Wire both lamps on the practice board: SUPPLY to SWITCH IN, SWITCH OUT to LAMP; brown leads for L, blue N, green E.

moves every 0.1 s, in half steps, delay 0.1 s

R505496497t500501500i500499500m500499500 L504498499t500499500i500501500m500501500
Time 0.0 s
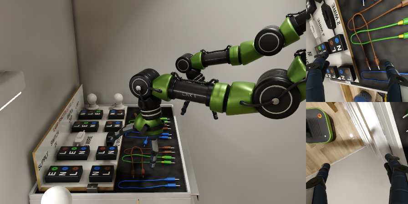C522 R551633552500600500408500539126t500425646i512574647m488574647e609547525 L485622454456588518581548466126t500575645i512426647m488426647e576559416

R501494496500496502500t500509500i500491500m500491500 L504496499502498500500t500491500i500509500m500509500
R496492491500492502500t500512500i500488500m500488500 L507492496t500488500i500512500m500512500
R485488481501482504500t500511500i500489500m500489500 L513488493506494500500t500489500i500511500m500511500
R472482472500472508500t500510499i500490499m500490499 L518484491510490499500t500489500i500511500m500511500
R464478464501464510500t500511500i500489500m500489500 L522482488512484499500t500489500i500511500m500511500
R459476459501458510500t500511500i500489500m500489500 L522480488514482499500t500489500i500511500m500511500
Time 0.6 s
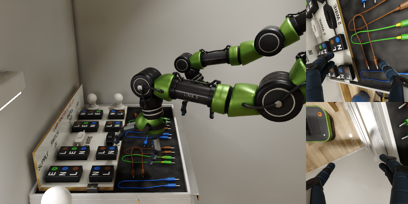C522 R548631550497600500404497529100t500440646i512558647m488558647e608547522 L487620453455587520582549471101t500560646i512442647m488442647e579562414

R457476453500454508500t500512500i500488500m500488500 L526482487514482499500t500489500i500511500m500511500
R455476454500452508500t500511500i500489500m500489500 L524482488516482498500t500489500i500511500m500511500
R459478451500452508500t500511500i500489500m500489500 L526486487516482496500t500489500i500511500m500511500
R461478450500452506500t500511500i500488500m500488500 L525488485516482496500t500489500i500511500m500511500
R465480449500452506500t500512500i500488500m500488500 L527490485516482496500t500489500i500512500m500512500
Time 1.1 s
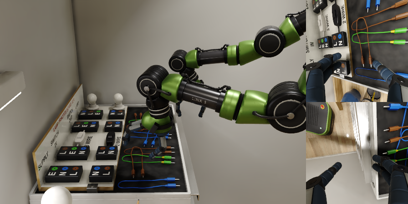C522 R538627540492600498400491496067t500457646i512542647m488542647e605546515 L491617451454586523586549487068t500543646i512458647m488458647e584567410

R466480447500452506500t500512500i500488500m500488500 L529492484516482498500t500488500i500512500m500512500
R470482446499452504500t500512500i500488500m500488500 L529492484516480498500t500488500i500512500m500512500
R474482445499452504500t500513500i500488500m500488500 L531492484516480496500t500487500i500513500m500513500
R475482442499452504500t500513500i500487500m500487500 L531492484516482496500t500495499i500504499m500504499
R477484442501452504500t500505499i500496499m500496499 L533494483516482496500t500483494i500513496m500513496
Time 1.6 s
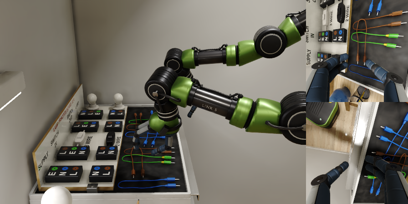C522 R530624529490599494408488463032t500475646i512524647m488524647e603546508 L497616448453584526588548505033t500525646i512475647m488475647e591572405

R479484441500452502500t500516494i500487496m500487496 L535494483516482496500t500496499i500503499m500503499
R479484441500452502500t500503499i500497499m500497499 L535492483516482496500t500486495i500511497m500511497
R483484440500452502500t500514495i500488497m500488497 L537492482515482494500t500504503i500499502m500499502
R485484440500452502500t500497503i500500502m500500502 L536492481515482494500t500493498i500506499m500506499
R487484439500452502500t500506498i500495499m500495499 L536492481515482494500t500507503i500496502m500496502
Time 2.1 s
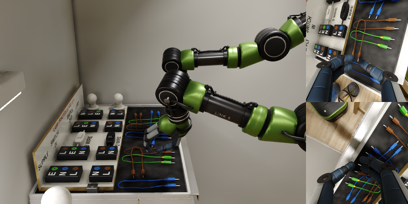C522 R525621517491599491426487434006t500490642i512512645m488512645e603547500 L503614444452583529587544521016t500516643i512483645m488483645e598576401

R489486439500452502500t500515493i500487495m500487495 L538492480513482495500
R489486439500452502500t500495502i500503501m500503501 L538492480513482495500
R491486438500452502500t500491504 L538490480515482494500
R493484438500452502500 L538490480515482494500
R495484437500452502500 L539490482515482494500
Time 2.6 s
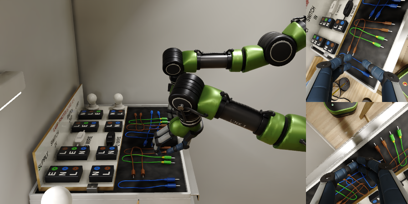C522 R522618506493599489450487414004t500489644i512511645m488511645e604549495 L510613440451582531586538535023t500521645i512480646m488480646e605579398

R497484439502452501500 L540490480515484492500
R497484437502452501500 L540490480515484492500
R497482437502452501500 L540488480513484493500
R498482436502452501500 L540488480513482493500
R500482436502452501500 L543488481513482493500
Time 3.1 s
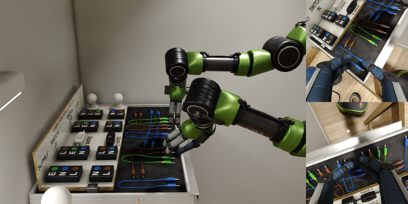C522 R521615492497599488483488402013t500484645i512515646m488515646e606552488 L518611436451581533582529549023t500521645i512480646m488480646e613582395

R503484437502452501500 L543488481515482492500
R505482437502452501500 L544488479515482492500
R505482437502452501500 L544486479515484492500
R507482436502452501500 L542486479515484492500
R507482436502452501500 L543486481512484491500
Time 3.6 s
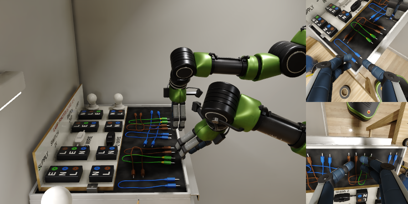C522 R521612479500599490517490402013t500484645i512515646m488515646e609554482 L526609432452580535576519562023t500521645i512480646m488480646e623583392

R507480436502454501500 L543486481512482491500
R509480436503452503500 L543486481512482491500
R511480437503452503500 L545486481515482492500
R513482437503452503500 L545484481515482492500
R513480437503452503500 L545484481515484492500
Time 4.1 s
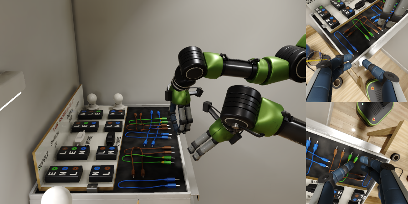C522 R522608466502600492549492413013t500484645i512515646m488515646e613557476 L534606427452580537569508572023t500521645i512480646m488480646e632584391

R513480437503452503500 L543484481512484491500
R513480437505452503500 L543484483512484491500
R513480437505454503500 L543484483512482491500
R515480436505452503500 L545484482514482490500
R515480436503452503500 L543484483514482490500
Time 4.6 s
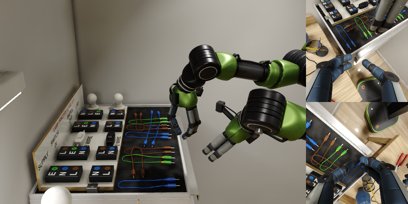C522 R524604451502600497578496437013t500484645i512515646m488515646e618559471 L544603423453579538559496581023t500521645i512480646m488480646e644583392

R517480438503454503500 L543484483512482491500
R516480442503456503500 L542484485513484493500
R516484450503462503500 L534486487509486494500
R511488462503470503500 L527490491507490494500
R509492477503482503500 L517492496505494497500
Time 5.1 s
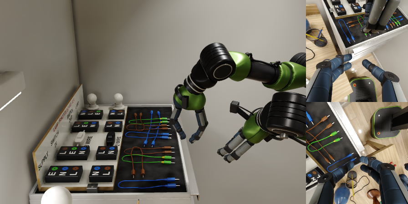C522 R527601439501600500593499464013t500484645i512515646m488515646e621561467 L551600420453579540548485586023t500521645i512480646m488480646e652582394

hold
R503496497 L506498500
hold
hold
hold
hold
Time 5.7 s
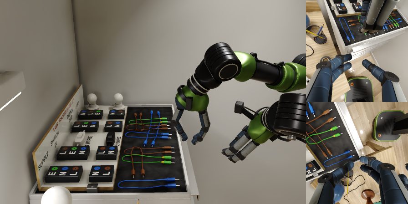C522 R527600437500600501595501470013t500484645i512515646m488515646e621561467 L553599419453578541547483587023t500521645i512480646m488480646e653582394

hold
R504498501 L504496501
R507498502
hold
L504498501
hold
R502498501
hold
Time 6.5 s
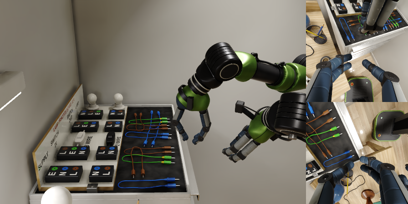C522 R528600437500600501595501470013t500484645i512515646m488515646e622561467 L553599419453578541547483587023t500521645i512480646m488480646e653582394

B500499501
B502493506
B504482515
B507469526
B510459536
B513450543
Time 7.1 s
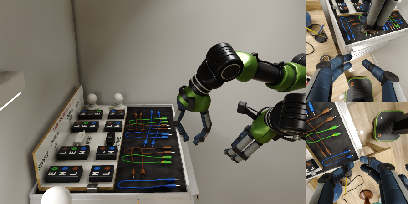C522 R529600436500600501597501474013t500484645i512515646m488515646e622562472 L555599420452578539543482589023t500521645i512480646m488480646e657582400

B515443549
B516439552
B516438554
B516439553
L501500498 B515442551
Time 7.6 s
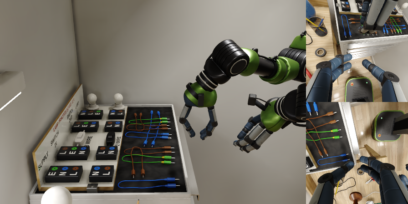C522 R534600443499600501600501492013t500484645i512515646m488515646e619561493 L563599431445578529526483595023t500521645i512480646m488480646e666582429

B514448546
B511456539
B509466530
B505477520
B503489510
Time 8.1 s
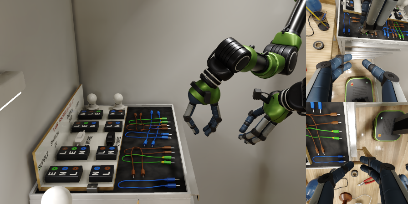C522 R537600448499600500600501508013t500484645i512515646m488515646e613561510 L568599441441579520510483598023t500521645i512480646m488480646e670582455

B504497503
B512501500
B523501499
R494502501500500498500 B534500500
B543499500
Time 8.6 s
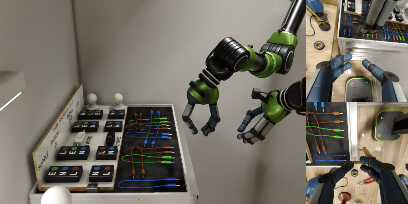C522 R534599447499600501600501510013t500484645i512515646m488515646e607561512 L565599440440578519509483598023t500521645i512480646m488480646e665582457

B549499500
B552499500
B553500501
B550500500
B545501500
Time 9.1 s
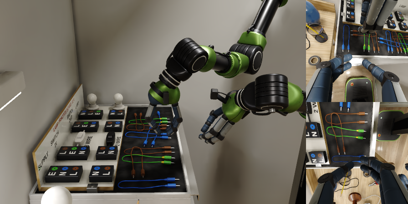C522 R503600447500600500600500510013t500484645i512515646m488515646e575561512 L534599441441579519508483598023t500521645i512480646m488480646e633582458

B537500500
R507496504 B529500500
B518500500
B508500500
hold
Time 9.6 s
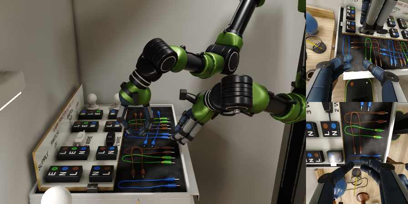C522 R487600447500600501600500510013t500484645i512515646m488515646e563561512 L518599441441579519508483598023t500521645i512480646m488480646e621582458

hold
hold
hold
hold
hold
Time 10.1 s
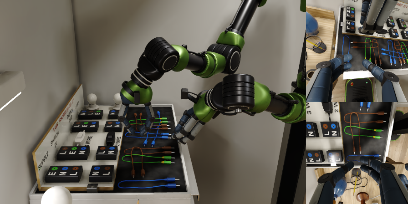C522 R489600447500600501600500510013t500484645i512515646m488515646e562561512 L519599441441578519508483598023t500521645i512480646m488480646e620582457

hold
hold
hold
R505502503 L504502501
R500514502e498514499 L500514502e498516499
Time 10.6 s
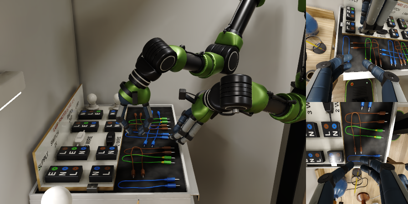C522 R488600447500600501600500510013t500484645i512515646m488515646e562561512 L518599441441578519508483598023t500521645i512480646m488480646e620582458

R499532502e498532499 L499532502e498534499
R499550502e498548499 L500550502e500550498
R500562502e500556500 L500562502e500556500
R502562501e500558500 L502564501e500556500
R505560503e500556500 L503560503e500556500
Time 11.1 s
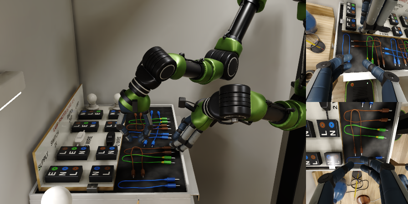C522 R487609447500600501600500510013t500484645i512515646m488515646e562570512 L518608441441579519508483598023t500521645i512480646m488480646e620591458

R505554503e500554500 L503554503e500554500
R503552503e500552500 L503552503e500554500
R502550501e498552499 L502552501e498554499
R500544502e498552499 L502544501e497556497
R502530501e497542497 L502530501e495546497
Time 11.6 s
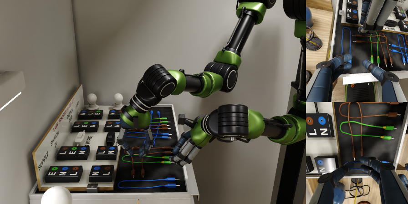C522 R488620447500600501600500510013t500484645i512515646m488515646e562581512 L518620441441579519508483598023t500521645i512480646m488480646e620602458

hold
R502502501
hold
hold
R501502504
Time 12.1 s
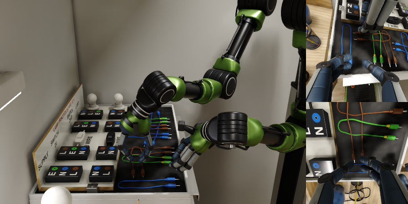C522 R488623447500600501600500510013t500484645i512515646m488515646e562585512 L518622441441578519508483598023t500521645i512480646m488480646e620605457

R499512502
R495524503
R491540504
R489548505498502500500
R491550504
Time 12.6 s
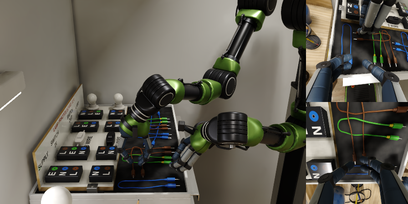C522 R487627447500600501600500510013t500484645i512515646m488515646e562585512 L518623441441578519508483598023t500521645i512480646m488480646e620605457

R495544503
R499534502
R500526502
hold
hold
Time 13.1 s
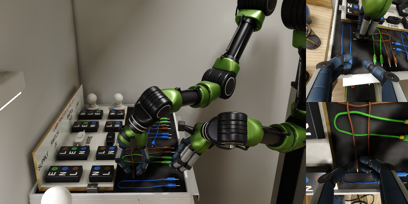C522 R485636447500600500600500509013t500485645i512515646m488515646e561585513 L518623441441578519508483598023t500521645i512480646m488480646e620605457

hold
R502504501t500503500i500497500m500497500
Rt500504500i500496500m500496500
hold
Rt500502500i500496500m500496500
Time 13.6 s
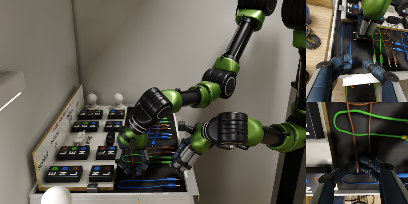C522 R485636447499600500600501509010t500486645i512513646m488513646e561585512 L518623441441578519508483598023t500521645i512480646m488480646e620605457

Rt500502499i500499499m500499499
Rt500506497i500496498m500496498
Rt500510495i500493497m500493497
Rt500510496
hold
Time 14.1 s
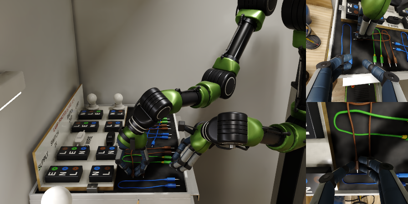C522 R485636447499600500600501509007t500488644i512512646m488512646e561585512 L518623441441578519508483598023t500521645i512480646m488480646e620605457

R503506503
R503510503
hold
hold
R505506503499504496500
R508502500498510490500
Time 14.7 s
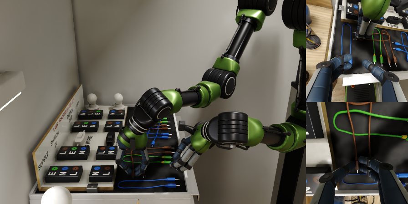C522 R485636447499600500600501509006t500488644i512512646m488511646e561584512 L518623441441578519508483598023t500521645i512480646m488480646e620605457

R514494499494518485500 L499498502
R520484497493526479500
R524476496489532474500 L501498504
R521468495487536472500 L501498504
R521466495486536470500
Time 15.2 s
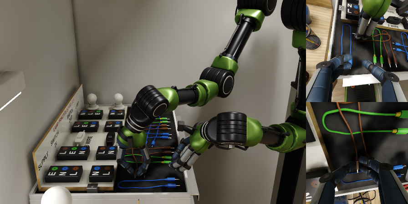C522 R487634446510599495599490496006t500488644i512512646m488512646e559583511 L518623441441579519508483598023t500521645i512480646m488480646e620605457

R517466496488538470500 L499498504
R516470496490538468500 L499498504
R511472495490538468500 L499498504
R508476498492536467500 L499498504
R506478499492536467500
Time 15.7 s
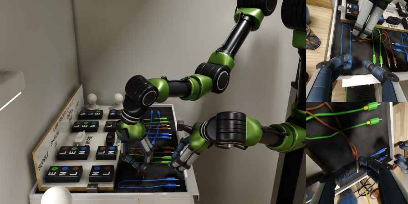C522 R491628444529593480589466470006t500488644i512512646m488512646e552577510 L517623441441579519508483598023t500521645i512480646m488480646e620605457

R506480499492536467500 L499498504
R504480499492536467500
R504480499494536468500 L499498504502500500500
R504478499494536468500
R504480499496536466500
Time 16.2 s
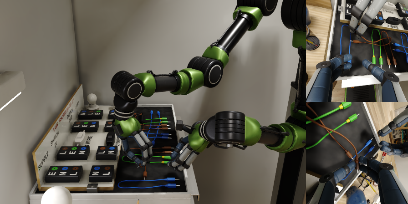C522 R492624443542584467570447453006t500488644i512512646m488512646e547572510 L517622442441579519508483598023t500521645i512480646m488480646e620605457

R504482499496536466500 L500500502
R502484501495536464500
R502484501495536464500
R502484501497534464500 L501498504
R502484501498534466500
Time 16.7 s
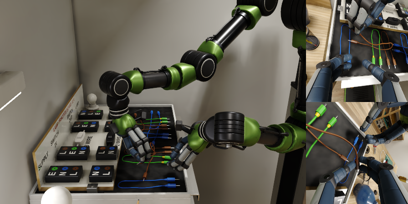C522 R493621442551572452541431440006t500488644i512512646m488512646e541566511 L517623442441579520508482598023t500521645i512480646m488480646e619606456

R502484501498534466500 L499498504
R502484501498536466500t500507497i500492497m500492497 L500498502500498502500
R502484501497534464500 L500498502
R502484501497534464500 L501498504
R502484501497534464500 L501498504500500500500
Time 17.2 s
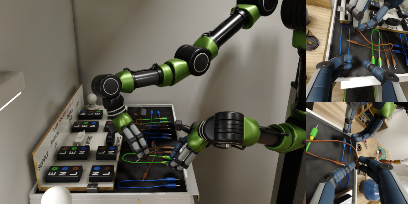C522 R493617442553557438507424436006t500488644i512512646m488511646e536562513 L516622442441578519508482598023t500521645i512480646m488480646e620606457

R500486502499532463500
R500486500498532461500 L500498502
R500486500500532461500
R500486500500532461500 L499500502
R502486500500530461500
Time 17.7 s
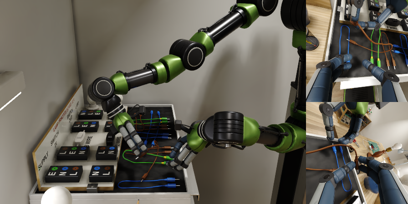C522 R492614441551542425471426439006t500488644i512511646m488511646e531557515 L516622442441578519508482598023t500521645i512480646m488480646e619606456

R502484500499530463500e480480511
R502484500499530463500e491500515 L501498504
R502486501500530461500
R502486501500530461500 L501498504
R502484501500530461500
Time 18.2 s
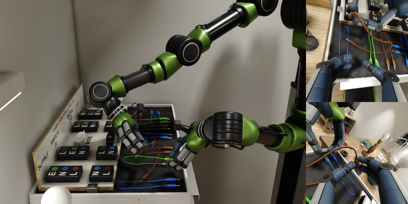C522 R491612440543530415440439449006t500488644i512511646m488511646e528554517 L515623443441578519508482598023t500521645i512480646m488480646e619606456

R502484501500530461500
R503484503500528459500 L500498502
R501482504500526459500 L501498504
R499482504499524457500 L499498504
R499482504499522457500
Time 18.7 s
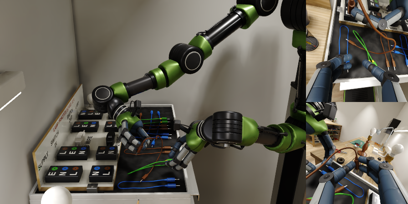C522 R490608439530519407414463465006t500488644i512511646m488511646e532564522 L515622443441578519508482598023t500521645i512480646m488480646e619606456

R498480507501522454500
R498480507501522454500
R498480507501522454500 L500498502
R498478507499520455500 L501498504
R497478505499520455500t500509497i500493498m500493498
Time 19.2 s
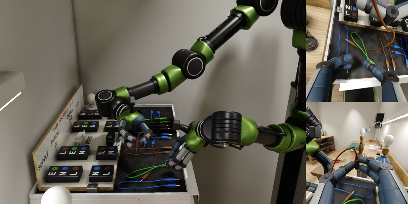C522 R489605440521513403403490478006t500488644i512511646m488511646e535570525 L515622443441578519508482598023t500521645i512480646m488480646e619606456

R497480505501522454500 L501500504
R498480507501522454500 L500500502
R500480508501520454500 L499498502502500501500
R500478508499518455500
R500478508499518455500
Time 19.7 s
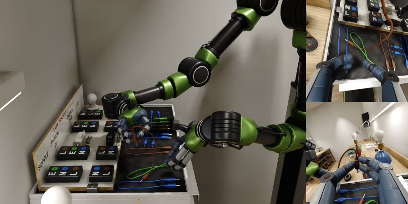C522 R487601440508508401403525494006t500488645i512512646m488512646e543581530 L514622443441578520508481598023t500521645i512480646m488480646e619606456

R501480510497518453500 L501498504
R503480512497518453500
R503480512497516453500 L499500504
R503478512497516453500
R501478510497516453500 L499498502
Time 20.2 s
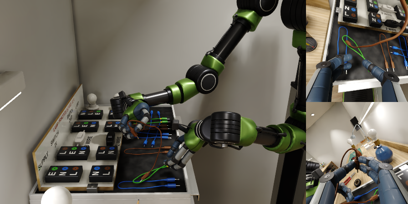C522 R487597442499506400415552504006t500488645i512512646m488512646e550587534 L514622444440578520508481598023t500521645i512480646m488480646e619606455

R502478510497516453500 L499498502
R503478512497516453500
R505478513496516451500 L499498502
R505476513496514451500 L499498502
R507474513494514452500 L499498504500498500500
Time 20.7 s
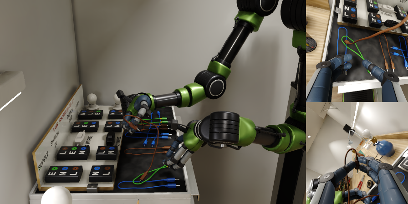C522 R486593444490507401438578512006t500488645i512512646m488512646e559594537 L513622444440578520508481598023t500521645i512480646m488480646e618606455

R508472515495512454500 L499498504
R508472515495512454500 L497498505
R508468515492512452500 L497498503
R510470514493512454500 L497500503
R509476510494510468500 L499500502
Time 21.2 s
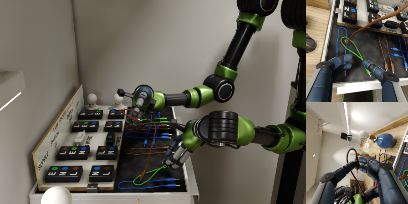C522 R487588446484508402469594513006t500488645i512512646m488512646e569599541 L512622444440578520507480598023t500521645i512480646m488480646e618606455

R506486507498506482500
L500498502
hold
hold
hold
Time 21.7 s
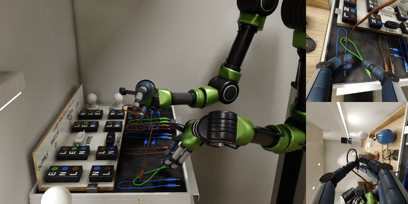C522 R488585447481509402484598512006t500488645i512512646m488512646e573601543 L512622444440578520507480598023t500521645i512480646m488480646e618606454

R506484507497504486500 L500498502
R511468512495508470500 L497498505
R516450515492510459500 L491498506502500501500
R521436517491510457500 L487498507
R527416516490508461500 L480500509
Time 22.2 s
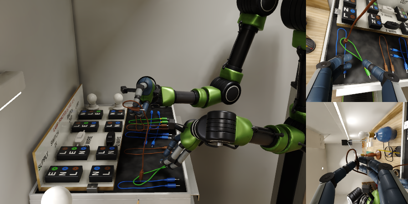C522 R489580449478510403500600510006t500488645i512512646m488512647e578603545 L511622445440577520507480598023t500521645i512480646m488480646e617606454

R531398517492508467500 L470500512
R533384514492506477500 L461500516502500500500
R533382514 L457500517502498501500
R529398509 L460500514
R522424507 L470500512
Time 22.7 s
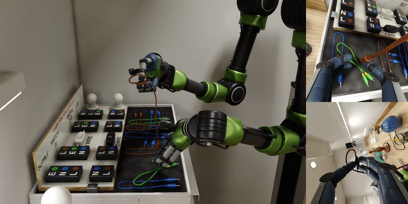C522 R495559452476509403519598505006t500488645i512512646m488512647e581604545 L504623447440577521507479597023t500521645i512480646m488480646e612607451

R516454504
L493498504
hold
hold
hold
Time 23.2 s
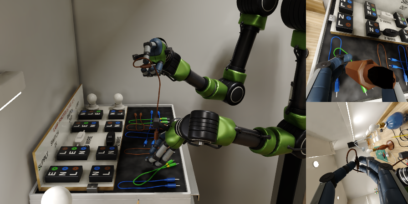C522 R497551452476509403519598504006t500488645i512512646m488512647e580604545 L500623448439577521506478597023t500521645i512480646m488480646e610607450

hold
hold
hold
hold
hold
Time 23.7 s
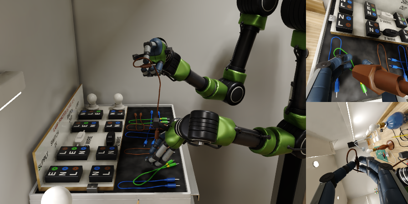C522 R497551452476509403519598504006t500488645i512512646m488512647e580604545 L500623448439577521506478597023t500521645i512480646m488480646e610607450

hold
hold
hold
hold
hold
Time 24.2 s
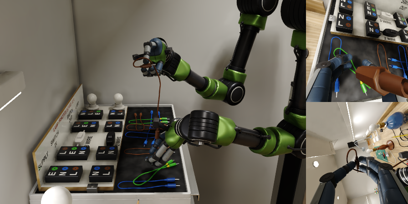C522 R497551452476509403519598504006t500488645i512512646m488512647e580604545 L500623448439577521506478597023t500521645i512480646m488480646e610607450

hold
hold
L510490499
L519480495499500502500
L532464490495500503500
L546448486493500506500
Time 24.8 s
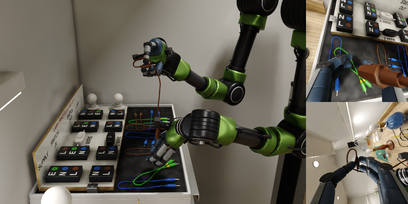C522 R497551452476509403519598504006t500488645i512512646m488512647e580604545 L502621448439576521506479598023t500521645i512480646m488480646e612607450

L557434481491500506500
L563426480489500507500
L563428480489500507500
L559432481489500507500
L548446486491500504500
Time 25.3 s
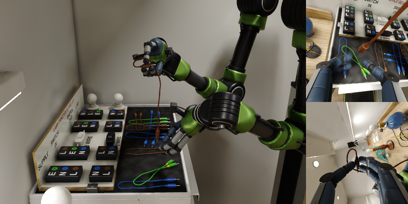C522 R497551452476509403519598504006t500488645i512512646m488512647e580604545 L513607444435575516507486599023t500521645i512480646m488480646e617606454

L535460491493500504500
L522476497
hold
hold
hold
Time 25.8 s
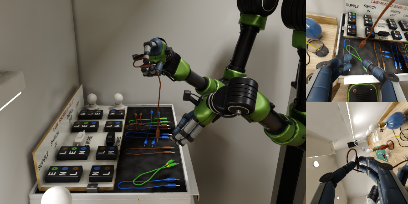C522 R497551452476509403519598504006t500488645i512512646m488512647e580604545 L518601442434574513507490599023t500521645i512480646m488480646e618606456

hold
L487498507501500498500
L470498514503500497500
L457496519503500497500
L453496520503500497500
L457498517
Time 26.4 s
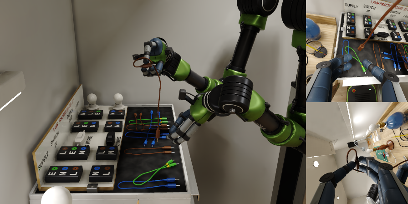C522 R497551452476509403519598504006t500488645i512512646m488512647e580604545 L515601443435574514507488599023t500521645i512480646m488480646e615606453

L465498515
hold
L491498506
hold
hold
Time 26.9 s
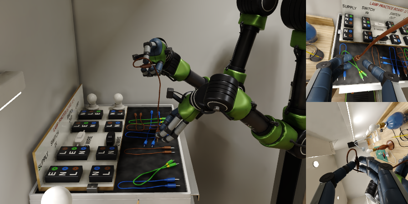C522 R497551452476509403519598504006t500488645i512512646m488512647e580604545 L508601446436575514507487599023t500521645i512480646m488480646e610607450

L502498501
hold
L500498502500500502500
L497498505
L497498505501502504500t500495500i500505500m500505500
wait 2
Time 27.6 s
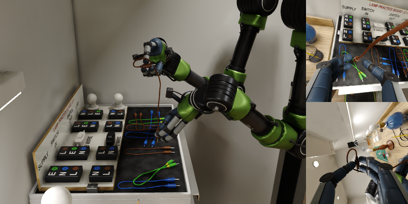C522 R497551452476509403519598504006t500488645i512512646m488512647e580604545 L507601446435574515508487599020t500519645i512482647m488482647e610607450

L502498501500500500500t500495500i500505500m500505500
Lt500495500i500505500m500505500
Li500505500m500505500
Lt500495500i500505500m500505500
Lt500501500i500500499m500505500
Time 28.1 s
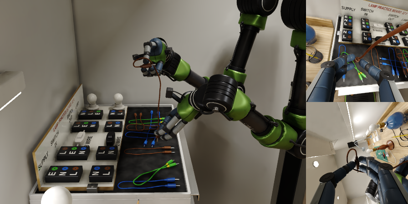C522 R497551452476509403519598504006t500488645i512512646m488512647e580604545 L507601446434574515508487599008t500513645i512488647m488488647e610607450

Lt500501500m500505500
Lm500505500
Lt500487495i500510497m500507497
Lt500476488i500519493m500514492
Lt500470482i500525488m500519488
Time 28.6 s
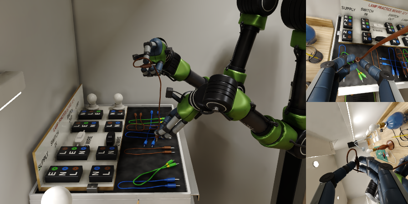C522 R497551452476509403519598504006t500488645i512512646m488512647e580604545 L507601446434574515508487599003t500512645i512488646m488496646e609607450

Lt500475484i500528485
Lt500478487i500530484
Lt500480488i500531483
hold
hold
R504506507505500503500 L493496498499500502500
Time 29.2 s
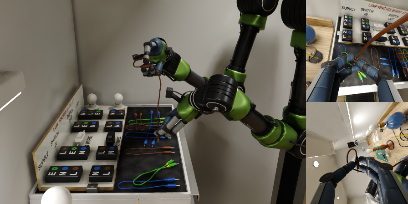C522 R497551452476509403519598504006t500488645i512512646m488512647e580604545 L507601446434574515508487599000t500505642i512486647m488501642e609607450

R505516513510500506500 L482490492497500503500
R510532522519502510500 L463482485493500506500
R514548530528504514500 L449474478488502509500
R515560535535504516500 L435468473486502512500t500481489i500532482
R516568539539504517500 L431462472484502512500
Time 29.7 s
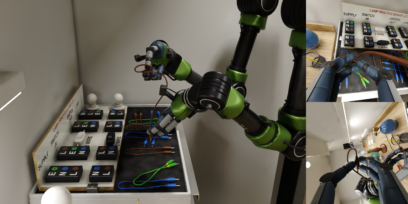C522 R498557456474518405514598515006t500488645i512512646m488512647e582604546 L500598443432572512509491599000t500505642i512486647m488501642e604607447

R512570538542506518500 L432460474483502513500
R509572535544506518500 L434458475483502515500
R503572528544506518500 L440456482483502515500
R500574523544504518500 L445454487483502515500
R494574516543504516500 L453450495483504515500
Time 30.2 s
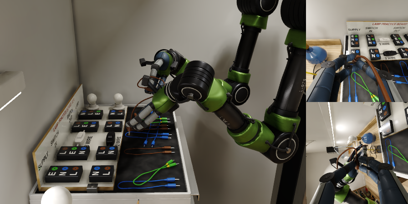C522 R499574463466544417502589546006t500488645i512512646m488511646e588606550 L485589438425566505511505599000t500505642i512486647m488501642e587606441

R486574510543506516500 L459450502483504513500t500481490i500533481m500512493
R480576503543506516500 L465450509483504513500
R476576496543506516500 L471448516483504513500
R471576493545504515500 L474448521483506515500
R470578487545504515500 L478446526483506515500t500486493i500529484m500508495
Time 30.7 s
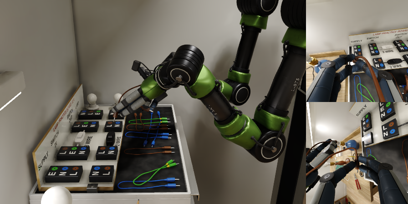C522 R495589464457561433495573569006t500488645i512512646m488512647e588606550 L478580439420560500513517598000t500506643i512487647m488502642e580604440

R467578486545506515500 L481446530485506514500t500492497i500525487m500504498
R467578482543506516500 L481446532485504514500t500496500i500521490m500501500
R465578482543506516500 L484446533485504514500t500492497i500523488m500503498
R464576480543504516500 L486446534483506513500t500493497i500519490m500501499
R464572480543504516500 L488448534483506513500t500486493i500513495m500502499
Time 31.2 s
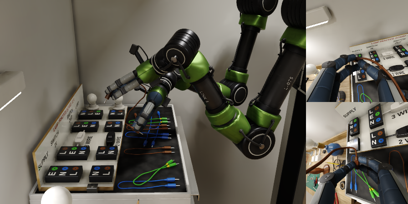C522 R487606461448573456492547588006t500488645i512512647m488512647e584604545 L473569444414551496514529595000t500509645i512489646m488501643e572602440

R468568481539504515500 L490452533484506512500
R476554485532502513500 L492460527488504511500
R483540492523502509500t500507497i500494497m500494497 L495470520
R491520496t500502499i500498499m500498499 L499482513t500487494i500516494m500503499
Rt500499500i500501500m500501500 L500490508499500502500
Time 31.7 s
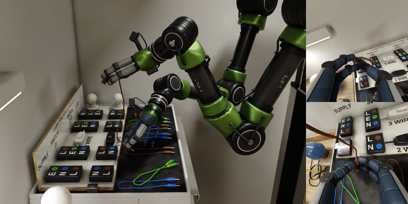C522 R481619458440577476490523597007t500488645i512512646m488512646e579602539 L470560450411545495514539591000t500507644i512487648m488501643e566599443

Rt500498500i500502500m500502500
Rt500497500i500503500m500504500 Li500517493
Rt500496500i500504500m500505500 Lt500489495i500516494m500503499
Rt500494500i500506500m500507500
Rt500495500i500505500m500505500
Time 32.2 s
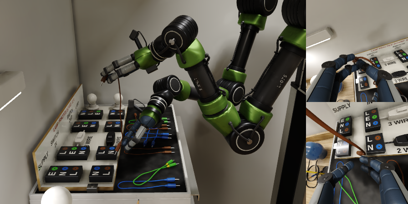C522 R481619458440577476490522597015t500484645i512516647m488516647e579602539 L470560450410544495514539591000t500507644i512487648m488500643e566599443

Rt500496500
Rt500498501
R504500501
R512502505
R521506509
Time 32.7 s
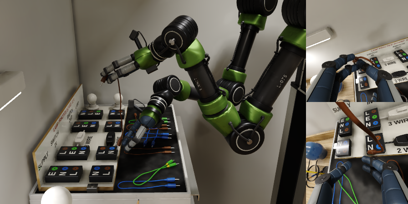C522 R481620458440577476490522597023t500479646i512520647m488520647e579602539 L470560450411544495514539591000t500507644i512487648m488500643e566599443

R533512516
R542516520
R542516520
R537512517
R524508513
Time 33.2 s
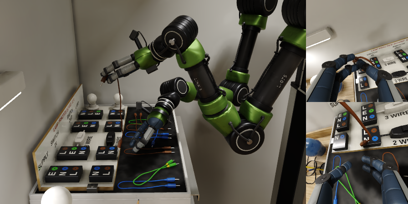C522 R488623461440577476490522597024t500479646i512520647m488520647e586605544 L470560450410544495514539591000t500507644i512487648m488500643e566599443

hold
hold
hold
hold
hold
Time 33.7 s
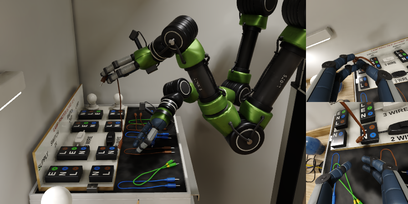C522 R489623462440577476490522597024t500479646i512520647m488520647e587605545 L470560450411544495514539591000t500507644i512487648m488500643e566599443

hold
hold
hold
hold
hold
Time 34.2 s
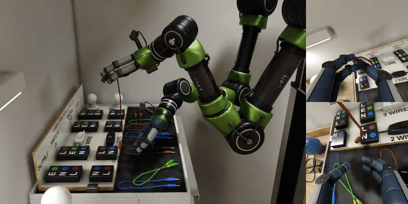C522 R489623462440577476490522597024t500479646i512520647m488520647e587605545 L470560450411544495514539591000t500507644i512487648m488500643e566599443

hold
hold
hold
R497500505491498506500
R493500506480496511500
R488502511468494518500
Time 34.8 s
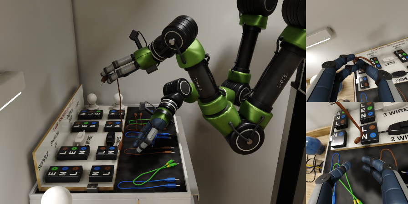C522 R489623462440576476490523597024t500479646i512520647m488520647e587605545 L470560450411544495514539591000t500507644i512487648m488500643e566599443

R484502512460494522500
R481504515456494523500
R481504515456494523500
R481504515457494525500
R479506516457494525500
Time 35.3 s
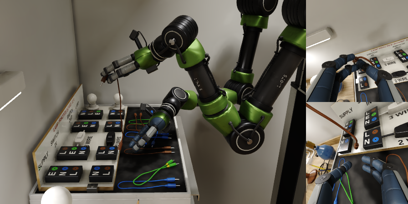C522 R486624463432558455481545587024t500479646i512520647m488520647e593606551 L470560450411544495514539591000t500507644i512487648m488500643e566599443

R476502512460496522500
R473494507468496518500
R469486502479498514500
R470482495
R480486495495500503500
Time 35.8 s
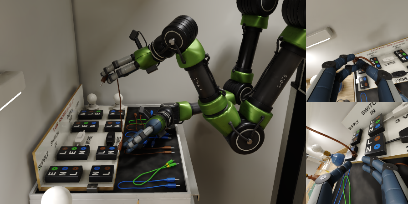C522 R480623465427534440470562572024t500479646i512520647m488520647e591606551 L470560450411544495514539591000t500507644i512487648m488500643e566599443

hold
hold
hold
R499494496498496500500
R496492493499494502500t500505500i500496500m500496500
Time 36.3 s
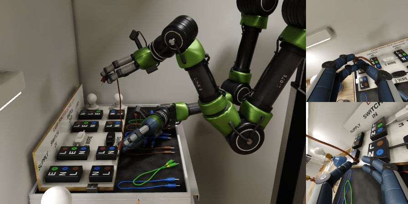C522 R478622464427532439469563571024t500479646i512520647m488520647e589606550 L470560450410544495514539591000t500507644i512487648m488500643e566599443

R494494493499494502500t500506500i500495500m500495500
R497496497t500506500i500495500m500495500
Rt500506500i500495500m500495500
Rt500506500i500495500m500495500
Rt500506500i500495500m500495500
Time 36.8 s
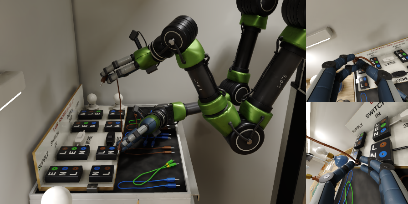C522 R476621463429531437466564570010t500487646i512514647m488514647e587606549 L470560450411544495514539591000t500507644i512487648m488500643e566599443

Ri500498500m500495500
Rt500500499i500500499m500495500
Rm500495500
Rt500502499i500498499m500497500
Rt500514494i500489496m500492496
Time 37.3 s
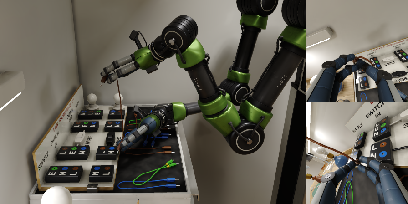C522 R477621463429531437466564570005t500489646i512514647m488507647e587606549 L470560450411544495514539591000t500507644i512487648m488500643e566599443

Rt500525487i500481492m500485491
Rt500530481i500474487m500480487
Rt500526483i500472486m500484490
Rt500523485i500471485m500486492
Rt500522487i500470485m500487493
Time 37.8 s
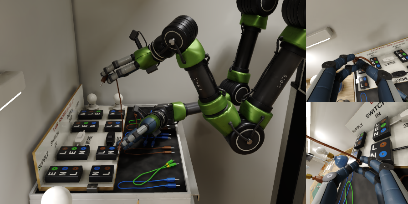C522 R477621463429531437466564570000t500496643i512515647m488500642e587606549 L470560450411544495514539591000t500507644i512487648m488500643e566599443

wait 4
R502498500
hold
hold
R507486502505500503500 L515510500503500495500
R512470507512500505500t500522487i500469484 L527522499508500492500
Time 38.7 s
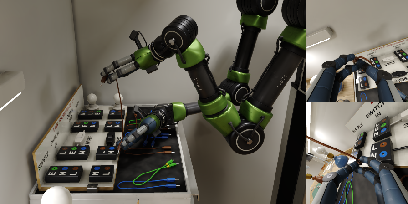C522 R477621462429531437466563570000t500496643i512515647m488499642e587606549 L470560450411544495514539591000t500507644i512487648m488500643e566599443

R516446515521502509500 L549544496516502483500
R514426521530502513500 L565562494521502478500
R505412530537504515500 L576574489527500475500
R494408534541506516500 L575580487528500472500
R484410535545508515500 L568582485529498474500
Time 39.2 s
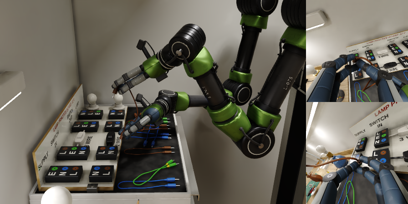C522 R479611465426535443463550578000t500496643i512515647m488499642e590606551 L479569449416554501518527594000t500507644i512487648m488500643e575603442

R477412533545510515500 L559582487527498477500
R476414527547512515500t500525484i500473487 L546582493526496479500
R478414520547512515500 L535580499524496480500
R486414512547512513500 L524582506522494480500
R492412502547512513500 L516582513520494483500
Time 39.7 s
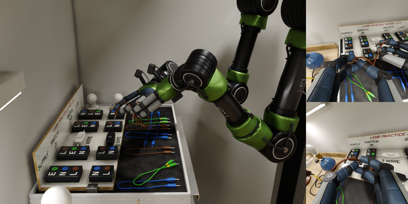C522 R474591471418543462465514593000t500496643i512515647m488499642e582604546 L491589447427567512519503598000t500507644i512487648m488500643e592607443

R499412494547514513500 L505584519519494485500
R505412486547514513500 L498584525519494485500
R514412482547516513500 L489584532519494485500
R521412476545516514500 L485582537517494485500
R527414475542516512500 L479578538515492486500
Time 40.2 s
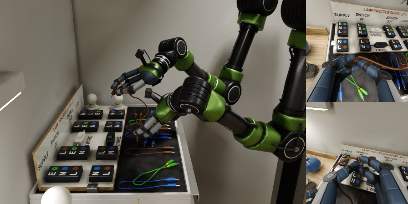C522 R473575470412544482473483595000t500496643i512515647m488499642e574600537 L492605451434573518515489598000t500507644i512487648m488500643e599607446

R529420474540514511500 L476574537513492486500t500487494i500517493m500504498
R526436479533512508500 L479560532510494489500
R521452484524508506500 L485544524507496494500t500491496i500512495m500502499
R515472492516506504500 L491524515t500497499i500504499m500501500
L498510509t500501500i500499500m500499500
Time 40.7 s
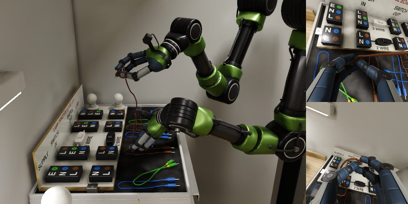C522 R478560465408539503484456588000t500496643i512515647m488499642e568593521 L487620458440577522508479597000t500507644i512486648m488500643e600607446

Lt500502500i500498500m500498500
Lt500503500i500497499m500496500
Lt500504499i500497499m500495500
Lt500510500i500493498m500485502
Lt500510501i500495499m500485503
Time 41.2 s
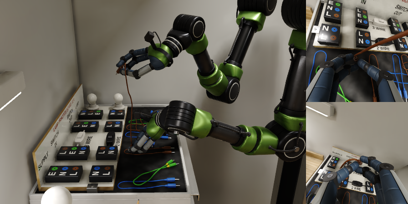C522 R479559465408538505485454587000t500496643i512515647m488499642e568592520 L486620459440577522508479597005t500511644i512482648m488496643e600607446

Li500498499m500487502
Lt500504501m500492502
L504498501m500496501
L514500497i500501500
L527502491m500499500
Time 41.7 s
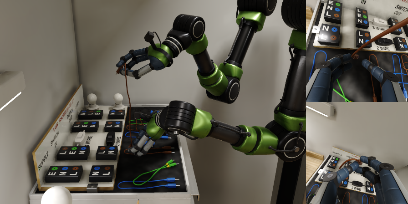C522 R479559465408538505485454588000t500496643i512515647m488499642e568592520 L487620459440577522508479597023t500520645i512479647m488481647e600607446

L544506485
L557508480
L557508480
L549506483
L531504490
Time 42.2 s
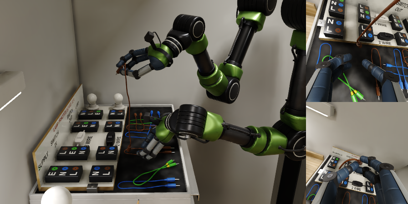C522 R479559465408538505485454588000t500496643i512515647m488499642e568592521 L496622455439576522508478597024t500521645i512480647m488480646e609607449

hold
hold
hold
hold
hold
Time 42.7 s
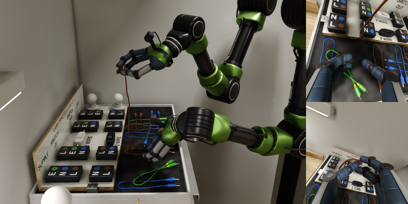C522 R479559465408539505485454588000t500496643i512515647m488499642e568592521 L498623454440577522508479597024t500521645i512480647m488480646e610607449

hold
R503498503
R503498505
hold
hold
hold
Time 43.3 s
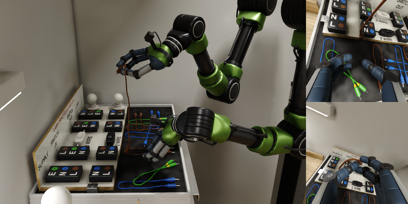C522 R479559465408539505485454588000t500496643i512515647m488499642e568592521 L498623454440577522508479597024t500521645i512480647m488480646e610607449

L496500501509500504500
L490500502519500510500
L484502502526500514500
L480500501532500519500
L476500502534500520500
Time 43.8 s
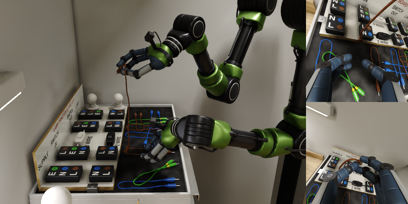C522 R479559465408539505485454588000t500496643i512515647m488499642e568593521 L496623454436571530510469595024t500521645i512480647m488480646e610607449

L473500501536500522500
L474502502536500522500
L474502502536500520500
L472498505529500517500
L470494505522498513500
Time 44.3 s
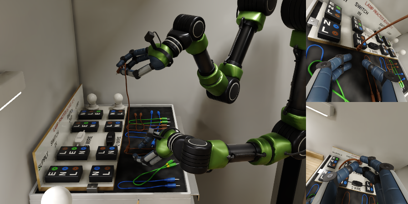C522 R479559465408539505485454588000t500496643i512515647m488499642e568593521 L490623455427551546516448584024t500521645i512480647m488480646e608607449

L469488508
L474488511
L482490509
hold
hold
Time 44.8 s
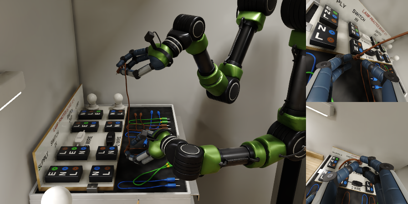C522 R479559465408538505485454588000t500496643i512515647m488499642e568593521 L484621456425544549518443580024t500521645i512480647m488480646e603607447

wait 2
L500496502
L497496503499500502500t500496500i500504500m500504500
Lt500495500i500505500m500505500
Li500505500
Lt500495500i500505500m500505500
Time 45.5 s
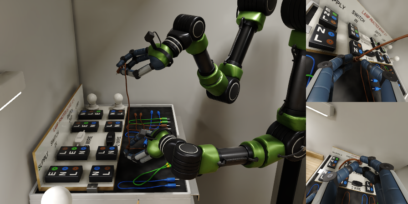C522 R479559465408538505485454588000t500496643i512515647m488499642e568593521 L483621456424544548518443580017t500517645i512483647m488484647e603607447

Lt500495500i500505500m500505500
Lt500495500i500505500m500505500
Lt500495500i500505500m500505500
Lt500500501i500501500m500505500
Lt500501500m500505500
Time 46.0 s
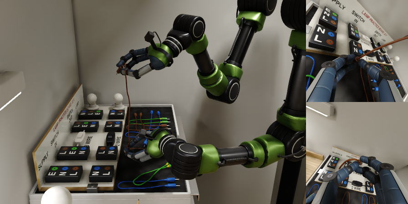C522 R479559465408538505485454588000t500496643i512515647m488499642e568593521 L483621456424544548518443580005t500512646i512488648m488491647e603607447

Lm500505500
Lt500487494i500511496m500507496
Lt500475487i500519491m500514491
Lt500469481i500526487m500519488
Lt500474484i500528486
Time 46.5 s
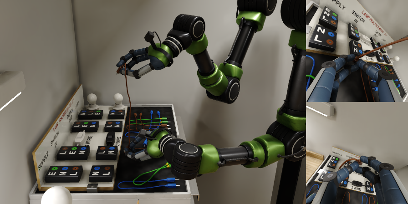C522 R479559465408538505485454588000t500496643i512515647m488499642e568593521 L483621456424544548518443580000t500507643i512487647m488500643e603607447

Lt500477486i500530484
Lt500479487m500512493
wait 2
R490508502495500497500 L500486500498502499500
R474520504492502492500 L499472496493502498500
R448542507486504485500 L493452489489504497500
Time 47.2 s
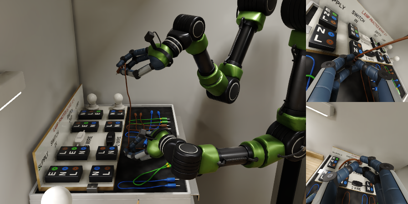C522 R478560465408539504485455588000t500496643i512515647m488499642e567592521 L483620456425544548518444581000t500505642i512486648m488501642e602607447

R428562508481506480500 L485436483483506496500t500479488i500531483
R409578508475508475500 L474426478478506495500
R402586510472508472500 L461428477476506494500
R396590512472508470500 L445438477475506492500
R396592514469508469500 L430450476473506492500
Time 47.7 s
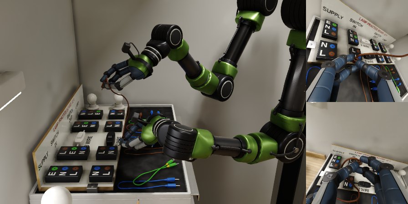C522 R464572466415552502484469594000t500496643i512515647m488499642e561591524 L479609452428552545520453586000t500505643i512486648m488501642e595607443

R396594514469508469500 L416466476473506492500
R397594516467510469500 L405478476471504493500
R397594516467510469500 L395496477471504491500t500480489i500532482
R401594517468510471500 L391510478469504491500
R412594518470510472500 L398528478471502491500
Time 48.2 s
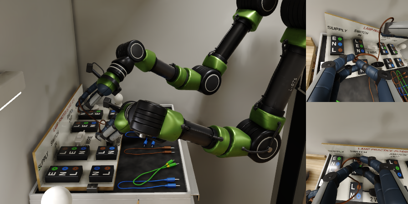C522 R442592468428570495486493599000t500496643i512515648m488499642e550585528 L462603446433564537521469593000t500505643i512487648m488501642e573601436

R426594517475510475500 L413544483475502492500
R450588513482506484500 L439558488482500494500
R471580507489504490500 L466564494
R489564505 L487558497
R499546502 L498542500498500500500
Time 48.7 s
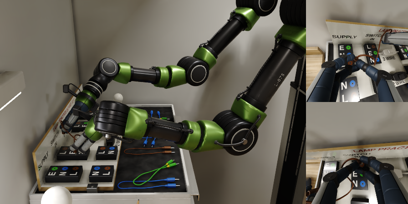C522 R427614470440579486492511599000t500496643i512515648m488499642e539576530 L444614442437573527521483596000t500506643i512487648m488501642e558594434

L502526501
R503510503
hold
Lt500480489i500532481
hold
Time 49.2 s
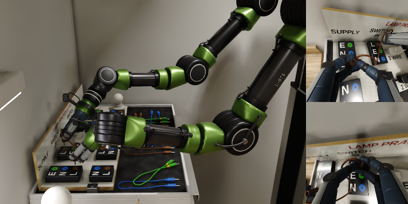C522 R427618470440579486493512599000t500496643i512515648m488499642e539576530 L444619442437573527521483596000t500506643i512487648m488501642e558594434

hold
R504500501 L502500501
R504504499 L502504500
R504510499499500502500 L502508500500500498500
R504512499 L502512500
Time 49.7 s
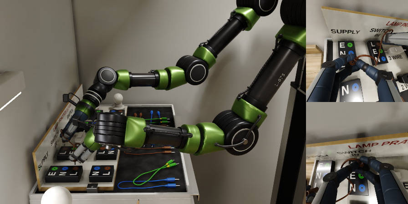C522 R427619470440579486493512599000t500496643i512515648m488499642e539576530 L444619442437573527521483596000t500506643i512487647m488502642e558594434

R504514501 L502514500
R505514503 L502514501
R503512503 L502510501t500481490i500533480
R503510503 L502508501
hold
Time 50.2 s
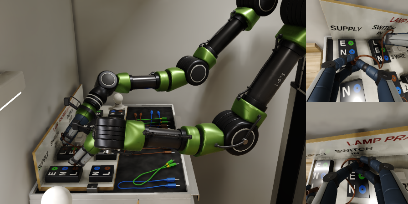C522 R427622470439578486492512599000t500496643i512515648m488499642e539577530 L444622442438574527521483596000t500506643i512487647m488502642e558594434

hold
hold
L500500502
hold
hold
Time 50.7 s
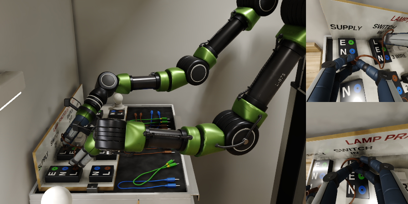C522 R427622470439578486492512599000t500496643i512515647m488499642e539576530 L444623442438573527521483596000t500506643i512487647m488502642e558594434

R502504501 L500504502500500498500
R501508504 L499506502501500498500
R501512504 L499512502
R499516504 L499516502501500498500
R499518502 L499518502
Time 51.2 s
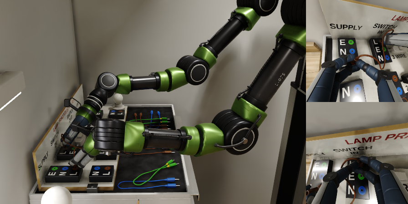C522 R427623470439578486492512599000t500496643i512515647m488499642e539576530 L444623442438574527521482596000t500506643i512487647m488502642e557594434

R499520502 L499518502
R500524502500500498500 L499522502
R499528502 L498526500
R499530504 L498528500
R499530504 L496526501
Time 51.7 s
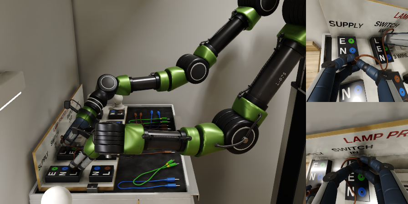C522 R426625470439578485492512599000t500497642i512515647m488499642e538575529 L444625442438574527521482596000t500506643i512488647m488502642e557594434

R499526504
Lt500475484i500526487
hold
hold
R499518504 L499516502
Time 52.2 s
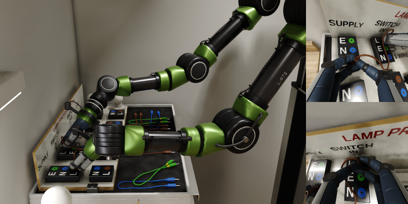C522 R427625470438577485492513599000t500497642i512515647m488499642e537574529 L444626442438573527521482596000t500505642i512487647m488502642e557593434

R501512504 L500510502
R503506503 L500504502
R503500503 L502498501
hold
R503500503
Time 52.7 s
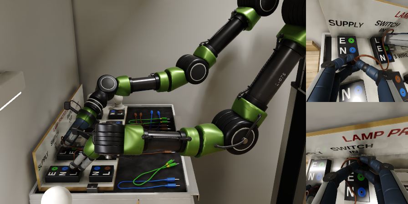C522 R427625470439578486492512599000t500497642i512515647m488499642e538576530 L444626442439574527521482596000t500505642i512487647m488502642e557594434

hold
hold
R503500503
Rt500523486 L501500504t500482490i500522491m500509496
R503498503t500515491i500478490m500494496 L501498504t500494497i500508497m500503498
Rt500500499i500490496m500506502 Lt500501500i500499500m500499500
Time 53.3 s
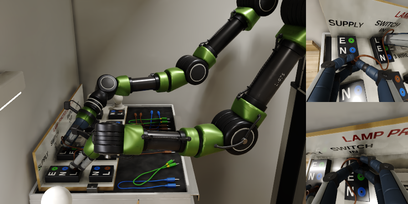C522 R427625470440578486492512599000t500497642i512516648m488499642e538576530 L444625442439574527521482596000t500505642i512486647m488502642e557594434

R502494501t500488503i500499499m500515504 L501496504t500502500i500498500m500498500
R502492501t500487503i500500499m500514504 L501492504t500503500i500497500m500497500
R502488501t500487503m500511503 L501488504i500497500m500497500
R501484504m500511503 L502484501i500498499
R503480503t500495501i500497498m500511503 L506482500t500502500i500500499m500494501
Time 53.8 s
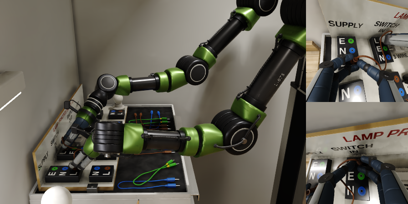C522 R427624470440579486492512599013t500483645i512518648m488509644e539576530 L444624442439574527521482596002t500509643i512482648m488498642e557594434

R505476505m500511503 L508480500t500504501i500502499m500491502
R516470506i500498499m500505501 L516472496t500505502m500490503
R527460508t500500499i500501501m500499500 L525460494t500509502i500498500m500488503
R541448508501498498500t500507498i500497500m500494498 L542448496498500500500t500508502i500497500m500490503
R553440507501496496500t500504500i500500501m500496500 L560442501t500506501
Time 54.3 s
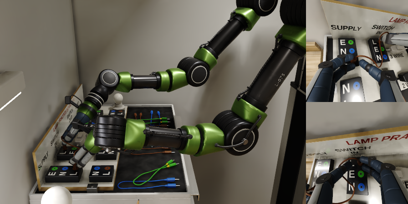C522 R429619471440579485492512599019t500480646i512516646m488518647e542580531 L446619441439574527521482596015t500516645i512482647m488486645e559595434

R567444504503492489500t500509497i500494498m500493498 L581448517496500501500m500496501
R574450500506490484500t500499500i500499500m500501500 L597456531494500501500t500502500
R581462494507488478500i500501500m500501500 L609470547494500501500
R585470493508486475500t500497502 L617482555492500502500m500499500
R587482493508484473500 L622496560492500502500
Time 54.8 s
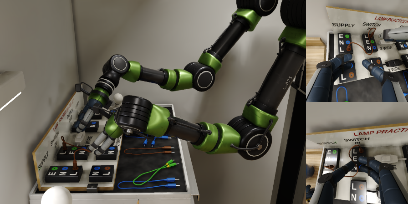C522 R441609471447583485488510599011t500485644i512513646m488514646e546584532 L461610445438575525521485597023t500521645i512480647m488481647e570601437

R590488490510484473500 L625506561492500502500
R594496489510484473500 L625514561492500502500
R596502488510484475500 L625520561494500501500
R600510487510484475500 L624526559494500501500
R605518484512484474500 L624528558494500501500
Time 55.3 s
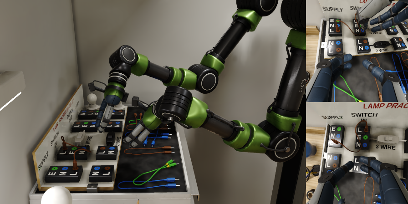C522 R462607468467593486478507597014t500484646i512515646m488515646e550586530 L489612458437575520520491598024t500521645i512480647m488480647e601607447

R611526482512484474500 L623532554494500501500
R617534481512484474500 L622532550
R621542480511484477500 L618534542496502499500
R622546477511484479500 L614534535
R622550477512486481500 L608532528
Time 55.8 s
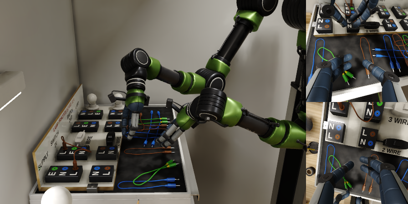C522 R483613464483598490469504595014t500484646i512515646m488515646e556590529 L511618467436575517520495598024t500521645i512480647m488480647e625605449

R622552477512486483500 L604532521500502500500
R619550480510488483500 L597530515
R609546483511488485500 L587528511502502501500
R587538486507490488500 L568520508
R564528490506492492500 L549514506
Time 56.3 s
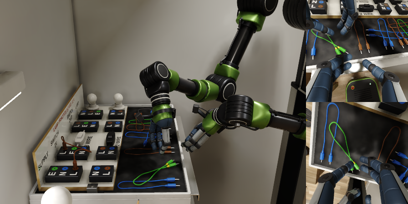C522 R510624459497600498459501591014t500484646i512515646m488515646e569596529 L534625472436575518521495598024t500521645i512480647m488480647e652594450

R538516495503496495500 L528508503
R518506499
hold
hold
hold
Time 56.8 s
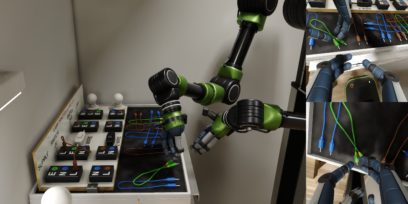C522 R516627458500600500457500590014t500484646i512515646m488515646e571597529 L538627472436575518522494597024t500521645i512480647m488480647e656592451

R502512501
R502524500
R502536500
R502538500
R502534501
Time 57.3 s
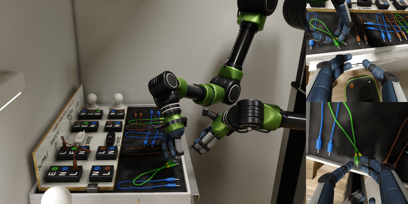C522 R516631458500600500457500590014t500484646i512515646m488515646e571597529 L538627472436575519522494597024t500521645i512480647m488480647e656592451

R502526501
R502522501t500505500i500499502m500497501
R502520501t500506500m500497501
Rt500506500i500502504m500498502
Ri500502503m500498501
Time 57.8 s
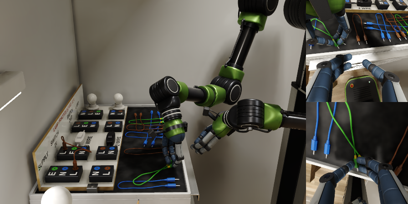C522 R517634458499600500457500590003t500487646i512506643m488509645e572598530 L539627472436575518522494597024t500521645i512480647m488480647e656592451

Rt500502499i500506503m500501500
Rt500506497i500504502m500498499
Rt500507497i500503502
R501516504
R501520504
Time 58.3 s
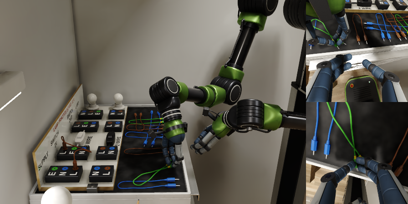C522 R517634458499600500457500590001t500489646i512506643m488508646e572598530 L538627472436575518522494597024t500521645i512480647m488480647e656592451

hold
hold
R499512504497502497500 L500500500500500498500
R499504504491504496500 L502500500
R498490507480508495500 L504500499497502495500
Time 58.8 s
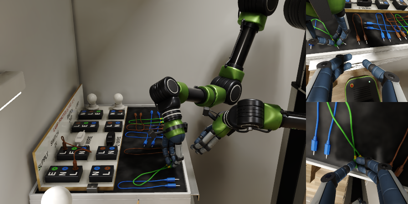C522 R517634458499600498458502591001t500489646i512506643m488509646e572598531 L539627472437575518522494597024t500521645i512480647m488480647e656592451

R498474507471512493500 L506500500496504493500
R496458507465516490500i500500501m500497499 L508498500494504491500
R498446507461518491500t500503499 L511498501494504491500
R500446508459520492500t500503499m500497499 L512498499494504491500
R500448506459518492500t500499502i500500502m500499501 L510498499494504491500
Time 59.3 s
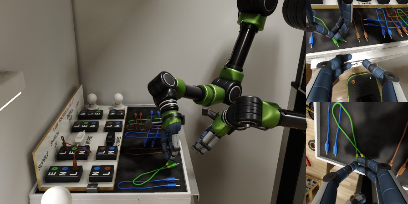C522 R516628458503597477467523592000t500495644i512507645m488506645e574600536 L540627472441579517524496597024t500521645i512480647m488480647e654592450

R501464506469514493500t500499502i500498501m500498501
Ri500498501m500498501 L504500501
Rt500501500i500499500m500499500 L502500500500502498500
Rt500506497i500496498m500496498 L502500500
Rt500510495i500493497m500493497
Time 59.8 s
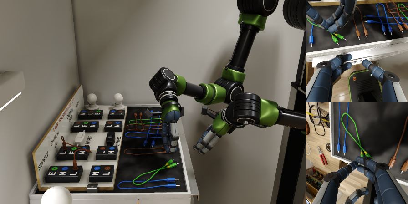C522 R516622458504592461475538589000t500494645i512506646m488505647e578602541 L541627471444581517525498597024t500521645i512480647m488480647e653593450

Rm500493497 L502500501
Rt500506497i500496498m500495498 L502498501
R502500500504498501500t500500499i500501499m500500499 L502498501500498502500
R500502498511494503500t500492501i500507501m500507500 L502496501502496501500
R499504496519490503500t500487501i500510501m500510500 L502496501505494503500
R499506494528488505500m500509501 L500494500505492505500
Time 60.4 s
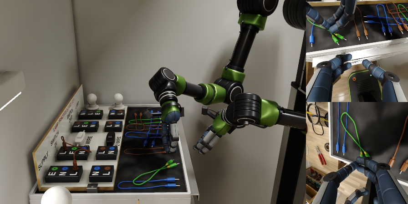C522 R515623458504594466472534590001t500491645i512510646m488509646e576602539 L541626471443581517524497597024t500521645i512480647m488480647e653593450

R500508494534486506500t500493501m500506501 L498494500508490506500
R502510493539484507500 L496494501508488508500
R507512494537484509500 L494494500508488508500
R509514496535484508500 L494494500508490506500
R512512497527488508500 L494496500505492505500
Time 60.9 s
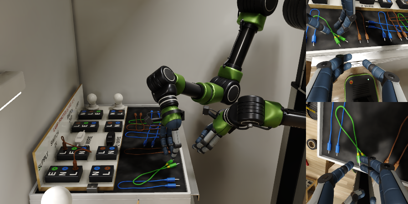C522 R516626457502600491461509592014t500484645i512515647m488514647e571598531 L539625471439577517517492598024t500521645i512480647m488480647e656591451

R510510499519492503500 L494496501505494503500
R507506502
R505502503504498501500
hold
hold
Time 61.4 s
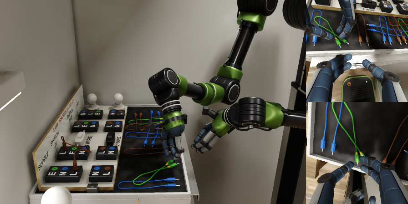C522 R517627457500600500458500591014t500484645i512515647m488514647e570597528 L538625471437576517514490598024t500521645i512480647m488480647e657591451

R502512501
R502526501
R502538501500498500500
R502542501
R502536501
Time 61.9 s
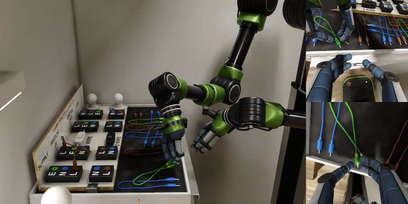C522 R517631457500600500457500590014t500484645i512515647m488514647e571597529 L538625471437576517514490598024t500521645i512480647m488480647e657591451

R500528502
hold
Ri500506503
Rt500505500i500506503m500496500
hold
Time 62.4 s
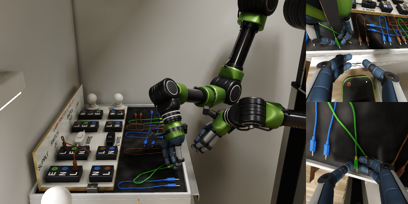C522 R517636457500600500457500590012t500485645i512514646m488514647e572598530 L538625471437576517514490598024t500521645i512480647m488480647e657591451

R500502502t500505500m500495500
Rt500501500i500499500m500499500
Rt500504498i500496499m500497499
Rt500508496i500493498m500494497
Rt500511495i500492497m500492496
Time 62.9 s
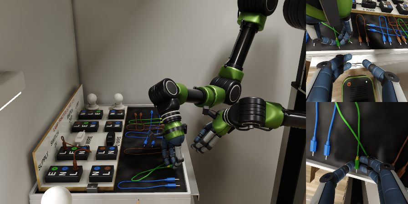C522 R517636457500600500457500590008t500487645i512514646m488511647e572598530 L538625471437576517514490598024t500521645i512480647m488480647e657591451

hold
R502502501
R502506501
R502508501
hold
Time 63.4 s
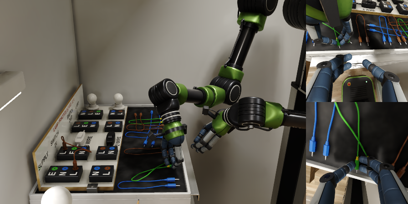C522 R517636457500600500457500590006t500489644i512513646m488511646e572598530 L538625471437576517514490598024t500521645i512480647m488480647e657591451

R500504502498502500500
R501498504493504498500 L502500500498500499500
R499484504485508498500 L504502499
R499468504476510496500 L506502500497502497500
R497454505467514494500t500507497i500494498m500493498 L509502502497502495500
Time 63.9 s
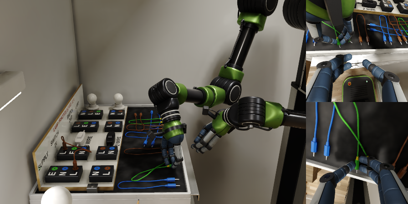C522 R516635457501600495459505591006t500489644i512513646m488511646e572598531 L539625471438576516514491599024t500521645i512480647m488480647e657591451

R498446507461518493500t500505498i500495498m500494498 L511502501497504495500
R500446506459518492500 L511502501496504493500
R500446506457520492500i500495499 L509504502496504493500
R498448507457520492500t500506498 L506504500496502493500
R498450507457520492500 L506504500494502493500
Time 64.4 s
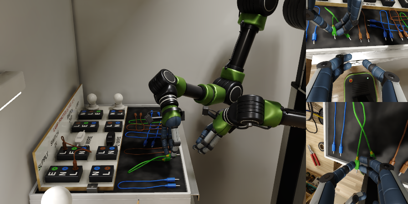C522 R516623458503594465473535590007t500488645i512513646m488511646e577602540 L540626471442580516517493598024t500521645i512480647m488480647e655592450

R500452506456520490500 L506502499494502493500
R500452508456520490500 L504502501496502493500
R500452508457518492500 L502502500496504493500
R498452509457518492500 L502502500496504493500
R496454509457520492500 L500502500496504493500
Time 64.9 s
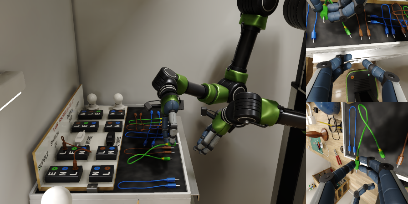C522 R515614458503580440486560579007t500488645i512513646m488511646e582604546 L541627471446583514518495598024t500521645i512480647m488480647e653593449

R496452507457520492500 L500500500496502493500
R496452509457520492500 L498500499496502493500
R494448510457520492500 L498498499496502493500
R492448510457520492500 L495498497496502493500
R492446510457520492500 L493496498496504493500
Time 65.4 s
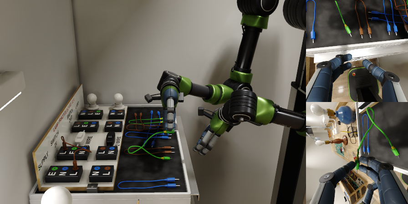C522 R514604459497558419500581558007t500488645i512513647m488511646e590606551 L540627470451586513520496598024t500521645i512480647m488480647e649595449

R490442511457520492500 L489496497
R486438512458520490500 L484494496499502494500
R483432515458520490500 L478494495498502492500
R479424516458520490500 L469490493500504492500
R475410517459520492500 L453488487503504495500
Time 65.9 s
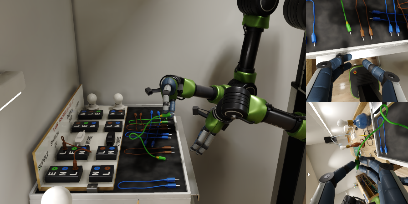C522 R510590461487532406512594531007t500488645i512513647m488511646e596607554 L537626469455589513521497598024t500521645i512480647m488480647e643599449

R473396515463518493500 L435484479508504498500
R470386514470514495500 L417482472513500503500
R472378511477512498500 L401482465518498508500
R474380511483508498500 L391486461522496515500
R478386510 L387490462526494520500
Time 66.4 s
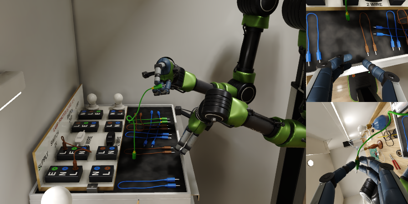C522 R503566464477510403519598506007t500488645i512513647m488511646e593607553 L519623464454586522522488597024t500521645i512480647m488480647e621606450

R482402509 L401494469524494521500
R487426505 L422498478519494518500
R493452504 L449500486512496514500
hold
R503488503
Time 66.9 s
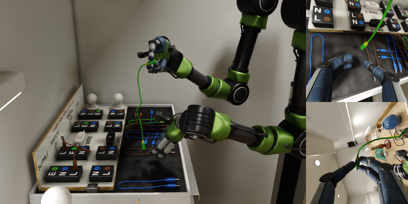C522 R500552465476509403519598504007t500488645i512513647m488511646e587606550 L503623459444577530521478595024t500521645i512480647m488480647e611607449

L500498500500498502500
Ri500494497m500495498
hold
hold
hold
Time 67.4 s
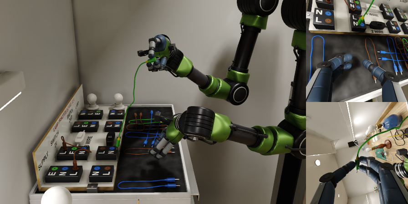C522 R500551465476508403519598504007t500488645i512513646m488511646e586605550 L503622459443577530521478595024t500521645i512480647m488480647e611607449

R502500500500500502500
hold
R502500500
hold
hold
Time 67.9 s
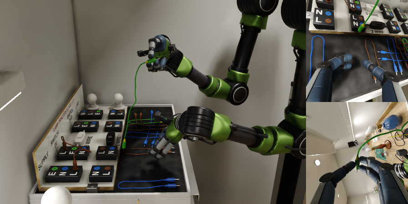C522 R500551465476509403519598504007t500488645i512513646m488511646e586605550 L503622459443577530521478595024t500521645i512480647m488480647e611607449

hold
hold
hold
hold
hold
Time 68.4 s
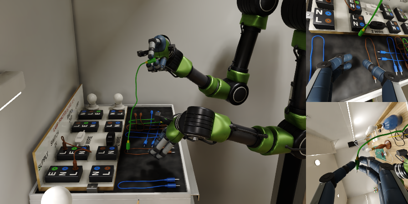C522 R500551465476509403519598504007t500488645i512513646m488511646e586605550 L503623459443577530521478595024t500521645i512480647m488480647e611607449

hold
hold
hold
hold
hold
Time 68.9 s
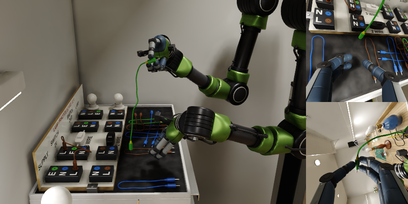C522 R500551465476509403519598504007t500488645i512513646m488511646e586605550 L503623459443577530521478595024t500521645i512480647m488480647e611607449

hold
hold
hold
hold
hold
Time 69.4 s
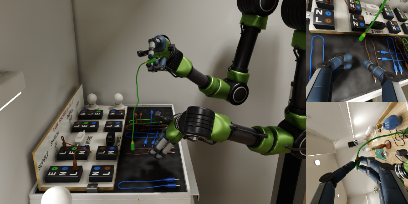C522 R500551465476509403519598504007t500488645i512513646m488511646e586605550 L503623459443577530521478595024t500521645i512480647m488480647e611607449

hold
hold
hold
hold
hold
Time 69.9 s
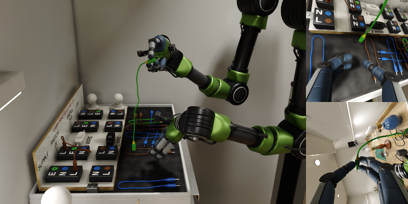C522 R500551465476509403519598504007t500488645i512513646m488511646e586605550 L503623459443577530521478595024t500521645i512480647m488480647e611607449

hold
hold
hold
hold
hold
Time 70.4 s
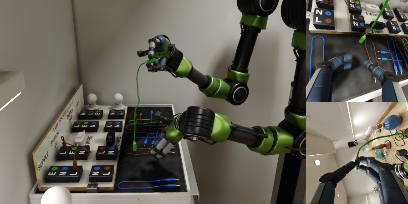C522 R500551465476509403519598504007t500488645i512513646m488511646e586605550 L503623459443577530521478595024t500521645i512480647m488480647e611607449

hold
hold
hold
L489498507498504499500
L474500513495506497500
L457500519495510495500
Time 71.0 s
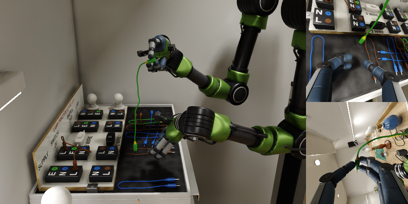C522 R500551465476509403519598504007t500488645i512513646m488511646e586605550 L502623459443577530521478595024t500521645i512480647m488480647e610607449

L448502523495510495500
L447500526495510497500
L453500526495506497500
L465500523
L474500519
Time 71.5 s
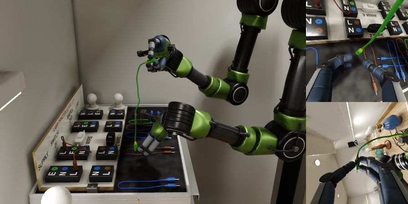C522 R500551465476509403519598504007t500488645i512513646m488511646e586605550 L492623464448580531526481595024t500521645i512480647m488480647e598607446

L484500512
hold
hold
hold
hold
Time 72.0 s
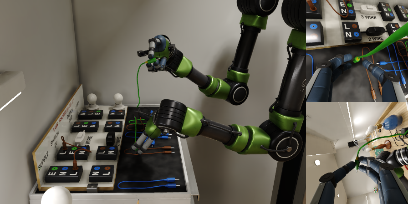C522 R500551465476509403519598504007t500488645i512513646m488511646e586605550 L489623466448580530527481595024t500521645i512480647m488480647e595607446

L502498500500510500500
L500498500500518498500
L500498500501524496500
L498498500501526496500
hold
L500498500500510498500
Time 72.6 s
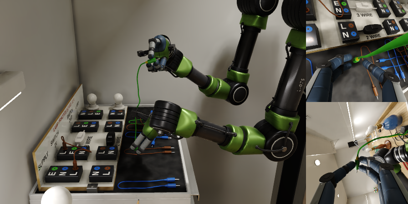C522 R500551465476509403519598504007t500488645i512513646m488511646e586605550 L488623466454581537538480590024t500521645i512480647m488480647e588606444

L502498501
Lt500496500i500505500m500504500
Lm500505500
Lt500495500i500506500m500505500
Lt500495500i500506500m500505500
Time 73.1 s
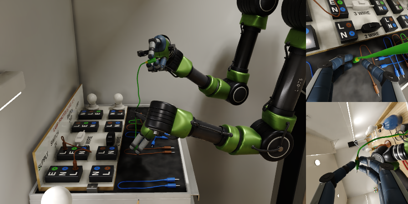C522 R500551465476509403519598504007t500488645i512513646m488511646e586605550 L488623466456581538541480589017t500518645i512484647m488483647e587606444

Lt500495500i500506500m500505500
Lt500495500i500506500m500505500
Lt500495500i500506500m500505500
Lt500501500i500501499m500506500
Lt500501500m500506500
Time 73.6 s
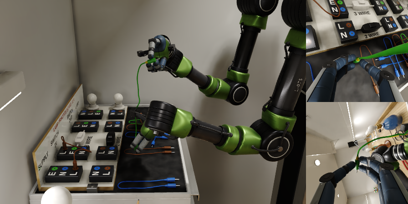C522 R500551465476509403519598504007t500488645i512513646m488511646e586605550 L488623466456581538541480589007t500513646i512489648m488489647e587606444

Lt500498499i500504498m500501499
Lt500485494i500512496m500508496
Lt500475487i500520491m500515491
Lt500470481i500526486m500520488
Lt500474484i500529484m500515491
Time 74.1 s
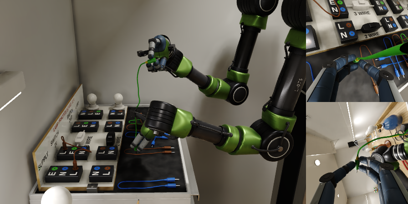C522 R500551465476509403519598504007t500488645i512513646m488511646e586605550 L488623466456581538541480589000t500508643i512488648m488500643e587606444

Lt500478487i500531483
Lt500480489i500532483
hold
hold
R503508503504500501500 L499490494499500502500
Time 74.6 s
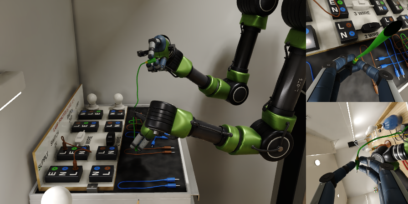C522 R500551465476509403519598504007t500488645i512513646m488511646e586605550 L488623466456581538541480589000t500506642i512487648m488502641e587606444

R503520505511502503500 L493480487497498505500
R502538510520504507500 L482462478494498510500
R503554514528504512500 L473448468491496515500i500532482m500511494
R502566516535504516500 L465434461490494517500
R502574516541504516500 L463428458488494519500
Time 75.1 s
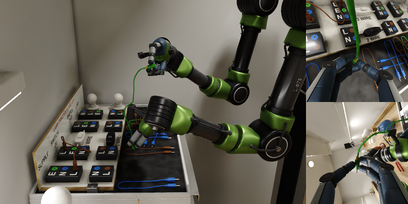C522 R500558466474519405515598515007t500488645i512513646m488511646e588606551 L485617462451580535540486590000t500506642i512487648m488502642e584605443

R501578514543506516500 L462424456488494519500
R499580513543506516500t500505499i500495499m500494498 L463422458486494520500
R498580509543506516500 L465422461486492520500t500480489i500533481
R495578503544504518500 L469422469485492522500
R491578498546504517500 L473422474485492522500
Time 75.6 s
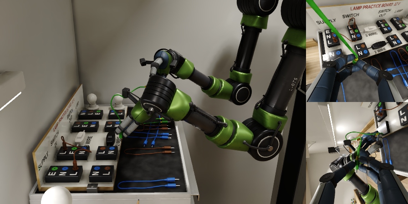C522 R499575469467542416505590543007t500487646i512513646m488510646e590606552 L476602453439575525537499593000t500506642i512488648m488502642e576603440

R486578495545504515500 L476422479485492522500
R481576490545506515500t500507497i500496498m500495498 L480422485485492520500
R478576485543506516500 L485424489485492520500
R474574480544504518500 L490426494485492522500t500477486i500529485
R471574476544504518500 L495428497485492522500
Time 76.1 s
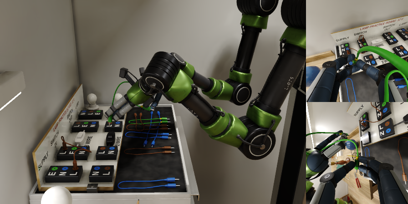C522 R496590468459560432497574567007t500488645i512513646m488510646e589606551 L472587449428568515532513594000t500506642i512488648m488502642e572601440

R468572473544504518500 L498428500485492522500
R466570471543504516500t500507497i500494498m500493497 L499428504485492522500
R466570469543504516500t500508497i500493498 L501428506485492522500
R464568470543504516500t500509496i500493497m500492497 L502430508485494520500
R466566471541504516500 L504434507485494520500
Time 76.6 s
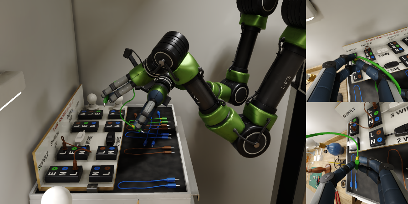C522 R488606462449573454492549587006t500488645i512513646m488510646e584605546 L470573449417556504523528593000t500506642i512487648m488502642e569600441

R468560473539504515500 L504438509486494520500
R474548478532502513500 L506450507489494515500
R482534484523502509500t500507498i500495499m500494498 L506462507493496512500
R490518492t500502499i500498499m500498499 L505478505
Rt500499500i500501500m500501500
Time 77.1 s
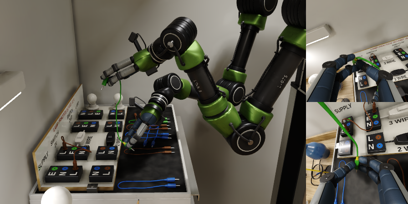C522 R481618457441577476491524597007t500488645i512513646m488511646e579602539 L470560449411545495515539591000t500506642i512487648m488502642e566599442

R502502500502500501500t500498500i500502500m500502500
Rt500497500i500504500m500504500
Rt500492500i500507500m500508500
R502498501i500505500
Rt500495500m500506500
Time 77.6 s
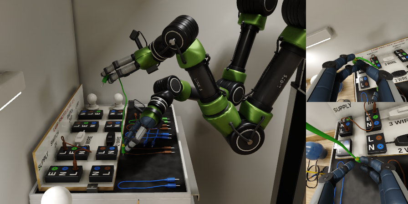C522 R481619457440576477490522597014t500484645i512516646m488514646e579602539 L470560450411544495514539591000t500506642i512487648m488502642e566599442

Ri500502501
hold
R503498503
R510502506
R519506512
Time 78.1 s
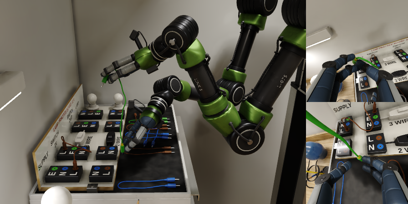C522 R481619457440576477490522597024t500480645i512520647m488520646e579602539 L470560449411545495514539591000t500506642i512487648m488502642e566599442

R533512516
R545516522
R545516522
R536514520
R522508513
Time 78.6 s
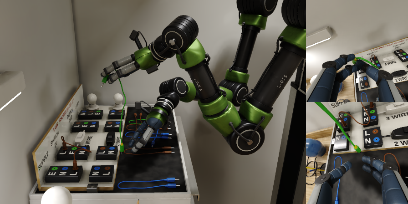C522 R487622460440577477490522597024t500479645i512520647m488520646e584604542 L470560449411545495514539591000t500506642i512487648m488502642e566599442

hold
hold
hold
hold
hold
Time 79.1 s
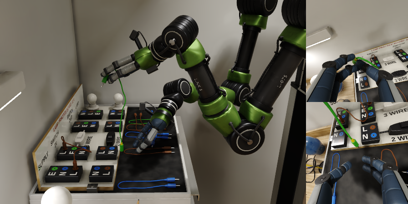C522 R489623461440576477490522597024t500479645i512520647m488520646e587605544 L470560449411545495514539591000t500506642i512487648m488502642e566599442

hold
R489494499504510501500
R476488496509520504500
R463482491514524505500
R456482490514524507500
R456488490
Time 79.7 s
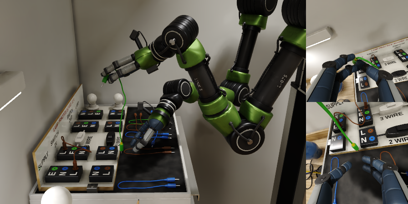C522 R486622461437576485498518598024t500479645i512520647m488520646e584604541 L470560450411545495514539591000t500506642i512487648m488502642e566599442

R463492493505510503500
R476494496
hold
hold
R500500502
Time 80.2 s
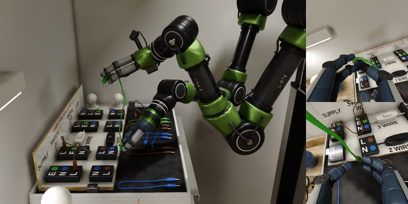C522 R479620459435576493505513599024t500479645i512520647m488520646e579602536 L470560449411545495514539591000t500506642i512487648m488502642e566599442

hold
hold
R497498505
R493498506t500503500i500496500m500497500
R493498506t500504500i500495500m500496500
Rt500504500i500495500
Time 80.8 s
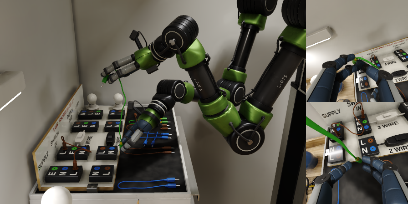C522 R478620460435576493505513599023t500480645i512520647m488520646e578601536 L470560449411545495514539591000t500506642i512487648m488502642e566599442

Rt500504500i500495500m500496500
Rt500504500i500495500m500496500
Rt500504501i500495500m500496501
Rt500504500i500495499m500496500
Rt500505500i500494500m500495500
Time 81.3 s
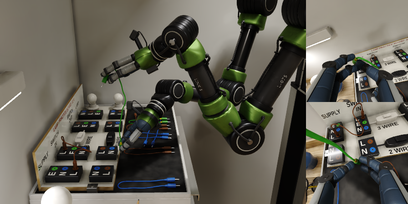C522 R477620460435576493505513599010t500486645i512512647m488514646e578601536 L470560449411545495514539591000t500506642i512487648m488502642e566599442

Rt500501500i500499500m500495500
Rm500495500
Rm500495500
Rt500507497i500494497m500497498
Rt500518491i500485493m500489494
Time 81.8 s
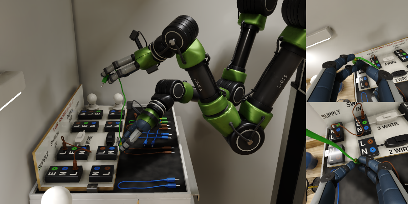C522 R477620460435576493505513599005t500487646i512512647m488507647e578601536 L470560449411545495514539591000t500506642i512487648m488502642e566599442

Rt500527484i500477489m500482490
Rt500528482i500473486m500482489
Rt500524485i500471485m500486492
Rt500522487i500470484m500488493
Rt500521488i500469483
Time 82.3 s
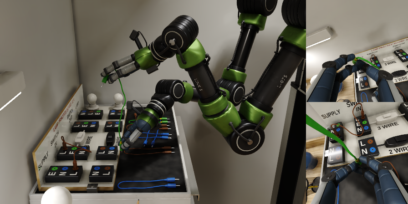C522 R477620460435576493505513599000t500495642i512513648m488498642e578601536 L470560449411545495514539591000t500506642i512487648m488502642e566599442

hold
hold
R506488507498498500500 L492510500501500498500
R511474512498494500500 L481528497505500495500
R514452521496490501500 L461554491510502491500
R509436529497488503500t500520489 L445576487516502488500
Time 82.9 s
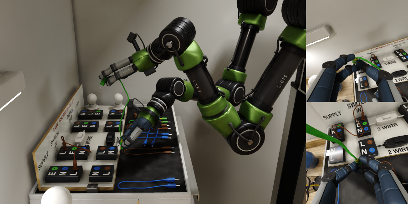C522 R478618461435576492504514599000t500494642i512513648m488498642e578602537 L468562449411546496515537592000t500506642i512487648m488502642e566599442

R494428533497484503500 L430592483520502483500
R473430532497482503500 L421602481524502480500
R442440533497482505500i500468482 L414604476525504477500
R417454531497482505500 L410604477527504475500
R394472529497482505500 L408596478527504475500
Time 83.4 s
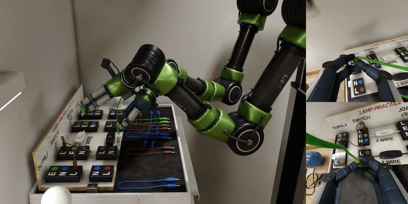C522 R471604467435573481491517598000t500494642i512513648m488498641e573600538 L451585445420559507522518596000t500506642i512487648m488502642e562597438

R379488526497482503500 L408590480528504472500
R370504524499482502500 L412582485526504471500
R369518521499484502500 L417578488524504471500
R383534517499486504500 L431574495520504474500
R400546513499488504500 L446572499517504479500
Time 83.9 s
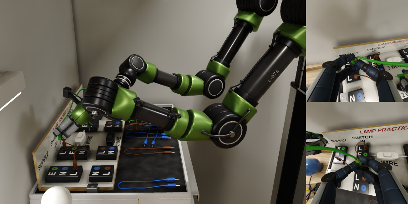C522 R445606471436572473478517596000t500494642i512513648m488498641e554591536 L432603442433571521526496596000t500506642i512487648m488502642e546586433

R432558509t500520490i500468481 L465572501511502487500
R460562506 L482570502506500492500
R484556504500498500500 L495558503
R497542503 L501542504
R500524502 L503524503500500500500
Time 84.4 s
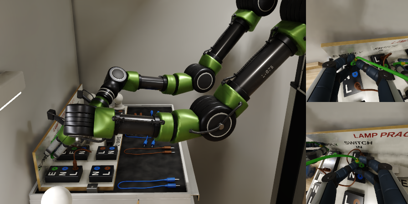C522 R435617472437571470475517595000t500494643i512513648m488498642e547586536 L427616442438574526526489596000t500506642i512487648m488502642e542582432

hold
hold
Ri500467480 L502498501
hold
hold
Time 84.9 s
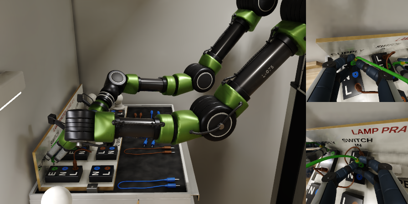C522 R435619472437571470474517595000t500494643i512513648m488498642e547586536 L427619442438574526526489596000t500506642i512487648m488502642e542582432

hold
hold
R503496503
Rt500519490
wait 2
R505502503500502498500 L502502501
R505506503499502496500 L502506501
R505510503499504494500i500466479 L503510503
R502510501 L503512503
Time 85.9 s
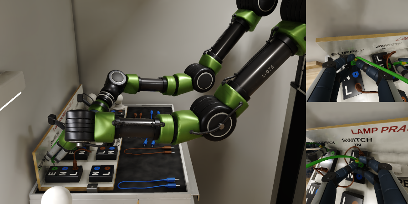C522 R435620472438572470475518595000t500494643i512512648m488498642e547586536 L427619442438574526526489596000t500506642i512487648m488502642e542582432

R502512501 L503512503
R502512501500502498500 L502512501
R504512501 L502510501
R504510501 L502508501
hold
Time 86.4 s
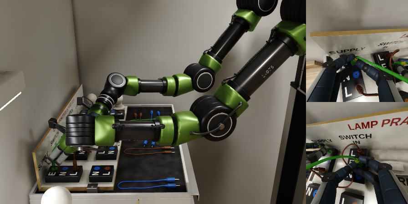C522 R435623472439573471478519596000t500494643i512512647m488498642e547586536 L427622442438574526526489596000t500506642i512487648m488502642e542582432

R503502503 L505502503
Rt500518491
hold
hold
hold
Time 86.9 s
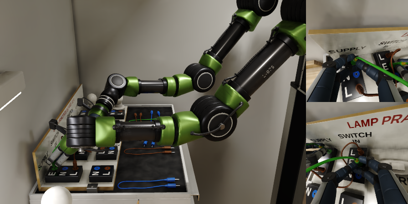C522 R436623472438573471477519596000t500493644i512512647m488497641e547586536 L428623442438574526526489596000t500506642i512487648m488502642e542582432

R500502502500500498500 L500504502
R498506500501500496500 L500508502
R498512500 L499512502500500498500
R498516500i500466478 L499516502
R499518502 L498516500
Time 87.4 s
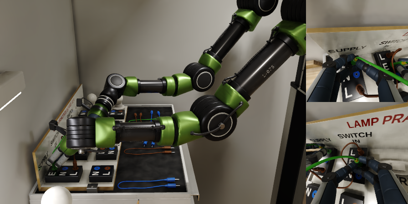C522 R435624472440574471478519596000t500493644i512512647m488497641e546585536 L427624442438574526526489596000t500506642i512487648m488502642e541582431

R499520502500500498500 L500520502
R499524502 L500524500
R497526503 L498526500
R496526501 L498526500
R498526500 L498526500
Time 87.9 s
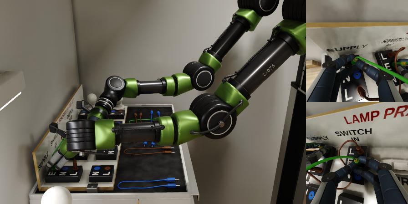C522 R435626472440574471478519596000t500493644i512511647m488497641e545584535 L427625442438574526527489596000t500505642i512487648m488502642e540581431

hold
hold
Rt500526484i500474487 L498526500501500496500
R498524500 L498524500
R498518500 L500518500
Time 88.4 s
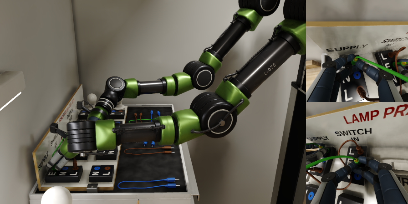C522 R435626472439574471478520595000t500493643i512511647m488497641e545584535 L427626442437574526527489596000t500505641i512487648m488502642e540580431

R500512502 L500512500
R500506502 L502506500
R502500501 L504500501
R502500501
hold
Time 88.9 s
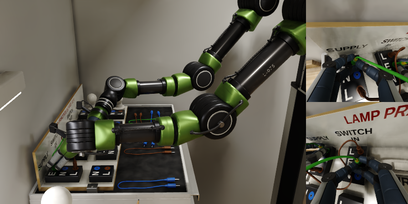C522 R435626472440575471478519596000t500494642i512513647m488497641e545585536 L427625442439574526527489596000t500505641i512487648m488502642e541582431

hold
hold
R502500501 L502500501
R502498501t500518490i500478490m500492496 Lt500483491i500523489m500509495
R500496502t500506497i500492497m500497498 Lt500494497i500508497m500503498
Rt500499500i500501500m500501500 L502498501t500501500i500499500m500499500
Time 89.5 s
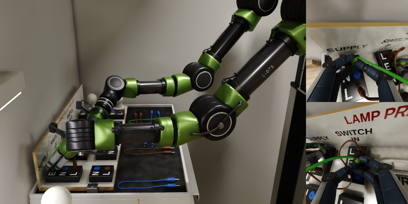C522 R435626472440575471478519596000t500494643i512513648m488498642e546585536 L427625442439575526527488596000t500506642i512486648m488502642e541582431

Rt500498500i500502500m500502500 Lt500502500i500498500m500498500
Rt500497500i500503500m500503500 Lt500503500i500497500m500497500
Rt500497500i500503500m500504500 L500498502i500497499m500497500
Rt500499500i500503499m500503500 Lt500500499
R502498501t500498501i500501500m500508502 Lt500501501m500493502
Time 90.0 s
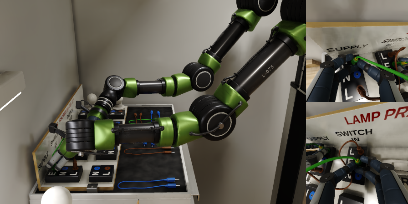C522 R435626471440575471478519596002t500490643i512517648m488501642e546585536 L427625442439575526526488596001t500509642i512483648m488498642e541582431

Rt500496501i500499499m500509503 Lt500503502m500492503
Lt500504502m500493502
Rt500497501m500506502 Lt500502501m500493502
R502496501m500506502 L502496501m500493502
R502494501m500506502 L500492502m500493502
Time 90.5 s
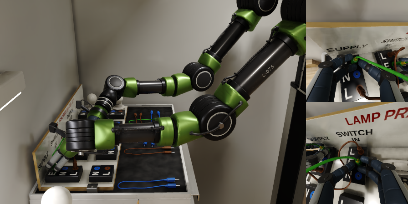C522 R435625471440575471478519596009t500486644i512517647m488508644e546585536 L428625442439575526526488596008t500512644i512482648m488493643e541582431

R502490501m500506502 L500488502
R503486503m500505502 L500484502m500494503
R505482503m500502501 L502482501m500495502
R508478506m500499500 L508478500t500501500i500501499m500499500
R519466510t500499501m500499500 L519466495t500503501i500502499m500500501
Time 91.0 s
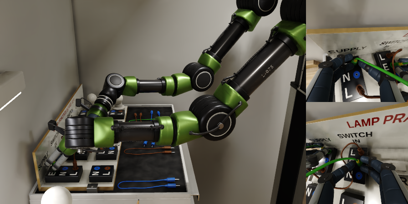C522 R435623471440575471478519596013t500486644i512517647m488514646e546585536 L427623442439575526526488596011t500512644i512482648m488486646e541582431

R528454514i500499500m500501501 L533454492t500507501i500498499m500495500
R539442517501500496500t500498501i500498500 L553444491499498502500t500508502m500494501
R546436517502500491500 L576442491499496502500t500506501
R549440514504500484500 L602448497497492503500
R548446509505500478500 L621458507497488503500
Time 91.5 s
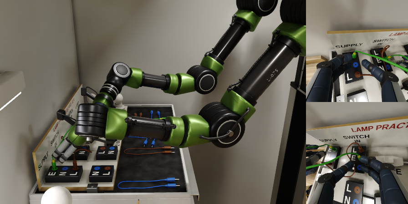C522 R443612474443578472479519596014t500484646i512515647m488515647e550588537 L439612439438574524524489596023t500520645i512480647m488481646e551590432

R549456498506502474500 L636472517495484503500
R553466489507502471500 L643484528495484503500
R560476477509502469500 L645496536493482504500
R564488469509502469500 L645506544492482502500
R571498464509502471500 L642516549492480502500
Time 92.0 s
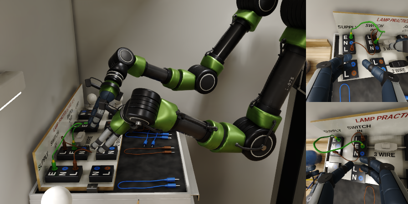C522 R454606471460589477484518597014t500484646i512515647m488515647e549587534 L467609444433574513513494599023t500521645i512480647m488481646e579604440

R578506458511502470500 L641522551494482501500
R587514451512502472500 L638526550495482503500
R594520446512502472500 L638530550497482503500
R601530442512502474500 L639532545497482503500
R608536438513502476500 L638534540497484503500
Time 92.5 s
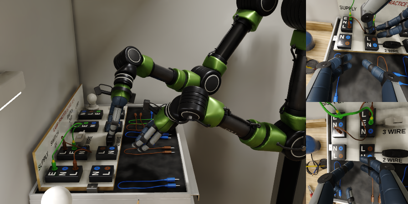C522 R472609461478596485488513598014t500484646i512515647m488515647e552587528 L495615454431573501499498600023t500521645i512480647m488481646e613607449

R614544436513504478500 L634536532499484504500
R618548435512504481500 L630536523501486504500
R620550437512504481500 L628536515501488506500
R622550436512502483500 L624534508503488505500
R619550439511502485500 L618532503503490505500
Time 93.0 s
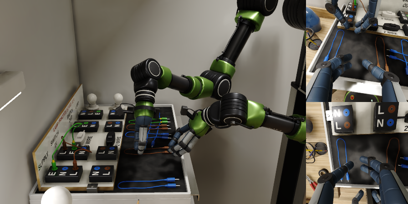C522 R493618449491599493492506599014t500484646i512515647m488515647e560590523 L520622458430571494490498600023t500521645i512480647m488481646e642599450

R612546445509502487500 L609528499503490503500
R592538456507502488500 L588522498503492503500
R566528469 L566516500502494501500
R539514482503500495500 L537510501
L517504502500498500500
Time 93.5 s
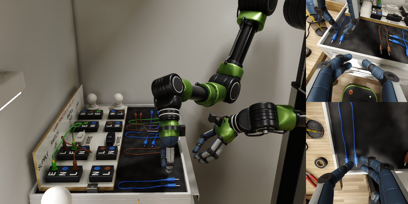C522 R513627439499600499493501600014t500484646i512515647m488515647e568592519 L539627458428569492484495599023t500521645i512480647m488481646e666584452

hold
L502500501
hold
hold
R501512504
R501526504
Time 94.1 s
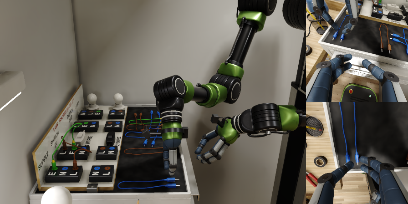C522 R514627438500600500493500600014t500484646i512515647m488515647e569592519 L540627458428569491484496599023t500521645i512480647m488481646e668582453

R501538504500498500500
R500540502
R502534501
R503528503
hold
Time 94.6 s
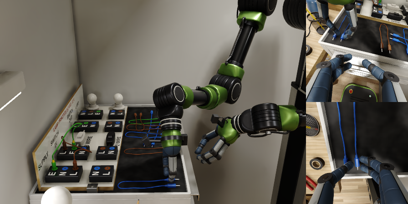C522 R514634439500600500492500600014t500484646i512515647m488515647e569593520 L540627458428569491484496599023t500521645i512480647m488481646e668582453

hold
R500502502
Rt500505500i500495500m500495500
hold
Rt500505500i500494500m500495500
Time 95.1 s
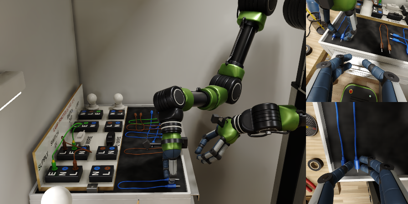C522 R514636439500600500492500600013t500484646i512514647m488514647e570593520 L540627458428569491484496599023t500521645i512480647m488481646e668582453

Rt500501499i500499499m500499499
Rt500505498i500496498m500496498
Rt500509496i500493497m500493497
Rt500511495i500491496m500492496
Rm500492497
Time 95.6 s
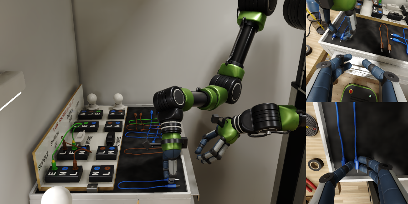C522 R514636438500600500492500600008t500487645i512512647m488512646e569593520 L540627458428569491484496599023t500521645i512480647m488481646e668582453

R503504503
R502506501
R502508501
hold
R502504501498500499500 L501500504
R503496503492502500500 L501500506500502498500
R501482504484504500500 L502500508499506496500
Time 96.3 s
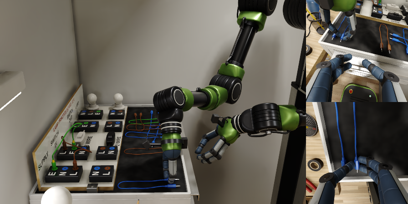C522 R514636439500600500492500600006t500488644i512511646m488511646e569593520 L540627458428569491484496599023t500521645i512480647m488481646e668582452

R501464504471508499500 L503498514500508494500
R500448506461510500500 L504498517500512494500
R500440508454512499500 L504498524500514492500
R499440511452512500500 L504498524500514492500
R498440509452512500500 L504498524500514492500
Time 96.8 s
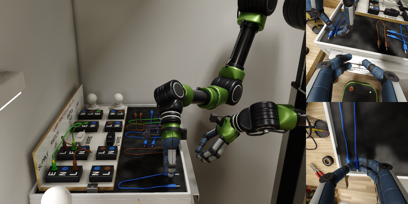C522 R514629439500598480497520598006t500488644i512511646m488511646e573597527 L540627460431572496490496599023t500521645i512480647m488481646e667583452

R498444509452512500500 L503500522500514492500
R500444506452512500500 L501500522499514490500
R498446509452512500500 L501500522501514489500
R498446509451512500500 L499498521501514489500
R496446509451514500500 L501498520502514491500
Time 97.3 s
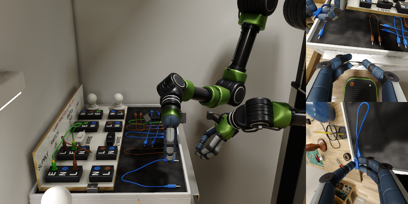C522 R513617439497586448505552585006t500488644i512511646m488511646e579602537 L540627465436576503499496600023t500521645i512480647m488481646e663587449

R496444509451514500500 L499498519500514492500
R494440510452514500500 L497498519499514490500
R494438508452512500500 L494496518499514490500
R492436508452512498500 L492496517499514490500
R489432507450514498500 L487496514499514490500
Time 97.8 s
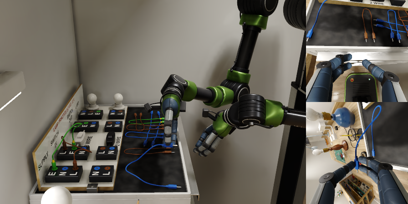C522 R512605440491563423513577562006t500488644i512511646m488511646e586605544 L540627469442581509509495599023t500521645i512480647m488481646e657591448

R487428507452514498500 L483498513501512489500
R487420507452514498500 L473498509501512489500
R485410508452514500500 L461496502501512489500
R483398506452514500500 L444494491503512487500
R481388507457512501500 L429494472505510488500
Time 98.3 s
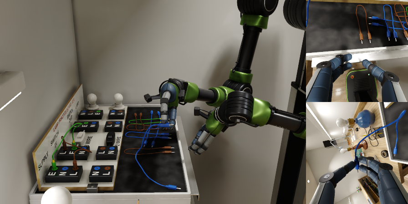C522 R508587441483531406518594528006t500488644i512511646m488511646e589606548 L534627471449585515519494598023t500521645i512480647m488481646e641600449

R479382507465510501500 L416492451509506494500
R480384511473508501500 L414490427513498501500
R483390515482506501500 L416486406517492508500
R488402517 L424484393516486515500
R492414518494502501500 L429482390517484516500
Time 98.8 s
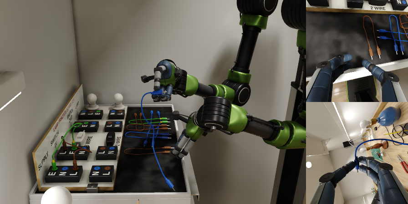C522 R504565443477511403520598507006t500488644i512511646m488511646e586605545 L519626461452585522520486597023t500521645i512480647m488481646e622605452

R496430517 L439484404514484515500
R497448513 L452488423512486514500
R498466509498500500500 L469492452
Rt500508497m500491496 L485494475
hold
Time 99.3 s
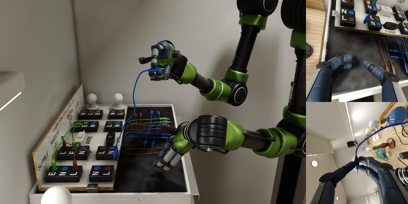C522 R502552445476509403519598504006t500488644i512511646m488511646e582604543 L506623442442577525512478597023t500521645i512480647m488481646e610607450

hold
hold
hold
L500500502
hold
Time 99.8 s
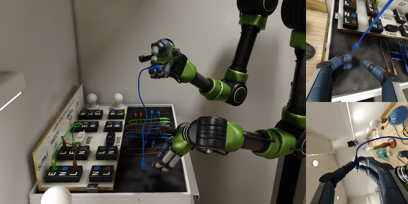C522 R502551445476508403519598504006t500488645i512511646m488511646e582604543 L506622441441577525512478597023t500521645i512480647m488481646e609607450

hold
hold
hold
hold
hold
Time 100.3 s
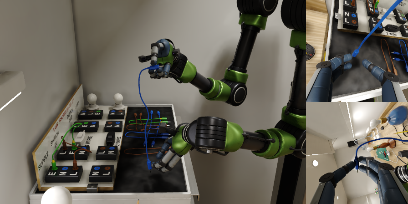C522 R502551445476508403519598504006t500488645i512511646m488511646e582604543 L505623441441577525512478597023t500521645i512480647m488481646e609607450

hold
hold
hold
hold
hold
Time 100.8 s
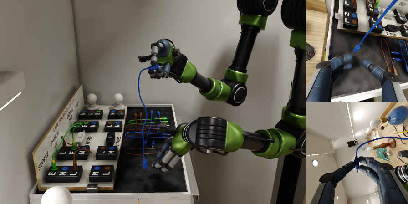C522 R502551445476508403519598504006t500488645i512511646m488511646e582604543 L505623441441577525512478597023t500521645i512480647m488481646e609607450

hold
hold
hold
hold
hold
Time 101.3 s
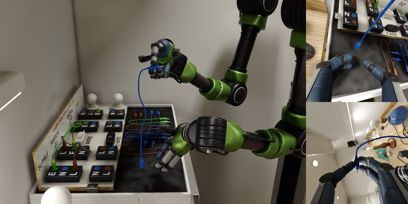C522 R502551445476508403519598504006t500488645i512511646m488511646e582604543 L505623441441577525512478597023t500521645i512480647m488481646e609607450

hold
hold
hold
hold
hold
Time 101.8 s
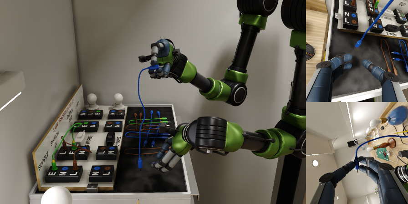C522 R502551445476508403519598504006t500488645i512511646m488511646e582604543 L505623441441577525512478597023t500521645i512480647m488481646e609607450

hold
hold
hold
hold
hold
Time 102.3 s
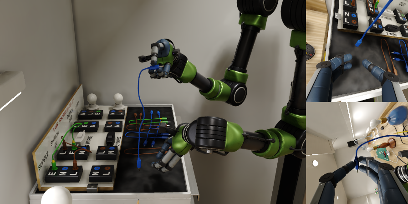C522 R502551445476508403519598504006t500488645i512511646m488511646e582604543 L505623441441577525512478597023t500521645i512480647m488481646e609607450

hold
hold
hold
hold
hold
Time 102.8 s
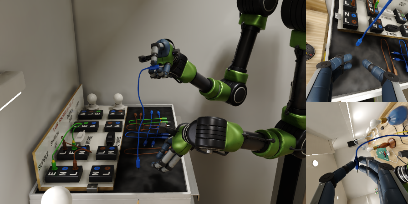C522 R502551445476508403519598504006t500488645i512511646m488511646e582604543 L505623441441577525512478597023t500521645i512480647m488481646e609607450

L485502506498498500500
L465508509494496500500
L450510513
L444510516493498498500
L449506517496498499500
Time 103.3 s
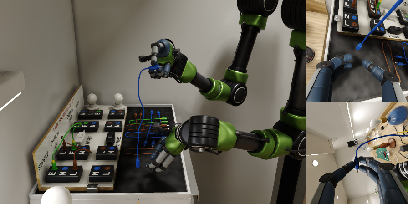C522 R502551445476508403519598504006t500488645i512511646m488511646e582604543 L500624442441578522510480598023t500521645i512480647m488481646e607607449

L459504517
L476500510
L489498507
hold
hold
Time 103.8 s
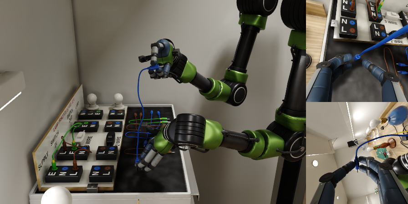C522 R502551445476508403519598504006t500488645i512511646m488511646e582604543 L493625444441578520509482598023t500521645i512480647m488481646e601607446

hold
L495500503499500502500
L491500506499498502500t500496500i500504500m500504500
L491500506i500505500
L495498505t500496500i500505500m500504500
Lt500495500i500505500m500505500
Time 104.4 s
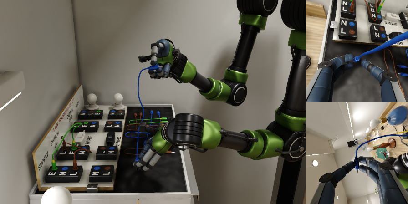C522 R502551445476508403519598504006t500488645i512511646m488511646e582604543 L491625445440578519509482598017t500518645i512483647m488484646e601607446

Li500505500
Lt500496500i500505500m500505500
Lt500495500i500505500m500505500
Li500506500m500505500
Lt500501500i500501499m500505500
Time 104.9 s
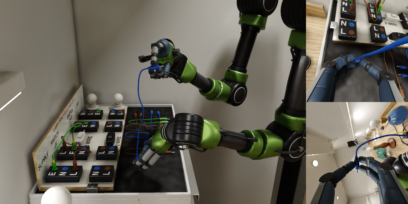C522 R502551445476508403519598504006t500488645i512511646m488511646e582604543 L491625445440578519509482598006t500512646i512488647m488490647e601607446

Lm500505500
Lt500493497i500507497m500503498
Lt500480491i500515494m500511494
Lt500471484i500523490m500518490
Lt500472483i500528486m500518490
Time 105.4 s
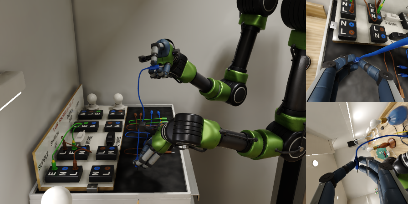C522 R502551445476508403519598504006t500488645i512511646m488511646e582604543 L491625445440578519509482598000t500508644i512488647m488499643e601607446

Lt500476485i500531484m500514492
Lt500479487i500532482
Lm500512493
Lt500479488
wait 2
R502510508505500503500 L498490499499500502500
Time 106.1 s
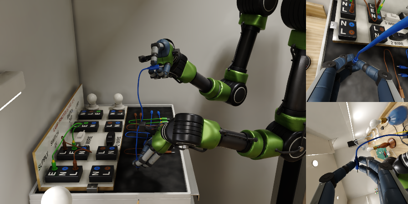C522 R502551445476508403519598504006t500488645i512511646m488511646e582604543 L491625445440578519509482598000t500505642i512487648m488502642e601607446

R500522515512502505500 L492478494495502503500
R496540526521502509500 L484460485492502508500
R494556534528504514500 L474444480488504511500i500533482
R492570541535504516500 L469432475487504514500
R492578543539506517500 L465424476485504514500
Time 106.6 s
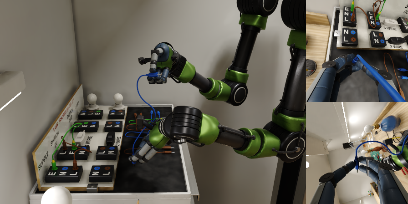C522 R501558449474519405514598515006t500488645i512511646m488511646e583604545 L488619442437576517511487599000t500505643i512487648m488502642e598607445

R490580544541506516500 L465420476483504515500
R490582542543506516500 L466420478484504517500t500480489i500533481
R489580538543506516500 L467418482484504517500
R487580532546504517500 L468420487484504517500
R486578526546504517500 L470420495483504515500
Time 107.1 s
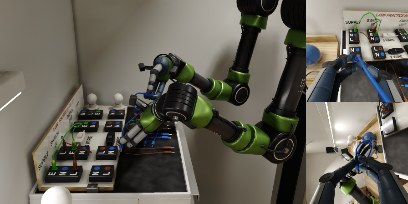C522 R498576457466542416504590543006t500488645i512511646m488511646e587605549 L480602437430570510515500599000t500506643i512487648m488502642e588606441

R483578521545506515500 L473420501484502517500
R481576513543506516500 L477422508484502517500
R479574507543506516500 L481422515482502517500
R476572502543504516500 L485424520482504517500t500480489i500534480
R472572497545504515500 L486424526482504517500
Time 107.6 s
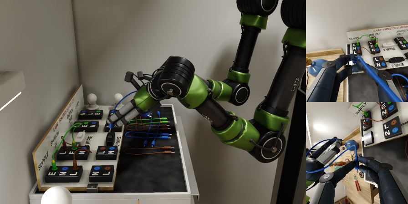C522 R494592461457561433496572569006t500488645i512511646m488511646e587606549 L474586438422563504516514598000t500506643i512487648m488502642e579604439

R471572493545504515500 L489426530482504517500
R468570489543504516500 L492426533482504517500
R468568487543504516500 L494428534482504517500t500476485i500529485
R467566486543504516500 L497428536484502517500
R469562485541504516500 L497432538484502517500
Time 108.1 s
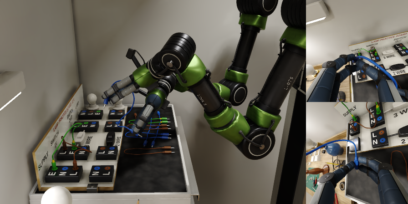C522 R486609459447574459491544590006t500488645i512511646m488511646e582604544 L471570444415552498516530594000t500505642i512487648m488502642e571601440

R472558486539504515500 L499438535485502514500
R477546489532502513500 L499450529486502512500
R483534492523502509500t500506498i500493498m500494498 L499462521492502508500
R491518496514502505500t500502499i500498499m500498499 L501476514495502505500
Rt500499500i500501500m500501500 L502488508
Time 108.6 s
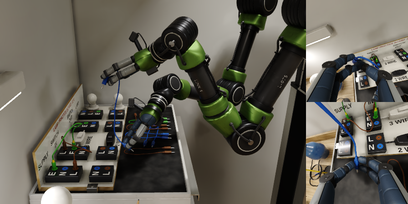C522 R481618457441577475490524597007t500488645i512511646m488511646e579602539 L470560449411545495514539591000t500505642i512487648m488502642e566599442

R502502501t500498500i500502500m500502500
Rt500497500i500503500m500504500
Rt500493500i500507500m500508500
Ri500507500
hold
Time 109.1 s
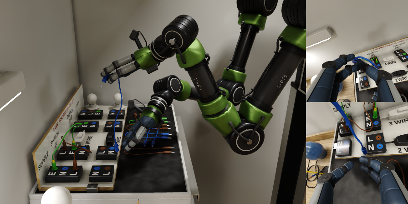C522 R481619457440577477491522597016t500483645i512516646m488516646e579602539 L470560450411545495514539591000t500505642i512487648m488502642e566599443

Rt500498501
Rm500501501
hold
R510502506
R519506510
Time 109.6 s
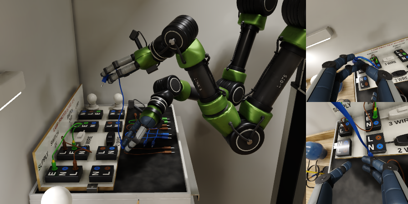C522 R481619457440577477491522597023t500479646i512520646m488520647e579602539 L470560450411545495514539591000t500505642i512487648m488502642e566599442

R533512516
R545516522
R545516522
R536514520
R522506513
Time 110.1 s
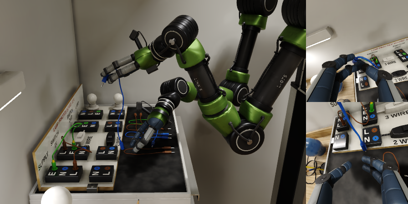C522 R488622460440577477491522597023t500479646i512520646m488520647e584604542 L470560450411545495514539591000t500505642i512487648m488502642e566599442

hold
R505500503
hold
hold
hold
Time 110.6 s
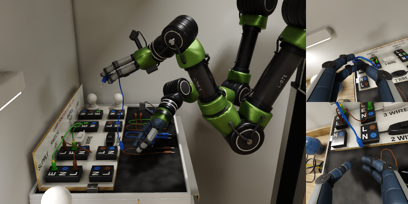C522 R489623461440577477491522597023t500479646i512520646m488520647e587605544 L470560450411545495514539591000t500505642i512487648m488502642e566599442

hold
hold
R493496506501490496500 L502498501
R484492512501482489500
R476488518504472483500
R470484522503466481500
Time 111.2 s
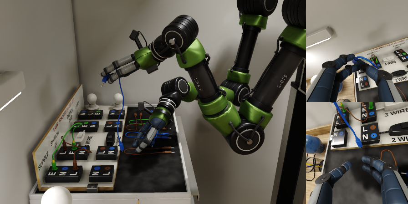C522 R489623462443578475487522597023t500479646i512520646m488520647e585605544 L470560450411545495514539591000t500505642i512487648m488502642e566599442

R469482522505462478500
R467482523505462478500
R467486515503466481500
R468490506502474485500
R472496495501484489500
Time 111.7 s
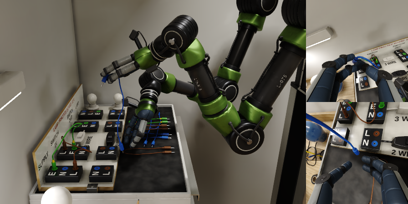C522 R482620466462586466467522592023t500479646i512520646m488520647e571600540 L470560450411545495514539591000t500505642i512487648m488502642e566599442

R476500487
R485500489
R492500494
hold
hold
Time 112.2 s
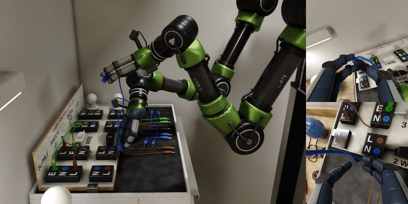C522 R477620464469588464461523589023t500479646i512520646m488520647e563596538 L470560450411545495514539591000t500505642i512487648m488502642e566599442

hold
R499498496499504502500
R498498492499506502500t500505500i500496501m500495500
R498498492499506502500t500506500i500496501m500494500
R501498496t500506500i500495500m500494500
Rt500506500i500494500m500494500
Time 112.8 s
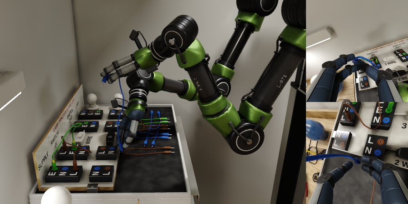C522 R477620463467587464464523590016t500484646i512517647m488516647e563596537 L470560450411545495514539591000t500505642i512487648m488502642e566599442

Rt500506500i500494500m500494500
Rt500506500i500494500m500494500
Rt500503500m500494500
Rt500502499i500497499m500496499
Rt500512494i500488495m500492496
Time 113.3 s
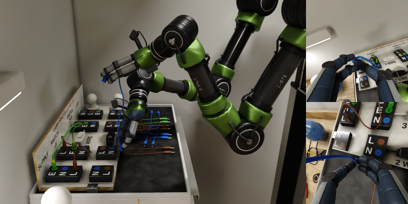C522 R477620463467587464464523590004t500489646i512513648m488508647e564596537 L470560450411545495514539591000t500505642i512487648m488502642e566599442

Rt500523487i500480490m500484491
Rt500530481i500473486m500480488
Rt500526484i500472485
Rt500523485i500470484m500486492
Rt500522486
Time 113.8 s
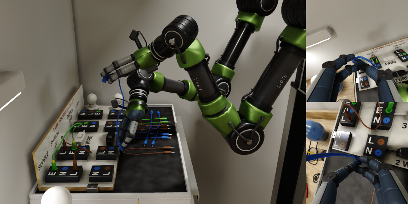C522 R477620463467587464464523590000t500495643i512514648m488499642e564596537 L470560450411545495514539591000t500505642i512487648m488502642e566599442

hold
Rt500522487
hold
R505492503 L500504500
R508480506499502502500 L493516498503502497500
R511462512498504507500i500469483 L482536492506504492500
R511442520498506509500 L470560487511508487500
R504430526497506511500 L456580482516512482500
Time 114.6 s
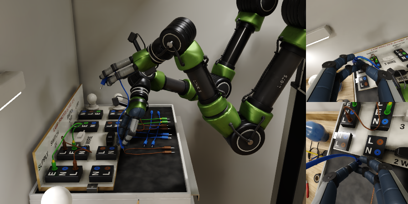C522 R477618463465587464465523591000t500495643i512514648m488499642e565597538 L469562449411546496516538591000t500505642i512487648m488502642e566599442

R488428528495508514500 L445596477519514479500
R468436527496510516500 L436602475521514476500
R447450526496512517500 L430604474522514474500
R427464522498512517500 L426602477524516471500
R412480520498512517500t500521488i500468482 L423598480525516469500
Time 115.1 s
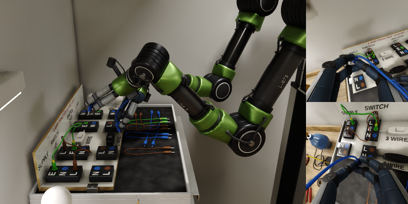C522 R473605468455582464468522592000t500495643i512514648m488499642e564597539 L457582445420559511529522593000t500505642i512487648m488502642e564598438

R401496515498512517500 L422592485525516469500
R394514512499514519500 L422588487523516467500
R399532509500514516500 L432584492521516470500
R415548507500512515500 L443580496518512473500
R437558505501508510500 L462578497514508480500
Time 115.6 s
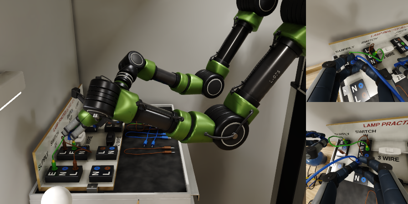C522 R453605471443576468474520594000t500495643i512513648m488498642e556592538 L441602442437571531542498591000t500505642i512487648m488502642e549588431

R462564505500506508500 L479572499507504488500
R483558504 L492562502
R495548503 L499548502
R501530504 L501530504500500500500
R503516503 L503516503
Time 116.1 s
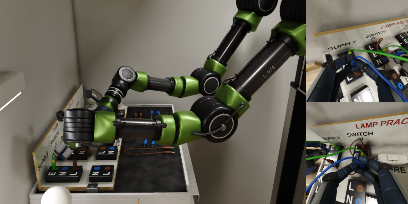C522 R443617471438572471477518596000t500495643i512513648m488498642e554591537 L436617441445575538545488588000t500505642i512487648m488502642e542582429

Rt500521489i500468481
L502500501
hold
hold
hold
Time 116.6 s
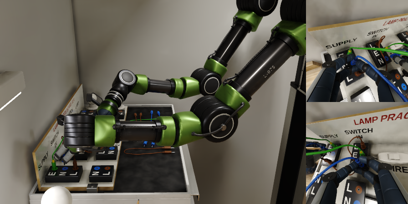C522 R443619472437572471477518596000t500494644i512513648m488498642e554591537 L436619441445575538545488588000t500505642i512487648m488502642e542582429

R502502501498502499500 L502502501
R502504501497504495500 L503506503498502500500
R502510501496506493500 L503510503499502502500
R502510501497506495500 L503512503
R502512501497506497500 L502514501
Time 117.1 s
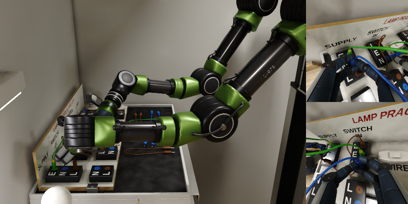C522 R443620471439574471480521596000t500494644i512513648m488498642e554591537 L436620442445574538546489588000t500505642i512487648m488502642e542582429

R502512501i500468481 L502514501
R502512501 L504512499
R502510501 L504512499
R502506501
hold
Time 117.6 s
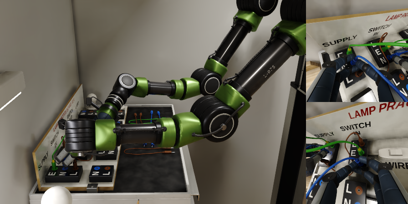C522 R443623472439574472482522596000t500494644i512513647m488498642e554591537 L436622442445574538546489588000t500505642i512487648m488502642e542582429

hold
hold
R500504500500500498500i500467480 L502506500502502500500
R498508500 L500510500506502500500
R498512500 L500514500
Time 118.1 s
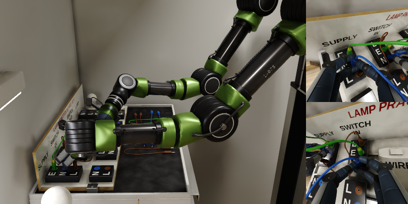C522 R443623472439574472482522596000t500494644i512513647m488498642e554591537 L436623442445574539546489588000t500505642i512487648m488502642e542582429

R498516500501500498500 L502520500
R498516500 L502522500
R498520500 L502524500
R498524500 L500528500
R498528500 L500532500
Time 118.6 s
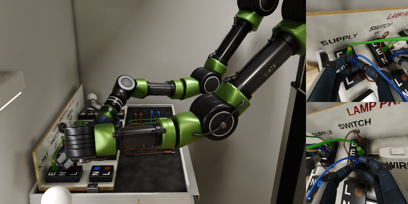C522 R443625471439574472482522596000t500494644i512512647m488498642e553590537 L435624442444572540547487588000t500505642i512487648m488502642e541580428

R496528501 L500534500
R496526501 L500536500
R496526501
Rt500526483i500473487
hold
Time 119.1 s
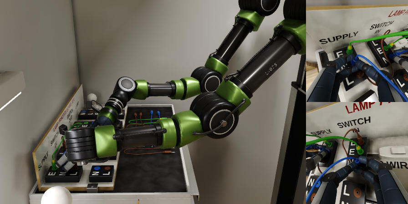C522 R443626472439574471482522596000t500494644i512512647m488498642e553590537 L435626442444572540547488588000t500505642i512486648m488502642e540579428

hold
R498520500 L500522500
R498512500 L502514500
R500506500 L502506500
R502500501 L504500499
hold
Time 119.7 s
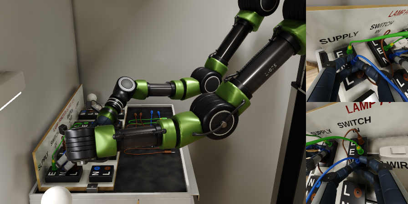C522 R443626471439574472482522596000t500495643i512513647m488498642e553590537 L435626442444573540547487588000t500505642i512486648m488502642e540580428

L504500501
L504500501500500500500
hold
hold
hold
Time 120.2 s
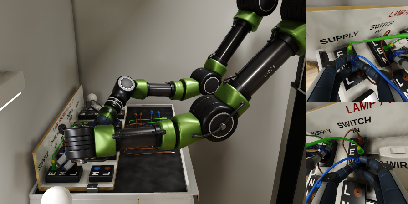C522 R443625471440575472482521596000t500495643i512513648m488498642e554591537 L435625442445573540546487588000t500505642i512486648m488502642e541581428

R500500502
R500500500t500519489i500478490m500491495 L502500501t500478487
R500498500t500507497i500492497m500497498 L502498501t500485492i500523489m500505497
Rt500499500i500501500m500501500 Lt500500499i500509495m500493502
R500494500t500498500i500502500m500502500 L502494501t500510503i500499498m500484504
R500492502t500497500i500503500m500502500 L502492501t500512503i500498498m500485504
R500486502t500496500i500503500m500503500 L502488501t500512503m500486503
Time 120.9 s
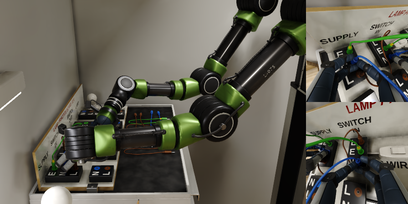C522 R443625471440575472482521596000t500493643i512516648m488500643e554591537 L436625442445573540546487588003t500510643i512485648m488496643e541581428

R502484501t500494501i500502499m500510502 L502484501t500508502m500486504
R505482503t500494502i500500499m500512503 L502480501t500502501i500501499m500487504
R510480506t500495502i500498499m500511503 L506478500t500499500i500501499m500493502
R519468510m500507502 L515466494t500497500i500501500m500501500
R529454515i500497500 L528454489t500503499i500496500m500498499
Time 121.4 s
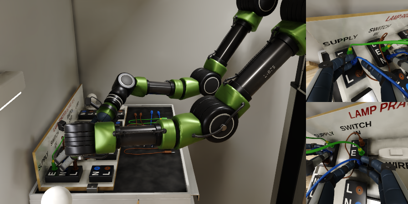C522 R444621472440575472482521596013t500485645i512517647m488513646e554591537 L436621441445573540546487588018t500518646i512484646m488481647e542582428

R541444523500500498500t500499500m500502501 L546444493500498500500t500503500
R550440533500502494500i500499500 L565442504500496500500m500498500
R556446544503504487500 L587448528502492501500
R558452549503504481500 L603458550502488501500t500501500
R559466553505506478500 L615472570502484501500
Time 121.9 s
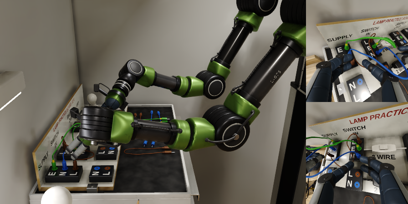C522 R452611477443578473484522596014t500484645i512515647m488515646e559594540 L447612442443573539544487589023t500521646i512480646m488480647e550589430

R559476553506506476500 L621484581502484500500
R561488553506508476500 L623494587502484500500
R562496548508508475500 L623502589502484500500
R565504545508506475500 L620506591502482501500
R568512541508506473500 L618510592502482500500
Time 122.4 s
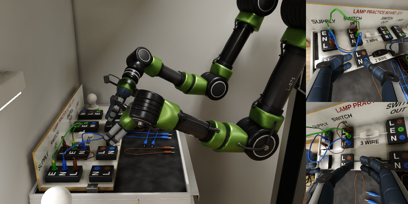C522 R465608488456587479492519598014t500484645i512515647m488515647e562597543 L471610458439572532533486594024t500521646i512480646m488480647e575603440

R570518540508508475500 L619514594504482499500
R571522538508508475500 L619516594504484499500
R573528537508508475500 L619518594504484499500
R577532534508508475500 L616520592504484499500
R579536534510508475500 L616522592503484497500
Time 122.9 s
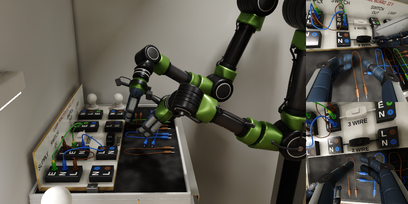C522 R479612496471595486500515599014t500484645i512515647m488515647e568600546 L495613477436572525520484597024t500521646i512480646m488480647e605607447

R583538533510508475500 L616524591503486497500
R588542531510506475500 L616524591505488497500
R592544530510506475500 L615526589508488498500
R596544527512508474500 L610528586508490498500
R595542524512508474500 L605530581508492498500
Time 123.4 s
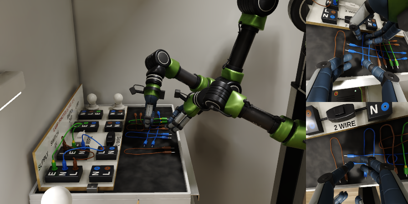C522 R499622503489599495508506599014t500484645i512515647m488515647e580604550 L521619498435573520508481598024t500521646i512480646m488480647e632602434

R583536518509506479500 L585524565508494500500
R563526513507504486500 L562518550
R539516509504502491500 L536510530
L518506516502500500500
L508502506502500500500
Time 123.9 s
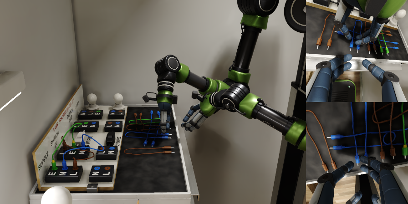C522 R511627506499600500511500599014t500484645i512515647m488515647e587606552 L533622507435573521506477597024t500521646i512480646m488480647e632599422

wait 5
L502500500
hold
hold
hold
R502512500
R502526500
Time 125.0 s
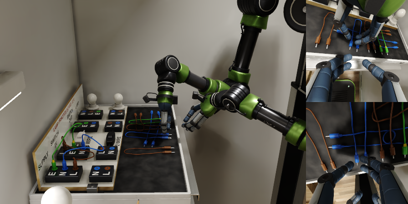C522 R512627506500600500511500599014t500484645i512515647m488515647e588606552 L533623507435573521506476597024t500521646i512480646m488480647e632599422

R504538499
R504540501
R502536501
R502526501
R502516501
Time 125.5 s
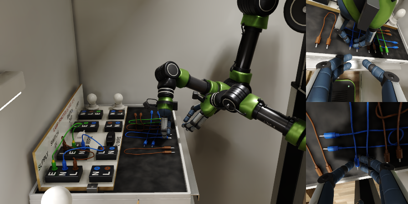C522 R512635506500600500512500599014t500484645i512515647m488515647e590606553 L533623507435573521506476597024t500521646i512480646m488480647e632599422

hold
hold
Rt500504500i500496500m500496500 L500500500
Ri500495500
Rt500504500m500495500
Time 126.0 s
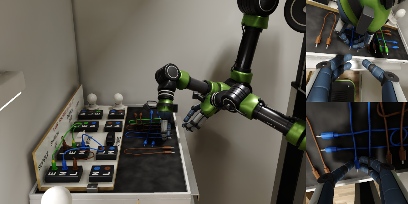C522 R512636506500600500512500599011t500485645i512514647m488513647e590606553 L533623507435573521506476597024t500521646i512480646m488480647e632599422

Rt500499500i500495500m500499500
Rt500503499i500498499m500498499
Rt500507497i500495498m500495498
Rt500512495i500493497m500493497
R502504500m500493497
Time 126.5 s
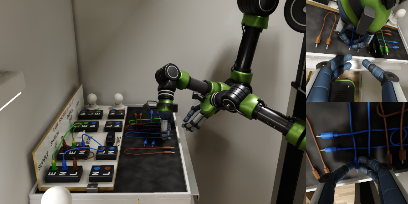C522 R512636506500600500512500599008t500486645i512512647m488511646e590606553 L533623507435573521506476597024t500521646i512480646m488480647e632599422

R502504500t500510496i500493497
R502508500m500493497
R502510500
hold
hold
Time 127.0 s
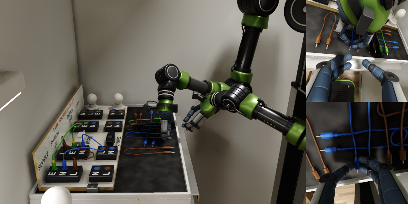C522 R512636506500600500512500599007t500488644i512512646m488511646e590606553 L533623507435573521506476597024t500521646i512480646m488480647e632599422

R502504501496502499500
R502494501488502501500
R501478504478504501500
R501460504468504504500 L500498500500500498500
R503446505462506503500
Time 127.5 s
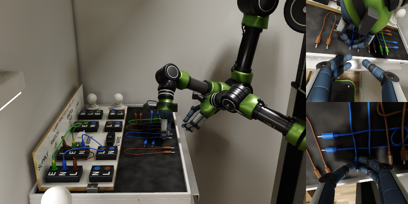C522 R512635506499600495513505599007t500488644i512512646m488511646e592607554 L533623507435573521506476597024t500521646i512480646m488480647e632599422

R503440505458506504500
R503440505456508505500 L502498500
R501444506453508503500 L500498498
R501446506453508503500 L500498498500500498500
R504448507453506503500
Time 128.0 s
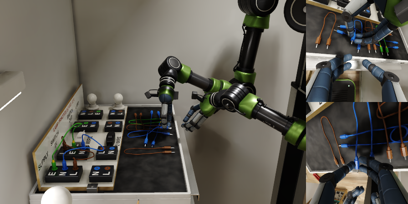C522 R512623506495593463517538591007t500488644i512512646m488511646e598607557 L532623507435573521505477597024t500521646i512480646m488480647e632600423

R504448507454508505500 L500498500
R504448507454508505500
R504448507454508505500 L500498498
R503448505454508505500 L500498498500502498500
R503448505453508503500
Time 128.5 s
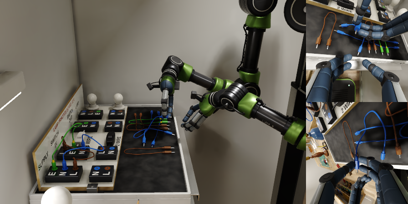C522 R512611507490575435520566573007t500488644i512512646m488511646e604607558 L532622507436574521505477597024t500521646i512480646m488480647e632600424

R501446506453508503500 L498498499
R502446508453506503500
R504444507454506505500 L498498500
R504442507454508505500 L496498501
R504436507453508503500 L496498499498500499500
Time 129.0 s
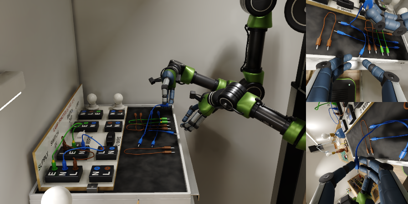C522 R512601507485553416521584549007t500488644i512512646m488511646e607607557 L532622507437575522506477597024t500521646i512480646m488480647e632600425

R502430510453508503500 L494498500
R503422512453508503500 L490498501
R501408514458508504500 L484498502500500498500
R501394514462506503500 L478498503
R502380516470504503500t500508497i500491497m500492497 L468500506500500498500
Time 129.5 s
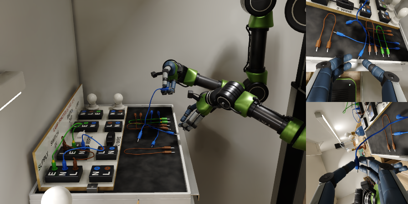C522 R512585509479523405520596519007t500488644i512512646m488511646e611607557 L529622507438575521506478597024t500521646i512480646m488480647e630601427

R502374518478502503500 L459500510
R502374518 L448500515500500498500
R502382516 L444500516
R501404514 L448500515
R502430510 L462500512
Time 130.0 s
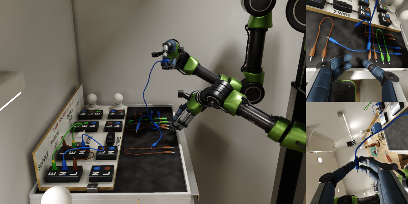C522 R512558513477509403519598504007t500488645i512512646m488511646e604607557 L519622509439576521505478597024t500521646i512480646m488480647e622605435

R503458505 L477500506
hold
hold
hold
hold
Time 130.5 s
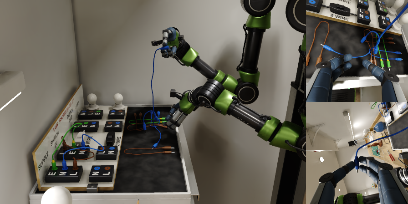C522 R512551514477509403519598504006t500488645i512512646m488511646e602607558 L515623510439576521505478597024t500521646i512480646m488480647e619606437

hold
hold
hold
R504498499
hold
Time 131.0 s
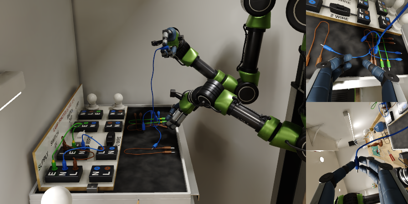C522 R511551514477508403519598504006t500488645i512512646m488511646e602607558 L515623510439576521505478597024t500521646i512480646m488480647e619606438

hold
hold
hold
hold
hold
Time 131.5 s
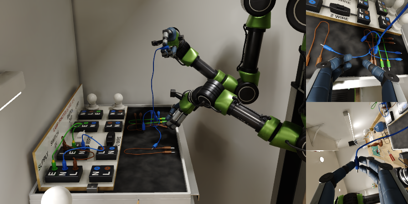C522 R512551514477508403519598504006t500488645i512512646m488511646e602607558 L515623510439576521505478597024t500521646i512480646m488480647e619606437

L500500502500498500500
L492504508498490499500
L480512519494478500500
L468518529490466501500
L461520535488458503500
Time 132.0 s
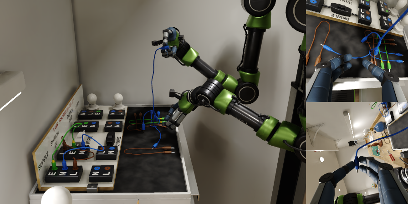C522 R512551514477508403519598504006t500488645i512512646m488511646e602607558 L514623511438577517500479598024t500521646i512480646m488480647e617606438

L458520539489456505500
L456520540489454505500
L456520540489454505500
L456520538488454503500
L454518532491458504500
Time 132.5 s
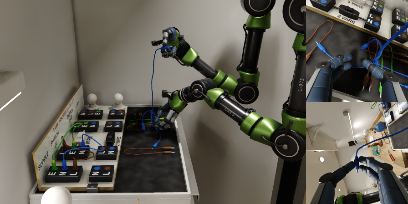C522 R512551514476508403519598504006t500488645i512512646m488511646e602607558 L504629519436576488468488594024t500521646i512480646m488480647e601607450

L454512524493466504500
L457508511497478503500
L463502499
L476500494
hold
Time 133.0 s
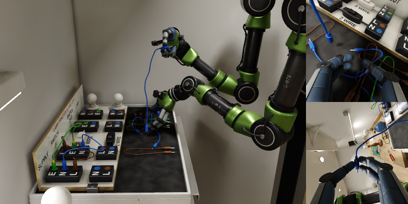C522 R512551514477508403519598504006t500488645i512512646m488511646e602607558 L495631522439574473451491587024t500521646i512480646m488480647e594606459

L497498497500500500500
hold
hold
hold
hold
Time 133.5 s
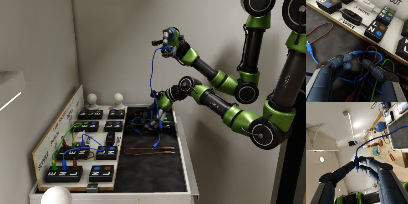C522 R512551514477508403519598504006t500488645i512512646m488511646e602607558 L493631522439574473451491586024t500521646i512480646m488480647e593606459

hold
L504500499
L511500501
L519500503
L533498506
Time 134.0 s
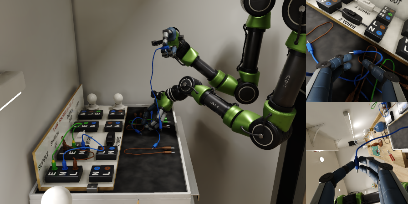C522 R512551514477508403519598504006t500488645i512512646m488511646e602607558 L494631522439574473451491587024t500521646i512480646m488480647e594606459

L541498508
L541498508
L535500508
L522500505
hold
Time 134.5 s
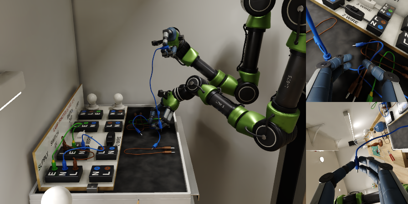C522 R512551514477508403519598504006t500488645i512512646m488511646e602607558 L501631524439574473451491587024t500521646i512480646m488480647e596607457

hold
hold
Ri500491496m500493498
L504498499
hold
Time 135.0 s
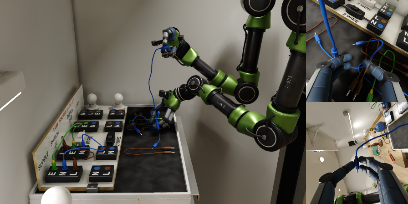C522 R512551514477508403519598504007t500488645i512511646m488511646e602607558 L502631524439574473451491587024t500521646i512480646m488480647e596607457

hold
hold
hold
hold
hold
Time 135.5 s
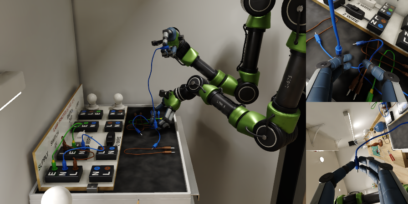C522 R512551514477508403519598504006t500488645i512511646m488511646e602607558 L502631524439574473451491587024t500521646i512480646m488480647e596607457

hold
hold
hold
hold
hold
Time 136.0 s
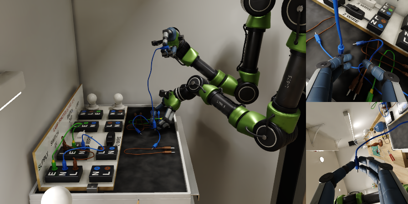C522 R512551514477508403519598504006t500488645i512511646m488511646e602607558 L502631524439574473451491587024t500521646i512480646m488480647e596607457

hold
hold
hold
hold
hold
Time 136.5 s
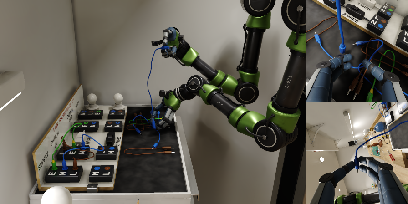C522 R512551514477508403519598504006t500488645i512511646m488511646e602607558 L502631524439574473451491587024t500521646i512480646m488480647e596607457

hold
hold
hold
hold
L501498498500502500500
L504496491501512498500
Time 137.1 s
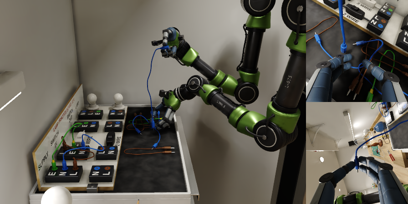C522 R512551514477508403519598504006t500488645i512511646m488511646e602607558 L502631524439574473451491587024t500521646i512480646m488480647e596607457

L506494484503522495500
L509492477505534495500
L510488473506540492500
L509486471506544492500
L509486471508546492500
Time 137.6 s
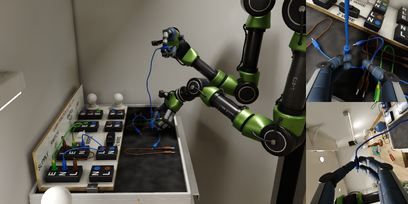C522 R512551514477508403519598504006t500488645i512511646m488511646e602607558 L503630521438577486468491594024t500521646i512480646m488480647e600607451

L509486471508546492500
L510486473508548492500
L510486473506548492500
L508484473507548494500
L508486473508548492500
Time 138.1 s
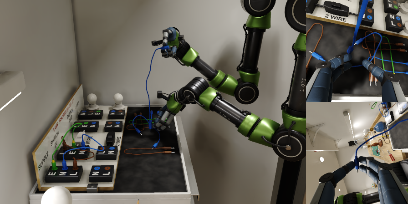C522 R512551514477508403519598504006t500488645i512511646m488511646e602607558 L505628516442581510500487599024t500521646i512480646m488480647e606607446

L508486473508548492500
L508486473508548492500
Rt500508497m500492496 L508486475506546492500
L503488481507540494500
L496490491505532495500
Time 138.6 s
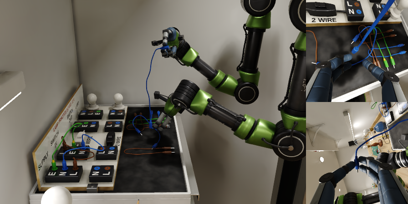C522 R512551514477508403519598504006t500488645i512511646m488511646e602607558 L506625511454583532531481593024t500521646i512480646m488480647e604607447

L486496503503522495500
L481498515
L485500514
L492500510500500500500
L499500502
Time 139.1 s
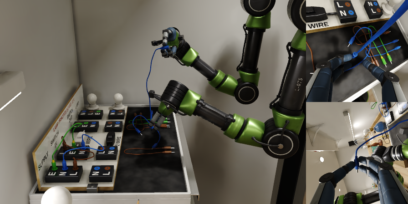C522 R512551514477508403519598504006t500487645i512511646m488511646e602607558 L503625512461583539542478588024t500521646i512480646m488480647e597607449

hold
hold
hold
hold
L498500500501490504500
L495500503500480506500
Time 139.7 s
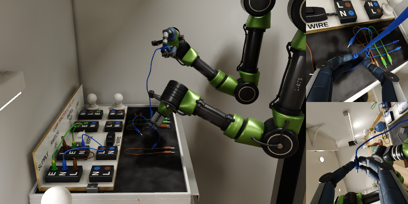C522 R512551514477508403519598504006t500487645i512511646m488511646e602607558 L503625512460583539541478588024t500521646i512480646m488480647e596607449

L493500504500472508500
L493500504500470508500
L495498503500478506500
hold
hold
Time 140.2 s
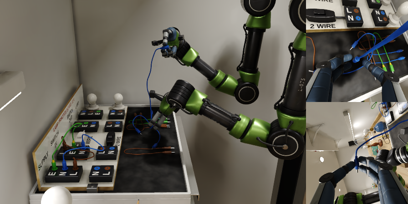C522 R512551514477508403519598504006t500487645i512511646m488511646e602607558 L501625513451581531527480594024t500521646i512480646m488480647e601607448

Lt500496500i500503500m500505500
Lt500495500i500504500
Lt500495500i500504500m500506500
Lt500495500i500504500m500506500
Lt500495500i500504500m500506500
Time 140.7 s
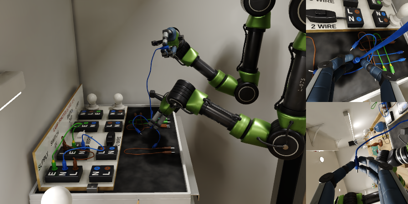C522 R512551514477508403519598504006t500487645i512511646m488511646e602607558 L501625513450581530526481595015t500516646i512484646m488485647e601607448

Lt500495500i500504500m500506500
Rm500493498 Lt500495500i500504500m500506500
Lt500495500i500504500m500506500
Lt500495498i500504499m500504498
Lt500484491i500513494m500512493
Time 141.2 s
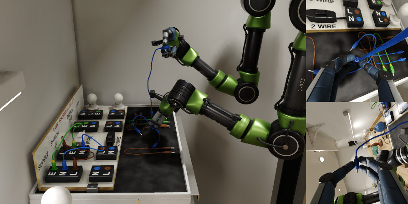C522 R512551514477508403519598504006t500488645i512511646m488511646e602607558 L501625513450581530526481595003t500511646i512487647m488493647e601607448

Lt500475484i500522489m500518489
Lt500474483i500525487m500518489
Lt500477486i500527486m500515492
Lt500479488
Lm500513493
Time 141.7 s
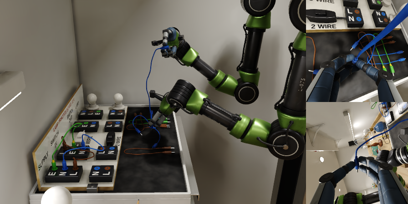C522 R512551514477508403519598504006t500488645i512511646m488511646e602607558 L501625513450581530526481595000t500505642i512486647m488502642e601607448

Li500528485
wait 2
R500506494504502501500 L497492488499500502500
R499516490511502503500 L487482474497498505500
R497532480520504507500 L474466453494498510500
R493548473530504511500 L463452433491498513500
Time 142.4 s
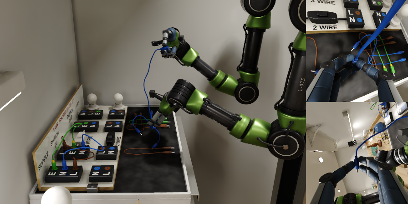C522 R511552513476510403518598506006t500488645i512511646m488511646e602607558 L500624511449581530526481595000t500505642i512486647m488502642e601607448

R489560466536504514500 L454440417487500516500
R486566462541504514500 L450432407486498518500t500480489i500529484
R484570461543506516500 L449428404486498520500
R483572457543506516500 L449426404485498520500
R482574453543506516500 L451424405484498518500
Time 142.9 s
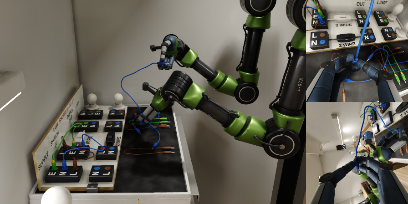C522 R509565507471531409510595529006t500488645i512511646m488511646e601607558 L490612495440577523527491596000t500506642i512486647m488502642e596607449

R481576449543504516500 L452422409484498518500
R476576446545504515500 L456422414484496518500
R473578443546504517500 L459422418483496521500
R470576437546504517500 L464422424483496521500
R466578432544504518500 L470420431483498521500
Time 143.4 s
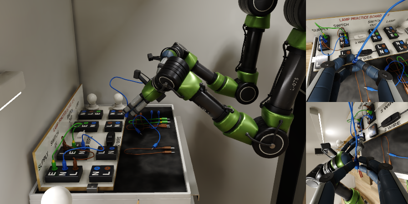C522 R503581497463554424501582557006t500488645i512511646m488511646e599607557 L480597476430570514525506597000t500506642i512486647m488502642e586606448

R461576425544504518500 L476420438483498521500
R457578420544504518500 L479422441483498521500
R456578416544504518500 L482422447483496521500t500481490i500530483
R456576414544504518500 L485422450482496519500
R453576413544504518500 L488422453482496519500
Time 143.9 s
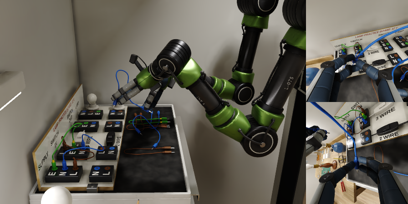C522 R494598482454569445494560580006t500488645i512511646m488511646e593607554 L474580463420560505522521595000t500506643i512487647m488502642e577603446

R453574413542504518500 L489422457482496519500
R456572414541502516500 L490426461482496519500
R459566420537502515500 L493432465484498518500
R467552436530502513500 L495446472487498516500t500476485i500525488
R478538454521502511500t500506498i500494498m500494497 L499460480490498511500
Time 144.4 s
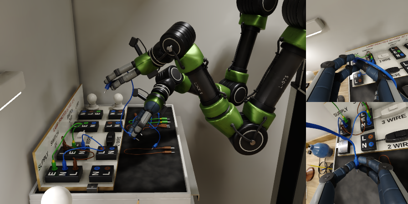C522 R484614464444576468491532594006t500488645i512511646m488511646e582604544 L471565454413549496516535592000t500506643i512487647m488502642e568600444

R487522474t500502499i500498499m500498499 L499476490
Rt500499500i500501500m500501500 L501486498
R500502500502500501500t500498500i500502500m500502500
Rt500497500i500503500m500504500
R502498501t500494500i500507500m500508500
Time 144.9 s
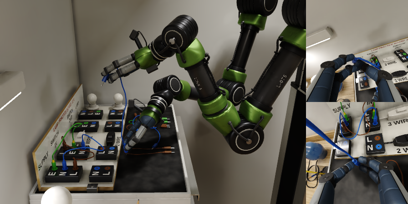C522 R481619458440576476490522597008t500486645i512512646m488512646e579602539 L470560451411545494513540591000t500505642i512486647m488502642e566599443

Rt500494500
Ri500505500
hold
hold
R505500503
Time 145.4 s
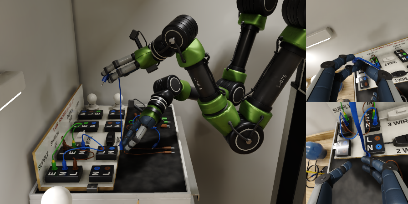C522 R481619458440576477490522597022t500480645i512519646m488519646e579602539 L470560451411545494513540591000t500505642i512486647m488502642e566599443

R510502506
R519506512
R533512516
R545516522
R544514520
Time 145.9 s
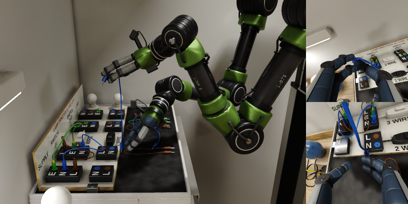C522 R483620459440576477490522597023t500479645i512519646m488520646e581603541 L470560451411545494513540591000t500505642i512486647m488502642e566599443

R537512517
R523508511
hold
hold
hold
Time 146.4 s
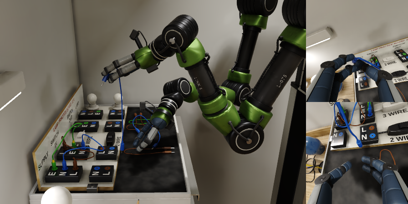C522 R489623462440576477490522597023t500479645i512519646m488520646e587605545 L470560451411545494513540591000t500505642i512486647m488502642e566599443

hold
R503498503
hold
hold
hold
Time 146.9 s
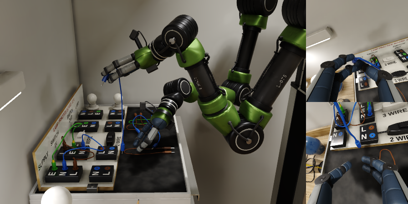C522 R490623462440576477490522597023t500479645i512519646m488520646e587605545 L470560451411545494513540591000t500505642i512486647m488502642e566599443

L503496503
hold
hold
hold
hold
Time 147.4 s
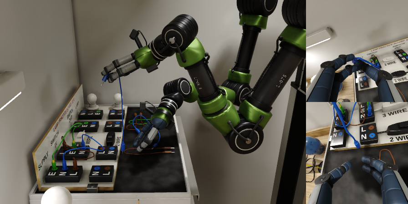C522 R490623462440576477490522597023t500479645i512519646m488520646e587605545 L470559451411545494513540591000t500505642i512486647m488502642e566599443

R487496505497500503500
R473492509495500505500
R461492510496500507500
R456492505496500507500
R461494500
R466494494
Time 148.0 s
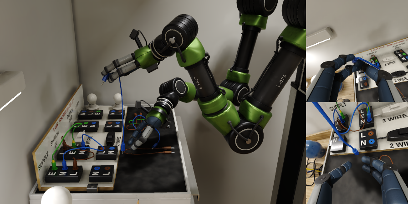C522 R484622463437574475489524597023t500479645i512519646m488520646e585605544 L470559451411545494513540591000t500505642i512486647m488502642e565599443

hold
hold
hold
R500498502
hold
hold
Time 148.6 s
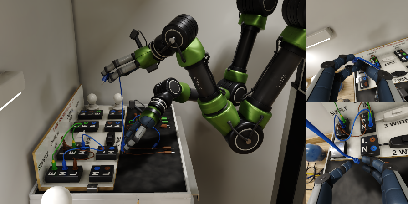C522 R479621462437573474489524596023t500479645i512519646m488520646e582604543 L470559451411545494513540591000t500505642i512486647m488502642e566599443

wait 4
R502496500
R500496498t500503500i500497500m500496500
R499496496t500504500
Ri500496500m500496500
R502498500t500504500i500496500m500496500
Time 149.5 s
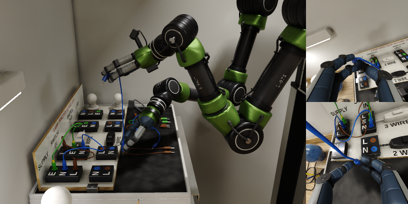C522 R479621462437573474489524596018t500482645i512517646m488517646e581603542 L470559451411545494513540591000t500505642i512486647m488502642e566599443

Rt500504500m500496500
Ri500496500m500496500
Rt500504500m500495500
Rt500504500i500496500m500496500
Ri500496500m500495500
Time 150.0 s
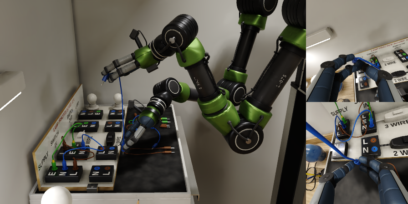C522 R479621462437573474489524596008t500487645i512513646m488511646e581603542 L470559451411545494513540591000t500505642i512486647m488502642e566599443

Rt500499500i500501500m500495500
Rm500495500
Rt500505498i500495498m500497498
Rt500517492i500486494m500490494
Rt500527485i500478490m500483490
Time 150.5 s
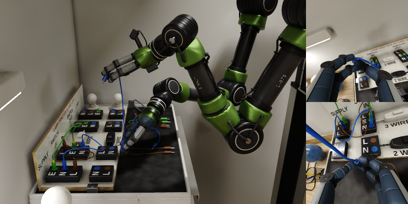C522 R479621462437573474489524596000t500490644i512512646m488503644e581603542 L470559451411545494513540591000t500505642i512486647m488502642e566599443

Rt500527484i500475488m500482490
Rt500523486i500473487m500486492
Rt500521488i500472486
Ri500471485m500488493
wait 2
R505490505 L500512498503500497500
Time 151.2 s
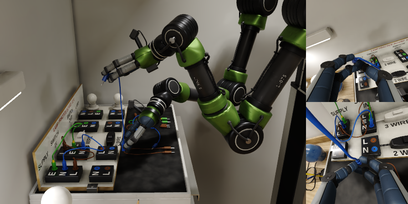C522 R479621462437573474489524596000t500494642i512513647m488498642e581603542 L470559451411545494513540591000t500505642i512486647m488502642e566599443

R509480510500498500500 L494528493508502492500
R511462518502494500500 L484554485515502484500
R510448524504490499500 L476576479521502478500
R503438530504488501500 L471594474526502473500
R496434532506488500500t500520489i500470484 L470606472529502468500
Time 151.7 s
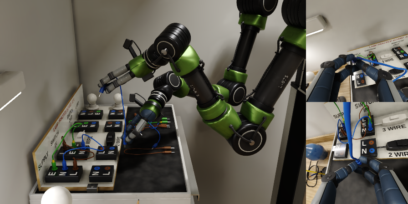C522 R480615465438574473486523596000t500494642i512513647m488498642e581604543 L467569449415553499518530594000t500505642i512486647m488502642e567600442

R486440533506488500500 L470612472531502467500
R475448531506490500500 L473614474531502466500
R462466528508490500500 L476616477531502467500
R454488524508490500500 L481616482531502467500
R452516516508492500500 L487614491528502470500
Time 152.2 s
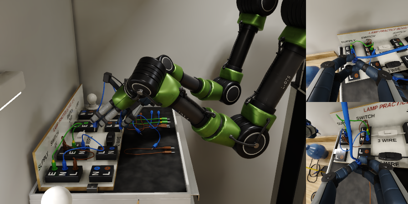C522 R474605471440575472477518596000t500494643i512513647m488498642e573601541 L461596443432571516523501597000t500505642i512486647m488502642e567599437

R457540511506494499500 L493608498523502476500
R468556506506496499500 L498596500515502484500
R483562504 L502582501510502491500
R495554503 L505562503
R501540504t500520489i500470483 L505544503
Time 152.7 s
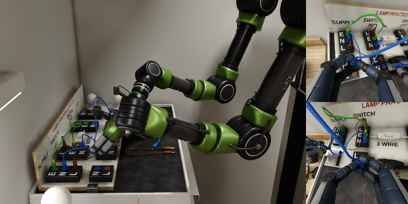C522 R468614472442576473475515596000t500494643i512513647m488498642e570600541 L460614443441577525524487596000t500505642i512486647m488502642e568599436

R502524501
L502510501
Rt500517491i500471484m500490494
Rt500512495i500475487m500494497
Rt500506499i500480490m500498500
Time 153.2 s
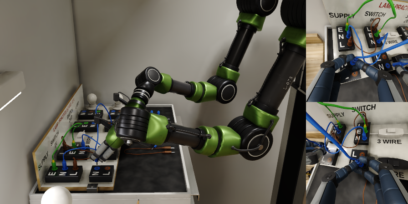C522 R468619472441576473475515596000t500494643i512513647m488498642e571600542 L460619443441577525524487596000t500505642i512486647m488502642e569600436

Rt500504499i500481491m500499500
Rt500506498m500499500
Rt500508497i500483492m500499499
hold
hold
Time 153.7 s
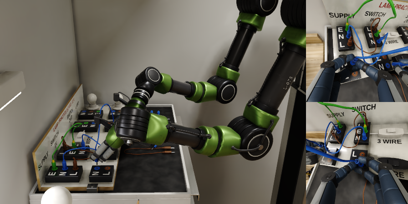C522 R468619472441576473475515596000t500491645i512511646m488499643e571600542 L460619443441577525524487596000t500505642i512486647m488502642e569600436

R500490502 L500490502
R500476502 L502476501
R500460502 L502460501
R502446501 L502446501
R502440501 L502442501
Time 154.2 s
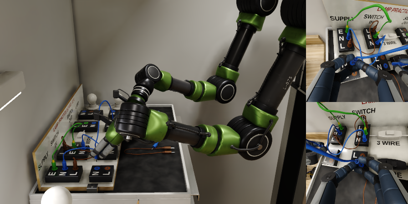C522 R468615472441576473475515596000t500491645i512511646m488499643e570600541 L460615443441577525524487596000t500505642i512486647m488502642e568600436

R502446500 L502444501
R502460501 L503460503
L502476501
R502488501
hold
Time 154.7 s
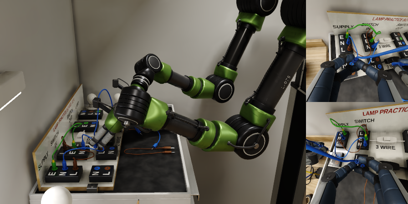C522 R468607472441576473475515596000t500491645i512511646m488499643e568599540 L460607443441577525524487596000t500505642i512486647m488502642e566598435

hold
hold
R510502499498500500500 L501486504497498503500
R520508497 L501472504491498506500
R535516491496502501500 L502448508487498514500
R546522484496506499500 L505430511480500519500
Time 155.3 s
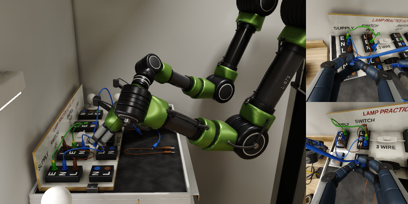C522 R468607471441576472475515596000t500491645i512511646m488499643e569599540 L460605442440576524524489596000t500505642i512486647m488502642e566598435

R551526475496508499500 L510412516476498527500
R552528468495508497500 L513402519472498530500
R548530463495508497500 L518398524471498532500
R540530461495510497500 L525398525471498532500
R527530460495510497500 L531398525471498532500
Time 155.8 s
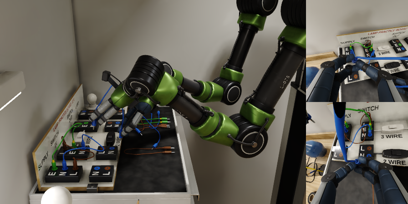C522 R479613465441576473480519596000t500490645i512511646m488499643e578602541 L462585445425566509523512597000t500505642i512486647m488502642e566599439

R515530461495510497500 L535398524472498530500
R501530465496510499500 L538400521474498529500
R490526469496512499500 L539406515476498527500
R483520475 L533424510481498521500
R483514484498508499500t500507497i500488494 L526444506485500516500
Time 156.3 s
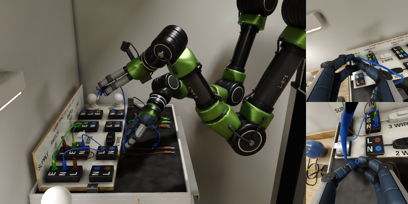C522 R480619458440576476488522597000t500491645i512511646m488499643e578602538 L468565449413550497516534593000t500505642i512486647m488502642e566599442

R488506493t500502499i500496498m500499500 L516468504
R495504497500502500500t500499500i500501500m500501500
Rt500498500i500502500m500502500 L505494503499500502500
Rt500497500i500503500m500504500
Rt500496500i500504500m500505500
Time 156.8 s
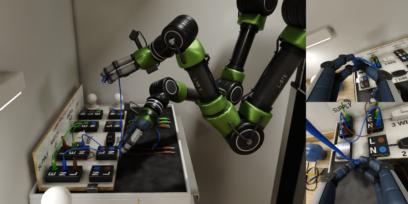C522 R478621456440577477490522597001t500489645i512514647m488500643e576601537 L470560449411545495514539591000t500505642i512486647m488502642e566599442

Rt500491500i500509500m500515502 L502498501
Ri500506500m500516503
Ri500503500
Rm500508502
R505498503i500499500
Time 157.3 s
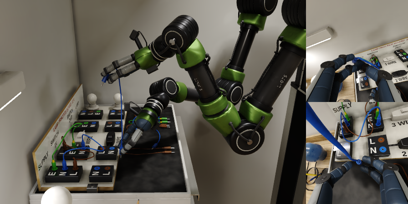C522 R478621456440577477490522597022t500480645i512521646m488517645e576601537 L470560449411544495514539591000t500505642i512486647m488502642e566599442

R515500509
R528502514
R544506520
R556508525m500501500
R556508525
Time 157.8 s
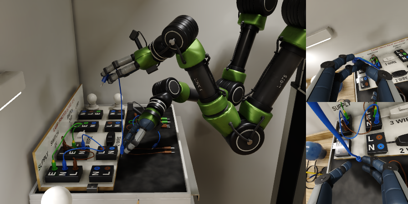C522 R481621457440577477490522597023t500479645i512520646m488519646e579602539 L470560449411544495514539591000t500505642i512486647m488502642e566599442

R549508521
R533504514
hold
hold
hold
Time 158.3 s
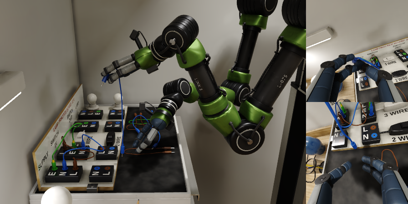C522 R489623461440576477490522597024t500479645i512520646m488520646e586605544 L471560449411544495514539591000t500505642i512486647m488502642e566599442

hold
hold
hold
R488496501495500503500
R473494501491500506500
R460494498489500507500
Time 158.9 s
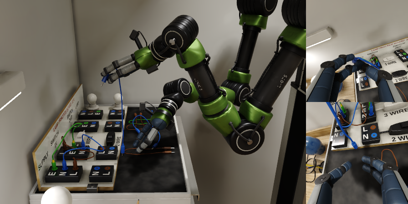C522 R488623461439576476490523597024t500479645i512520646m488520646e586605544 L470560449411544495514539591000t500505642i512486647m488502642e566599442

R457494494491500506500
R461494491
R469494491
R480496495
hold
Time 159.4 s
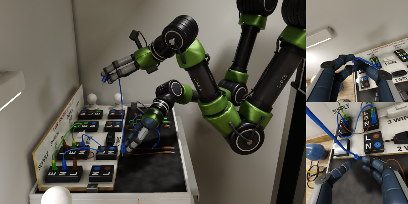C522 R480622459437573472489527596024t500479645i512520646m488520646e581603542 L470560449411544495514539591000t500505642i512486647m488502642e566599442

hold
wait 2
R501496504
R499496504502500500500t500504500i500496500m500496500
hold
Rt500504500i500495500m500496500
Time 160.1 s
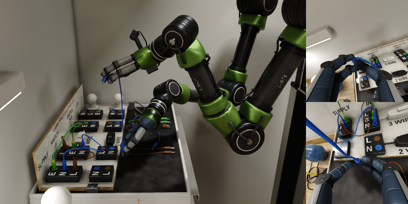C522 R479622459437573473489527596023t500480645i512519646m488519646e581603541 L470560449411544495514539591000t500505642i512486647m488502642e566599442

Rt500504500i500495500m500496500
Rt500504500i500495500m500496500
Rt500504500i500495500m500496500
Rt500504500i500495500m500495500
Rt500504500i500495500m500495500
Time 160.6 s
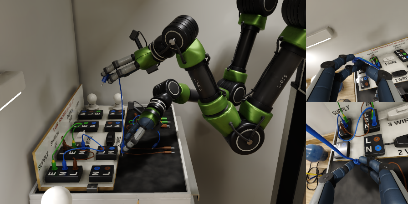C522 R479621459437573473489526596010t500486645i512512647m488513646e581603541 L470560449411544495514539591000t500505642i512486647m488502642e566599442

Rt500499500i500500499m500495500
Rt500499500i500500499m500495500
Rm500495500
Rt500507498i500495499m500497499
Rt500518491i500486494m500490494
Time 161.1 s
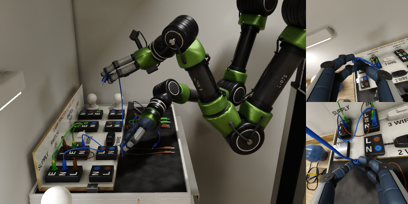C522 R479621459437573473489526596006t500486646i512512646m488507647e581603541 L470560449411544495514539591000t500505642i512486647m488502642e566599442

Rt500527484i500478489m500483489
Rt500526483i500474486m500482489
Rt500522487i500472486
Rt500520489i500471485m500488494
hold
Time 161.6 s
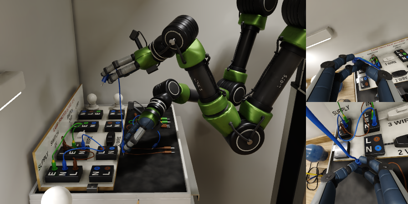C522 R479621459437573473489526596000t500494642i512513647m488498641e581603541 L470560449411544495514539591000t500505642i512486647m488502642e566599442

Ri500471484
hold
hold
R504490507 L500512500503500495500
R507478513502496501500 L495528497508500492500
R510462522502494501500 L487556491515500484500
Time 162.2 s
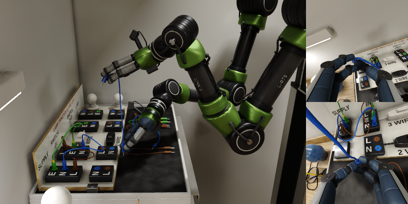C522 R479621460437573473489526596000t500494642i512512647m488498642e581603541 L470560449411545495515539591000t500505642i512486647m488502642e566599442

R509450529505492503500 L480580485521502478500
R503440536505490503500t500519490i500470483m500489493 L472598480526502471500
R495436538505488503500 L469608477529502468500
R483438539507488504500 L469612477531502466500
R472448538507490504500 L469614477531502466500
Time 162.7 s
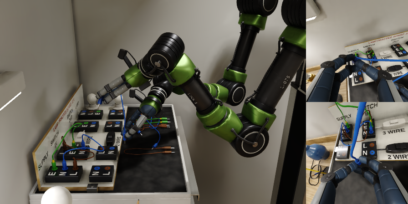C522 R480611465438573471483523596000t500493642i512512647m488498642e580603543 L466577446419559503520522595000t500505642i512486647m488502642e568600440

R463468534507490502500 L474612480531502467500
R456488530507490502500 L480612486529502468500
R454518522508492500500 L488608493526502471500
R458540515506494500500 L493604498523502476500
R469556510504496501500 L498594500515502484500
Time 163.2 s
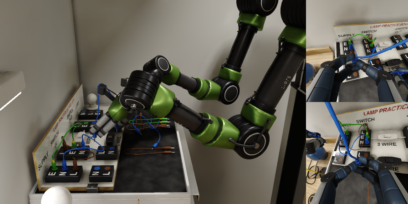C522 R472606471438573470476518595000t500493642i512512647m488498642e573601542 L461601443435574519524496597000t500505642i512486647m488502642e567599436

R483562504502498501500t500519490i500469482 L500582502510500491500
R493554504 L503562503
R499542504 L503544503
R501524504 L503524503
R502510501
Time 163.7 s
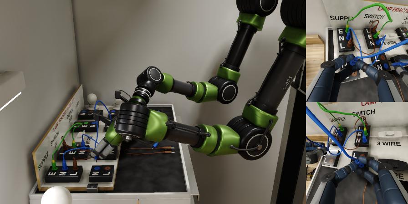C522 R467617472439574471474516595000t500493642i512512647m488498642e572601542 L460617443441577525524487596000t500505642i512486647m488502642e568600436

hold
hold
Rt500518491i500469481
hold
R502500501 L502498501
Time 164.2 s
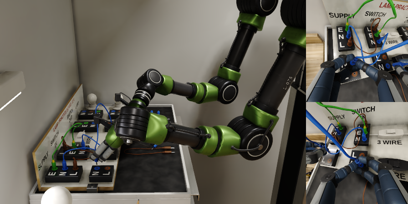C522 R467619472439573471474516595000t500493642i512512647m488497642e573601543 L460619443441577525524487596000t500505642i512486647m488502642e569600436

R502504501500500498500 L502502501498502500500
R503508503 L502508501
R503512503501502496500 L502510501498502500500
R503514503 L502512501
R502514501 L502512501
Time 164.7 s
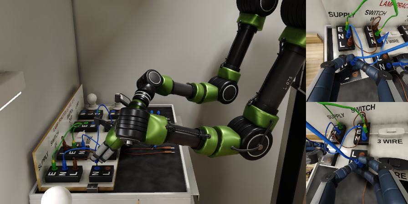C522 R468620472439574471475516595000t500493643i512512647m488497642e573601543 L460620443441577525525488596000t500505642i512486647m488502642e569600436

R502512501 L502512501
R502510501 L502512501
R502508501 L502508501
Ri500469480
L502502501
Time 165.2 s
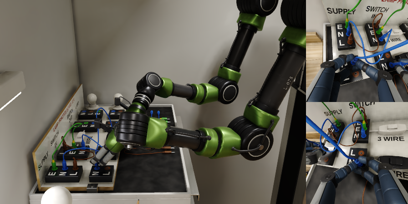C522 R468623472440575472475516596000t500493643i512511647m488497642e573601543 L460622443441577525525488596000t500505642i512486647m488502642e569600437

hold
hold
hold
hold
R499504502498500499500 L500504502498500499500
R496506501497500495500 L499506502497500497500
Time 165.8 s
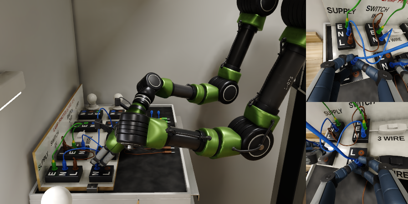C522 R468623472440575472475516596000t500492643i512511646m488497642e573601543 L460623443441577525525488596000t500505642i512486647m488502642e569600437

R496512501t500518492i500468480 L499512502
R497516503 L499516502499500496500
R499518502 L500520502
R499522502 L500520500
R498524500 L498524500
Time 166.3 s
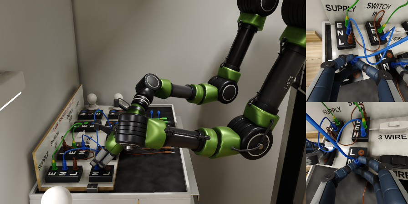C522 R467625472441575470476518595000t500492643i512511646m488497641e572601543 L460624443442578524525489596000t500505642i512486647m488502642e569600437

R496528501 L498526500
R496526501 L498528500
R496526501 L498524500
L498526500
Rt500525485i500476489
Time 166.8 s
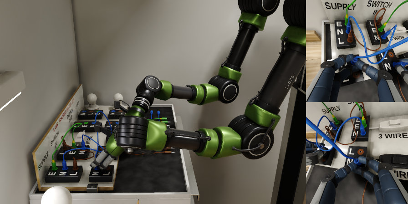C522 R467626473441575470476519595000t500492643i512511646m488497641e572601543 L460626443441577524525489596000t500504642i512486647m488502642e569600437

hold
L498522500
R496518501 L498516500
R498512500 L500510500
R500506500 L500504500
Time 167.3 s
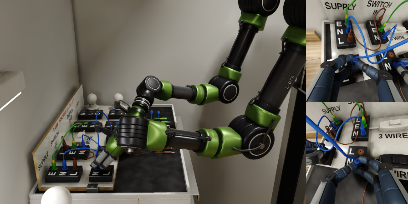C522 R467626472441575470476519595000t500493642i512512647m488497641e572601543 L460626443441577524525489596000t500504641i512486647m488502642e569600437

R500500502 L502500500
L502498500
hold
hold
hold
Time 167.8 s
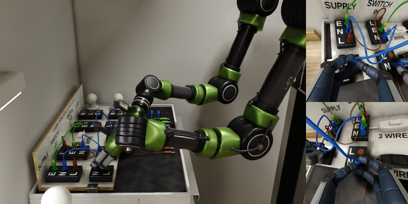C522 R467626472442576471476518595000t500493642i512512647m488497641e572601543 L460625443443578524525489596000t500505642i512486647m488502642e569600437

R500500500
Rt500518490i500480491m500492495 L502498501t500483490i500520491m500510494
R500498500t500506497i500493497m500497498 Lt500494497i500507497m500503498
Rt500499500i500501500m500501500 L502496501t500501500i500499500m500499500
R500494500t500498500i500502500m500502500 L502494501t500502500i500498500m500498500
R500492500t500497500i500503500m500503500 L502492501t500503500i500497500m500498500
R500486500t500497500m500503500 L502488501i500497500m500497500
R502484501t500499500i500502500 L502484501
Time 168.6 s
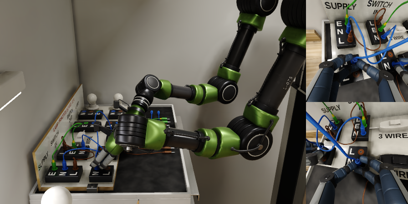C522 R467625472442576471476518595000t500491643i512515647m488499642e572601543 L460625443443578524525489596000t500508642i512482648m488500642e569600437

R505482503t500499501i500501500m500507502 L504482501t500503501i500500499m500491502
R508480506t500497502i500500499m500510503 L508480500t500505502i500503499m500490503
R515472509t500496502m500511503 L516472496t500506502m500490503
R524462515t500493502i500502500m500512503 L523460494t500505502i500503499m500493502
R537456524t500492501i500504500m500510502 L533450502500500498500i500502500
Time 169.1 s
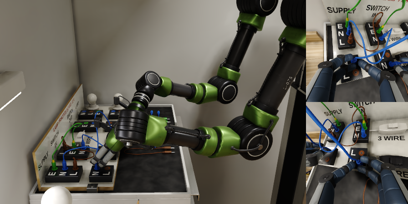C522 R468622473442576471476518595009t500487644i512516646m488509644e572601543 L461621442443578524525489596009t500512644i512483647m488490645e569600437

R550458535498502500500m500508501 L543444516499498494500t500502501m500497501
R560470551496504501500 L550448543497496488500t500501501
R568484565496508501500 L553454571496494484500
R575500578496510501500 L554466598495492481500
R577510584496512501500 L554480614494490477500
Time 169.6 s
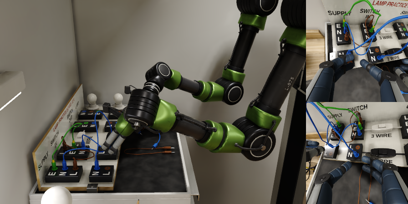C522 R478615480441575471478519596024t500479645i512520647m488520646e581604548 L469611447446581522522489597014t500516645i512485647m488485646e572601439

R578516588496512501500 L554494625496488474500
R577516586496512501500 L555504627496488474500
R579516585496512501500 L556514626496488474500
R579516583496514501500 L558518624494488475500
R578516581496514501500 L559524621494488475500
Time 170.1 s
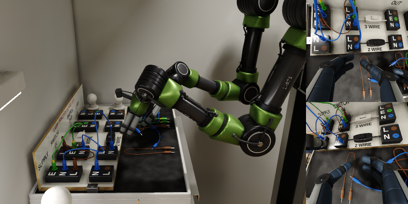C522 R495618499438574474486522596024t500479645i512520647m488520646e607607559 L481611474462591514511490599014t500516646i512485647m488485646e577603448

R576514582498514500500 L559528621496488474500
R576514580498514500500 L559530621496488476500
R577512577498514500500 L559530621496488476500
R577512576498514500500 L561532619494488477500
R576512574500514500500 L560532617494488477500
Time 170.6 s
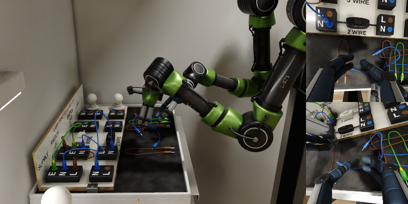C522 R509620515435573478495524597024t500479645i512520647m488520646e626604563 L492616496476597508502493600014t500516646i512485647m488485646e579604454

R576512572500516500500 L560534617496488476500
R575512568500516500500 L560534617497488478500
R572510564500516500500 L561534610497488478500
R568508557500514500500 L556530601495490481500
R554506544500512500500 L545524581496492484500
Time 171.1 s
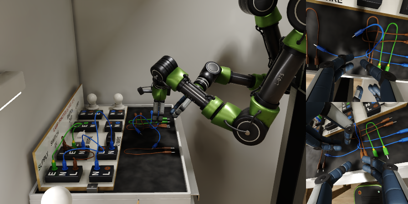C522 R524623530433573485505525597024t500479645i512520647m488520646e648596560 L505624521492600502492497600014t500516646i512485647m488485646e579603462

R541504531500510500500 L533518558497494488500
R523502517 L520510532
R512500507
hold
hold
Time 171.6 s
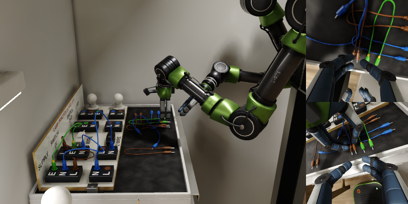C522 R532624536433573489511525596024t500479645i512520647m488520646e657590554 L511627532500600499488501599014t500516646i512485647m488485646e578602467

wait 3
L501500498
R501500498 L501500496
hold
L501498498
hold
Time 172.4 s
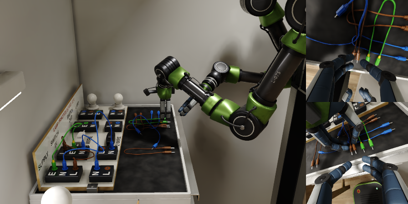C522 R532624536433573489511525596024t500479645i512520647m488520646e658590554 L511627532500600500488500599014t500516646i512485647m488485646e578602466

hold
L500512502
L500526502500502500500
L501538504
L499540502
L500534502500502500500
L500526500
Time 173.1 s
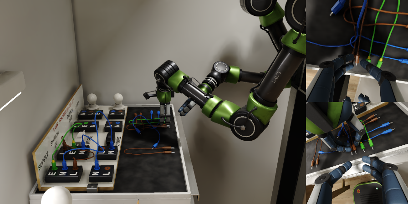C522 R532624536433573489511525596024t500479645i512520647m488520646e658590554 L511633533500600500489500599014t500516646i512485646m488486646e579602466

R502500500 L502524500t500496500i500503501m500502501
Lt500495500m500502502
Lt500495500i500499503m500501502
Lt500499500i500498503m500499503
Li500498504m500494503
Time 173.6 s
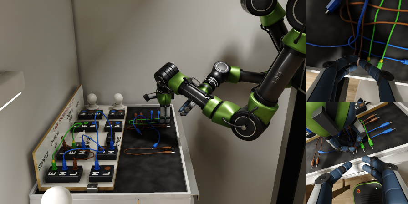C522 R532624536432573489511525596024t500479645i512520647m488520646e658590554 L511634534500600500489500599001t500512646i512495643m488495644e579602466

Li500498503
Li500499503m500494502
Lt500496498i500498500m500502499
L500512494500500500500t500494498i500500499
L500514494
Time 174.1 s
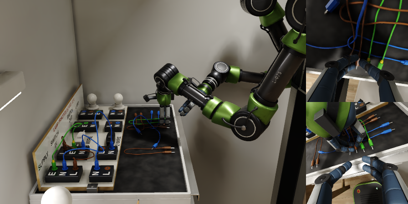C522 R532624536433573489511525596024t500479645i512520647m488520646e658590554 L511635534500600500490500599003t500512645i512495645m488490646e579602466

L500516494i500502499
L500518494t500496499m500504499
L500516494
L500508494504498499500
R498500499502500500500 L500498494510498499500
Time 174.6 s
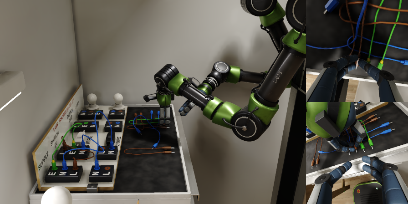C522 R532624536432573489511525596024t500479645i512520647m488520646e658590554 L511635534499600501490499599001t500511644i512494644m488491646e579602466

L500480492523496500500
L500462492533494502500
R501498498 L500446492542492504500t500498500i500503499
R501496498500500498500 L504438493547490505500t500497499i500499500
L504438493549490506500t500497499i500500501m500502500
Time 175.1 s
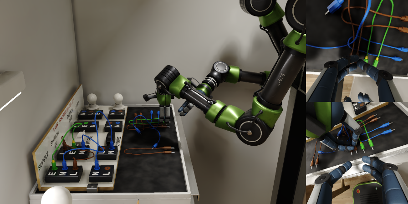C522 R532624536433573489511525596024t500479645i512520647m488520646e657590555 L511630533498599517487483598000t500508644i512496644m488494645e583604461

R501498498 L502450493543492506500t500498502i500500503m500501502
R501498498502500500500 L501468496i500500502
Lt500499502i500501501m500501501
Lt500497499i500503499m500504499
Lt500494497i500505498m500506498
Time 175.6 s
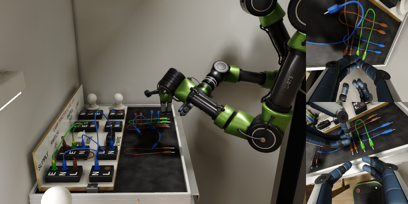C522 R532623536433574490511524596024t500479645i512520647m488520646e657590555 L511621533494591541483458589000t500506646i512495646m488495647e589606455

Lt500493497i500506498
Lt500496498i500503499m500503498
Lt500499499i500501500m500501499
Lt500499500
Lt500498499
Li500502499
Lt500498499
hold
Lt500498499
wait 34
R498500499501498498500t500505500i500495500m500496500 L506498482499500504500
R495502495500498494500 L509496463500500508500t500503500i500496500m500497500
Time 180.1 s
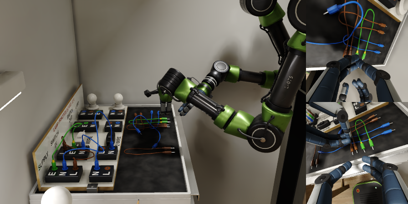C522 R532624536434574490511524596024t500479645i512520647m488520646e657590556 L511621533494591541483458589000t500506645i512497646m488496646e589606455

R485504491503496487500 L517494430498500515500t500510500i500489500m500489500
R480506486503494481500m500499500 L525490401497498519500t500515500i500484500m500485500
R472508480504492474500t500505498i500496499m500497499 L531490379496498524500m500486500
R468508473505490470500t500501500i500499500m500500501 L539490367495498528500
R462506462506490467500t500504499i500496499m500497500 L544492363491498531500
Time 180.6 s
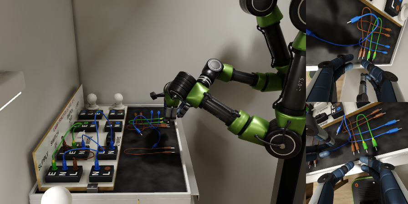C522 R528625534443581488510521597012t500486645i512514646m488516646e649595558 L514620515482590539488458590020t500519645i512482646m488482646e599607449

R458504447508488465500t500498501i500501501m500500501 L551496367490498533500
R452500425509488463500 L558500376488498536500
R451498403511488460500 L562506387487498538500
R454496382511488460500i500501500 L559512407487498538500
R460496368511488462500 L554516427486498536500
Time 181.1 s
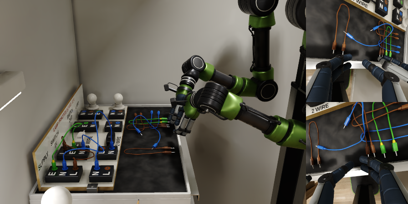C522 R519626520467594490506513599013t500485645i512514647m488515647e621605561 L524619489460585533496462593024t500521645i512480646m488480646e626605444

R471496359512490464500 L545516448486500534500
R478498357511490468500 L538516462485500531500
R487500359509492471500 L530516472486500528500
R492502368510492473500 L526516479488498526500
R498502393507494480500 L521512484491498521500
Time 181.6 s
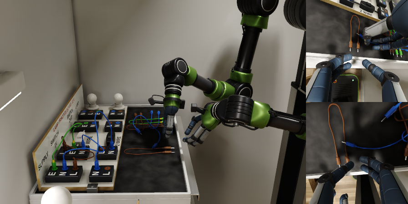C522 R514627491491600497501503600014t500484645i512515647m488515647e590606551 L532623479441577525504471596024t500521645i512480646m488480646e649596446

R499502422504494484500 L516510490494498516500
R501502454 L509504494496500509500
L506502499
hold
R502498501500500500500
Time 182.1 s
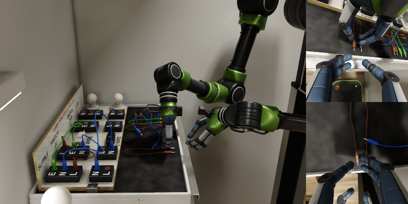C522 R513627478500600500498500600014t500484645i512515647m488515647e579603541 L534624477434572522506475597024t500521645i512480646m488480646e656592446

hold
hold
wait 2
L501500504
hold
hold
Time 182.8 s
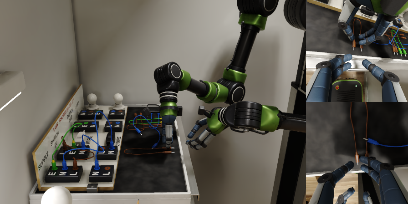C522 R514627478500600500498500600014t500484645i512515647m488515647e579603541 L534624477434572522506475597024t500521645i512480646m488480646e656591446

hold
hold
R500512502 L502498501
R500526502
R501538504
R502540501
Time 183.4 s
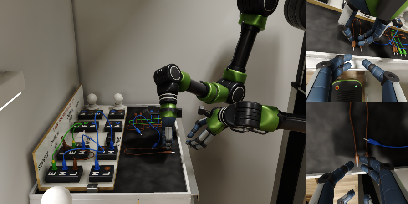C522 R513631478500600500498500600014t500484645i512515647m488515647e580603542 L534624477434572522506475597024t500521645i512480646m488480646e656592446

R502536501500498500500
R502528501
R502516501
hold
hold
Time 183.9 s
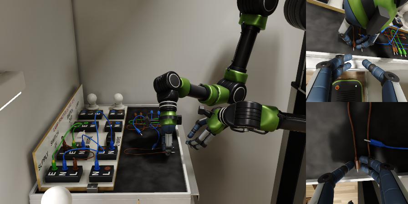C522 R513636478500600500497500600013t500485645i512514647m488515647e581604543 L534624477434572522506475597024t500521645i512480646m488480646e656591446

Rt500504500i500495500m500495500
hold
Rt500504500i500495500m500495500
Rt500501500i500499500m500499500
Rt500504498i500496498m500497498
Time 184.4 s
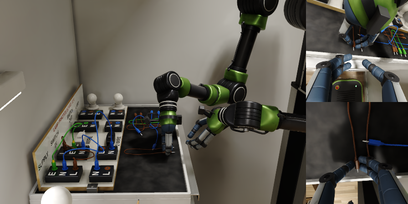C522 R513635478500600500497500600009t500486646i512512647m488512647e581604543 L534624477434572522506475597024t500521645i512480646m488480646e656591446

Rt500508496i500494497m500494497
Rt500511495i500491496m500492496
Ri500492497m500492497
R502504501
R502508501
R502510501
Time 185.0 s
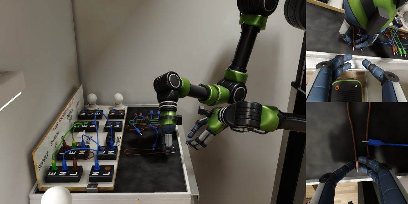C522 R513636478500600500497500600006t500488644i512511646m488511646e581604543 L534624477434572522506475597024t500521645i512480646m488480646e656592446

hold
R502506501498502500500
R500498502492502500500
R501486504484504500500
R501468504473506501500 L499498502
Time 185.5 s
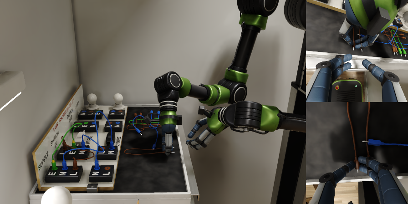C522 R513636479500600497498503600006t500488644i512511646m488512646e582604544 L534624477434572522506475597024t500521645i512480646m488480646e656592446

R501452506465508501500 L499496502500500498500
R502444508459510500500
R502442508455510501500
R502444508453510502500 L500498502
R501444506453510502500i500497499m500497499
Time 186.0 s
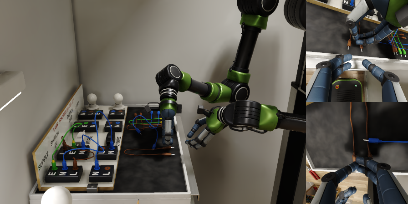C522 R513626479499596472504528596000t500495641i512505644m488506644e586605549 L534624478435573522505475597024t500521645i512480646m488480646e655592445

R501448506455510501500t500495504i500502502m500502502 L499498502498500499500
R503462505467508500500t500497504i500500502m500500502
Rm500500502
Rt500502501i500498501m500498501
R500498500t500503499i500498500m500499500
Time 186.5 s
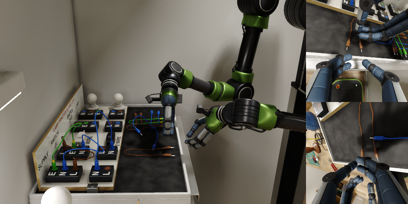C522 R513618479496587450509550586000t500492645i512506646m488506646e592607553 L533624478435573521505476597024t500521645i512480646m488480646e654592445

Rt500507497i500495498m500495498
R502500500502500500500t500507496i500494497
R502502500506500500500t500501499i500500499m500500499
R501504496512500499500t500493500i500507500m500507500 L504498499
R500510492520500499500t500489502i500511501m500510501 L504496499500498502500
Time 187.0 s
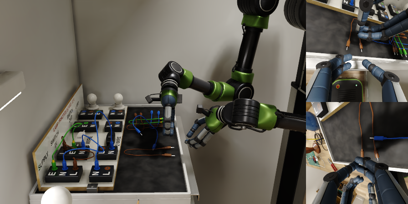C522 R513618479496587451509549587000t500495644i512504646m488505646e592607553 L533624478435573521505476597024t500521645i512480646m488480646e654593445

R501514487528502497500m500509501 L506494499
R500520484536502497500t500494501m500506501 L506492499499498504500
R499520482540502496500 L506492499
R501522479542502496500 L506492499499498504500
R501522479540502496500 L506492499
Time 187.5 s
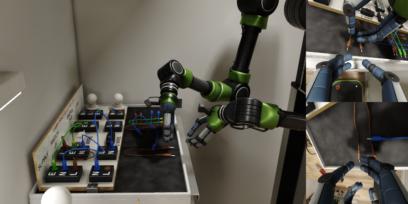C522 R513622477498596472511528595013t500485645i512515647m488515647e587606549 L534623477434572520505477597024t500521645i512480646m488480646e656591444

R501522481539502498500 L506492499
R502520485534502498500 L506492499500498502500
R503516489529502499500
R504510491520502499500
R503506497 L502498501499500502500
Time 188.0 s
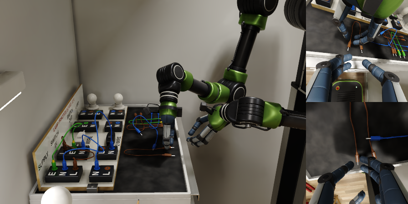C522 R513627474500600497513503599013t500484645i512515647m488515647e580603541 L535621477433571520504477597024t500521645i512480646m488480646e658590444

R502502500
hold
hold
R502512501
R502526501
R503540503
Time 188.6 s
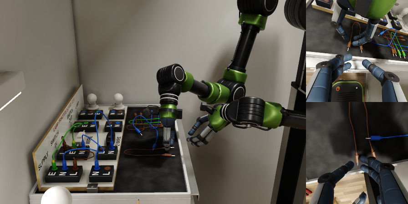C522 R513627473500600500513500599013t500484645i512515647m488515647e579603540 L535621477432571519504477597024t500521645i512480646m488480646e658590444

R503542503
R503538503
R502528501
hold
hold
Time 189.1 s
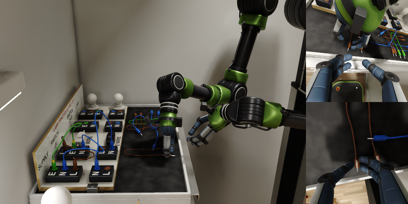C522 R513635474500600500513500599013t500484645i512515647m488515647e582603541 L535621477432571519504477597024t500521645i512480646m488480646e658590444

hold
R502504501t500503500i500496500m500496500
Rt500504500i500495500m500495500
hold
Rt500499500i500498500m500495500
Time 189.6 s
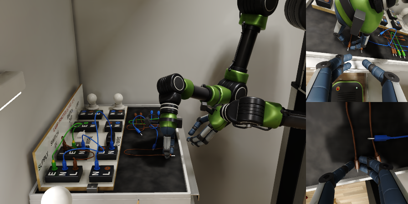C522 R513636473500600500513500599009t500486645i512512647m488513647e582603541 L535621477432571519504477597024t500521645i512480646m488480646e658590444

Rt500503499i500497499m500497499
R502506501t500508497i500494498m500495498
Rt500512495i500492497m500493497
R502508501
R502512501i500492497m500492497
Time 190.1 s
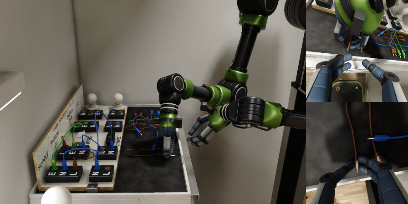C522 R513636474500600500513500599006t500488645i512511647m488511646e582603541 L535621477432571519504477597024t500521645i512480646m488480646e658590444

hold
hold
R502504501494500500500
R502492501488502501500
R501476504476504502500 L498500500
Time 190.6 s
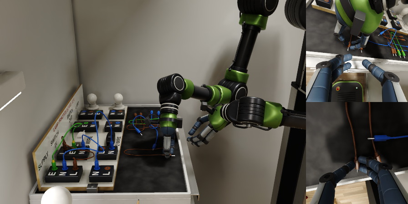C522 R513636474499600499513501599006t500488645i512511646m488511646e582603541 L535621477432571519504477597024t500521645i512480646m488480646e658590444

R501456504466504502500 L498498500500500498500
R502440508458506504500 L498498500
R502436510454506505500
R502438510451508504500 L498500500500500498500
R502442508450508504500 L498500500
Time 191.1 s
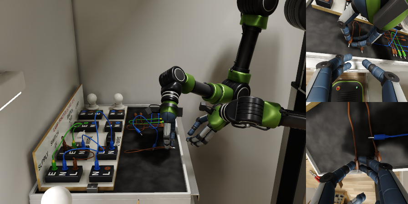C522 R513626474497596473516527595006t500488644i512512647m488511646e587605547 L534621477433571519504477597024t500521645i512480646m488480646e657591444

R502444508450508504500 L498500500500502498500
R502444508450508504500 L498500500
R502444510450508506500 L498500500500502498500
R502444510452508506500 L498500500
R502444510451508504500t500509497i500491496 L498500500500500498500
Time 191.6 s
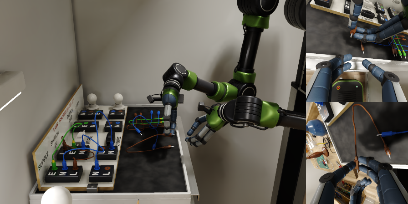C522 R513614475491581442520559578006t500488644i512512647m488511646e595607554 L533621477434572520504478597024t500521645i512480646m488480646e656592445

R502444510451508504500 L496498501500500498500
R502442510450508504500 L496498501
R502442510450508504500 L494500501500500498500
R502438510450508504500 L496500499
R502436510450508504500 L494500500499500496500
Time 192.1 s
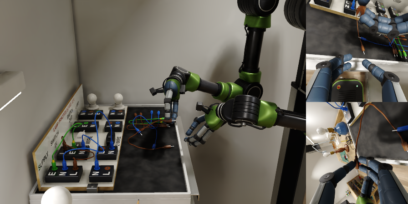C522 R513601476485552416521584549006t500488645i512511646m488511646e605607558 L532621477435573519504478597024t500521645i512480646m488480646e653593445

R501428510450508504500 L494500500
R501422512451508504500 L490500502499502496500
R500406515454508505500 L484500504
R501394518456508505500 L478500503500502498500
R501378522464506503500 L469502508499502496500
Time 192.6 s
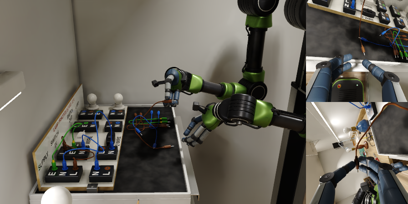C522 R513583478478521405520596517006t500488645i512511646m488511646e609607559 L530622477437575520504478597024t500521645i512480646m488480646e649596445

R502370524472504503500 L459502510
R500366525 L450502515499502496500
R500372525 L444502516
R501394520 L448502515501502498500
R502422516 L458502513
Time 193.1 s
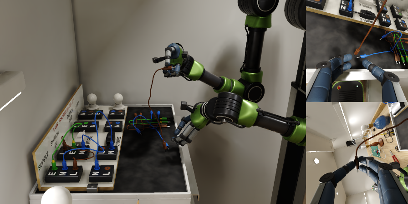C522 R513559483477510403519598505006t500488645i512511646m488511646e606607558 L521622479439576520505479598024t500521645i512480646m488480646e640600444

R502454510 L475500508
hold
hold
hold
hold
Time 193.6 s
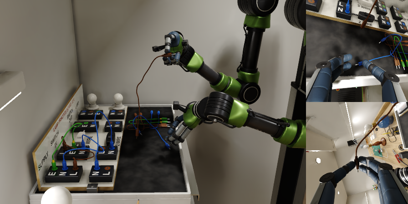C522 R513551484476509403519598505006t500488645i512511646m488511646e601607557 L516622481439577521505478597024t500521645i512480646m488480646e633603444

hold
hold
hold
hold
hold
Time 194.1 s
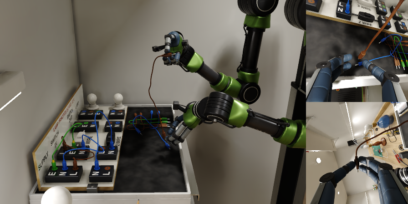C522 R513551484476509403519598505006t500488645i512511646m488511646e601607557 L516622481439577521505478597024t500521645i512480646m488480646e633603445

hold
hold
hold
hold
hold
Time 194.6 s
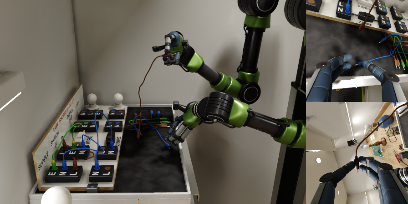C522 R513551484476509403519598505006t500488645i512511646m488511646e601607557 L516622481439577521505478597024t500521645i512480646m488480646e633603445

hold
hold
hold
hold
hold
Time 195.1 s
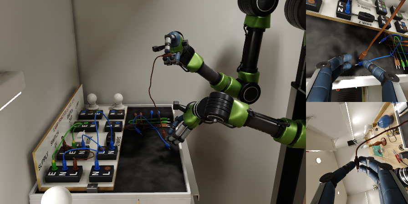C522 R513551484476509403519598505006t500488645i512511646m488511646e601607557 L516622481439577521505478597024t500521645i512480646m488480646e633603445

hold
hold
hold
hold
hold
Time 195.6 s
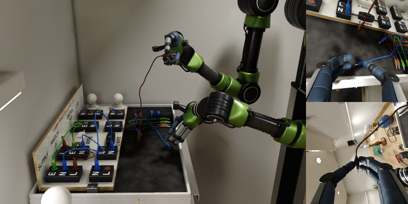C522 R513551484476509403519598505006t500488645i512511646m488511646e601607557 L516622481439577521505478597024t500521645i512480646m488480646e633603445

hold
hold
hold
hold
hold
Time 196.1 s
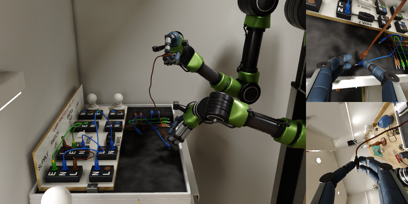C522 R513551484476509403519598505006t500488645i512511646m488511646e601607557 L516622481439577521505478597024t500521645i512480646m488480646e633603445

hold
hold
hold
hold
hold
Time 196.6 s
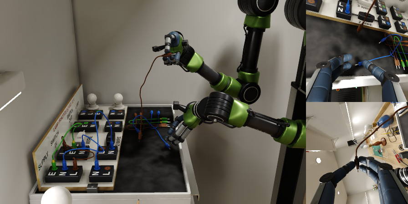C522 R513551484476509403519598505006t500488645i512511646m488511646e601607557 L516622481439577521505478597024t500521645i512480646m488480646e633603445

hold
hold
hold
hold
hold
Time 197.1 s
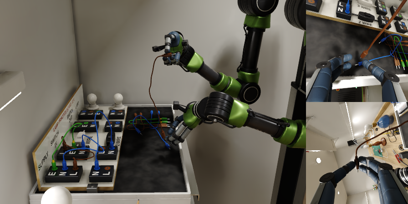C522 R513551484476509403519598505006t500488645i512511646m488511646e601607557 L516622481439577521505478597024t500521645i512480646m488480646e633603445

hold
hold
hold
hold
Rt500508497m500491496
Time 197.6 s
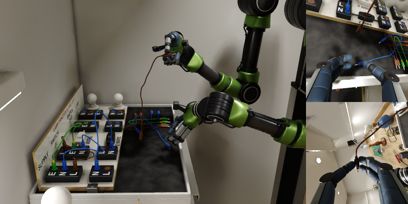C522 R513551484476509403519598505006t500488645i512511646m488511646e601607557 L516622481439577521505478597024t500521645i512480646m488480646e633603445

hold
hold
hold
hold
hold
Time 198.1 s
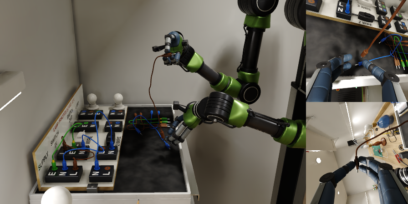C522 R513551484476509403519598505006t500488645i512511646m488511646e601607557 L516622481439577521505478597024t500521645i512480646m488480646e633603445

hold
hold
hold
hold
hold
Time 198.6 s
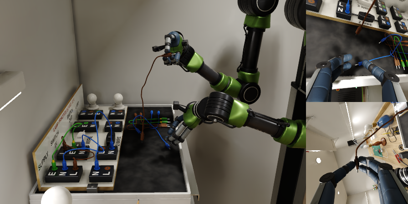C522 R513551484476509403519598505006t500488645i512511646m488511646e601607557 L516622481439577521505478597024t500521645i512480646m488480646e633603445

hold
hold
hold
hold
hold
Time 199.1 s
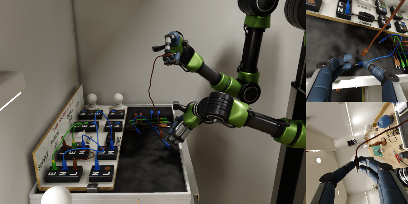C522 R513551484476509403519598505006t500488645i512511646m488511646e601607557 L516622481439577521505478597024t500521645i512480646m488480646e633603445

hold
hold
hold
hold
hold
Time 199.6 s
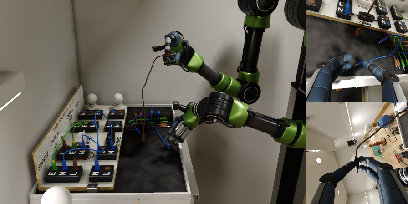C522 R513551484476509403519598505006t500488645i512511646m488511646e601607557 L516622481439577521505478597024t500521645i512480646m488480646e633603445

hold
hold
hold
hold
hold
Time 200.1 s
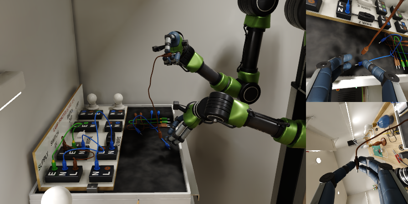C522 R513551484476509403519598505006t500488645i512511646m488511646e601607557 L516622481439577521505478597024t500521645i512480646m488480646e633603445

hold
hold
hold
hold
hold
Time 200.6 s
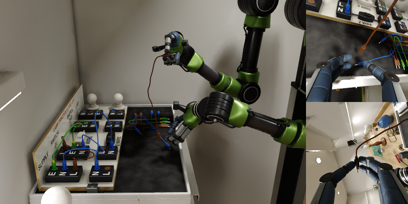C522 R513551484476509403519598505006t500488645i512511646m488511646e601607557 L516622481439577521505478597024t500521645i512480646m488480646e633603445

hold
hold
hold
hold
hold
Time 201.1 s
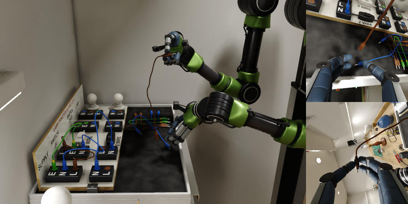C522 R513551484476509403519598505006t500488645i512511646m488511646e601607557 L516622481439577521505478597024t500521645i512480646m488480646e633603445

hold
hold
hold
hold
hold
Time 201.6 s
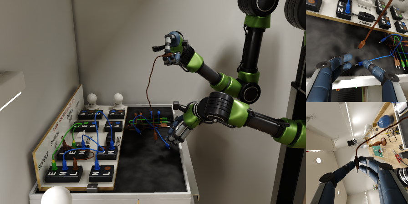C522 R513551484476509403519598505006t500488645i512511646m488511646e601607557 L516622481439577521505478597024t500521645i512480646m488480646e633603445

hold
hold
hold
hold
hold
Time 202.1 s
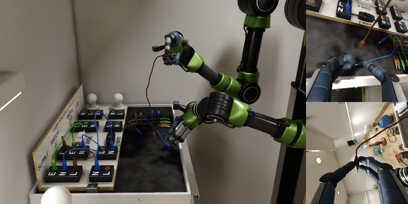C522 R513551484476509403519598505006t500488645i512511646m488511646e601607557 L516622481439577521505478597024t500521645i512480646m488480646e633603445

hold
hold
hold
L484500502499510494500
L466500504497518488500
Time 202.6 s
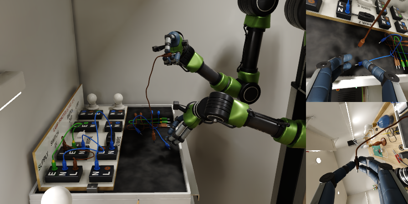C522 R513551484476509403519598505006t500488645i512511646m488511646e601607557 L516622481439577521506478597024t500521645i512480646m488480646e633603445

L451498508497524486500
L445498512497522486500
L450500513498516490500
L460500514
L478500512
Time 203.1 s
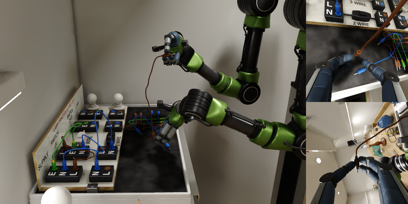C522 R512551484476509403519598505006t500488645i512511646m488511646e601607557 L505623483450582527517479596024t500521645i512480646m488480646e613607447

hold
hold
hold
hold
hold
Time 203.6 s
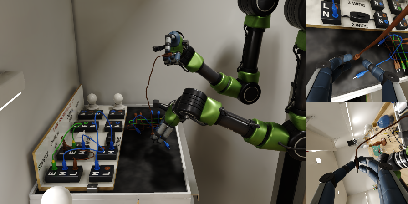C522 R513551484476509403519598505006t500488645i512511646m488511646e601607557 L504623484450582527518479596024t500521645i512480646m488480646e611607447

hold
L496498501
L490498502500498500500t500497500i500503500m500503500
L490498502t500496500i500504500m500504500
Lt500496500m500504500
Lt500496500i500504500m500504500
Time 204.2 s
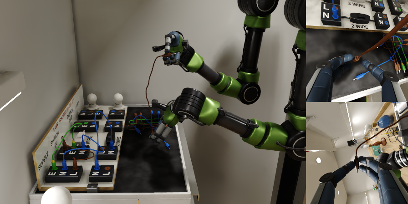C522 R513551484476509403519598505006t500488645i512511646m488511646e601607557 L503623484450582527517479596020t500519645i512482646m488482646e610607447

Lt500496500i500504500m500504500
Lt500496500i500504500m500504500
Lt500496500i500504500m500504500
Lt500496500i500504500m500504500
Lt500496500i500504500m500504500
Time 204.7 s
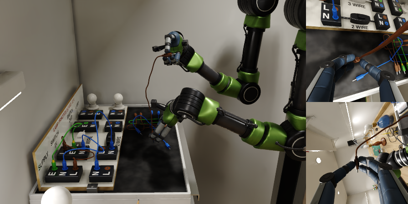C522 R513551484476509403519598505006t500488645i512511646m488511646e601607557 L502623484450582527517479596009t500513645i512487646m488487646e610607447

Lt500501500i500499500m500504500
Lm500504500
Lm500504500
Lm500505500
Lt500489496i500509497m500507497
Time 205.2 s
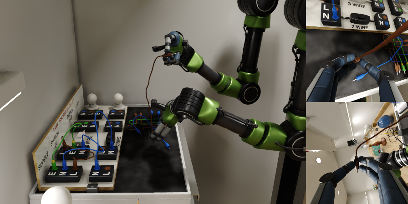C522 R513551484476509403519598505006t500488645i512511646m488511646e601607557 L502623484450582527517479596007t500513645i512487647m488493646e610607447

Lt500478489i500518492m500514492
Lt500499500i500502500m500501500
Lt500492496i500512495m500506498
Lt500483490i500521490m500513494
Lt500476484i500525486m500519489
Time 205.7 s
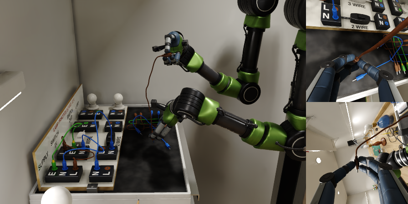C522 R513551484476509403519598505006t500488645i512511646m488511646e601607557 L502623484450582527517479596000t500509644i512488647m488500644e610607447

Lt500477486i500525487m500516490
Li500526487m500515491
Lt500479488
Li500526486
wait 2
R502508500505502503500 L496492493499500502500
R498518500510502506500 L487482483497500505500
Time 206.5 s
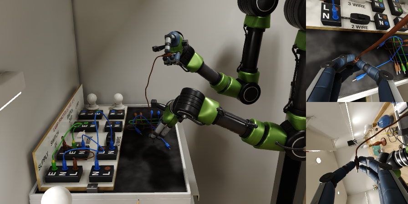C522 R513551484476509403519598505006t500488645i512511646m488511646e601607557 L502623484450582527517479596000t500507642i512488646m488504643e610607447

R494536501518504508500 L475464465494500510500
R490552502528504512500 L465448451491500513500
R486566501536506514500 L456436441487502516500
R485574500541506514500 L450428434484502518500t500480489i500527485
R483578496543506516500 L448426433484500518500
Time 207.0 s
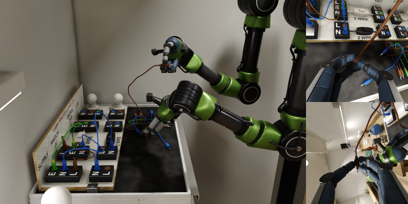C522 R510561485472523407513597521006t500488645i512511646m488511646e601607557 L496614476443579523519485597000t500507642i512488646m488504643e604607447

R482578494545506515500 L450424434483500521500
R479578491545504515500 L451424438483500521500
R478578487545504515500 L455422443483500521500
R475578482543504516500 L456422449483500521500
R473578474543504516500 L460422456482500519500
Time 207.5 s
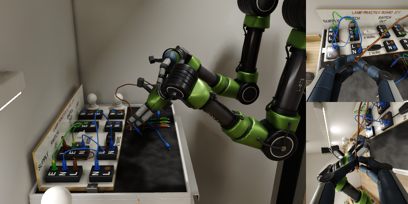C522 R505580482464550421503585552006t500488645i512511646m488511646e599607556 L484597462432572513520501598000t500507642i512488646m488504643e589606445

R467578469544504518500 L464424464482500519500
R464576462546504517500 L467424469482500519500
R461576458546504517500 L473426474481500521500
R457574453544504518500 L476426479481500521500
R456572449543504516500 L480428485481500521500
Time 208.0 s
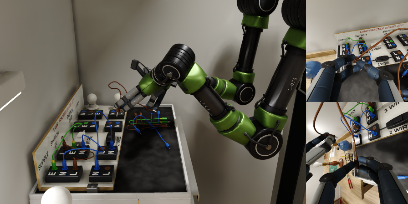C522 R498595476456565439496567574006t500488645i512511646m488511646e594607554 L477583455423564506520515597000t500507642i512488646m488504643e580604444

R454572448544504518500 L480428486481500521500
R453570446544504518500 L483430490481500521500
R453570446544504518500t500509496m500492497 L483428492482500519500t500480489i500528484
R455566445541502516500 L486432493482500519500
R459562451537502515500 L488436493484500518500
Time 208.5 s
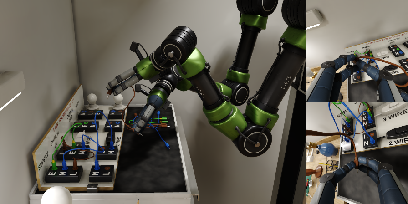C522 R486612464445576465491537592006t500488645i512511646m488511646e584604545 L472567452414551497516532593000t500507642i512488646m488504643e570601443

R467548461530502513500 L491450496485500516500
R479534472523502509500t500507498i500493498m500494498 L495462497490500511500t500477486i500524489
R488518484t500502499i500498499m500498499
Rt500499500i500501500m500501500 L500488502497500503500
R500502500t500498500i500502500m500502500
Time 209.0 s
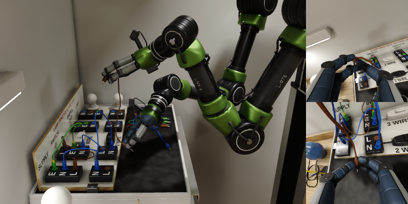C522 R481619459440577477491522597007t500487645i512512647m488512647e579603540 L470560451411544494514539591000t500507642i512487647m488504643e566599443

Rt500497500i500503500m500503500
Rt500493500i500507500m500508500
Ri500507500
Rt500495500
hold
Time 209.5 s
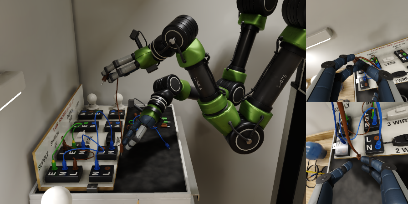C522 R481619459440577477491522597020t500481645i512518646m488519646e579602539 L470560451410544494513540591000t500506642i512487647m488504643e566599443

hold
hold
R510502506
R519506510
R535512516
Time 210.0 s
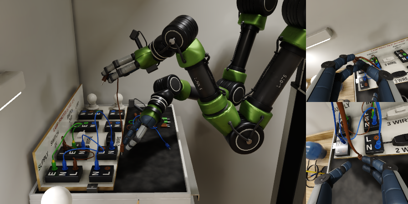C522 R481619459440577477491522597024t500479645i512520647m488520646e579602539 L470560451410544494513540591000t500506642i512487647m488504643e566599443

R545516522
R545516522
R535512518
R523508511
hold
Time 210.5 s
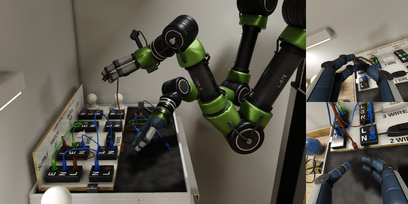C522 R489622463440577477491522597024t500479645i512520647m488520646e587605545 L470560451410544494513540591000t500506642i512487647m488504643e566599443

hold
hold
hold
hold
hold
hold
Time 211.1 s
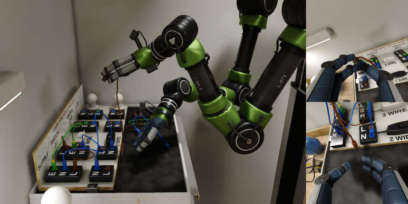C522 R490623463440577477491522597024t500479645i512520647m488520646e587605545 L470560451410544494513540591000t500506642i512487647m488504643e566599443

L504498501
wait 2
R486494503495500503500
R472492505489500505500
R459490502486500503500
R454490499486500503500
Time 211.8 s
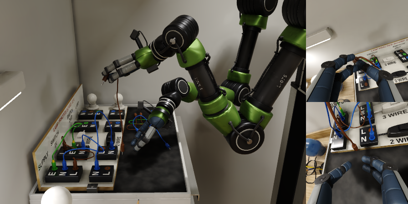C522 R487622463439575474490525596024t500479645i512520647m488520646e586605545 L471560451410544494513540591000t500506642i512487647m488504643e566599443

R457492494
R465494492
R480496495
hold
hold
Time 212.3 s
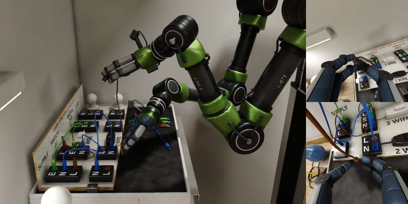C522 R479621461439573471490530595024t500479645i512520647m488520646e582604543 L470560451410544494513540591000t500506642i512487647m488504643e566599443

hold
R498498500502500500500
R496500499t500503500i500496500m500496500
Rt500504500i500495500m500495500
R500500498
Rt500504500i500495500m500495500
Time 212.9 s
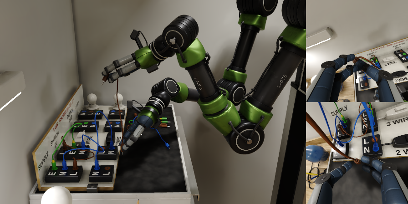C522 R478621461439574471490529595019t500481645i512517647m488517647e581603542 L470560451410544494513540591000t500506642i512487647m488504643e566599443

Rt500504500i500495500m500495500
Rt500504500i500495500m500495500
Rt500504500i500495500m500495500
Rt500504500i500495500m500495500
Rt500499500i500499500m500495500
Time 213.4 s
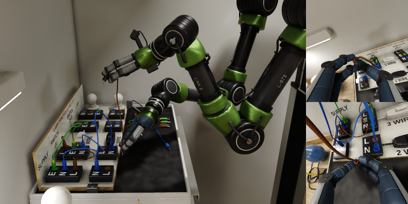C522 R478621461439574471490529595007t500487645i512511647m488510647e580603542 L471560451410544494513540591000t500506642i512487647m488504643e566599443

Ri500500499m500495500
Rt500506497i500493497m500496498
Rt500519492i500485494m500489494
Rt500528484i500477489m500482489
Rt500527484i500474487m500483490
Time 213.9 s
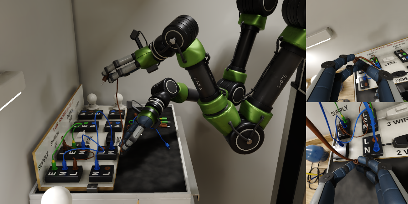C522 R478621461439574471490529595000t500489644i512511647m488503645e580603542 L470560451410544494513540591000t500506642i512487647m488504643e566599443

Rt500523486i500471484
Rt500521488i500470483
hold
hold
R506488507502496500500 L501510498505500497500
R510474514502492501500 L500524492508500492500
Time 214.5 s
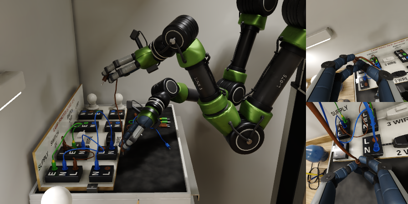C522 R478621461439574471490529595000t500494642i512512648m488498642e580603542 L470560451410544494513540591000t500506642i512487647m488504643e566599443

R512454524505486503500 L498550482516500483500
R510440532507480504500t500520489i500469482 L496572474523502478500
R500430539508474506500 L496590468528502472500
R484428541508472506500 L495602464531502469500
R463438540510472508500 L496608466535500468500
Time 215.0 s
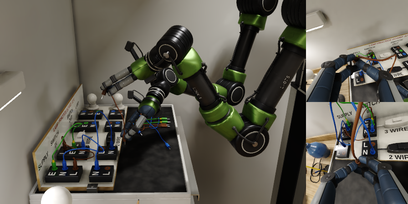C522 R480613465440573468479525595000t500493642i512512648m488498642e579603543 L470571447416554500518527595000t500506642i512487647m488504643e569600441

R448452538510472508500 L495610470535500468500
R434474531512472507500 L495614479535500468500
R426496525512472505500 L497618488533500467500
R429522514512476505500 L499618496530500470500
R438544507509480504500 L499614502525500475500
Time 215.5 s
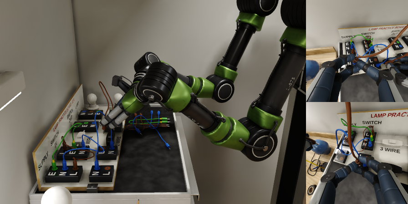C522 R469604472444573461460516590000t500493642i512512648m488498642e567599542 L468594442431570516521498598000t500506642i512487647m488504643e573602437

R458560504507486502500t500519490i500468481 L501602506516500483500
R476564502504492501500 L501588506510498491500
R492556502 L503566505
R499542502 L505546503
R502526501t500523486i500473486 L503524503500500500500
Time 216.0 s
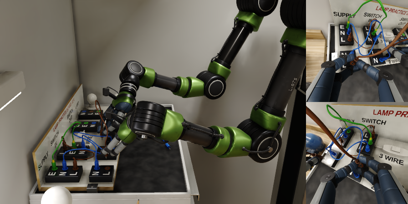C522 R459616473447574460451511586000t500493642i512512648m488497642e560595541 L468616442439575525520484597000t500506642i512487647m488504643e577603438

L502510501
hold
hold
hold
hold
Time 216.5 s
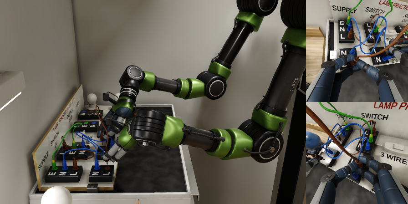C522 R459619473447574460451511586000t500494642i512512648m488497642e560595541 L468619442439576525520483597000t500506642i512487647m488504643e577603438

R503502503500502500500 L502502501
R503508503 L502506501498502500500
R502512501500504500500 L503510503
R502514501500506500500 L503512503
R502514501 L503514503
R504514501 L502514501500502500500
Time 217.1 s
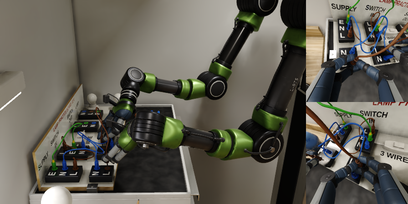C522 R459621473446574461453511588000t500494642i512512648m488497642e561596541 L468620442440576525520484597000t500506642i512487647m488504643e578603438

R502514501 L502512501
R502512501 L502510501
hold
R502506501
hold
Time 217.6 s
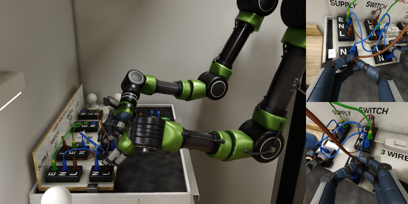C522 R459623473445574461454512588000t500494642i512512648m488497642e561596541 L468623442440575526521484596000t500506642i512487647m488504643e578603438

hold
L500500502
hold
R502506501502500501500 L500502502
R502508500 L500504502500500498500
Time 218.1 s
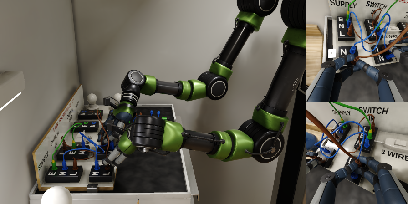C522 R459623473445574461454511588000t500494642i512512648m488497642e561596541 L468623442440576526521484596000t500506642i512487647m488504643e578603438

R500514500 L500508502501500496500
R500518500502500501500 L500512500
R498522500 L498518500
R500526500 L498518500
R499530502 L499520502
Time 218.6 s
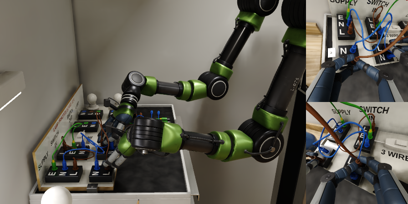C522 R459624472444574462454510588000t500494641i512513648m488497642e562596541 L468624442441576526521483596000t500506642i512487647m488504643e577603438

R499530502 L499522502
R499534502 L497524503
R499538502 L496524501
R499538502 L496524501
L496524501
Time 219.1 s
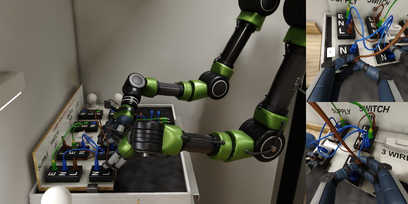C522 R459625472443573462453509588000t500495641i512513648m488497642e561596541 L468626442440576526521484596000t500506642i512487647m488504643e577603438

R496530501
hold
R496526501 L498520500
R499518502 L498514500
R500512502 L500508502
R502504501 L502502501
R502502501 L502498501
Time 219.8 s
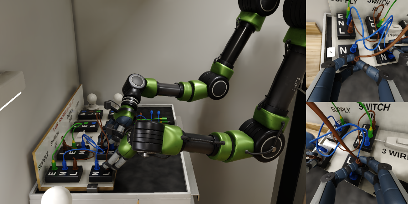C522 R459626472444573462454510588000t500495641i512513648m488497641e561596541 L468626442440576526521484596000t500506642i512487647m488504643e577603438

R502502501
hold
R503502503
hold
hold
R502500501 L502500501
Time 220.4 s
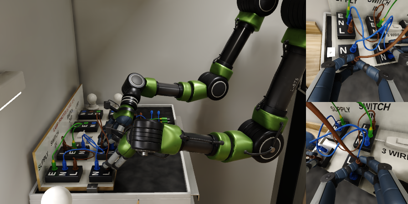C522 R459626472444574463454510588000t500495641i512513648m488497641e562596541 L468626442441576526521483596000t500506642i512487647m488504643e578603438

Rt500521488m500489494 L502498501t500483491i500519491m500511494
R502498500t500514493i500479489m500496497 Lt500494497i500507497m500504498
Rt500500501i500492495m500508502 L502496501t500501500i500499500m500499500
R502494501t500490504i500501498m500516505 L502494501t500502500i500498500m500498500
R500492502t500488504i500502498m500516504 L502490501t500503500i500497500m500497500
R500488502t500488504m500514504 L500486502i500497500m500497500
R500484502t500492502m500513504 L500484502t500500499
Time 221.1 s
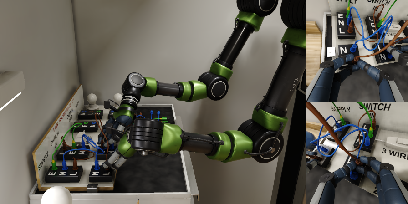C522 R460625472445575463454510588006t500487644i512516647m488505643e562596541 L468625442441577526521483596000t500509642i512484647m488501643e578603438

R501480504t500497501m500512504 L504482501t500501500i500500499m500492501
R505478505t500501500m500504501 L508480500t500504502i500501499m500488502
R515468511t500503499m500499500 L517468496t500505503m500488503
R524456515500498502500t500502499i500501500m500498499 L527458491t500508503i500498500m500488502
R534448520501494504500t500505498i500498499m500495498 L537452491t500508502i500496500m500490502
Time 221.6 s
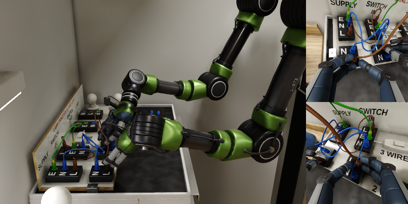C522 R460622473444574463454510588018t500482646i512516646m488518647e562596541 L469621442441577526521483596009t500513644i512484646m488490645e578603438

R538450521502490508500t500501500i500499501m500498500 L544454493m500493501
R535458516505482513500t500505498i500497499m500496499 L544466503500498500500i500498500
R530470511507474521500t500510496i500493498m500492498 L540480513t500502500m500498500
R526482506510466524500t500499501i500500501m500501501 L536492520500498498500
R523488502511462526500i500502501m500503501 L533500523500498498500
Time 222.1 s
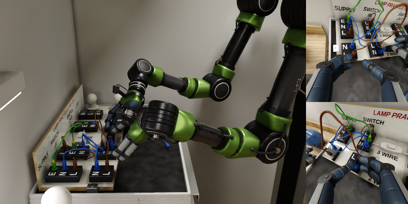C522 R466612476443571460445504584008t500488643i512513645m488512646e566599543 L477613441441577526520483597023t500520646i512480647m488481647e582604439

R522490499511462528500 L533502525
R522492499509462529500 L534506527500498498500
R523494500509462529500 L534504527
R523498500511460528500 L535506526500498498500
R523500500511460528500 L535504526
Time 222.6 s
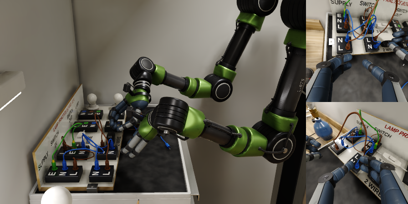C522 R471610476442563449426485566014t500484646i512515646m488515647e567599544 L483614446442577524519483597024t500521645i512480647m488480647e588606442

R523502500511460528500 L535504526500498498500
R521504501509462529500 L534504527
R521506501509462529500 L535504526500496498500
R521506501511462528500 L536504528
R523506500511460528500 L536504528
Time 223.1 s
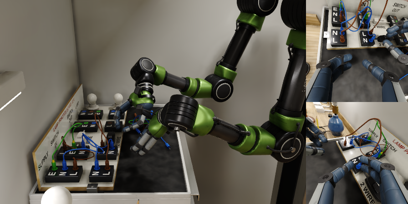C522 R475611475446555436416463539014t500484646i512515646m488515647e568600545 L491615451442578523516484597024t500521645i512480647m488480647e598607445

R521508501511460528500 L536504528500498500500
R521510501511460528500 L535504526
R521510501511462528500 L535504526500498498500
R521510501511462528500 L535504526
R521512503511462528500 L535504526500498498500
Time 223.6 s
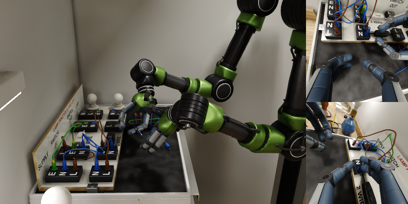C522 R479613475455550426418443512014t500484646i512515646m488515647e569600545 L498616457442579522515484598024t500521645i512480647m488480647e606607448

R521512503511460526500 L537506526500498498500
R521512503511460526500 L535504526
R519512503511460526500 L535504526500498498500
R519512503511460526500 L535504526
R519512503511460526500 L537506526500498498500
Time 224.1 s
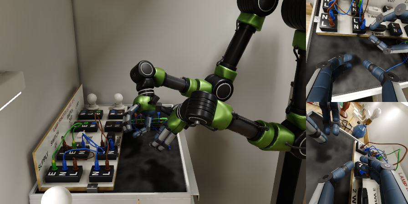C522 R483615475466549420430430488014t500484646i512515646m488515647e568600545 L504617461443579521514484598024t500521645i512480647m488480647e613607449

R519512503511460526500 L535506524
R519512503511460526500 L535504524500498498500
R519512503511460526500 L535504524
R520512505511460526500 L535504524502498500500
R518512506511460526500 L537506524501498498500
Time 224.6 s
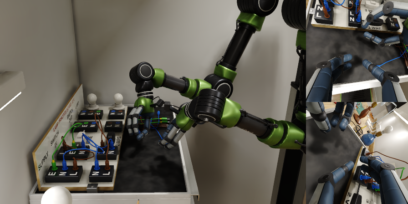C522 R487618475480550415451420465014t500484646i512515646m488515647e568600545 L511618466444580520512484598024t500521645i512480647m488480647e621606450

R518510506513458526500 L534504522
R518510506513458526500 L534504522
R520508507513458526500 L534504522
R518508508513460526500 L534506522501498498500
R518506508512460524500 L534506522
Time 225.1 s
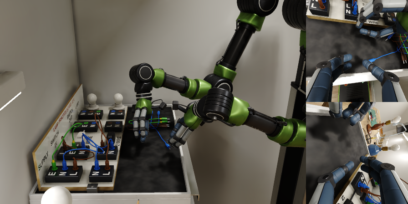C522 R491621477498555417482418446014t500484646i512515646m488515647e567599544 L519620471445581520511483598024t500521645i512480647m488480647e631603449

R518506508512460524500 L534506520
R520506507512458524500 L534506520
R520506507514458523500 L532506519500498498500
R519506510514460523500 L532506519
R519504510514460523500 L532506519
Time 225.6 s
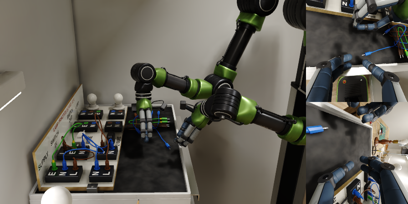C522 R495623478510562422510422439014t500484646i512515646m488515647e567599543 L525621475445581519509483598024t500521645i512480647m488480647e637601447

R519504510514460523500 L532508519501500498500
R519502510514458523500 L530508519
R519502510514458523500 L530508519
R519502510514458523500 L530508519502498500500
R519502510514458523500 L529508517
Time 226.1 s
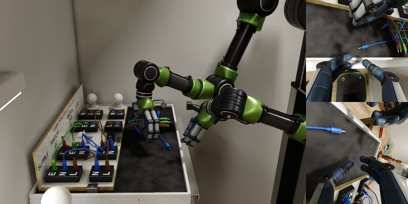C522 R499624480521573435544434439014t500484646i512515646m488515647e569599541 L531623479446582519509482598024t500521645i512480647m488480647e644598443

R519502510514458523500 L527510518501498498500
R519502512514460523500 L527510518
R519502510514460523500 L527510518
R519502510514460523500 L525512516
R519502510514458521500 L525512516501500498500
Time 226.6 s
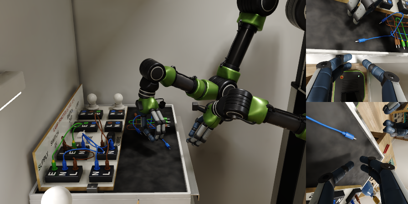C522 R502625482525582449568447449014t500484646i512515646m488515647e571600540 L536625482447583519507482598024t500521645i512480647m488480647e648596439

R521502511516458521500 L523514517
R521502511516458521500 L521514517
R519502512514458523500 L520516515
R519502510514458523500 L518516516502498500500
R519502512514460523500 L518516516
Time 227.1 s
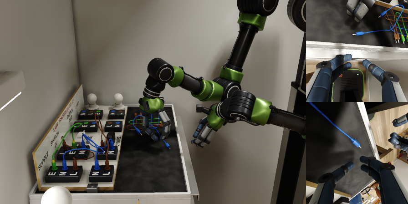C522 R506626485524591467589466470014t500484646i512515646m488515647e577602541 L540628486448583520507481598024t500521645i512480647m488480647e651594433

R521502509516460523500 L517518516501498498500
R521502509516460523500 L516518515
R521502509516458521500 L514520515
R519500510514458521500 L512520516
R519502512514458521500 L508520515
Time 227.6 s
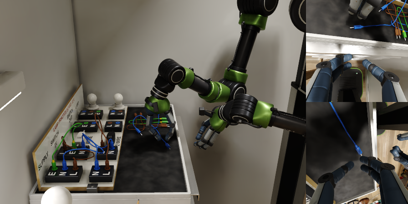C522 R510626487517597482598481492014t500484646i512515646m488515647e581603542 L543632489449584520506480598024t500521645i512480647m488480647e651593428

R519502512516460523500 L508520515
R519504510516460521500 L506520515502498500500
R517502508514464521500 L506518515
R514502507510470516500 L505516511
R510500506507478513500 L504512509
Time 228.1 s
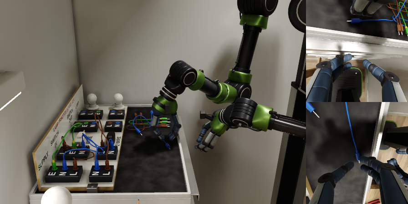C522 R513627489504600497597497522014t500484646i512515646m488515647e589606546 L544637492449584520505479598024t500521645i512480647m488480647e649593424

R507500504 L503506505500500498500
R505500503503494503500
hold
hold
hold
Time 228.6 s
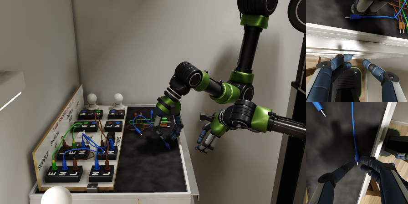C522 R514627490500600500595500530014t500484646i512515646m488515647e591606547 L545638492450584520504479598024t500521645i512480647m488480647e648593424

hold
hold
R500498502 L500500500
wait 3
R502512501 L502500501
R502526501
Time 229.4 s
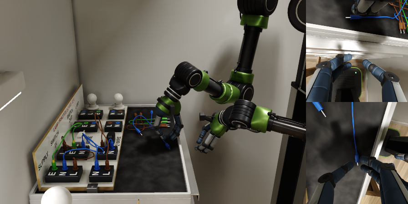C522 R514627490500600500596500530014t500484646i512515646m488515647e591606547 L544638492450584520504479598024t500521645i512480647m488480647e648593424

R503538503
R503542503
R501538504
R500528502
R500516502
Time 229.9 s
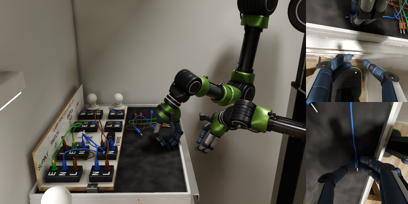C522 R514635490500600500596500530014t500484646i512515646m488515647e593606549 L545638492450584520504479598024t500521645i512480647m488480647e648593424

hold
R502504501
Rt500504500i500496500m500496500
Rm500495500
Rt500505500i500496500
Rt500501500i500498500m500498500
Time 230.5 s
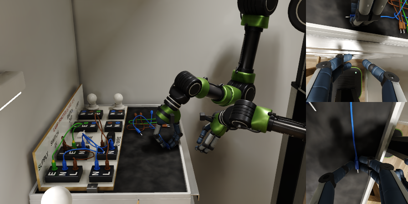C522 R514636490499600500596501530010t500486646i512513647m488513647e593606549 L545638492450584520504479598024t500521645i512480647m488480647e648593424

Rt500504498i500497499m500497499
Rt500508496i500494497m500494497
R504506501t500511495i500492497m500492497
R502508501
R502510501
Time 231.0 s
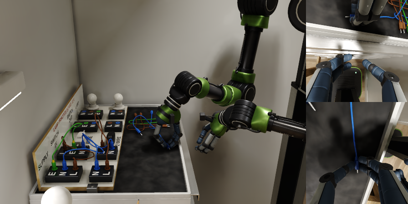C522 R514636490500600500596500530007t500488645i512512646m488512646e593606549 L545638492450584520504479598024t500521645i512480647m488480647e648593424

hold
Ri500493497
R502508501
R502504500
R502500500497502497500 L500498500
R500496498496506491500 L500496500500500502500
R499490496490514484500 L500494500
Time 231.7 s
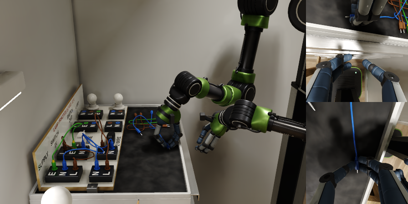C522 R514636490500600500596500529006t500488644i512512646m488511646e593606549 L545638492450584520504479598024t500521645i512480647m488480647e648593424

R499484494486520477500 L502492500
R498480492482524471500 L502490500500500502500
R498478492480528468500 L502488500
R498476492479528466500 L502488500500500502500
R499476494479528464500 L502488500
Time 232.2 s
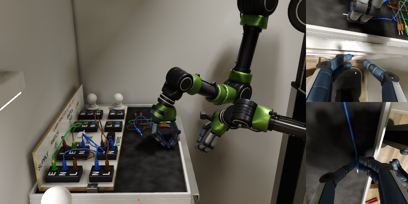C522 R514633488515598489598487517006t500488644i512512646m488512646e587605546 L545636492449584521505479598024t500521645i512480647m488480647e649593424

R499476494481528464500 L502488500500500502500
R500478492481528464500 L502488500
R500480492483530465500 L502490500500498502500
R500482492485530465500 L500490500
R500484492484528463500 L500490500501500504500
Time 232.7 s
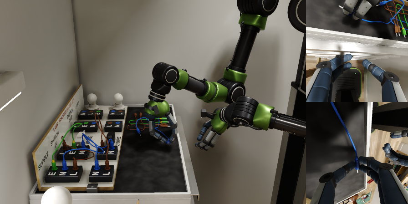C522 R514628486537587468592461499006t500488644i512512646m488512646e579603544 L545634492448583521504479598024t500521645i512480647m488480647e649592423

R500484492484528463500 L500490500
R500484492484528463500 L502490500
R500484492484528463500 L502490500500500502500
R500484492484528463500 L502490500
R502486493486528462500 L502490500500498502500
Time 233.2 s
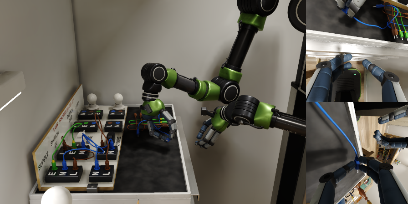C522 R513625484550571451577437487006t500488644i512512646m488512646e573601544 L544632491447582521505478597024t500521645i512480647m488480647e650592424

R502488493488528462500t500508497m500492496 L502490500
R502488493488528462500 L500490502
R502488491490528461500 L500492502500500502500
R502490493490526459500 L500492502
R504490493490526459500 L500492500
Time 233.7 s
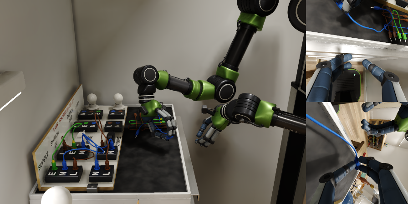C522 R514622481555551435553418480006t500488645i512512646m488511646e570600545 L544630491446581521505478597024t500521645i512480647m488480647e650592423

R502490493490526459500 L500492500499500502500
R502490493492526459500 L500494500
R504490491492526459500 L500494500
R504490493492526459500 L500492500500500502500
R504490493490526459500 L500492500
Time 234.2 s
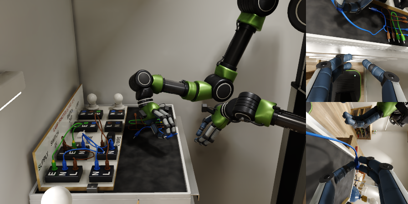C522 R514620479554530421523405479006t500488645i512512646m488511646e569600546 L543629491445581521505478598024t500521645i512480647m488480647e650592423

R504490493492526459500 L500492502
R503490495492524459500 L500492502
R503490497493522456500 L500494502500500502500
R503490497493522456500 L498494500
R503492497495520456500 L498494500
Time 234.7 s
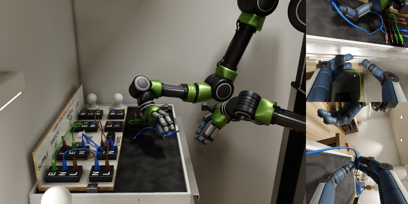C522 R514617478546512412493402483006t500488645i512512646m488511646e570601548 L543628491444580521505478597024t500521645i512480647m488480647e650592424

R503492497495520456500 L498494500
R504490499495520456500 L500494500500498502500
R504490499495520456500 L500494500
R504490499495520456500 L500494502
R505492497495520456500 L500494502
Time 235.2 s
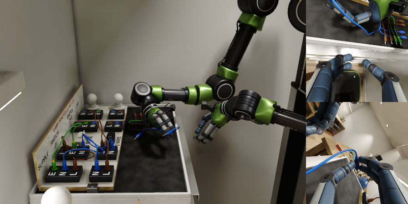C522 R514615477534496406461409490006t500488645i512512646m488511646e572602549 L542627491443580521504478597024t500521645i512480647m488480647e650592424

R503490497495520456500 L499494502
R504490499495520456500 L498494500500500502500
R504488499495520454500 L498494500
R504488501495520454500 L498494500
R503486503495516454500
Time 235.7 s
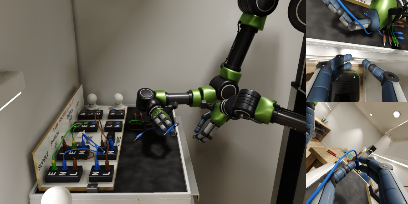C522 R514613476517485403433426500006t500488645i512512646m488511646e576603551 L542626491443579521504477597024t500521645i512480647m488480647e650592424

R502486508497514453500 L499494502
R501484510497512453500 L499494502
R501484512496510451500 L497494503500500502500
R501484512496510451500
R501484512496508451500 L496496501
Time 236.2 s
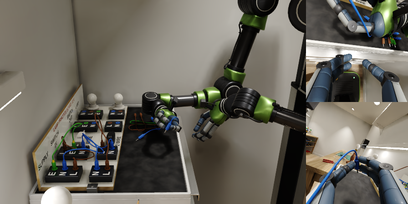C522 R513610478499479402411455510006t500488645i512512646m488511646e582605553 L541625491442579521505477597024t500521645i512480647m488480647e649592425

R501484514498508453500 L496494501
R500482515498508453500
R500482515496510451500 L499494502500500502500
R501482514496510451500 L499496502
R501482512496510451500 L497494503
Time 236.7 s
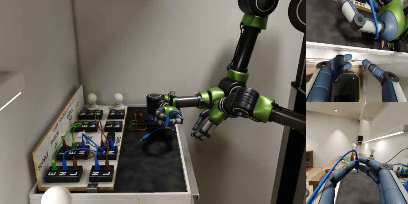C522 R513607480485480403402488517006t500488645i512512646m488511646e588606555 L540624492442578521505477597024t500521645i512480647m488480647e649593425

R501480514496508451500
R500480515496506451500 L496496501
R498480517496504451500 L494496501
R498480517496504451500 L493496504
R499478519494504452500 L493496504500500502500
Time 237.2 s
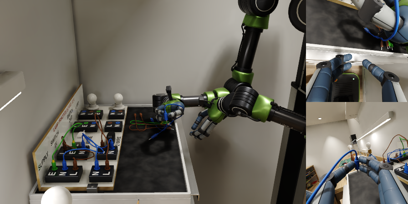C522 R512604483475485404404520522006t500488645i512512646m488511646e593607556 L539623492441578521505477597024t500521645i512480647m488480647e648594426

R499478519494504452500 L493496504
R499476519494504452500 L493496504
R499478519496504451500 L493496504
R499478519494502452500 L492496502
R497476519494502452500 L492498502
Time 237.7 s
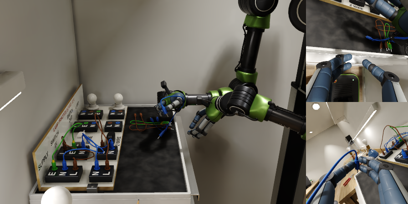C522 R511599487469492405418552523006t500488645i512512646m488511646e599607557 L537622493441578522505477597024t500521645i512480647m488480647e646595427

R497476519494502450500 L491498504
R497474519494502450500 L489498505500500502500
R499474519493500454500 L489496505
R499480513494500467500 L493496504
L497498503
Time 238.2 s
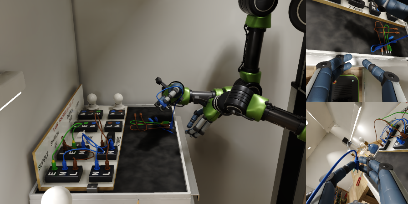C522 R510594491466500406443580521006t500488645i512512646m488511646e604607558 L534622493440577522505477597024t500521645i512480647m488480647e644596429

hold
hold
hold
hold
R502498501500500498500
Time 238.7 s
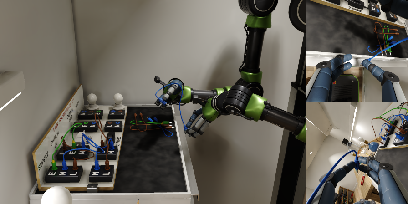C522 R510593491466501406447583520006t500488645i512512646m488511646e605607558 L534622494440577522505477597024t500521645i512480647m488480647e644596429

R500490508499500486500 L497498503
R498480515497500470500 L491498504
R497472519494500458500 L487498505
R495468522492498452500 L483498506
R495464522490498453500 L481498507499498502500
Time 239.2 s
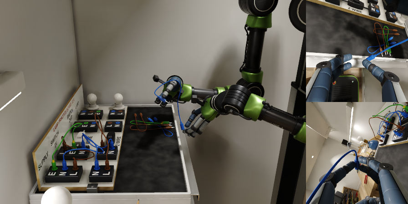C522 R509591493467504406459589518006t500488645i512512646m488511646e606607558 L533622494440577522505477597024t500521645i512480647m488480647e642597429

R493460522490498453500 L478498510
R493454522490498451500 L474498511
R492450525490498451500 L468498514
R490438527488496453500 L461498516
R487426530489496455500 L450500521
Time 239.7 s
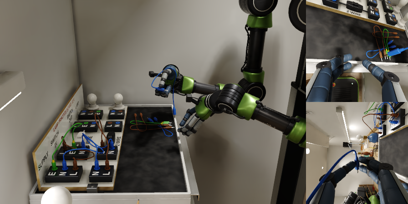C522 R507583498471509405492599512006t500488645i512512646m488511646e608607558 L527622496439577521505477597024t500521645i512480647m488480647e637600432

R480410534490496461500 L436500526
R474396537490498469500 L423502532
R471386540493498479500 L414502536499502502500
R470386538 L412504537
R477404533 L425502531
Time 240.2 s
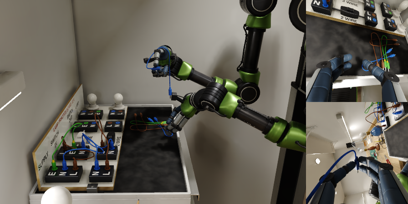C522 R503565505476509403517598505006t500488645i512512646m488511646e600607558 L514622501439577521505477597024t500521645i512480647m488480647e623605438

R484430525 L446500522500500500500
R493458514 L470498512
L489498505
hold
hold
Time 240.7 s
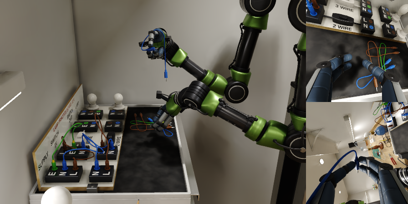C522 R499551510476509403519598504006t500488645i512512646m488511646e590606559 L503622506439577521505478597024t500521645i512480647m488480647e612607444

hold
hold
hold
hold
hold
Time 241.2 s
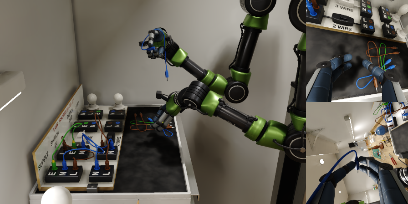C522 R499551510476509403519598504006t500488645i512512646m488511646e590606559 L502623506439577521505478597024t500521645i512480647m488480647e612607444

R503498497
hold
hold
hold
R502492500
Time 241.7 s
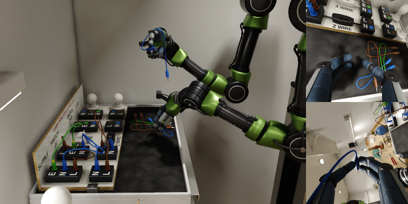C522 R499551509476509403519598504006t500488645i512512646m488511646e590606558 L503622506439577521505478597024t500521645i512480647m488480647e612607444

R504482499
R504466501
R504454499
R502442500
R502436500
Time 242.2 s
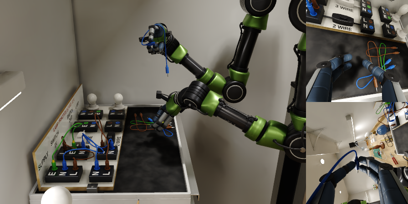C522 R499546509476509403519598504006t500488645i512512646m488511646e588606559 L503622506439577521505478597024t500521645i512480647m488480647e612607444

R502432500
R504432499 L502498500
R504436499 L502490500
R504446499 L502478500
R502460500 L502458500
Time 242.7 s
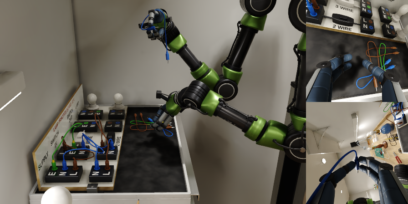C522 R499532509476509403519598505006t500488645i512512646m488511646e579604559 L503622506439577521505478597024t500521645i512480647m488480647e612607444

R502472500 L502442500
R504482501 L502428500
L502420500
R504492499 L502420500
R502494500 L504424499
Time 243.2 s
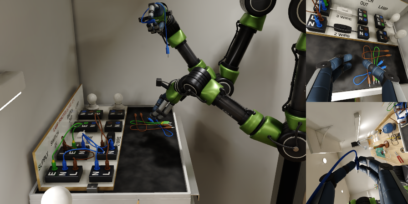C522 R499528509476509403519598504006t500488645i512512646m488511646e575603560 L502609506439576521505478597024t500521645i512480647m488480647e608607445

L502438500
R502496500 L502454500
L502474500
hold
hold
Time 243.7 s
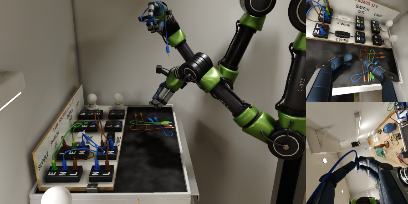C522 R499527509476509403519598504006t500488645i512512646m488511646e574603560 L502599506439577521505478597024t500521645i512480647m488480647e602607448

hold
L502498500
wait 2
L506490507498498500500
L512478516496496501500
L520460530494492501500
L529444540492490500500
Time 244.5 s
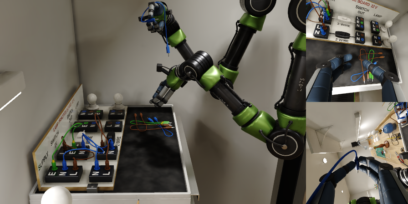C522 R499527509476509403519598504006t500488645i512512646m488511646e574603560 L503597507439577520505479598024t500521645i512480647m488480647e601607448

L535428551490486501500
L541420556490484501500
L544416559490484502500
L545414557490484502500
L549412554490484502500
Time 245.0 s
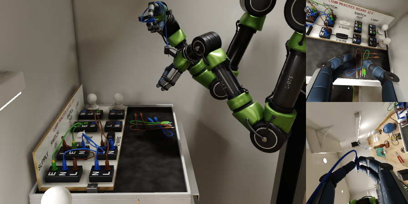C522 R499527509476509403519598504006t500488645i512512646m488511646e574603560 L510582518437577507495486599024t500521645i512480647m488480647e589605460

L551412549492484502500
L553412540492484502500
L557412529495486503500
L560416516497488505500
L559424504501490504500
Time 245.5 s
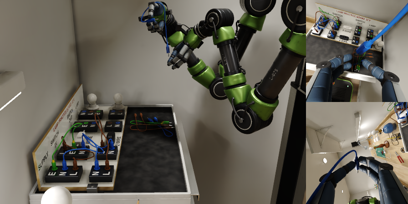C522 R499527510476509403519598504006t500488645i512512646m488511646e574603560 L519566526435576497485491598024t500521645i512480647m488480647e583600476

L550442496
L537458493502496501500
L523476492500498502500
hold
hold
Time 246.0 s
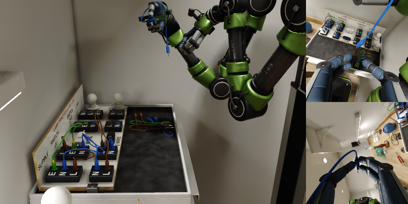C522 R499527510476509403519598504006t500488645i512512646m488511646e574603560 L528554526434575494481490598024t500521645i512480647m488480647e582596487

hold
hold
hold
L503498497
L503498495
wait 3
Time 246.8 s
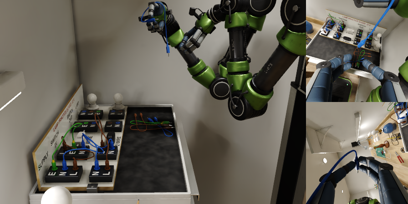C522 R499527510476509403519598504006t500488645i512512646m488511646e574603560 L529554526433574494480491598024t500521645i512480647m488480647e583595488

L487498499
L471498501
L457498501
L451500500500498502500
L455498501
L463498501
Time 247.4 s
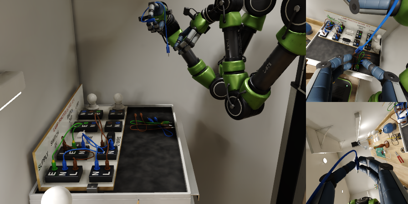C522 R499527510476509403519598504006t500488645i512512646m488511646e574603560 L522554526434574494480491598024t500521645i512480647m488480647e579595487

L477498500
hold
hold
hold
hold
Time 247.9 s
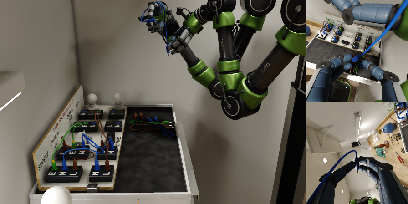C522 R499527510476509403519598504006t500488645i512512646m488511646e574603560 L517554527433574493480490597024t500521645i512480647m488480647e577594487

L498498499500502500500
L496498499t500496500i500504500m500504500
L496498499t500495500i500505500m500505500
Lt500495500i500505500
L501498498t500495500i500505500m500505500
Lt500495500i500505500m500505500
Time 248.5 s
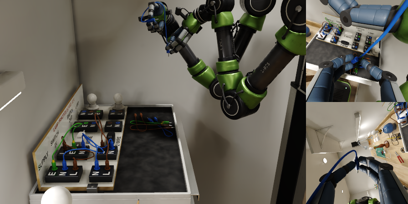C522 R499527510476509403519598504006t500488645i512512646m488511646e574603560 L516554527433574494481490598015t500516645i512485647m488484647e576594487

Lt500495500i500505500m500505500
Lt500495500i500505500m500505500
Lt500499500i500501500m500505500
Lt500501500m500505500
Lm500506500
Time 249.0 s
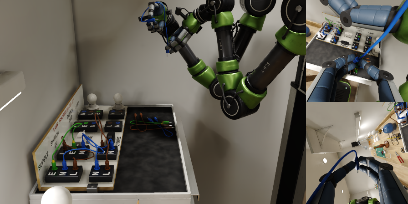C522 R499527510476509403519598504006t500488645i512512646m488511646e574603560 L516554527433574494481490598006t500512646i512488647m488491647e576594487

Lt500487495i500510496m500508496
Lt500476488i500519492m500515492
Lt500469481i500526486m500519487
Lt500474484i500528485m500515491
Lt500477486i500530484
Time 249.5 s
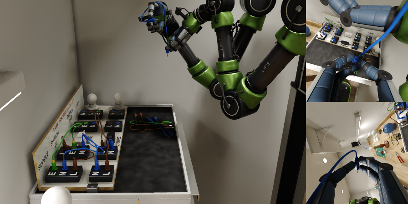C522 R499527510476509403519598504006t500488645i512512646m488511646e574603560 L516554527433574494481490598000t500506643i512487648m488501642e576594487

Lt500478487i500531483
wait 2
R500510506502500501500 L499498490
R496526517507500502500 L495496479498496500500
R490550535513500503500 L488492460494494501500
R487572549518502506500t500506498i500495499m500496499 L480488443493490504500
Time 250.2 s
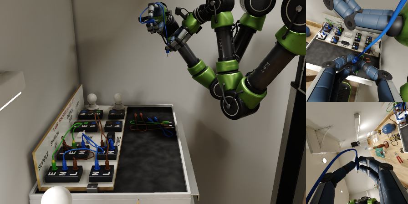C522 R498530511476511404518598506006t500488645i512512646m488511646e575603561 L515553525433574493480491597000t500506643i512487648m488502642e575594486

R486592559522502507500 L469486434491488504500t500479488i500532482
R490606560527502508500 L461486427491488504500
R500614556529504509500i500495498m500495498 L451484430489488505500
R506618548534504512500t500507497i500494497m500494497 L442486434487490505500
R513620536536506514500t500508497i500493497m500493497 L436488444485494508500
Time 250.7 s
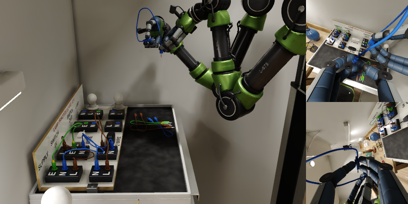C522 R496548522474523406514597520007t500488645i512512647m488512646e580604563 L509551513432572484473496596000t500506643i512487648m488502642e571593484

R515620527541506514500t500509496i500492497m500492497 L433492457484498508500
R515616519543506514500 L435498473482504511500
R512608514543504516500 L439504488480508511500
R505600511544504518500 L448508505478512512500
R499592511544504518500 L455512518478516512500
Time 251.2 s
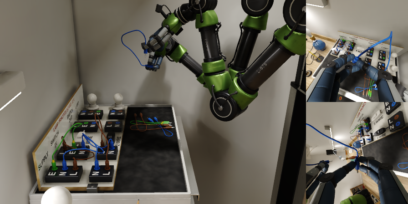C522 R498573529466545417506589546006t500489644i512512646m488512646e590606561 L495550505428565475472506596000t500506643i512487648m488502642e565592481

R495586512546504517500t500507498i500493498m500494498 L462516530478520512500t500480489i500532481
R491580513546504517500t500505498i500495498m500495498 L466518537478522512500
R488576511546502517500 L472518544478524512500
R486576512546502517500 L475518550478526510500
R483574515546502517500 L478518553478526510500
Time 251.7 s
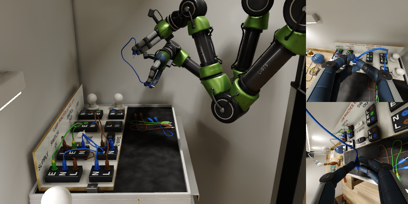C522 R496593532456565438496568573007t500488645i512512646m488512646e595607560 L485553512419554476486521597000t500506643i512487647m488502642e567593480

R484574517544502518500 L481518554478528512500
R482572517544502518500 L483518556476528512500
R482574519544502518500 L483516556476528512500
R484572518543502516500 L485514553478528512500
R486566518541502514500 L486512549480526511500t500480489i500533480
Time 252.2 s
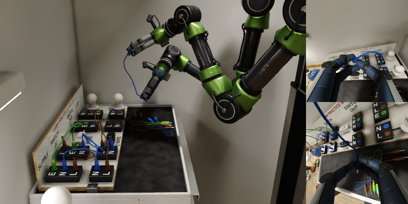C522 R491609537446575460491541591007t500488645i512512646m488512646e598607558 L481557524412544484502537593000t500506643i512487647m488502642e568594481

R489552513532502513500 L489508540485520508500
R492538508525500510500t500504499i500496499m500496499 L493506529489514507500
R495522505t500501500i500499500m500499500 L498502517493510504500
Rt500499500i500501500m500501500
Rt500498500i500502500m500502500
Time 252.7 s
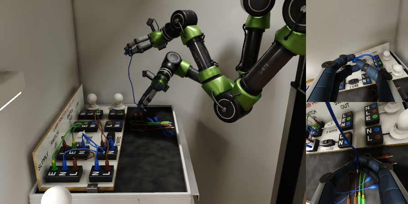C522 R489618540441577475489523597007t500488645i512512647m488512646e601607558 L478559531408539491510546588000t500506643i512487647m488502642e569594481

Rt500497500i500503500m500504500
Rt500496500i500504500m500505500 L501498498
Rt500494500i500506500m500506500
Rt500495500 Lt500480490
hold
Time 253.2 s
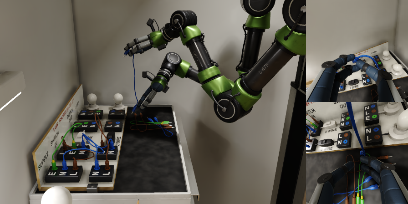C522 R489619540441577476489522597017t500483645i512517647m488517646e601607558 L478559532408538492512546588000t500506643i512487647m488502642e569594481

Rt500498500
R504500499
R511502501
R520506505
R534512512
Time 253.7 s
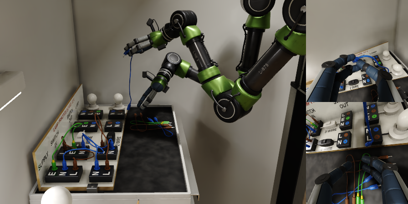C522 R489619540441577476489522597023t500479645i512520647m488520646e601607558 L478559532408538492512546588000t500507644i512488647m488503642e569594481

R544516518
R544516520
R535512516
R523508509
Li500533479
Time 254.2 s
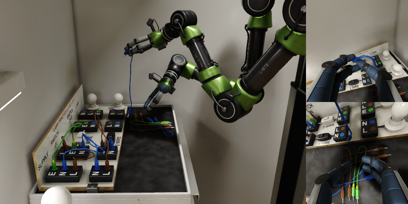C522 R496622543440577476489522597023t500479645i512520647m488520646e608607556 L478559532408538492512546588000t500507644i512488647m488503642e569594481

hold
hold
hold
hold
hold
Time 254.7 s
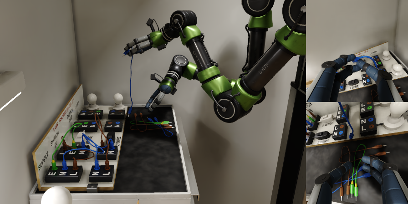C522 R497623544441577476489522597023t500479645i512520647m488520646e610607556 L478559532408538492512546588000t500507644i512488647m488503642e569594481

hold
hold
hold
hold
hold
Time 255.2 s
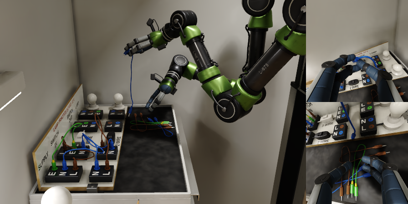C522 R497623544441577476489522597023t500479645i512520647m488520646e610607556 L478559532408538492512546588000t500507644i512488647m488503642e569594481

hold
hold
hold
hold
hold
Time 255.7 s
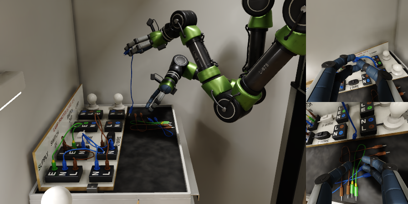C522 R497623544441577476489522597023t500479645i512520647m488520646e610607556 L478559532408538492512546588000t500507644i512488647m488503642e569594481

hold
hold
hold
R494500500491502506500
R485504500483500513500
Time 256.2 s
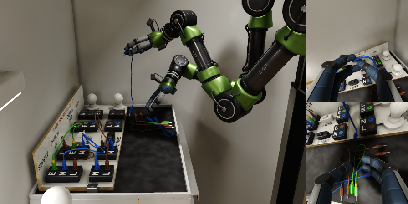C522 R497623544440576475489523597023t500479645i512520647m488520646e610607556 L478559532408538492512546588000t500507644i512488647m488503642e569594481

R477508500474500519500
R471508499469500522500
R467510500465500525500
R467510500465500525500 Lt500480490i500533479
R467510500464502528500
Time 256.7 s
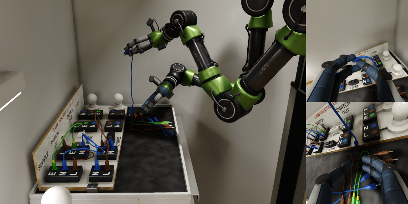C522 R491624544430559460484541590023t500479645i512520647m488520646e609607556 L478559532408538492512546588000t500507644i512488647m488503642e569594481

R467508500465502525500
R467504498470502522500
R464498497478502518500
R465492492486500512500
R470490489
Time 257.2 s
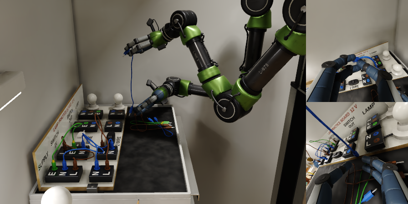C522 R484625543423540451478555581023t500479645i512520647m488520646e605607557 L478559532408538492512546588000t500508644i512489646m488503642e569594481

R481490490
hold
hold
hold
hold
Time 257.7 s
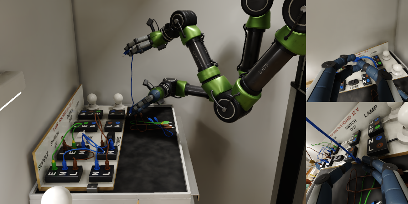C522 R480624542422538450476556580023t500479645i512520647m488520646e602607558 L478559532408538492512546588000t500508644i512489646m488503642e569594481

hold
R500498498502500501500
R498496499506502500500t500503501i500495500m500496500
R498496499t500504501m500495500
Rt500504500i500494500
Rt500506500i500494500m500495500
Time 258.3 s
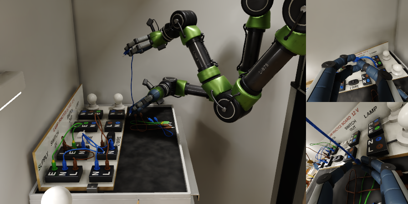C522 R480623542422539452477554581016t500483646i512516647m488516646e602607558 L478559532408538492512546588000t500508644i512489646m488503642e569594481

R502498500t500506500i500494500m500495500
Rt500505500i500494500m500495500
Rt500506500i500494500m500495500
Rt500500499i500499499m500495500
Rm500495500
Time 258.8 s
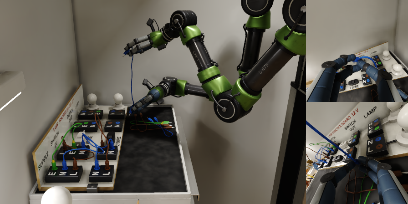C522 R480623543422539452477554581006t500488646i512511648m488510647e602607558 L478559532408538492512546588000t500508644i512489646m488503642e569594481

Rm500495500
Rt500513495i500489496m500493497
Rt500524489i500480492m500486492
Rt500531482i500473487m500481488
Rt500526484i500471485
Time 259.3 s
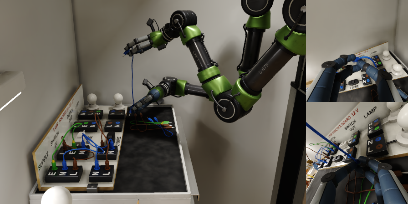C522 R480623543422539452477554581000t500493644i512513648m488500643e602607558 L478559532408538492512546588000t500508644i512489646m488503642e569594481

Rt500523486i500469483m500487492
Ri500468482 Li500533479
Rt500521487
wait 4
R503498495
hold
Rt500521488i500467481
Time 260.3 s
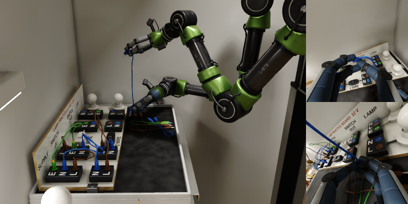C522 R480623542422539452477554581000t500494643i512513648m488499642e602607558 L478559532408538492512546588000t500508644i512489646m488503642e569594481

hold
hold
R502484501502502500500 L496506493505500497500
R501466504505504497500 L487516489511500493500
R498442509510508491500 L472534478517500485500
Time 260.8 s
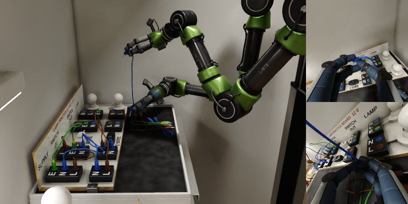C522 R480623542422540452477554581000t500494643i512513648m488498642e602607558 L478559532408539492512546588000t500508644i512489646m488503642e569594481

R491422513516510488500 L460548471524500480500i500534478
R475412517519514485500t500520489i500466481 L448560466531500474500
R458414523521516484500 L443568463534500471500
R434428525520518483500 L439572464536500470500
R414446528522518482500 L439576464536500470500
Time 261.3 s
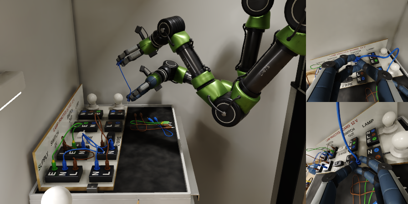C522 R475607546423552464489545589000t500494643i512513648m488498642e595607560 L468571526416554501518526595000t500508645i512489646m488503641e564595473

R395464526522518482500 L438580468535500468500
R384478523524518482500 L439582472535500468500
R374488515524520482500 L439584478536498470500
R370496508524520482500 L438586483536498470500
R368508500526522481500 L438590491536498470500
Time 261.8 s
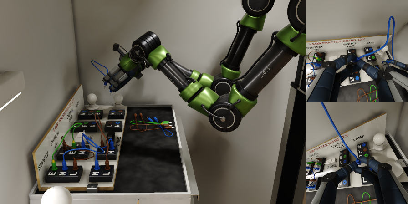C522 R455602552427566482505532595000t500494643i512513648m488498642e575603563 L456587522428568515520500598000t500508645i512489646m488503641e560594467

R373518495526520481500t500520489i500466479 L439590497534498471500
R388534489523518484500 L445590502529496474500
R410546488519516487500 L456586505524496480500
R442558490514510490500 L472582505517498485500
R467562494509506494500 L486574503
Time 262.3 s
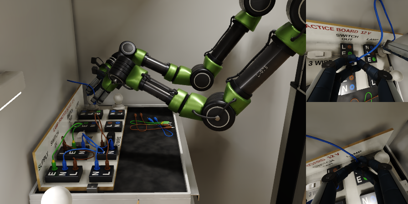C522 R429607551435576503521514597000t500494643i512513648m488498642e552593561 L444606522443576529515474596000t500508645i512489646m488504641e553591463

R488556495 L496560501
R500542498 L500544500502500500500
R502524500 L502524500
R502512500t500519490i500465479
hold
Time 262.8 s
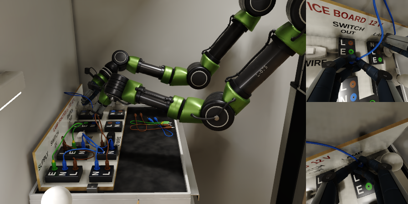C522 R425618551437578508524510597000t500494643i512513648m488498642e550591560 L442618522445577533514470594000t500508645i512489646m488504641e553591462

hold
hold
R504500499496504501500 L504502499500502500500
R504504499494508501500 L504506499500504500500
R504510499490512502500 L502512500500506500500
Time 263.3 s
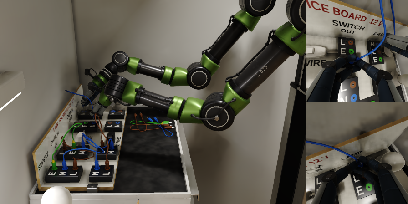C522 R425619551437578507526512596000t500494643i512513648m488498642e550591560 L442619522446577533514470594000t500508645i512489646m488504641e553591462

R504512499491512504500 L502512500498506500500
R504512499 L502514500
R504512499 L502514500
R502512500 L502512500
R502512500t500519491i500465478 L502510500
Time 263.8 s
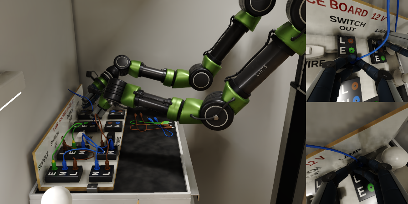C522 R425622551436577508530516594000t500494643i512513648m488498642e552592560 L442622522446577534517470594000t500508645i512489646m488504641e552590462

hold
L503504497
hold
hold
hold
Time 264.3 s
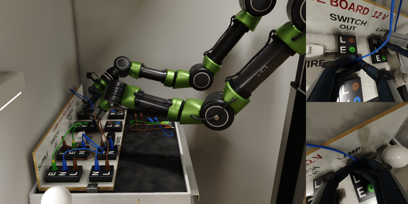C522 R425622551436577508530516594000t500493644i512512647m488497642e552592560 L442623522446577534517470594000t500508645i512489646m488504641e552590462

R500504500497500497500 L500506498501500498500
R500508500495500495500 L500508498501500496500
R498512500 L499514496
R498516500495500497500 L500518498
R498520500 L498518499
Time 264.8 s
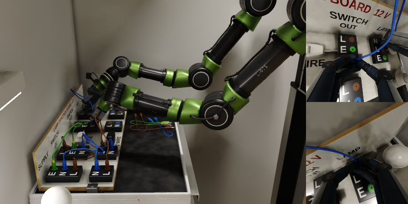C522 R425623551438578506531518594000t500493644i512512647m488497642e551592560 L442624522448578535517469594000t500508645i512489646m488504641e552590462

R500520500 L500522498500500498500
R500524498 L500524498
R498528499 L498528499
R498530499 L496530499
R498532500t500526483i500473486 L496526499
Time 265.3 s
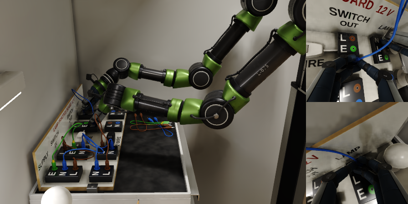C522 R425624551437577505531519593000t500493644i512512647m488497642e551591560 L442625522447577535517469594000t500509645i512490645m488504641e551589462

R498532500 L498526499
L498526499t500472482i500524489
hold
L498524499
R500518500 L500518498
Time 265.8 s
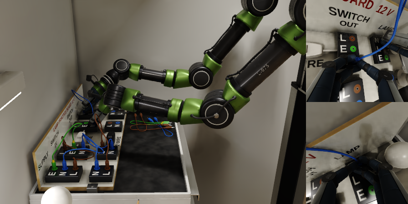C522 R425626551437577505531519593000t500494642i512513647m488497642e550591560 L442626522447577535517469594000t500508644i512489646m488504641e551589462

R502512500 L500512498
R502504500 L501506498
R504500499 L503500497
R504500499
R504500499
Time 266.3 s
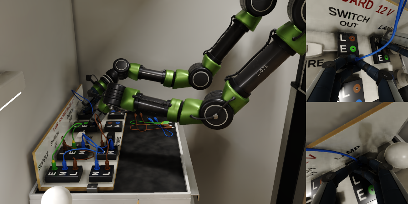C522 R425625551437578505531518593000t500494643i512513647m488497642e551592560 L442625522448578535517470594000t500508644i512489646m488504641e551590462

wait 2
L501500498
R501498498t500518489i500477490m500492495 L501498498t500480489i500520492m500507496
Rt500506497i500492498m500497499 Lt500493497i500507498m500502499
R501496498t500499500i500501500m500501500 L501496498t500501500i500499500m500499500
R501494498500500500500t500498500i500502500m500502500 L501494498t500502500i500498500m500498500
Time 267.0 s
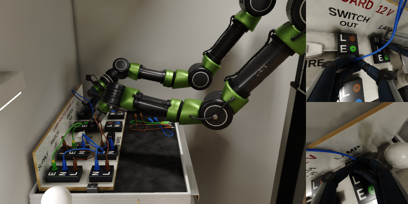C522 R425625551438578505531518593000t500493643i512514648m488498642e551592560 L442625522448578534516470594000t500509644i512488647m488504642e551590462

R501490498t500497500i500503500m500503500 L502492500t500503500i500497500m500497500
R501486498t500497500i500503499m500504500 L502486500t500504500i500496500m500496500
R503484497t500498500 L502484500t500502499
R506482499 L505482497t500502500i500499500m500491502
R508480498m500502500 L509480494t500502501i500501500m500488504
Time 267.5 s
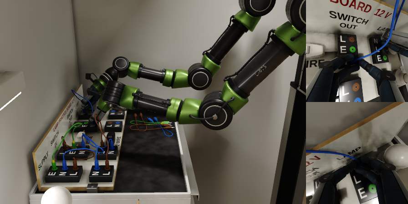C522 R425623550438578505531518593003t500490643i512518647m488502642e551592560 L442623522448578534516470594004t500513644i512483647m488500642e551590462

R516470498t500497501i500498500m500508502 L516470490t500503502m500488504
R528460497t500492502i500501500m500513504 L523460486t500502501
R547450498t500491502i500502500m500514504 L534450479500500498500m500495502
R567444497500498502500t500492502m500511503 L545444474499500496500
R591446500499498504500 L552446470498498492500
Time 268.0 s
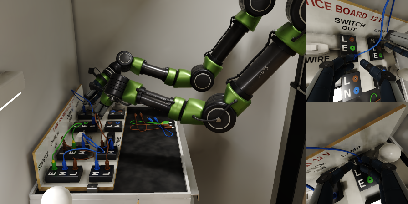C522 R430616550438578505531518593018t500482645i512519647m488515646e554593560 L446616520449579534516470594013t500515645i512485647m488487646e554592461

R610456501500496506500 L559452471495496487500
R625470504500496508500t500499500 L564462474494496483500m500499500
R633480504500496508500m500501500 L566474475493494479500
R638492500500496508500 L567484481493494479500
R639500496500496508500 L568494485490494478500
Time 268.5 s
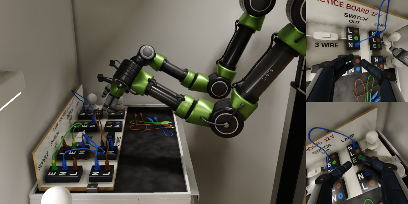C522 R453609551434575503527520594024t500479646i512520647m488519647e572602560 L458608514456585530511471595014t500516645i512485647m488485647e559595459

R640510490500494506500 L572502492490494478500
R639516486500494506500 L576508497490494478500
R637522480501494504500 L580516505488494478500
R636526476501494504500 L583520512488494478500
R635530470500494502500 L589526519486494479500
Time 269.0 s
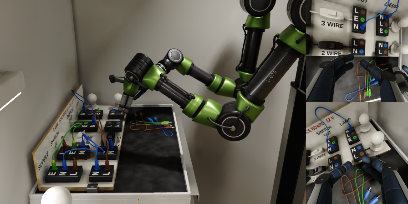C522 R484612548430572501522521595024t500479646i512520647m488520647e607607557 L475610514470593521502478598014t500516645i512485647m488485647e566598460

R632534469498492500500 L593532524486492477500
R630536469498492500500 L598538529486492477500
R630536467498492500500 L601540534486492477500
R630538467500490498500 L606544537486494477500
R630536467499490496500 L607544541486494477500
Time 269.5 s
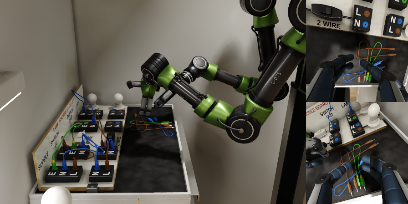C522 R508619542430571497518522596024t500479646i512520647m488520647e631603556 L493617519483598511494487599014t500516645i512485647m488485647e573601461

R625536471499490496500 L605546540486494477500
R615532473497490497500 L599542539486494479500
R594526479497492497500 L582534531489496482500
R568518485 L559524522493496487500
R541512490500496498500 L536514512
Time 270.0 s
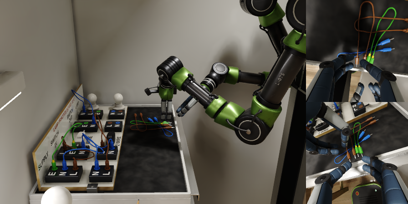C522 R533626536432573491512523597024t500479646i512520647m488520647e659589556 L514626527498600501489499599014t500516645i512485647m488485647e582603462

L518508506497498497500
L506502500
R502500500
hold
hold
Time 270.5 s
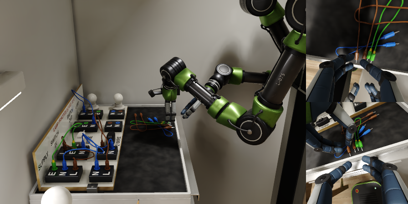C522 R535626536432573490511523597024t500479646i512520647m488520647e661588556 L516627527500600500488500599014t500516645i512485647m488485647e583604463

L501512498
L499526496
L499540494500498500500
L499542494
L501538496
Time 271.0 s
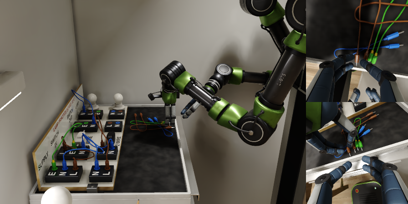C522 R535626536432573490511523597024t500479646i512520647m488520647e661588556 L516632527500600500488500599014t500516645i512485647m488485647e584604462

L501530498
Lt500501500
hold
hold
Lt500497501i500504500m500504500
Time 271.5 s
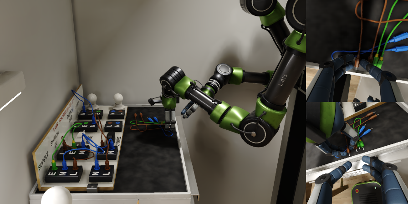C522 R535626536432573490511523597024t500479646i512520647m488520647e660588556 L516636527500600500487500599014t500516645i512485647m488485646e585604461

L502504500i500505500
Lt500496500m500505500
Lt500500499i500506500m500501500
Li500506500
Lt500496499i500503499m500503499
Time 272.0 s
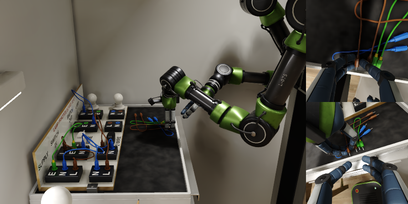C522 R535626536432573490511523597024t500479646i512520647m488520647e660588556 L516636527500600500487500599009t500514645i512488647m488488647e585604461

Lt500492498i500505498m500506498
Lt500488496i500507497m500508497
Lt500488496i500508497m500509497
L502508500
L501512498
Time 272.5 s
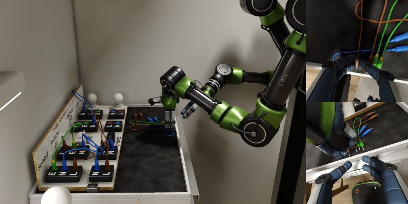C522 R535626536432573490511523597024t500479646i512520647m488520647e660588556 L516636527500600500487500599006t500512645i512489647m488489647e585604461

Lt500490496
hold
L502508500
L502504500
L501498498506498499500
L501488498513498501500
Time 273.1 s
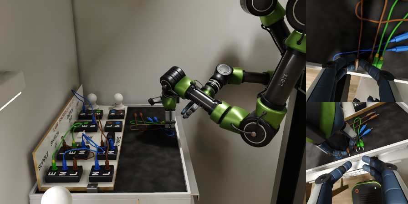C522 R535626536432573490511523597024t500479646i512520647m488520647e660588556 L516636527500600500487500599006t500512645i512489647m488489647e585604461

R501498498 L501472498525496502500
R501496498 L501456498534494504500
R501494496 L503446495543492506500
R501494496500500498500 L500442494547492507500
L500442494549492506500
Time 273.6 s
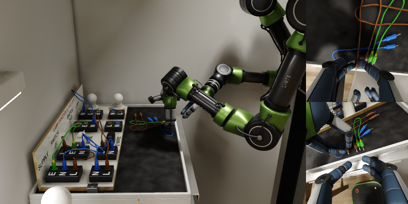C522 R535626536433573490511523597024t500479646i512520647m488520647e660588557 L516629527497598520484480597006t500512645i512489647m488489647e591606455

R500496498 L500442494549492506500
R500496498 L501444496549492506500
R500496498501500498500 L501444496549492506500
R499496496 L501446496549492506500
R499496496 L501444498549490506500
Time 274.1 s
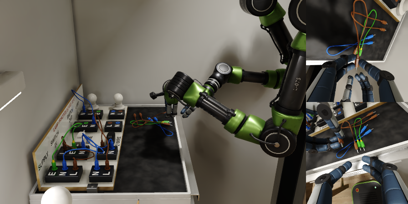C522 R534625535434574490511523597024t500479646i512520647m488520647e659589558 L515617527491585552480447582006t500512645i512489647m488489647e599607449

R500496498 L501444498549490504500
R498496499 L501444498549490504500
R498496499500502498500 L500442498549492506500
R497496497 L500442500549492506500
R497494497 L498440500549492506500
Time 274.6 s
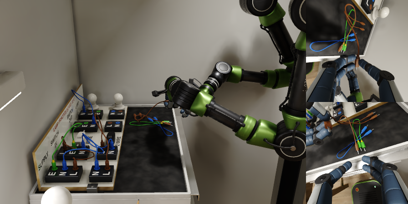C522 R534625535434575491511522597024t500479646i512520647m488520647e659589558 L515606527485564575478424561006t500512645i512489647m488489647e606607446

R495494497 L498436500551490506500
R493494498 L498430500551490506500
R491496496500500498500 L499422502549490504500
R486496495 L495406505547492505500
R478494495 L494392508544492503500
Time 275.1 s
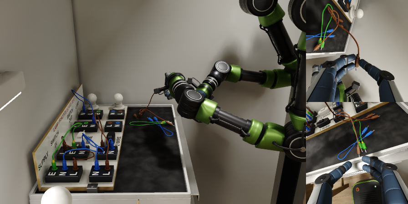C522 R532624534435575491512522597024t500479646i512520647m488520647e656591560 L514590528477531592479406526006t500512645i512489647m488489647e611607445

R466494494501500498500 L490378511536494503500
R453494493 L489368513528496503500
R438494493500502498500 L489366515517496504500
R428496493 L489372515
R435496494 L493394512
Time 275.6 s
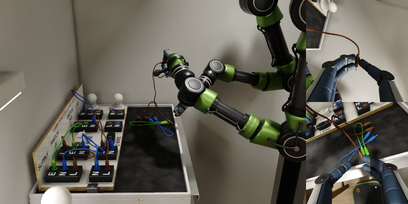C522 R523623533436576491513522597024t500479646i512520647m488520647e645597560 L512564530473510596480402505006t500512645i512489647m488489647e604607447

R447498495 L494420508
R470498495 L499452504
R487498497
hold
hold
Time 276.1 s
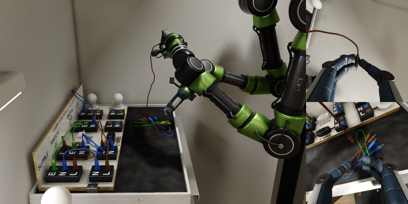C522 R515623532436576491513522597024t500479646i512520647m488520647e637601560 L511551532472509596481402504006t500512645i512489647m488489647e598607449

hold
hold
hold
hold
R502500501 L502500501
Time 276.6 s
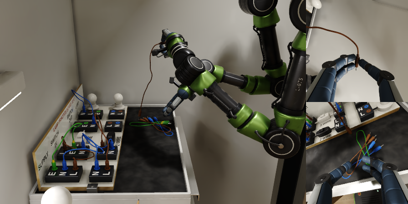C522 R515622532436576491513522597024t500479646i512520647m488520647e637601560 L511551532472509596481402504006t500512645i512489647m488489647e598607449

hold
L502500501
hold
hold
hold
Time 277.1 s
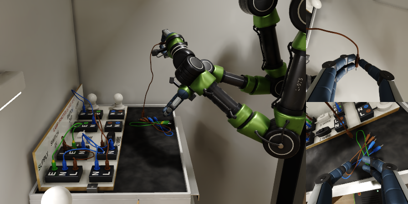C522 R515623532436576491513522597024t500479646i512520647m488520647e637601560 L511551532472509596481402504006t500512645i512489647m488489647e598607449

hold
hold
hold
hold
hold
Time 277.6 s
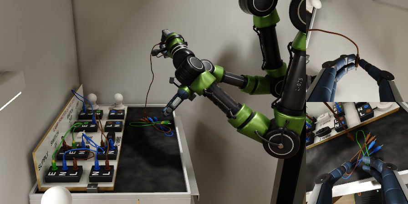C522 R515623532436576491513522597024t500479646i512520647m488520647e637601560 L511551532472509596481402504006t500512645i512489647m488489647e598607449

hold
hold
hold
hold
hold
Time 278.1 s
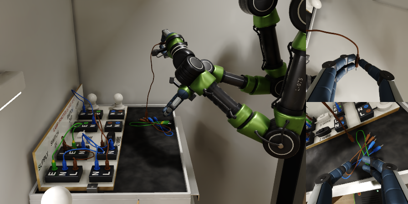C522 R515623532436576491513522597024t500479646i512520647m488520647e637601560 L511551532472509596481402504006t500512645i512489647m488489647e598607449

hold
hold
hold
hold
hold
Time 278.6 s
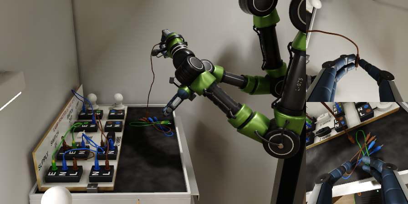C522 R515623532436576491513522597024t500479646i512520647m488520647e637601560 L511551532472509596481402504006t500512645i512489647m488489647e598607449

hold
hold
hold
hold
hold
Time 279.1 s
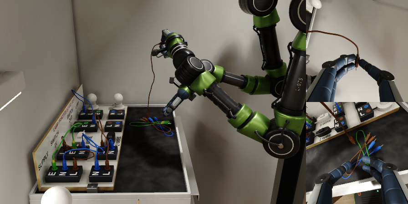C522 R515623532436576491513522597024t500479646i512520647m488520647e637601560 L511551532472509596481402504006t500512645i512489647m488489647e598607449

hold
hold
R487500499502500500500
R471500499504500499500
R452502498506502499500
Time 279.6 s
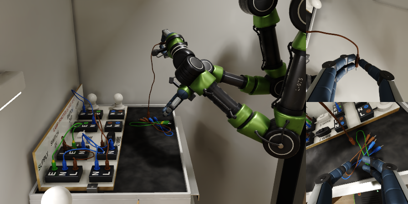C522 R513623532436577492513522597024t500479646i512520647m488520647e635602560 L511551532472509596481402504006t500512645i512489647m488489647e598607449

R441502496508502498500
R441502494
R447502495504500499500
R457500494
R466498496
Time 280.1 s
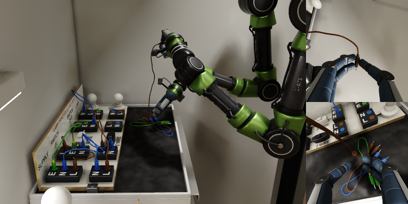C522 R502623532437578495514518597024t500479646i512520647m488520647e624605560 L510551532472509596481402504006t500512645i512489647m488489647e598607449

R481498497
hold
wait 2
R500500500
R498500500500500502500t500504500i500494500m500495500
Rt500505500
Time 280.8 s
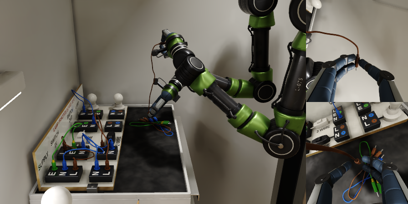C522 R498623531437578495514518597024t500479646i512520647m488520647e619606559 L511551532472509596481402504006t500512645i512489647m488489647e598607449

Rt500505500i500494499m500495500
Rt500505500i500493499m500494500
Rt500505500i500494500m500495500
Rt500505500i500495500m500494500
Rt500503500i500498500m500494500
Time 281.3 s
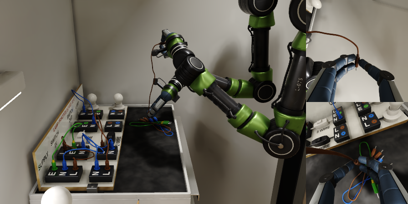C522 R498623531436577495514518597007t500487646i512511647m488511647e619606559 L511551532472509596481402504006t500512645i512489647m488489647e598607449

Rt500499500i500500499m500494500
Rt500502499i500498499m500497499
Rt500513495i500489496m500492496
Rt500524487i500481491m500485491
Rt500530482i500474487m500480488
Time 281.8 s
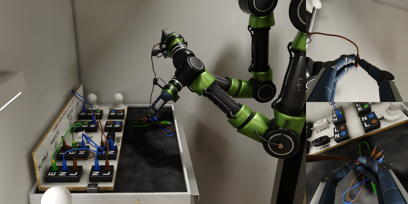C522 R498623531437577495514518597000t500491644i512512647m488501644e619606559 L511551532472509596481402504006t500512645i512489647m488489647e598607449

Rt500526484i500472485m500485491
Rt500522486i500470484
Rt500521487
hold
Rt500521488
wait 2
R497492505502498501500 L499506496497500503500
R491482513505496505500i500469482 L496516493491498504500
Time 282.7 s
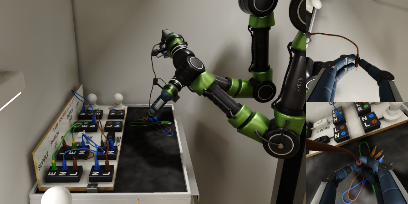C522 R498623531437577495514518597000t500494643i512513648m488498642e619606559 L511551532472509596481402504006t500512645i512489647m488489647e598607449

R482466525510494508500 L490534486479498507500
R472454538514492513500 L485548481472496511500
R465442548518490514500 L480560476464494513500
R462436553518488516500 L477566475459494517500
R460432553521488517500t500520488 L476568477456494515500
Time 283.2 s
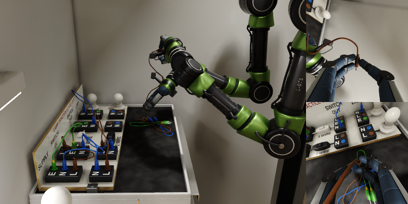C522 R493617537432573497509512599000t500494643i512513648m488498642e614607558 L508559529469521593486402517006t500512645i512489647m488489647e598607449

R459430551521488517500 L476570479456494515500
R460426547523488517500 L475572484456494515500
R461424543523488517500 L476574487454494516500
R461424535522488515500 L474576494454494516500
R462424530522488515500t500520490i500468482 L473576499454494516500
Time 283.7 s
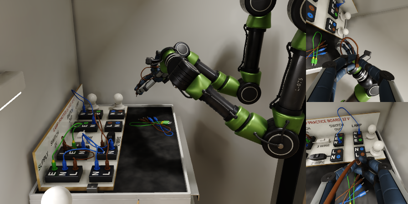C522 R484601548423564502498495600000t500494643i512513647m488498642e600607558 L502576525461546580496413549006t500512645i512489647m488489647e596607450

R464422521522488515500 L470576505456494515500
R467420517523490517500 L470576512456494513500
R471420507523490517500t500518490i500470483m500490495 L468576520456496513500
R473420501523490517500t500513494i500474486m500495497 L467578525454496514500
R476420494522490515500t500507498i500478490m500499500 L465578532454496514500
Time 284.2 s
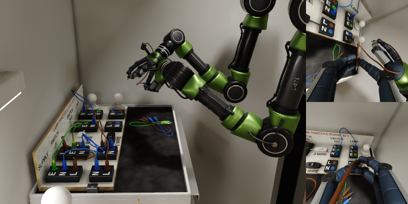C522 R477586552417555505492481598000t500493643i512512647m488498642e589606559 L495591526453563562501430571006t500512645i512489647m488489647e594607451

R479420491522490515500t500505499i500480490m500501500 L462578536456496513500
R482420486522490515500t500506498 L459578541456496515500
R485422481523490517500t500513493i500485494m500498499 L457576542456496515500
R486426479522490515500 L459572541458496515500
R489430480520490514500 L463566540460498512500
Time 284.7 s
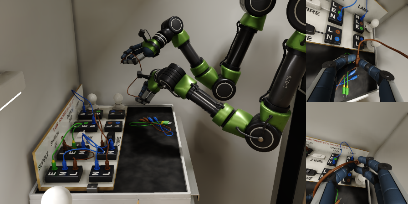C522 R472570550411545506489464593000t500490645i512511647m488499642e576603559 L487608533445574539505456590006t500512645i512489647m488489647e587605457

R492442484517492512500 L471552532468498510500
R495458487513494509500 L479538524477498508500t500492497i500507497m500506497
R499476490t500514493i500482492m500496498 L491522513486498503500t500497499i500502499m500502499
Rt500517491i500480491m500494497 Lt500501500i500499500m500499500
R503494497 L502502501498500500500t500502500i500498500m500498500
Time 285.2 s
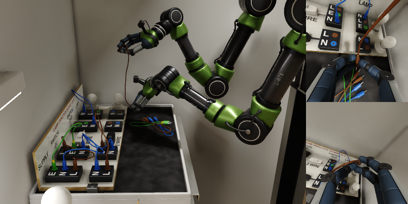C522 R469559547407537506487453587000t500492644i512512648m488499642e568601558 L480619540439576521505477597007t500512645i512489647m488488647e581603463

Lt500504500i500497500m500497500
L502498500t500508500i500491500m500492500
hold
Li500495500
hold
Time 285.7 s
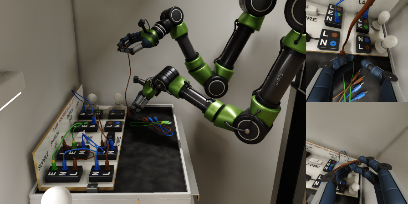C522 R469559547407537506487452587000t500493643i512512648m488499642e568601558 L480619540439577521506478597022t500520645i512481647m488481647e581603463

hold
L503498497
L511502495
L520506491
L533512485
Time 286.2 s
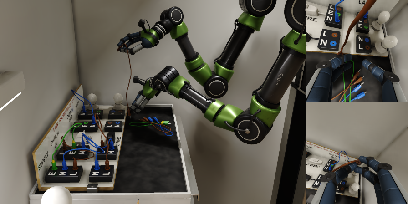C522 R469559547407537506487452587000t500493643i512512648m488499642e568601558 L480619540439577521506478597024t500521645i512480647m488480647e581603463

L545516481
L545516481
L537512482
L522508488
hold
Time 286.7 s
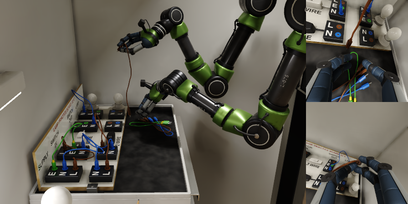C522 R469559547407537506487452587000t500493643i512512648m488499642e568601558 L488622536439577521506478597024t500521645i512480647m488480647e588605459

hold
L504500499
hold
L504498499
hold
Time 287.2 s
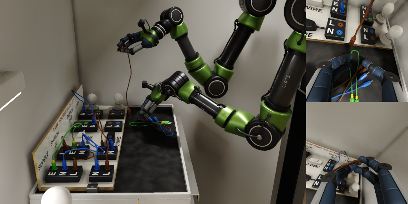C522 R469559547407537506487452587000t500493643i512512648m488499642e568601558 L489623536439577521505478597024t500521645i512480647m488480647e589606458

hold
R503498497
hold
hold
hold
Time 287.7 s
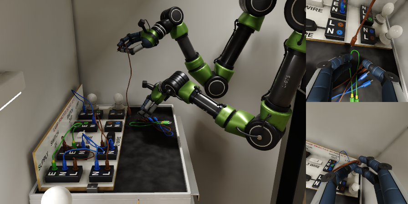C522 R469559547407537506487453587000t500493643i512512648m488499642e568601558 L489623536439577521506478597024t500521645i512480647m488480647e589606458

L496494491499508496500
L488490484498518490500
L480486476499528486500
L475484475498536482500
L472482472498538482500
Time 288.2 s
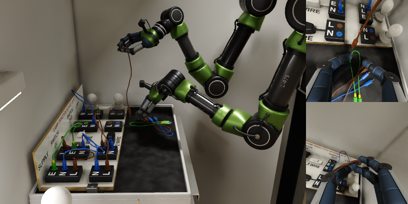C522 R470559547407537506487452587000t500493643i512512648m488499642e568601558 L487622534444579524512479597024t500521645i512480647m488480647e586605458

L470482472498538482500
L470486481498534484500
L471490491499526486500
L472494503
L476498512499508496500
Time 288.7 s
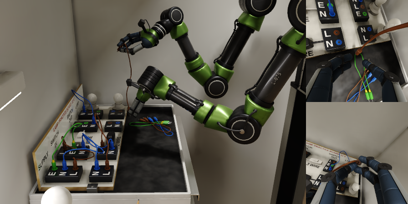C522 R469559547407537506487452587000t500493643i512512648m488499642e568601558 L481619530463586536534477591024t500521645i512480647m488480647e570600462

L484500512
hold
hold
hold
hold
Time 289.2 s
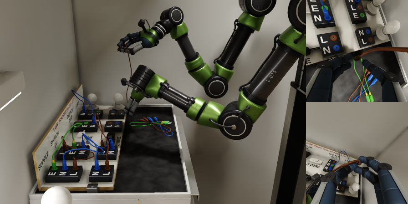C522 R469559547407537506487452587000t500493643i512512648m488499642e568601558 L478619532464586536536477590024t500521645i512480647m488480647e568599463

L499500504500492502500
L498502509500486502500t500497501i500505500m500505500
Lt500496501i500506500m500506500
Lt500495500i500506500
L502498501t500494500i500506500m500506500
L502498500502498501500t500494500i500506500m500506500
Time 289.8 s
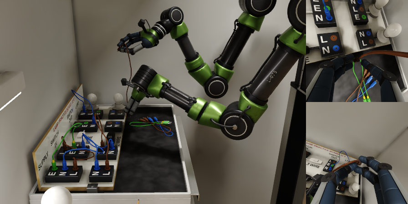C522 R469559547407537506487453587000t500493643i512512648m488499642e568601558 L477620533462586534531477592014t500517646i512486647m488485647e569599463

Lt500494500i500506500m500506500
Lt500494500i500506500m500506500
L502498500500500500500t500500499i500501499m500506499
Lt500493497i500508497m500505498
Lt500482491i500517492m500512494
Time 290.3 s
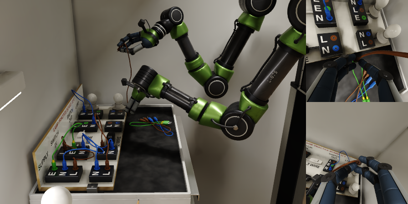C522 R469559547407537506487452587000t500493643i512512648m488499642e568601558 L477620533461585534530477592004t500512647i512489648m488492647e569599463

Lt500472483i500524487m500518489
Lt500472482i500528485m500518489
Lt500475484i500530484m500514492
Lt500477487i500531483m500512493
Li500532482
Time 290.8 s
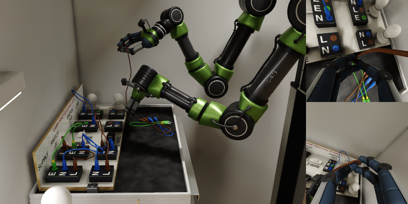C522 R469559547407537506487452587000t500493643i512512648m488499642e568601558 L477620533461586534530477592000t500506642i512487648m488502642e569599463

hold
hold
R511506501497500497500 L500488494499500502500
R522516505492500492500 L498472490496500507500
R540534511485498483500 L491448482493500514500
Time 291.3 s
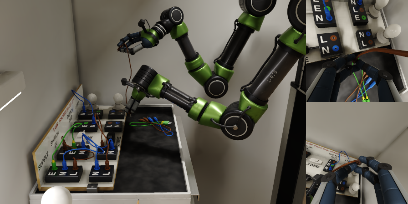C522 R470559547407537506487453587000t500493643i512512648m488499642e568601558 L477619533461586534530477592000t500506643i512487648m488502642e569599463

R554550517478498477500 L487428474491500521500
R565566521472498470500t500511495i500484494m500498500 L482412468488500526500t500478488i500533482
R567578520467498467500m500499500 L479402464483500531500
R564590515467500467500 L478398469480498534500
R556596509467500469500m500498499 L482396476478496536500t500475485i500529485
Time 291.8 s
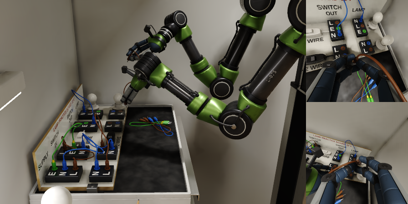C522 R481572551416554496478473594000t500492644i512513648m488499643e580604561 L473603527447580527533490594000t500506643i512487648m488502642e567598464

R545602499468504471500 L488396484474494537500
R534604489468504471500 L494398493473494540500
R524606480468506473500 L501400504473494540500
R516606473471508476500 L509402510473492540500
R506606466474510478500 L519404518472492538500
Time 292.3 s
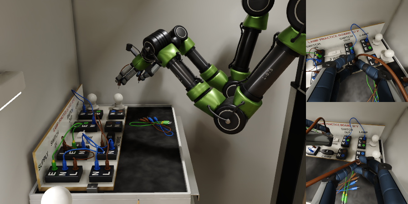C522 R489591550427567485478497597000t500492644i512513648m488499643e592607560 L470584525428568513530514594000t500505643i512487649m488502642e565596468

R497604462476510477500 L529406524472490538500
R487598458478510479500 L536412528472490538500
R481592457483508482500 L540420527474492535500
R482574463486508485500t500514493i500481492m500496498 L535434524478494528500
R487554472491506490500t500512495i500485494 L529450517485496520500
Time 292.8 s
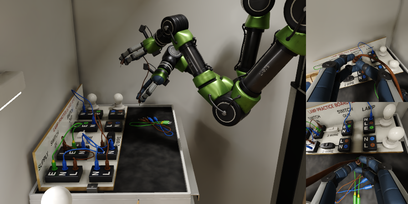C522 R487613542437575478485517597000t500492644i512513648m488499643e599607558 L475565530412547497517538591000t500505643i512486649m488502642e567594478

R494530483494504493500t500504498i500495498m500499499
R498514490t500499500i500501500m500501500 L511486503498498507500
Rt500498500i500502500m500503500
Rt500497500i500503500m500504501
Rt500496500i500503500m500505501 L503498497500500500500
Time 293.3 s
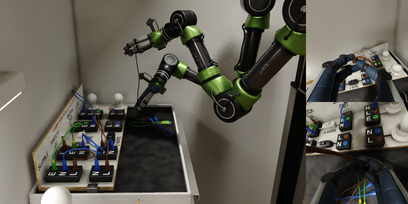C522 R486620539441577476489522597000t500491644i512516649m488500642e599607558 L478559532408538492511546588000t500505643i512487649m488502642e569594481

Rt500490501i500507499m500515503
Ri500505498m500515503
Rt500493501i500503498m500513502
Ri500500499m500508501
R504498499m500504501
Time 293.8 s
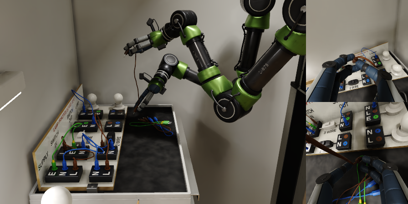C522 R486620539441577476489522597020t500481645i512521647m488515646e599607558 L478559532408538492511546588000t500505643i512487649m488502642e569594481

R513500503
R527502510t500499500
R546506517m500501500
R557508523
R557508521
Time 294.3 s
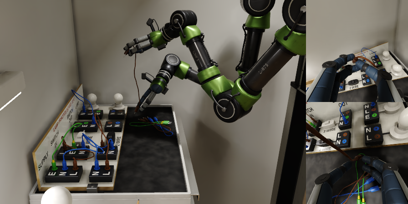C522 R489621540441577476489522597024t500479645i512520647m488519647e602607558 L478559532408538492511546588000t500505643i512487649m488502642e569594481

R548506519
R530504511
hold
hold
hold
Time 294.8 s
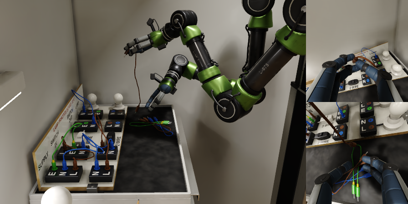C522 R497622544441577476489522597024t500479645i512520647m488520646e609607556 L478559532408538492511546588000t500505643i512487649m488502642e569594481

hold
hold
hold
hold
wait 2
R500500498502498510500
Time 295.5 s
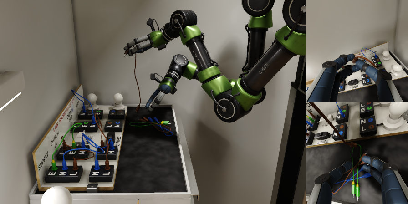C522 R497622544441577476489522597024t500479645i512520647m488520646e609607556 L478559532408538492511546588000t500505643i512487649m488502642e569594481

R495500497505498521500
R491502496510498531500
R488502495512496538500
R486504495512496540500
R484504496512496540500
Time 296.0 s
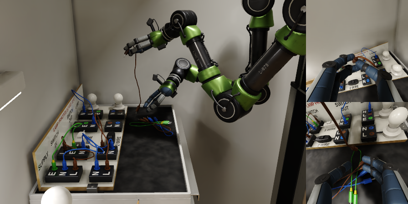C522 R494623544427565479483513598024t500479645i512520647m488520646e615606555 L478559532408538492511546588000t500505643i512487649m488502642e569594481

R482500492511496534500
R477496489509498527500
R474492486504498517500
R474490486
R483492488
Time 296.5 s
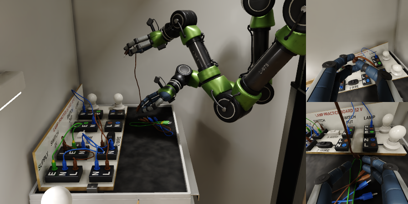C522 R490622542417552480480505598024t500479645i512520647m488520646e617606555 L478559532408538492511546588000t500505643i512487649m488502642e569594481

hold
hold
hold
hold
R500496498501502498500
R498496499503502497500t500503500i500496500m500496500
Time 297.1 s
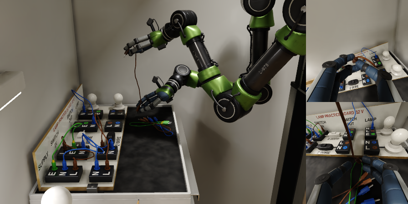C522 R488621541417551480480505598024t500479645i512520647m488520646e615606556 L478559532408538492511546588000t500505643i512487649m488502642e569594481

R498494499503502497500t500504500i500495500m500495500
R500496498i500495500
Rt500504500i500495500m500495500
Rt500504500i500495500m500495500
Rt500504500i500495500m500495500
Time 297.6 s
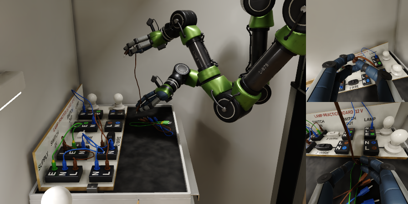C522 R487621541417553482481504598014t500484645i512515647m488514647e614607556 L478559532408538492511546588000t500505643i512487649m488502642e569594481

Rt500504500i500495500m500495500
Rt500504500i500495500m500495500
Rt500499500i500499500m500495500
Rm500495500
Rt500506497i500493497m500496498
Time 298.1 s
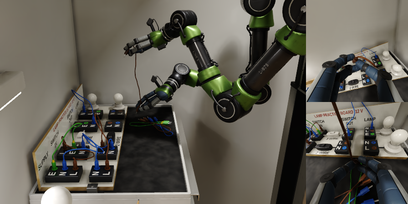C522 R487621541417553482481504598006t500486646i512511648m488507647e614607556 L478559532408538492511546588000t500505643i512487649m488502642e569594481

Rt500519492i500485494m500489494
Rt500528484i500477488m500482489
Rt500527484i500474487m500482490
Rt500523486i500471484m500487492
Rt500521488
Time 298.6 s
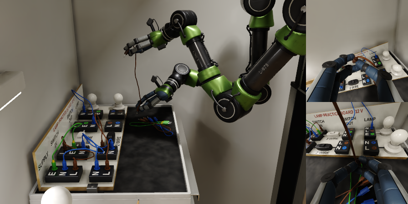C522 R487621541417553482481504598000t500494642i512512648m488498642e614607556 L478559532408538492511546588000t500505643i512487649m488502642e569594481

Ri500470483
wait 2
R496488501500500498500 L492508494503500497500
R489476505 L477518491507502494500
R478458512499500494500 L453538487511502487500
R467444517498502492500t500520489i500469482 L432554482516504483500
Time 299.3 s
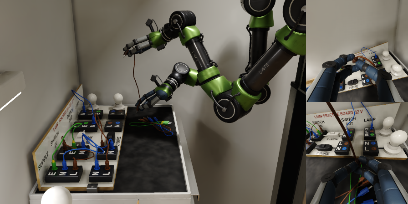C522 R487620542418554482481504598000t500493642i512512648m488497642e613607556 L477560532409540492512545589000t500505643i512487649m488502642e568594481

R454432522498502490500 L414566478519506479500
R444430524499502488500 L405574474523506476500
R434436525499502488500 L401578473525506475500
R424446525499504486500 L401582473527506475500
R413460524499504486500 L402584473528506472500
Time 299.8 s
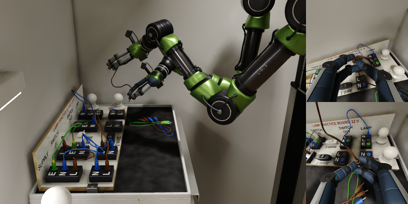C522 R475607547422560482483507598000t500493642i512512648m488497642e592607560 L457575528416555503521528594000t500505643i512486649m488502642e558591473

R403472522499504486500 L404584473528506472500
R391486519498504484500 L407586474528506472500
R385496517498504484500 L410586477529506474500
R379508512498504484500t500519490i500468481 L417588482529506474500
R380520507500506484500 L424586486527506477500
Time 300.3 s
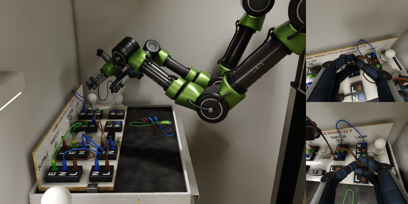C522 R456603551428567483486510598000t500493642i512512648m488497642e572602563 L439592524428567517528507596000t500505643i512486649m488502642e549587469

R394534504500506485500 L439584488522504480500
R414546501501504487500 L457582492519504485500
R444556500 L476578494512502489500
R470560497499502496500 L489570497
R489552499 L498556499503500497500
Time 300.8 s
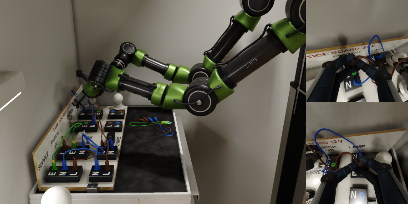C522 R435611552435574485490512599000t500493642i512512648m488497641e553593565 L427610522439573530531488594000t500505643i512486649m488502642e539579466

R500540498500502500500 L502540500
R502522500 L504522499
hold
R501502498
hold
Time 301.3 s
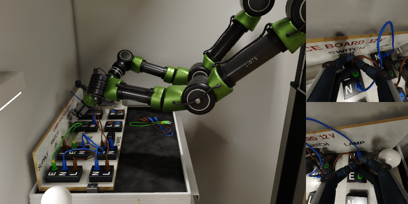C522 R433619552435575485491512599000t500493642i512512648m488497641e553592565 L426619522440574531531486594000t500505643i512486649m488502642e538578465

Rt500519491i500467480
hold
R504500499 L504500499
R502504500500504500500 L504504499500504502500
R502508500500506498500 L502508500499506502500
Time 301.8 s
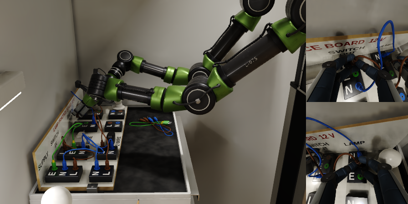C522 R433619552435575485491512599000t500492643i512512647m488497641e553593565 L426619522440574531531486594000t500505643i512486649m488502642e538578465

R501510498500506498500 L501510498499508502500
R503512497500506498500 L501512498
R503514497 L503512497
R504512499t500524485i500473486 L504512499
R502510500 L504510499
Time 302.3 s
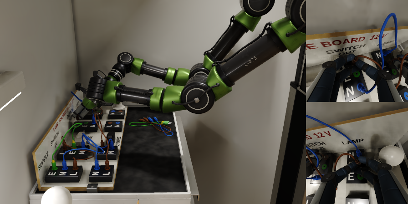C522 R433622552436575487495512599000t500492643i512512647m488497641e554593565 L426622522440573533534487593000t500505643i512486649m488502642e537578465

R502506500 L504508499
R502504500
hold
hold
R501506498503500497500 L501504498
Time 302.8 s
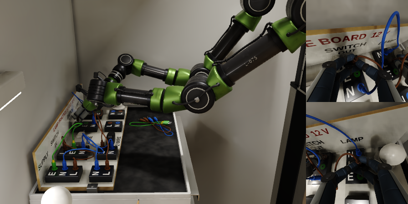C522 R433623552435575487495512599000t500494642i512513648m488497641e554593565 L426623522440573533534487593000t500505643i512486649m488502642e537577465

R501510498505500497500 L501508498501500498500
R499514496 L501512498
R500518498 L500518498
R500522498 L500522498
R500522498 L500522498500500498500
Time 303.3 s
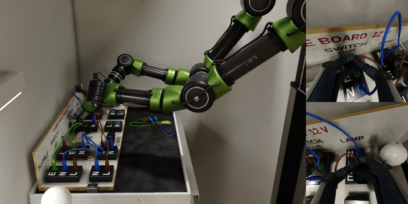C522 R433624552436576489495510599000t500494642i512513648m488497641e553593564 L426624522440573533534486593000t500505643i512486649m488502642e537577465

R500526500 L501524498
R500530500 L500528498
R498532500 L500530498
R498534500 L498532499
hold
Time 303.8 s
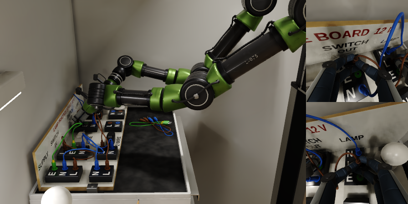C522 R433626552435575489495510599000t500495641i512513648m488497641e553593564 L426626522440573533535486593000t500505642i512487648m488502642e535575466

R498526500
L498524499
hold
R500520500 L500518498
R502512500 L501512498
R502506500 L501504498
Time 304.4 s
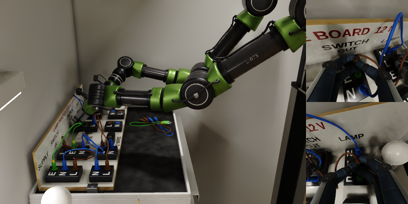C522 R433626552435575489495510599000t500495641i512513648m488497641e553593564 L426626522440573533535486593000t500505642i512487648m488502642e535575466

R504502499 L503500497
R504500499 L503498497
hold
hold
hold
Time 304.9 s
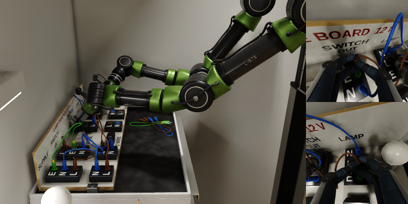C522 R433626552436576489495510599000t500495641i512513648m488497641e553593564 L426626522441574533534486593000t500505642i512487649m488502642e536577465

R504500499
R504498499t500521488m500489494 L503498497t500477486m500511494
R502496500t500514493i500478490m500496498 Lt500485491i500523489m500505497
Rt500501500i500492495m500508502 L503496497t500499499i500509495m500492502
R501494498t500490503i500501498m500517504 L503494497t500510503i500499498m500484505
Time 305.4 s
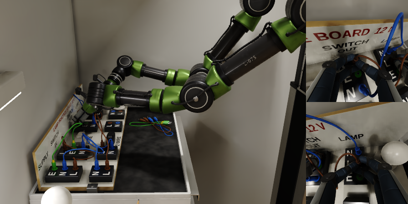C522 R433625552436576489495510599000t500494642i512513648m488499642e554593564 L426626522441574533534486593000t500506643i512486649m488500642e537577465

R501490498t500489503i500502498m500516504 L504490499t500512503i500498498m500484504
R501486498t500488504i500502499 L504486499t500512503i500498498m500487504
R502484500t500494502i500501499m500510504 L504484499t500506501m500489503
R504484499t500499501m500505502 L504482499m500495501
R508480500i500499500m500502501 L507480496m500499500
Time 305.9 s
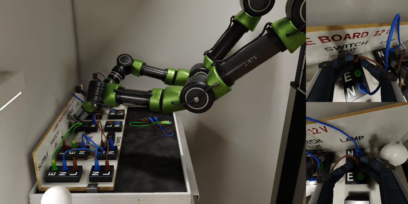C522 R433623552437577489495510599017t500482646i512516646m488516647e553593564 L426623522441574533534486593017t500518646i512484646m488483647e537577465

R519468501 L516470492i500500501
R530456503t500501499i500501500m500499499 L527458485t500505500i500496501m500497500
R545446505500502498500i500499500 L545446481t500504500
R560440508499504494500t500501500m500499500 L564440478502498500500t500502500
R575444510499508486500 L588442480502496500500
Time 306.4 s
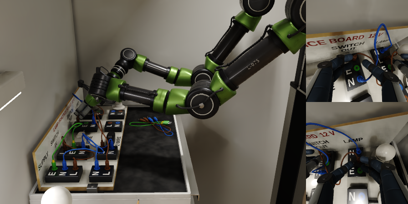C522 R439615553437577489496510599015t500484645i512515646m488515646e557595564 L432615520441574533534486593024t500522646i512481647m488481647e543584463

R585450510497510480500 L607450483504492499500
R592462506498514476500 L625466489504490499500
R595474501498516474500 L635478497504490499500
R598488496497518472500 L639492502504490499500
R599500492498518469500 L640500506504488499500
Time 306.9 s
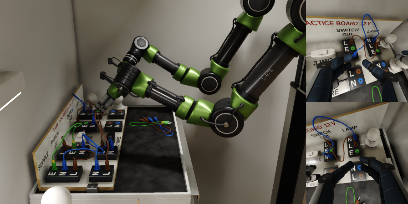C522 R458608554449586493508512599014t500484646i512515646m488515647e565599563 L457608518439573531528484595024t500521646i512480647m488480647e564598459

R599510485498518469500 L641512510502488500500
R599520483498518469500 L639520512502488500500
R600528479498518469500 L638526515501488498500
R599534477498518469500 L638532515503488497500
R601538475498518469500 L636536515503490497500
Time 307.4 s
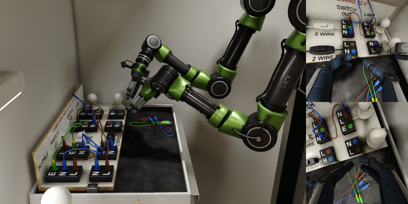C522 R479612551468595498523510597014t500484646i512515646m488515647e575603561 L485612520437573526519482596024t500521646i512480647m488480647e589606454

R600542473499518471500 L636540515503490497500
R602546472499518471500 L634542516503490497500
R602548470499518471500 L632544516503492497500
R598546471499518471500 L627544513503492497500
R590544473499518471500 L618540511503494497500
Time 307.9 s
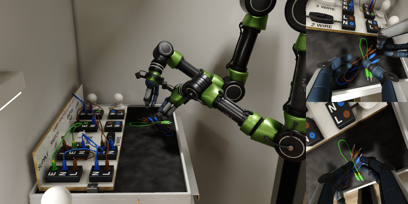C522 R498621546486599500536505593014t500484646i512515646m488515647e587606559 L510620524437574524513480597024t500521646i512480647m488480647e607607445

R573536480500514477500 L595532509
R554528484500510484500 L569524505501496498500
R533516492 L540514502
R516506496 L521508501
hold
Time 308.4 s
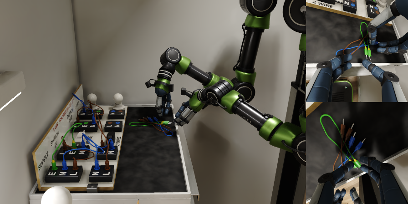C522 R510627542499600500543500590014t500484646i512515646m488515647e597607558 L526626525438575523509478597024t500521646i512480647m488480647e616605434

hold
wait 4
L500500502
hold
hold
hold
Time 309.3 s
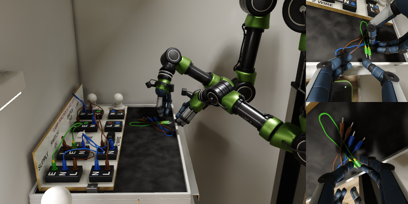C522 R511627542500600500543500590014t500484646i512515646m488515647e597607558 L526627525438575522509478597024t500521646i512480647m488480647e616605433

hold
R502512500
R502524500
R502534500
R502536500
R502532500
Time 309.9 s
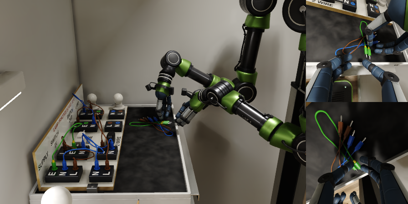C522 R510631542500600500544500590014t500484646i512515646m488515647e598607558 L526626525438575522509478597024t500521646i512480647m488480647e616605433

R502526500
R505518503
R506510507
R507506513t500499500
R508504516
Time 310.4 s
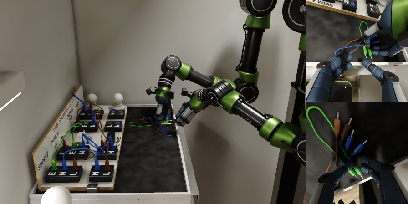C522 R511635543499600500543500590014t500484646i512515646m488515647e600607558 L526626525438575523509478597024t500521646i512480647m488480647e616605433

R509502520
R509500520
R508494515
R506484507t500501500
R508472500
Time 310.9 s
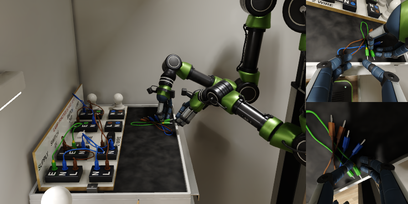C522 R512635546499600500543501590015t500483646i512515646m488515647e601607558 L526627525438575522509478597024t500521646i512480647m488480647e616605433

R513462493
R516460490
R517464487
R515474492
hold
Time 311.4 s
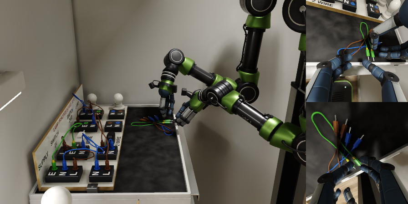C522 R514628545499600500543500590014t500484646i512515646m488515647e601607558 L526626525438575522509478597024t500521646i512480647m488480647e616605433

hold
hold
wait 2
R502500500500488500500
R502502500500474500500
R502504501500464500500
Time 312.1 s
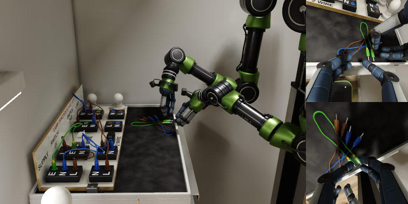C522 R515627545499600500541500591014t500484646i512515646m488515647e600607558 L526626525438575522509478597024t500521646i512480647m488480647e616605433

R502508501500460500500
R503510503500460500500
R503514503500458500500
R503518503500458500500
R502522501500460500500
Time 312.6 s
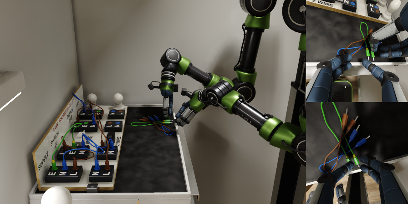C522 R515629545500600500516500599014t500484646i512515646m488515647e597607558 L526627525438575522509478597024t500521646i512480647m488480647e616605433

R502524501500472498500
R502522501
R501520504
R501516506
R502514510
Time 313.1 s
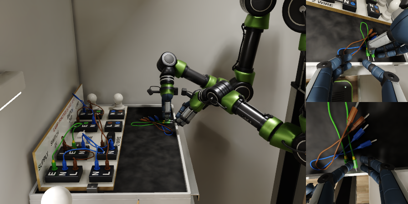C522 R515634546500600500498500600014t500484645i512515646m488515647e595607558 L526626525438575522509478597024t500521646i512480647m488480647e616605433

R503514512
hold
Rt500500501i500496500m500495500
Rt500500501
Rt500501500i500496500m500494500
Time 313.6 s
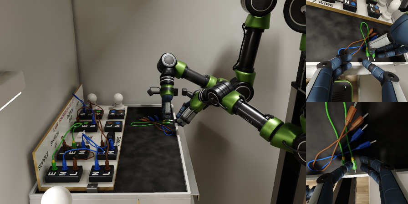C522 R515635546500600499498501600015t500482645i512514646m488514647e596607558 L526626525438575523509478597024t500521646i512480647m488480647e616605433

Rt500501500i500495500m500494500
R501512506t500501500m500494500
Rt500500501i500495500
Rt500500501i500495500
Rt500503499i500499499m500498498
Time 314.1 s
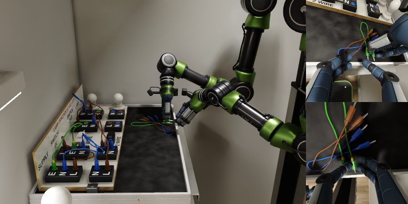C522 R515635547500600499498501600008t500481645i512507647m488505647e596607558 L526626525438575523509478597024t500521646i512480647m488480647e616605433

Rt500506498i500498498m500497498
Rm500497498
hold
Rt500504499
R503510503
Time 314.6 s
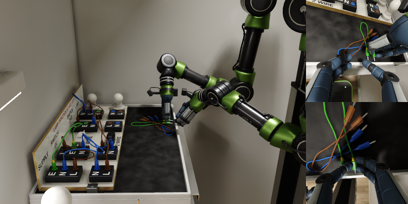C522 R515635547500600499498501600005t500482644i512504645m488504646e596607558 L526626525438575523509478597024t500521646i512480647m488480647e616605433

R503514503
R503516503
hold
R503512505
R503508505
R503502503500502500500
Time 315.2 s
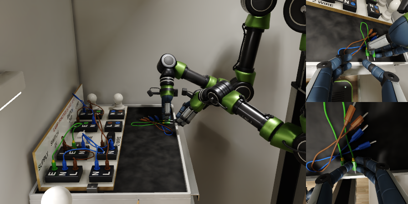C522 R515636547500600499498501600005t500482644i512504645m488504645e596607558 L526626525438575523509478597024t500521646i512480647m488480647e616605433

R502496501494504501500
R501484498486508501500 L502498500
R502470493474510504500t500503500m500496499
R501456489467514506500 L503496497
R502446485460516506500t500502499 L505496495
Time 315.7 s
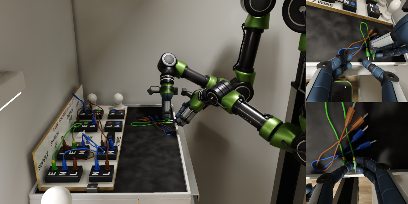C522 R515633546498599490502510599001t500485644i512504645m488502645e597607558 L526626525438575523509478597024t500521646i512480647m488480647e617605433

R503444481456516507500t500503499i500499500m500498499 L505496495
R502452483460514506500t500501502i500500502m500503502 L503498495
R501468489
Rt500501502
Rt500504501
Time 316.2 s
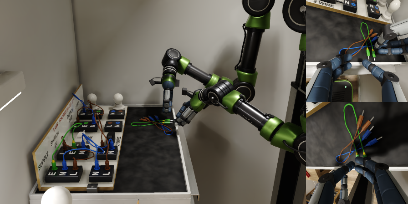C522 R514623543492594466510535593000t500487645i512505646m488503646e599607559 L526626524438575523509478597024t500521646i512480647m488480647e617605433

Rt500505500
Rt500502500i500504500m500506500
R502500501508498500500t500494500i500510500m500511500
R503502503518494498500i500510500
R503506505526490496500
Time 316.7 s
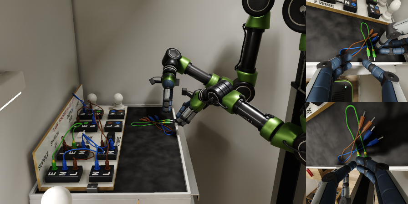C522 R514623543492594466510535593001t500489646i512508646m488508646e599607559 L526626524438575522509478597024t500521646i512480647m488480647e617605433

R503512505530488495500
R505518505530488497500
R505526505530488497500m500501500
R506532507532488496500
R506538507532488496500
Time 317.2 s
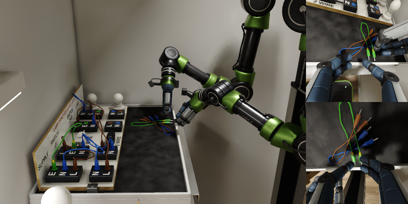C522 R515627544498599487502513599014t500484646i512515647m488515647e596607558 L526626524438575522509478597024t500521646i512480647m488480647e617605433

R505538505524492496500
R503536503514494499500
R502530501
R502526500
R502518500
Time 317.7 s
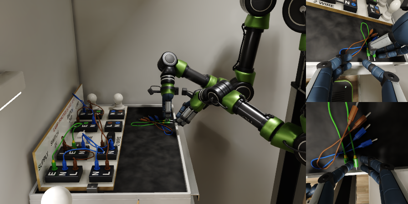C522 R515634546500600500498500600014t500484646i512515647m488515647e596607558 L526626524438575522509478597024t500521646i512480647m488480647e617605433

R502510500
hold
Rt500502500i500498500m500498500
Rt500505500i500495500m500495500
hold
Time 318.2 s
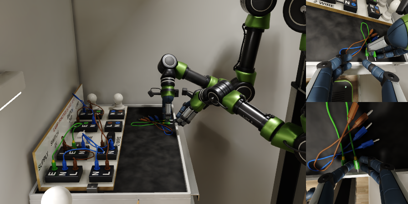C522 R515636545500600500497500600013t500485645i512514647m488514647e597607558 L526626524438575523509478597024t500521646i512480647m488480647e617605433

Rt500505500i500495500m500495500
Rt500501499i500499499m500499499
Rt500505497i500496498m500496498
Rt500509496i500493497m500493497
Rt500512495i500492497m500492497
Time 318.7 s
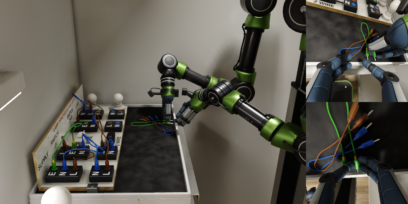C522 R515636545500600500497500600009t500486645i512511647m488512647e597607558 L526626524438575523509478597024t500521646i512480647m488480647e617605433

Rt500511496
R502506500
R502510500m500492497
R502512500
hold
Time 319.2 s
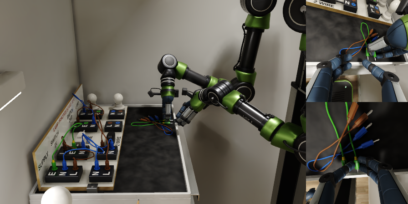C522 R515636546499600500497500600006t500488645i512511646m488511646e597607558 L527626524438575523509478597024t500521646i512480647m488480647e617605433

hold
R502508500
R502504500
R502496500494504500500
R501488498488506501500 L502498500
R501472496478508503500
R502458491468510504500 L505496497
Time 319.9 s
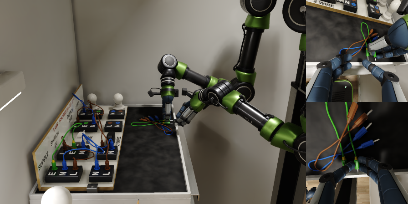C522 R515635545500600497499503600006t500488645i512511646m488512646e597607558 L526626524438575522509478597024t500521646i512480647m488480647e617605433

R503448489462514505500
R503444487458516504500 L507498494
R500444485456516505500 L505498495
R500444484454516505500
R501446481454516507500 L503496497
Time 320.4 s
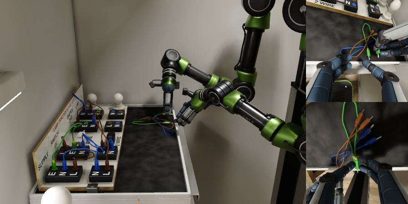C522 R515625542494595469508531595006t500488645i512511647m488512646e599607559 L527626524438575523509478597024t500521646i512480647m488480647e618605432

R503446479454516507500t500509497i500491496 L503496497500498498500
R504446476454516507500 L503496495
R504446474454516505500 L503496495
R503448472454516505500
R503450472454516505500 L501496498
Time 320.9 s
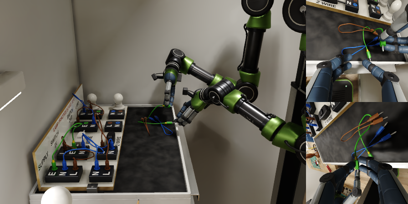C522 R515613537485580442516560578006t500488645i512511646m488512646e604607557 L527625523438576522508478597024t500521646i512480647m488480647e618605432

R502448475452516506500 L501496498
R502448477452516506500 L501496498
R501446481452516506500
R502446485454516505500 L501498498
R502444491454516505500 L501496498
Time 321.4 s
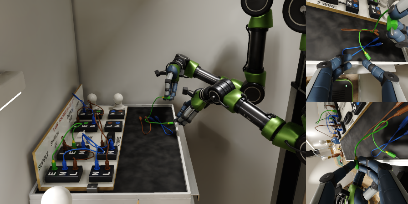C522 R515603532476558422521581554006t500488645i512511646m488512646e610607555 L527625523438576522508478597024t500521646i512480647m488480647e618605432

R502442493454516505500 L500496498
R500436500454516505500 L498496499500498498500
R500428502454514507500 L496496499
R498414507456512507500 L492494502
R498400507458510506500 L489494505
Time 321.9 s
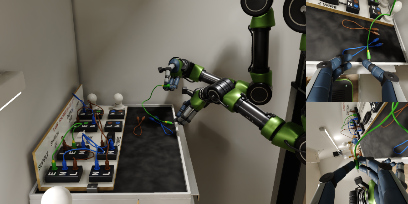C522 R514590531465530411522595523006t500488645i512511646m488512646e616606552 L526624522439576521507479597024t500521646i512480647m488480647e618605433

R496384507466506504500 L480494511
R495372503476504504500 L471494518500498500500
R494368500486502503500 L461494524
R495374497492500502500 L456494530
R497396495496498501500 L460494529
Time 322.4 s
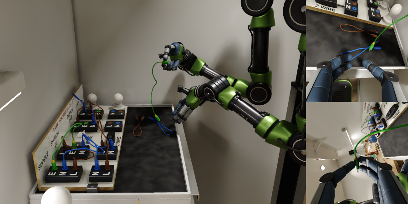C522 R513566532460509409520598501006t500488645i512511646m488512646e614606553 L522623525439576521506479597024t500521646i512480647m488480647e614606437

R499424494 L469496522502500500500
R499456496 L483498513
R501478498500500502500
hold
L502498500
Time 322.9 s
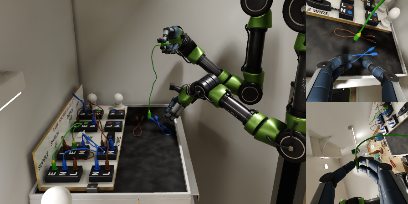C522 R512551531461508408519598500006t500488645i512511646m488512646e607607556 L515623529439576521506478597024t500521646i512480647m488480647e608607443

hold
hold
hold
hold
hold
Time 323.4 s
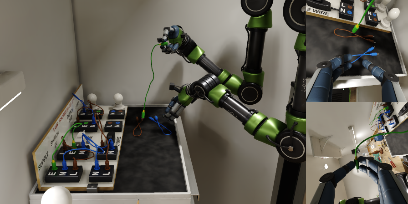C522 R512551531461508408519598500006t500488645i512511646m488512646e607607556 L515622529439576521506478597024t500521646i512480647m488480647e608607443

hold
hold
R502500500
hold
hold
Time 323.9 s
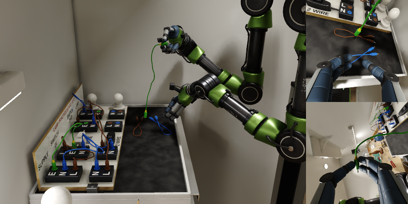C522 R512551531461508408519598500006t500488645i512511646m488512646e607607556 L515622529439576521506478597024t500521646i512480647m488480647e608607443

hold
hold
R504498499
hold
hold
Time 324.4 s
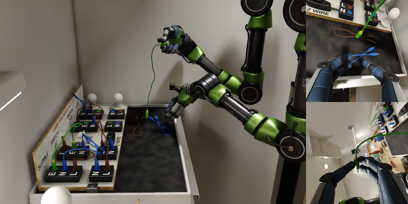C522 R512551531461508408519598500006t500488645i512511646m488512646e607607556 L515622529439576521506478597024t500521646i512480647m488480647e608607443

hold
hold
hold
hold
hold
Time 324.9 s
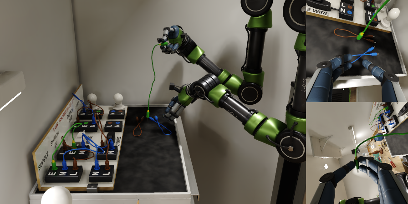C522 R512551531461508408519598500006t500488645i512511646m488512646e607607556 L515622529439576521506478597024t500521646i512480647m488480647e608607443

hold
hold
hold
hold
hold
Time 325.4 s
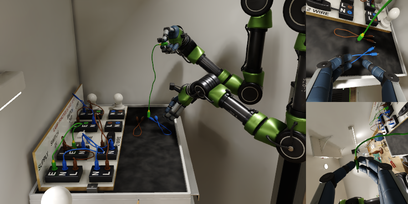C522 R512551531461508408519598500006t500488645i512511646m488512646e607607556 L515622529439576521506478597024t500521646i512480647m488480647e608607443

hold
hold
hold
hold
hold
hold
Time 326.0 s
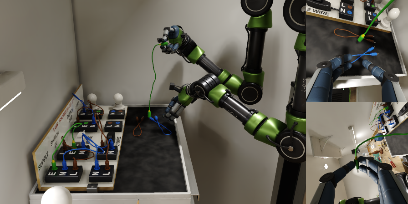C522 R512551531461508408519598500006t500488645i512511646m488512646e607607556 L515622529439576521506478597024t500521646i512480647m488480647e608607443

L488500503496498501500
L473500507494496501500
L455502511491492504500
L446502514489492505500
L444502514489494505500
L448500513493496504500
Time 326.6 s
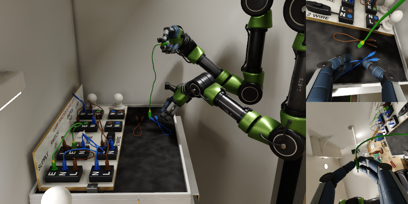C522 R512551531461508408519598500006t500488645i512511646m488512646e607607556 L509623531437576516503482598024t500521646i512480647m488480647e604607447

L457498511
L467498508
L481498505
hold
hold
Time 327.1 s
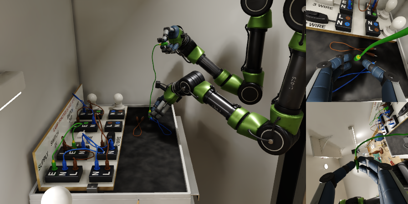C522 R512551531461508408519598500006t500488645i512511646m488512646e607607556 L500623533436576512502486599024t500521646i512480647m488480647e597607453

hold
hold
L500498502500496500500
L499500504500494500500t500496500i500505500m500505500
L499498504500494500500t500495500i500506500
Lt500495500i500506500m500505500
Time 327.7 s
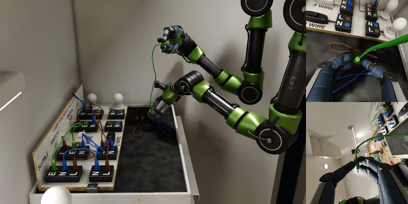C522 R512551531461508408519598500006t500488645i512511646m488512646e607607556 L499623534436576511500486599020t500519646i512482647m488482647e597607454

L502498500t500495500i500506500m500506500
Lt500495500i500506500m500506500
Lt500495500i500506500m500506500
Lt500495500i500506500m500506500
Lt500500499i500501499m500506500
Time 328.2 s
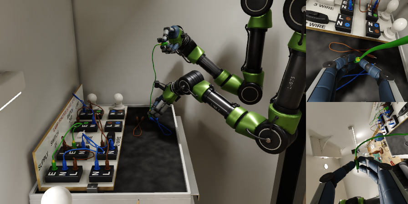C522 R512551531461508408519598500006t500488645i512511646m488512646e607607556 L499623534436576510499486599006t500513646i512489648m488490647e596607454

Ri500490496 Lt500494497i500507497m500504498
Lt500483491i500516492m500511494
Lt500473485i500524488m500518489
Lt500472483i500527485m500518489
Lt500475485i500529484m500513492
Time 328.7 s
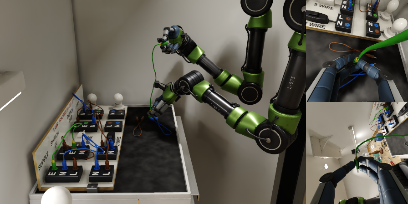C522 R512551531461508408519598500006t500488645i512511646m488512646e607607556 L499623534436576510499486599000t500507643i512488648m488501642e596607454

Lt500477487i500530484
Lt500478487i500531483
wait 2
R501506498504500501500 L498492490499500502500
R497514497511502503500 L493484481495502505500
R493528498522506505500 L487472464492504508500
R491540496531508507500 L481460451490506511500
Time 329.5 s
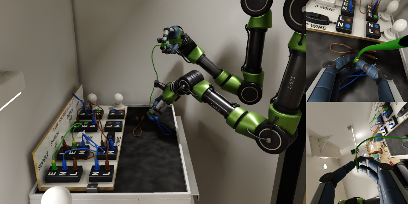C522 R511552531460509409518598502006t500488645i512511646m488512646e607607556 L499622533435575510499486599000t500507643i512488648m488502642e596607454

R489550499537510509500 L475450440486506512500
R487556499542510512500 L471444435485508514500
R484560504544508512500 L471440435483508515500t500479488i500531482
R485564506546508511500 L470436437484508517500
R484566510546506511500 L469434444484508517500
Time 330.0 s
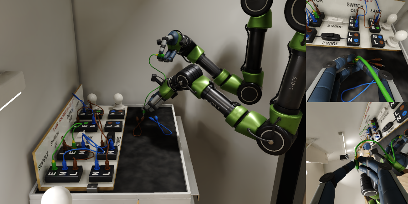C522 R508563531453529416513596526006t500488645i512511646m488512646e606607556 L493613521429570506505496600000t500507643i512488648m488502641e596607453

R485570514546506511500 L469430450482506517500
R484572517546504511500 L469428460482506517500
R484576518546502511500 L470424470481506515500
R482578519546500511500 L471422485481506515500
R480580519546498511500 L475418498479506516500
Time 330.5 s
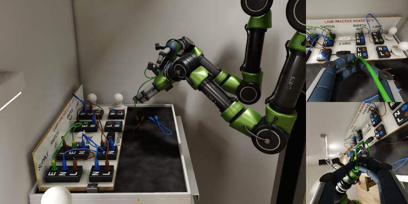C522 R504578535447550431507583555006t500488645i512511646m488512646e606607557 L486598512421562502510509599000t500507643i512488648m488502641e592606454

R477582516546498511500 L479418514479506516500
R474584513546496511500 L480416526477506516500t500479489i500532481
R471584509546494511500 L483414539477506516500t500476485i500528485
R469584508548494511500 L487414549477506516500
R466584504548492509500 L491414556479504516500
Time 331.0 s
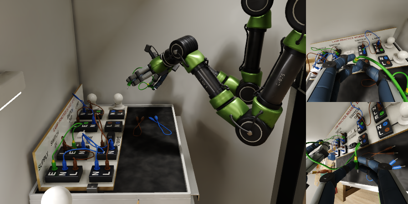C522 R499596539444565449499561579006t500488645i512511646m488512646e605607557 L481581514415553497512525596000t500507643i512488648m488502641e581603463

R465582501546492509500 L493416562479504516500
R467578498543492508500 L495418563479504516500
R468572498541492508500 L497426561481504515500
R475558498533494506500 L500440549484504512500
R483540498524496504500t500507497i500492496m500494498 L501456537490502509500
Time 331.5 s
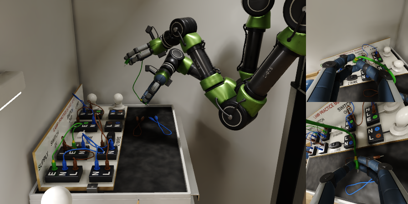C522 R491613540441575468492533594006t500488645i512511646m488512646e602607558 L478564527410542493512541590000t500506642i512488648m488502641e571597476

R491522498515498502500t500502499i500497499m500498499 L503472520
Rt500499500i500501500m500501500
Rt500498500i500503500m500502500
Rt500497500i500504500m500504500 L503498497500502500500
Rt500493500i500509500m500507500
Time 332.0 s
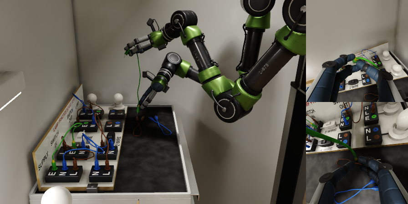C522 R489619540440577476489522597009t500486645i512512646m488513646e601607558 L478559532408538491511546588000t500506642i512488648m488502641e569594481

hold
Rt500495500m500505500
hold
hold
R503500497
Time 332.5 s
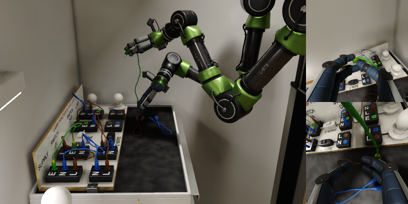C522 R489619540440577476489522597024t500479645i512520646m488520646e601607558 L478559532408539492512546588000t500506642i512488648m488502641e569594481

R511502501
R520506505 L502498500
R534512514
R544516518
R544516518
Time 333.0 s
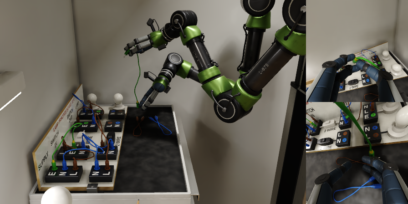C522 R492620541441577476489522597024t500479645i512520646m488520646e605607557 L478559532408539492512546588000t500506642i512488648m488502641e569594481

R535512516 L503498497
R523508509
hold
hold
hold
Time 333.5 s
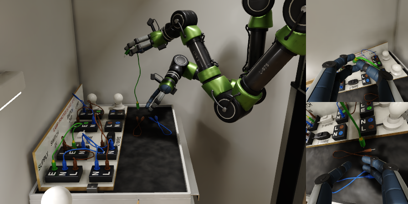C522 R497623544440577476489522597024t500479645i512520646m488520646e610607556 L478559532408539492512546588000t500506642i512488648m488502641e569594481

hold
hold
hold
hold
L503498495
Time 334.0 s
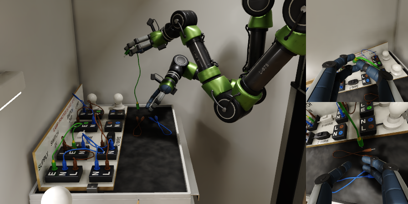C522 R497623544440577476489522597024t500479645i512520646m488520646e610607556 L478559532408539492512546588000t500506642i512488648m488502641e569594481

hold
hold
hold
hold
hold
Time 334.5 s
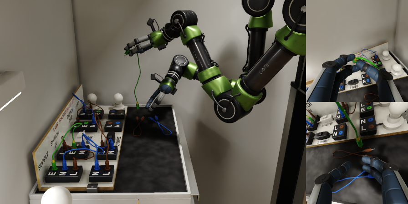C522 R497623544440577476489522597024t500479645i512520646m488520646e610607556 L478559532408539492512546588000t500506642i512488648m488502641e569594481

hold
hold
R487488507499500494500
R472478513499500488500
R458474515498500484500
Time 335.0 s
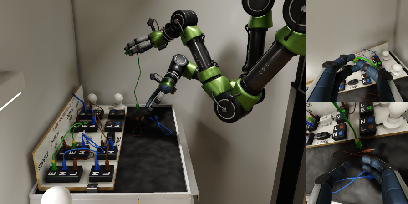C522 R496622545442577476490523597024t500479645i512520646m488520646e609607556 L479559532408538492512546588000t500506642i512488648m488502641e569594481

R452476512498500484500
R455484503499500488500
R463492493
R477496491
R490498492
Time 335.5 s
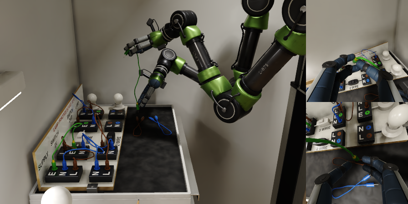C522 R487619546449582475492524597024t500479645i512520646m488520646e595607559 L478559532408539492512546588000t500506642i512488648m488502641e569594481

hold
hold
hold
R499498494498500500500
R496498493496500499500t500504500i500497500m500496500
R496498493i500496500
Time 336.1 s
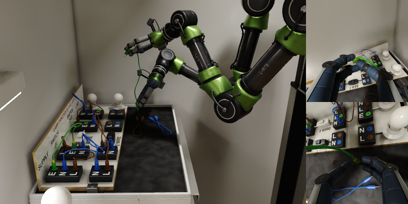C522 R486619545449582475492524597024t500479645i512520646m488520646e593607560 L478559532408539492512546588000t500506642i512488648m488502641e569594481

Rt500504500m500496500
Rt500504500i500496500m500496500
Rt500504500i500496500m500496500
Rt500504500i500496500m500496500
Rt500504500i500496500m500496500
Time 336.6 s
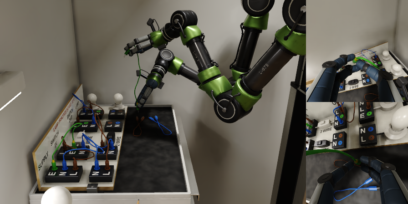C522 R486619545449582473492526596012t500485645i512514646m488514646e592607560 L478559532408539492512546588000t500506642i512488648m488502641e569594481

Rt500504500i500496500m500496500
Rt500504500i500496500m500496500
Rt500499500i500501500m500495500
Rm500495500
Rm500495500
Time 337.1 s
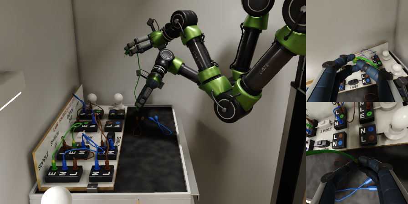C522 R486619545449582473492526596005t500488646i512512647m488509646e592607560 L478559532408539492512546588000t500506642i512488648m488502641e569594481

Rt500507497i500494498m500497498
Rt500519491i500485494m500489494
Rt500528484i500477489m500483489
Rt500526484i500474487m500483490
Rt500523486i500473486
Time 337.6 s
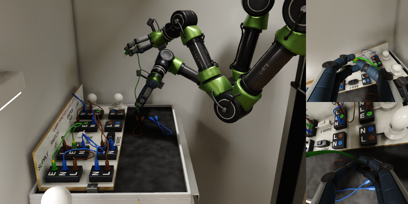C522 R486619545449582473492526596000t500493643i512513647m488500643e592607560 L478559532408539492512546588000t500506642i512488648m488502641e569594481

Rt500521487m500488493
Ri500472485
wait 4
R501498496
hold
Rt500521488i500471484
hold
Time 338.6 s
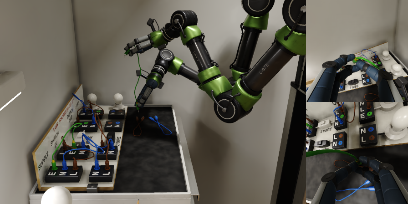C522 R485619544449582473492526596000t500494642i512513647m488498642e592607560 L478559532408539492512546588000t500506642i512488648m488502641e569594481

hold
R498490500500500502500 L490508494501500498500
R490478502501500504500 L477520491504504493500
R477460508501498506500 L452542483510508483500
R466446511504498507500 L430560476516512475500
R452436512504498509500t500520489 L412576471521514470500
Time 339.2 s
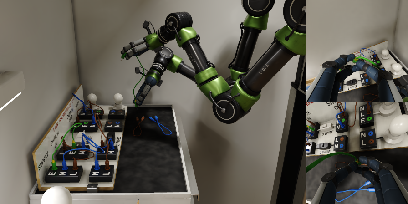C522 R482614546447581474490525596000t500494642i512513647m488498642e588606561 L472565530411546497518541590000t500506642i512487648m488502641e565593478

R444436514506496509500 L405584468523516467500
R434442515504496509500 L403590467524516465500
R428452516504496509500 L403592467526518465500
R417468515504498509500t500523485i500474487 L405594468526518465500
R409484515505498511500 L408596470528518464500
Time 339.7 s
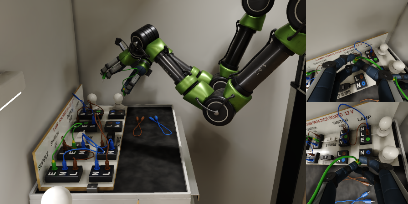C522 R470603549443579475487522597000t500494643i512513647m488498642e576603563 L454582525424563514534521591000t500506642i512487648m488502641e557591471

R398500511505498511500 L413598474528516464500
R393516510504498509500 L421600481529516466500
R399534509504498507500 L435598487525514469500
R412550510503498505500 L451596494520512474500
R440562507 L470588497514508482500
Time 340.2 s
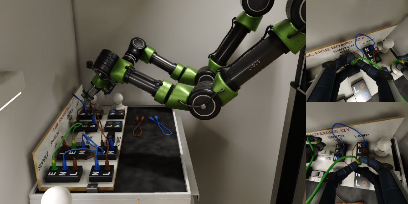C522 R448606551439576476484518597000t500495642i512514647m488498642e561597566 L437603522444575535547494588000t500506642i512487648m488502641e543583465

R466564504 L485580500508504490500
R486556501500500502500 L496562499
R498542499 L502546500
R501524498 L504524499
hold
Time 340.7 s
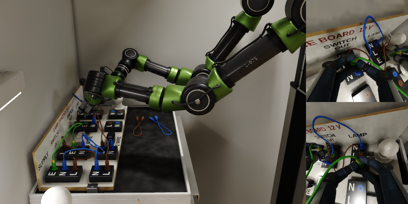C522 R442618552439575476483517597000t500495642i512514647m488498642e557595567 L434618522450577540548487587000t500506642i512487648m488502641e538578464

hold
hold
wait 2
R502502500500498502500 L503502497
R502506500503496503500 L503508497500502502500
R502510500503494505500 L503512497
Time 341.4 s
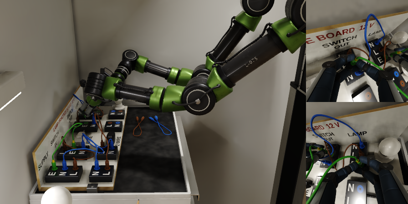C522 R441619552438575476483517597000t500495642i512514647m488498642e557595567 L434619522450577540548487587000t500506642i512487648m488502641e538578464

R502512500 L503514497
R503514497 L503514497
R503514497500498502500 L503516497
R503512497 L503514497
R501510498 L503512497
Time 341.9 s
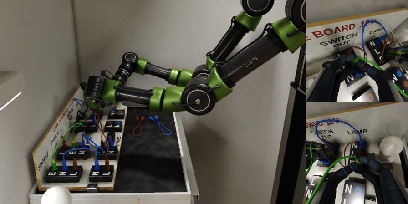C522 R441622552437574475480515597000t500495642i512514647m488498642e557595567 L434621522450576540549487586000t500506642i512487648m488502641e538578464

hold
L503506497
hold
L503504497
hold
hold
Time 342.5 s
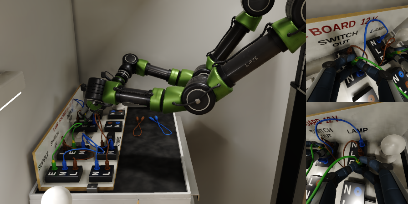C522 R441623552437573475479515597000t500495642i512514647m488498642e557595567 L434623522449576540549487586000t500506642i512487648m488502641e537578464

R501506498 L503508497502500501500
R500508498502500500500 L503512495503500503500
R500514498 L501516496503500503500
R500518498 L501520496
R500522498 L501524496
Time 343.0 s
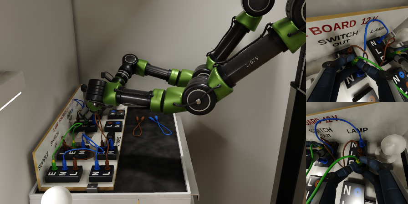C522 R441623552437573475479515597000t500495641i512514647m488498642e557595567 L434623522448575541549487586000t500506642i512487648m488502641e538578463

R498520499 L501528496
R498524499 L501530496
R498528499 L501534496
R498532499 L501538496
R498534499 L499540496
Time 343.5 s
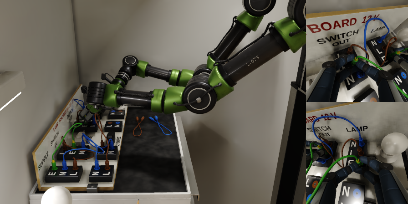C522 R441625552436573475479514597000t500495641i512514647m488498642e557595567 L433624522447574542549487586000t500506642i512487648m488502641e537577463

R495526497
hold
hold
R496524499
R498518499 L501530498
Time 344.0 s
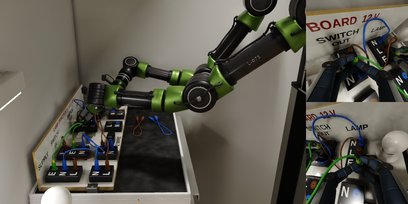C522 R441626552435572476479514597000t500496641i512514647m488498642e557595567 L433625522447574542549487586000t500506641i512487648m488503641e536577464

R498512499 L503522497
R500506498 L505514497
R501500498 L507508496
hold
L505508497
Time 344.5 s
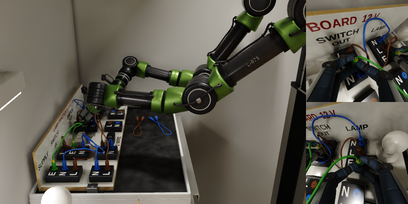C522 R441626552436573476479514597000t500495641i512514647m488498642e557595566 L433625522447574541549487586000t500506641i512487648m488503641e537578463

hold
hold
L507510496
L510514498
L510520498
L507526496
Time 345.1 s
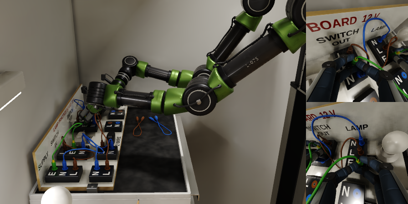C522 R441625552437574476479514597000t500496641i512514647m488498642e558595566 L433625522448575541549487586000t500506641i512487648m488503641e538579463

L507532496
L507538496
L505542497
R500502498 L505540497
hold
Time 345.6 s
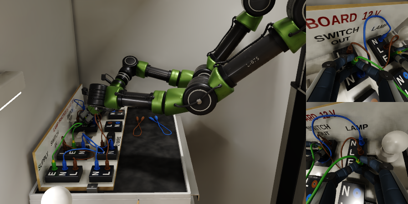C522 R441625552437574476479514597000t500496641i512514647m488498642e557595566 L434626522447574542549487586000t500506641i512487648m488503641e538578463

hold
hold
hold
L507526496
L507518496
L509508496
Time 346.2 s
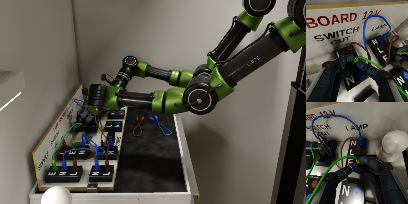C522 R441625552437574476479514597000t500495641i512514647m488498642e557595566 L434626522447574541549487586000t500505641i512487648m488503641e538578463

L509500496
L509498496
hold
hold
hold
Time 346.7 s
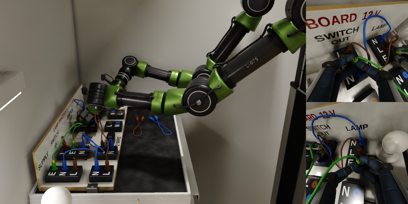C522 R441625552437574476479514597000t500495641i512514647m488498642e558595566 L434626522448575541549487586000t500506641i512487648m488503641e538579463

R501500498 L505498497
R501498498t500521488i500474487 L503498497t500478487i500529485m500510494
Rt500514493i500480491m500495497 L503496497t500485493i500522490m500504498
R501496498t500500501i500492496m500507502 L503494497t500499500i500508496m500492503
R501494498t500490503i500500499m500516504 L503492497t500509503i500499498m500483505
R501490498t500488504i500501499m500515504 L503490497t500511503i500498498m500484504
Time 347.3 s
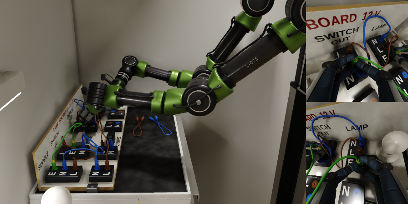C522 R441625552437574476479514597000t500495642i512514647m488500642e558595566 L434626522448575541549487586000t500507642i512487648m488501642e538579463

R501488498t500487503 L503486497t500511503i500498498m500487503
R500484498t500494502m500511503 L503484497t500508502m500488504
R502480500t500499500m500511503 L503482497t500502501m500492503
R504476501m500509503 L507480494t500499500m500498501
R516468504m500502501 L516468488i500500501m500501500
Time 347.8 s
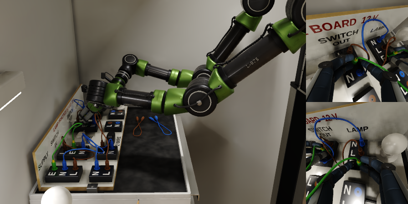C522 R441623552437574476480515597017t500482646i512516647m488515646e557595566 L434623522448575541549487586018t500519646i512484646m488484647e538579463

R529456507t500496500i500504500m500503500 L525456483i500499500
R541448508m500501499 L532448482499506504500t500495499i500502500m500505499
R549448508500502502500 L535448483498512507500t500499499i500501500m500501499
R550456502 L532456494495522512500t500499500
R548468494500504502500 L524468506494530516500m500499500
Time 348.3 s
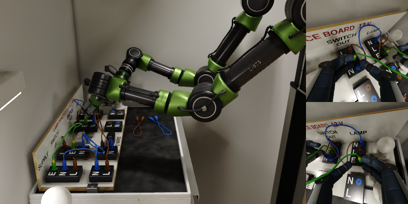C522 R447615554437574476480514597023t500479645i512519646m488520646e561597567 L438615519448574542552488585013t500515645i512485646m488486647e542583461

R545478489 L518478516493536520500
R544484485502504500500 L514482521491538523500
R545486482502504500500 L515486525490540525500
R547488482502504501500 L517488527490542525500
R547492482500504502500 L517488527490542525500
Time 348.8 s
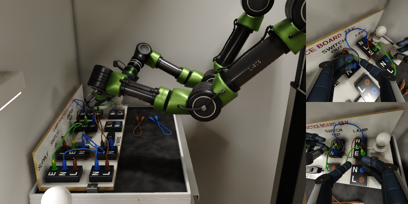C522 R457610552436574479483513598024t500479645i512520646m488520646e570601564 L442610523449569551573503568014t500516646i512485646m488485646e541582462

R548492484500504502500 L517488527490542525500
R548494484500504502500 L517492525490542525500
R548496484502504501500 L517492525491542523500
R549498483502506501500 L517494525489542523500
R549498483 L519494526489542523500
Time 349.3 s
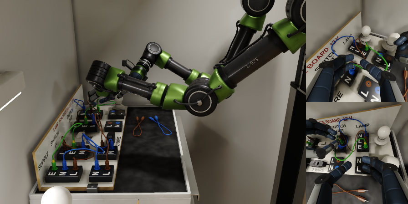C522 R466609549434573481485512598024t500479645i512520646m488520646e580604562 L445608529454565561588521543014t500516646i512485646m488485646e538578465

R549500483500506502500 L521494526490542525500
R550500485 L521494526492542525500
R550502485500504500500 L520496524491542523500
R550502485502504500500 L520498524489542523500
R550504485502504500500 L520498524489542523500
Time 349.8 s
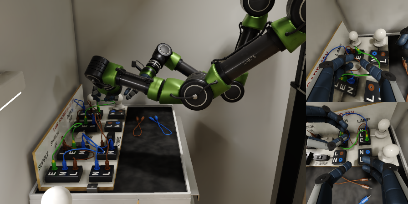C522 R475609546433572484489512599024t500479645i512520646m488520646e588606560 L449607534462562569591538516014t500516646i512485646m488485646e536576468

R550504485502506501500 L520498524489542523500
R550504487 L520498522489542523500
R550504487500504502500 L522498521489542523500
R549506490500504500500 L524500521489542523500
R549506490500504500500 L524498521489542523500
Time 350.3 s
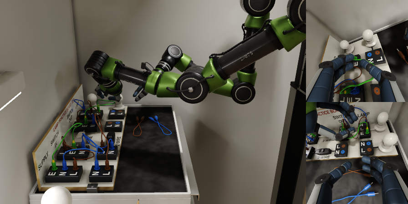C522 R485610543432572487492510599024t500479645i512520646m488520646e600607558 L453607539474562574584553486014t500516646i512485646m488485646e534572472

R549508490500504500500 L524498521489542523500
R551508489500504502500 L524500521489542523500
R551508489500504502500 L526502520489542523500
R549508490500504500500 L525500518489542523500
R549508492500504500500 L527500518489542521500
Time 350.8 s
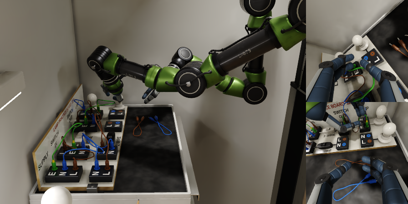C522 R496612541431572489495510599024t500479645i512520646m488520646e614607556 L458608544487564575563564456014t500516646i512485646m488485646e534568477

R548508492500504500500 L527500516489542521500
R548510492 L528502514489542521500
R548510492500504500500 L530502513489544521500
R550510494 L530502513489544521500
R548510494500504500500 L532502513486542520500
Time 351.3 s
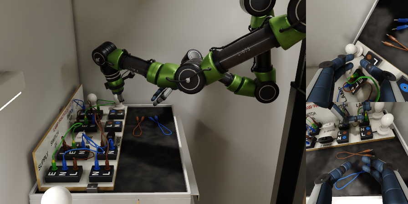C522 R505614540431572491498510599024t500479645i512520646m488520646e626604556 L463608548500569572536567436014t500516646i512485646m488485646e535567481

R549510496 L534502512486542520500
R547512497500504500500 L533504510486542520500
R547512497 L535506510486544520500
R547512497 L535506508486544520500
R545512497500502500500 L537508507486544520500
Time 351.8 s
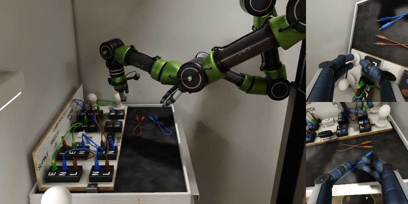C522 R515616540431572493500510599024t500479645i512520646m488520646e638601555 L470610550511576564504564423014t500516646i512485646m488485646e538568486

R545512497500504500500 L536508505486542520500
R543514498 L536510505486542520500
R543516498 L536512505486542520500
R543516498500502500500 L538514503484542518500
R543516499 L538516503484542518500
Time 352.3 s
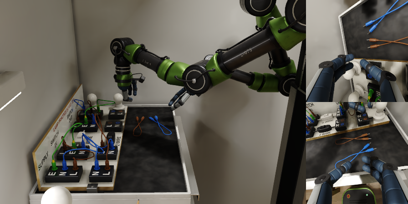C522 R523619540431572494502511599024t500479645i512520646m488520646e646597555 L477612551517583553475555421014t500516646i512485646m488485646e542571489

R541516500500504500500 L538516503485544520500
R539516498 L540518502485544520500
R537518499500504498500 L539518500484544518500
R537520499 L539518500484542518500
R537522499500502498500 L539518500486542518500
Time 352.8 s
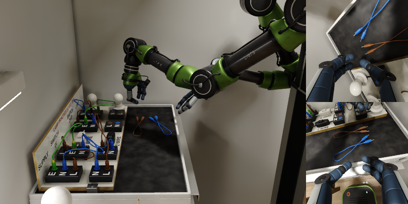C522 R531623540431572495504511599024t500479645i512520646m488520646e656591554 L484616552519591537444541428014t500516646i512485646m488485646e549576491

R533522500500502500500 L539520500486542518500
R533522500500504500500 L541520500484542518500
R531524500 L541520498485542520500
R529526499500504498500 L541520498485544520500
R527526499 L541520498484544518500
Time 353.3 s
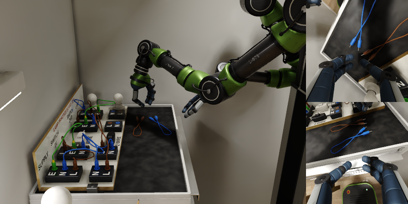C522 R537627540432573496506511599024t500479645i512520646m488520646e663586553 L492620552515596521420525445014t500516646i512485646m488485646e558582492

R525528500 L539520498484542518500
R523530500500502498500 L539520498484542518500
R520530499 L536520497484540518500
R516528500 L536518497486538518500
R514522499500502500500 L530514497489532513500
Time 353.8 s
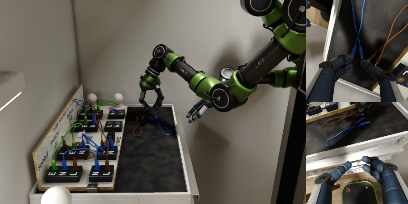C522 R542634541433574497508511599024t500479645i512520646m488520646e666582552 L500625552505600505404507473014t500516646i512485646m488485646e569590489

R510518499 L522510499492524510500
R508510498500502500500
L508502498
hold
hold
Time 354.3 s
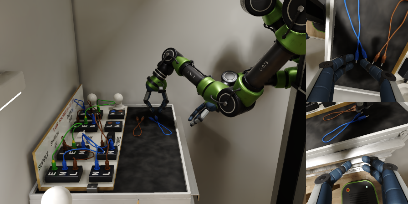C522 R544637541433574498509512599024t500479645i512520646m488520646e667582552 L503627551500600500401500485014t500516646i512485646m488485646e572592488

hold
L502512500
L504526499
L504538499500502500500
L504542499
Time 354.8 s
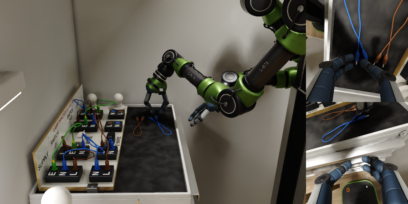C522 R544637541433574498509512599024t500479645i512520646m488520646e667582552 L504630552500600500401500485014t500516646i512485646m488485646e573592488

L503536497
L503526497
L501516498
hold
Lt500501500
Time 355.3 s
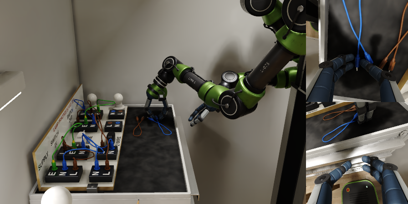C522 R544637541433574498509512599024t500479645i512520646m488520646e667582552 L504636551500600500401500486013t500515645i512485646m488485646e574593486

Lt500496500i500504500m500504500
Lm500505500
Li500505500
Lt500501500i500502500m500502500
Lt500496499i500503499m500503499
Lt500492497i500505498m500505498
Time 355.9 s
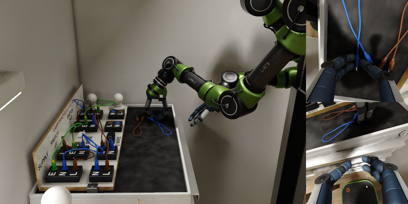C522 R544637541433574498509512599024t500479645i512520646m488520646e667582552 L504636551500600500401500486009t500513646i512488647m488488647e573593486

Lt500489495i500507497m500507497
L503506497
L503508497t500490496i500508497m500508497
hold
L501508498
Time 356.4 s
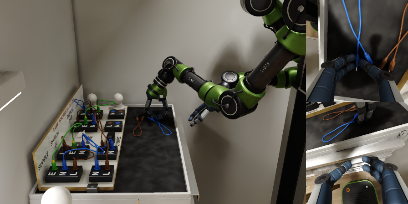C522 R544637541433574498509512599024t500479645i512520646m488520646e667582552 L504636552500600500401500486006t500512645i512488646m488489646e574593486

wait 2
L501504498
L501500498
R500498498 L502496500501496496500
R500494498 L500492500504492493500
R500492498501498498500 L499484502511484485500
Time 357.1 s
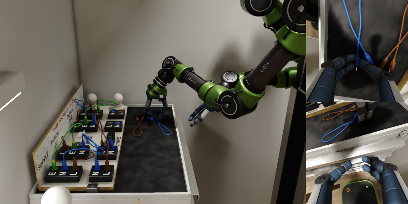C522 R544637541433574498509512599024t500479645i512520646m488520646e667582552 L504636552502600501401502485006t500512645i512488646m488489646e573593487

R500488498 L497478505515478480500
R500486498501498498500 L498472507520472474500
R501486498501498496500 L498472507521470470500
R501486498 L496470507521468468500
R501488498 L496472507521468468500
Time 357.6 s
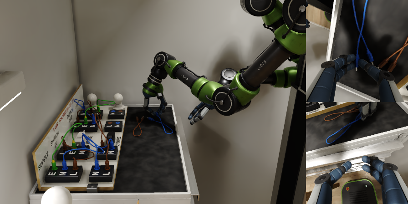C522 R543635541434575497508511599024t500479645i512520646m488520646e667582552 L504631554516598514407519470006t500511645i512488646m488489646e568590488

R499488496501498498500 L498474509518468467500
R499488496501498498500 L500478506516468467500
R499488496 L500480508516468465500
R500490498500498498500 L500482506516468465500
R498490499501498498500 L500482506516468465500
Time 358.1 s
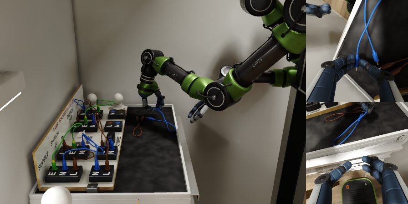C522 R543633540436577497507510599024t500479645i512520646m488520646e666583553 L503627556533589532423545454006t500511645i512488646m488489646e561586488

R497490497 L501482504516466465500
R497490497501498498500 L501482506514468466500
R499490496 L501484506512468464500
R498492499499500496500 L503486505511468462500
R497492497 L503488503511468462500
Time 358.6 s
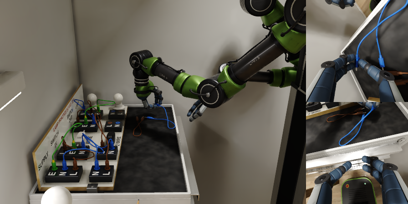C522 R542631540437578496506510599024t500479645i512520646m488520646e664584553 L503623558545573551453568444006t500511645i512488646m488489646e554582487

R497492497501498498500 L503488503509470463500
R497492497 L503488503509470463500
L505488505509470461500
R497494497500500498500 L505488503509468461500
R497494497 L505488503509470463500
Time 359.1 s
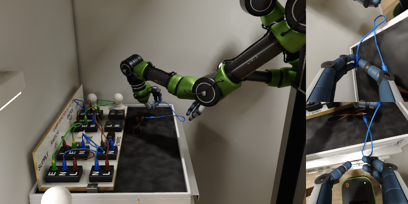C522 R541630540438579496506509599024t500479645i512520646m488520646e663586553 L504621560550558564483580442006t500511645i512488646m488489646e550581485

R497492497501498498500 L503488503509470463500
R498494499501498498500 L503490503509470461500
R498494499 L505488503508470459500
R497496497 L505488503506472459500
R497496497 L504488501506472459500
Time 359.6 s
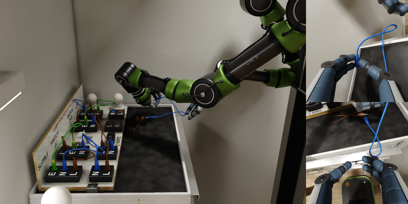C522 R540629540440580496505509599024t500479645i512520646m488520646e661587554 L504618561548540578518583447006t500511645i512488646m488489646e548580482

R497496497501500498500 L504488501506474459500
R498494499 L504488501506474457500
R497494497 L504488501506474457500
R495496497500498498500 L506488500504474458500
R495496497 L506488500504474458500
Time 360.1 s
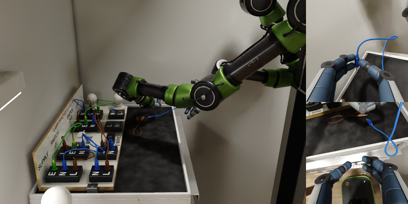C522 R539628539441580496505508600024t500479645i512520646m488520646e659589555 L505615562540522589554572458006t500511645i512488646m488489646e548582478

R496496499 L506488500504474458500
R498496499 L504488499506474457500t500492497i500509496m500509496
R498496499502500500500 L504488499506474457500
R495496497 L504486499506476457500
R495496497501498498500 L504486499503478456500
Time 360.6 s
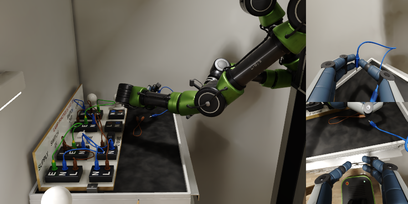C522 R538627539441581496504508600024t500479645i512520646m488520646e658590555 L505613563529510595578555471006t500512645i512488646m488489646e550585475

R495496497 L503484495503478456500
R496496499 L502484493503480454500
R496498499 L502484491505482453500
R495498497501500498500 L501482489505482453500
R495498497 L501484489505484453500
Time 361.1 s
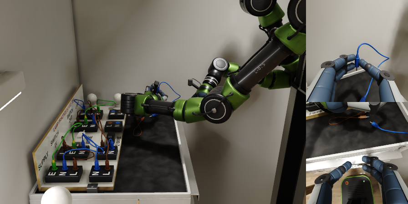C522 R536627539442582496504508600024t500479645i512520646m488520646e655591555 L505610562515500599596524486006t500512645i512488646m488489646e555590471

R495496497 L502484491503484454500
R494496500 L500484492503484454500
R494496500 L502482491503482454500
R493498498500498498500 L502482491505482453500
R495498497 L502482491505484453500
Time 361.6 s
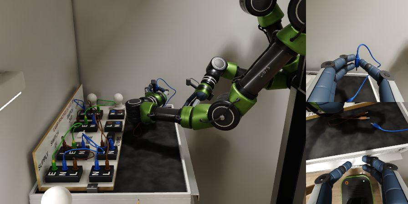C522 R535626539443582496504507600024t500479645i512520646m488520646e653593556 L504607561503495600600494497006t500512645i512488646m488489646e560594468

R495498497 L499480490504484451500
R494498500501500498500 L499480488504486451500
R492498500 L499478488504486451500
R491498498 L497478488504488451500
R491498498 L497478488504488451500
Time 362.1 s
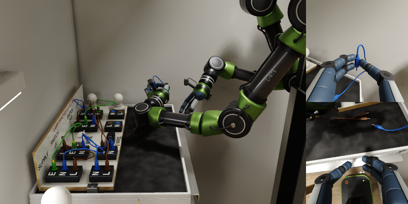C522 R533626539445583496503507600024t500479645i512520646m488520646e650595556 L503602558489495599590457508006t500512645i512488646m488489646e570599464

R491498498500498498500 L497476486504490451500
R491498498 L497476486504490451500
R489498499501498498500 L497476486504490451500
R489498499 L497474486505488453500
R489498499 L497474486505488453500
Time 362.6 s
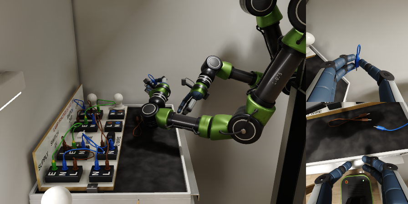C522 R531626539446584496502507600024t500479645i512520646m488520646e647596556 L501598556481497598572431512006t500512645i512488646m488489646e575602461

R488498501 L495470487506490451500
R488500501500498498500 L495468487506492451500
R484500502 L494466485506492451500
R484498500 L494464485506492451500
R482498501500500498500 L492464485506492451500
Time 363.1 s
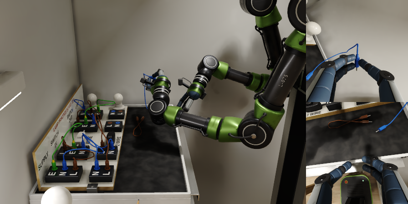C522 R528626539447584495501506600024t500479645i512520646m488520646e643598556 L500592554475502597543411513006t500512645i512488646m488489646e582604458

R482498502 L493462487507494455500t500494498i500506498m500505498
R486498501501498498500 L498472490506496467500
L500482494
hold
R502498500500500500500
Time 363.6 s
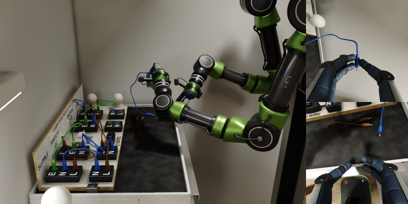C522 R525626539448585495501506600024t500479645i512520646m488520646e638601556 L498587552472505596519402511007t500512645i512488646m488489646e587605456

hold
hold
hold
R502500500
L500500500
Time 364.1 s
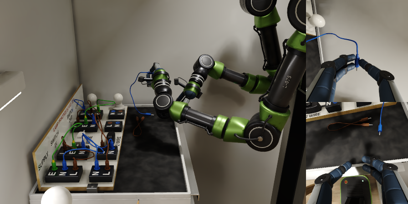C522 R525626539448585495501506600024t500479645i512520646m488520646e638601556 L498587552472505596519402511007t500512645i512488646m488489646e587605456

hold
hold
hold
hold
hold
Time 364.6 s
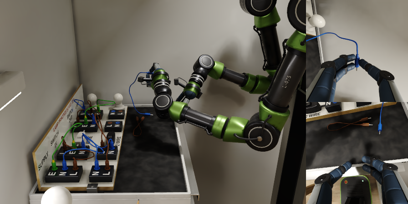C522 R525626540448585495501506600024t500479645i512520646m488520646e638601556 L498587552472505596519402511007t500512645i512488646m488489646e587605456

R492498502 L499482496502498485500
R479498505498498499500 L494464491504496468500
R462496512 L491442488508496457500
R449494519496496499500 L491426488509496454500
R436490531492496502500 L492408492510496456500
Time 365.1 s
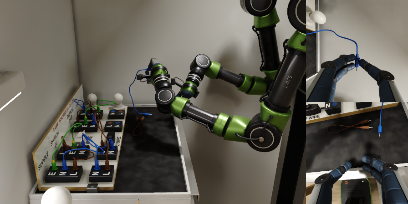C522 R519626541448585493500508600024t500479645i512520646m488520646e631603555 L496579550472508596499400508007t500512645i512488646m488489646e588606456

R422488542487496507500 L491392496507498463500
R410486554483498513500 L492380500506498474500
R407484558480498517500 L492376502
R421484553482498517500 L495394503
R440488540487500516500 L497420503
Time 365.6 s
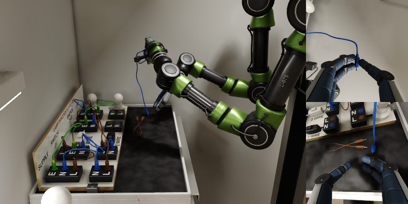C522 R502623551442580482496519598024t500479645i512520646m488520646e613607555 L494557551472510596481402504007t500512645i512488646m488489646e582604459

R467492523 L500452502502500501500
L502476500502500501500
R499496502499500502500
hold
hold
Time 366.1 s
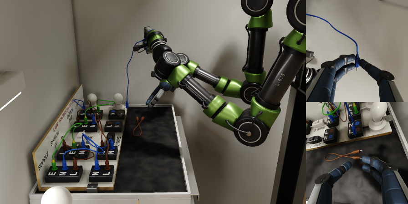C522 R497622554439576480495522597024t500479645i512520646m488520646e609607555 L494551551472509596481402503007t500512645i512488646m488489646e580603460

hold
hold
hold
hold
hold
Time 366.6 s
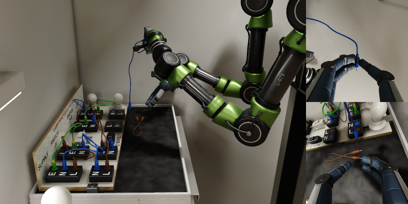C522 R497622554439576480495522597024t500479645i512520646m488520646e609607555 L494551551472509596481402503007t500512645i512488646m488489646e580603460

hold
hold
hold
hold
hold
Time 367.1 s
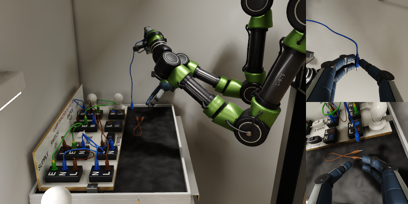C522 R497622554439576480495522597024t500479645i512520646m488520646e609607555 L494551551472509596481402503007t500512645i512488646m488489646e580603460

Lm500504499
hold
hold
hold
hold
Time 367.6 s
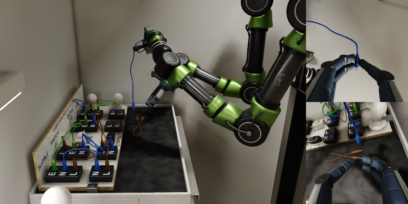C522 R497622554439576480495522597024t500479645i512520646m488520646e609607555 L494551551472509596481402503007t500512645i512488646m488489646e580603460

hold
hold
hold
hold
hold
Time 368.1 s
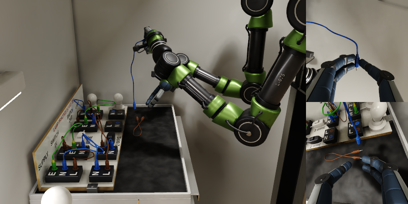C522 R497622554439576480495522597024t500479645i512520646m488520646e609607555 L494551551472509596481402503007t500512645i512488646m488489646e580603460

hold
hold
hold
hold
hold
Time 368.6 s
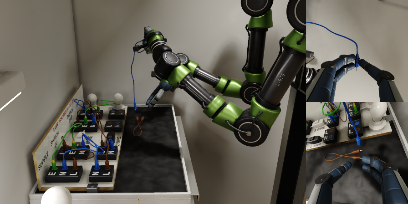C522 R497622554439576480495522597024t500479645i512520646m488520646e609607555 L494551551472509596481402503007t500512645i512488646m488489646e580603460

hold
hold
R483498504492502494500
R461498510485504489500
R444498514482506486500
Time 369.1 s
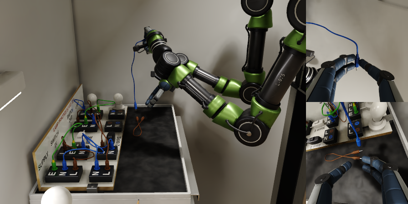C522 R496622554440577478496524597024t500479645i512520646m488520646e608607556 L494551551472509596481402503007t500512645i512488646m488489646e580603460

R437498512482506486500 L502498500
R443498504487504489500
R456498497
R473498492498502499500
R488498495
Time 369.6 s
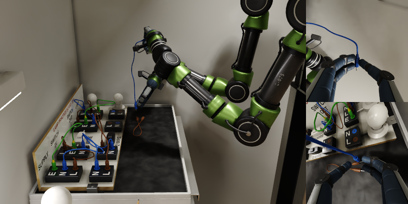C522 R484623556446579472501534594024t500479645i512520646m488520646e595607560 L493551551472509596481402503007t500512645i512488646m488489646e580603460

hold
hold
hold
hold
R501500498500498502500
R501500498503498503500t500504500i500496500m500496500
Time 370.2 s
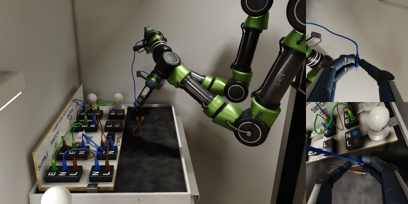C522 R483623555445579473502534594024t500479645i512520646m488520646e593607561 L494551551472509596481402503007t500512645i512488646m488489646e580603460

Rt500505500i500495500
R501498498t500505500m500496500
Rt500505500i500495500m500496500
Rt500505500i500495500m500496500
Rt500505500i500495500m500496500
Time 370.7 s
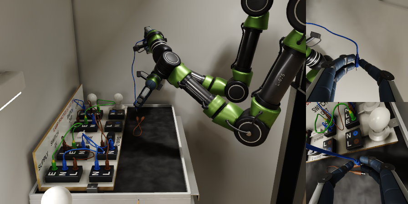C522 R483623555444579473501533594011t500486645i512514647m488514646e594607561 L494551551472509596481402503007t500512645i512488646m488489646e580603460

Rt500505500i500495500m500495500
Rt500501500i500499500
Rm500495500
Ri500500499m500495500
Rm500495500
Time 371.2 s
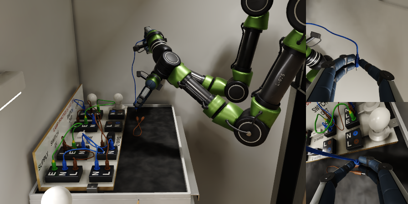C522 R483623555444579473501533594006t500487646i512512647m488509647e594607561 L494551551472509596481402503007t500512645i512488646m488489646e580603460

Rt500506497i500495498m500497498
Rt500518491i500485494m500489494
Rt500527484i500477489m500482489
Rt500526484i500474487m500482490
Rt500523486i500472486m500486492
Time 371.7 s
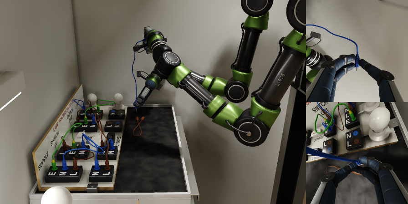C522 R483623555444579473501533594000t500494642i512513647m488499642e594607561 L494551551472509596481402503007t500512645i512488646m488489646e580603460

Rt500521488i500471485
Rm500488493
Rt500516492i500475488m500492496
Rt500510496i500479490m500496498
Rt500505499i500483493m500500501
Rt500503499i500491497m500499500
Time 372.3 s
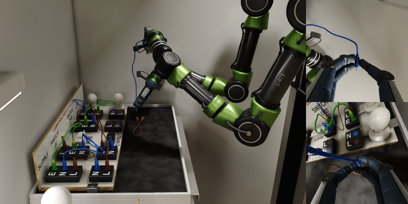C522 R483623555444579473501533594000t500493643i512513647m488499642e594607561 L494551551472509596481402503007t500512645i512488646m488489646e580603460

Rt500501499i500500501m500499499
Rt500500499i500502500m500500499
Rt500499498i500503499m500502499
Rt500498499i500503499m500504500
Rt500492500i500507499m500513501
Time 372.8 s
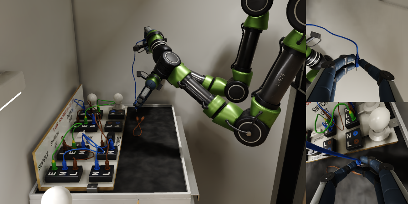C522 R483623555444579473501533594000t500491643i512516648m488500642e594607561 L494551551472509596481402503007t500512645i512488646m488489646e580603460

Rt500491502m500515503
Rt500492502i500503499m500514503
Rt500494502m500510503
Ri500499500
hold
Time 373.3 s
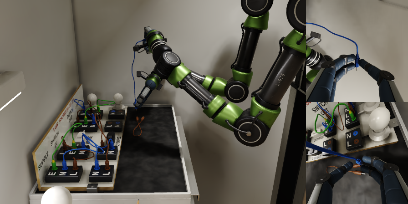C522 R483623555444579473501533594021t500481645i512521646m488517646e594607561 L494551551472509596481402503007t500512645i512488646m488489647e580603460

hold
Ri500499500m500501500
R504498499
R504496501502500500500
R505496503503500497500t500504500i500495500m500496500
hold
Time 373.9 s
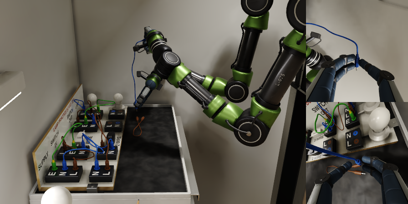C522 R483623555444579473501533595023t500480645i512520647m488519646e594607561 L494551551472509596481402503007t500512645i512488646m488489646e580603460

Ri500495500m500496500
Rt500504500i500495500m500496500
Rt500504500i500495500m500496500
Ri500495500m500496500
Rt500504500i500495500m500496500
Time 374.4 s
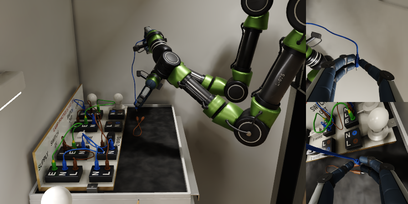C522 R483622556445580474501532595010t500486645i512513647m488513646e593607561 L494551551472509596481402503007t500512645i512488646m488489647e580603460

Rt500504500i500495500m500496500 Lm500506498
Rt500499500i500500499m500495500
Ri500500499m500495500
Rm500495500
Rt500506498i500495498m500497498
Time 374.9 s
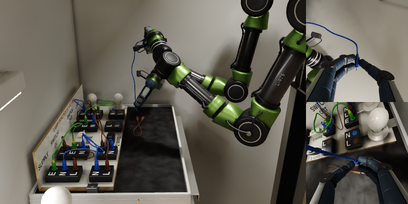C522 R483622556445580474501531595007t500486645i512511647m488508647e593607561 L494551551472509596481402503007t500512645i512488646m488489646e580603460

Rt500518492i500486494m500490494
Rt500527485i500478489m500483489
Rt500526484i500474487m500482490
Rt500523487i500472486m500487493
Rt500520489i500471485
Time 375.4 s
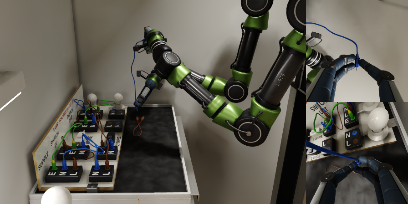C522 R483622556445580474501531595000t500494642i512513647m488498641e593607561 L494551551472509596481402503007t500512645i512488646m488489646e580603460

Ri500471484
hold
hold
R500490498503500503500 L502508491494500501500
R495480495508500506500 L502520483489498505500
R488464495513498511500 L501538471479496507500
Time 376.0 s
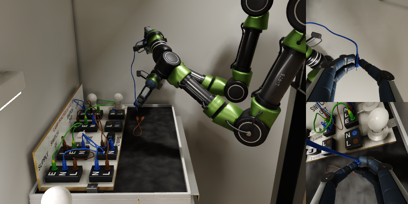C522 R483622556445580474501531595000t500493642i512512647m488498641e593607561 L494551551472509596481402504007t500512645i512488646m488489646e580603460

R480448495520498515500i500470483 L502554460472496511500
R475436498523496519500 L500566452464496513500
R472428503526496520500 L499574449461494516500
R473426509526494520500 L500578451456494515500
R474424511526494520500t500519490 L498578453456494515500
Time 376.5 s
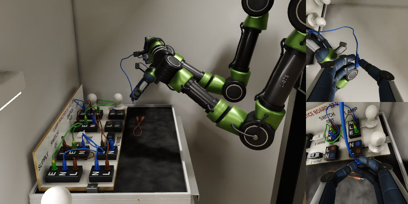C522 R478611556436576485496516599000t500493642i512512647m488497641e589606561 L493565542467528590490404526007t500512645i512488646m488489646e584605456

R474422513524494521500 L498578459456494515500
R475422508524494521500 L496578466456494515500
R477422506524494521500 L496578474454494516500
R480422501526494522500i500469482 L494578483454494514500
R484424494526492520500 L491576490454496514500
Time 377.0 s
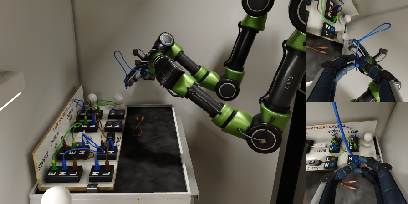C522 R472595558426567494491498600000t500493642i512512647m488497641e581605563 L492582535459550576498416554007t500512645i512488646m488489646e588606454

R487424489526492520500 L487574497456496513500
R490424484524492521500 L483572504456496513500
R493426479524492521500 L480574509456496513500
R496426474524492521500 L479572514454496516500
R499428471524492521500 L477572516454496516500
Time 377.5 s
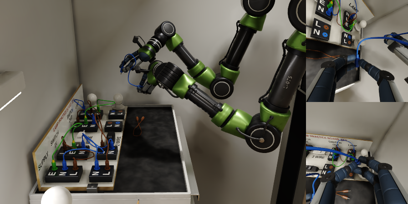C522 R469579556417556501487478597000t500493642i512512647m488497641e575603562 L488598535451567556503437578007t500512645i512488646m488489647e586605456

R501426471524492521500 L476570518456496515500
R503428470524492521500t500523486i500474487 L474568519456496513500t500492496i500507497m500507497
R502432468523492519500 L474566521458496513500t500490496i500508497
R503438470523494519500 L476560520460496512500m500508497
R504450474518496514500 L482548517468496510500
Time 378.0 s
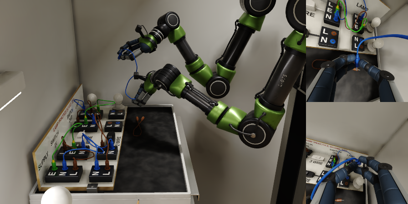C522 R469566551410544505486462591000t500494642i512512648m488497641e570601560 L483611538444575534505462592006t500512645i512488646m488489646e583604460

R505462480513496511500 L488534511477498508500t500493498i500506498m500506498
L495518505t500498499i500502499m500502499
R504488493 Lt500501500i500499500m500499500
L502500500498500500500t500502500i500498500m500498500
Lt500503500i500497500m500497500
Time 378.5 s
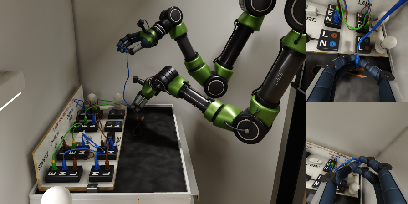C522 R469559547407537506487453587000t500494642i512513648m488497641e567600558 L480619540439577521506478597008t500513645i512487646m488488647e581603463

R502498500 Lt500507500i500493500m500492500
Lt500507500
hold
hold
hold
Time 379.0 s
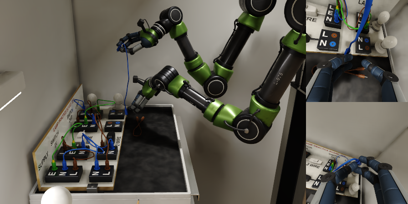C522 R469559548407537506487453587000t500494642i512513648m488497641e567600558 L480619540439577521506478597022t500520645i512481646m488481647e581603463

L504500499
L509502496
L520506491
L533512485
L545516481
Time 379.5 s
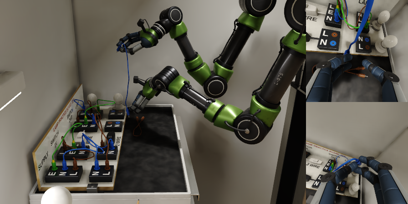C522 R469559548407537506487453587000t500494642i512513648m488497641e567600558 L481619540439577521506478597023t500521645i512481646m488480647e582603463

L545516481
L537514482
L522508488
hold
hold
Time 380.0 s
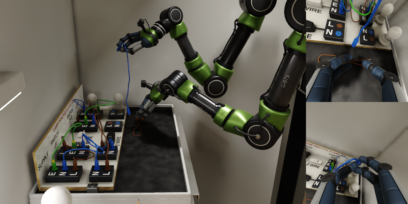C522 R469559547407537506487453587000t500494642i512513648m488497641e567600558 L488622536439577521506478597023t500521645i512480646m488480647e589605458

L504500499
hold
hold
hold
hold
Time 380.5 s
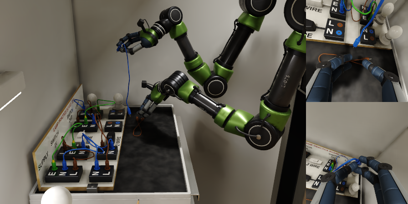C522 R469559548407537506487453587000t500494642i512513648m488497641e567600558 L488623536439577521506478597023t500521645i512480646m488480647e589605458

hold
hold
hold
hold
L495496495499508494500
L487492491497518488500
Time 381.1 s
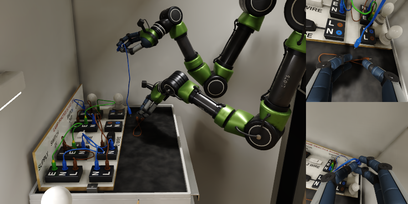C522 R469559547407537506487453587000t500494642i512513648m488497641e567600558 L488623536439577521506478597023t500521645i512480646m488480647e589605458

L478486487497526480500
L476484485496532476500
L473482482495536472500
L473484482495536472500
L470486489496532476500
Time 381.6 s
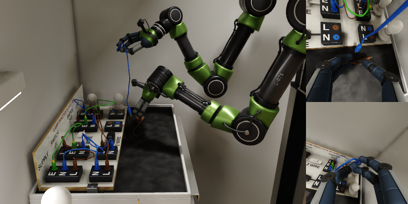C522 R469559547407537506487453587000t500494642i512513648m488497641e567600558 L483620534459586530524479595023t500521645i512480646m488480647e575602462

L470490497498526482500
L471496507499516488500
L474500513
L484502512
hold
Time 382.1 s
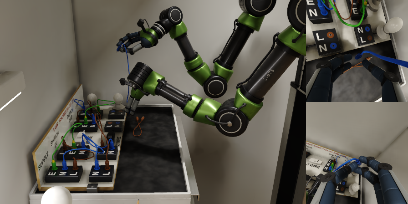C522 R469559548407537506487453587000t500494642i512513648m488497641e567600558 L478620535471590533533477592023t500521645i512480646m488480647e564597465

hold
hold
hold
L499500504500496502500
L498502509500492502500t500497500i500504500m500504500
Lt500496500m500505500
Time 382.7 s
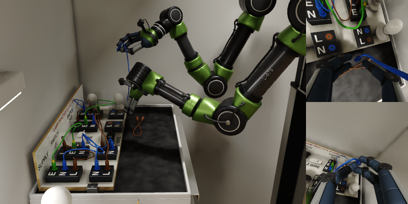C522 R469559547407537506487453587000t500494642i512513648m488497641e567600558 L477620536469590532531477592022t500520645i512481646m488481647e564597466

Lt500496500i500504500m500505500
Lt500496500i500504500m500505500
Lt500496500i500504500m500505500
Lt500496500i500504500m500505500
Lt500496500i500504500m500505500
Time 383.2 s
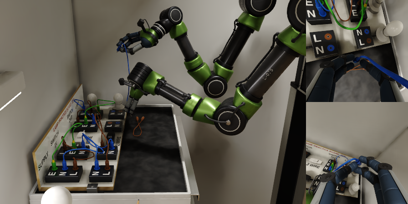C522 R469559548407537506487453587000t500494642i512513648m488497641e567600558 L477620536469589532530477593011t500515645i512487646m488487647e565597466

Lt500496500i500504500m500505500
Lt500501500i500500501m500505500
Lt500499500i500501500m500503500
Lt500489495i500510496m500508496
Lt500477488i500518491m500515491
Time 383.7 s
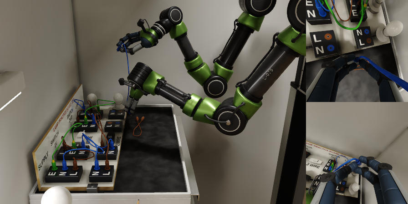C522 R469559548407537506487453587000t500494642i512513648m488497641e567600558 L477620536469589532530477593005t500513645i512488647m488494647e565597466

Lt500472483i500525487m500520488
Lt500476485i500526486m500515491
Lt500478487i500528485
Lt500479488i500529485
hold
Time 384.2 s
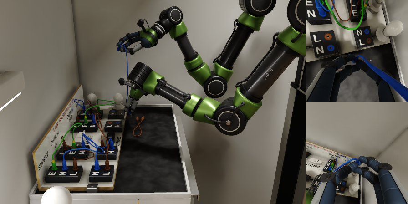C522 R469559548407537506487453587000t500494642i512513648m488497641e567600558 L477620536469589532530477593000t500506642i512487647m488502642e565597466

hold
R500508500498502499500 L507490494500500502500
R495520505490506494500 L512480489501498506500
R490538511483512490500 L515464480501498510500
R485554516475516484500 L518452473501496512500
R482570519468518481500 L510444467500496515500t500480489i500529484
R480580519466520478500 L501446463500496516500
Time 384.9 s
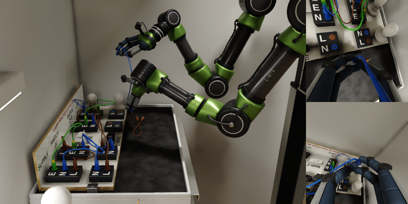C522 R467564549410542508489461591000t500494642i512513648m488497641e569601559 L479616534464588532530478593000t500506642i512487647m488502642e567598465

R478586520464522478500 L488448462501496518500
R479590516464524478500 L481456464501496518500
R478592512464524478500 L473462468500496516500
R479594507464524478500 L468472473500498516500
R480600503464524478500 L465486476500498516500t500480489i500530483
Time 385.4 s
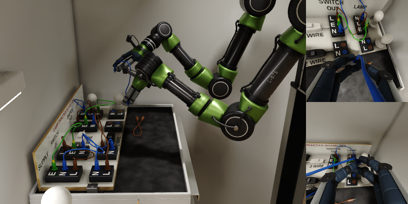C522 R462584553420560508501489599000t500494642i512513648m488497641e574603560 L475605526452582531529482594000t500506642i512487647m488502642e569599462

R481602497464524478500 L465502482500496516500
R483606492468522481500 L466524488500496515500
R487604489473518484500 L471542493499496513500
R493598489481512488500 L480558495
R496586493488508493500 L489566497
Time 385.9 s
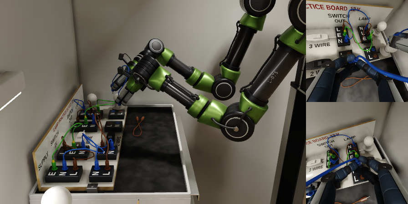C522 R458604553430571505516509598000t500494642i512513648m488497641e578604560 L468607524444577530529485594000t500506642i512487647m488502642e569600461

R501568496 L496558499
R503550497 L500544498t500481490i500530482
L502526500
R502512500
R502502500
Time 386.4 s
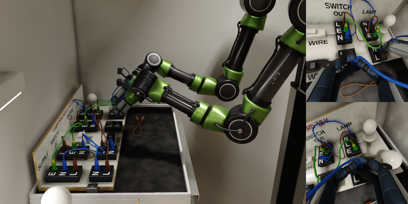C522 R458618552432574503520514597000t500494642i512513648m488497641e581605560 L466618523443576529529485595000t500507643i512488647m488502642e571601460

hold
Lt500485493i500527485m500508496
Lt500491497i500522488m500504498
R501490498 L501490498t500496500i500519491m500500501
R501478498 L501478498t500495499i500518491
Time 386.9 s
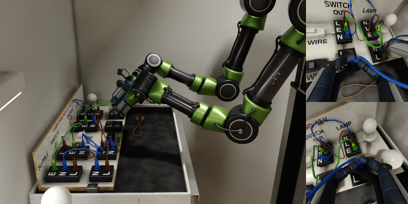C522 R458618552432574503520514597000t500494642i512513648m488497641e581605560 L466619523443576529529485595000t500508644i512488646m488502642e571601460

R501462498 L501462498i500517492m500501500
R502446500 L504446499t500490496m500502499
R502440500 L504442499t500488495i500517492m500503498
R502444500 L502444500i500518492m500504498
R502458500 L502458500t500487494
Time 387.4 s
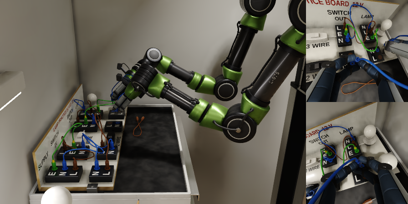C522 R457610552432573503520514597000t500494642i512513648m488497641e578604560 L466610523442576529529485595000t500510645i512489646m488502643e569600461

Li500519491m500504498
Lt500486494m500504498
Li500520490
Lt500485493m500505497
Li500521490
R503496497 Lt500484492i500522489m500506496
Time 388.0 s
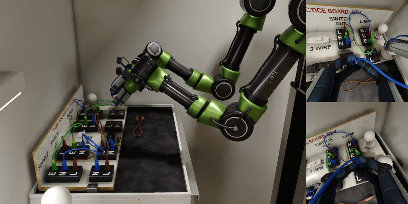C522 R457606552432574503520514597000t500494642i512513648m488497641e577604560 L466606523443576529529485595000t500510645i512489646m488503642e568599461

R504486499503498503500 L509502502t500483492
R504474499508494506500 L516504504500498502500m500506497
R504454499515490511500 L526510512502494501500t500482491i500523488
R506436499522484513500 L535514518504492499500m500507496
R509422496529480517500 L543518524506490499500t500481491i500524488
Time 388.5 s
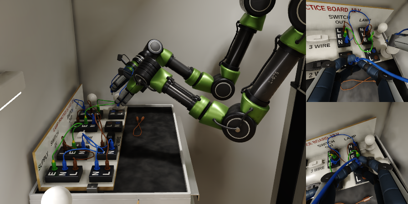C522 R458600552429570505514508599000t500494642i512513648m488497641e576603560 L469608525442576529527485595000t500509645i512489646m488503642e571600461

R511414495533478518500 L547520530506490499500t500481490
R513410493534478520500 L545522532506488499500i500525487m500508495
R514410490534478520500 L542524535506488499500t500480489
R519414487534478520500 L534524537506488499500t500479489
R523416486534478522500 L526524539504488499500i500526486m500509495
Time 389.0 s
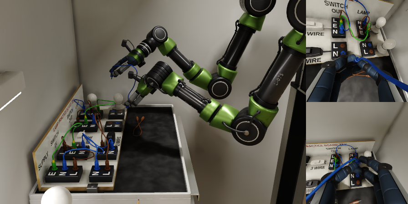C522 R459584551420559508500488599000t500494642i512513648m488497641e573602560 L477612531441576527519481596000t500509645i512489646m488504642e578603461

R529414484534478522500 L518524537503488497500
R534414487534478522500 L507526535503488497500t500478488i500527485
R536418489534480520500 L496526532503486497500m500510494
R537424491532482519500 L488524528502488500500t500477487i500528485
R531438492524486515500 L485520522502490500500
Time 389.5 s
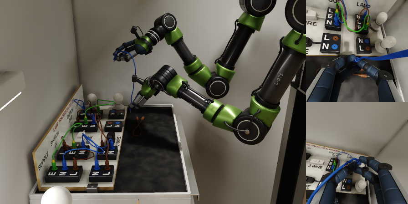C522 R466565548410542507489461591000t500494642i512513648m488497641e569601559 L478618539440576523509478597000t500509645i512489646m488504642e580603463

R525452494517490512500 L485514514500492500500t500482490i500522489m500508495
R516472496510494508500 Lt500494497i500508497m500503498
R510484498 Lt500501500i500499500m500499500
L502502500t500502500i500498500m500498500
L502502500t500503500i500497500m500497500
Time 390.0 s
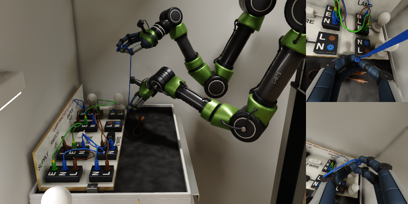C522 R469559548407537506487453587000t500494642i512513648m488497641e568601558 L476620541439576520506478597000t500511645i512487646m488503642e579602465

Lt500504500i500497500m500496500
Lt500508500i500491500m500483503
Lt500508501i500493500m500481504
Li500497500m500483504
hold
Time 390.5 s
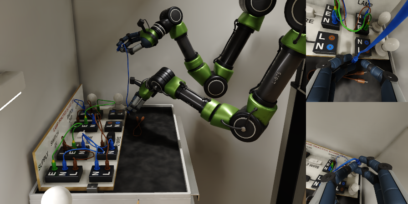C522 R469559548407537506487453587000t500494642i512513648m488497641e567600558 L476620541439576520506478597018t500519645i512479646m488488645e579602465

L506498499i500501500m500495501
L515500494t500501500
L528504489
L545506482
L558508477
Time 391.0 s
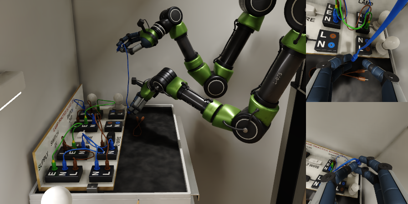C522 R469559548407537506487453587000t500494642i512513648m488497641e567600558 L479621540439576520506478597024t500521646i512480646m488481646e580603464

L558508477
L548508480
L532504486
hold
hold
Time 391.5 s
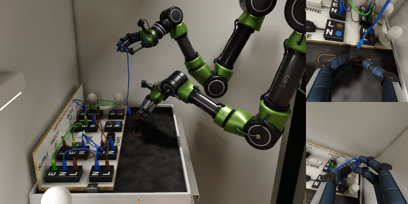C522 R469559548407537506487453587000t500494642i512513648m488497641e567600558 L488622536439576521506478597024t500521646i512480646m488481646e588605458

hold
hold
hold
L495496497500508494500
L486494495499516488500
L478490493499522482500
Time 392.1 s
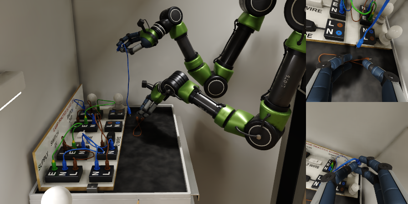C522 R469559548407537506487453587000t500494642i512513648m488497641e567600558 L488623536440577521506478597024t500521646i512480646m488481646e589605458

R501500498 L474488494499528478500
L471488493498532476500
L469488493496532476500
L468490498497526480500
L470494505499520486500
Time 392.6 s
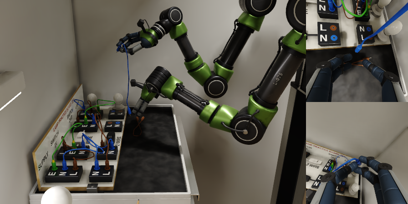C522 R469559548407537506487453587000t500494642i512513648m488497641e568600558 L482621535459586530523478595024t500521646i512480646m488481646e573601463

L472498511
L477502514499506496500
L484502510
hold
hold
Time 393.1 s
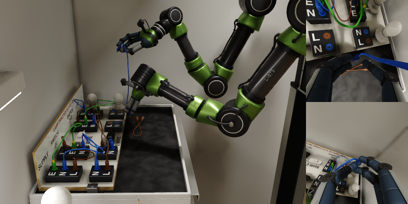C522 R469559548407537506487453587000t500494642i512513648m488497641e568600558 L477621538465588533529477593024t500521646i512480646m488481646e567598466

hold
hold
L501498498500504502500
L499498496500508502500t500496500i500504500m500503500
Lt500495500i500505500m500504500
Lt500495500
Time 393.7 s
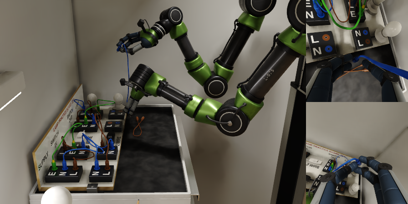C522 R469559548407537506487453587000t500494642i512513648m488497641e568600558 L477621538466588534532477592019t500518646i512483646m488483646e566597466

Lt500495500i500505500m500504500
Lt500495500i500505500m500504500
Lt500495500i500505500m500504500
Lt500495500i500505500m500504500
Lt500499500i500501500m500504501
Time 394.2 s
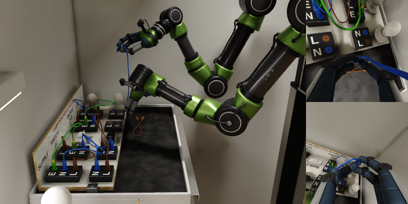C522 R469559548407537506487453587000t500494642i512513648m488497641e568600558 L477621538466588534532477592008t500513646i512488647m488487646e566597466

Lm500504501
Li500500499m500505500
Lm500506499
Lt500488495i500510496m500508496
Lt500477488i500519492m500515492
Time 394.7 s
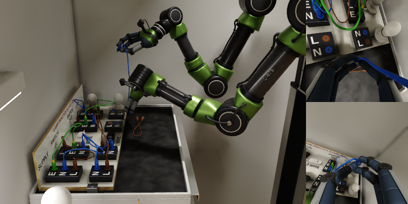C522 R469559548407537506487453587000t500494642i512513648m488497641e568600558 L477621538466588534532477592003t500511645i512488647m488495646e566597466

Lt500470481i500526487m500520488
Lt500474484m500516491
Lt500477486i500529485m500513492
Lt500479488m500512493
Li500530484
hold
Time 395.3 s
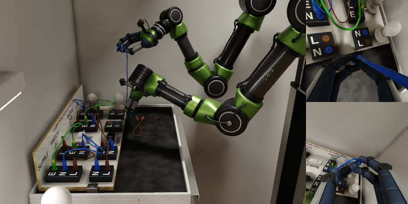C522 R469559548407537506487453587000t500494642i512513648m488497641e568600558 L477621538466588534532477592000t500505642i512486647m488502642e566597466

hold
R500508502497502497500 L509490494500500502500
R495520505490506494500 L516478488501498504500
R491538513483510488500 L521462478502498508500
R485554516475514484500 L523450469501496512500
R482570519468518481500 L515444463501496514500
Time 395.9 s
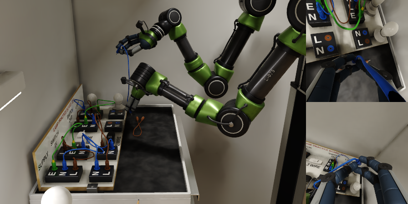C522 R467563549409541507488459590000t500494642i512513648m488497641e569601559 L479617536463587534532477592000t500506643i512486647m488502642e569599464

R478580520466522480500 L505442462501494514500
R478586518464522478500 L490446461501494514500t500480489i500531483
R477590516464522478500 L481452464500494515500
R478592512464524478500 L473462466500494515500
R479596507464524478500 L468470471500496516500
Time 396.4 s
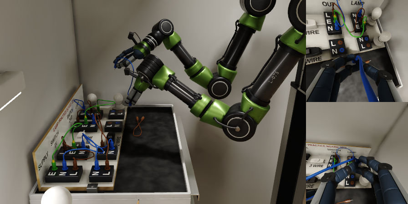C522 R463578553417555508497481598000t500494642i512513648m488497641e573602560 L478607529454583533531480593000t500506643i512487647m488502642e570600462

R482600501464524478500 L463484474500494515500
R483602496464524478500 L460500479498494515500
R486604493468522481500 L462524487497494513500
R489604490473518484500 L467544492499496511500
R494598491483512488500 L478558495
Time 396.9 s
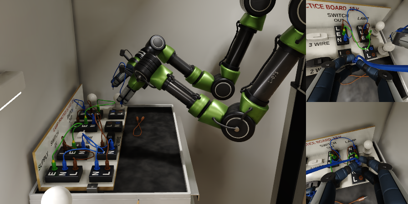C522 R459602553429570505514508599000t500494642i512513648m488497641e578604560 L469606524444577530529484594000t500506643i512487647m488502642e569600461

R496586493488508493500 L489564497499498504500
R500568494 L496558499t500480489i500532482
R503548497 L500544500
R503526497 L502526500
R502510500
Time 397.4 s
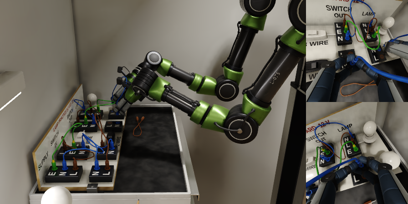C522 R458617552432573503519514597000t500494642i512513648m488497641e581605560 L466617524442576529528485595000t500506643i512487647m488502642e571601460

hold
hold
hold
Lt500481490i500532481
hold
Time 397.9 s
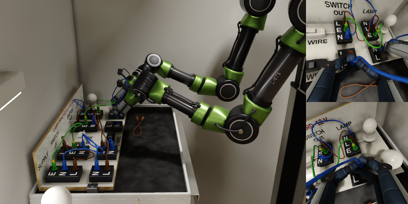C522 R458618552432573503519514597000t500494642i512513648m488497641e582605560 L466619524442576529528485595000t500506643i512487647m488502642e572601460

R501500498 L502500500500502500500
R501504498 L501502498500504500500
R501508498 L501506498500506500500
R502512500 L501510498498506499500
R504514499502500500500 L502514500498506499500
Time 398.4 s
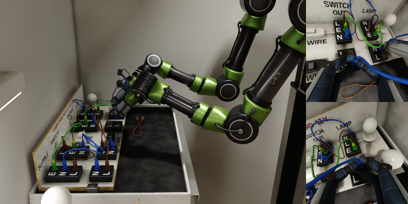C522 R458619552432573503519514597000t500494642i512513648m488497641e582605560 L466619523443576530530485594000t500506643i512487647m488502642e571601460

R504514499 L502514500
R502512500 L504514499
R502512500 L504512499
hold
Lt500481490i500533480
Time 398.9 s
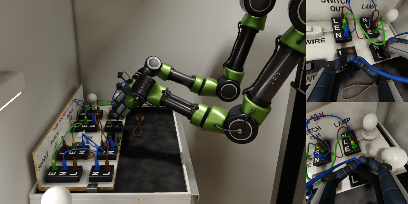C522 R458622552432573503519513597000t500494642i512513648m488497641e582605559 L466622523444577531532486594000t500506643i512487647m488502642e571601460

hold
R501502498
hold
hold
R500506498 L500504498503500497500
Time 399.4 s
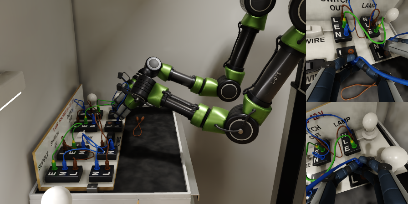C522 R458623552432573504519513597000t500494642i512513648m488497641e583605559 L467623523444577531532486594000t500506643i512487647m488502642e571601460

R500508498 L499508496505500495500
R500512498501500498500 L497512497
R500516498 L500516498
R498520499 L498518499
R498520499 L498518499
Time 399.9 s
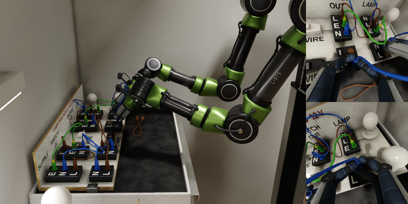C522 R457624552432574504519513597000t500494642i512513648m488497641e582605559 L466624523445577532532483593000t500507643i512487647m488502642e571600459

R500522500 L498522499t500481491i500533479
R500526500 L498526499
R498530500 L498528499
R498534499 L497532497
R498536499 L496528499t500474483i500525488
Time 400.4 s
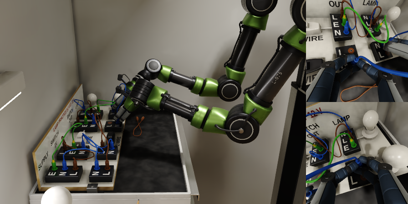C522 R457625552431573504519512597000t500495641i512513648m488497641e582605559 L466625523445577533532483593000t500507644i512488646m488503642e570600459

R496532499 L496530499
L496530499
hold
Lt500477485
R496528501
R498522500 L497520497
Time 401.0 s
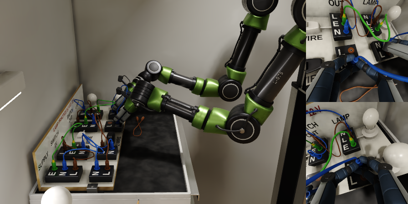C522 R457626552431572504519512597000t500495641i512513648m488498641e582605559 L466626523444576533532483593000t500506642i512487646m488503642e571600459

R500514500 L499512496
R500506500 L501504498
R502500500 L501498498
R502498500 L503498497
hold
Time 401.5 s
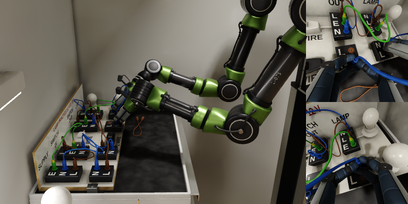C522 R457626552432573504519512597000t500495641i512513648m488498641e583605559 L466626523445577532532483593000t500506642i512487647m488503642e571601459

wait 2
L501500498
R501498498t500516491i500478490m500491495 L501498498t500482490i500521491m500508495
Rt500506497i500492497m500497498 Lt500494497i500507497m500503498
R501496498t500499500i500501500m500501500 L501496498t500501500i500499500m500499500
R500494498t500498500i500502500m500502500 L501494498t500502500i500498500m500498500
R500492498t500497500i500503500m500503500 L502492500t500503500i500497500m500497500
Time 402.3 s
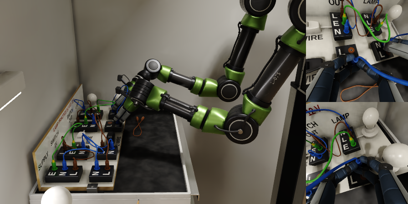C522 R458625552433574504519512597000t500493642i512515648m488499642e583605559 L466625523446577532532484593000t500508643i512485647m488501642e571601459

R502488500t500499499i500502499 L502488500t500501499m500497500
R504484499t500501499 L502486500
R506482499t500501500 L503482497t500503502i500501500m500490503
R508480498t500497502m500509503 L507480496t500505503m500488504
R518470498t500494503i500499499m500511504 L516468492t500505503m500489504
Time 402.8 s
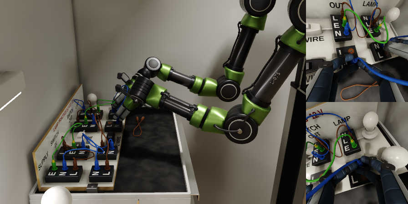C522 R458623552433574504519512597000t500492641i512517648m488501642e582605559 L466623523446577532532483593005t500511643i512483647m488495643e571600459

R529458499t500490503i500502499m500514504 L525458485m500493502
R539450498t500490503i500503500m500512503 L533452483499504504500t500502501
R545450499i500503500 L537452482498510507500m500498501
R543458498500500502500t500496501m500505501 L534464489493520514500
R539470498m500503500 L528476495490526519500t500501500m500499501
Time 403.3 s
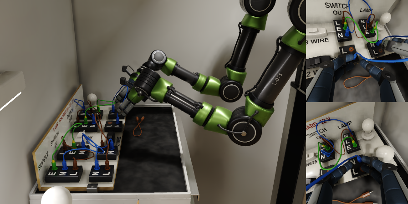C522 R464614551433574504519512597021t500480645i512520647m488518646e585606559 L471614521445576533535485592013t500515645i512484647m488486646e573602458

R533480500500500502500t500499500m500502500 L521488503487532522500
R529486501500500502500 L516494506487536524500
R529490501501502504500 L515498509486538526500
R529492501 L513500509486540526500
R529496501501502504500 L513500509486540526500
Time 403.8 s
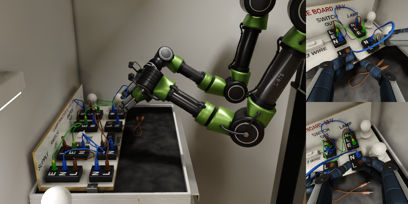C522 R471610552431572505520512597024t500479645i512520647m488520646e592607559 L475612522441569541559503580014t500516645i512484647m488485647e575602457

R529498501 L511500510488538526500
R527500501 L509502510488538526500
R529500501500500502500 L509504510486538526500
R529502499501502504500 L509504510486540526500
R529504499 L509504510486540526500
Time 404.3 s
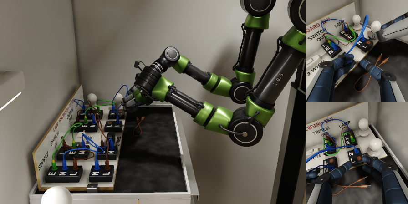C522 R476610552430571505520512597024t500479645i512520647m488520646e596607558 L477613524441563550575520562014t500516645i512484647m488485647e574602458

R529506499 L507504511488540526500
R529506499502500501500 L506506509488538526500
R528508497503500503500 L504506509485538524500
R528508497 L505506511485538524500
R528510497 L503506512486540526500
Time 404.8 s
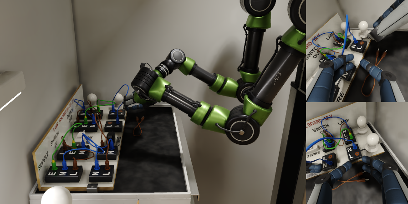C522 R481612552429570507520512597024t500479645i512520647m488520646e603607557 L478614527446558561584540537014t500516645i512484647m488485647e571601459

R528510497500502502500 L503506512488540526500
R528510497 L503506512488540526500
R528510497501502504500 L503506512485540524500
R528512497 L503504512485540524500
R528512495 L503506512485540524500
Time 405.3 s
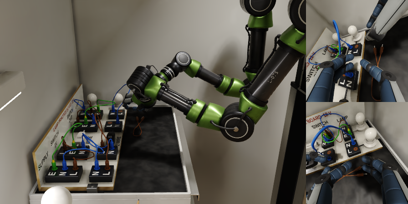C522 R486614551428569508521511597024t500479645i512520647m488520646e611607557 L478615529454555570581558508014t500516645i512484647m488485647e568599460

R528512495500500502500 L503504514485538524500
R528512495 L503506514485538524500
R528512495500500502500 L505504513485540524500
R528512495 L503504512487540524500
R528512495500500502500 L503504512485540524500
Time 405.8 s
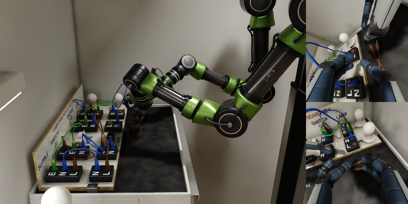C522 R492617551427568508521511597024t500479645i512520647m488520646e618606556 L479617532465555576568570480014t500516645i512484647m488485647e564597463

R526512496 L503504512485540524500
R528512495500500502500 L503502514485540522500
R527510493 L505502513485540522500
R527510493500500502500 L505502513485540522500
R525508494 L507500513483540523500
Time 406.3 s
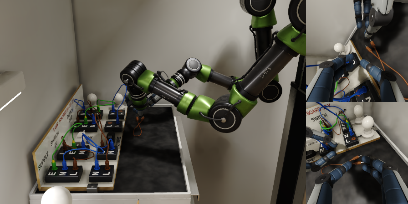C522 R497619550426567508521511597024t500479645i512520647m488520646e625605556 L479618535478559578547576456014t500516645i512484647m488485647e560594466

R526508496500500502500 L507498513483540521500
R526508496 L508498515483540521500
R526508496500500502500 L508498515483540521500
R525508494499500502500 L507498513483542521500
R525506494 L509498512482542519500
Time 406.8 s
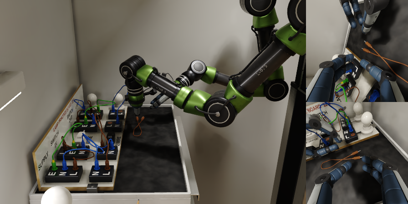C522 R502622549425566508521512597024t500479645i512520647m488520646e632603556 L481618539493566575516575435014t500516645i512484647m488485647e557591471

R525506494 L509496512482540519500
R523506494499498502500 L509496512482540519500
R523506494 L509496512482540519500
R524504496 L509496512480540519500
R526504496 L509496512480540519500
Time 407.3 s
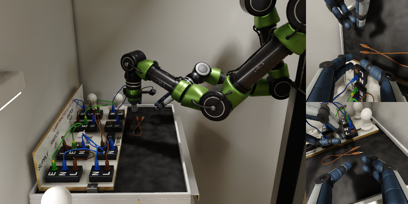C522 R506623548424565507520513597024t500479645i512520647m488520646e637601555 L482618541503574567489567426014t500516645i512484647m488485647e555589475

R525504494499500502500 L509496512480540519500
R525506494 L509496512480540517500
R523506494499498502500 L509498512480542517500
R523504494 L509498510480542517500
R523504494 L507498511480542517500
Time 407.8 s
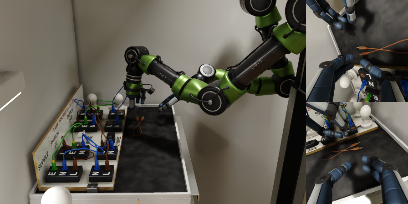C522 R511624547424564506520514597024t500479645i512520647m488520646e642599555 L484618543511584553459552425014t500516645i512484647m488485647e554586480

R523504494498500500500 L507500511480540517500
R523504494499498502500 L507502511480540517500
R523504494 L507504511482540517500
R523502494499498502500 L504506509482540517500
R523502492 L502508510480540517500
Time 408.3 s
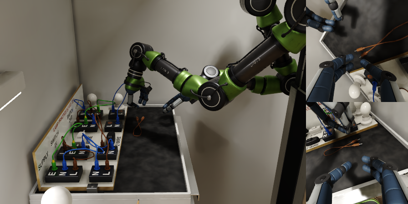C522 R515625546423564505518515597024t500479645i512520647m488520646e647596554 L485619545513592537433536435014t500516645i512484647m488485647e555584485

R523502492 L501510510480540517500
R523502494498500500500 L501510510480542517500
R523502494 L498512509480542517500
R523502494499498502500 L498516509480542517500
R521502493499498502500 L496520507480542517500
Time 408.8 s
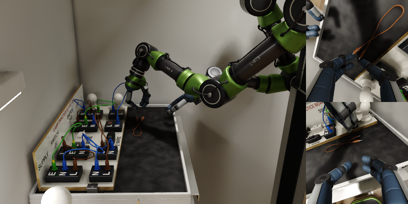C522 R520626545423563504518516597024t500479645i512520647m488520646e652594554 L485621547510598519413518454014t500516645i512484647m488485647e557584489

R521504493 L494522508482540517500
R521504493 L493524506481540515500
R519502495498498500500 L491522506483536515500
R517500496 L495516505486530512500
R514500497 L497512503490522509500
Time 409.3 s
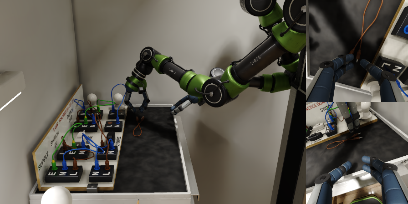C522 R524627544422563502517518597024t500479645i512520647m488520646e656591553 L483626549502600503402503481014t500516645i512484647m488485647e560584491

hold
L500502498497506503500
hold
hold
hold
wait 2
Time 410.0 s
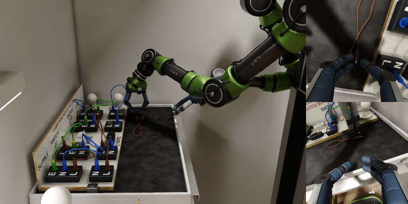C522 R525627544422563502516518597024t500479645i512520647m488520646e657590553 L482627549500600500401500487014t500516645i512484647m488485647e560584491

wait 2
L510498498500512500500
L518502498500522500500
L526506498500534500500
L532512498500540500500
L532518498500542500500
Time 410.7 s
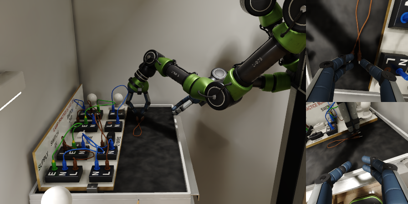C522 R525627544422563502516518597024t500479645i512520647m488520646e657590553 L485628549500600500400500500014t500516645i512484647m488485647e562586489

L528524497500538500500
L518526498502526500500
L512528497
L506526499
L503526497
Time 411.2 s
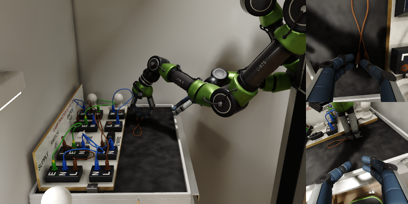C522 R525627544422563502516518597024t500479645i512520647m488520646e657590553 L489633549500600500402500520014t500516645i512484647m488485647e566591485

hold
L501508498
Li500501500
Lt500495500i500506500m500506500
hold
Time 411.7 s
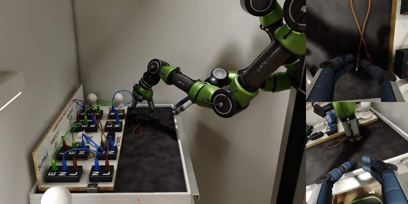C522 R525627544422563502516518597024t500479645i512520647m488520646e657590553 L489636549500600500402500520013t500515645i512485647m488486647e566591485

Lt500495500i500506500m500506500
Lt500499499i500502499m500502499
Lt500495498i500504498m500505498
Lt500491496i500507497m500508497
Lt500488495i500509496m500509496
Lt500489495m500509496
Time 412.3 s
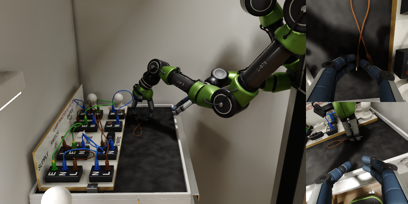C522 R525627544422563502516518597024t500479645i512520647m488520646e657590553 L489636549500600500402500520007t500512645i512488647m488489647e566591485

L501504498t500490496
L501508498
hold
L501510498
hold
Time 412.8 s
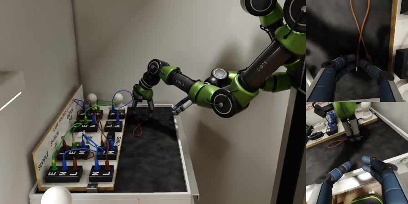C522 R525627544422563502516518597024t500479645i512520647m488520646e657590553 L489636549500600500402500520006t500512645i512489646m488489646e566591485

hold
L501506498
L501504498
L502500500500498498500
R500498498 L504496499501494496500
L504490501505488488500
R501496496 L507482502510480481500
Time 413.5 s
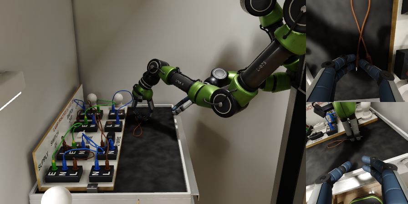C522 R524627544422563502516518597024t500479645i512520647m488520646e657590553 L489636549502600501402501518006t500512645i512489646m488489646e566591485

R503494495502500500500 L509474502514474474500
R503494495 L509470504515470469500
R503494495501498498500 L509470504516468467500
R500494494 L509470504516468467500
R500494494 L509472504514468466500
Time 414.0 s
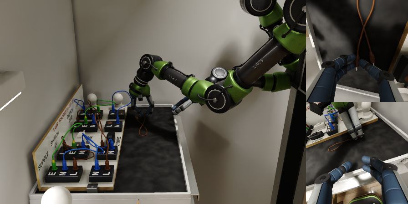C522 R525626544423563502516517597024t500479645i512520647m488520646e657590554 L491631551520597512402520500006t500512645i512489646m488489646e561587486

R500494494501498498500 L509474502514468466500
R503494495 L505474503512468464500
R501494496 L505476503512468464500
L503476503512468464500
R501496496502498500500 L505478503512468464500
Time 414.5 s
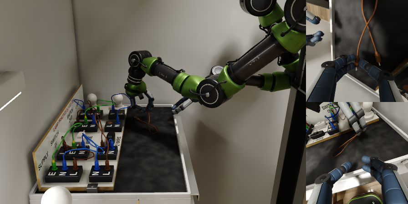C522 R524625543424564501515516597024t500479645i512520647m488520646e656591555 L492625552540587529414546480006t500512645i512489646m488489646e553582487

R501496496501498498500 L505478503512468464500
R501494496 L506478500509468463500
L506480500509468463500
R501496496 L506480500507468461500
R501496496 L505482503507468461500
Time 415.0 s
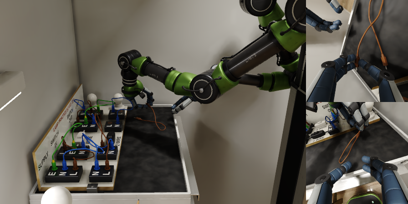C522 R524624542424565501515516598024t500479645i512520647m488520646e655591555 L493622553551574544433566467006t500512645i512489646m488489646e548578486

R501496496501498498500 L505482503507470461500
R501496496 L507484502507470461500
R501496496 L507484502505470462500
L506484500505470462500
R501496496 L507486502505470462500
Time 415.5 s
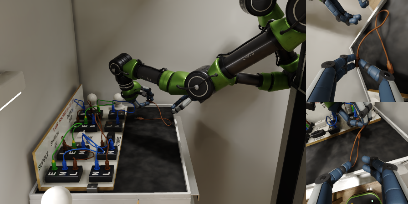C522 R524624542425566501514515598024t500479645i512520647m488520646e655592556 L494618555558556559462583459006t500512645i512489646m488489646e543575484

R501496496 L509486502507470461500
R501496496502498500500 L509486502506470459500
R499496496 L507484502504472460500
R500496498501498498500 L506486500504472460500
R500496498 L504486501502472460500
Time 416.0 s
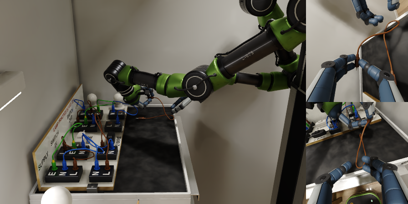C522 R523623541425566500513514598024t500479645i512520647m488520646e654592556 L495615556557537573496590457006t500512645i512489646m488489646e541574482

L504488501502474458500
R501498496 L507488502501474456500
R501498496 L505488503504474458500
L507488502504474458500
R500496498500500498500 L507486502504474458500
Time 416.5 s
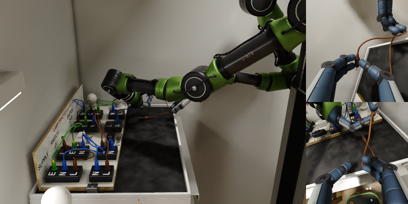C522 R523623541426567500513514598024t500479645i512520647m488520646e653593557 L496612557550520584531587461006t500512645i512489646m488489646e539574479

R500496498 L507488502501476456500
R500496498501498498500 L507488502501476456500
L505488503501476456500
R499498496 L505486503502474458500
L507486502502474458500
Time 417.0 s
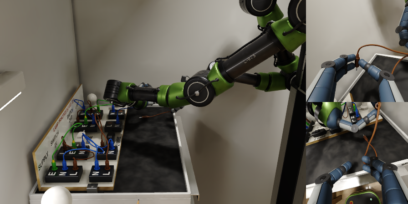C522 R523623541427568500512513598024t500479645i512520647m488520646e652594557 L496609558536504593565571472006t500512645i512489646m488489646e542578476

R499498496 L506486500501476456500
R500498498500500498500 L506486499503480456500
R500498498 L505484497503482454500
R498498499 L505484495501482454500
R498498499 L503484495500484452500
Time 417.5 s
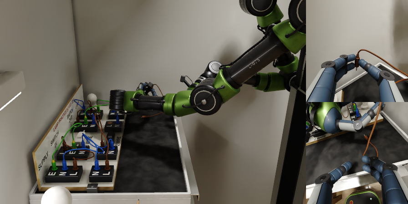C522 R522622541427569500512513598024t500479645i512520647m488520646e651594557 L497606559523495597585549483006t500512645i512489646m488489646e546583473

R497498497501498498500 L503484495500484452500
L505484495500484452500
R499498496 L505484495501484454500
R500498498 L504482493503484454500
R498496499 L504482493503484454500
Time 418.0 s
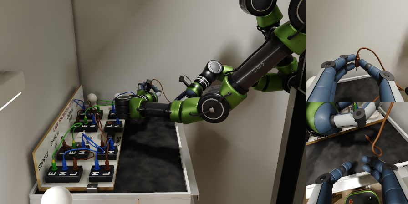C522 R521622540428570499512513598024t500479645i512520647m488520646e650595557 L496603558508490599598518494006t500512645i512489646m488489646e552588470

R498498499 L504484493502484452500
R495498497500498498500 L503482495500484452500
L502482493500486452500
R496498499 L500482492502488452500
R496498499501500498500 L499482490502488452500
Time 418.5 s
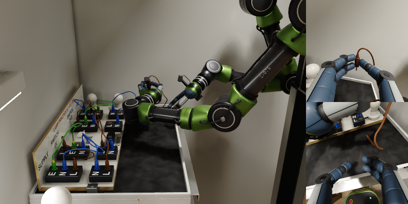C522 R520622540429570499511513599024t500479645i512520647m488520646e648596557 L496600557493490599599484505006t500512645i512489646m488489646e560594467

R494498500 L498482490504490451500
R493498498501498498500 L498482490504490451500
R493498498 L498482490504490451500
R493500498 L498480490502490452500
R494500500500498498500 L498480490502492452500
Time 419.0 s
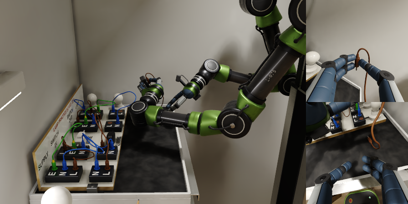C522 R519622540430571499510512599024t500479645i512520647m488520646e645597557 L495597555483492598587451511006t500512645i512489646m488489646e567598464

R494500500 L498480490504492451500
R496498499 L498484492504492460500
R498498499
L501494496501498489500
L501496498
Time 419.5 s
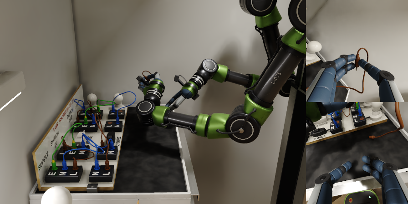C522 R517622540430572498510512599024t500479645i512520647m488520646e643598557 L494594554476496597569429514006t500512645i512489646m488489646e573601461

hold
hold
R498498499501500498500 L499492496502498485500
R494500500 L498484492502496468500
R489500499501498498500 L498478490503494456500
R489500499500498498500 L497474488505494453500
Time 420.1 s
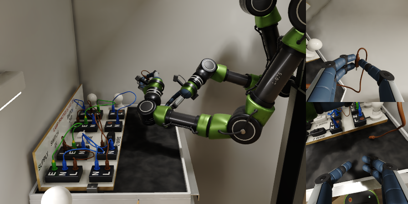C522 R516622540431573498510512599024t500479645i512520647m488520646e641599557 L493592553474499597558420514006t500512645i512489646m488489646e576602460

R488498501500498498500 L495472489506494451500
R488500501499498496500 L495470489506494451500
R484500502499498496500 L495468489506496451500
R482500502499498496500 L495466489508496451500
R479500505499496496500 L495462489509496452500
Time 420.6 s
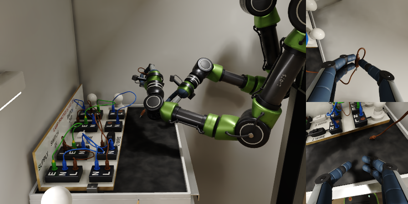C522 R513622540433574497508512599024t500479645i512520647m488520646e637601556 L492587551472504596530405513006t500512645i512489646m488489646e580604458

R477500508499496496500 L497454488509496452500
R472500513499496494500 L499446490509496452500
R466500519497494495500 L502434491509496452500
R458500529494492493500 L505416497510498458500
R454500538492488494500 L510398499510498465500
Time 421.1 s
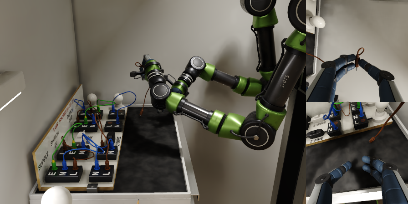C522 R507623543436576493506513599024t500479645i512520647m488520646e629604555 L491577549471509595495400508006t500512645i512489646m488489646e584605457

R454498549489486497500 L516384504508498475500
R457496552487486497500 L518380508506498484500
R469494547489488499500 L518396508
R478494536492492500500 L516422506502500500500
R489496521 L511454501
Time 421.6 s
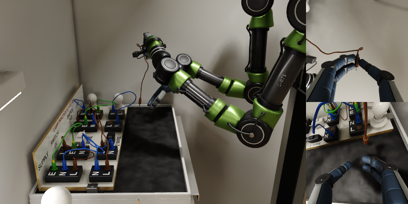C522 R499623552439577482497521598024t500479645i512520647m488520646e613607555 L493555551472509596480402503006t500512645i512489646m488489646e582604459

hold
hold
hold
hold
hold
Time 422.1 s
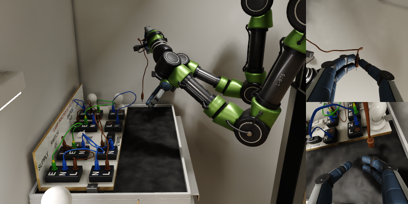C522 R497622554439577480496522597024t500479645i512520647m488520646e609607555 L494551551472509596481402503006t500512645i512489646m488489646e580603460

hold
hold
L504500499
hold
hold
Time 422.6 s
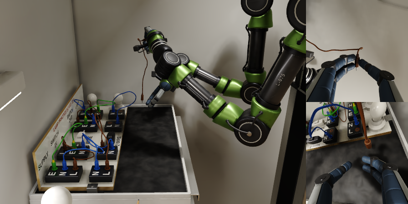C522 R497622554439577480496522597024t500479645i512520647m488520646e609607555 L494551551472509596481402503006t500512645i512489646m488489646e580603460

hold
L502498500
hold
hold
hold
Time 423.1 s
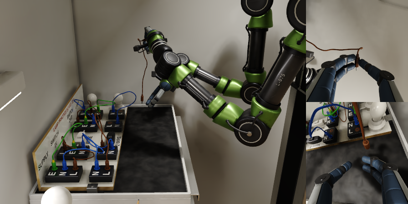C522 R497622554439577480496522597024t500479645i512520647m488520646e609607555 L494551551472509596481402503006t500512645i512489646m488489646e580603460

hold
hold
hold
hold
hold
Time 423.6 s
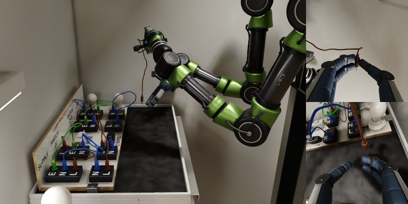C522 R497622554439577480496522597024t500479645i512520647m488520646e609607555 L494551551472509596481402503006t500512645i512489646m488489646e580603460

hold
hold
hold
hold
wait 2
R499488513503500503500
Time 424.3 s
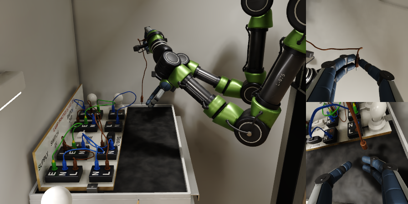C522 R497622554439577480496522597024t500479645i512520647m488520646e609607555 L494551551472509596481402503006t500512645i512489646m488489646e580603460

R495476528506500507500
R486468536506500509500
R479468532506500507500
R473476517
R470486503
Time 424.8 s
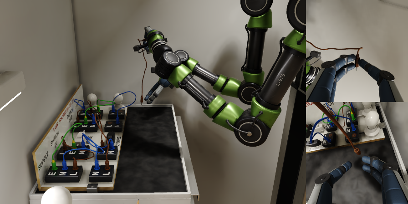C522 R495618559436575482495519598024t500479645i512520647m488520646e606607556 L494551551472509596481402503006t500512645i512489646m488489646e580603460

R478494495
R488496495500500502500
hold
hold
hold
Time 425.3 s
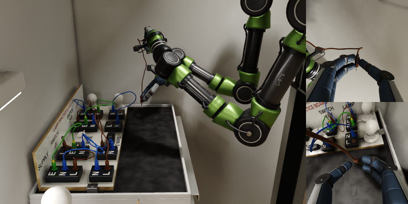C522 R491617559435574483495518598024t500479645i512520647m488520646e603607558 L494551551472509596481402503006t500512645i512489646m488489646e580603460

hold
R499500494
R494500491t500504500i500495500m500496500
Rt500505500i500494500m500495500
hold
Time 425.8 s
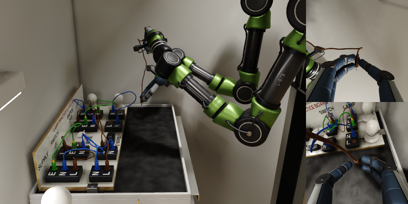C522 R490617559435574483495518598021t500481645i512518647m488519646e602607558 L494551551472509596481402503006t500512645i512489646m488489646e580603460

Rt500505500i500494500m500495500
Rt500505500i500494500m500495500
Rt500505500i500494500m500495500
Rt500505500i500494500m500495500
Rt500499500i500499499m500495500
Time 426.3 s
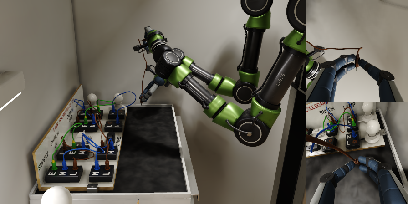C522 R490617559435574483495518598007t500487646i512511648m488511647e602607558 L494551551472509596481402503006t500512645i512489646m488489646e580603460

Rt500499500m500495500
Rm500495500
Rt500508497i500493498m500497498
Rt500520491i500484494m500489494
Rt500524488i500481492m500486492
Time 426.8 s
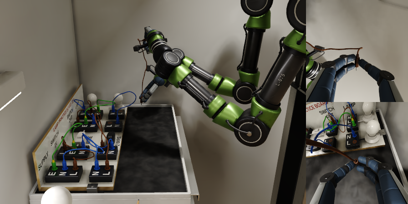C522 R490617559435574483495518598002t500488645i512511647m488505646e602607558 L494551551472509596481402503006t500512645i512489646m488489646e580603460

Rt500520489i500479490
Ri500475488
hold
Ri500474487m500491496
Rt500518490i500473486m500491495
Rm500491495
Rt500519490i500472486m500491495
Rt500519489i500472485m500490494
R500496498t500520489i500471485 L503504495498500500500
R495488497504500501500i500471484m500489494 L504512491492500502500
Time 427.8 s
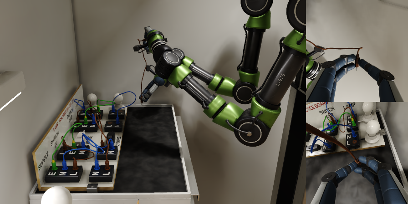C522 R490617559435574483495518598000t500493643i512512648m488498642e602607558 L494551551472509596481402503006t500512645i512489646m488489646e580603460

R485476498510500506500t500521488i500470484 L503528481485498506500
R475460498515498511500m500489494 L505544470476496510500
R467448500518498514500t500522487i500469483m500489493 L505560462468496514500
R462440503520496515500m500488493 L505568455463496516500
R460436506522496515500i500468482 L505576453458494515500
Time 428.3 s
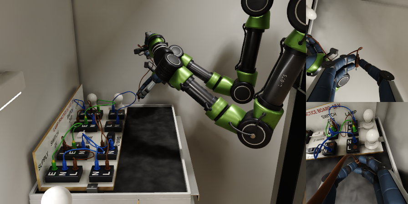C522 R486612559432572487494511599000t500493643i512512648m488498642e599607559 L494558547470518594486402515006t500512645i512489646m488489646e582604458

R461432508522496515500 L503576456456494515500
R463432507521496517500 L502578460454494516500
R465430507521494517500 L499576465454496516500
R466430504521494517500 L498576469454494516500
R469430500520494515500 L496576476456494515500
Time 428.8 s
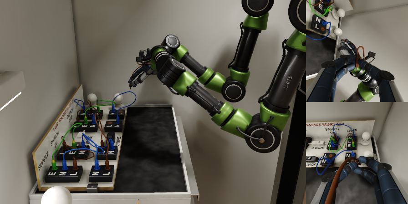C522 R477598560424565496490495599000t500493643i512512648m488497642e589606561 L494574539463542583495410543006t500512645i512489646m488489646e587606454

R476430494520496515500 L492576484456494515500
R480430486520494515500 L487574491456496513500
R483430482521494517500 L483574496454496514500
R488430476521494517500 L478574503454496514500
R491430473521494517500 L477574508456494513500
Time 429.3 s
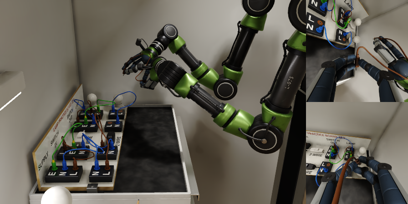C522 R471584559418557501487479597000t500493643i512512648m488497642e580604562 L492591535454561565502428569006t500512645i512489646m488489646e588606454

R494430468520494515500 L474574511456494515500
R496430466518492516500t500521488i500467481 L472572513456496515500
R497432464518492516500 L471572516454496514500
R499434463518494516500t500525484i500472485 L471568518456496513500
R501438463518494516500 L473566517458496513500
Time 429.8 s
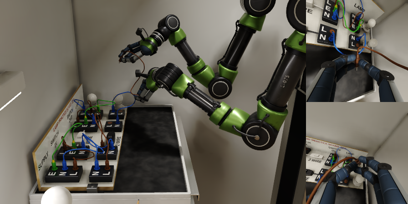C522 R469569553411546505486464592000t500493643i512512648m488497642e573602561 L485607537446573542505454588006t500512645i512489646m488489646e585605458

R502446467516494515500 L477556516466496511500
R504458474513496511500 L482542511473498509500
R504472483 L489526507483498506500t500492496i500507497m500508497
Lt500499499i500501499m500501499
L500506500t500506500i500494500m500494500
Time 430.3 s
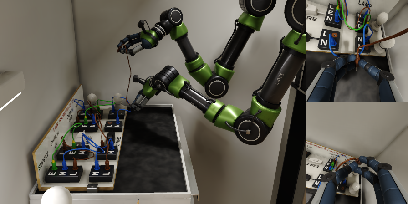C522 R469559548407537506487453587000t500494643i512513648m488497642e568601558 L480618539440576522506476597006t500512645i512489646m488489646e581603463

L502500500498500500500t500509501i500492500m500491500
Lt500509501i500491501
Lt500505500i500495500
R502498500 Lt500502500i500498500
hold
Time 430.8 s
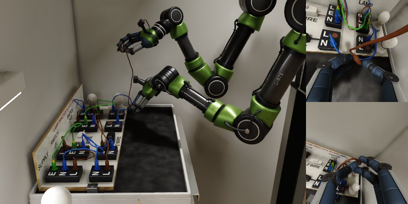C522 R469559547407537506487453587000t500494642i512513648m488497642e568600558 L480619540439577521506478597024t500521645i512480646m488480646e581603463

L507500496
L515504494
L528510489
L539514484
L545516481
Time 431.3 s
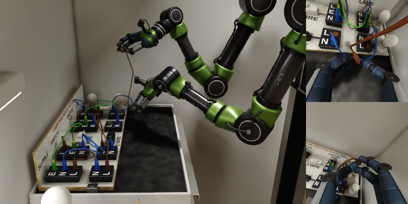C522 R469559547407537506487453587000t500494642i512513648m488497642e568600558 L482620539439577521506478597024t500521645i512480646m488480647e583604462

L541514482
L530510486
L516506492
hold
hold
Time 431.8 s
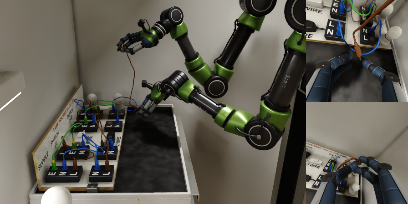C522 R469559547407537506487453587000t500494642i512513648m488497642e568600558 L489622536439577521506478597024t500521645i512480646m488480647e589606458

hold
hold
hold
hold
R499494490500494502500 L502494491504504501500
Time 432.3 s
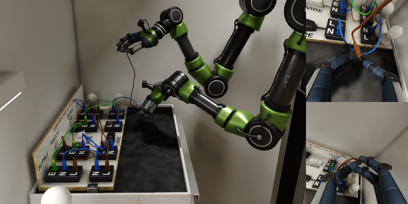C522 R469559547407537506487453587000t500494642i512513648m488497642e568600558 L489623536439577521506478597024t500521645i512480646m488480647e589606458

R497488480499488502500 L498490482509508504500
R493480465497480505500 L494482467516514506500
R490470451495472505500 L493474454523520509500
R487464439496464507500 L490468443530524511500
R485460432494460508500 L490466436534528512500
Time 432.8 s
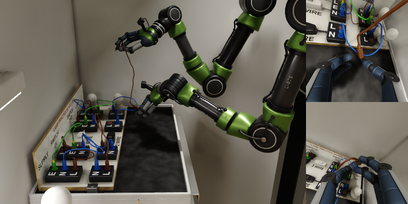C522 R468556542406535497480454586000t500494642i512513648m488497642e565599558 L488620532439573530513471595024t500521645i512480646m488480647e591606455

R484460430494458508500 L490464435536528514500
R484460430494458508500 L490464436537528515500
R485458432494458508500 L490466436537528517500
R485458434494458508500 L493466438537528517500
R485460434494460508500 L494468435537528517500
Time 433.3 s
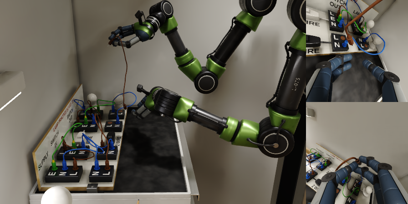C522 R464547526411529466456456578000t500494642i512513648m488497642e554593558 L485613518442554561536450579024t500521645i512480646m488480647e593607449

R487462433494460508500 L495470437537526517500
R488462435494460508500 L495470437537526517500
R488460435494460508500 L497472437537526517500
R488460437491460506500 L497474437537526517500
R488460437491462506500 L497474437537524517500
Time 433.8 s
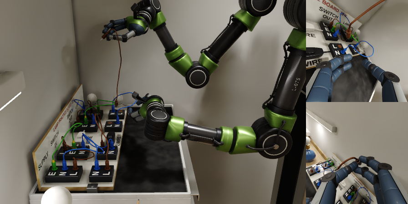C522 R461540513421523443439456566000t500494642i512513648m488497642e546588557 L484607507450531581554439557024t500521645i512480646m488480647e589606448

R489462441493464506500 L497476441535524518500
R490466445494466508500 L498476445533522516500
R493472454495472505500 L499480455526518514500
R496478466495480505500 L502484467519512510500
R499486482497488503500 L504490483512506505500
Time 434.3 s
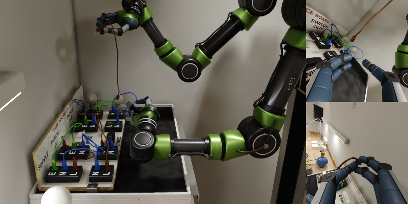C522 R458533501437517424426456551000t500494642i512513648m488497642e537581555 L483602496462504592569435531024t500521645i512480646m488480647e579604445

hold
R504496499500498500500
R504498501
hold
hold
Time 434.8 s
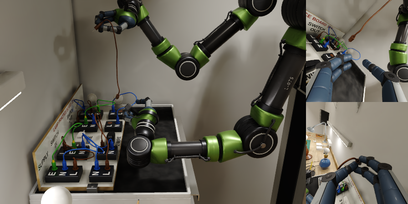C522 R458531498441515421424456548000t500494642i512513648m488497642e536579554 L484600493465499594572435526024t500521645i512480646m488480647e577603445

hold
hold
R503498503 L502500501
L503500503500502500500
hold
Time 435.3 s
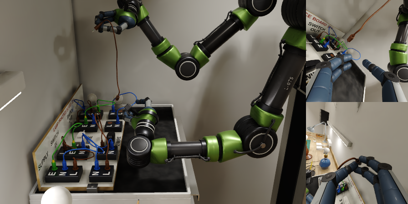C522 R458531498441515421424456548000t500494642i512513648m488497642e536579554 L484600493465499594572435526024t500521645i512480646m488480647e577603445

L500498502
hold
hold
hold
hold
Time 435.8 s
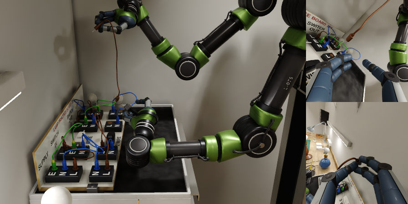C522 R458531499441515421424456548000t500494642i512513648m488497642e536579554 L483600494465499594572435525024t500521645i512480646m488480647e576603445

hold
hold
hold
hold
hold
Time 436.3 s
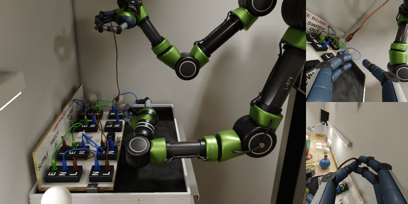C522 R458531499441515421424456548000t500494642i512513648m488497642e536579554 L483600494465499594572435525024t500521645i512480646m488480647e576603445

hold
hold
hold
L495496497493496504500
L486492493484494510500
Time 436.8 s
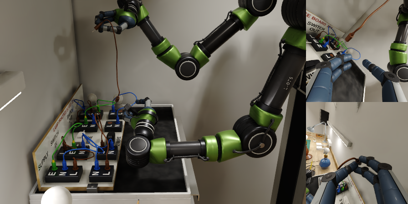C522 R458531499441515421424456548000t500494642i512513648m488497642e536579554 L483600494465499594572436526024t500521645i512480646m488480647e576603445

L474488488475490515500
L467484486469490518500
L466484486466488521500
L464484486466488521500
L467482494471490518500
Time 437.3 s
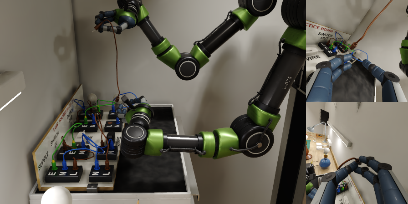C522 R458531499441515421424456548000t500494642i512513648m488497642e536579554 L477599491459512590576450541024t500521645i512480646m488480647e573602444

L472478503480492511500
L479476514487496507500
L486478518
L493484514
L498490509
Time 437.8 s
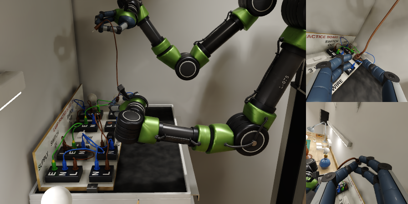C522 R458531499441515421424456548000t500494642i512513648m488497642e536579554 L472595492454519587577461550024t500521645i512480646m488480647e570601444

hold
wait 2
L502498500502500501500
L500498498t500496500i500504500m500504500
Lt500495500m500505500
Li500504500
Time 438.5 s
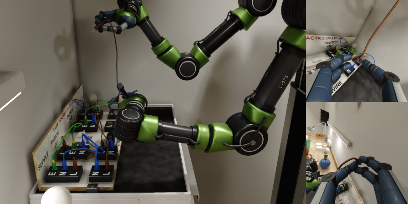C522 R458531499441515421424456548000t500494642i512513648m488497642e536579554 L471594493454518587577461550021t500520645i512481646m488481647e569601444

Lt500495500i500504500m500505500
Lt500495500i500504500m500505500
Lt500495500i500504500m500505500
Lt500495500i500505500m500505500
Lt500495500i500505500m500505500
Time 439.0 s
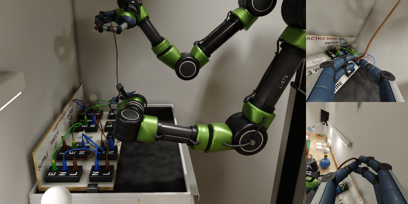C522 R458531499441515421424456548000t500494642i512513648m488497642e536579554 L471594493454518587577461550009t500513645i512487646m488488647e569601444

Lt500501500i500499500m500505500
Lt500501500i500499500m500505500
Lt500493497i500506497m500504498
Lt500481491i500516494m500511494
Lt500472484i500524489m500518489
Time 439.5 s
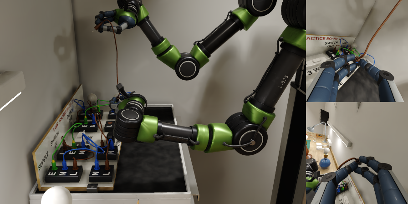C522 R458531499441515421424456548000t500494642i512513648m488497642e536579554 L471594493454518587577461550002t500510645i512487647m488495646e569601444

Lt500473483i500527487m500518490
Lt500477485i500529485m500514491
Lt500479487i500530484m500513492
Li500531484
hold
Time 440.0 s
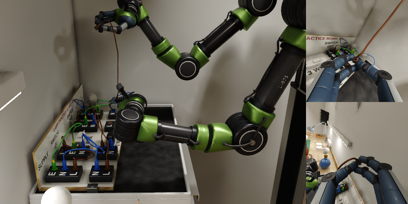C522 R458531499441515421424456548000t500494642i512513648m488497642e536579554 L471594493454518587577461550000t500504642i512486648m488501642e569601444

hold
R504510509499504496500 L501498506498498500500
R505526519500508492500 L499500511493496498500
R507550537498516482500 L495502520488494495500t500480489i500531483
R509568551496522476500 L488504528484492494500
R510584564495528470500 L486506534480492493500
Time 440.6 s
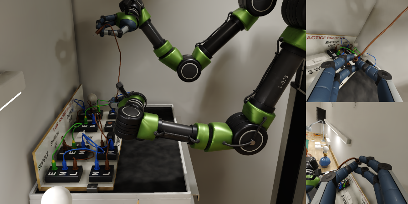C522 R458538503437520425424462554000t500494642i512513648m488497642e540583556 L470595495452524584575462554000t500505643i512486648m488501642e569601445

R512594571496530466500 L485506539477490491500
R512600573495532464500 L483508539477490489500
R512600573495532464500 L484508541477488489500
R514600573496534466500 L483508539477488489500
R514600573496534466500 L485508539477488489500
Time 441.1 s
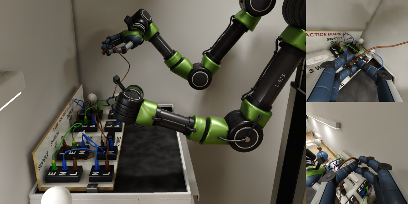C522 R460557517429532438430481569000t500494642i512513648m488497642e551591560 L466597502449539576569466564000t500505643i512486648m488501642e567600447

R514600573495534464500 L486510541477488489500
R514600573495532464500 L486510541477488489500t500480489i500532482
R514600573495532464500 L486512541477490489500
R514600571496534466500 L486514541477490489500
R514598571496534466500 L488516542477488489500
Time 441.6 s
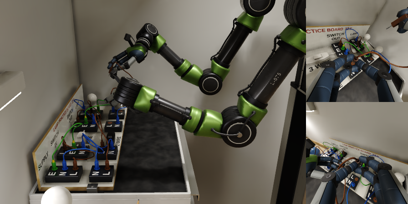C522 R462580534426550455448501586000t500494642i512513648m488497642e566600563 L462600511447556563560473575000t500505643i512486648m488501642e564598452

R515598568496534466500 L488518542477488491500
R515598568495534464500 L490522544477488491500
R516598564496534466500 L490526544477488491500
R515598558496530468500 L491536539479490491500
R512594548498524474500 L494546533483490492500
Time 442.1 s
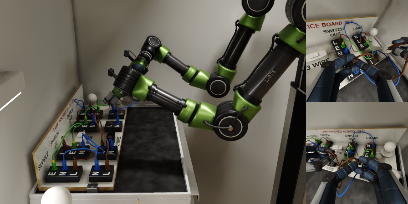C522 R465599547431565469470513594000t500494642i512513648m488497642e573602564 L460605519446568550553481583000t500505643i512486648m488501642e561596457

R508590533499518482500 L497556521488494495500t500481490i500532481
R507580519 L499560513493496498500
R506564507501506496500 L501554506
R504546501 L502542501t500485493i500528484m500509495
L504524499500500500500t500491497i500524487m500504498
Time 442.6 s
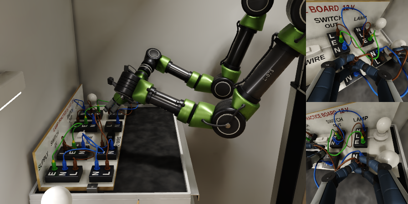C522 R466617553435572475481516597000t500494642i512513648m488497642e579604564 L459617523447573543549486586000t500506643i512487647m488501642e561596460

R501512498 Lt500495499i500520490m500501500
hold
hold
hold
Lt500491496i500517492
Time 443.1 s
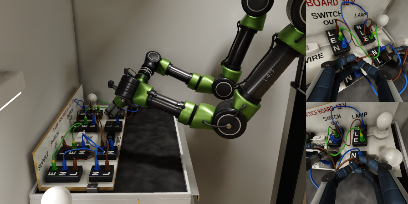C522 R466619553435572475481516597000t500494642i512513648m488497642e580604563 L459619523447573543549486586000t500509646i512488646m488501643e561596460

hold
R503496497 L501496498
hold
R501496498 L501496496
hold
L501498498
hold
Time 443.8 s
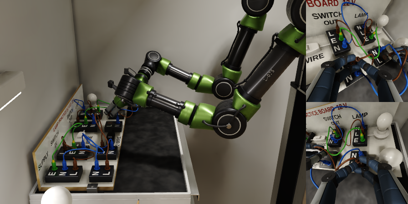C522 R466619553435572475481516597000t500494642i512513648m488497642e580604563 L459619523447573543549486586000t500509646i512489646m488501643e561596460

hold
R503484497 L502484500
R501470498 L502470500
R502452500 L503450497
R502442500 L503442497
R502442500 L503440497
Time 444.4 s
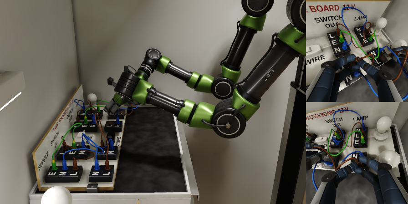C522 R466615553435572475481516597000t500494642i512513648m488497642e579604564 L459615523447573543549486586000t500509646i512489646m488501643e561596460

R502450500 L501450498
R502466500 L501466498
Lt500490495i500516493m500501499
hold
hold
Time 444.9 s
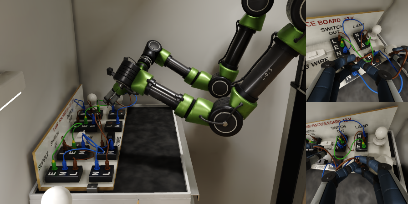C522 R466606553435572475481516597000t500494642i512513648m488497642e576603564 L459606523447573543549486586000t500509646i512489646m488501643e558595460

hold
R500484498503500503500 L514502499500496500500
R495468497508500508500 L527504501501494498500
R489442497518500514500 L547510507503488497500
R486420493526500520500 L563514513505484497500
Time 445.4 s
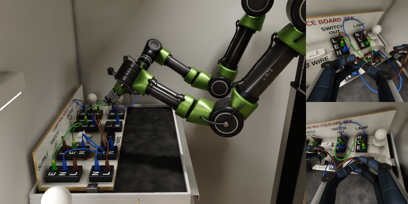C522 R465603553434571477481513597000t500494642i512513648m488497642e574603564 L461607523447574542547485587000t500509645i512488646m488501643e562596460

R487404489531500525500 L574518525505478497500
R490398484534500529500 L577520534505474495500
R496396483537500532500 L571522544505474495500
R501398481537498532500 L562526550504472493500t500487493i500512496
R512398481537498532500 L546532552503472495500
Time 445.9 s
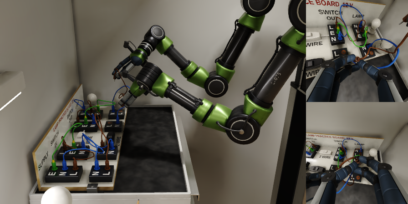C522 R462584551421561492481487597000t500494642i512513648m488497642e569601562 L475611529443574535532481593000t500509645i512488646m488501643e576602460

R520400481537498532500 L530534552503472495500
R531404482534498531500 L512536548503472495500
R533412485532496529500 L496532542503472495500
R532428490527496524500 L489526532501476498500
R525446494519498518500 L487518522501482498500t500490495
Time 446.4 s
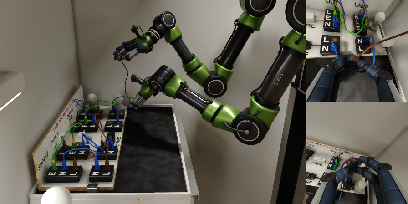C522 R466564548410543504484460590000t500494642i512513648m488497642e567600559 L478618539440576524512478597000t500507643i512486647m488500643e579603463

R517468496 L491512513t500495498i500509496m500497501
L495506505500496500500t500506501i500501498m500488503
Lt500513502i500495499m500482503
L502498500t500514502i500494499m500483503
Lt500512501i500493500
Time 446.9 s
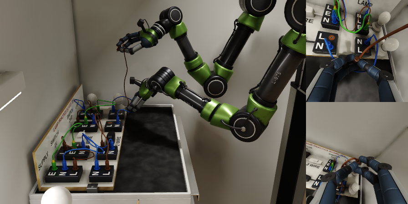C522 R469559548407537506487453587000t500494642i512513648m488497642e567600559 L476620541439577521506478597011t500515645i512485646m488488646e578602465

Lt500505500i500496500
Lt500502500i500499500
L503498497m500497500
L515500492
L528504487
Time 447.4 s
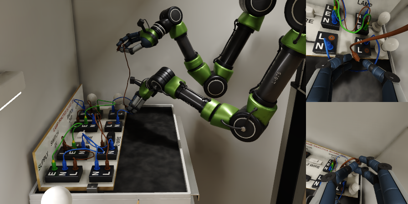C522 R469559548407537506487453587000t500494642i512513648m488497642e567600559 L476620541439576521506478597025t500522645i512480646m488481646e579602465

L545508482
L558510477t500497500i500502500m500502500
L559508479t500493498i500505499m500505499
L549506481t500489496i500508497m500509497
L532504488t500492497i500507498m500507498
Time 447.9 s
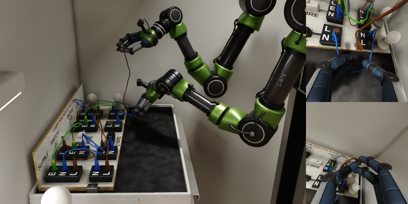C522 R469559548407537506487453587000t500494642i512513648m488497642e567600559 L484622538439576521506478597021t500519645i512481646m488481646e586605460

Lt500505502i500496501m500497501
Lm500493502
Lm500492502
hold
Lm500497501
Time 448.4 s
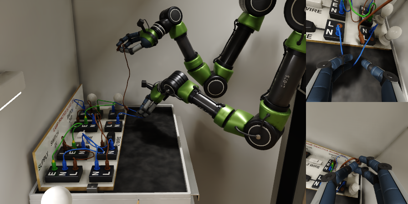C522 R468559548407537506487453587000t500494642i512513648m488497642e567600559 L488622537439576521506478597022t500520645i512481646m488480647e589605458

Lt500501500
L503498497501498498500m500500501
L498496500506492492500m500501500
L492492502513484486500
L486488503518478481500m500502499
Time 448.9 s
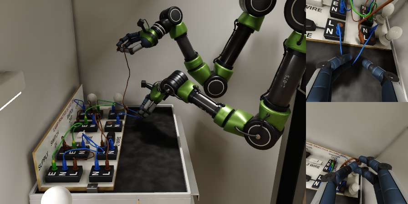C522 R469559548407537506487453587000t500494642i512513648m488497642e567600559 L488622537440577521503476597025t500521646i512480646m488478648e588605458

L484486504523474476500m500502499
L483484504525470475500m500502499
L483484504524468473500m500502499
L481484505524468473500
L481482505526470473500
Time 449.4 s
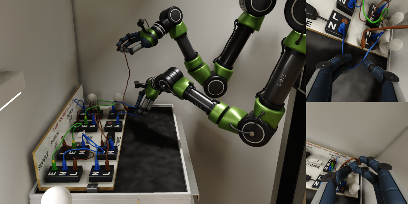C522 R469559548407537506487453587000t500494642i512513648m488497642e567600559 L484620538450584523479463591024t500521646i512480646m488480646e584604461

L481484505526470473500
L480484503524470473500
L482486502524470473500
L480486503524470473500
L478490501523472476500
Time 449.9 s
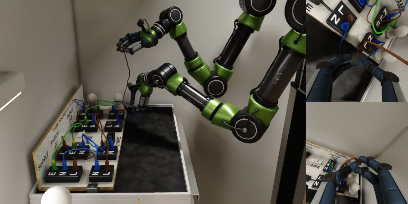C522 R469559548407537506487453587000t500494642i512513648m488497642e567600559 L480617539462588528453455576024t500521646i512480646m488480646e579603464

L475494500518478481500
L473502499512486489500
L472508497
L479508497
L489504497
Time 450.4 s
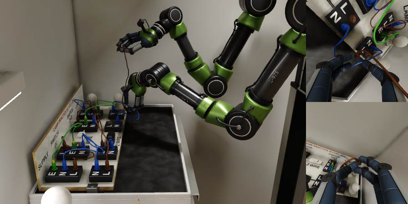C522 R469559548407537506487453587000t500494642i512513648m488497642e567600559 L474618539467589533439454564024t500521646i512480646m488480646e574601466

hold
hold
hold
hold
hold
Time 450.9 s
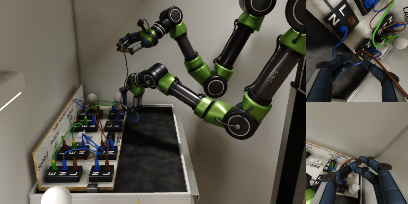C522 R469559548407537506487453587000t500494642i512513648m488497642e567600559 L474618539467589533439453564024t500521646i512480646m488480646e574600466

hold
hold
hold
hold
L504498499
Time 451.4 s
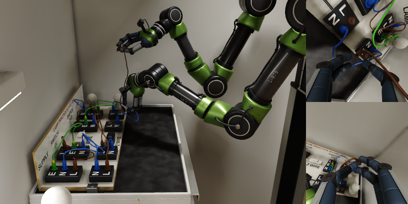C522 R469559548407537506487453587000t500494642i512513648m488497642e567600559 L474618539467589533439453564024t500521646i512480646m488480646e574600466

L510494499
L519490501
L530484503
L538480503
L538480503
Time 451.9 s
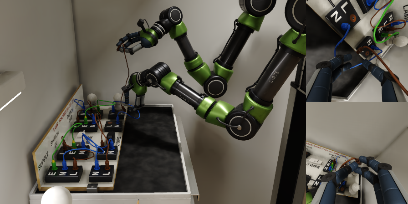C522 R469559548407537506487453587000t500494642i512513648m488497642e567600559 L477616540467588533439453564024t500521646i512480646m488480646e576601465

L533484502
L523490500
hold
hold
L502498500
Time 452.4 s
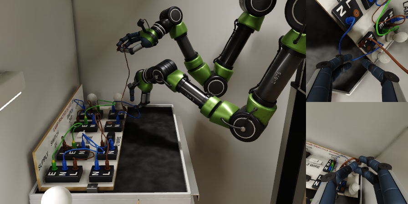C522 R469559548407537506487453587000t500494642i512513648m488497642e567600559 L481614540467588533439453564024t500521646i512480646m488480646e578602465

hold
hold
hold
hold
L489502497498498500500
L476506494496496501500
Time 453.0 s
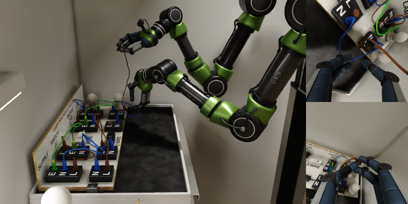C522 R469559548407537506487453587000t500494642i512513648m488497642e567600559 L481614540467589533439453564024t500521646i512480646m488480646e578602465

L463512493495496503500
L461514491
L465514492
L471510493
L482508494
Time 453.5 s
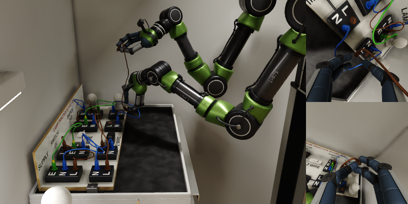C522 R469559548407537506487453587000t500494642i512513648m488497642e567600559 L475616539465589530439454564024t500521646i512480646m488480646e574601466

hold
hold
hold
hold
hold
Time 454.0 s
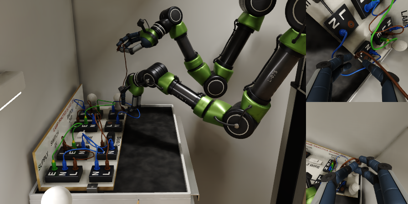C522 R469559548407537506487453587000t500494642i512513648m488497642e567600559 L472618538465589530439454564024t500521646i512480646m488480646e573600466

hold
hold
hold
hold
hold
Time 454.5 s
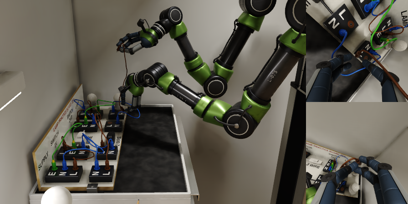C522 R469559548407537506487453587000t500494642i512513648m488497642e567600559 L472618538465589530439454564024t500521646i512480646m488480646e573600466

hold
L504498499
L510494499
L519490501
L530484505
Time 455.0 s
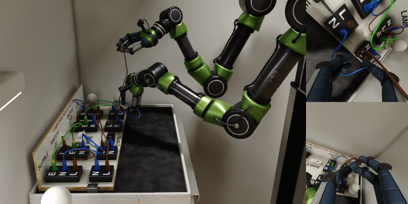C522 R469559548407537506487453587000t500494642i512513648m488497642e567600559 L472617538465589530439454564024t500521646i512480646m488480646e573600466

L538482505
L538482505
L534484504
hold
hold
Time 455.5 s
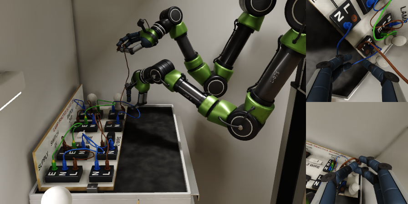C522 R469559548407537506487453587000t500494642i512513648m488497642e567600559 L479614540465589530439454564024t500521646i512480646m488480646e577602466

hold
hold
hold
hold
hold
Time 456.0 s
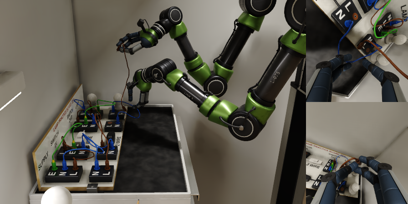C522 R469559548407537506487453587000t500494642i512513648m488497642e567600559 L480614540465589530439454564024t500521646i512480646m488480646e577602466

hold
hold
hold
hold
hold
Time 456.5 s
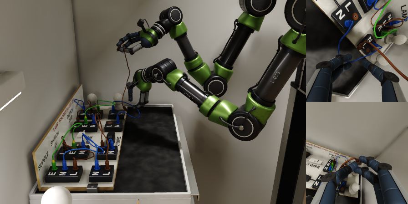C522 R469559548407537506487453587000t500494642i512513648m488497642e567600559 L480614540465589530439454564024t500521646i512480646m488480646e577602466

hold
L493504496500498500500
L482510494
L471514493
L469514491
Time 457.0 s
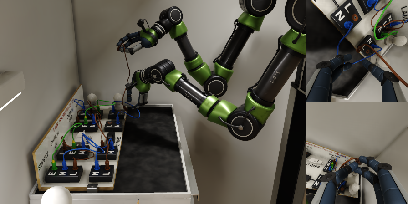C522 R469559548407537506487453587000t500494642i512513648m488497642e567600559 L478615539465589530438454564024t500521646i512480646m488480646e577601466

L471514493
L476510494
hold
hold
L500500498
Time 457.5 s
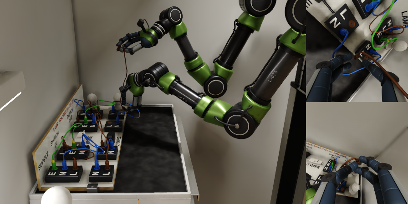C522 R469559548407537506487453587000t500494642i512513648m488497642e567600559 L472618538465589530438455564024t500521646i512480646m488480646e573600466

hold
hold
hold
hold
hold
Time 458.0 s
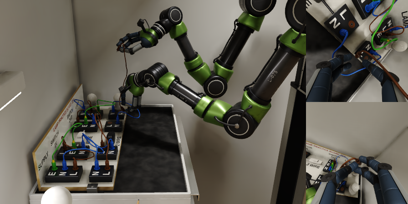C522 R469559548407537506487453587000t500494642i512513648m488497642e567600559 L472618538465589530438454564024t500521646i512480646m488480646e573600466

hold
hold
hold
hold
L504498499
L510494499
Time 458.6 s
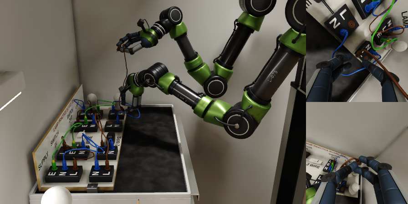C522 R469559548407537506487453587000t500494642i512513648m488497642e567600559 L472618538465589530438454564024t500521646i512480646m488480646e573600466

L519490501
L530486505
L538482505
L538482505
L534484504
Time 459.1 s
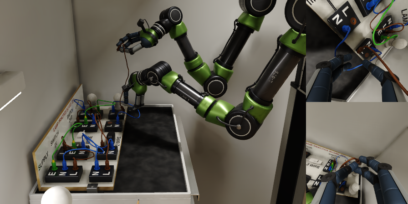C522 R469559548407537506487453587000t500494642i512513648m488497642e567600559 L477616539465589530438454564024t500521646i512480646m488480646e576601466

L521490503
hold
hold
hold
hold
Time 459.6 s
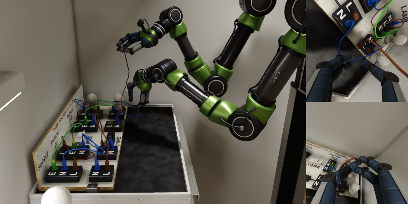C522 R469559548407537506487453587000t500494642i512513648m488497642e567600559 L480614540465589530438454564024t500521646i512480646m488480646e577602465

hold
hold
hold
hold
hold
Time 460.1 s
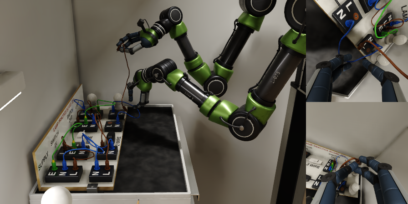C522 R469559548407537506487453587000t500494642i512513648m488497642e567600559 L480614540465589530438454564024t500521646i512480646m488480646e577602465

hold
L503498497
hold
R502490500 L506490499
R502482500 L506480500
R502466500 L510462499
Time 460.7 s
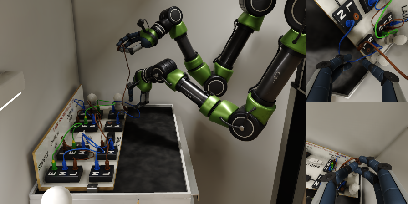C522 R469558548407537506487453587000t500494642i512513648m488497642e567600559 L480614539465589530438454564024t500521646i512480646m488480646e578602465

R501452498 L514448499499500502500
R498444492500498502500 L515444494500506506500
R493444487500494502500 L514450488502514510500
R486448479499492502500 L509464477504524516500
R483452473499488502500 L504478466505530521500
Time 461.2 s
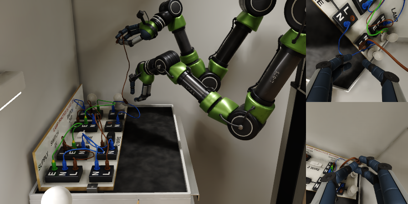C522 R468549547407537504485453587000t500494642i512513648m488497642e557595559 L482604539463587532443452566024t500521646i512480646m488480646e577602465

R482456469499486504500 L500486459506534525500
R484458469499486504500 L498492457507538529500
R486462468497486505500 L493494456507538529500
R488462470497486505500 L491496457508538531500
R489466472497484505500 L489496455510538531500
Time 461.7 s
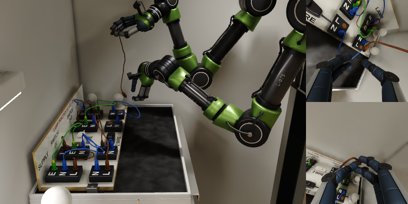C522 R464541541406535496479454586000t500494642i512513648m488497642e550591558 L482602532458580543467442575024t500521646i512480646m488480646e581604459

R491468471497484503500 L489498455510538531500
R493470471497484503500 L486500454510536531500
R495474472497486503500 L487498456512536532500
R495478472499486504500 L487500456512536532500
R497484472499486502500 L487500456513536534500
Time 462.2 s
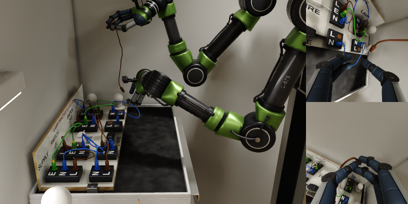C522 R461534535407532484470455584000t500494642i512513648m488497642e544586558 L479602522456565561504433574024t500521646i512480646m488480646e581604453

R498490474499484502500 L486502454513534534500
R498494474499484502500 L486502454515534533500
R498496476499484502500 L486504454515534533500
R500498475499486502500 L487504456515534533500
R500502475499486502500 L489504455515534533500
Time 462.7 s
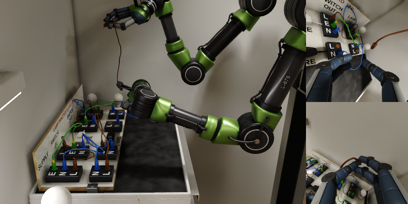C522 R460533530408530475463455581000t500494642i512513648m488497642e542585558 L476602514459550576534431564024t500521646i512480646m488480646e577603450

R500506475498486500500 L489504455514534532500
R500508475498486500500 L489506455514532532500
R500508477498486500500 L490504459512530530500
R501508481 L494504467510524524500
R503506487500492502500 L496502476509518518500
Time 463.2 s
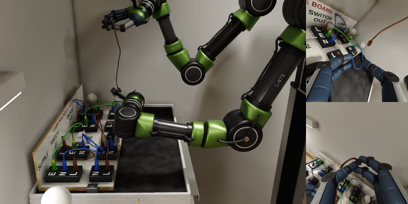C522 R460534524411529466455456578000t500494642i512513648m488497642e543585558 L473603506469533589563437546024t500521646i512480646m488480646e566600447

L500500485
R503500497 L502498493501506506500
hold
R502498500
hold
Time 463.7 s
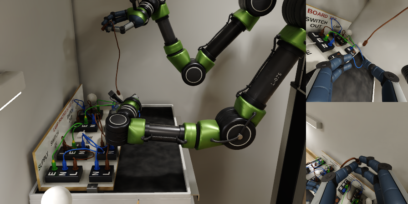C522 R460535523412529462453455576000t500494642i512513648m488497642e543586557 L473603503474527593572441538024t500521646i512480646m488480646e561597446

hold
hold
hold
R504498501 L502500501
hold
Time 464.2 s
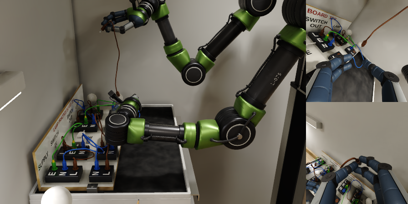C522 R459535523412529462453455576000t500494642i512513648m488497642e543586557 L473603503474528593572441538024t500521646i512480646m488480646e561597446

hold
R502500501
hold
hold
hold
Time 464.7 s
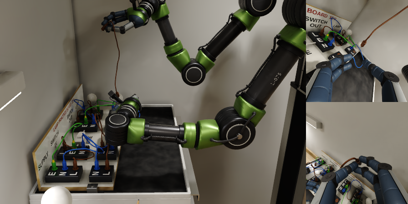C522 R460535523412529462453455576000t500494642i512513648m488497642e543586557 L473603503474528592572441538024t500521646i512480646m488480646e561597446

hold
hold
hold
hold
hold
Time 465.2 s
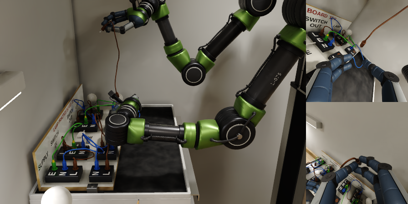C522 R460535523412529463453455576000t500494642i512513648m488497642e543586557 L473603503474528592572441538024t500521646i512480646m488480646e561597446

hold
hold
L501496504
L498490515501500498500
L491484531
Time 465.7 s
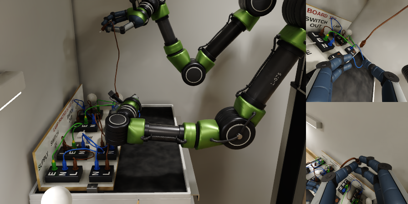C522 R460535523412529463453455576000t500494642i512513648m488497642e543586557 L473603503474528592572441538024t500521646i512480646m488480646e561597446

L486478543503502495500
L481474548
L482474542
L484476533
L493484520
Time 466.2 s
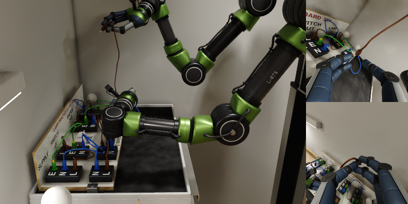C522 R459535523412529463453455576000t500494642i512513648m488497642e543586557 L469599511475527593570439536024t500521646i512480646m488480646e557595449

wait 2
R504498499
L502498500
hold
L500498498
L498498499498500499500
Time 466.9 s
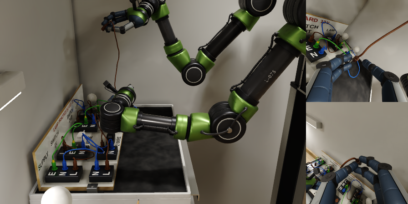C522 R460535523412529463453455576000t500494642i512513648m488497642e543586557 L468598513475527593570439536024t500521646i512480646m488480646e556594450

L498496499t500495500i500504500m500504500
L500498500496500501500
L502498500t500495500i500504500
Lt500495500i500504500m500504500
L502498500500500500500t500495500i500504500m500504500
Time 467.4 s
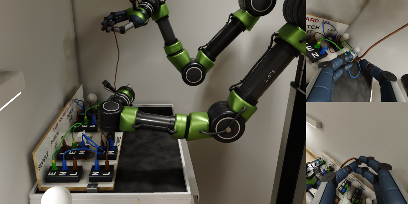C522 R460535523412529463453455576000t500494642i512513648m488497642e543586557 L467597513475529593570440537016t500517646i512484646m488484646e555594450

Lt500495500i500504500m500504500
Lt500495500i500505500m500504500
Lt500495500i500505500m500504500
Lt500500499i500499500m500504501
Lt500501499i500500499m500504500
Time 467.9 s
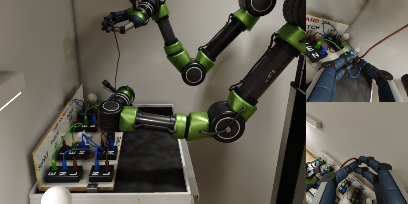C522 R460535523412529462453455576000t500494642i512513648m488497642e543586557 L467597513475529593570440537005t500511646i512487647m488490646e555594450

Li500500499m500505500
Lt500494498i500505498m500504498
Lt500483492i500514494m500511494
Lt500473485i500522490m500518490
Lt500473483i500526487m500518489
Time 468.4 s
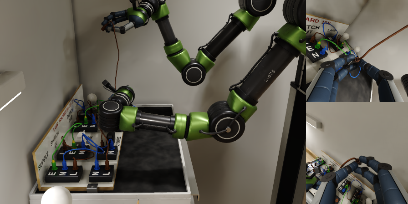C522 R460535523412529463453455576000t500494642i512513648m488497642e543586557 L467597513475529593570440537000t500508644i512487647m488498644e555594450

Lt500476485i500527487m500514492
Lt500478487i500528486
hold
hold
R503512505497502497500 L500498502496498501500
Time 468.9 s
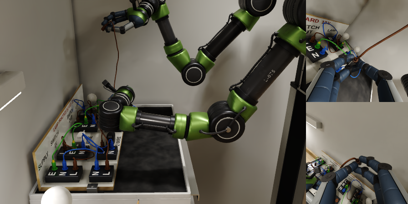C522 R460535523412529463453455576000t500494642i512513648m488497642e543586557 L467597513475529593570440537000t500505643i512486647m488501642e555594450

R505530513494504491500 L499500504492496500500
R507558527490508484500 L496500507484494500500
R509582537488514476500 L492502510475492500500
R510602547484516471500 L487502516469490502500i500529485
R511614551482518468500 L485502516468488502500
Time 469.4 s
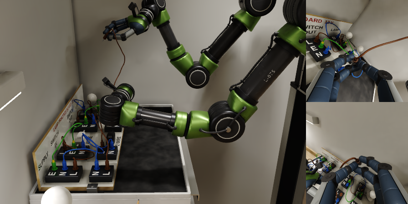C522 R460545527413535465453464581000t500494642i512513648m488497642e548590559 L466598514472538588569444546000t500505643i512486647m488501642e555594450

R511620553481520466500 L486502518466486502500
R513624552481520466500 L486504518465486501500
R513624552481520466500 L485506516465484501500
R513624552481522466500 L488508517465486501500
R513624552481522466500 L488510517465486501500t500479488i500529484
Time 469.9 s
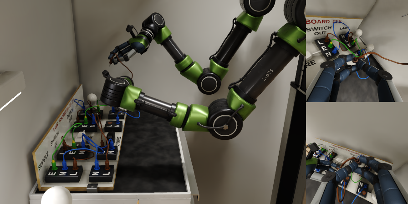C522 R462573539420553471460489591000t500494642i512513648m488497642e564599563 L462600518463559572563459566000t500506643i512486647m488501642e555593454

R513624552481522466500 L488514519463486501500
R515624550481522466500 L490520519464484503500
R514624548481522466500 L490526519466484502500
R515620542484518469500 L494538518469486502500
R511614534485516475500 L496550516473488501500
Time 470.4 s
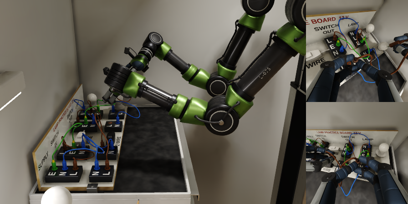C522 R465600550431568474475510596000t500494642i512513648m488497642e574603564 L459606521456574551556478580000t500506643i512486647m488502642e554592459

R510602522491512482500 L499560511482492501500
R505586513 L500564506488496501500
R505566505 L502556501
R504546499 L502542500
R502524500500500500500 L501524498
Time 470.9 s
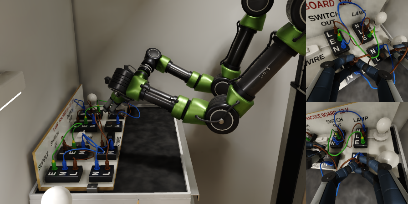C522 R466616553435572475481516597000t500494642i512513648m488497642e579604564 L458617523455578542553486583000t500506643i512486647m488502642e556593461

hold
R502502500 Lt500480489i500530484
hold
L504498499
hold
R503498497
hold
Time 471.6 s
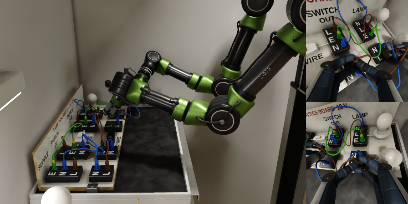C522 R466619553435572475481516597000t500494642i512513648m488497642e580604564 L458619523455578542553486583000t500506643i512486647m488502642e556593461

R503498495
hold
Li500530483
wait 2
R502502500 L501502498500498498500
R502506500 L501506498499496496500
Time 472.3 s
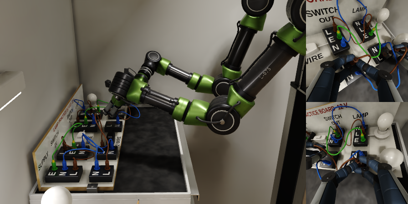C522 R466619553435572475481516597000t500494642i512513648m488497642e580604563 L459619523455579542553486584000t500506643i512487647m488502642e556593461

R502510500 L500510498499496496500
R502512500500500502500 L500514498499496496500
R502514500 L500514498
R502514500 L501514498
R502512500 L504512499
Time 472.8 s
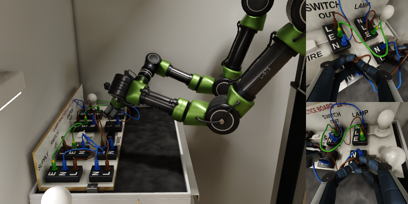C522 R466621553435572475480516597000t500494642i512513648m488497642e580604563 L458622523456580540551485585000t500506643i512487647m488502642e556593461

R504510499 L504510499t500480489i500531482
hold
L501504498
hold
hold
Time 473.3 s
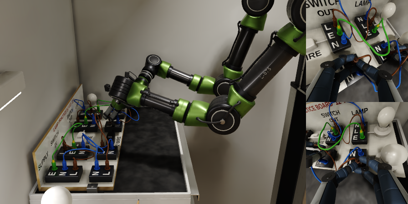C522 R466623553435571475480516597000t500494642i512513648m488497642e581605563 L458623523456580541551485585000t500506643i512487646m488502642e556593461

hold
R500504498501498498500 L500504500501500498500
R499508496 L500508500t500481490
R499512496501500496500 L500514498
R500516498 L500518498
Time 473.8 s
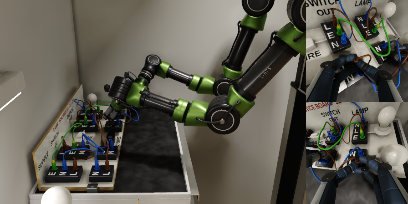C522 R466623553435572475480515597000t500495642i512513648m488497642e581604563 L458624523456580541551484585000t500506643i512487646m488502642e556593461

R500520498 L500520498500500498500
R498522499 L498520499
R500522498 L498524499
R500526498 L498528499
R498530499 L498532499
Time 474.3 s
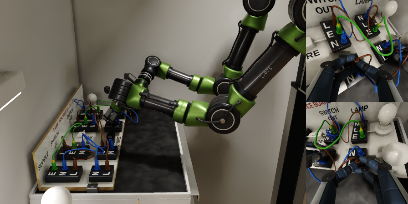C522 R466625553435572475480515597000t500495642i512513648m488497642e580604563 L458625523456580541551484585000t500507643i512488646m488502642e556593461

R496534499 L496536499t500475484i500524489
R496536499 L496538499
R496530499 L496534499
R496530499501500496500
hold
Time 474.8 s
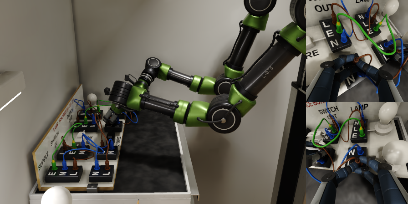C522 R466626553434571475480515597000t500495642i512513648m488497642e580604563 L458627523455579542551484585000t500506643i512487646m488503640e555593461

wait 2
R498522499 L498524500
R498514499 L500516500
R500506498 L502506500
R502500500 L504500499
R502500500 L504498499
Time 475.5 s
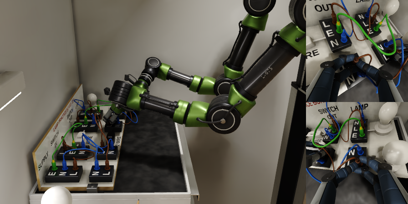C522 R466626553435572476480515597000t500495642i512513648m488497642e580605563 L458627523456580541551484585000t500506642i512487646m488503641e556593461

hold
hold
hold
R501500498
R501498498t500522487i500471485m500489493 L502498500t500482490i500520492m500508496
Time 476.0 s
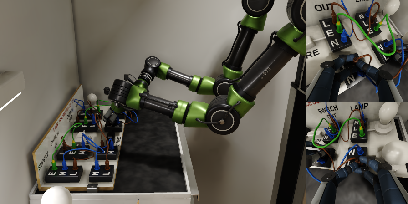C522 R466626553436573476480515597000t500495642i512513648m488497642e581605563 L458626523457580541551484585000t500506642i512487646m488503641e556593461

R501496498t500515492i500478489m500495497 L502496500t500494497i500507498m500503499
Rt500501500i500491495m500508502 Lt500501500i500499500m500499500
R501494498t500490503i500501498m500516504 L502494500t500502500i500498500m500498500
R501490498t500488503i500502498m500516504 L502492500t500503500i500497500m500497500
R501486498t500487503 L502488500m500497500
R502484500t500493502m500510503 L501484498t500501500i500499499
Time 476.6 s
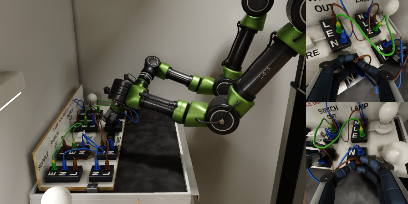C522 R466625553436573476480515597006t500488644i512516647m488507644e581604563 L458626523457580541551484585000t500509643i512483647m488501642e556593461

R502484500t500499501m500509503 L503482497
R506482500m500504501 L507480494
R516472504m500501500 L514472488t500502500i500501500m500494501
R526458506t500496500i500504501m500504500 L520460483t500507501i500499500m500487503
R538446503t500488500i500512501m500511500 L531442474t500516502i500490500m500478504
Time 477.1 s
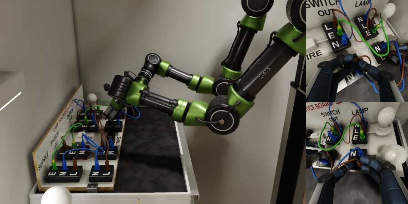C522 R467621553436573476480515597016t500483646i512516646m488517647e581605563 L459621522457580541551484585004t500511643i512483646m488496642e557594460

R547434497i500511500 L538428470t500516502i500489500m500479503
R554426484502502500500 L546416468t500512501m500485502
R557418473504502499500 L552406470t500506501m500492501
R562412466i500502500 L559402471
R564404467 L563400472
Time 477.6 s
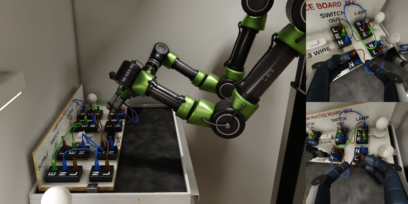C522 R476608552436573477481514597039t500472646i512527646m488528647e585605562 L466607517457580541551484585037t500528645i512472646m488474646e560596459

R565402473 L565402471t500501500
R567400481498498500500 L567406471
R564402486 L567412471
R562408491496498501500 L564420474
R550426494 L550436479
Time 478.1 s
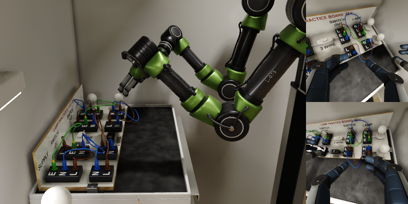C522 R489588547436573477481514597040t500471646i512528647m488528647e585606562 L479588511456580541550484585040t500529645i512472646m488473646e562597457

R538446495 L537454484
R522470497 L523472492
hold
R506496499
R504498499
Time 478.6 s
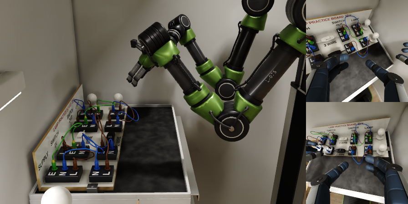C522 R496578546436573476481515597040t500471646i512528647m488528647e583605563 L486578508457580541551484585040t500529645i512472646m488473646e562597457

hold
hold
hold
hold
hold
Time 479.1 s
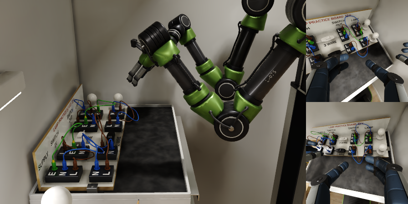C522 R496578546436573476480515597040t500471646i512528647m488528647e583605563 L486578508457580541551484585040t500529645i512472646m488473646e561597457

hold
R502498500
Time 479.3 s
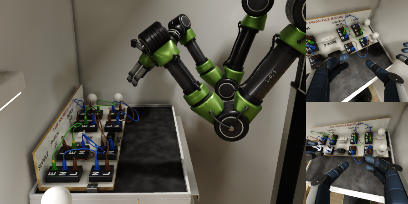C522 R496578546436573476480515597040t500471646i512528647m488528647e583605563 L486578508457580541551484585040t500529645i512472646m488473646e561597457

hold
hold
R502500500
done
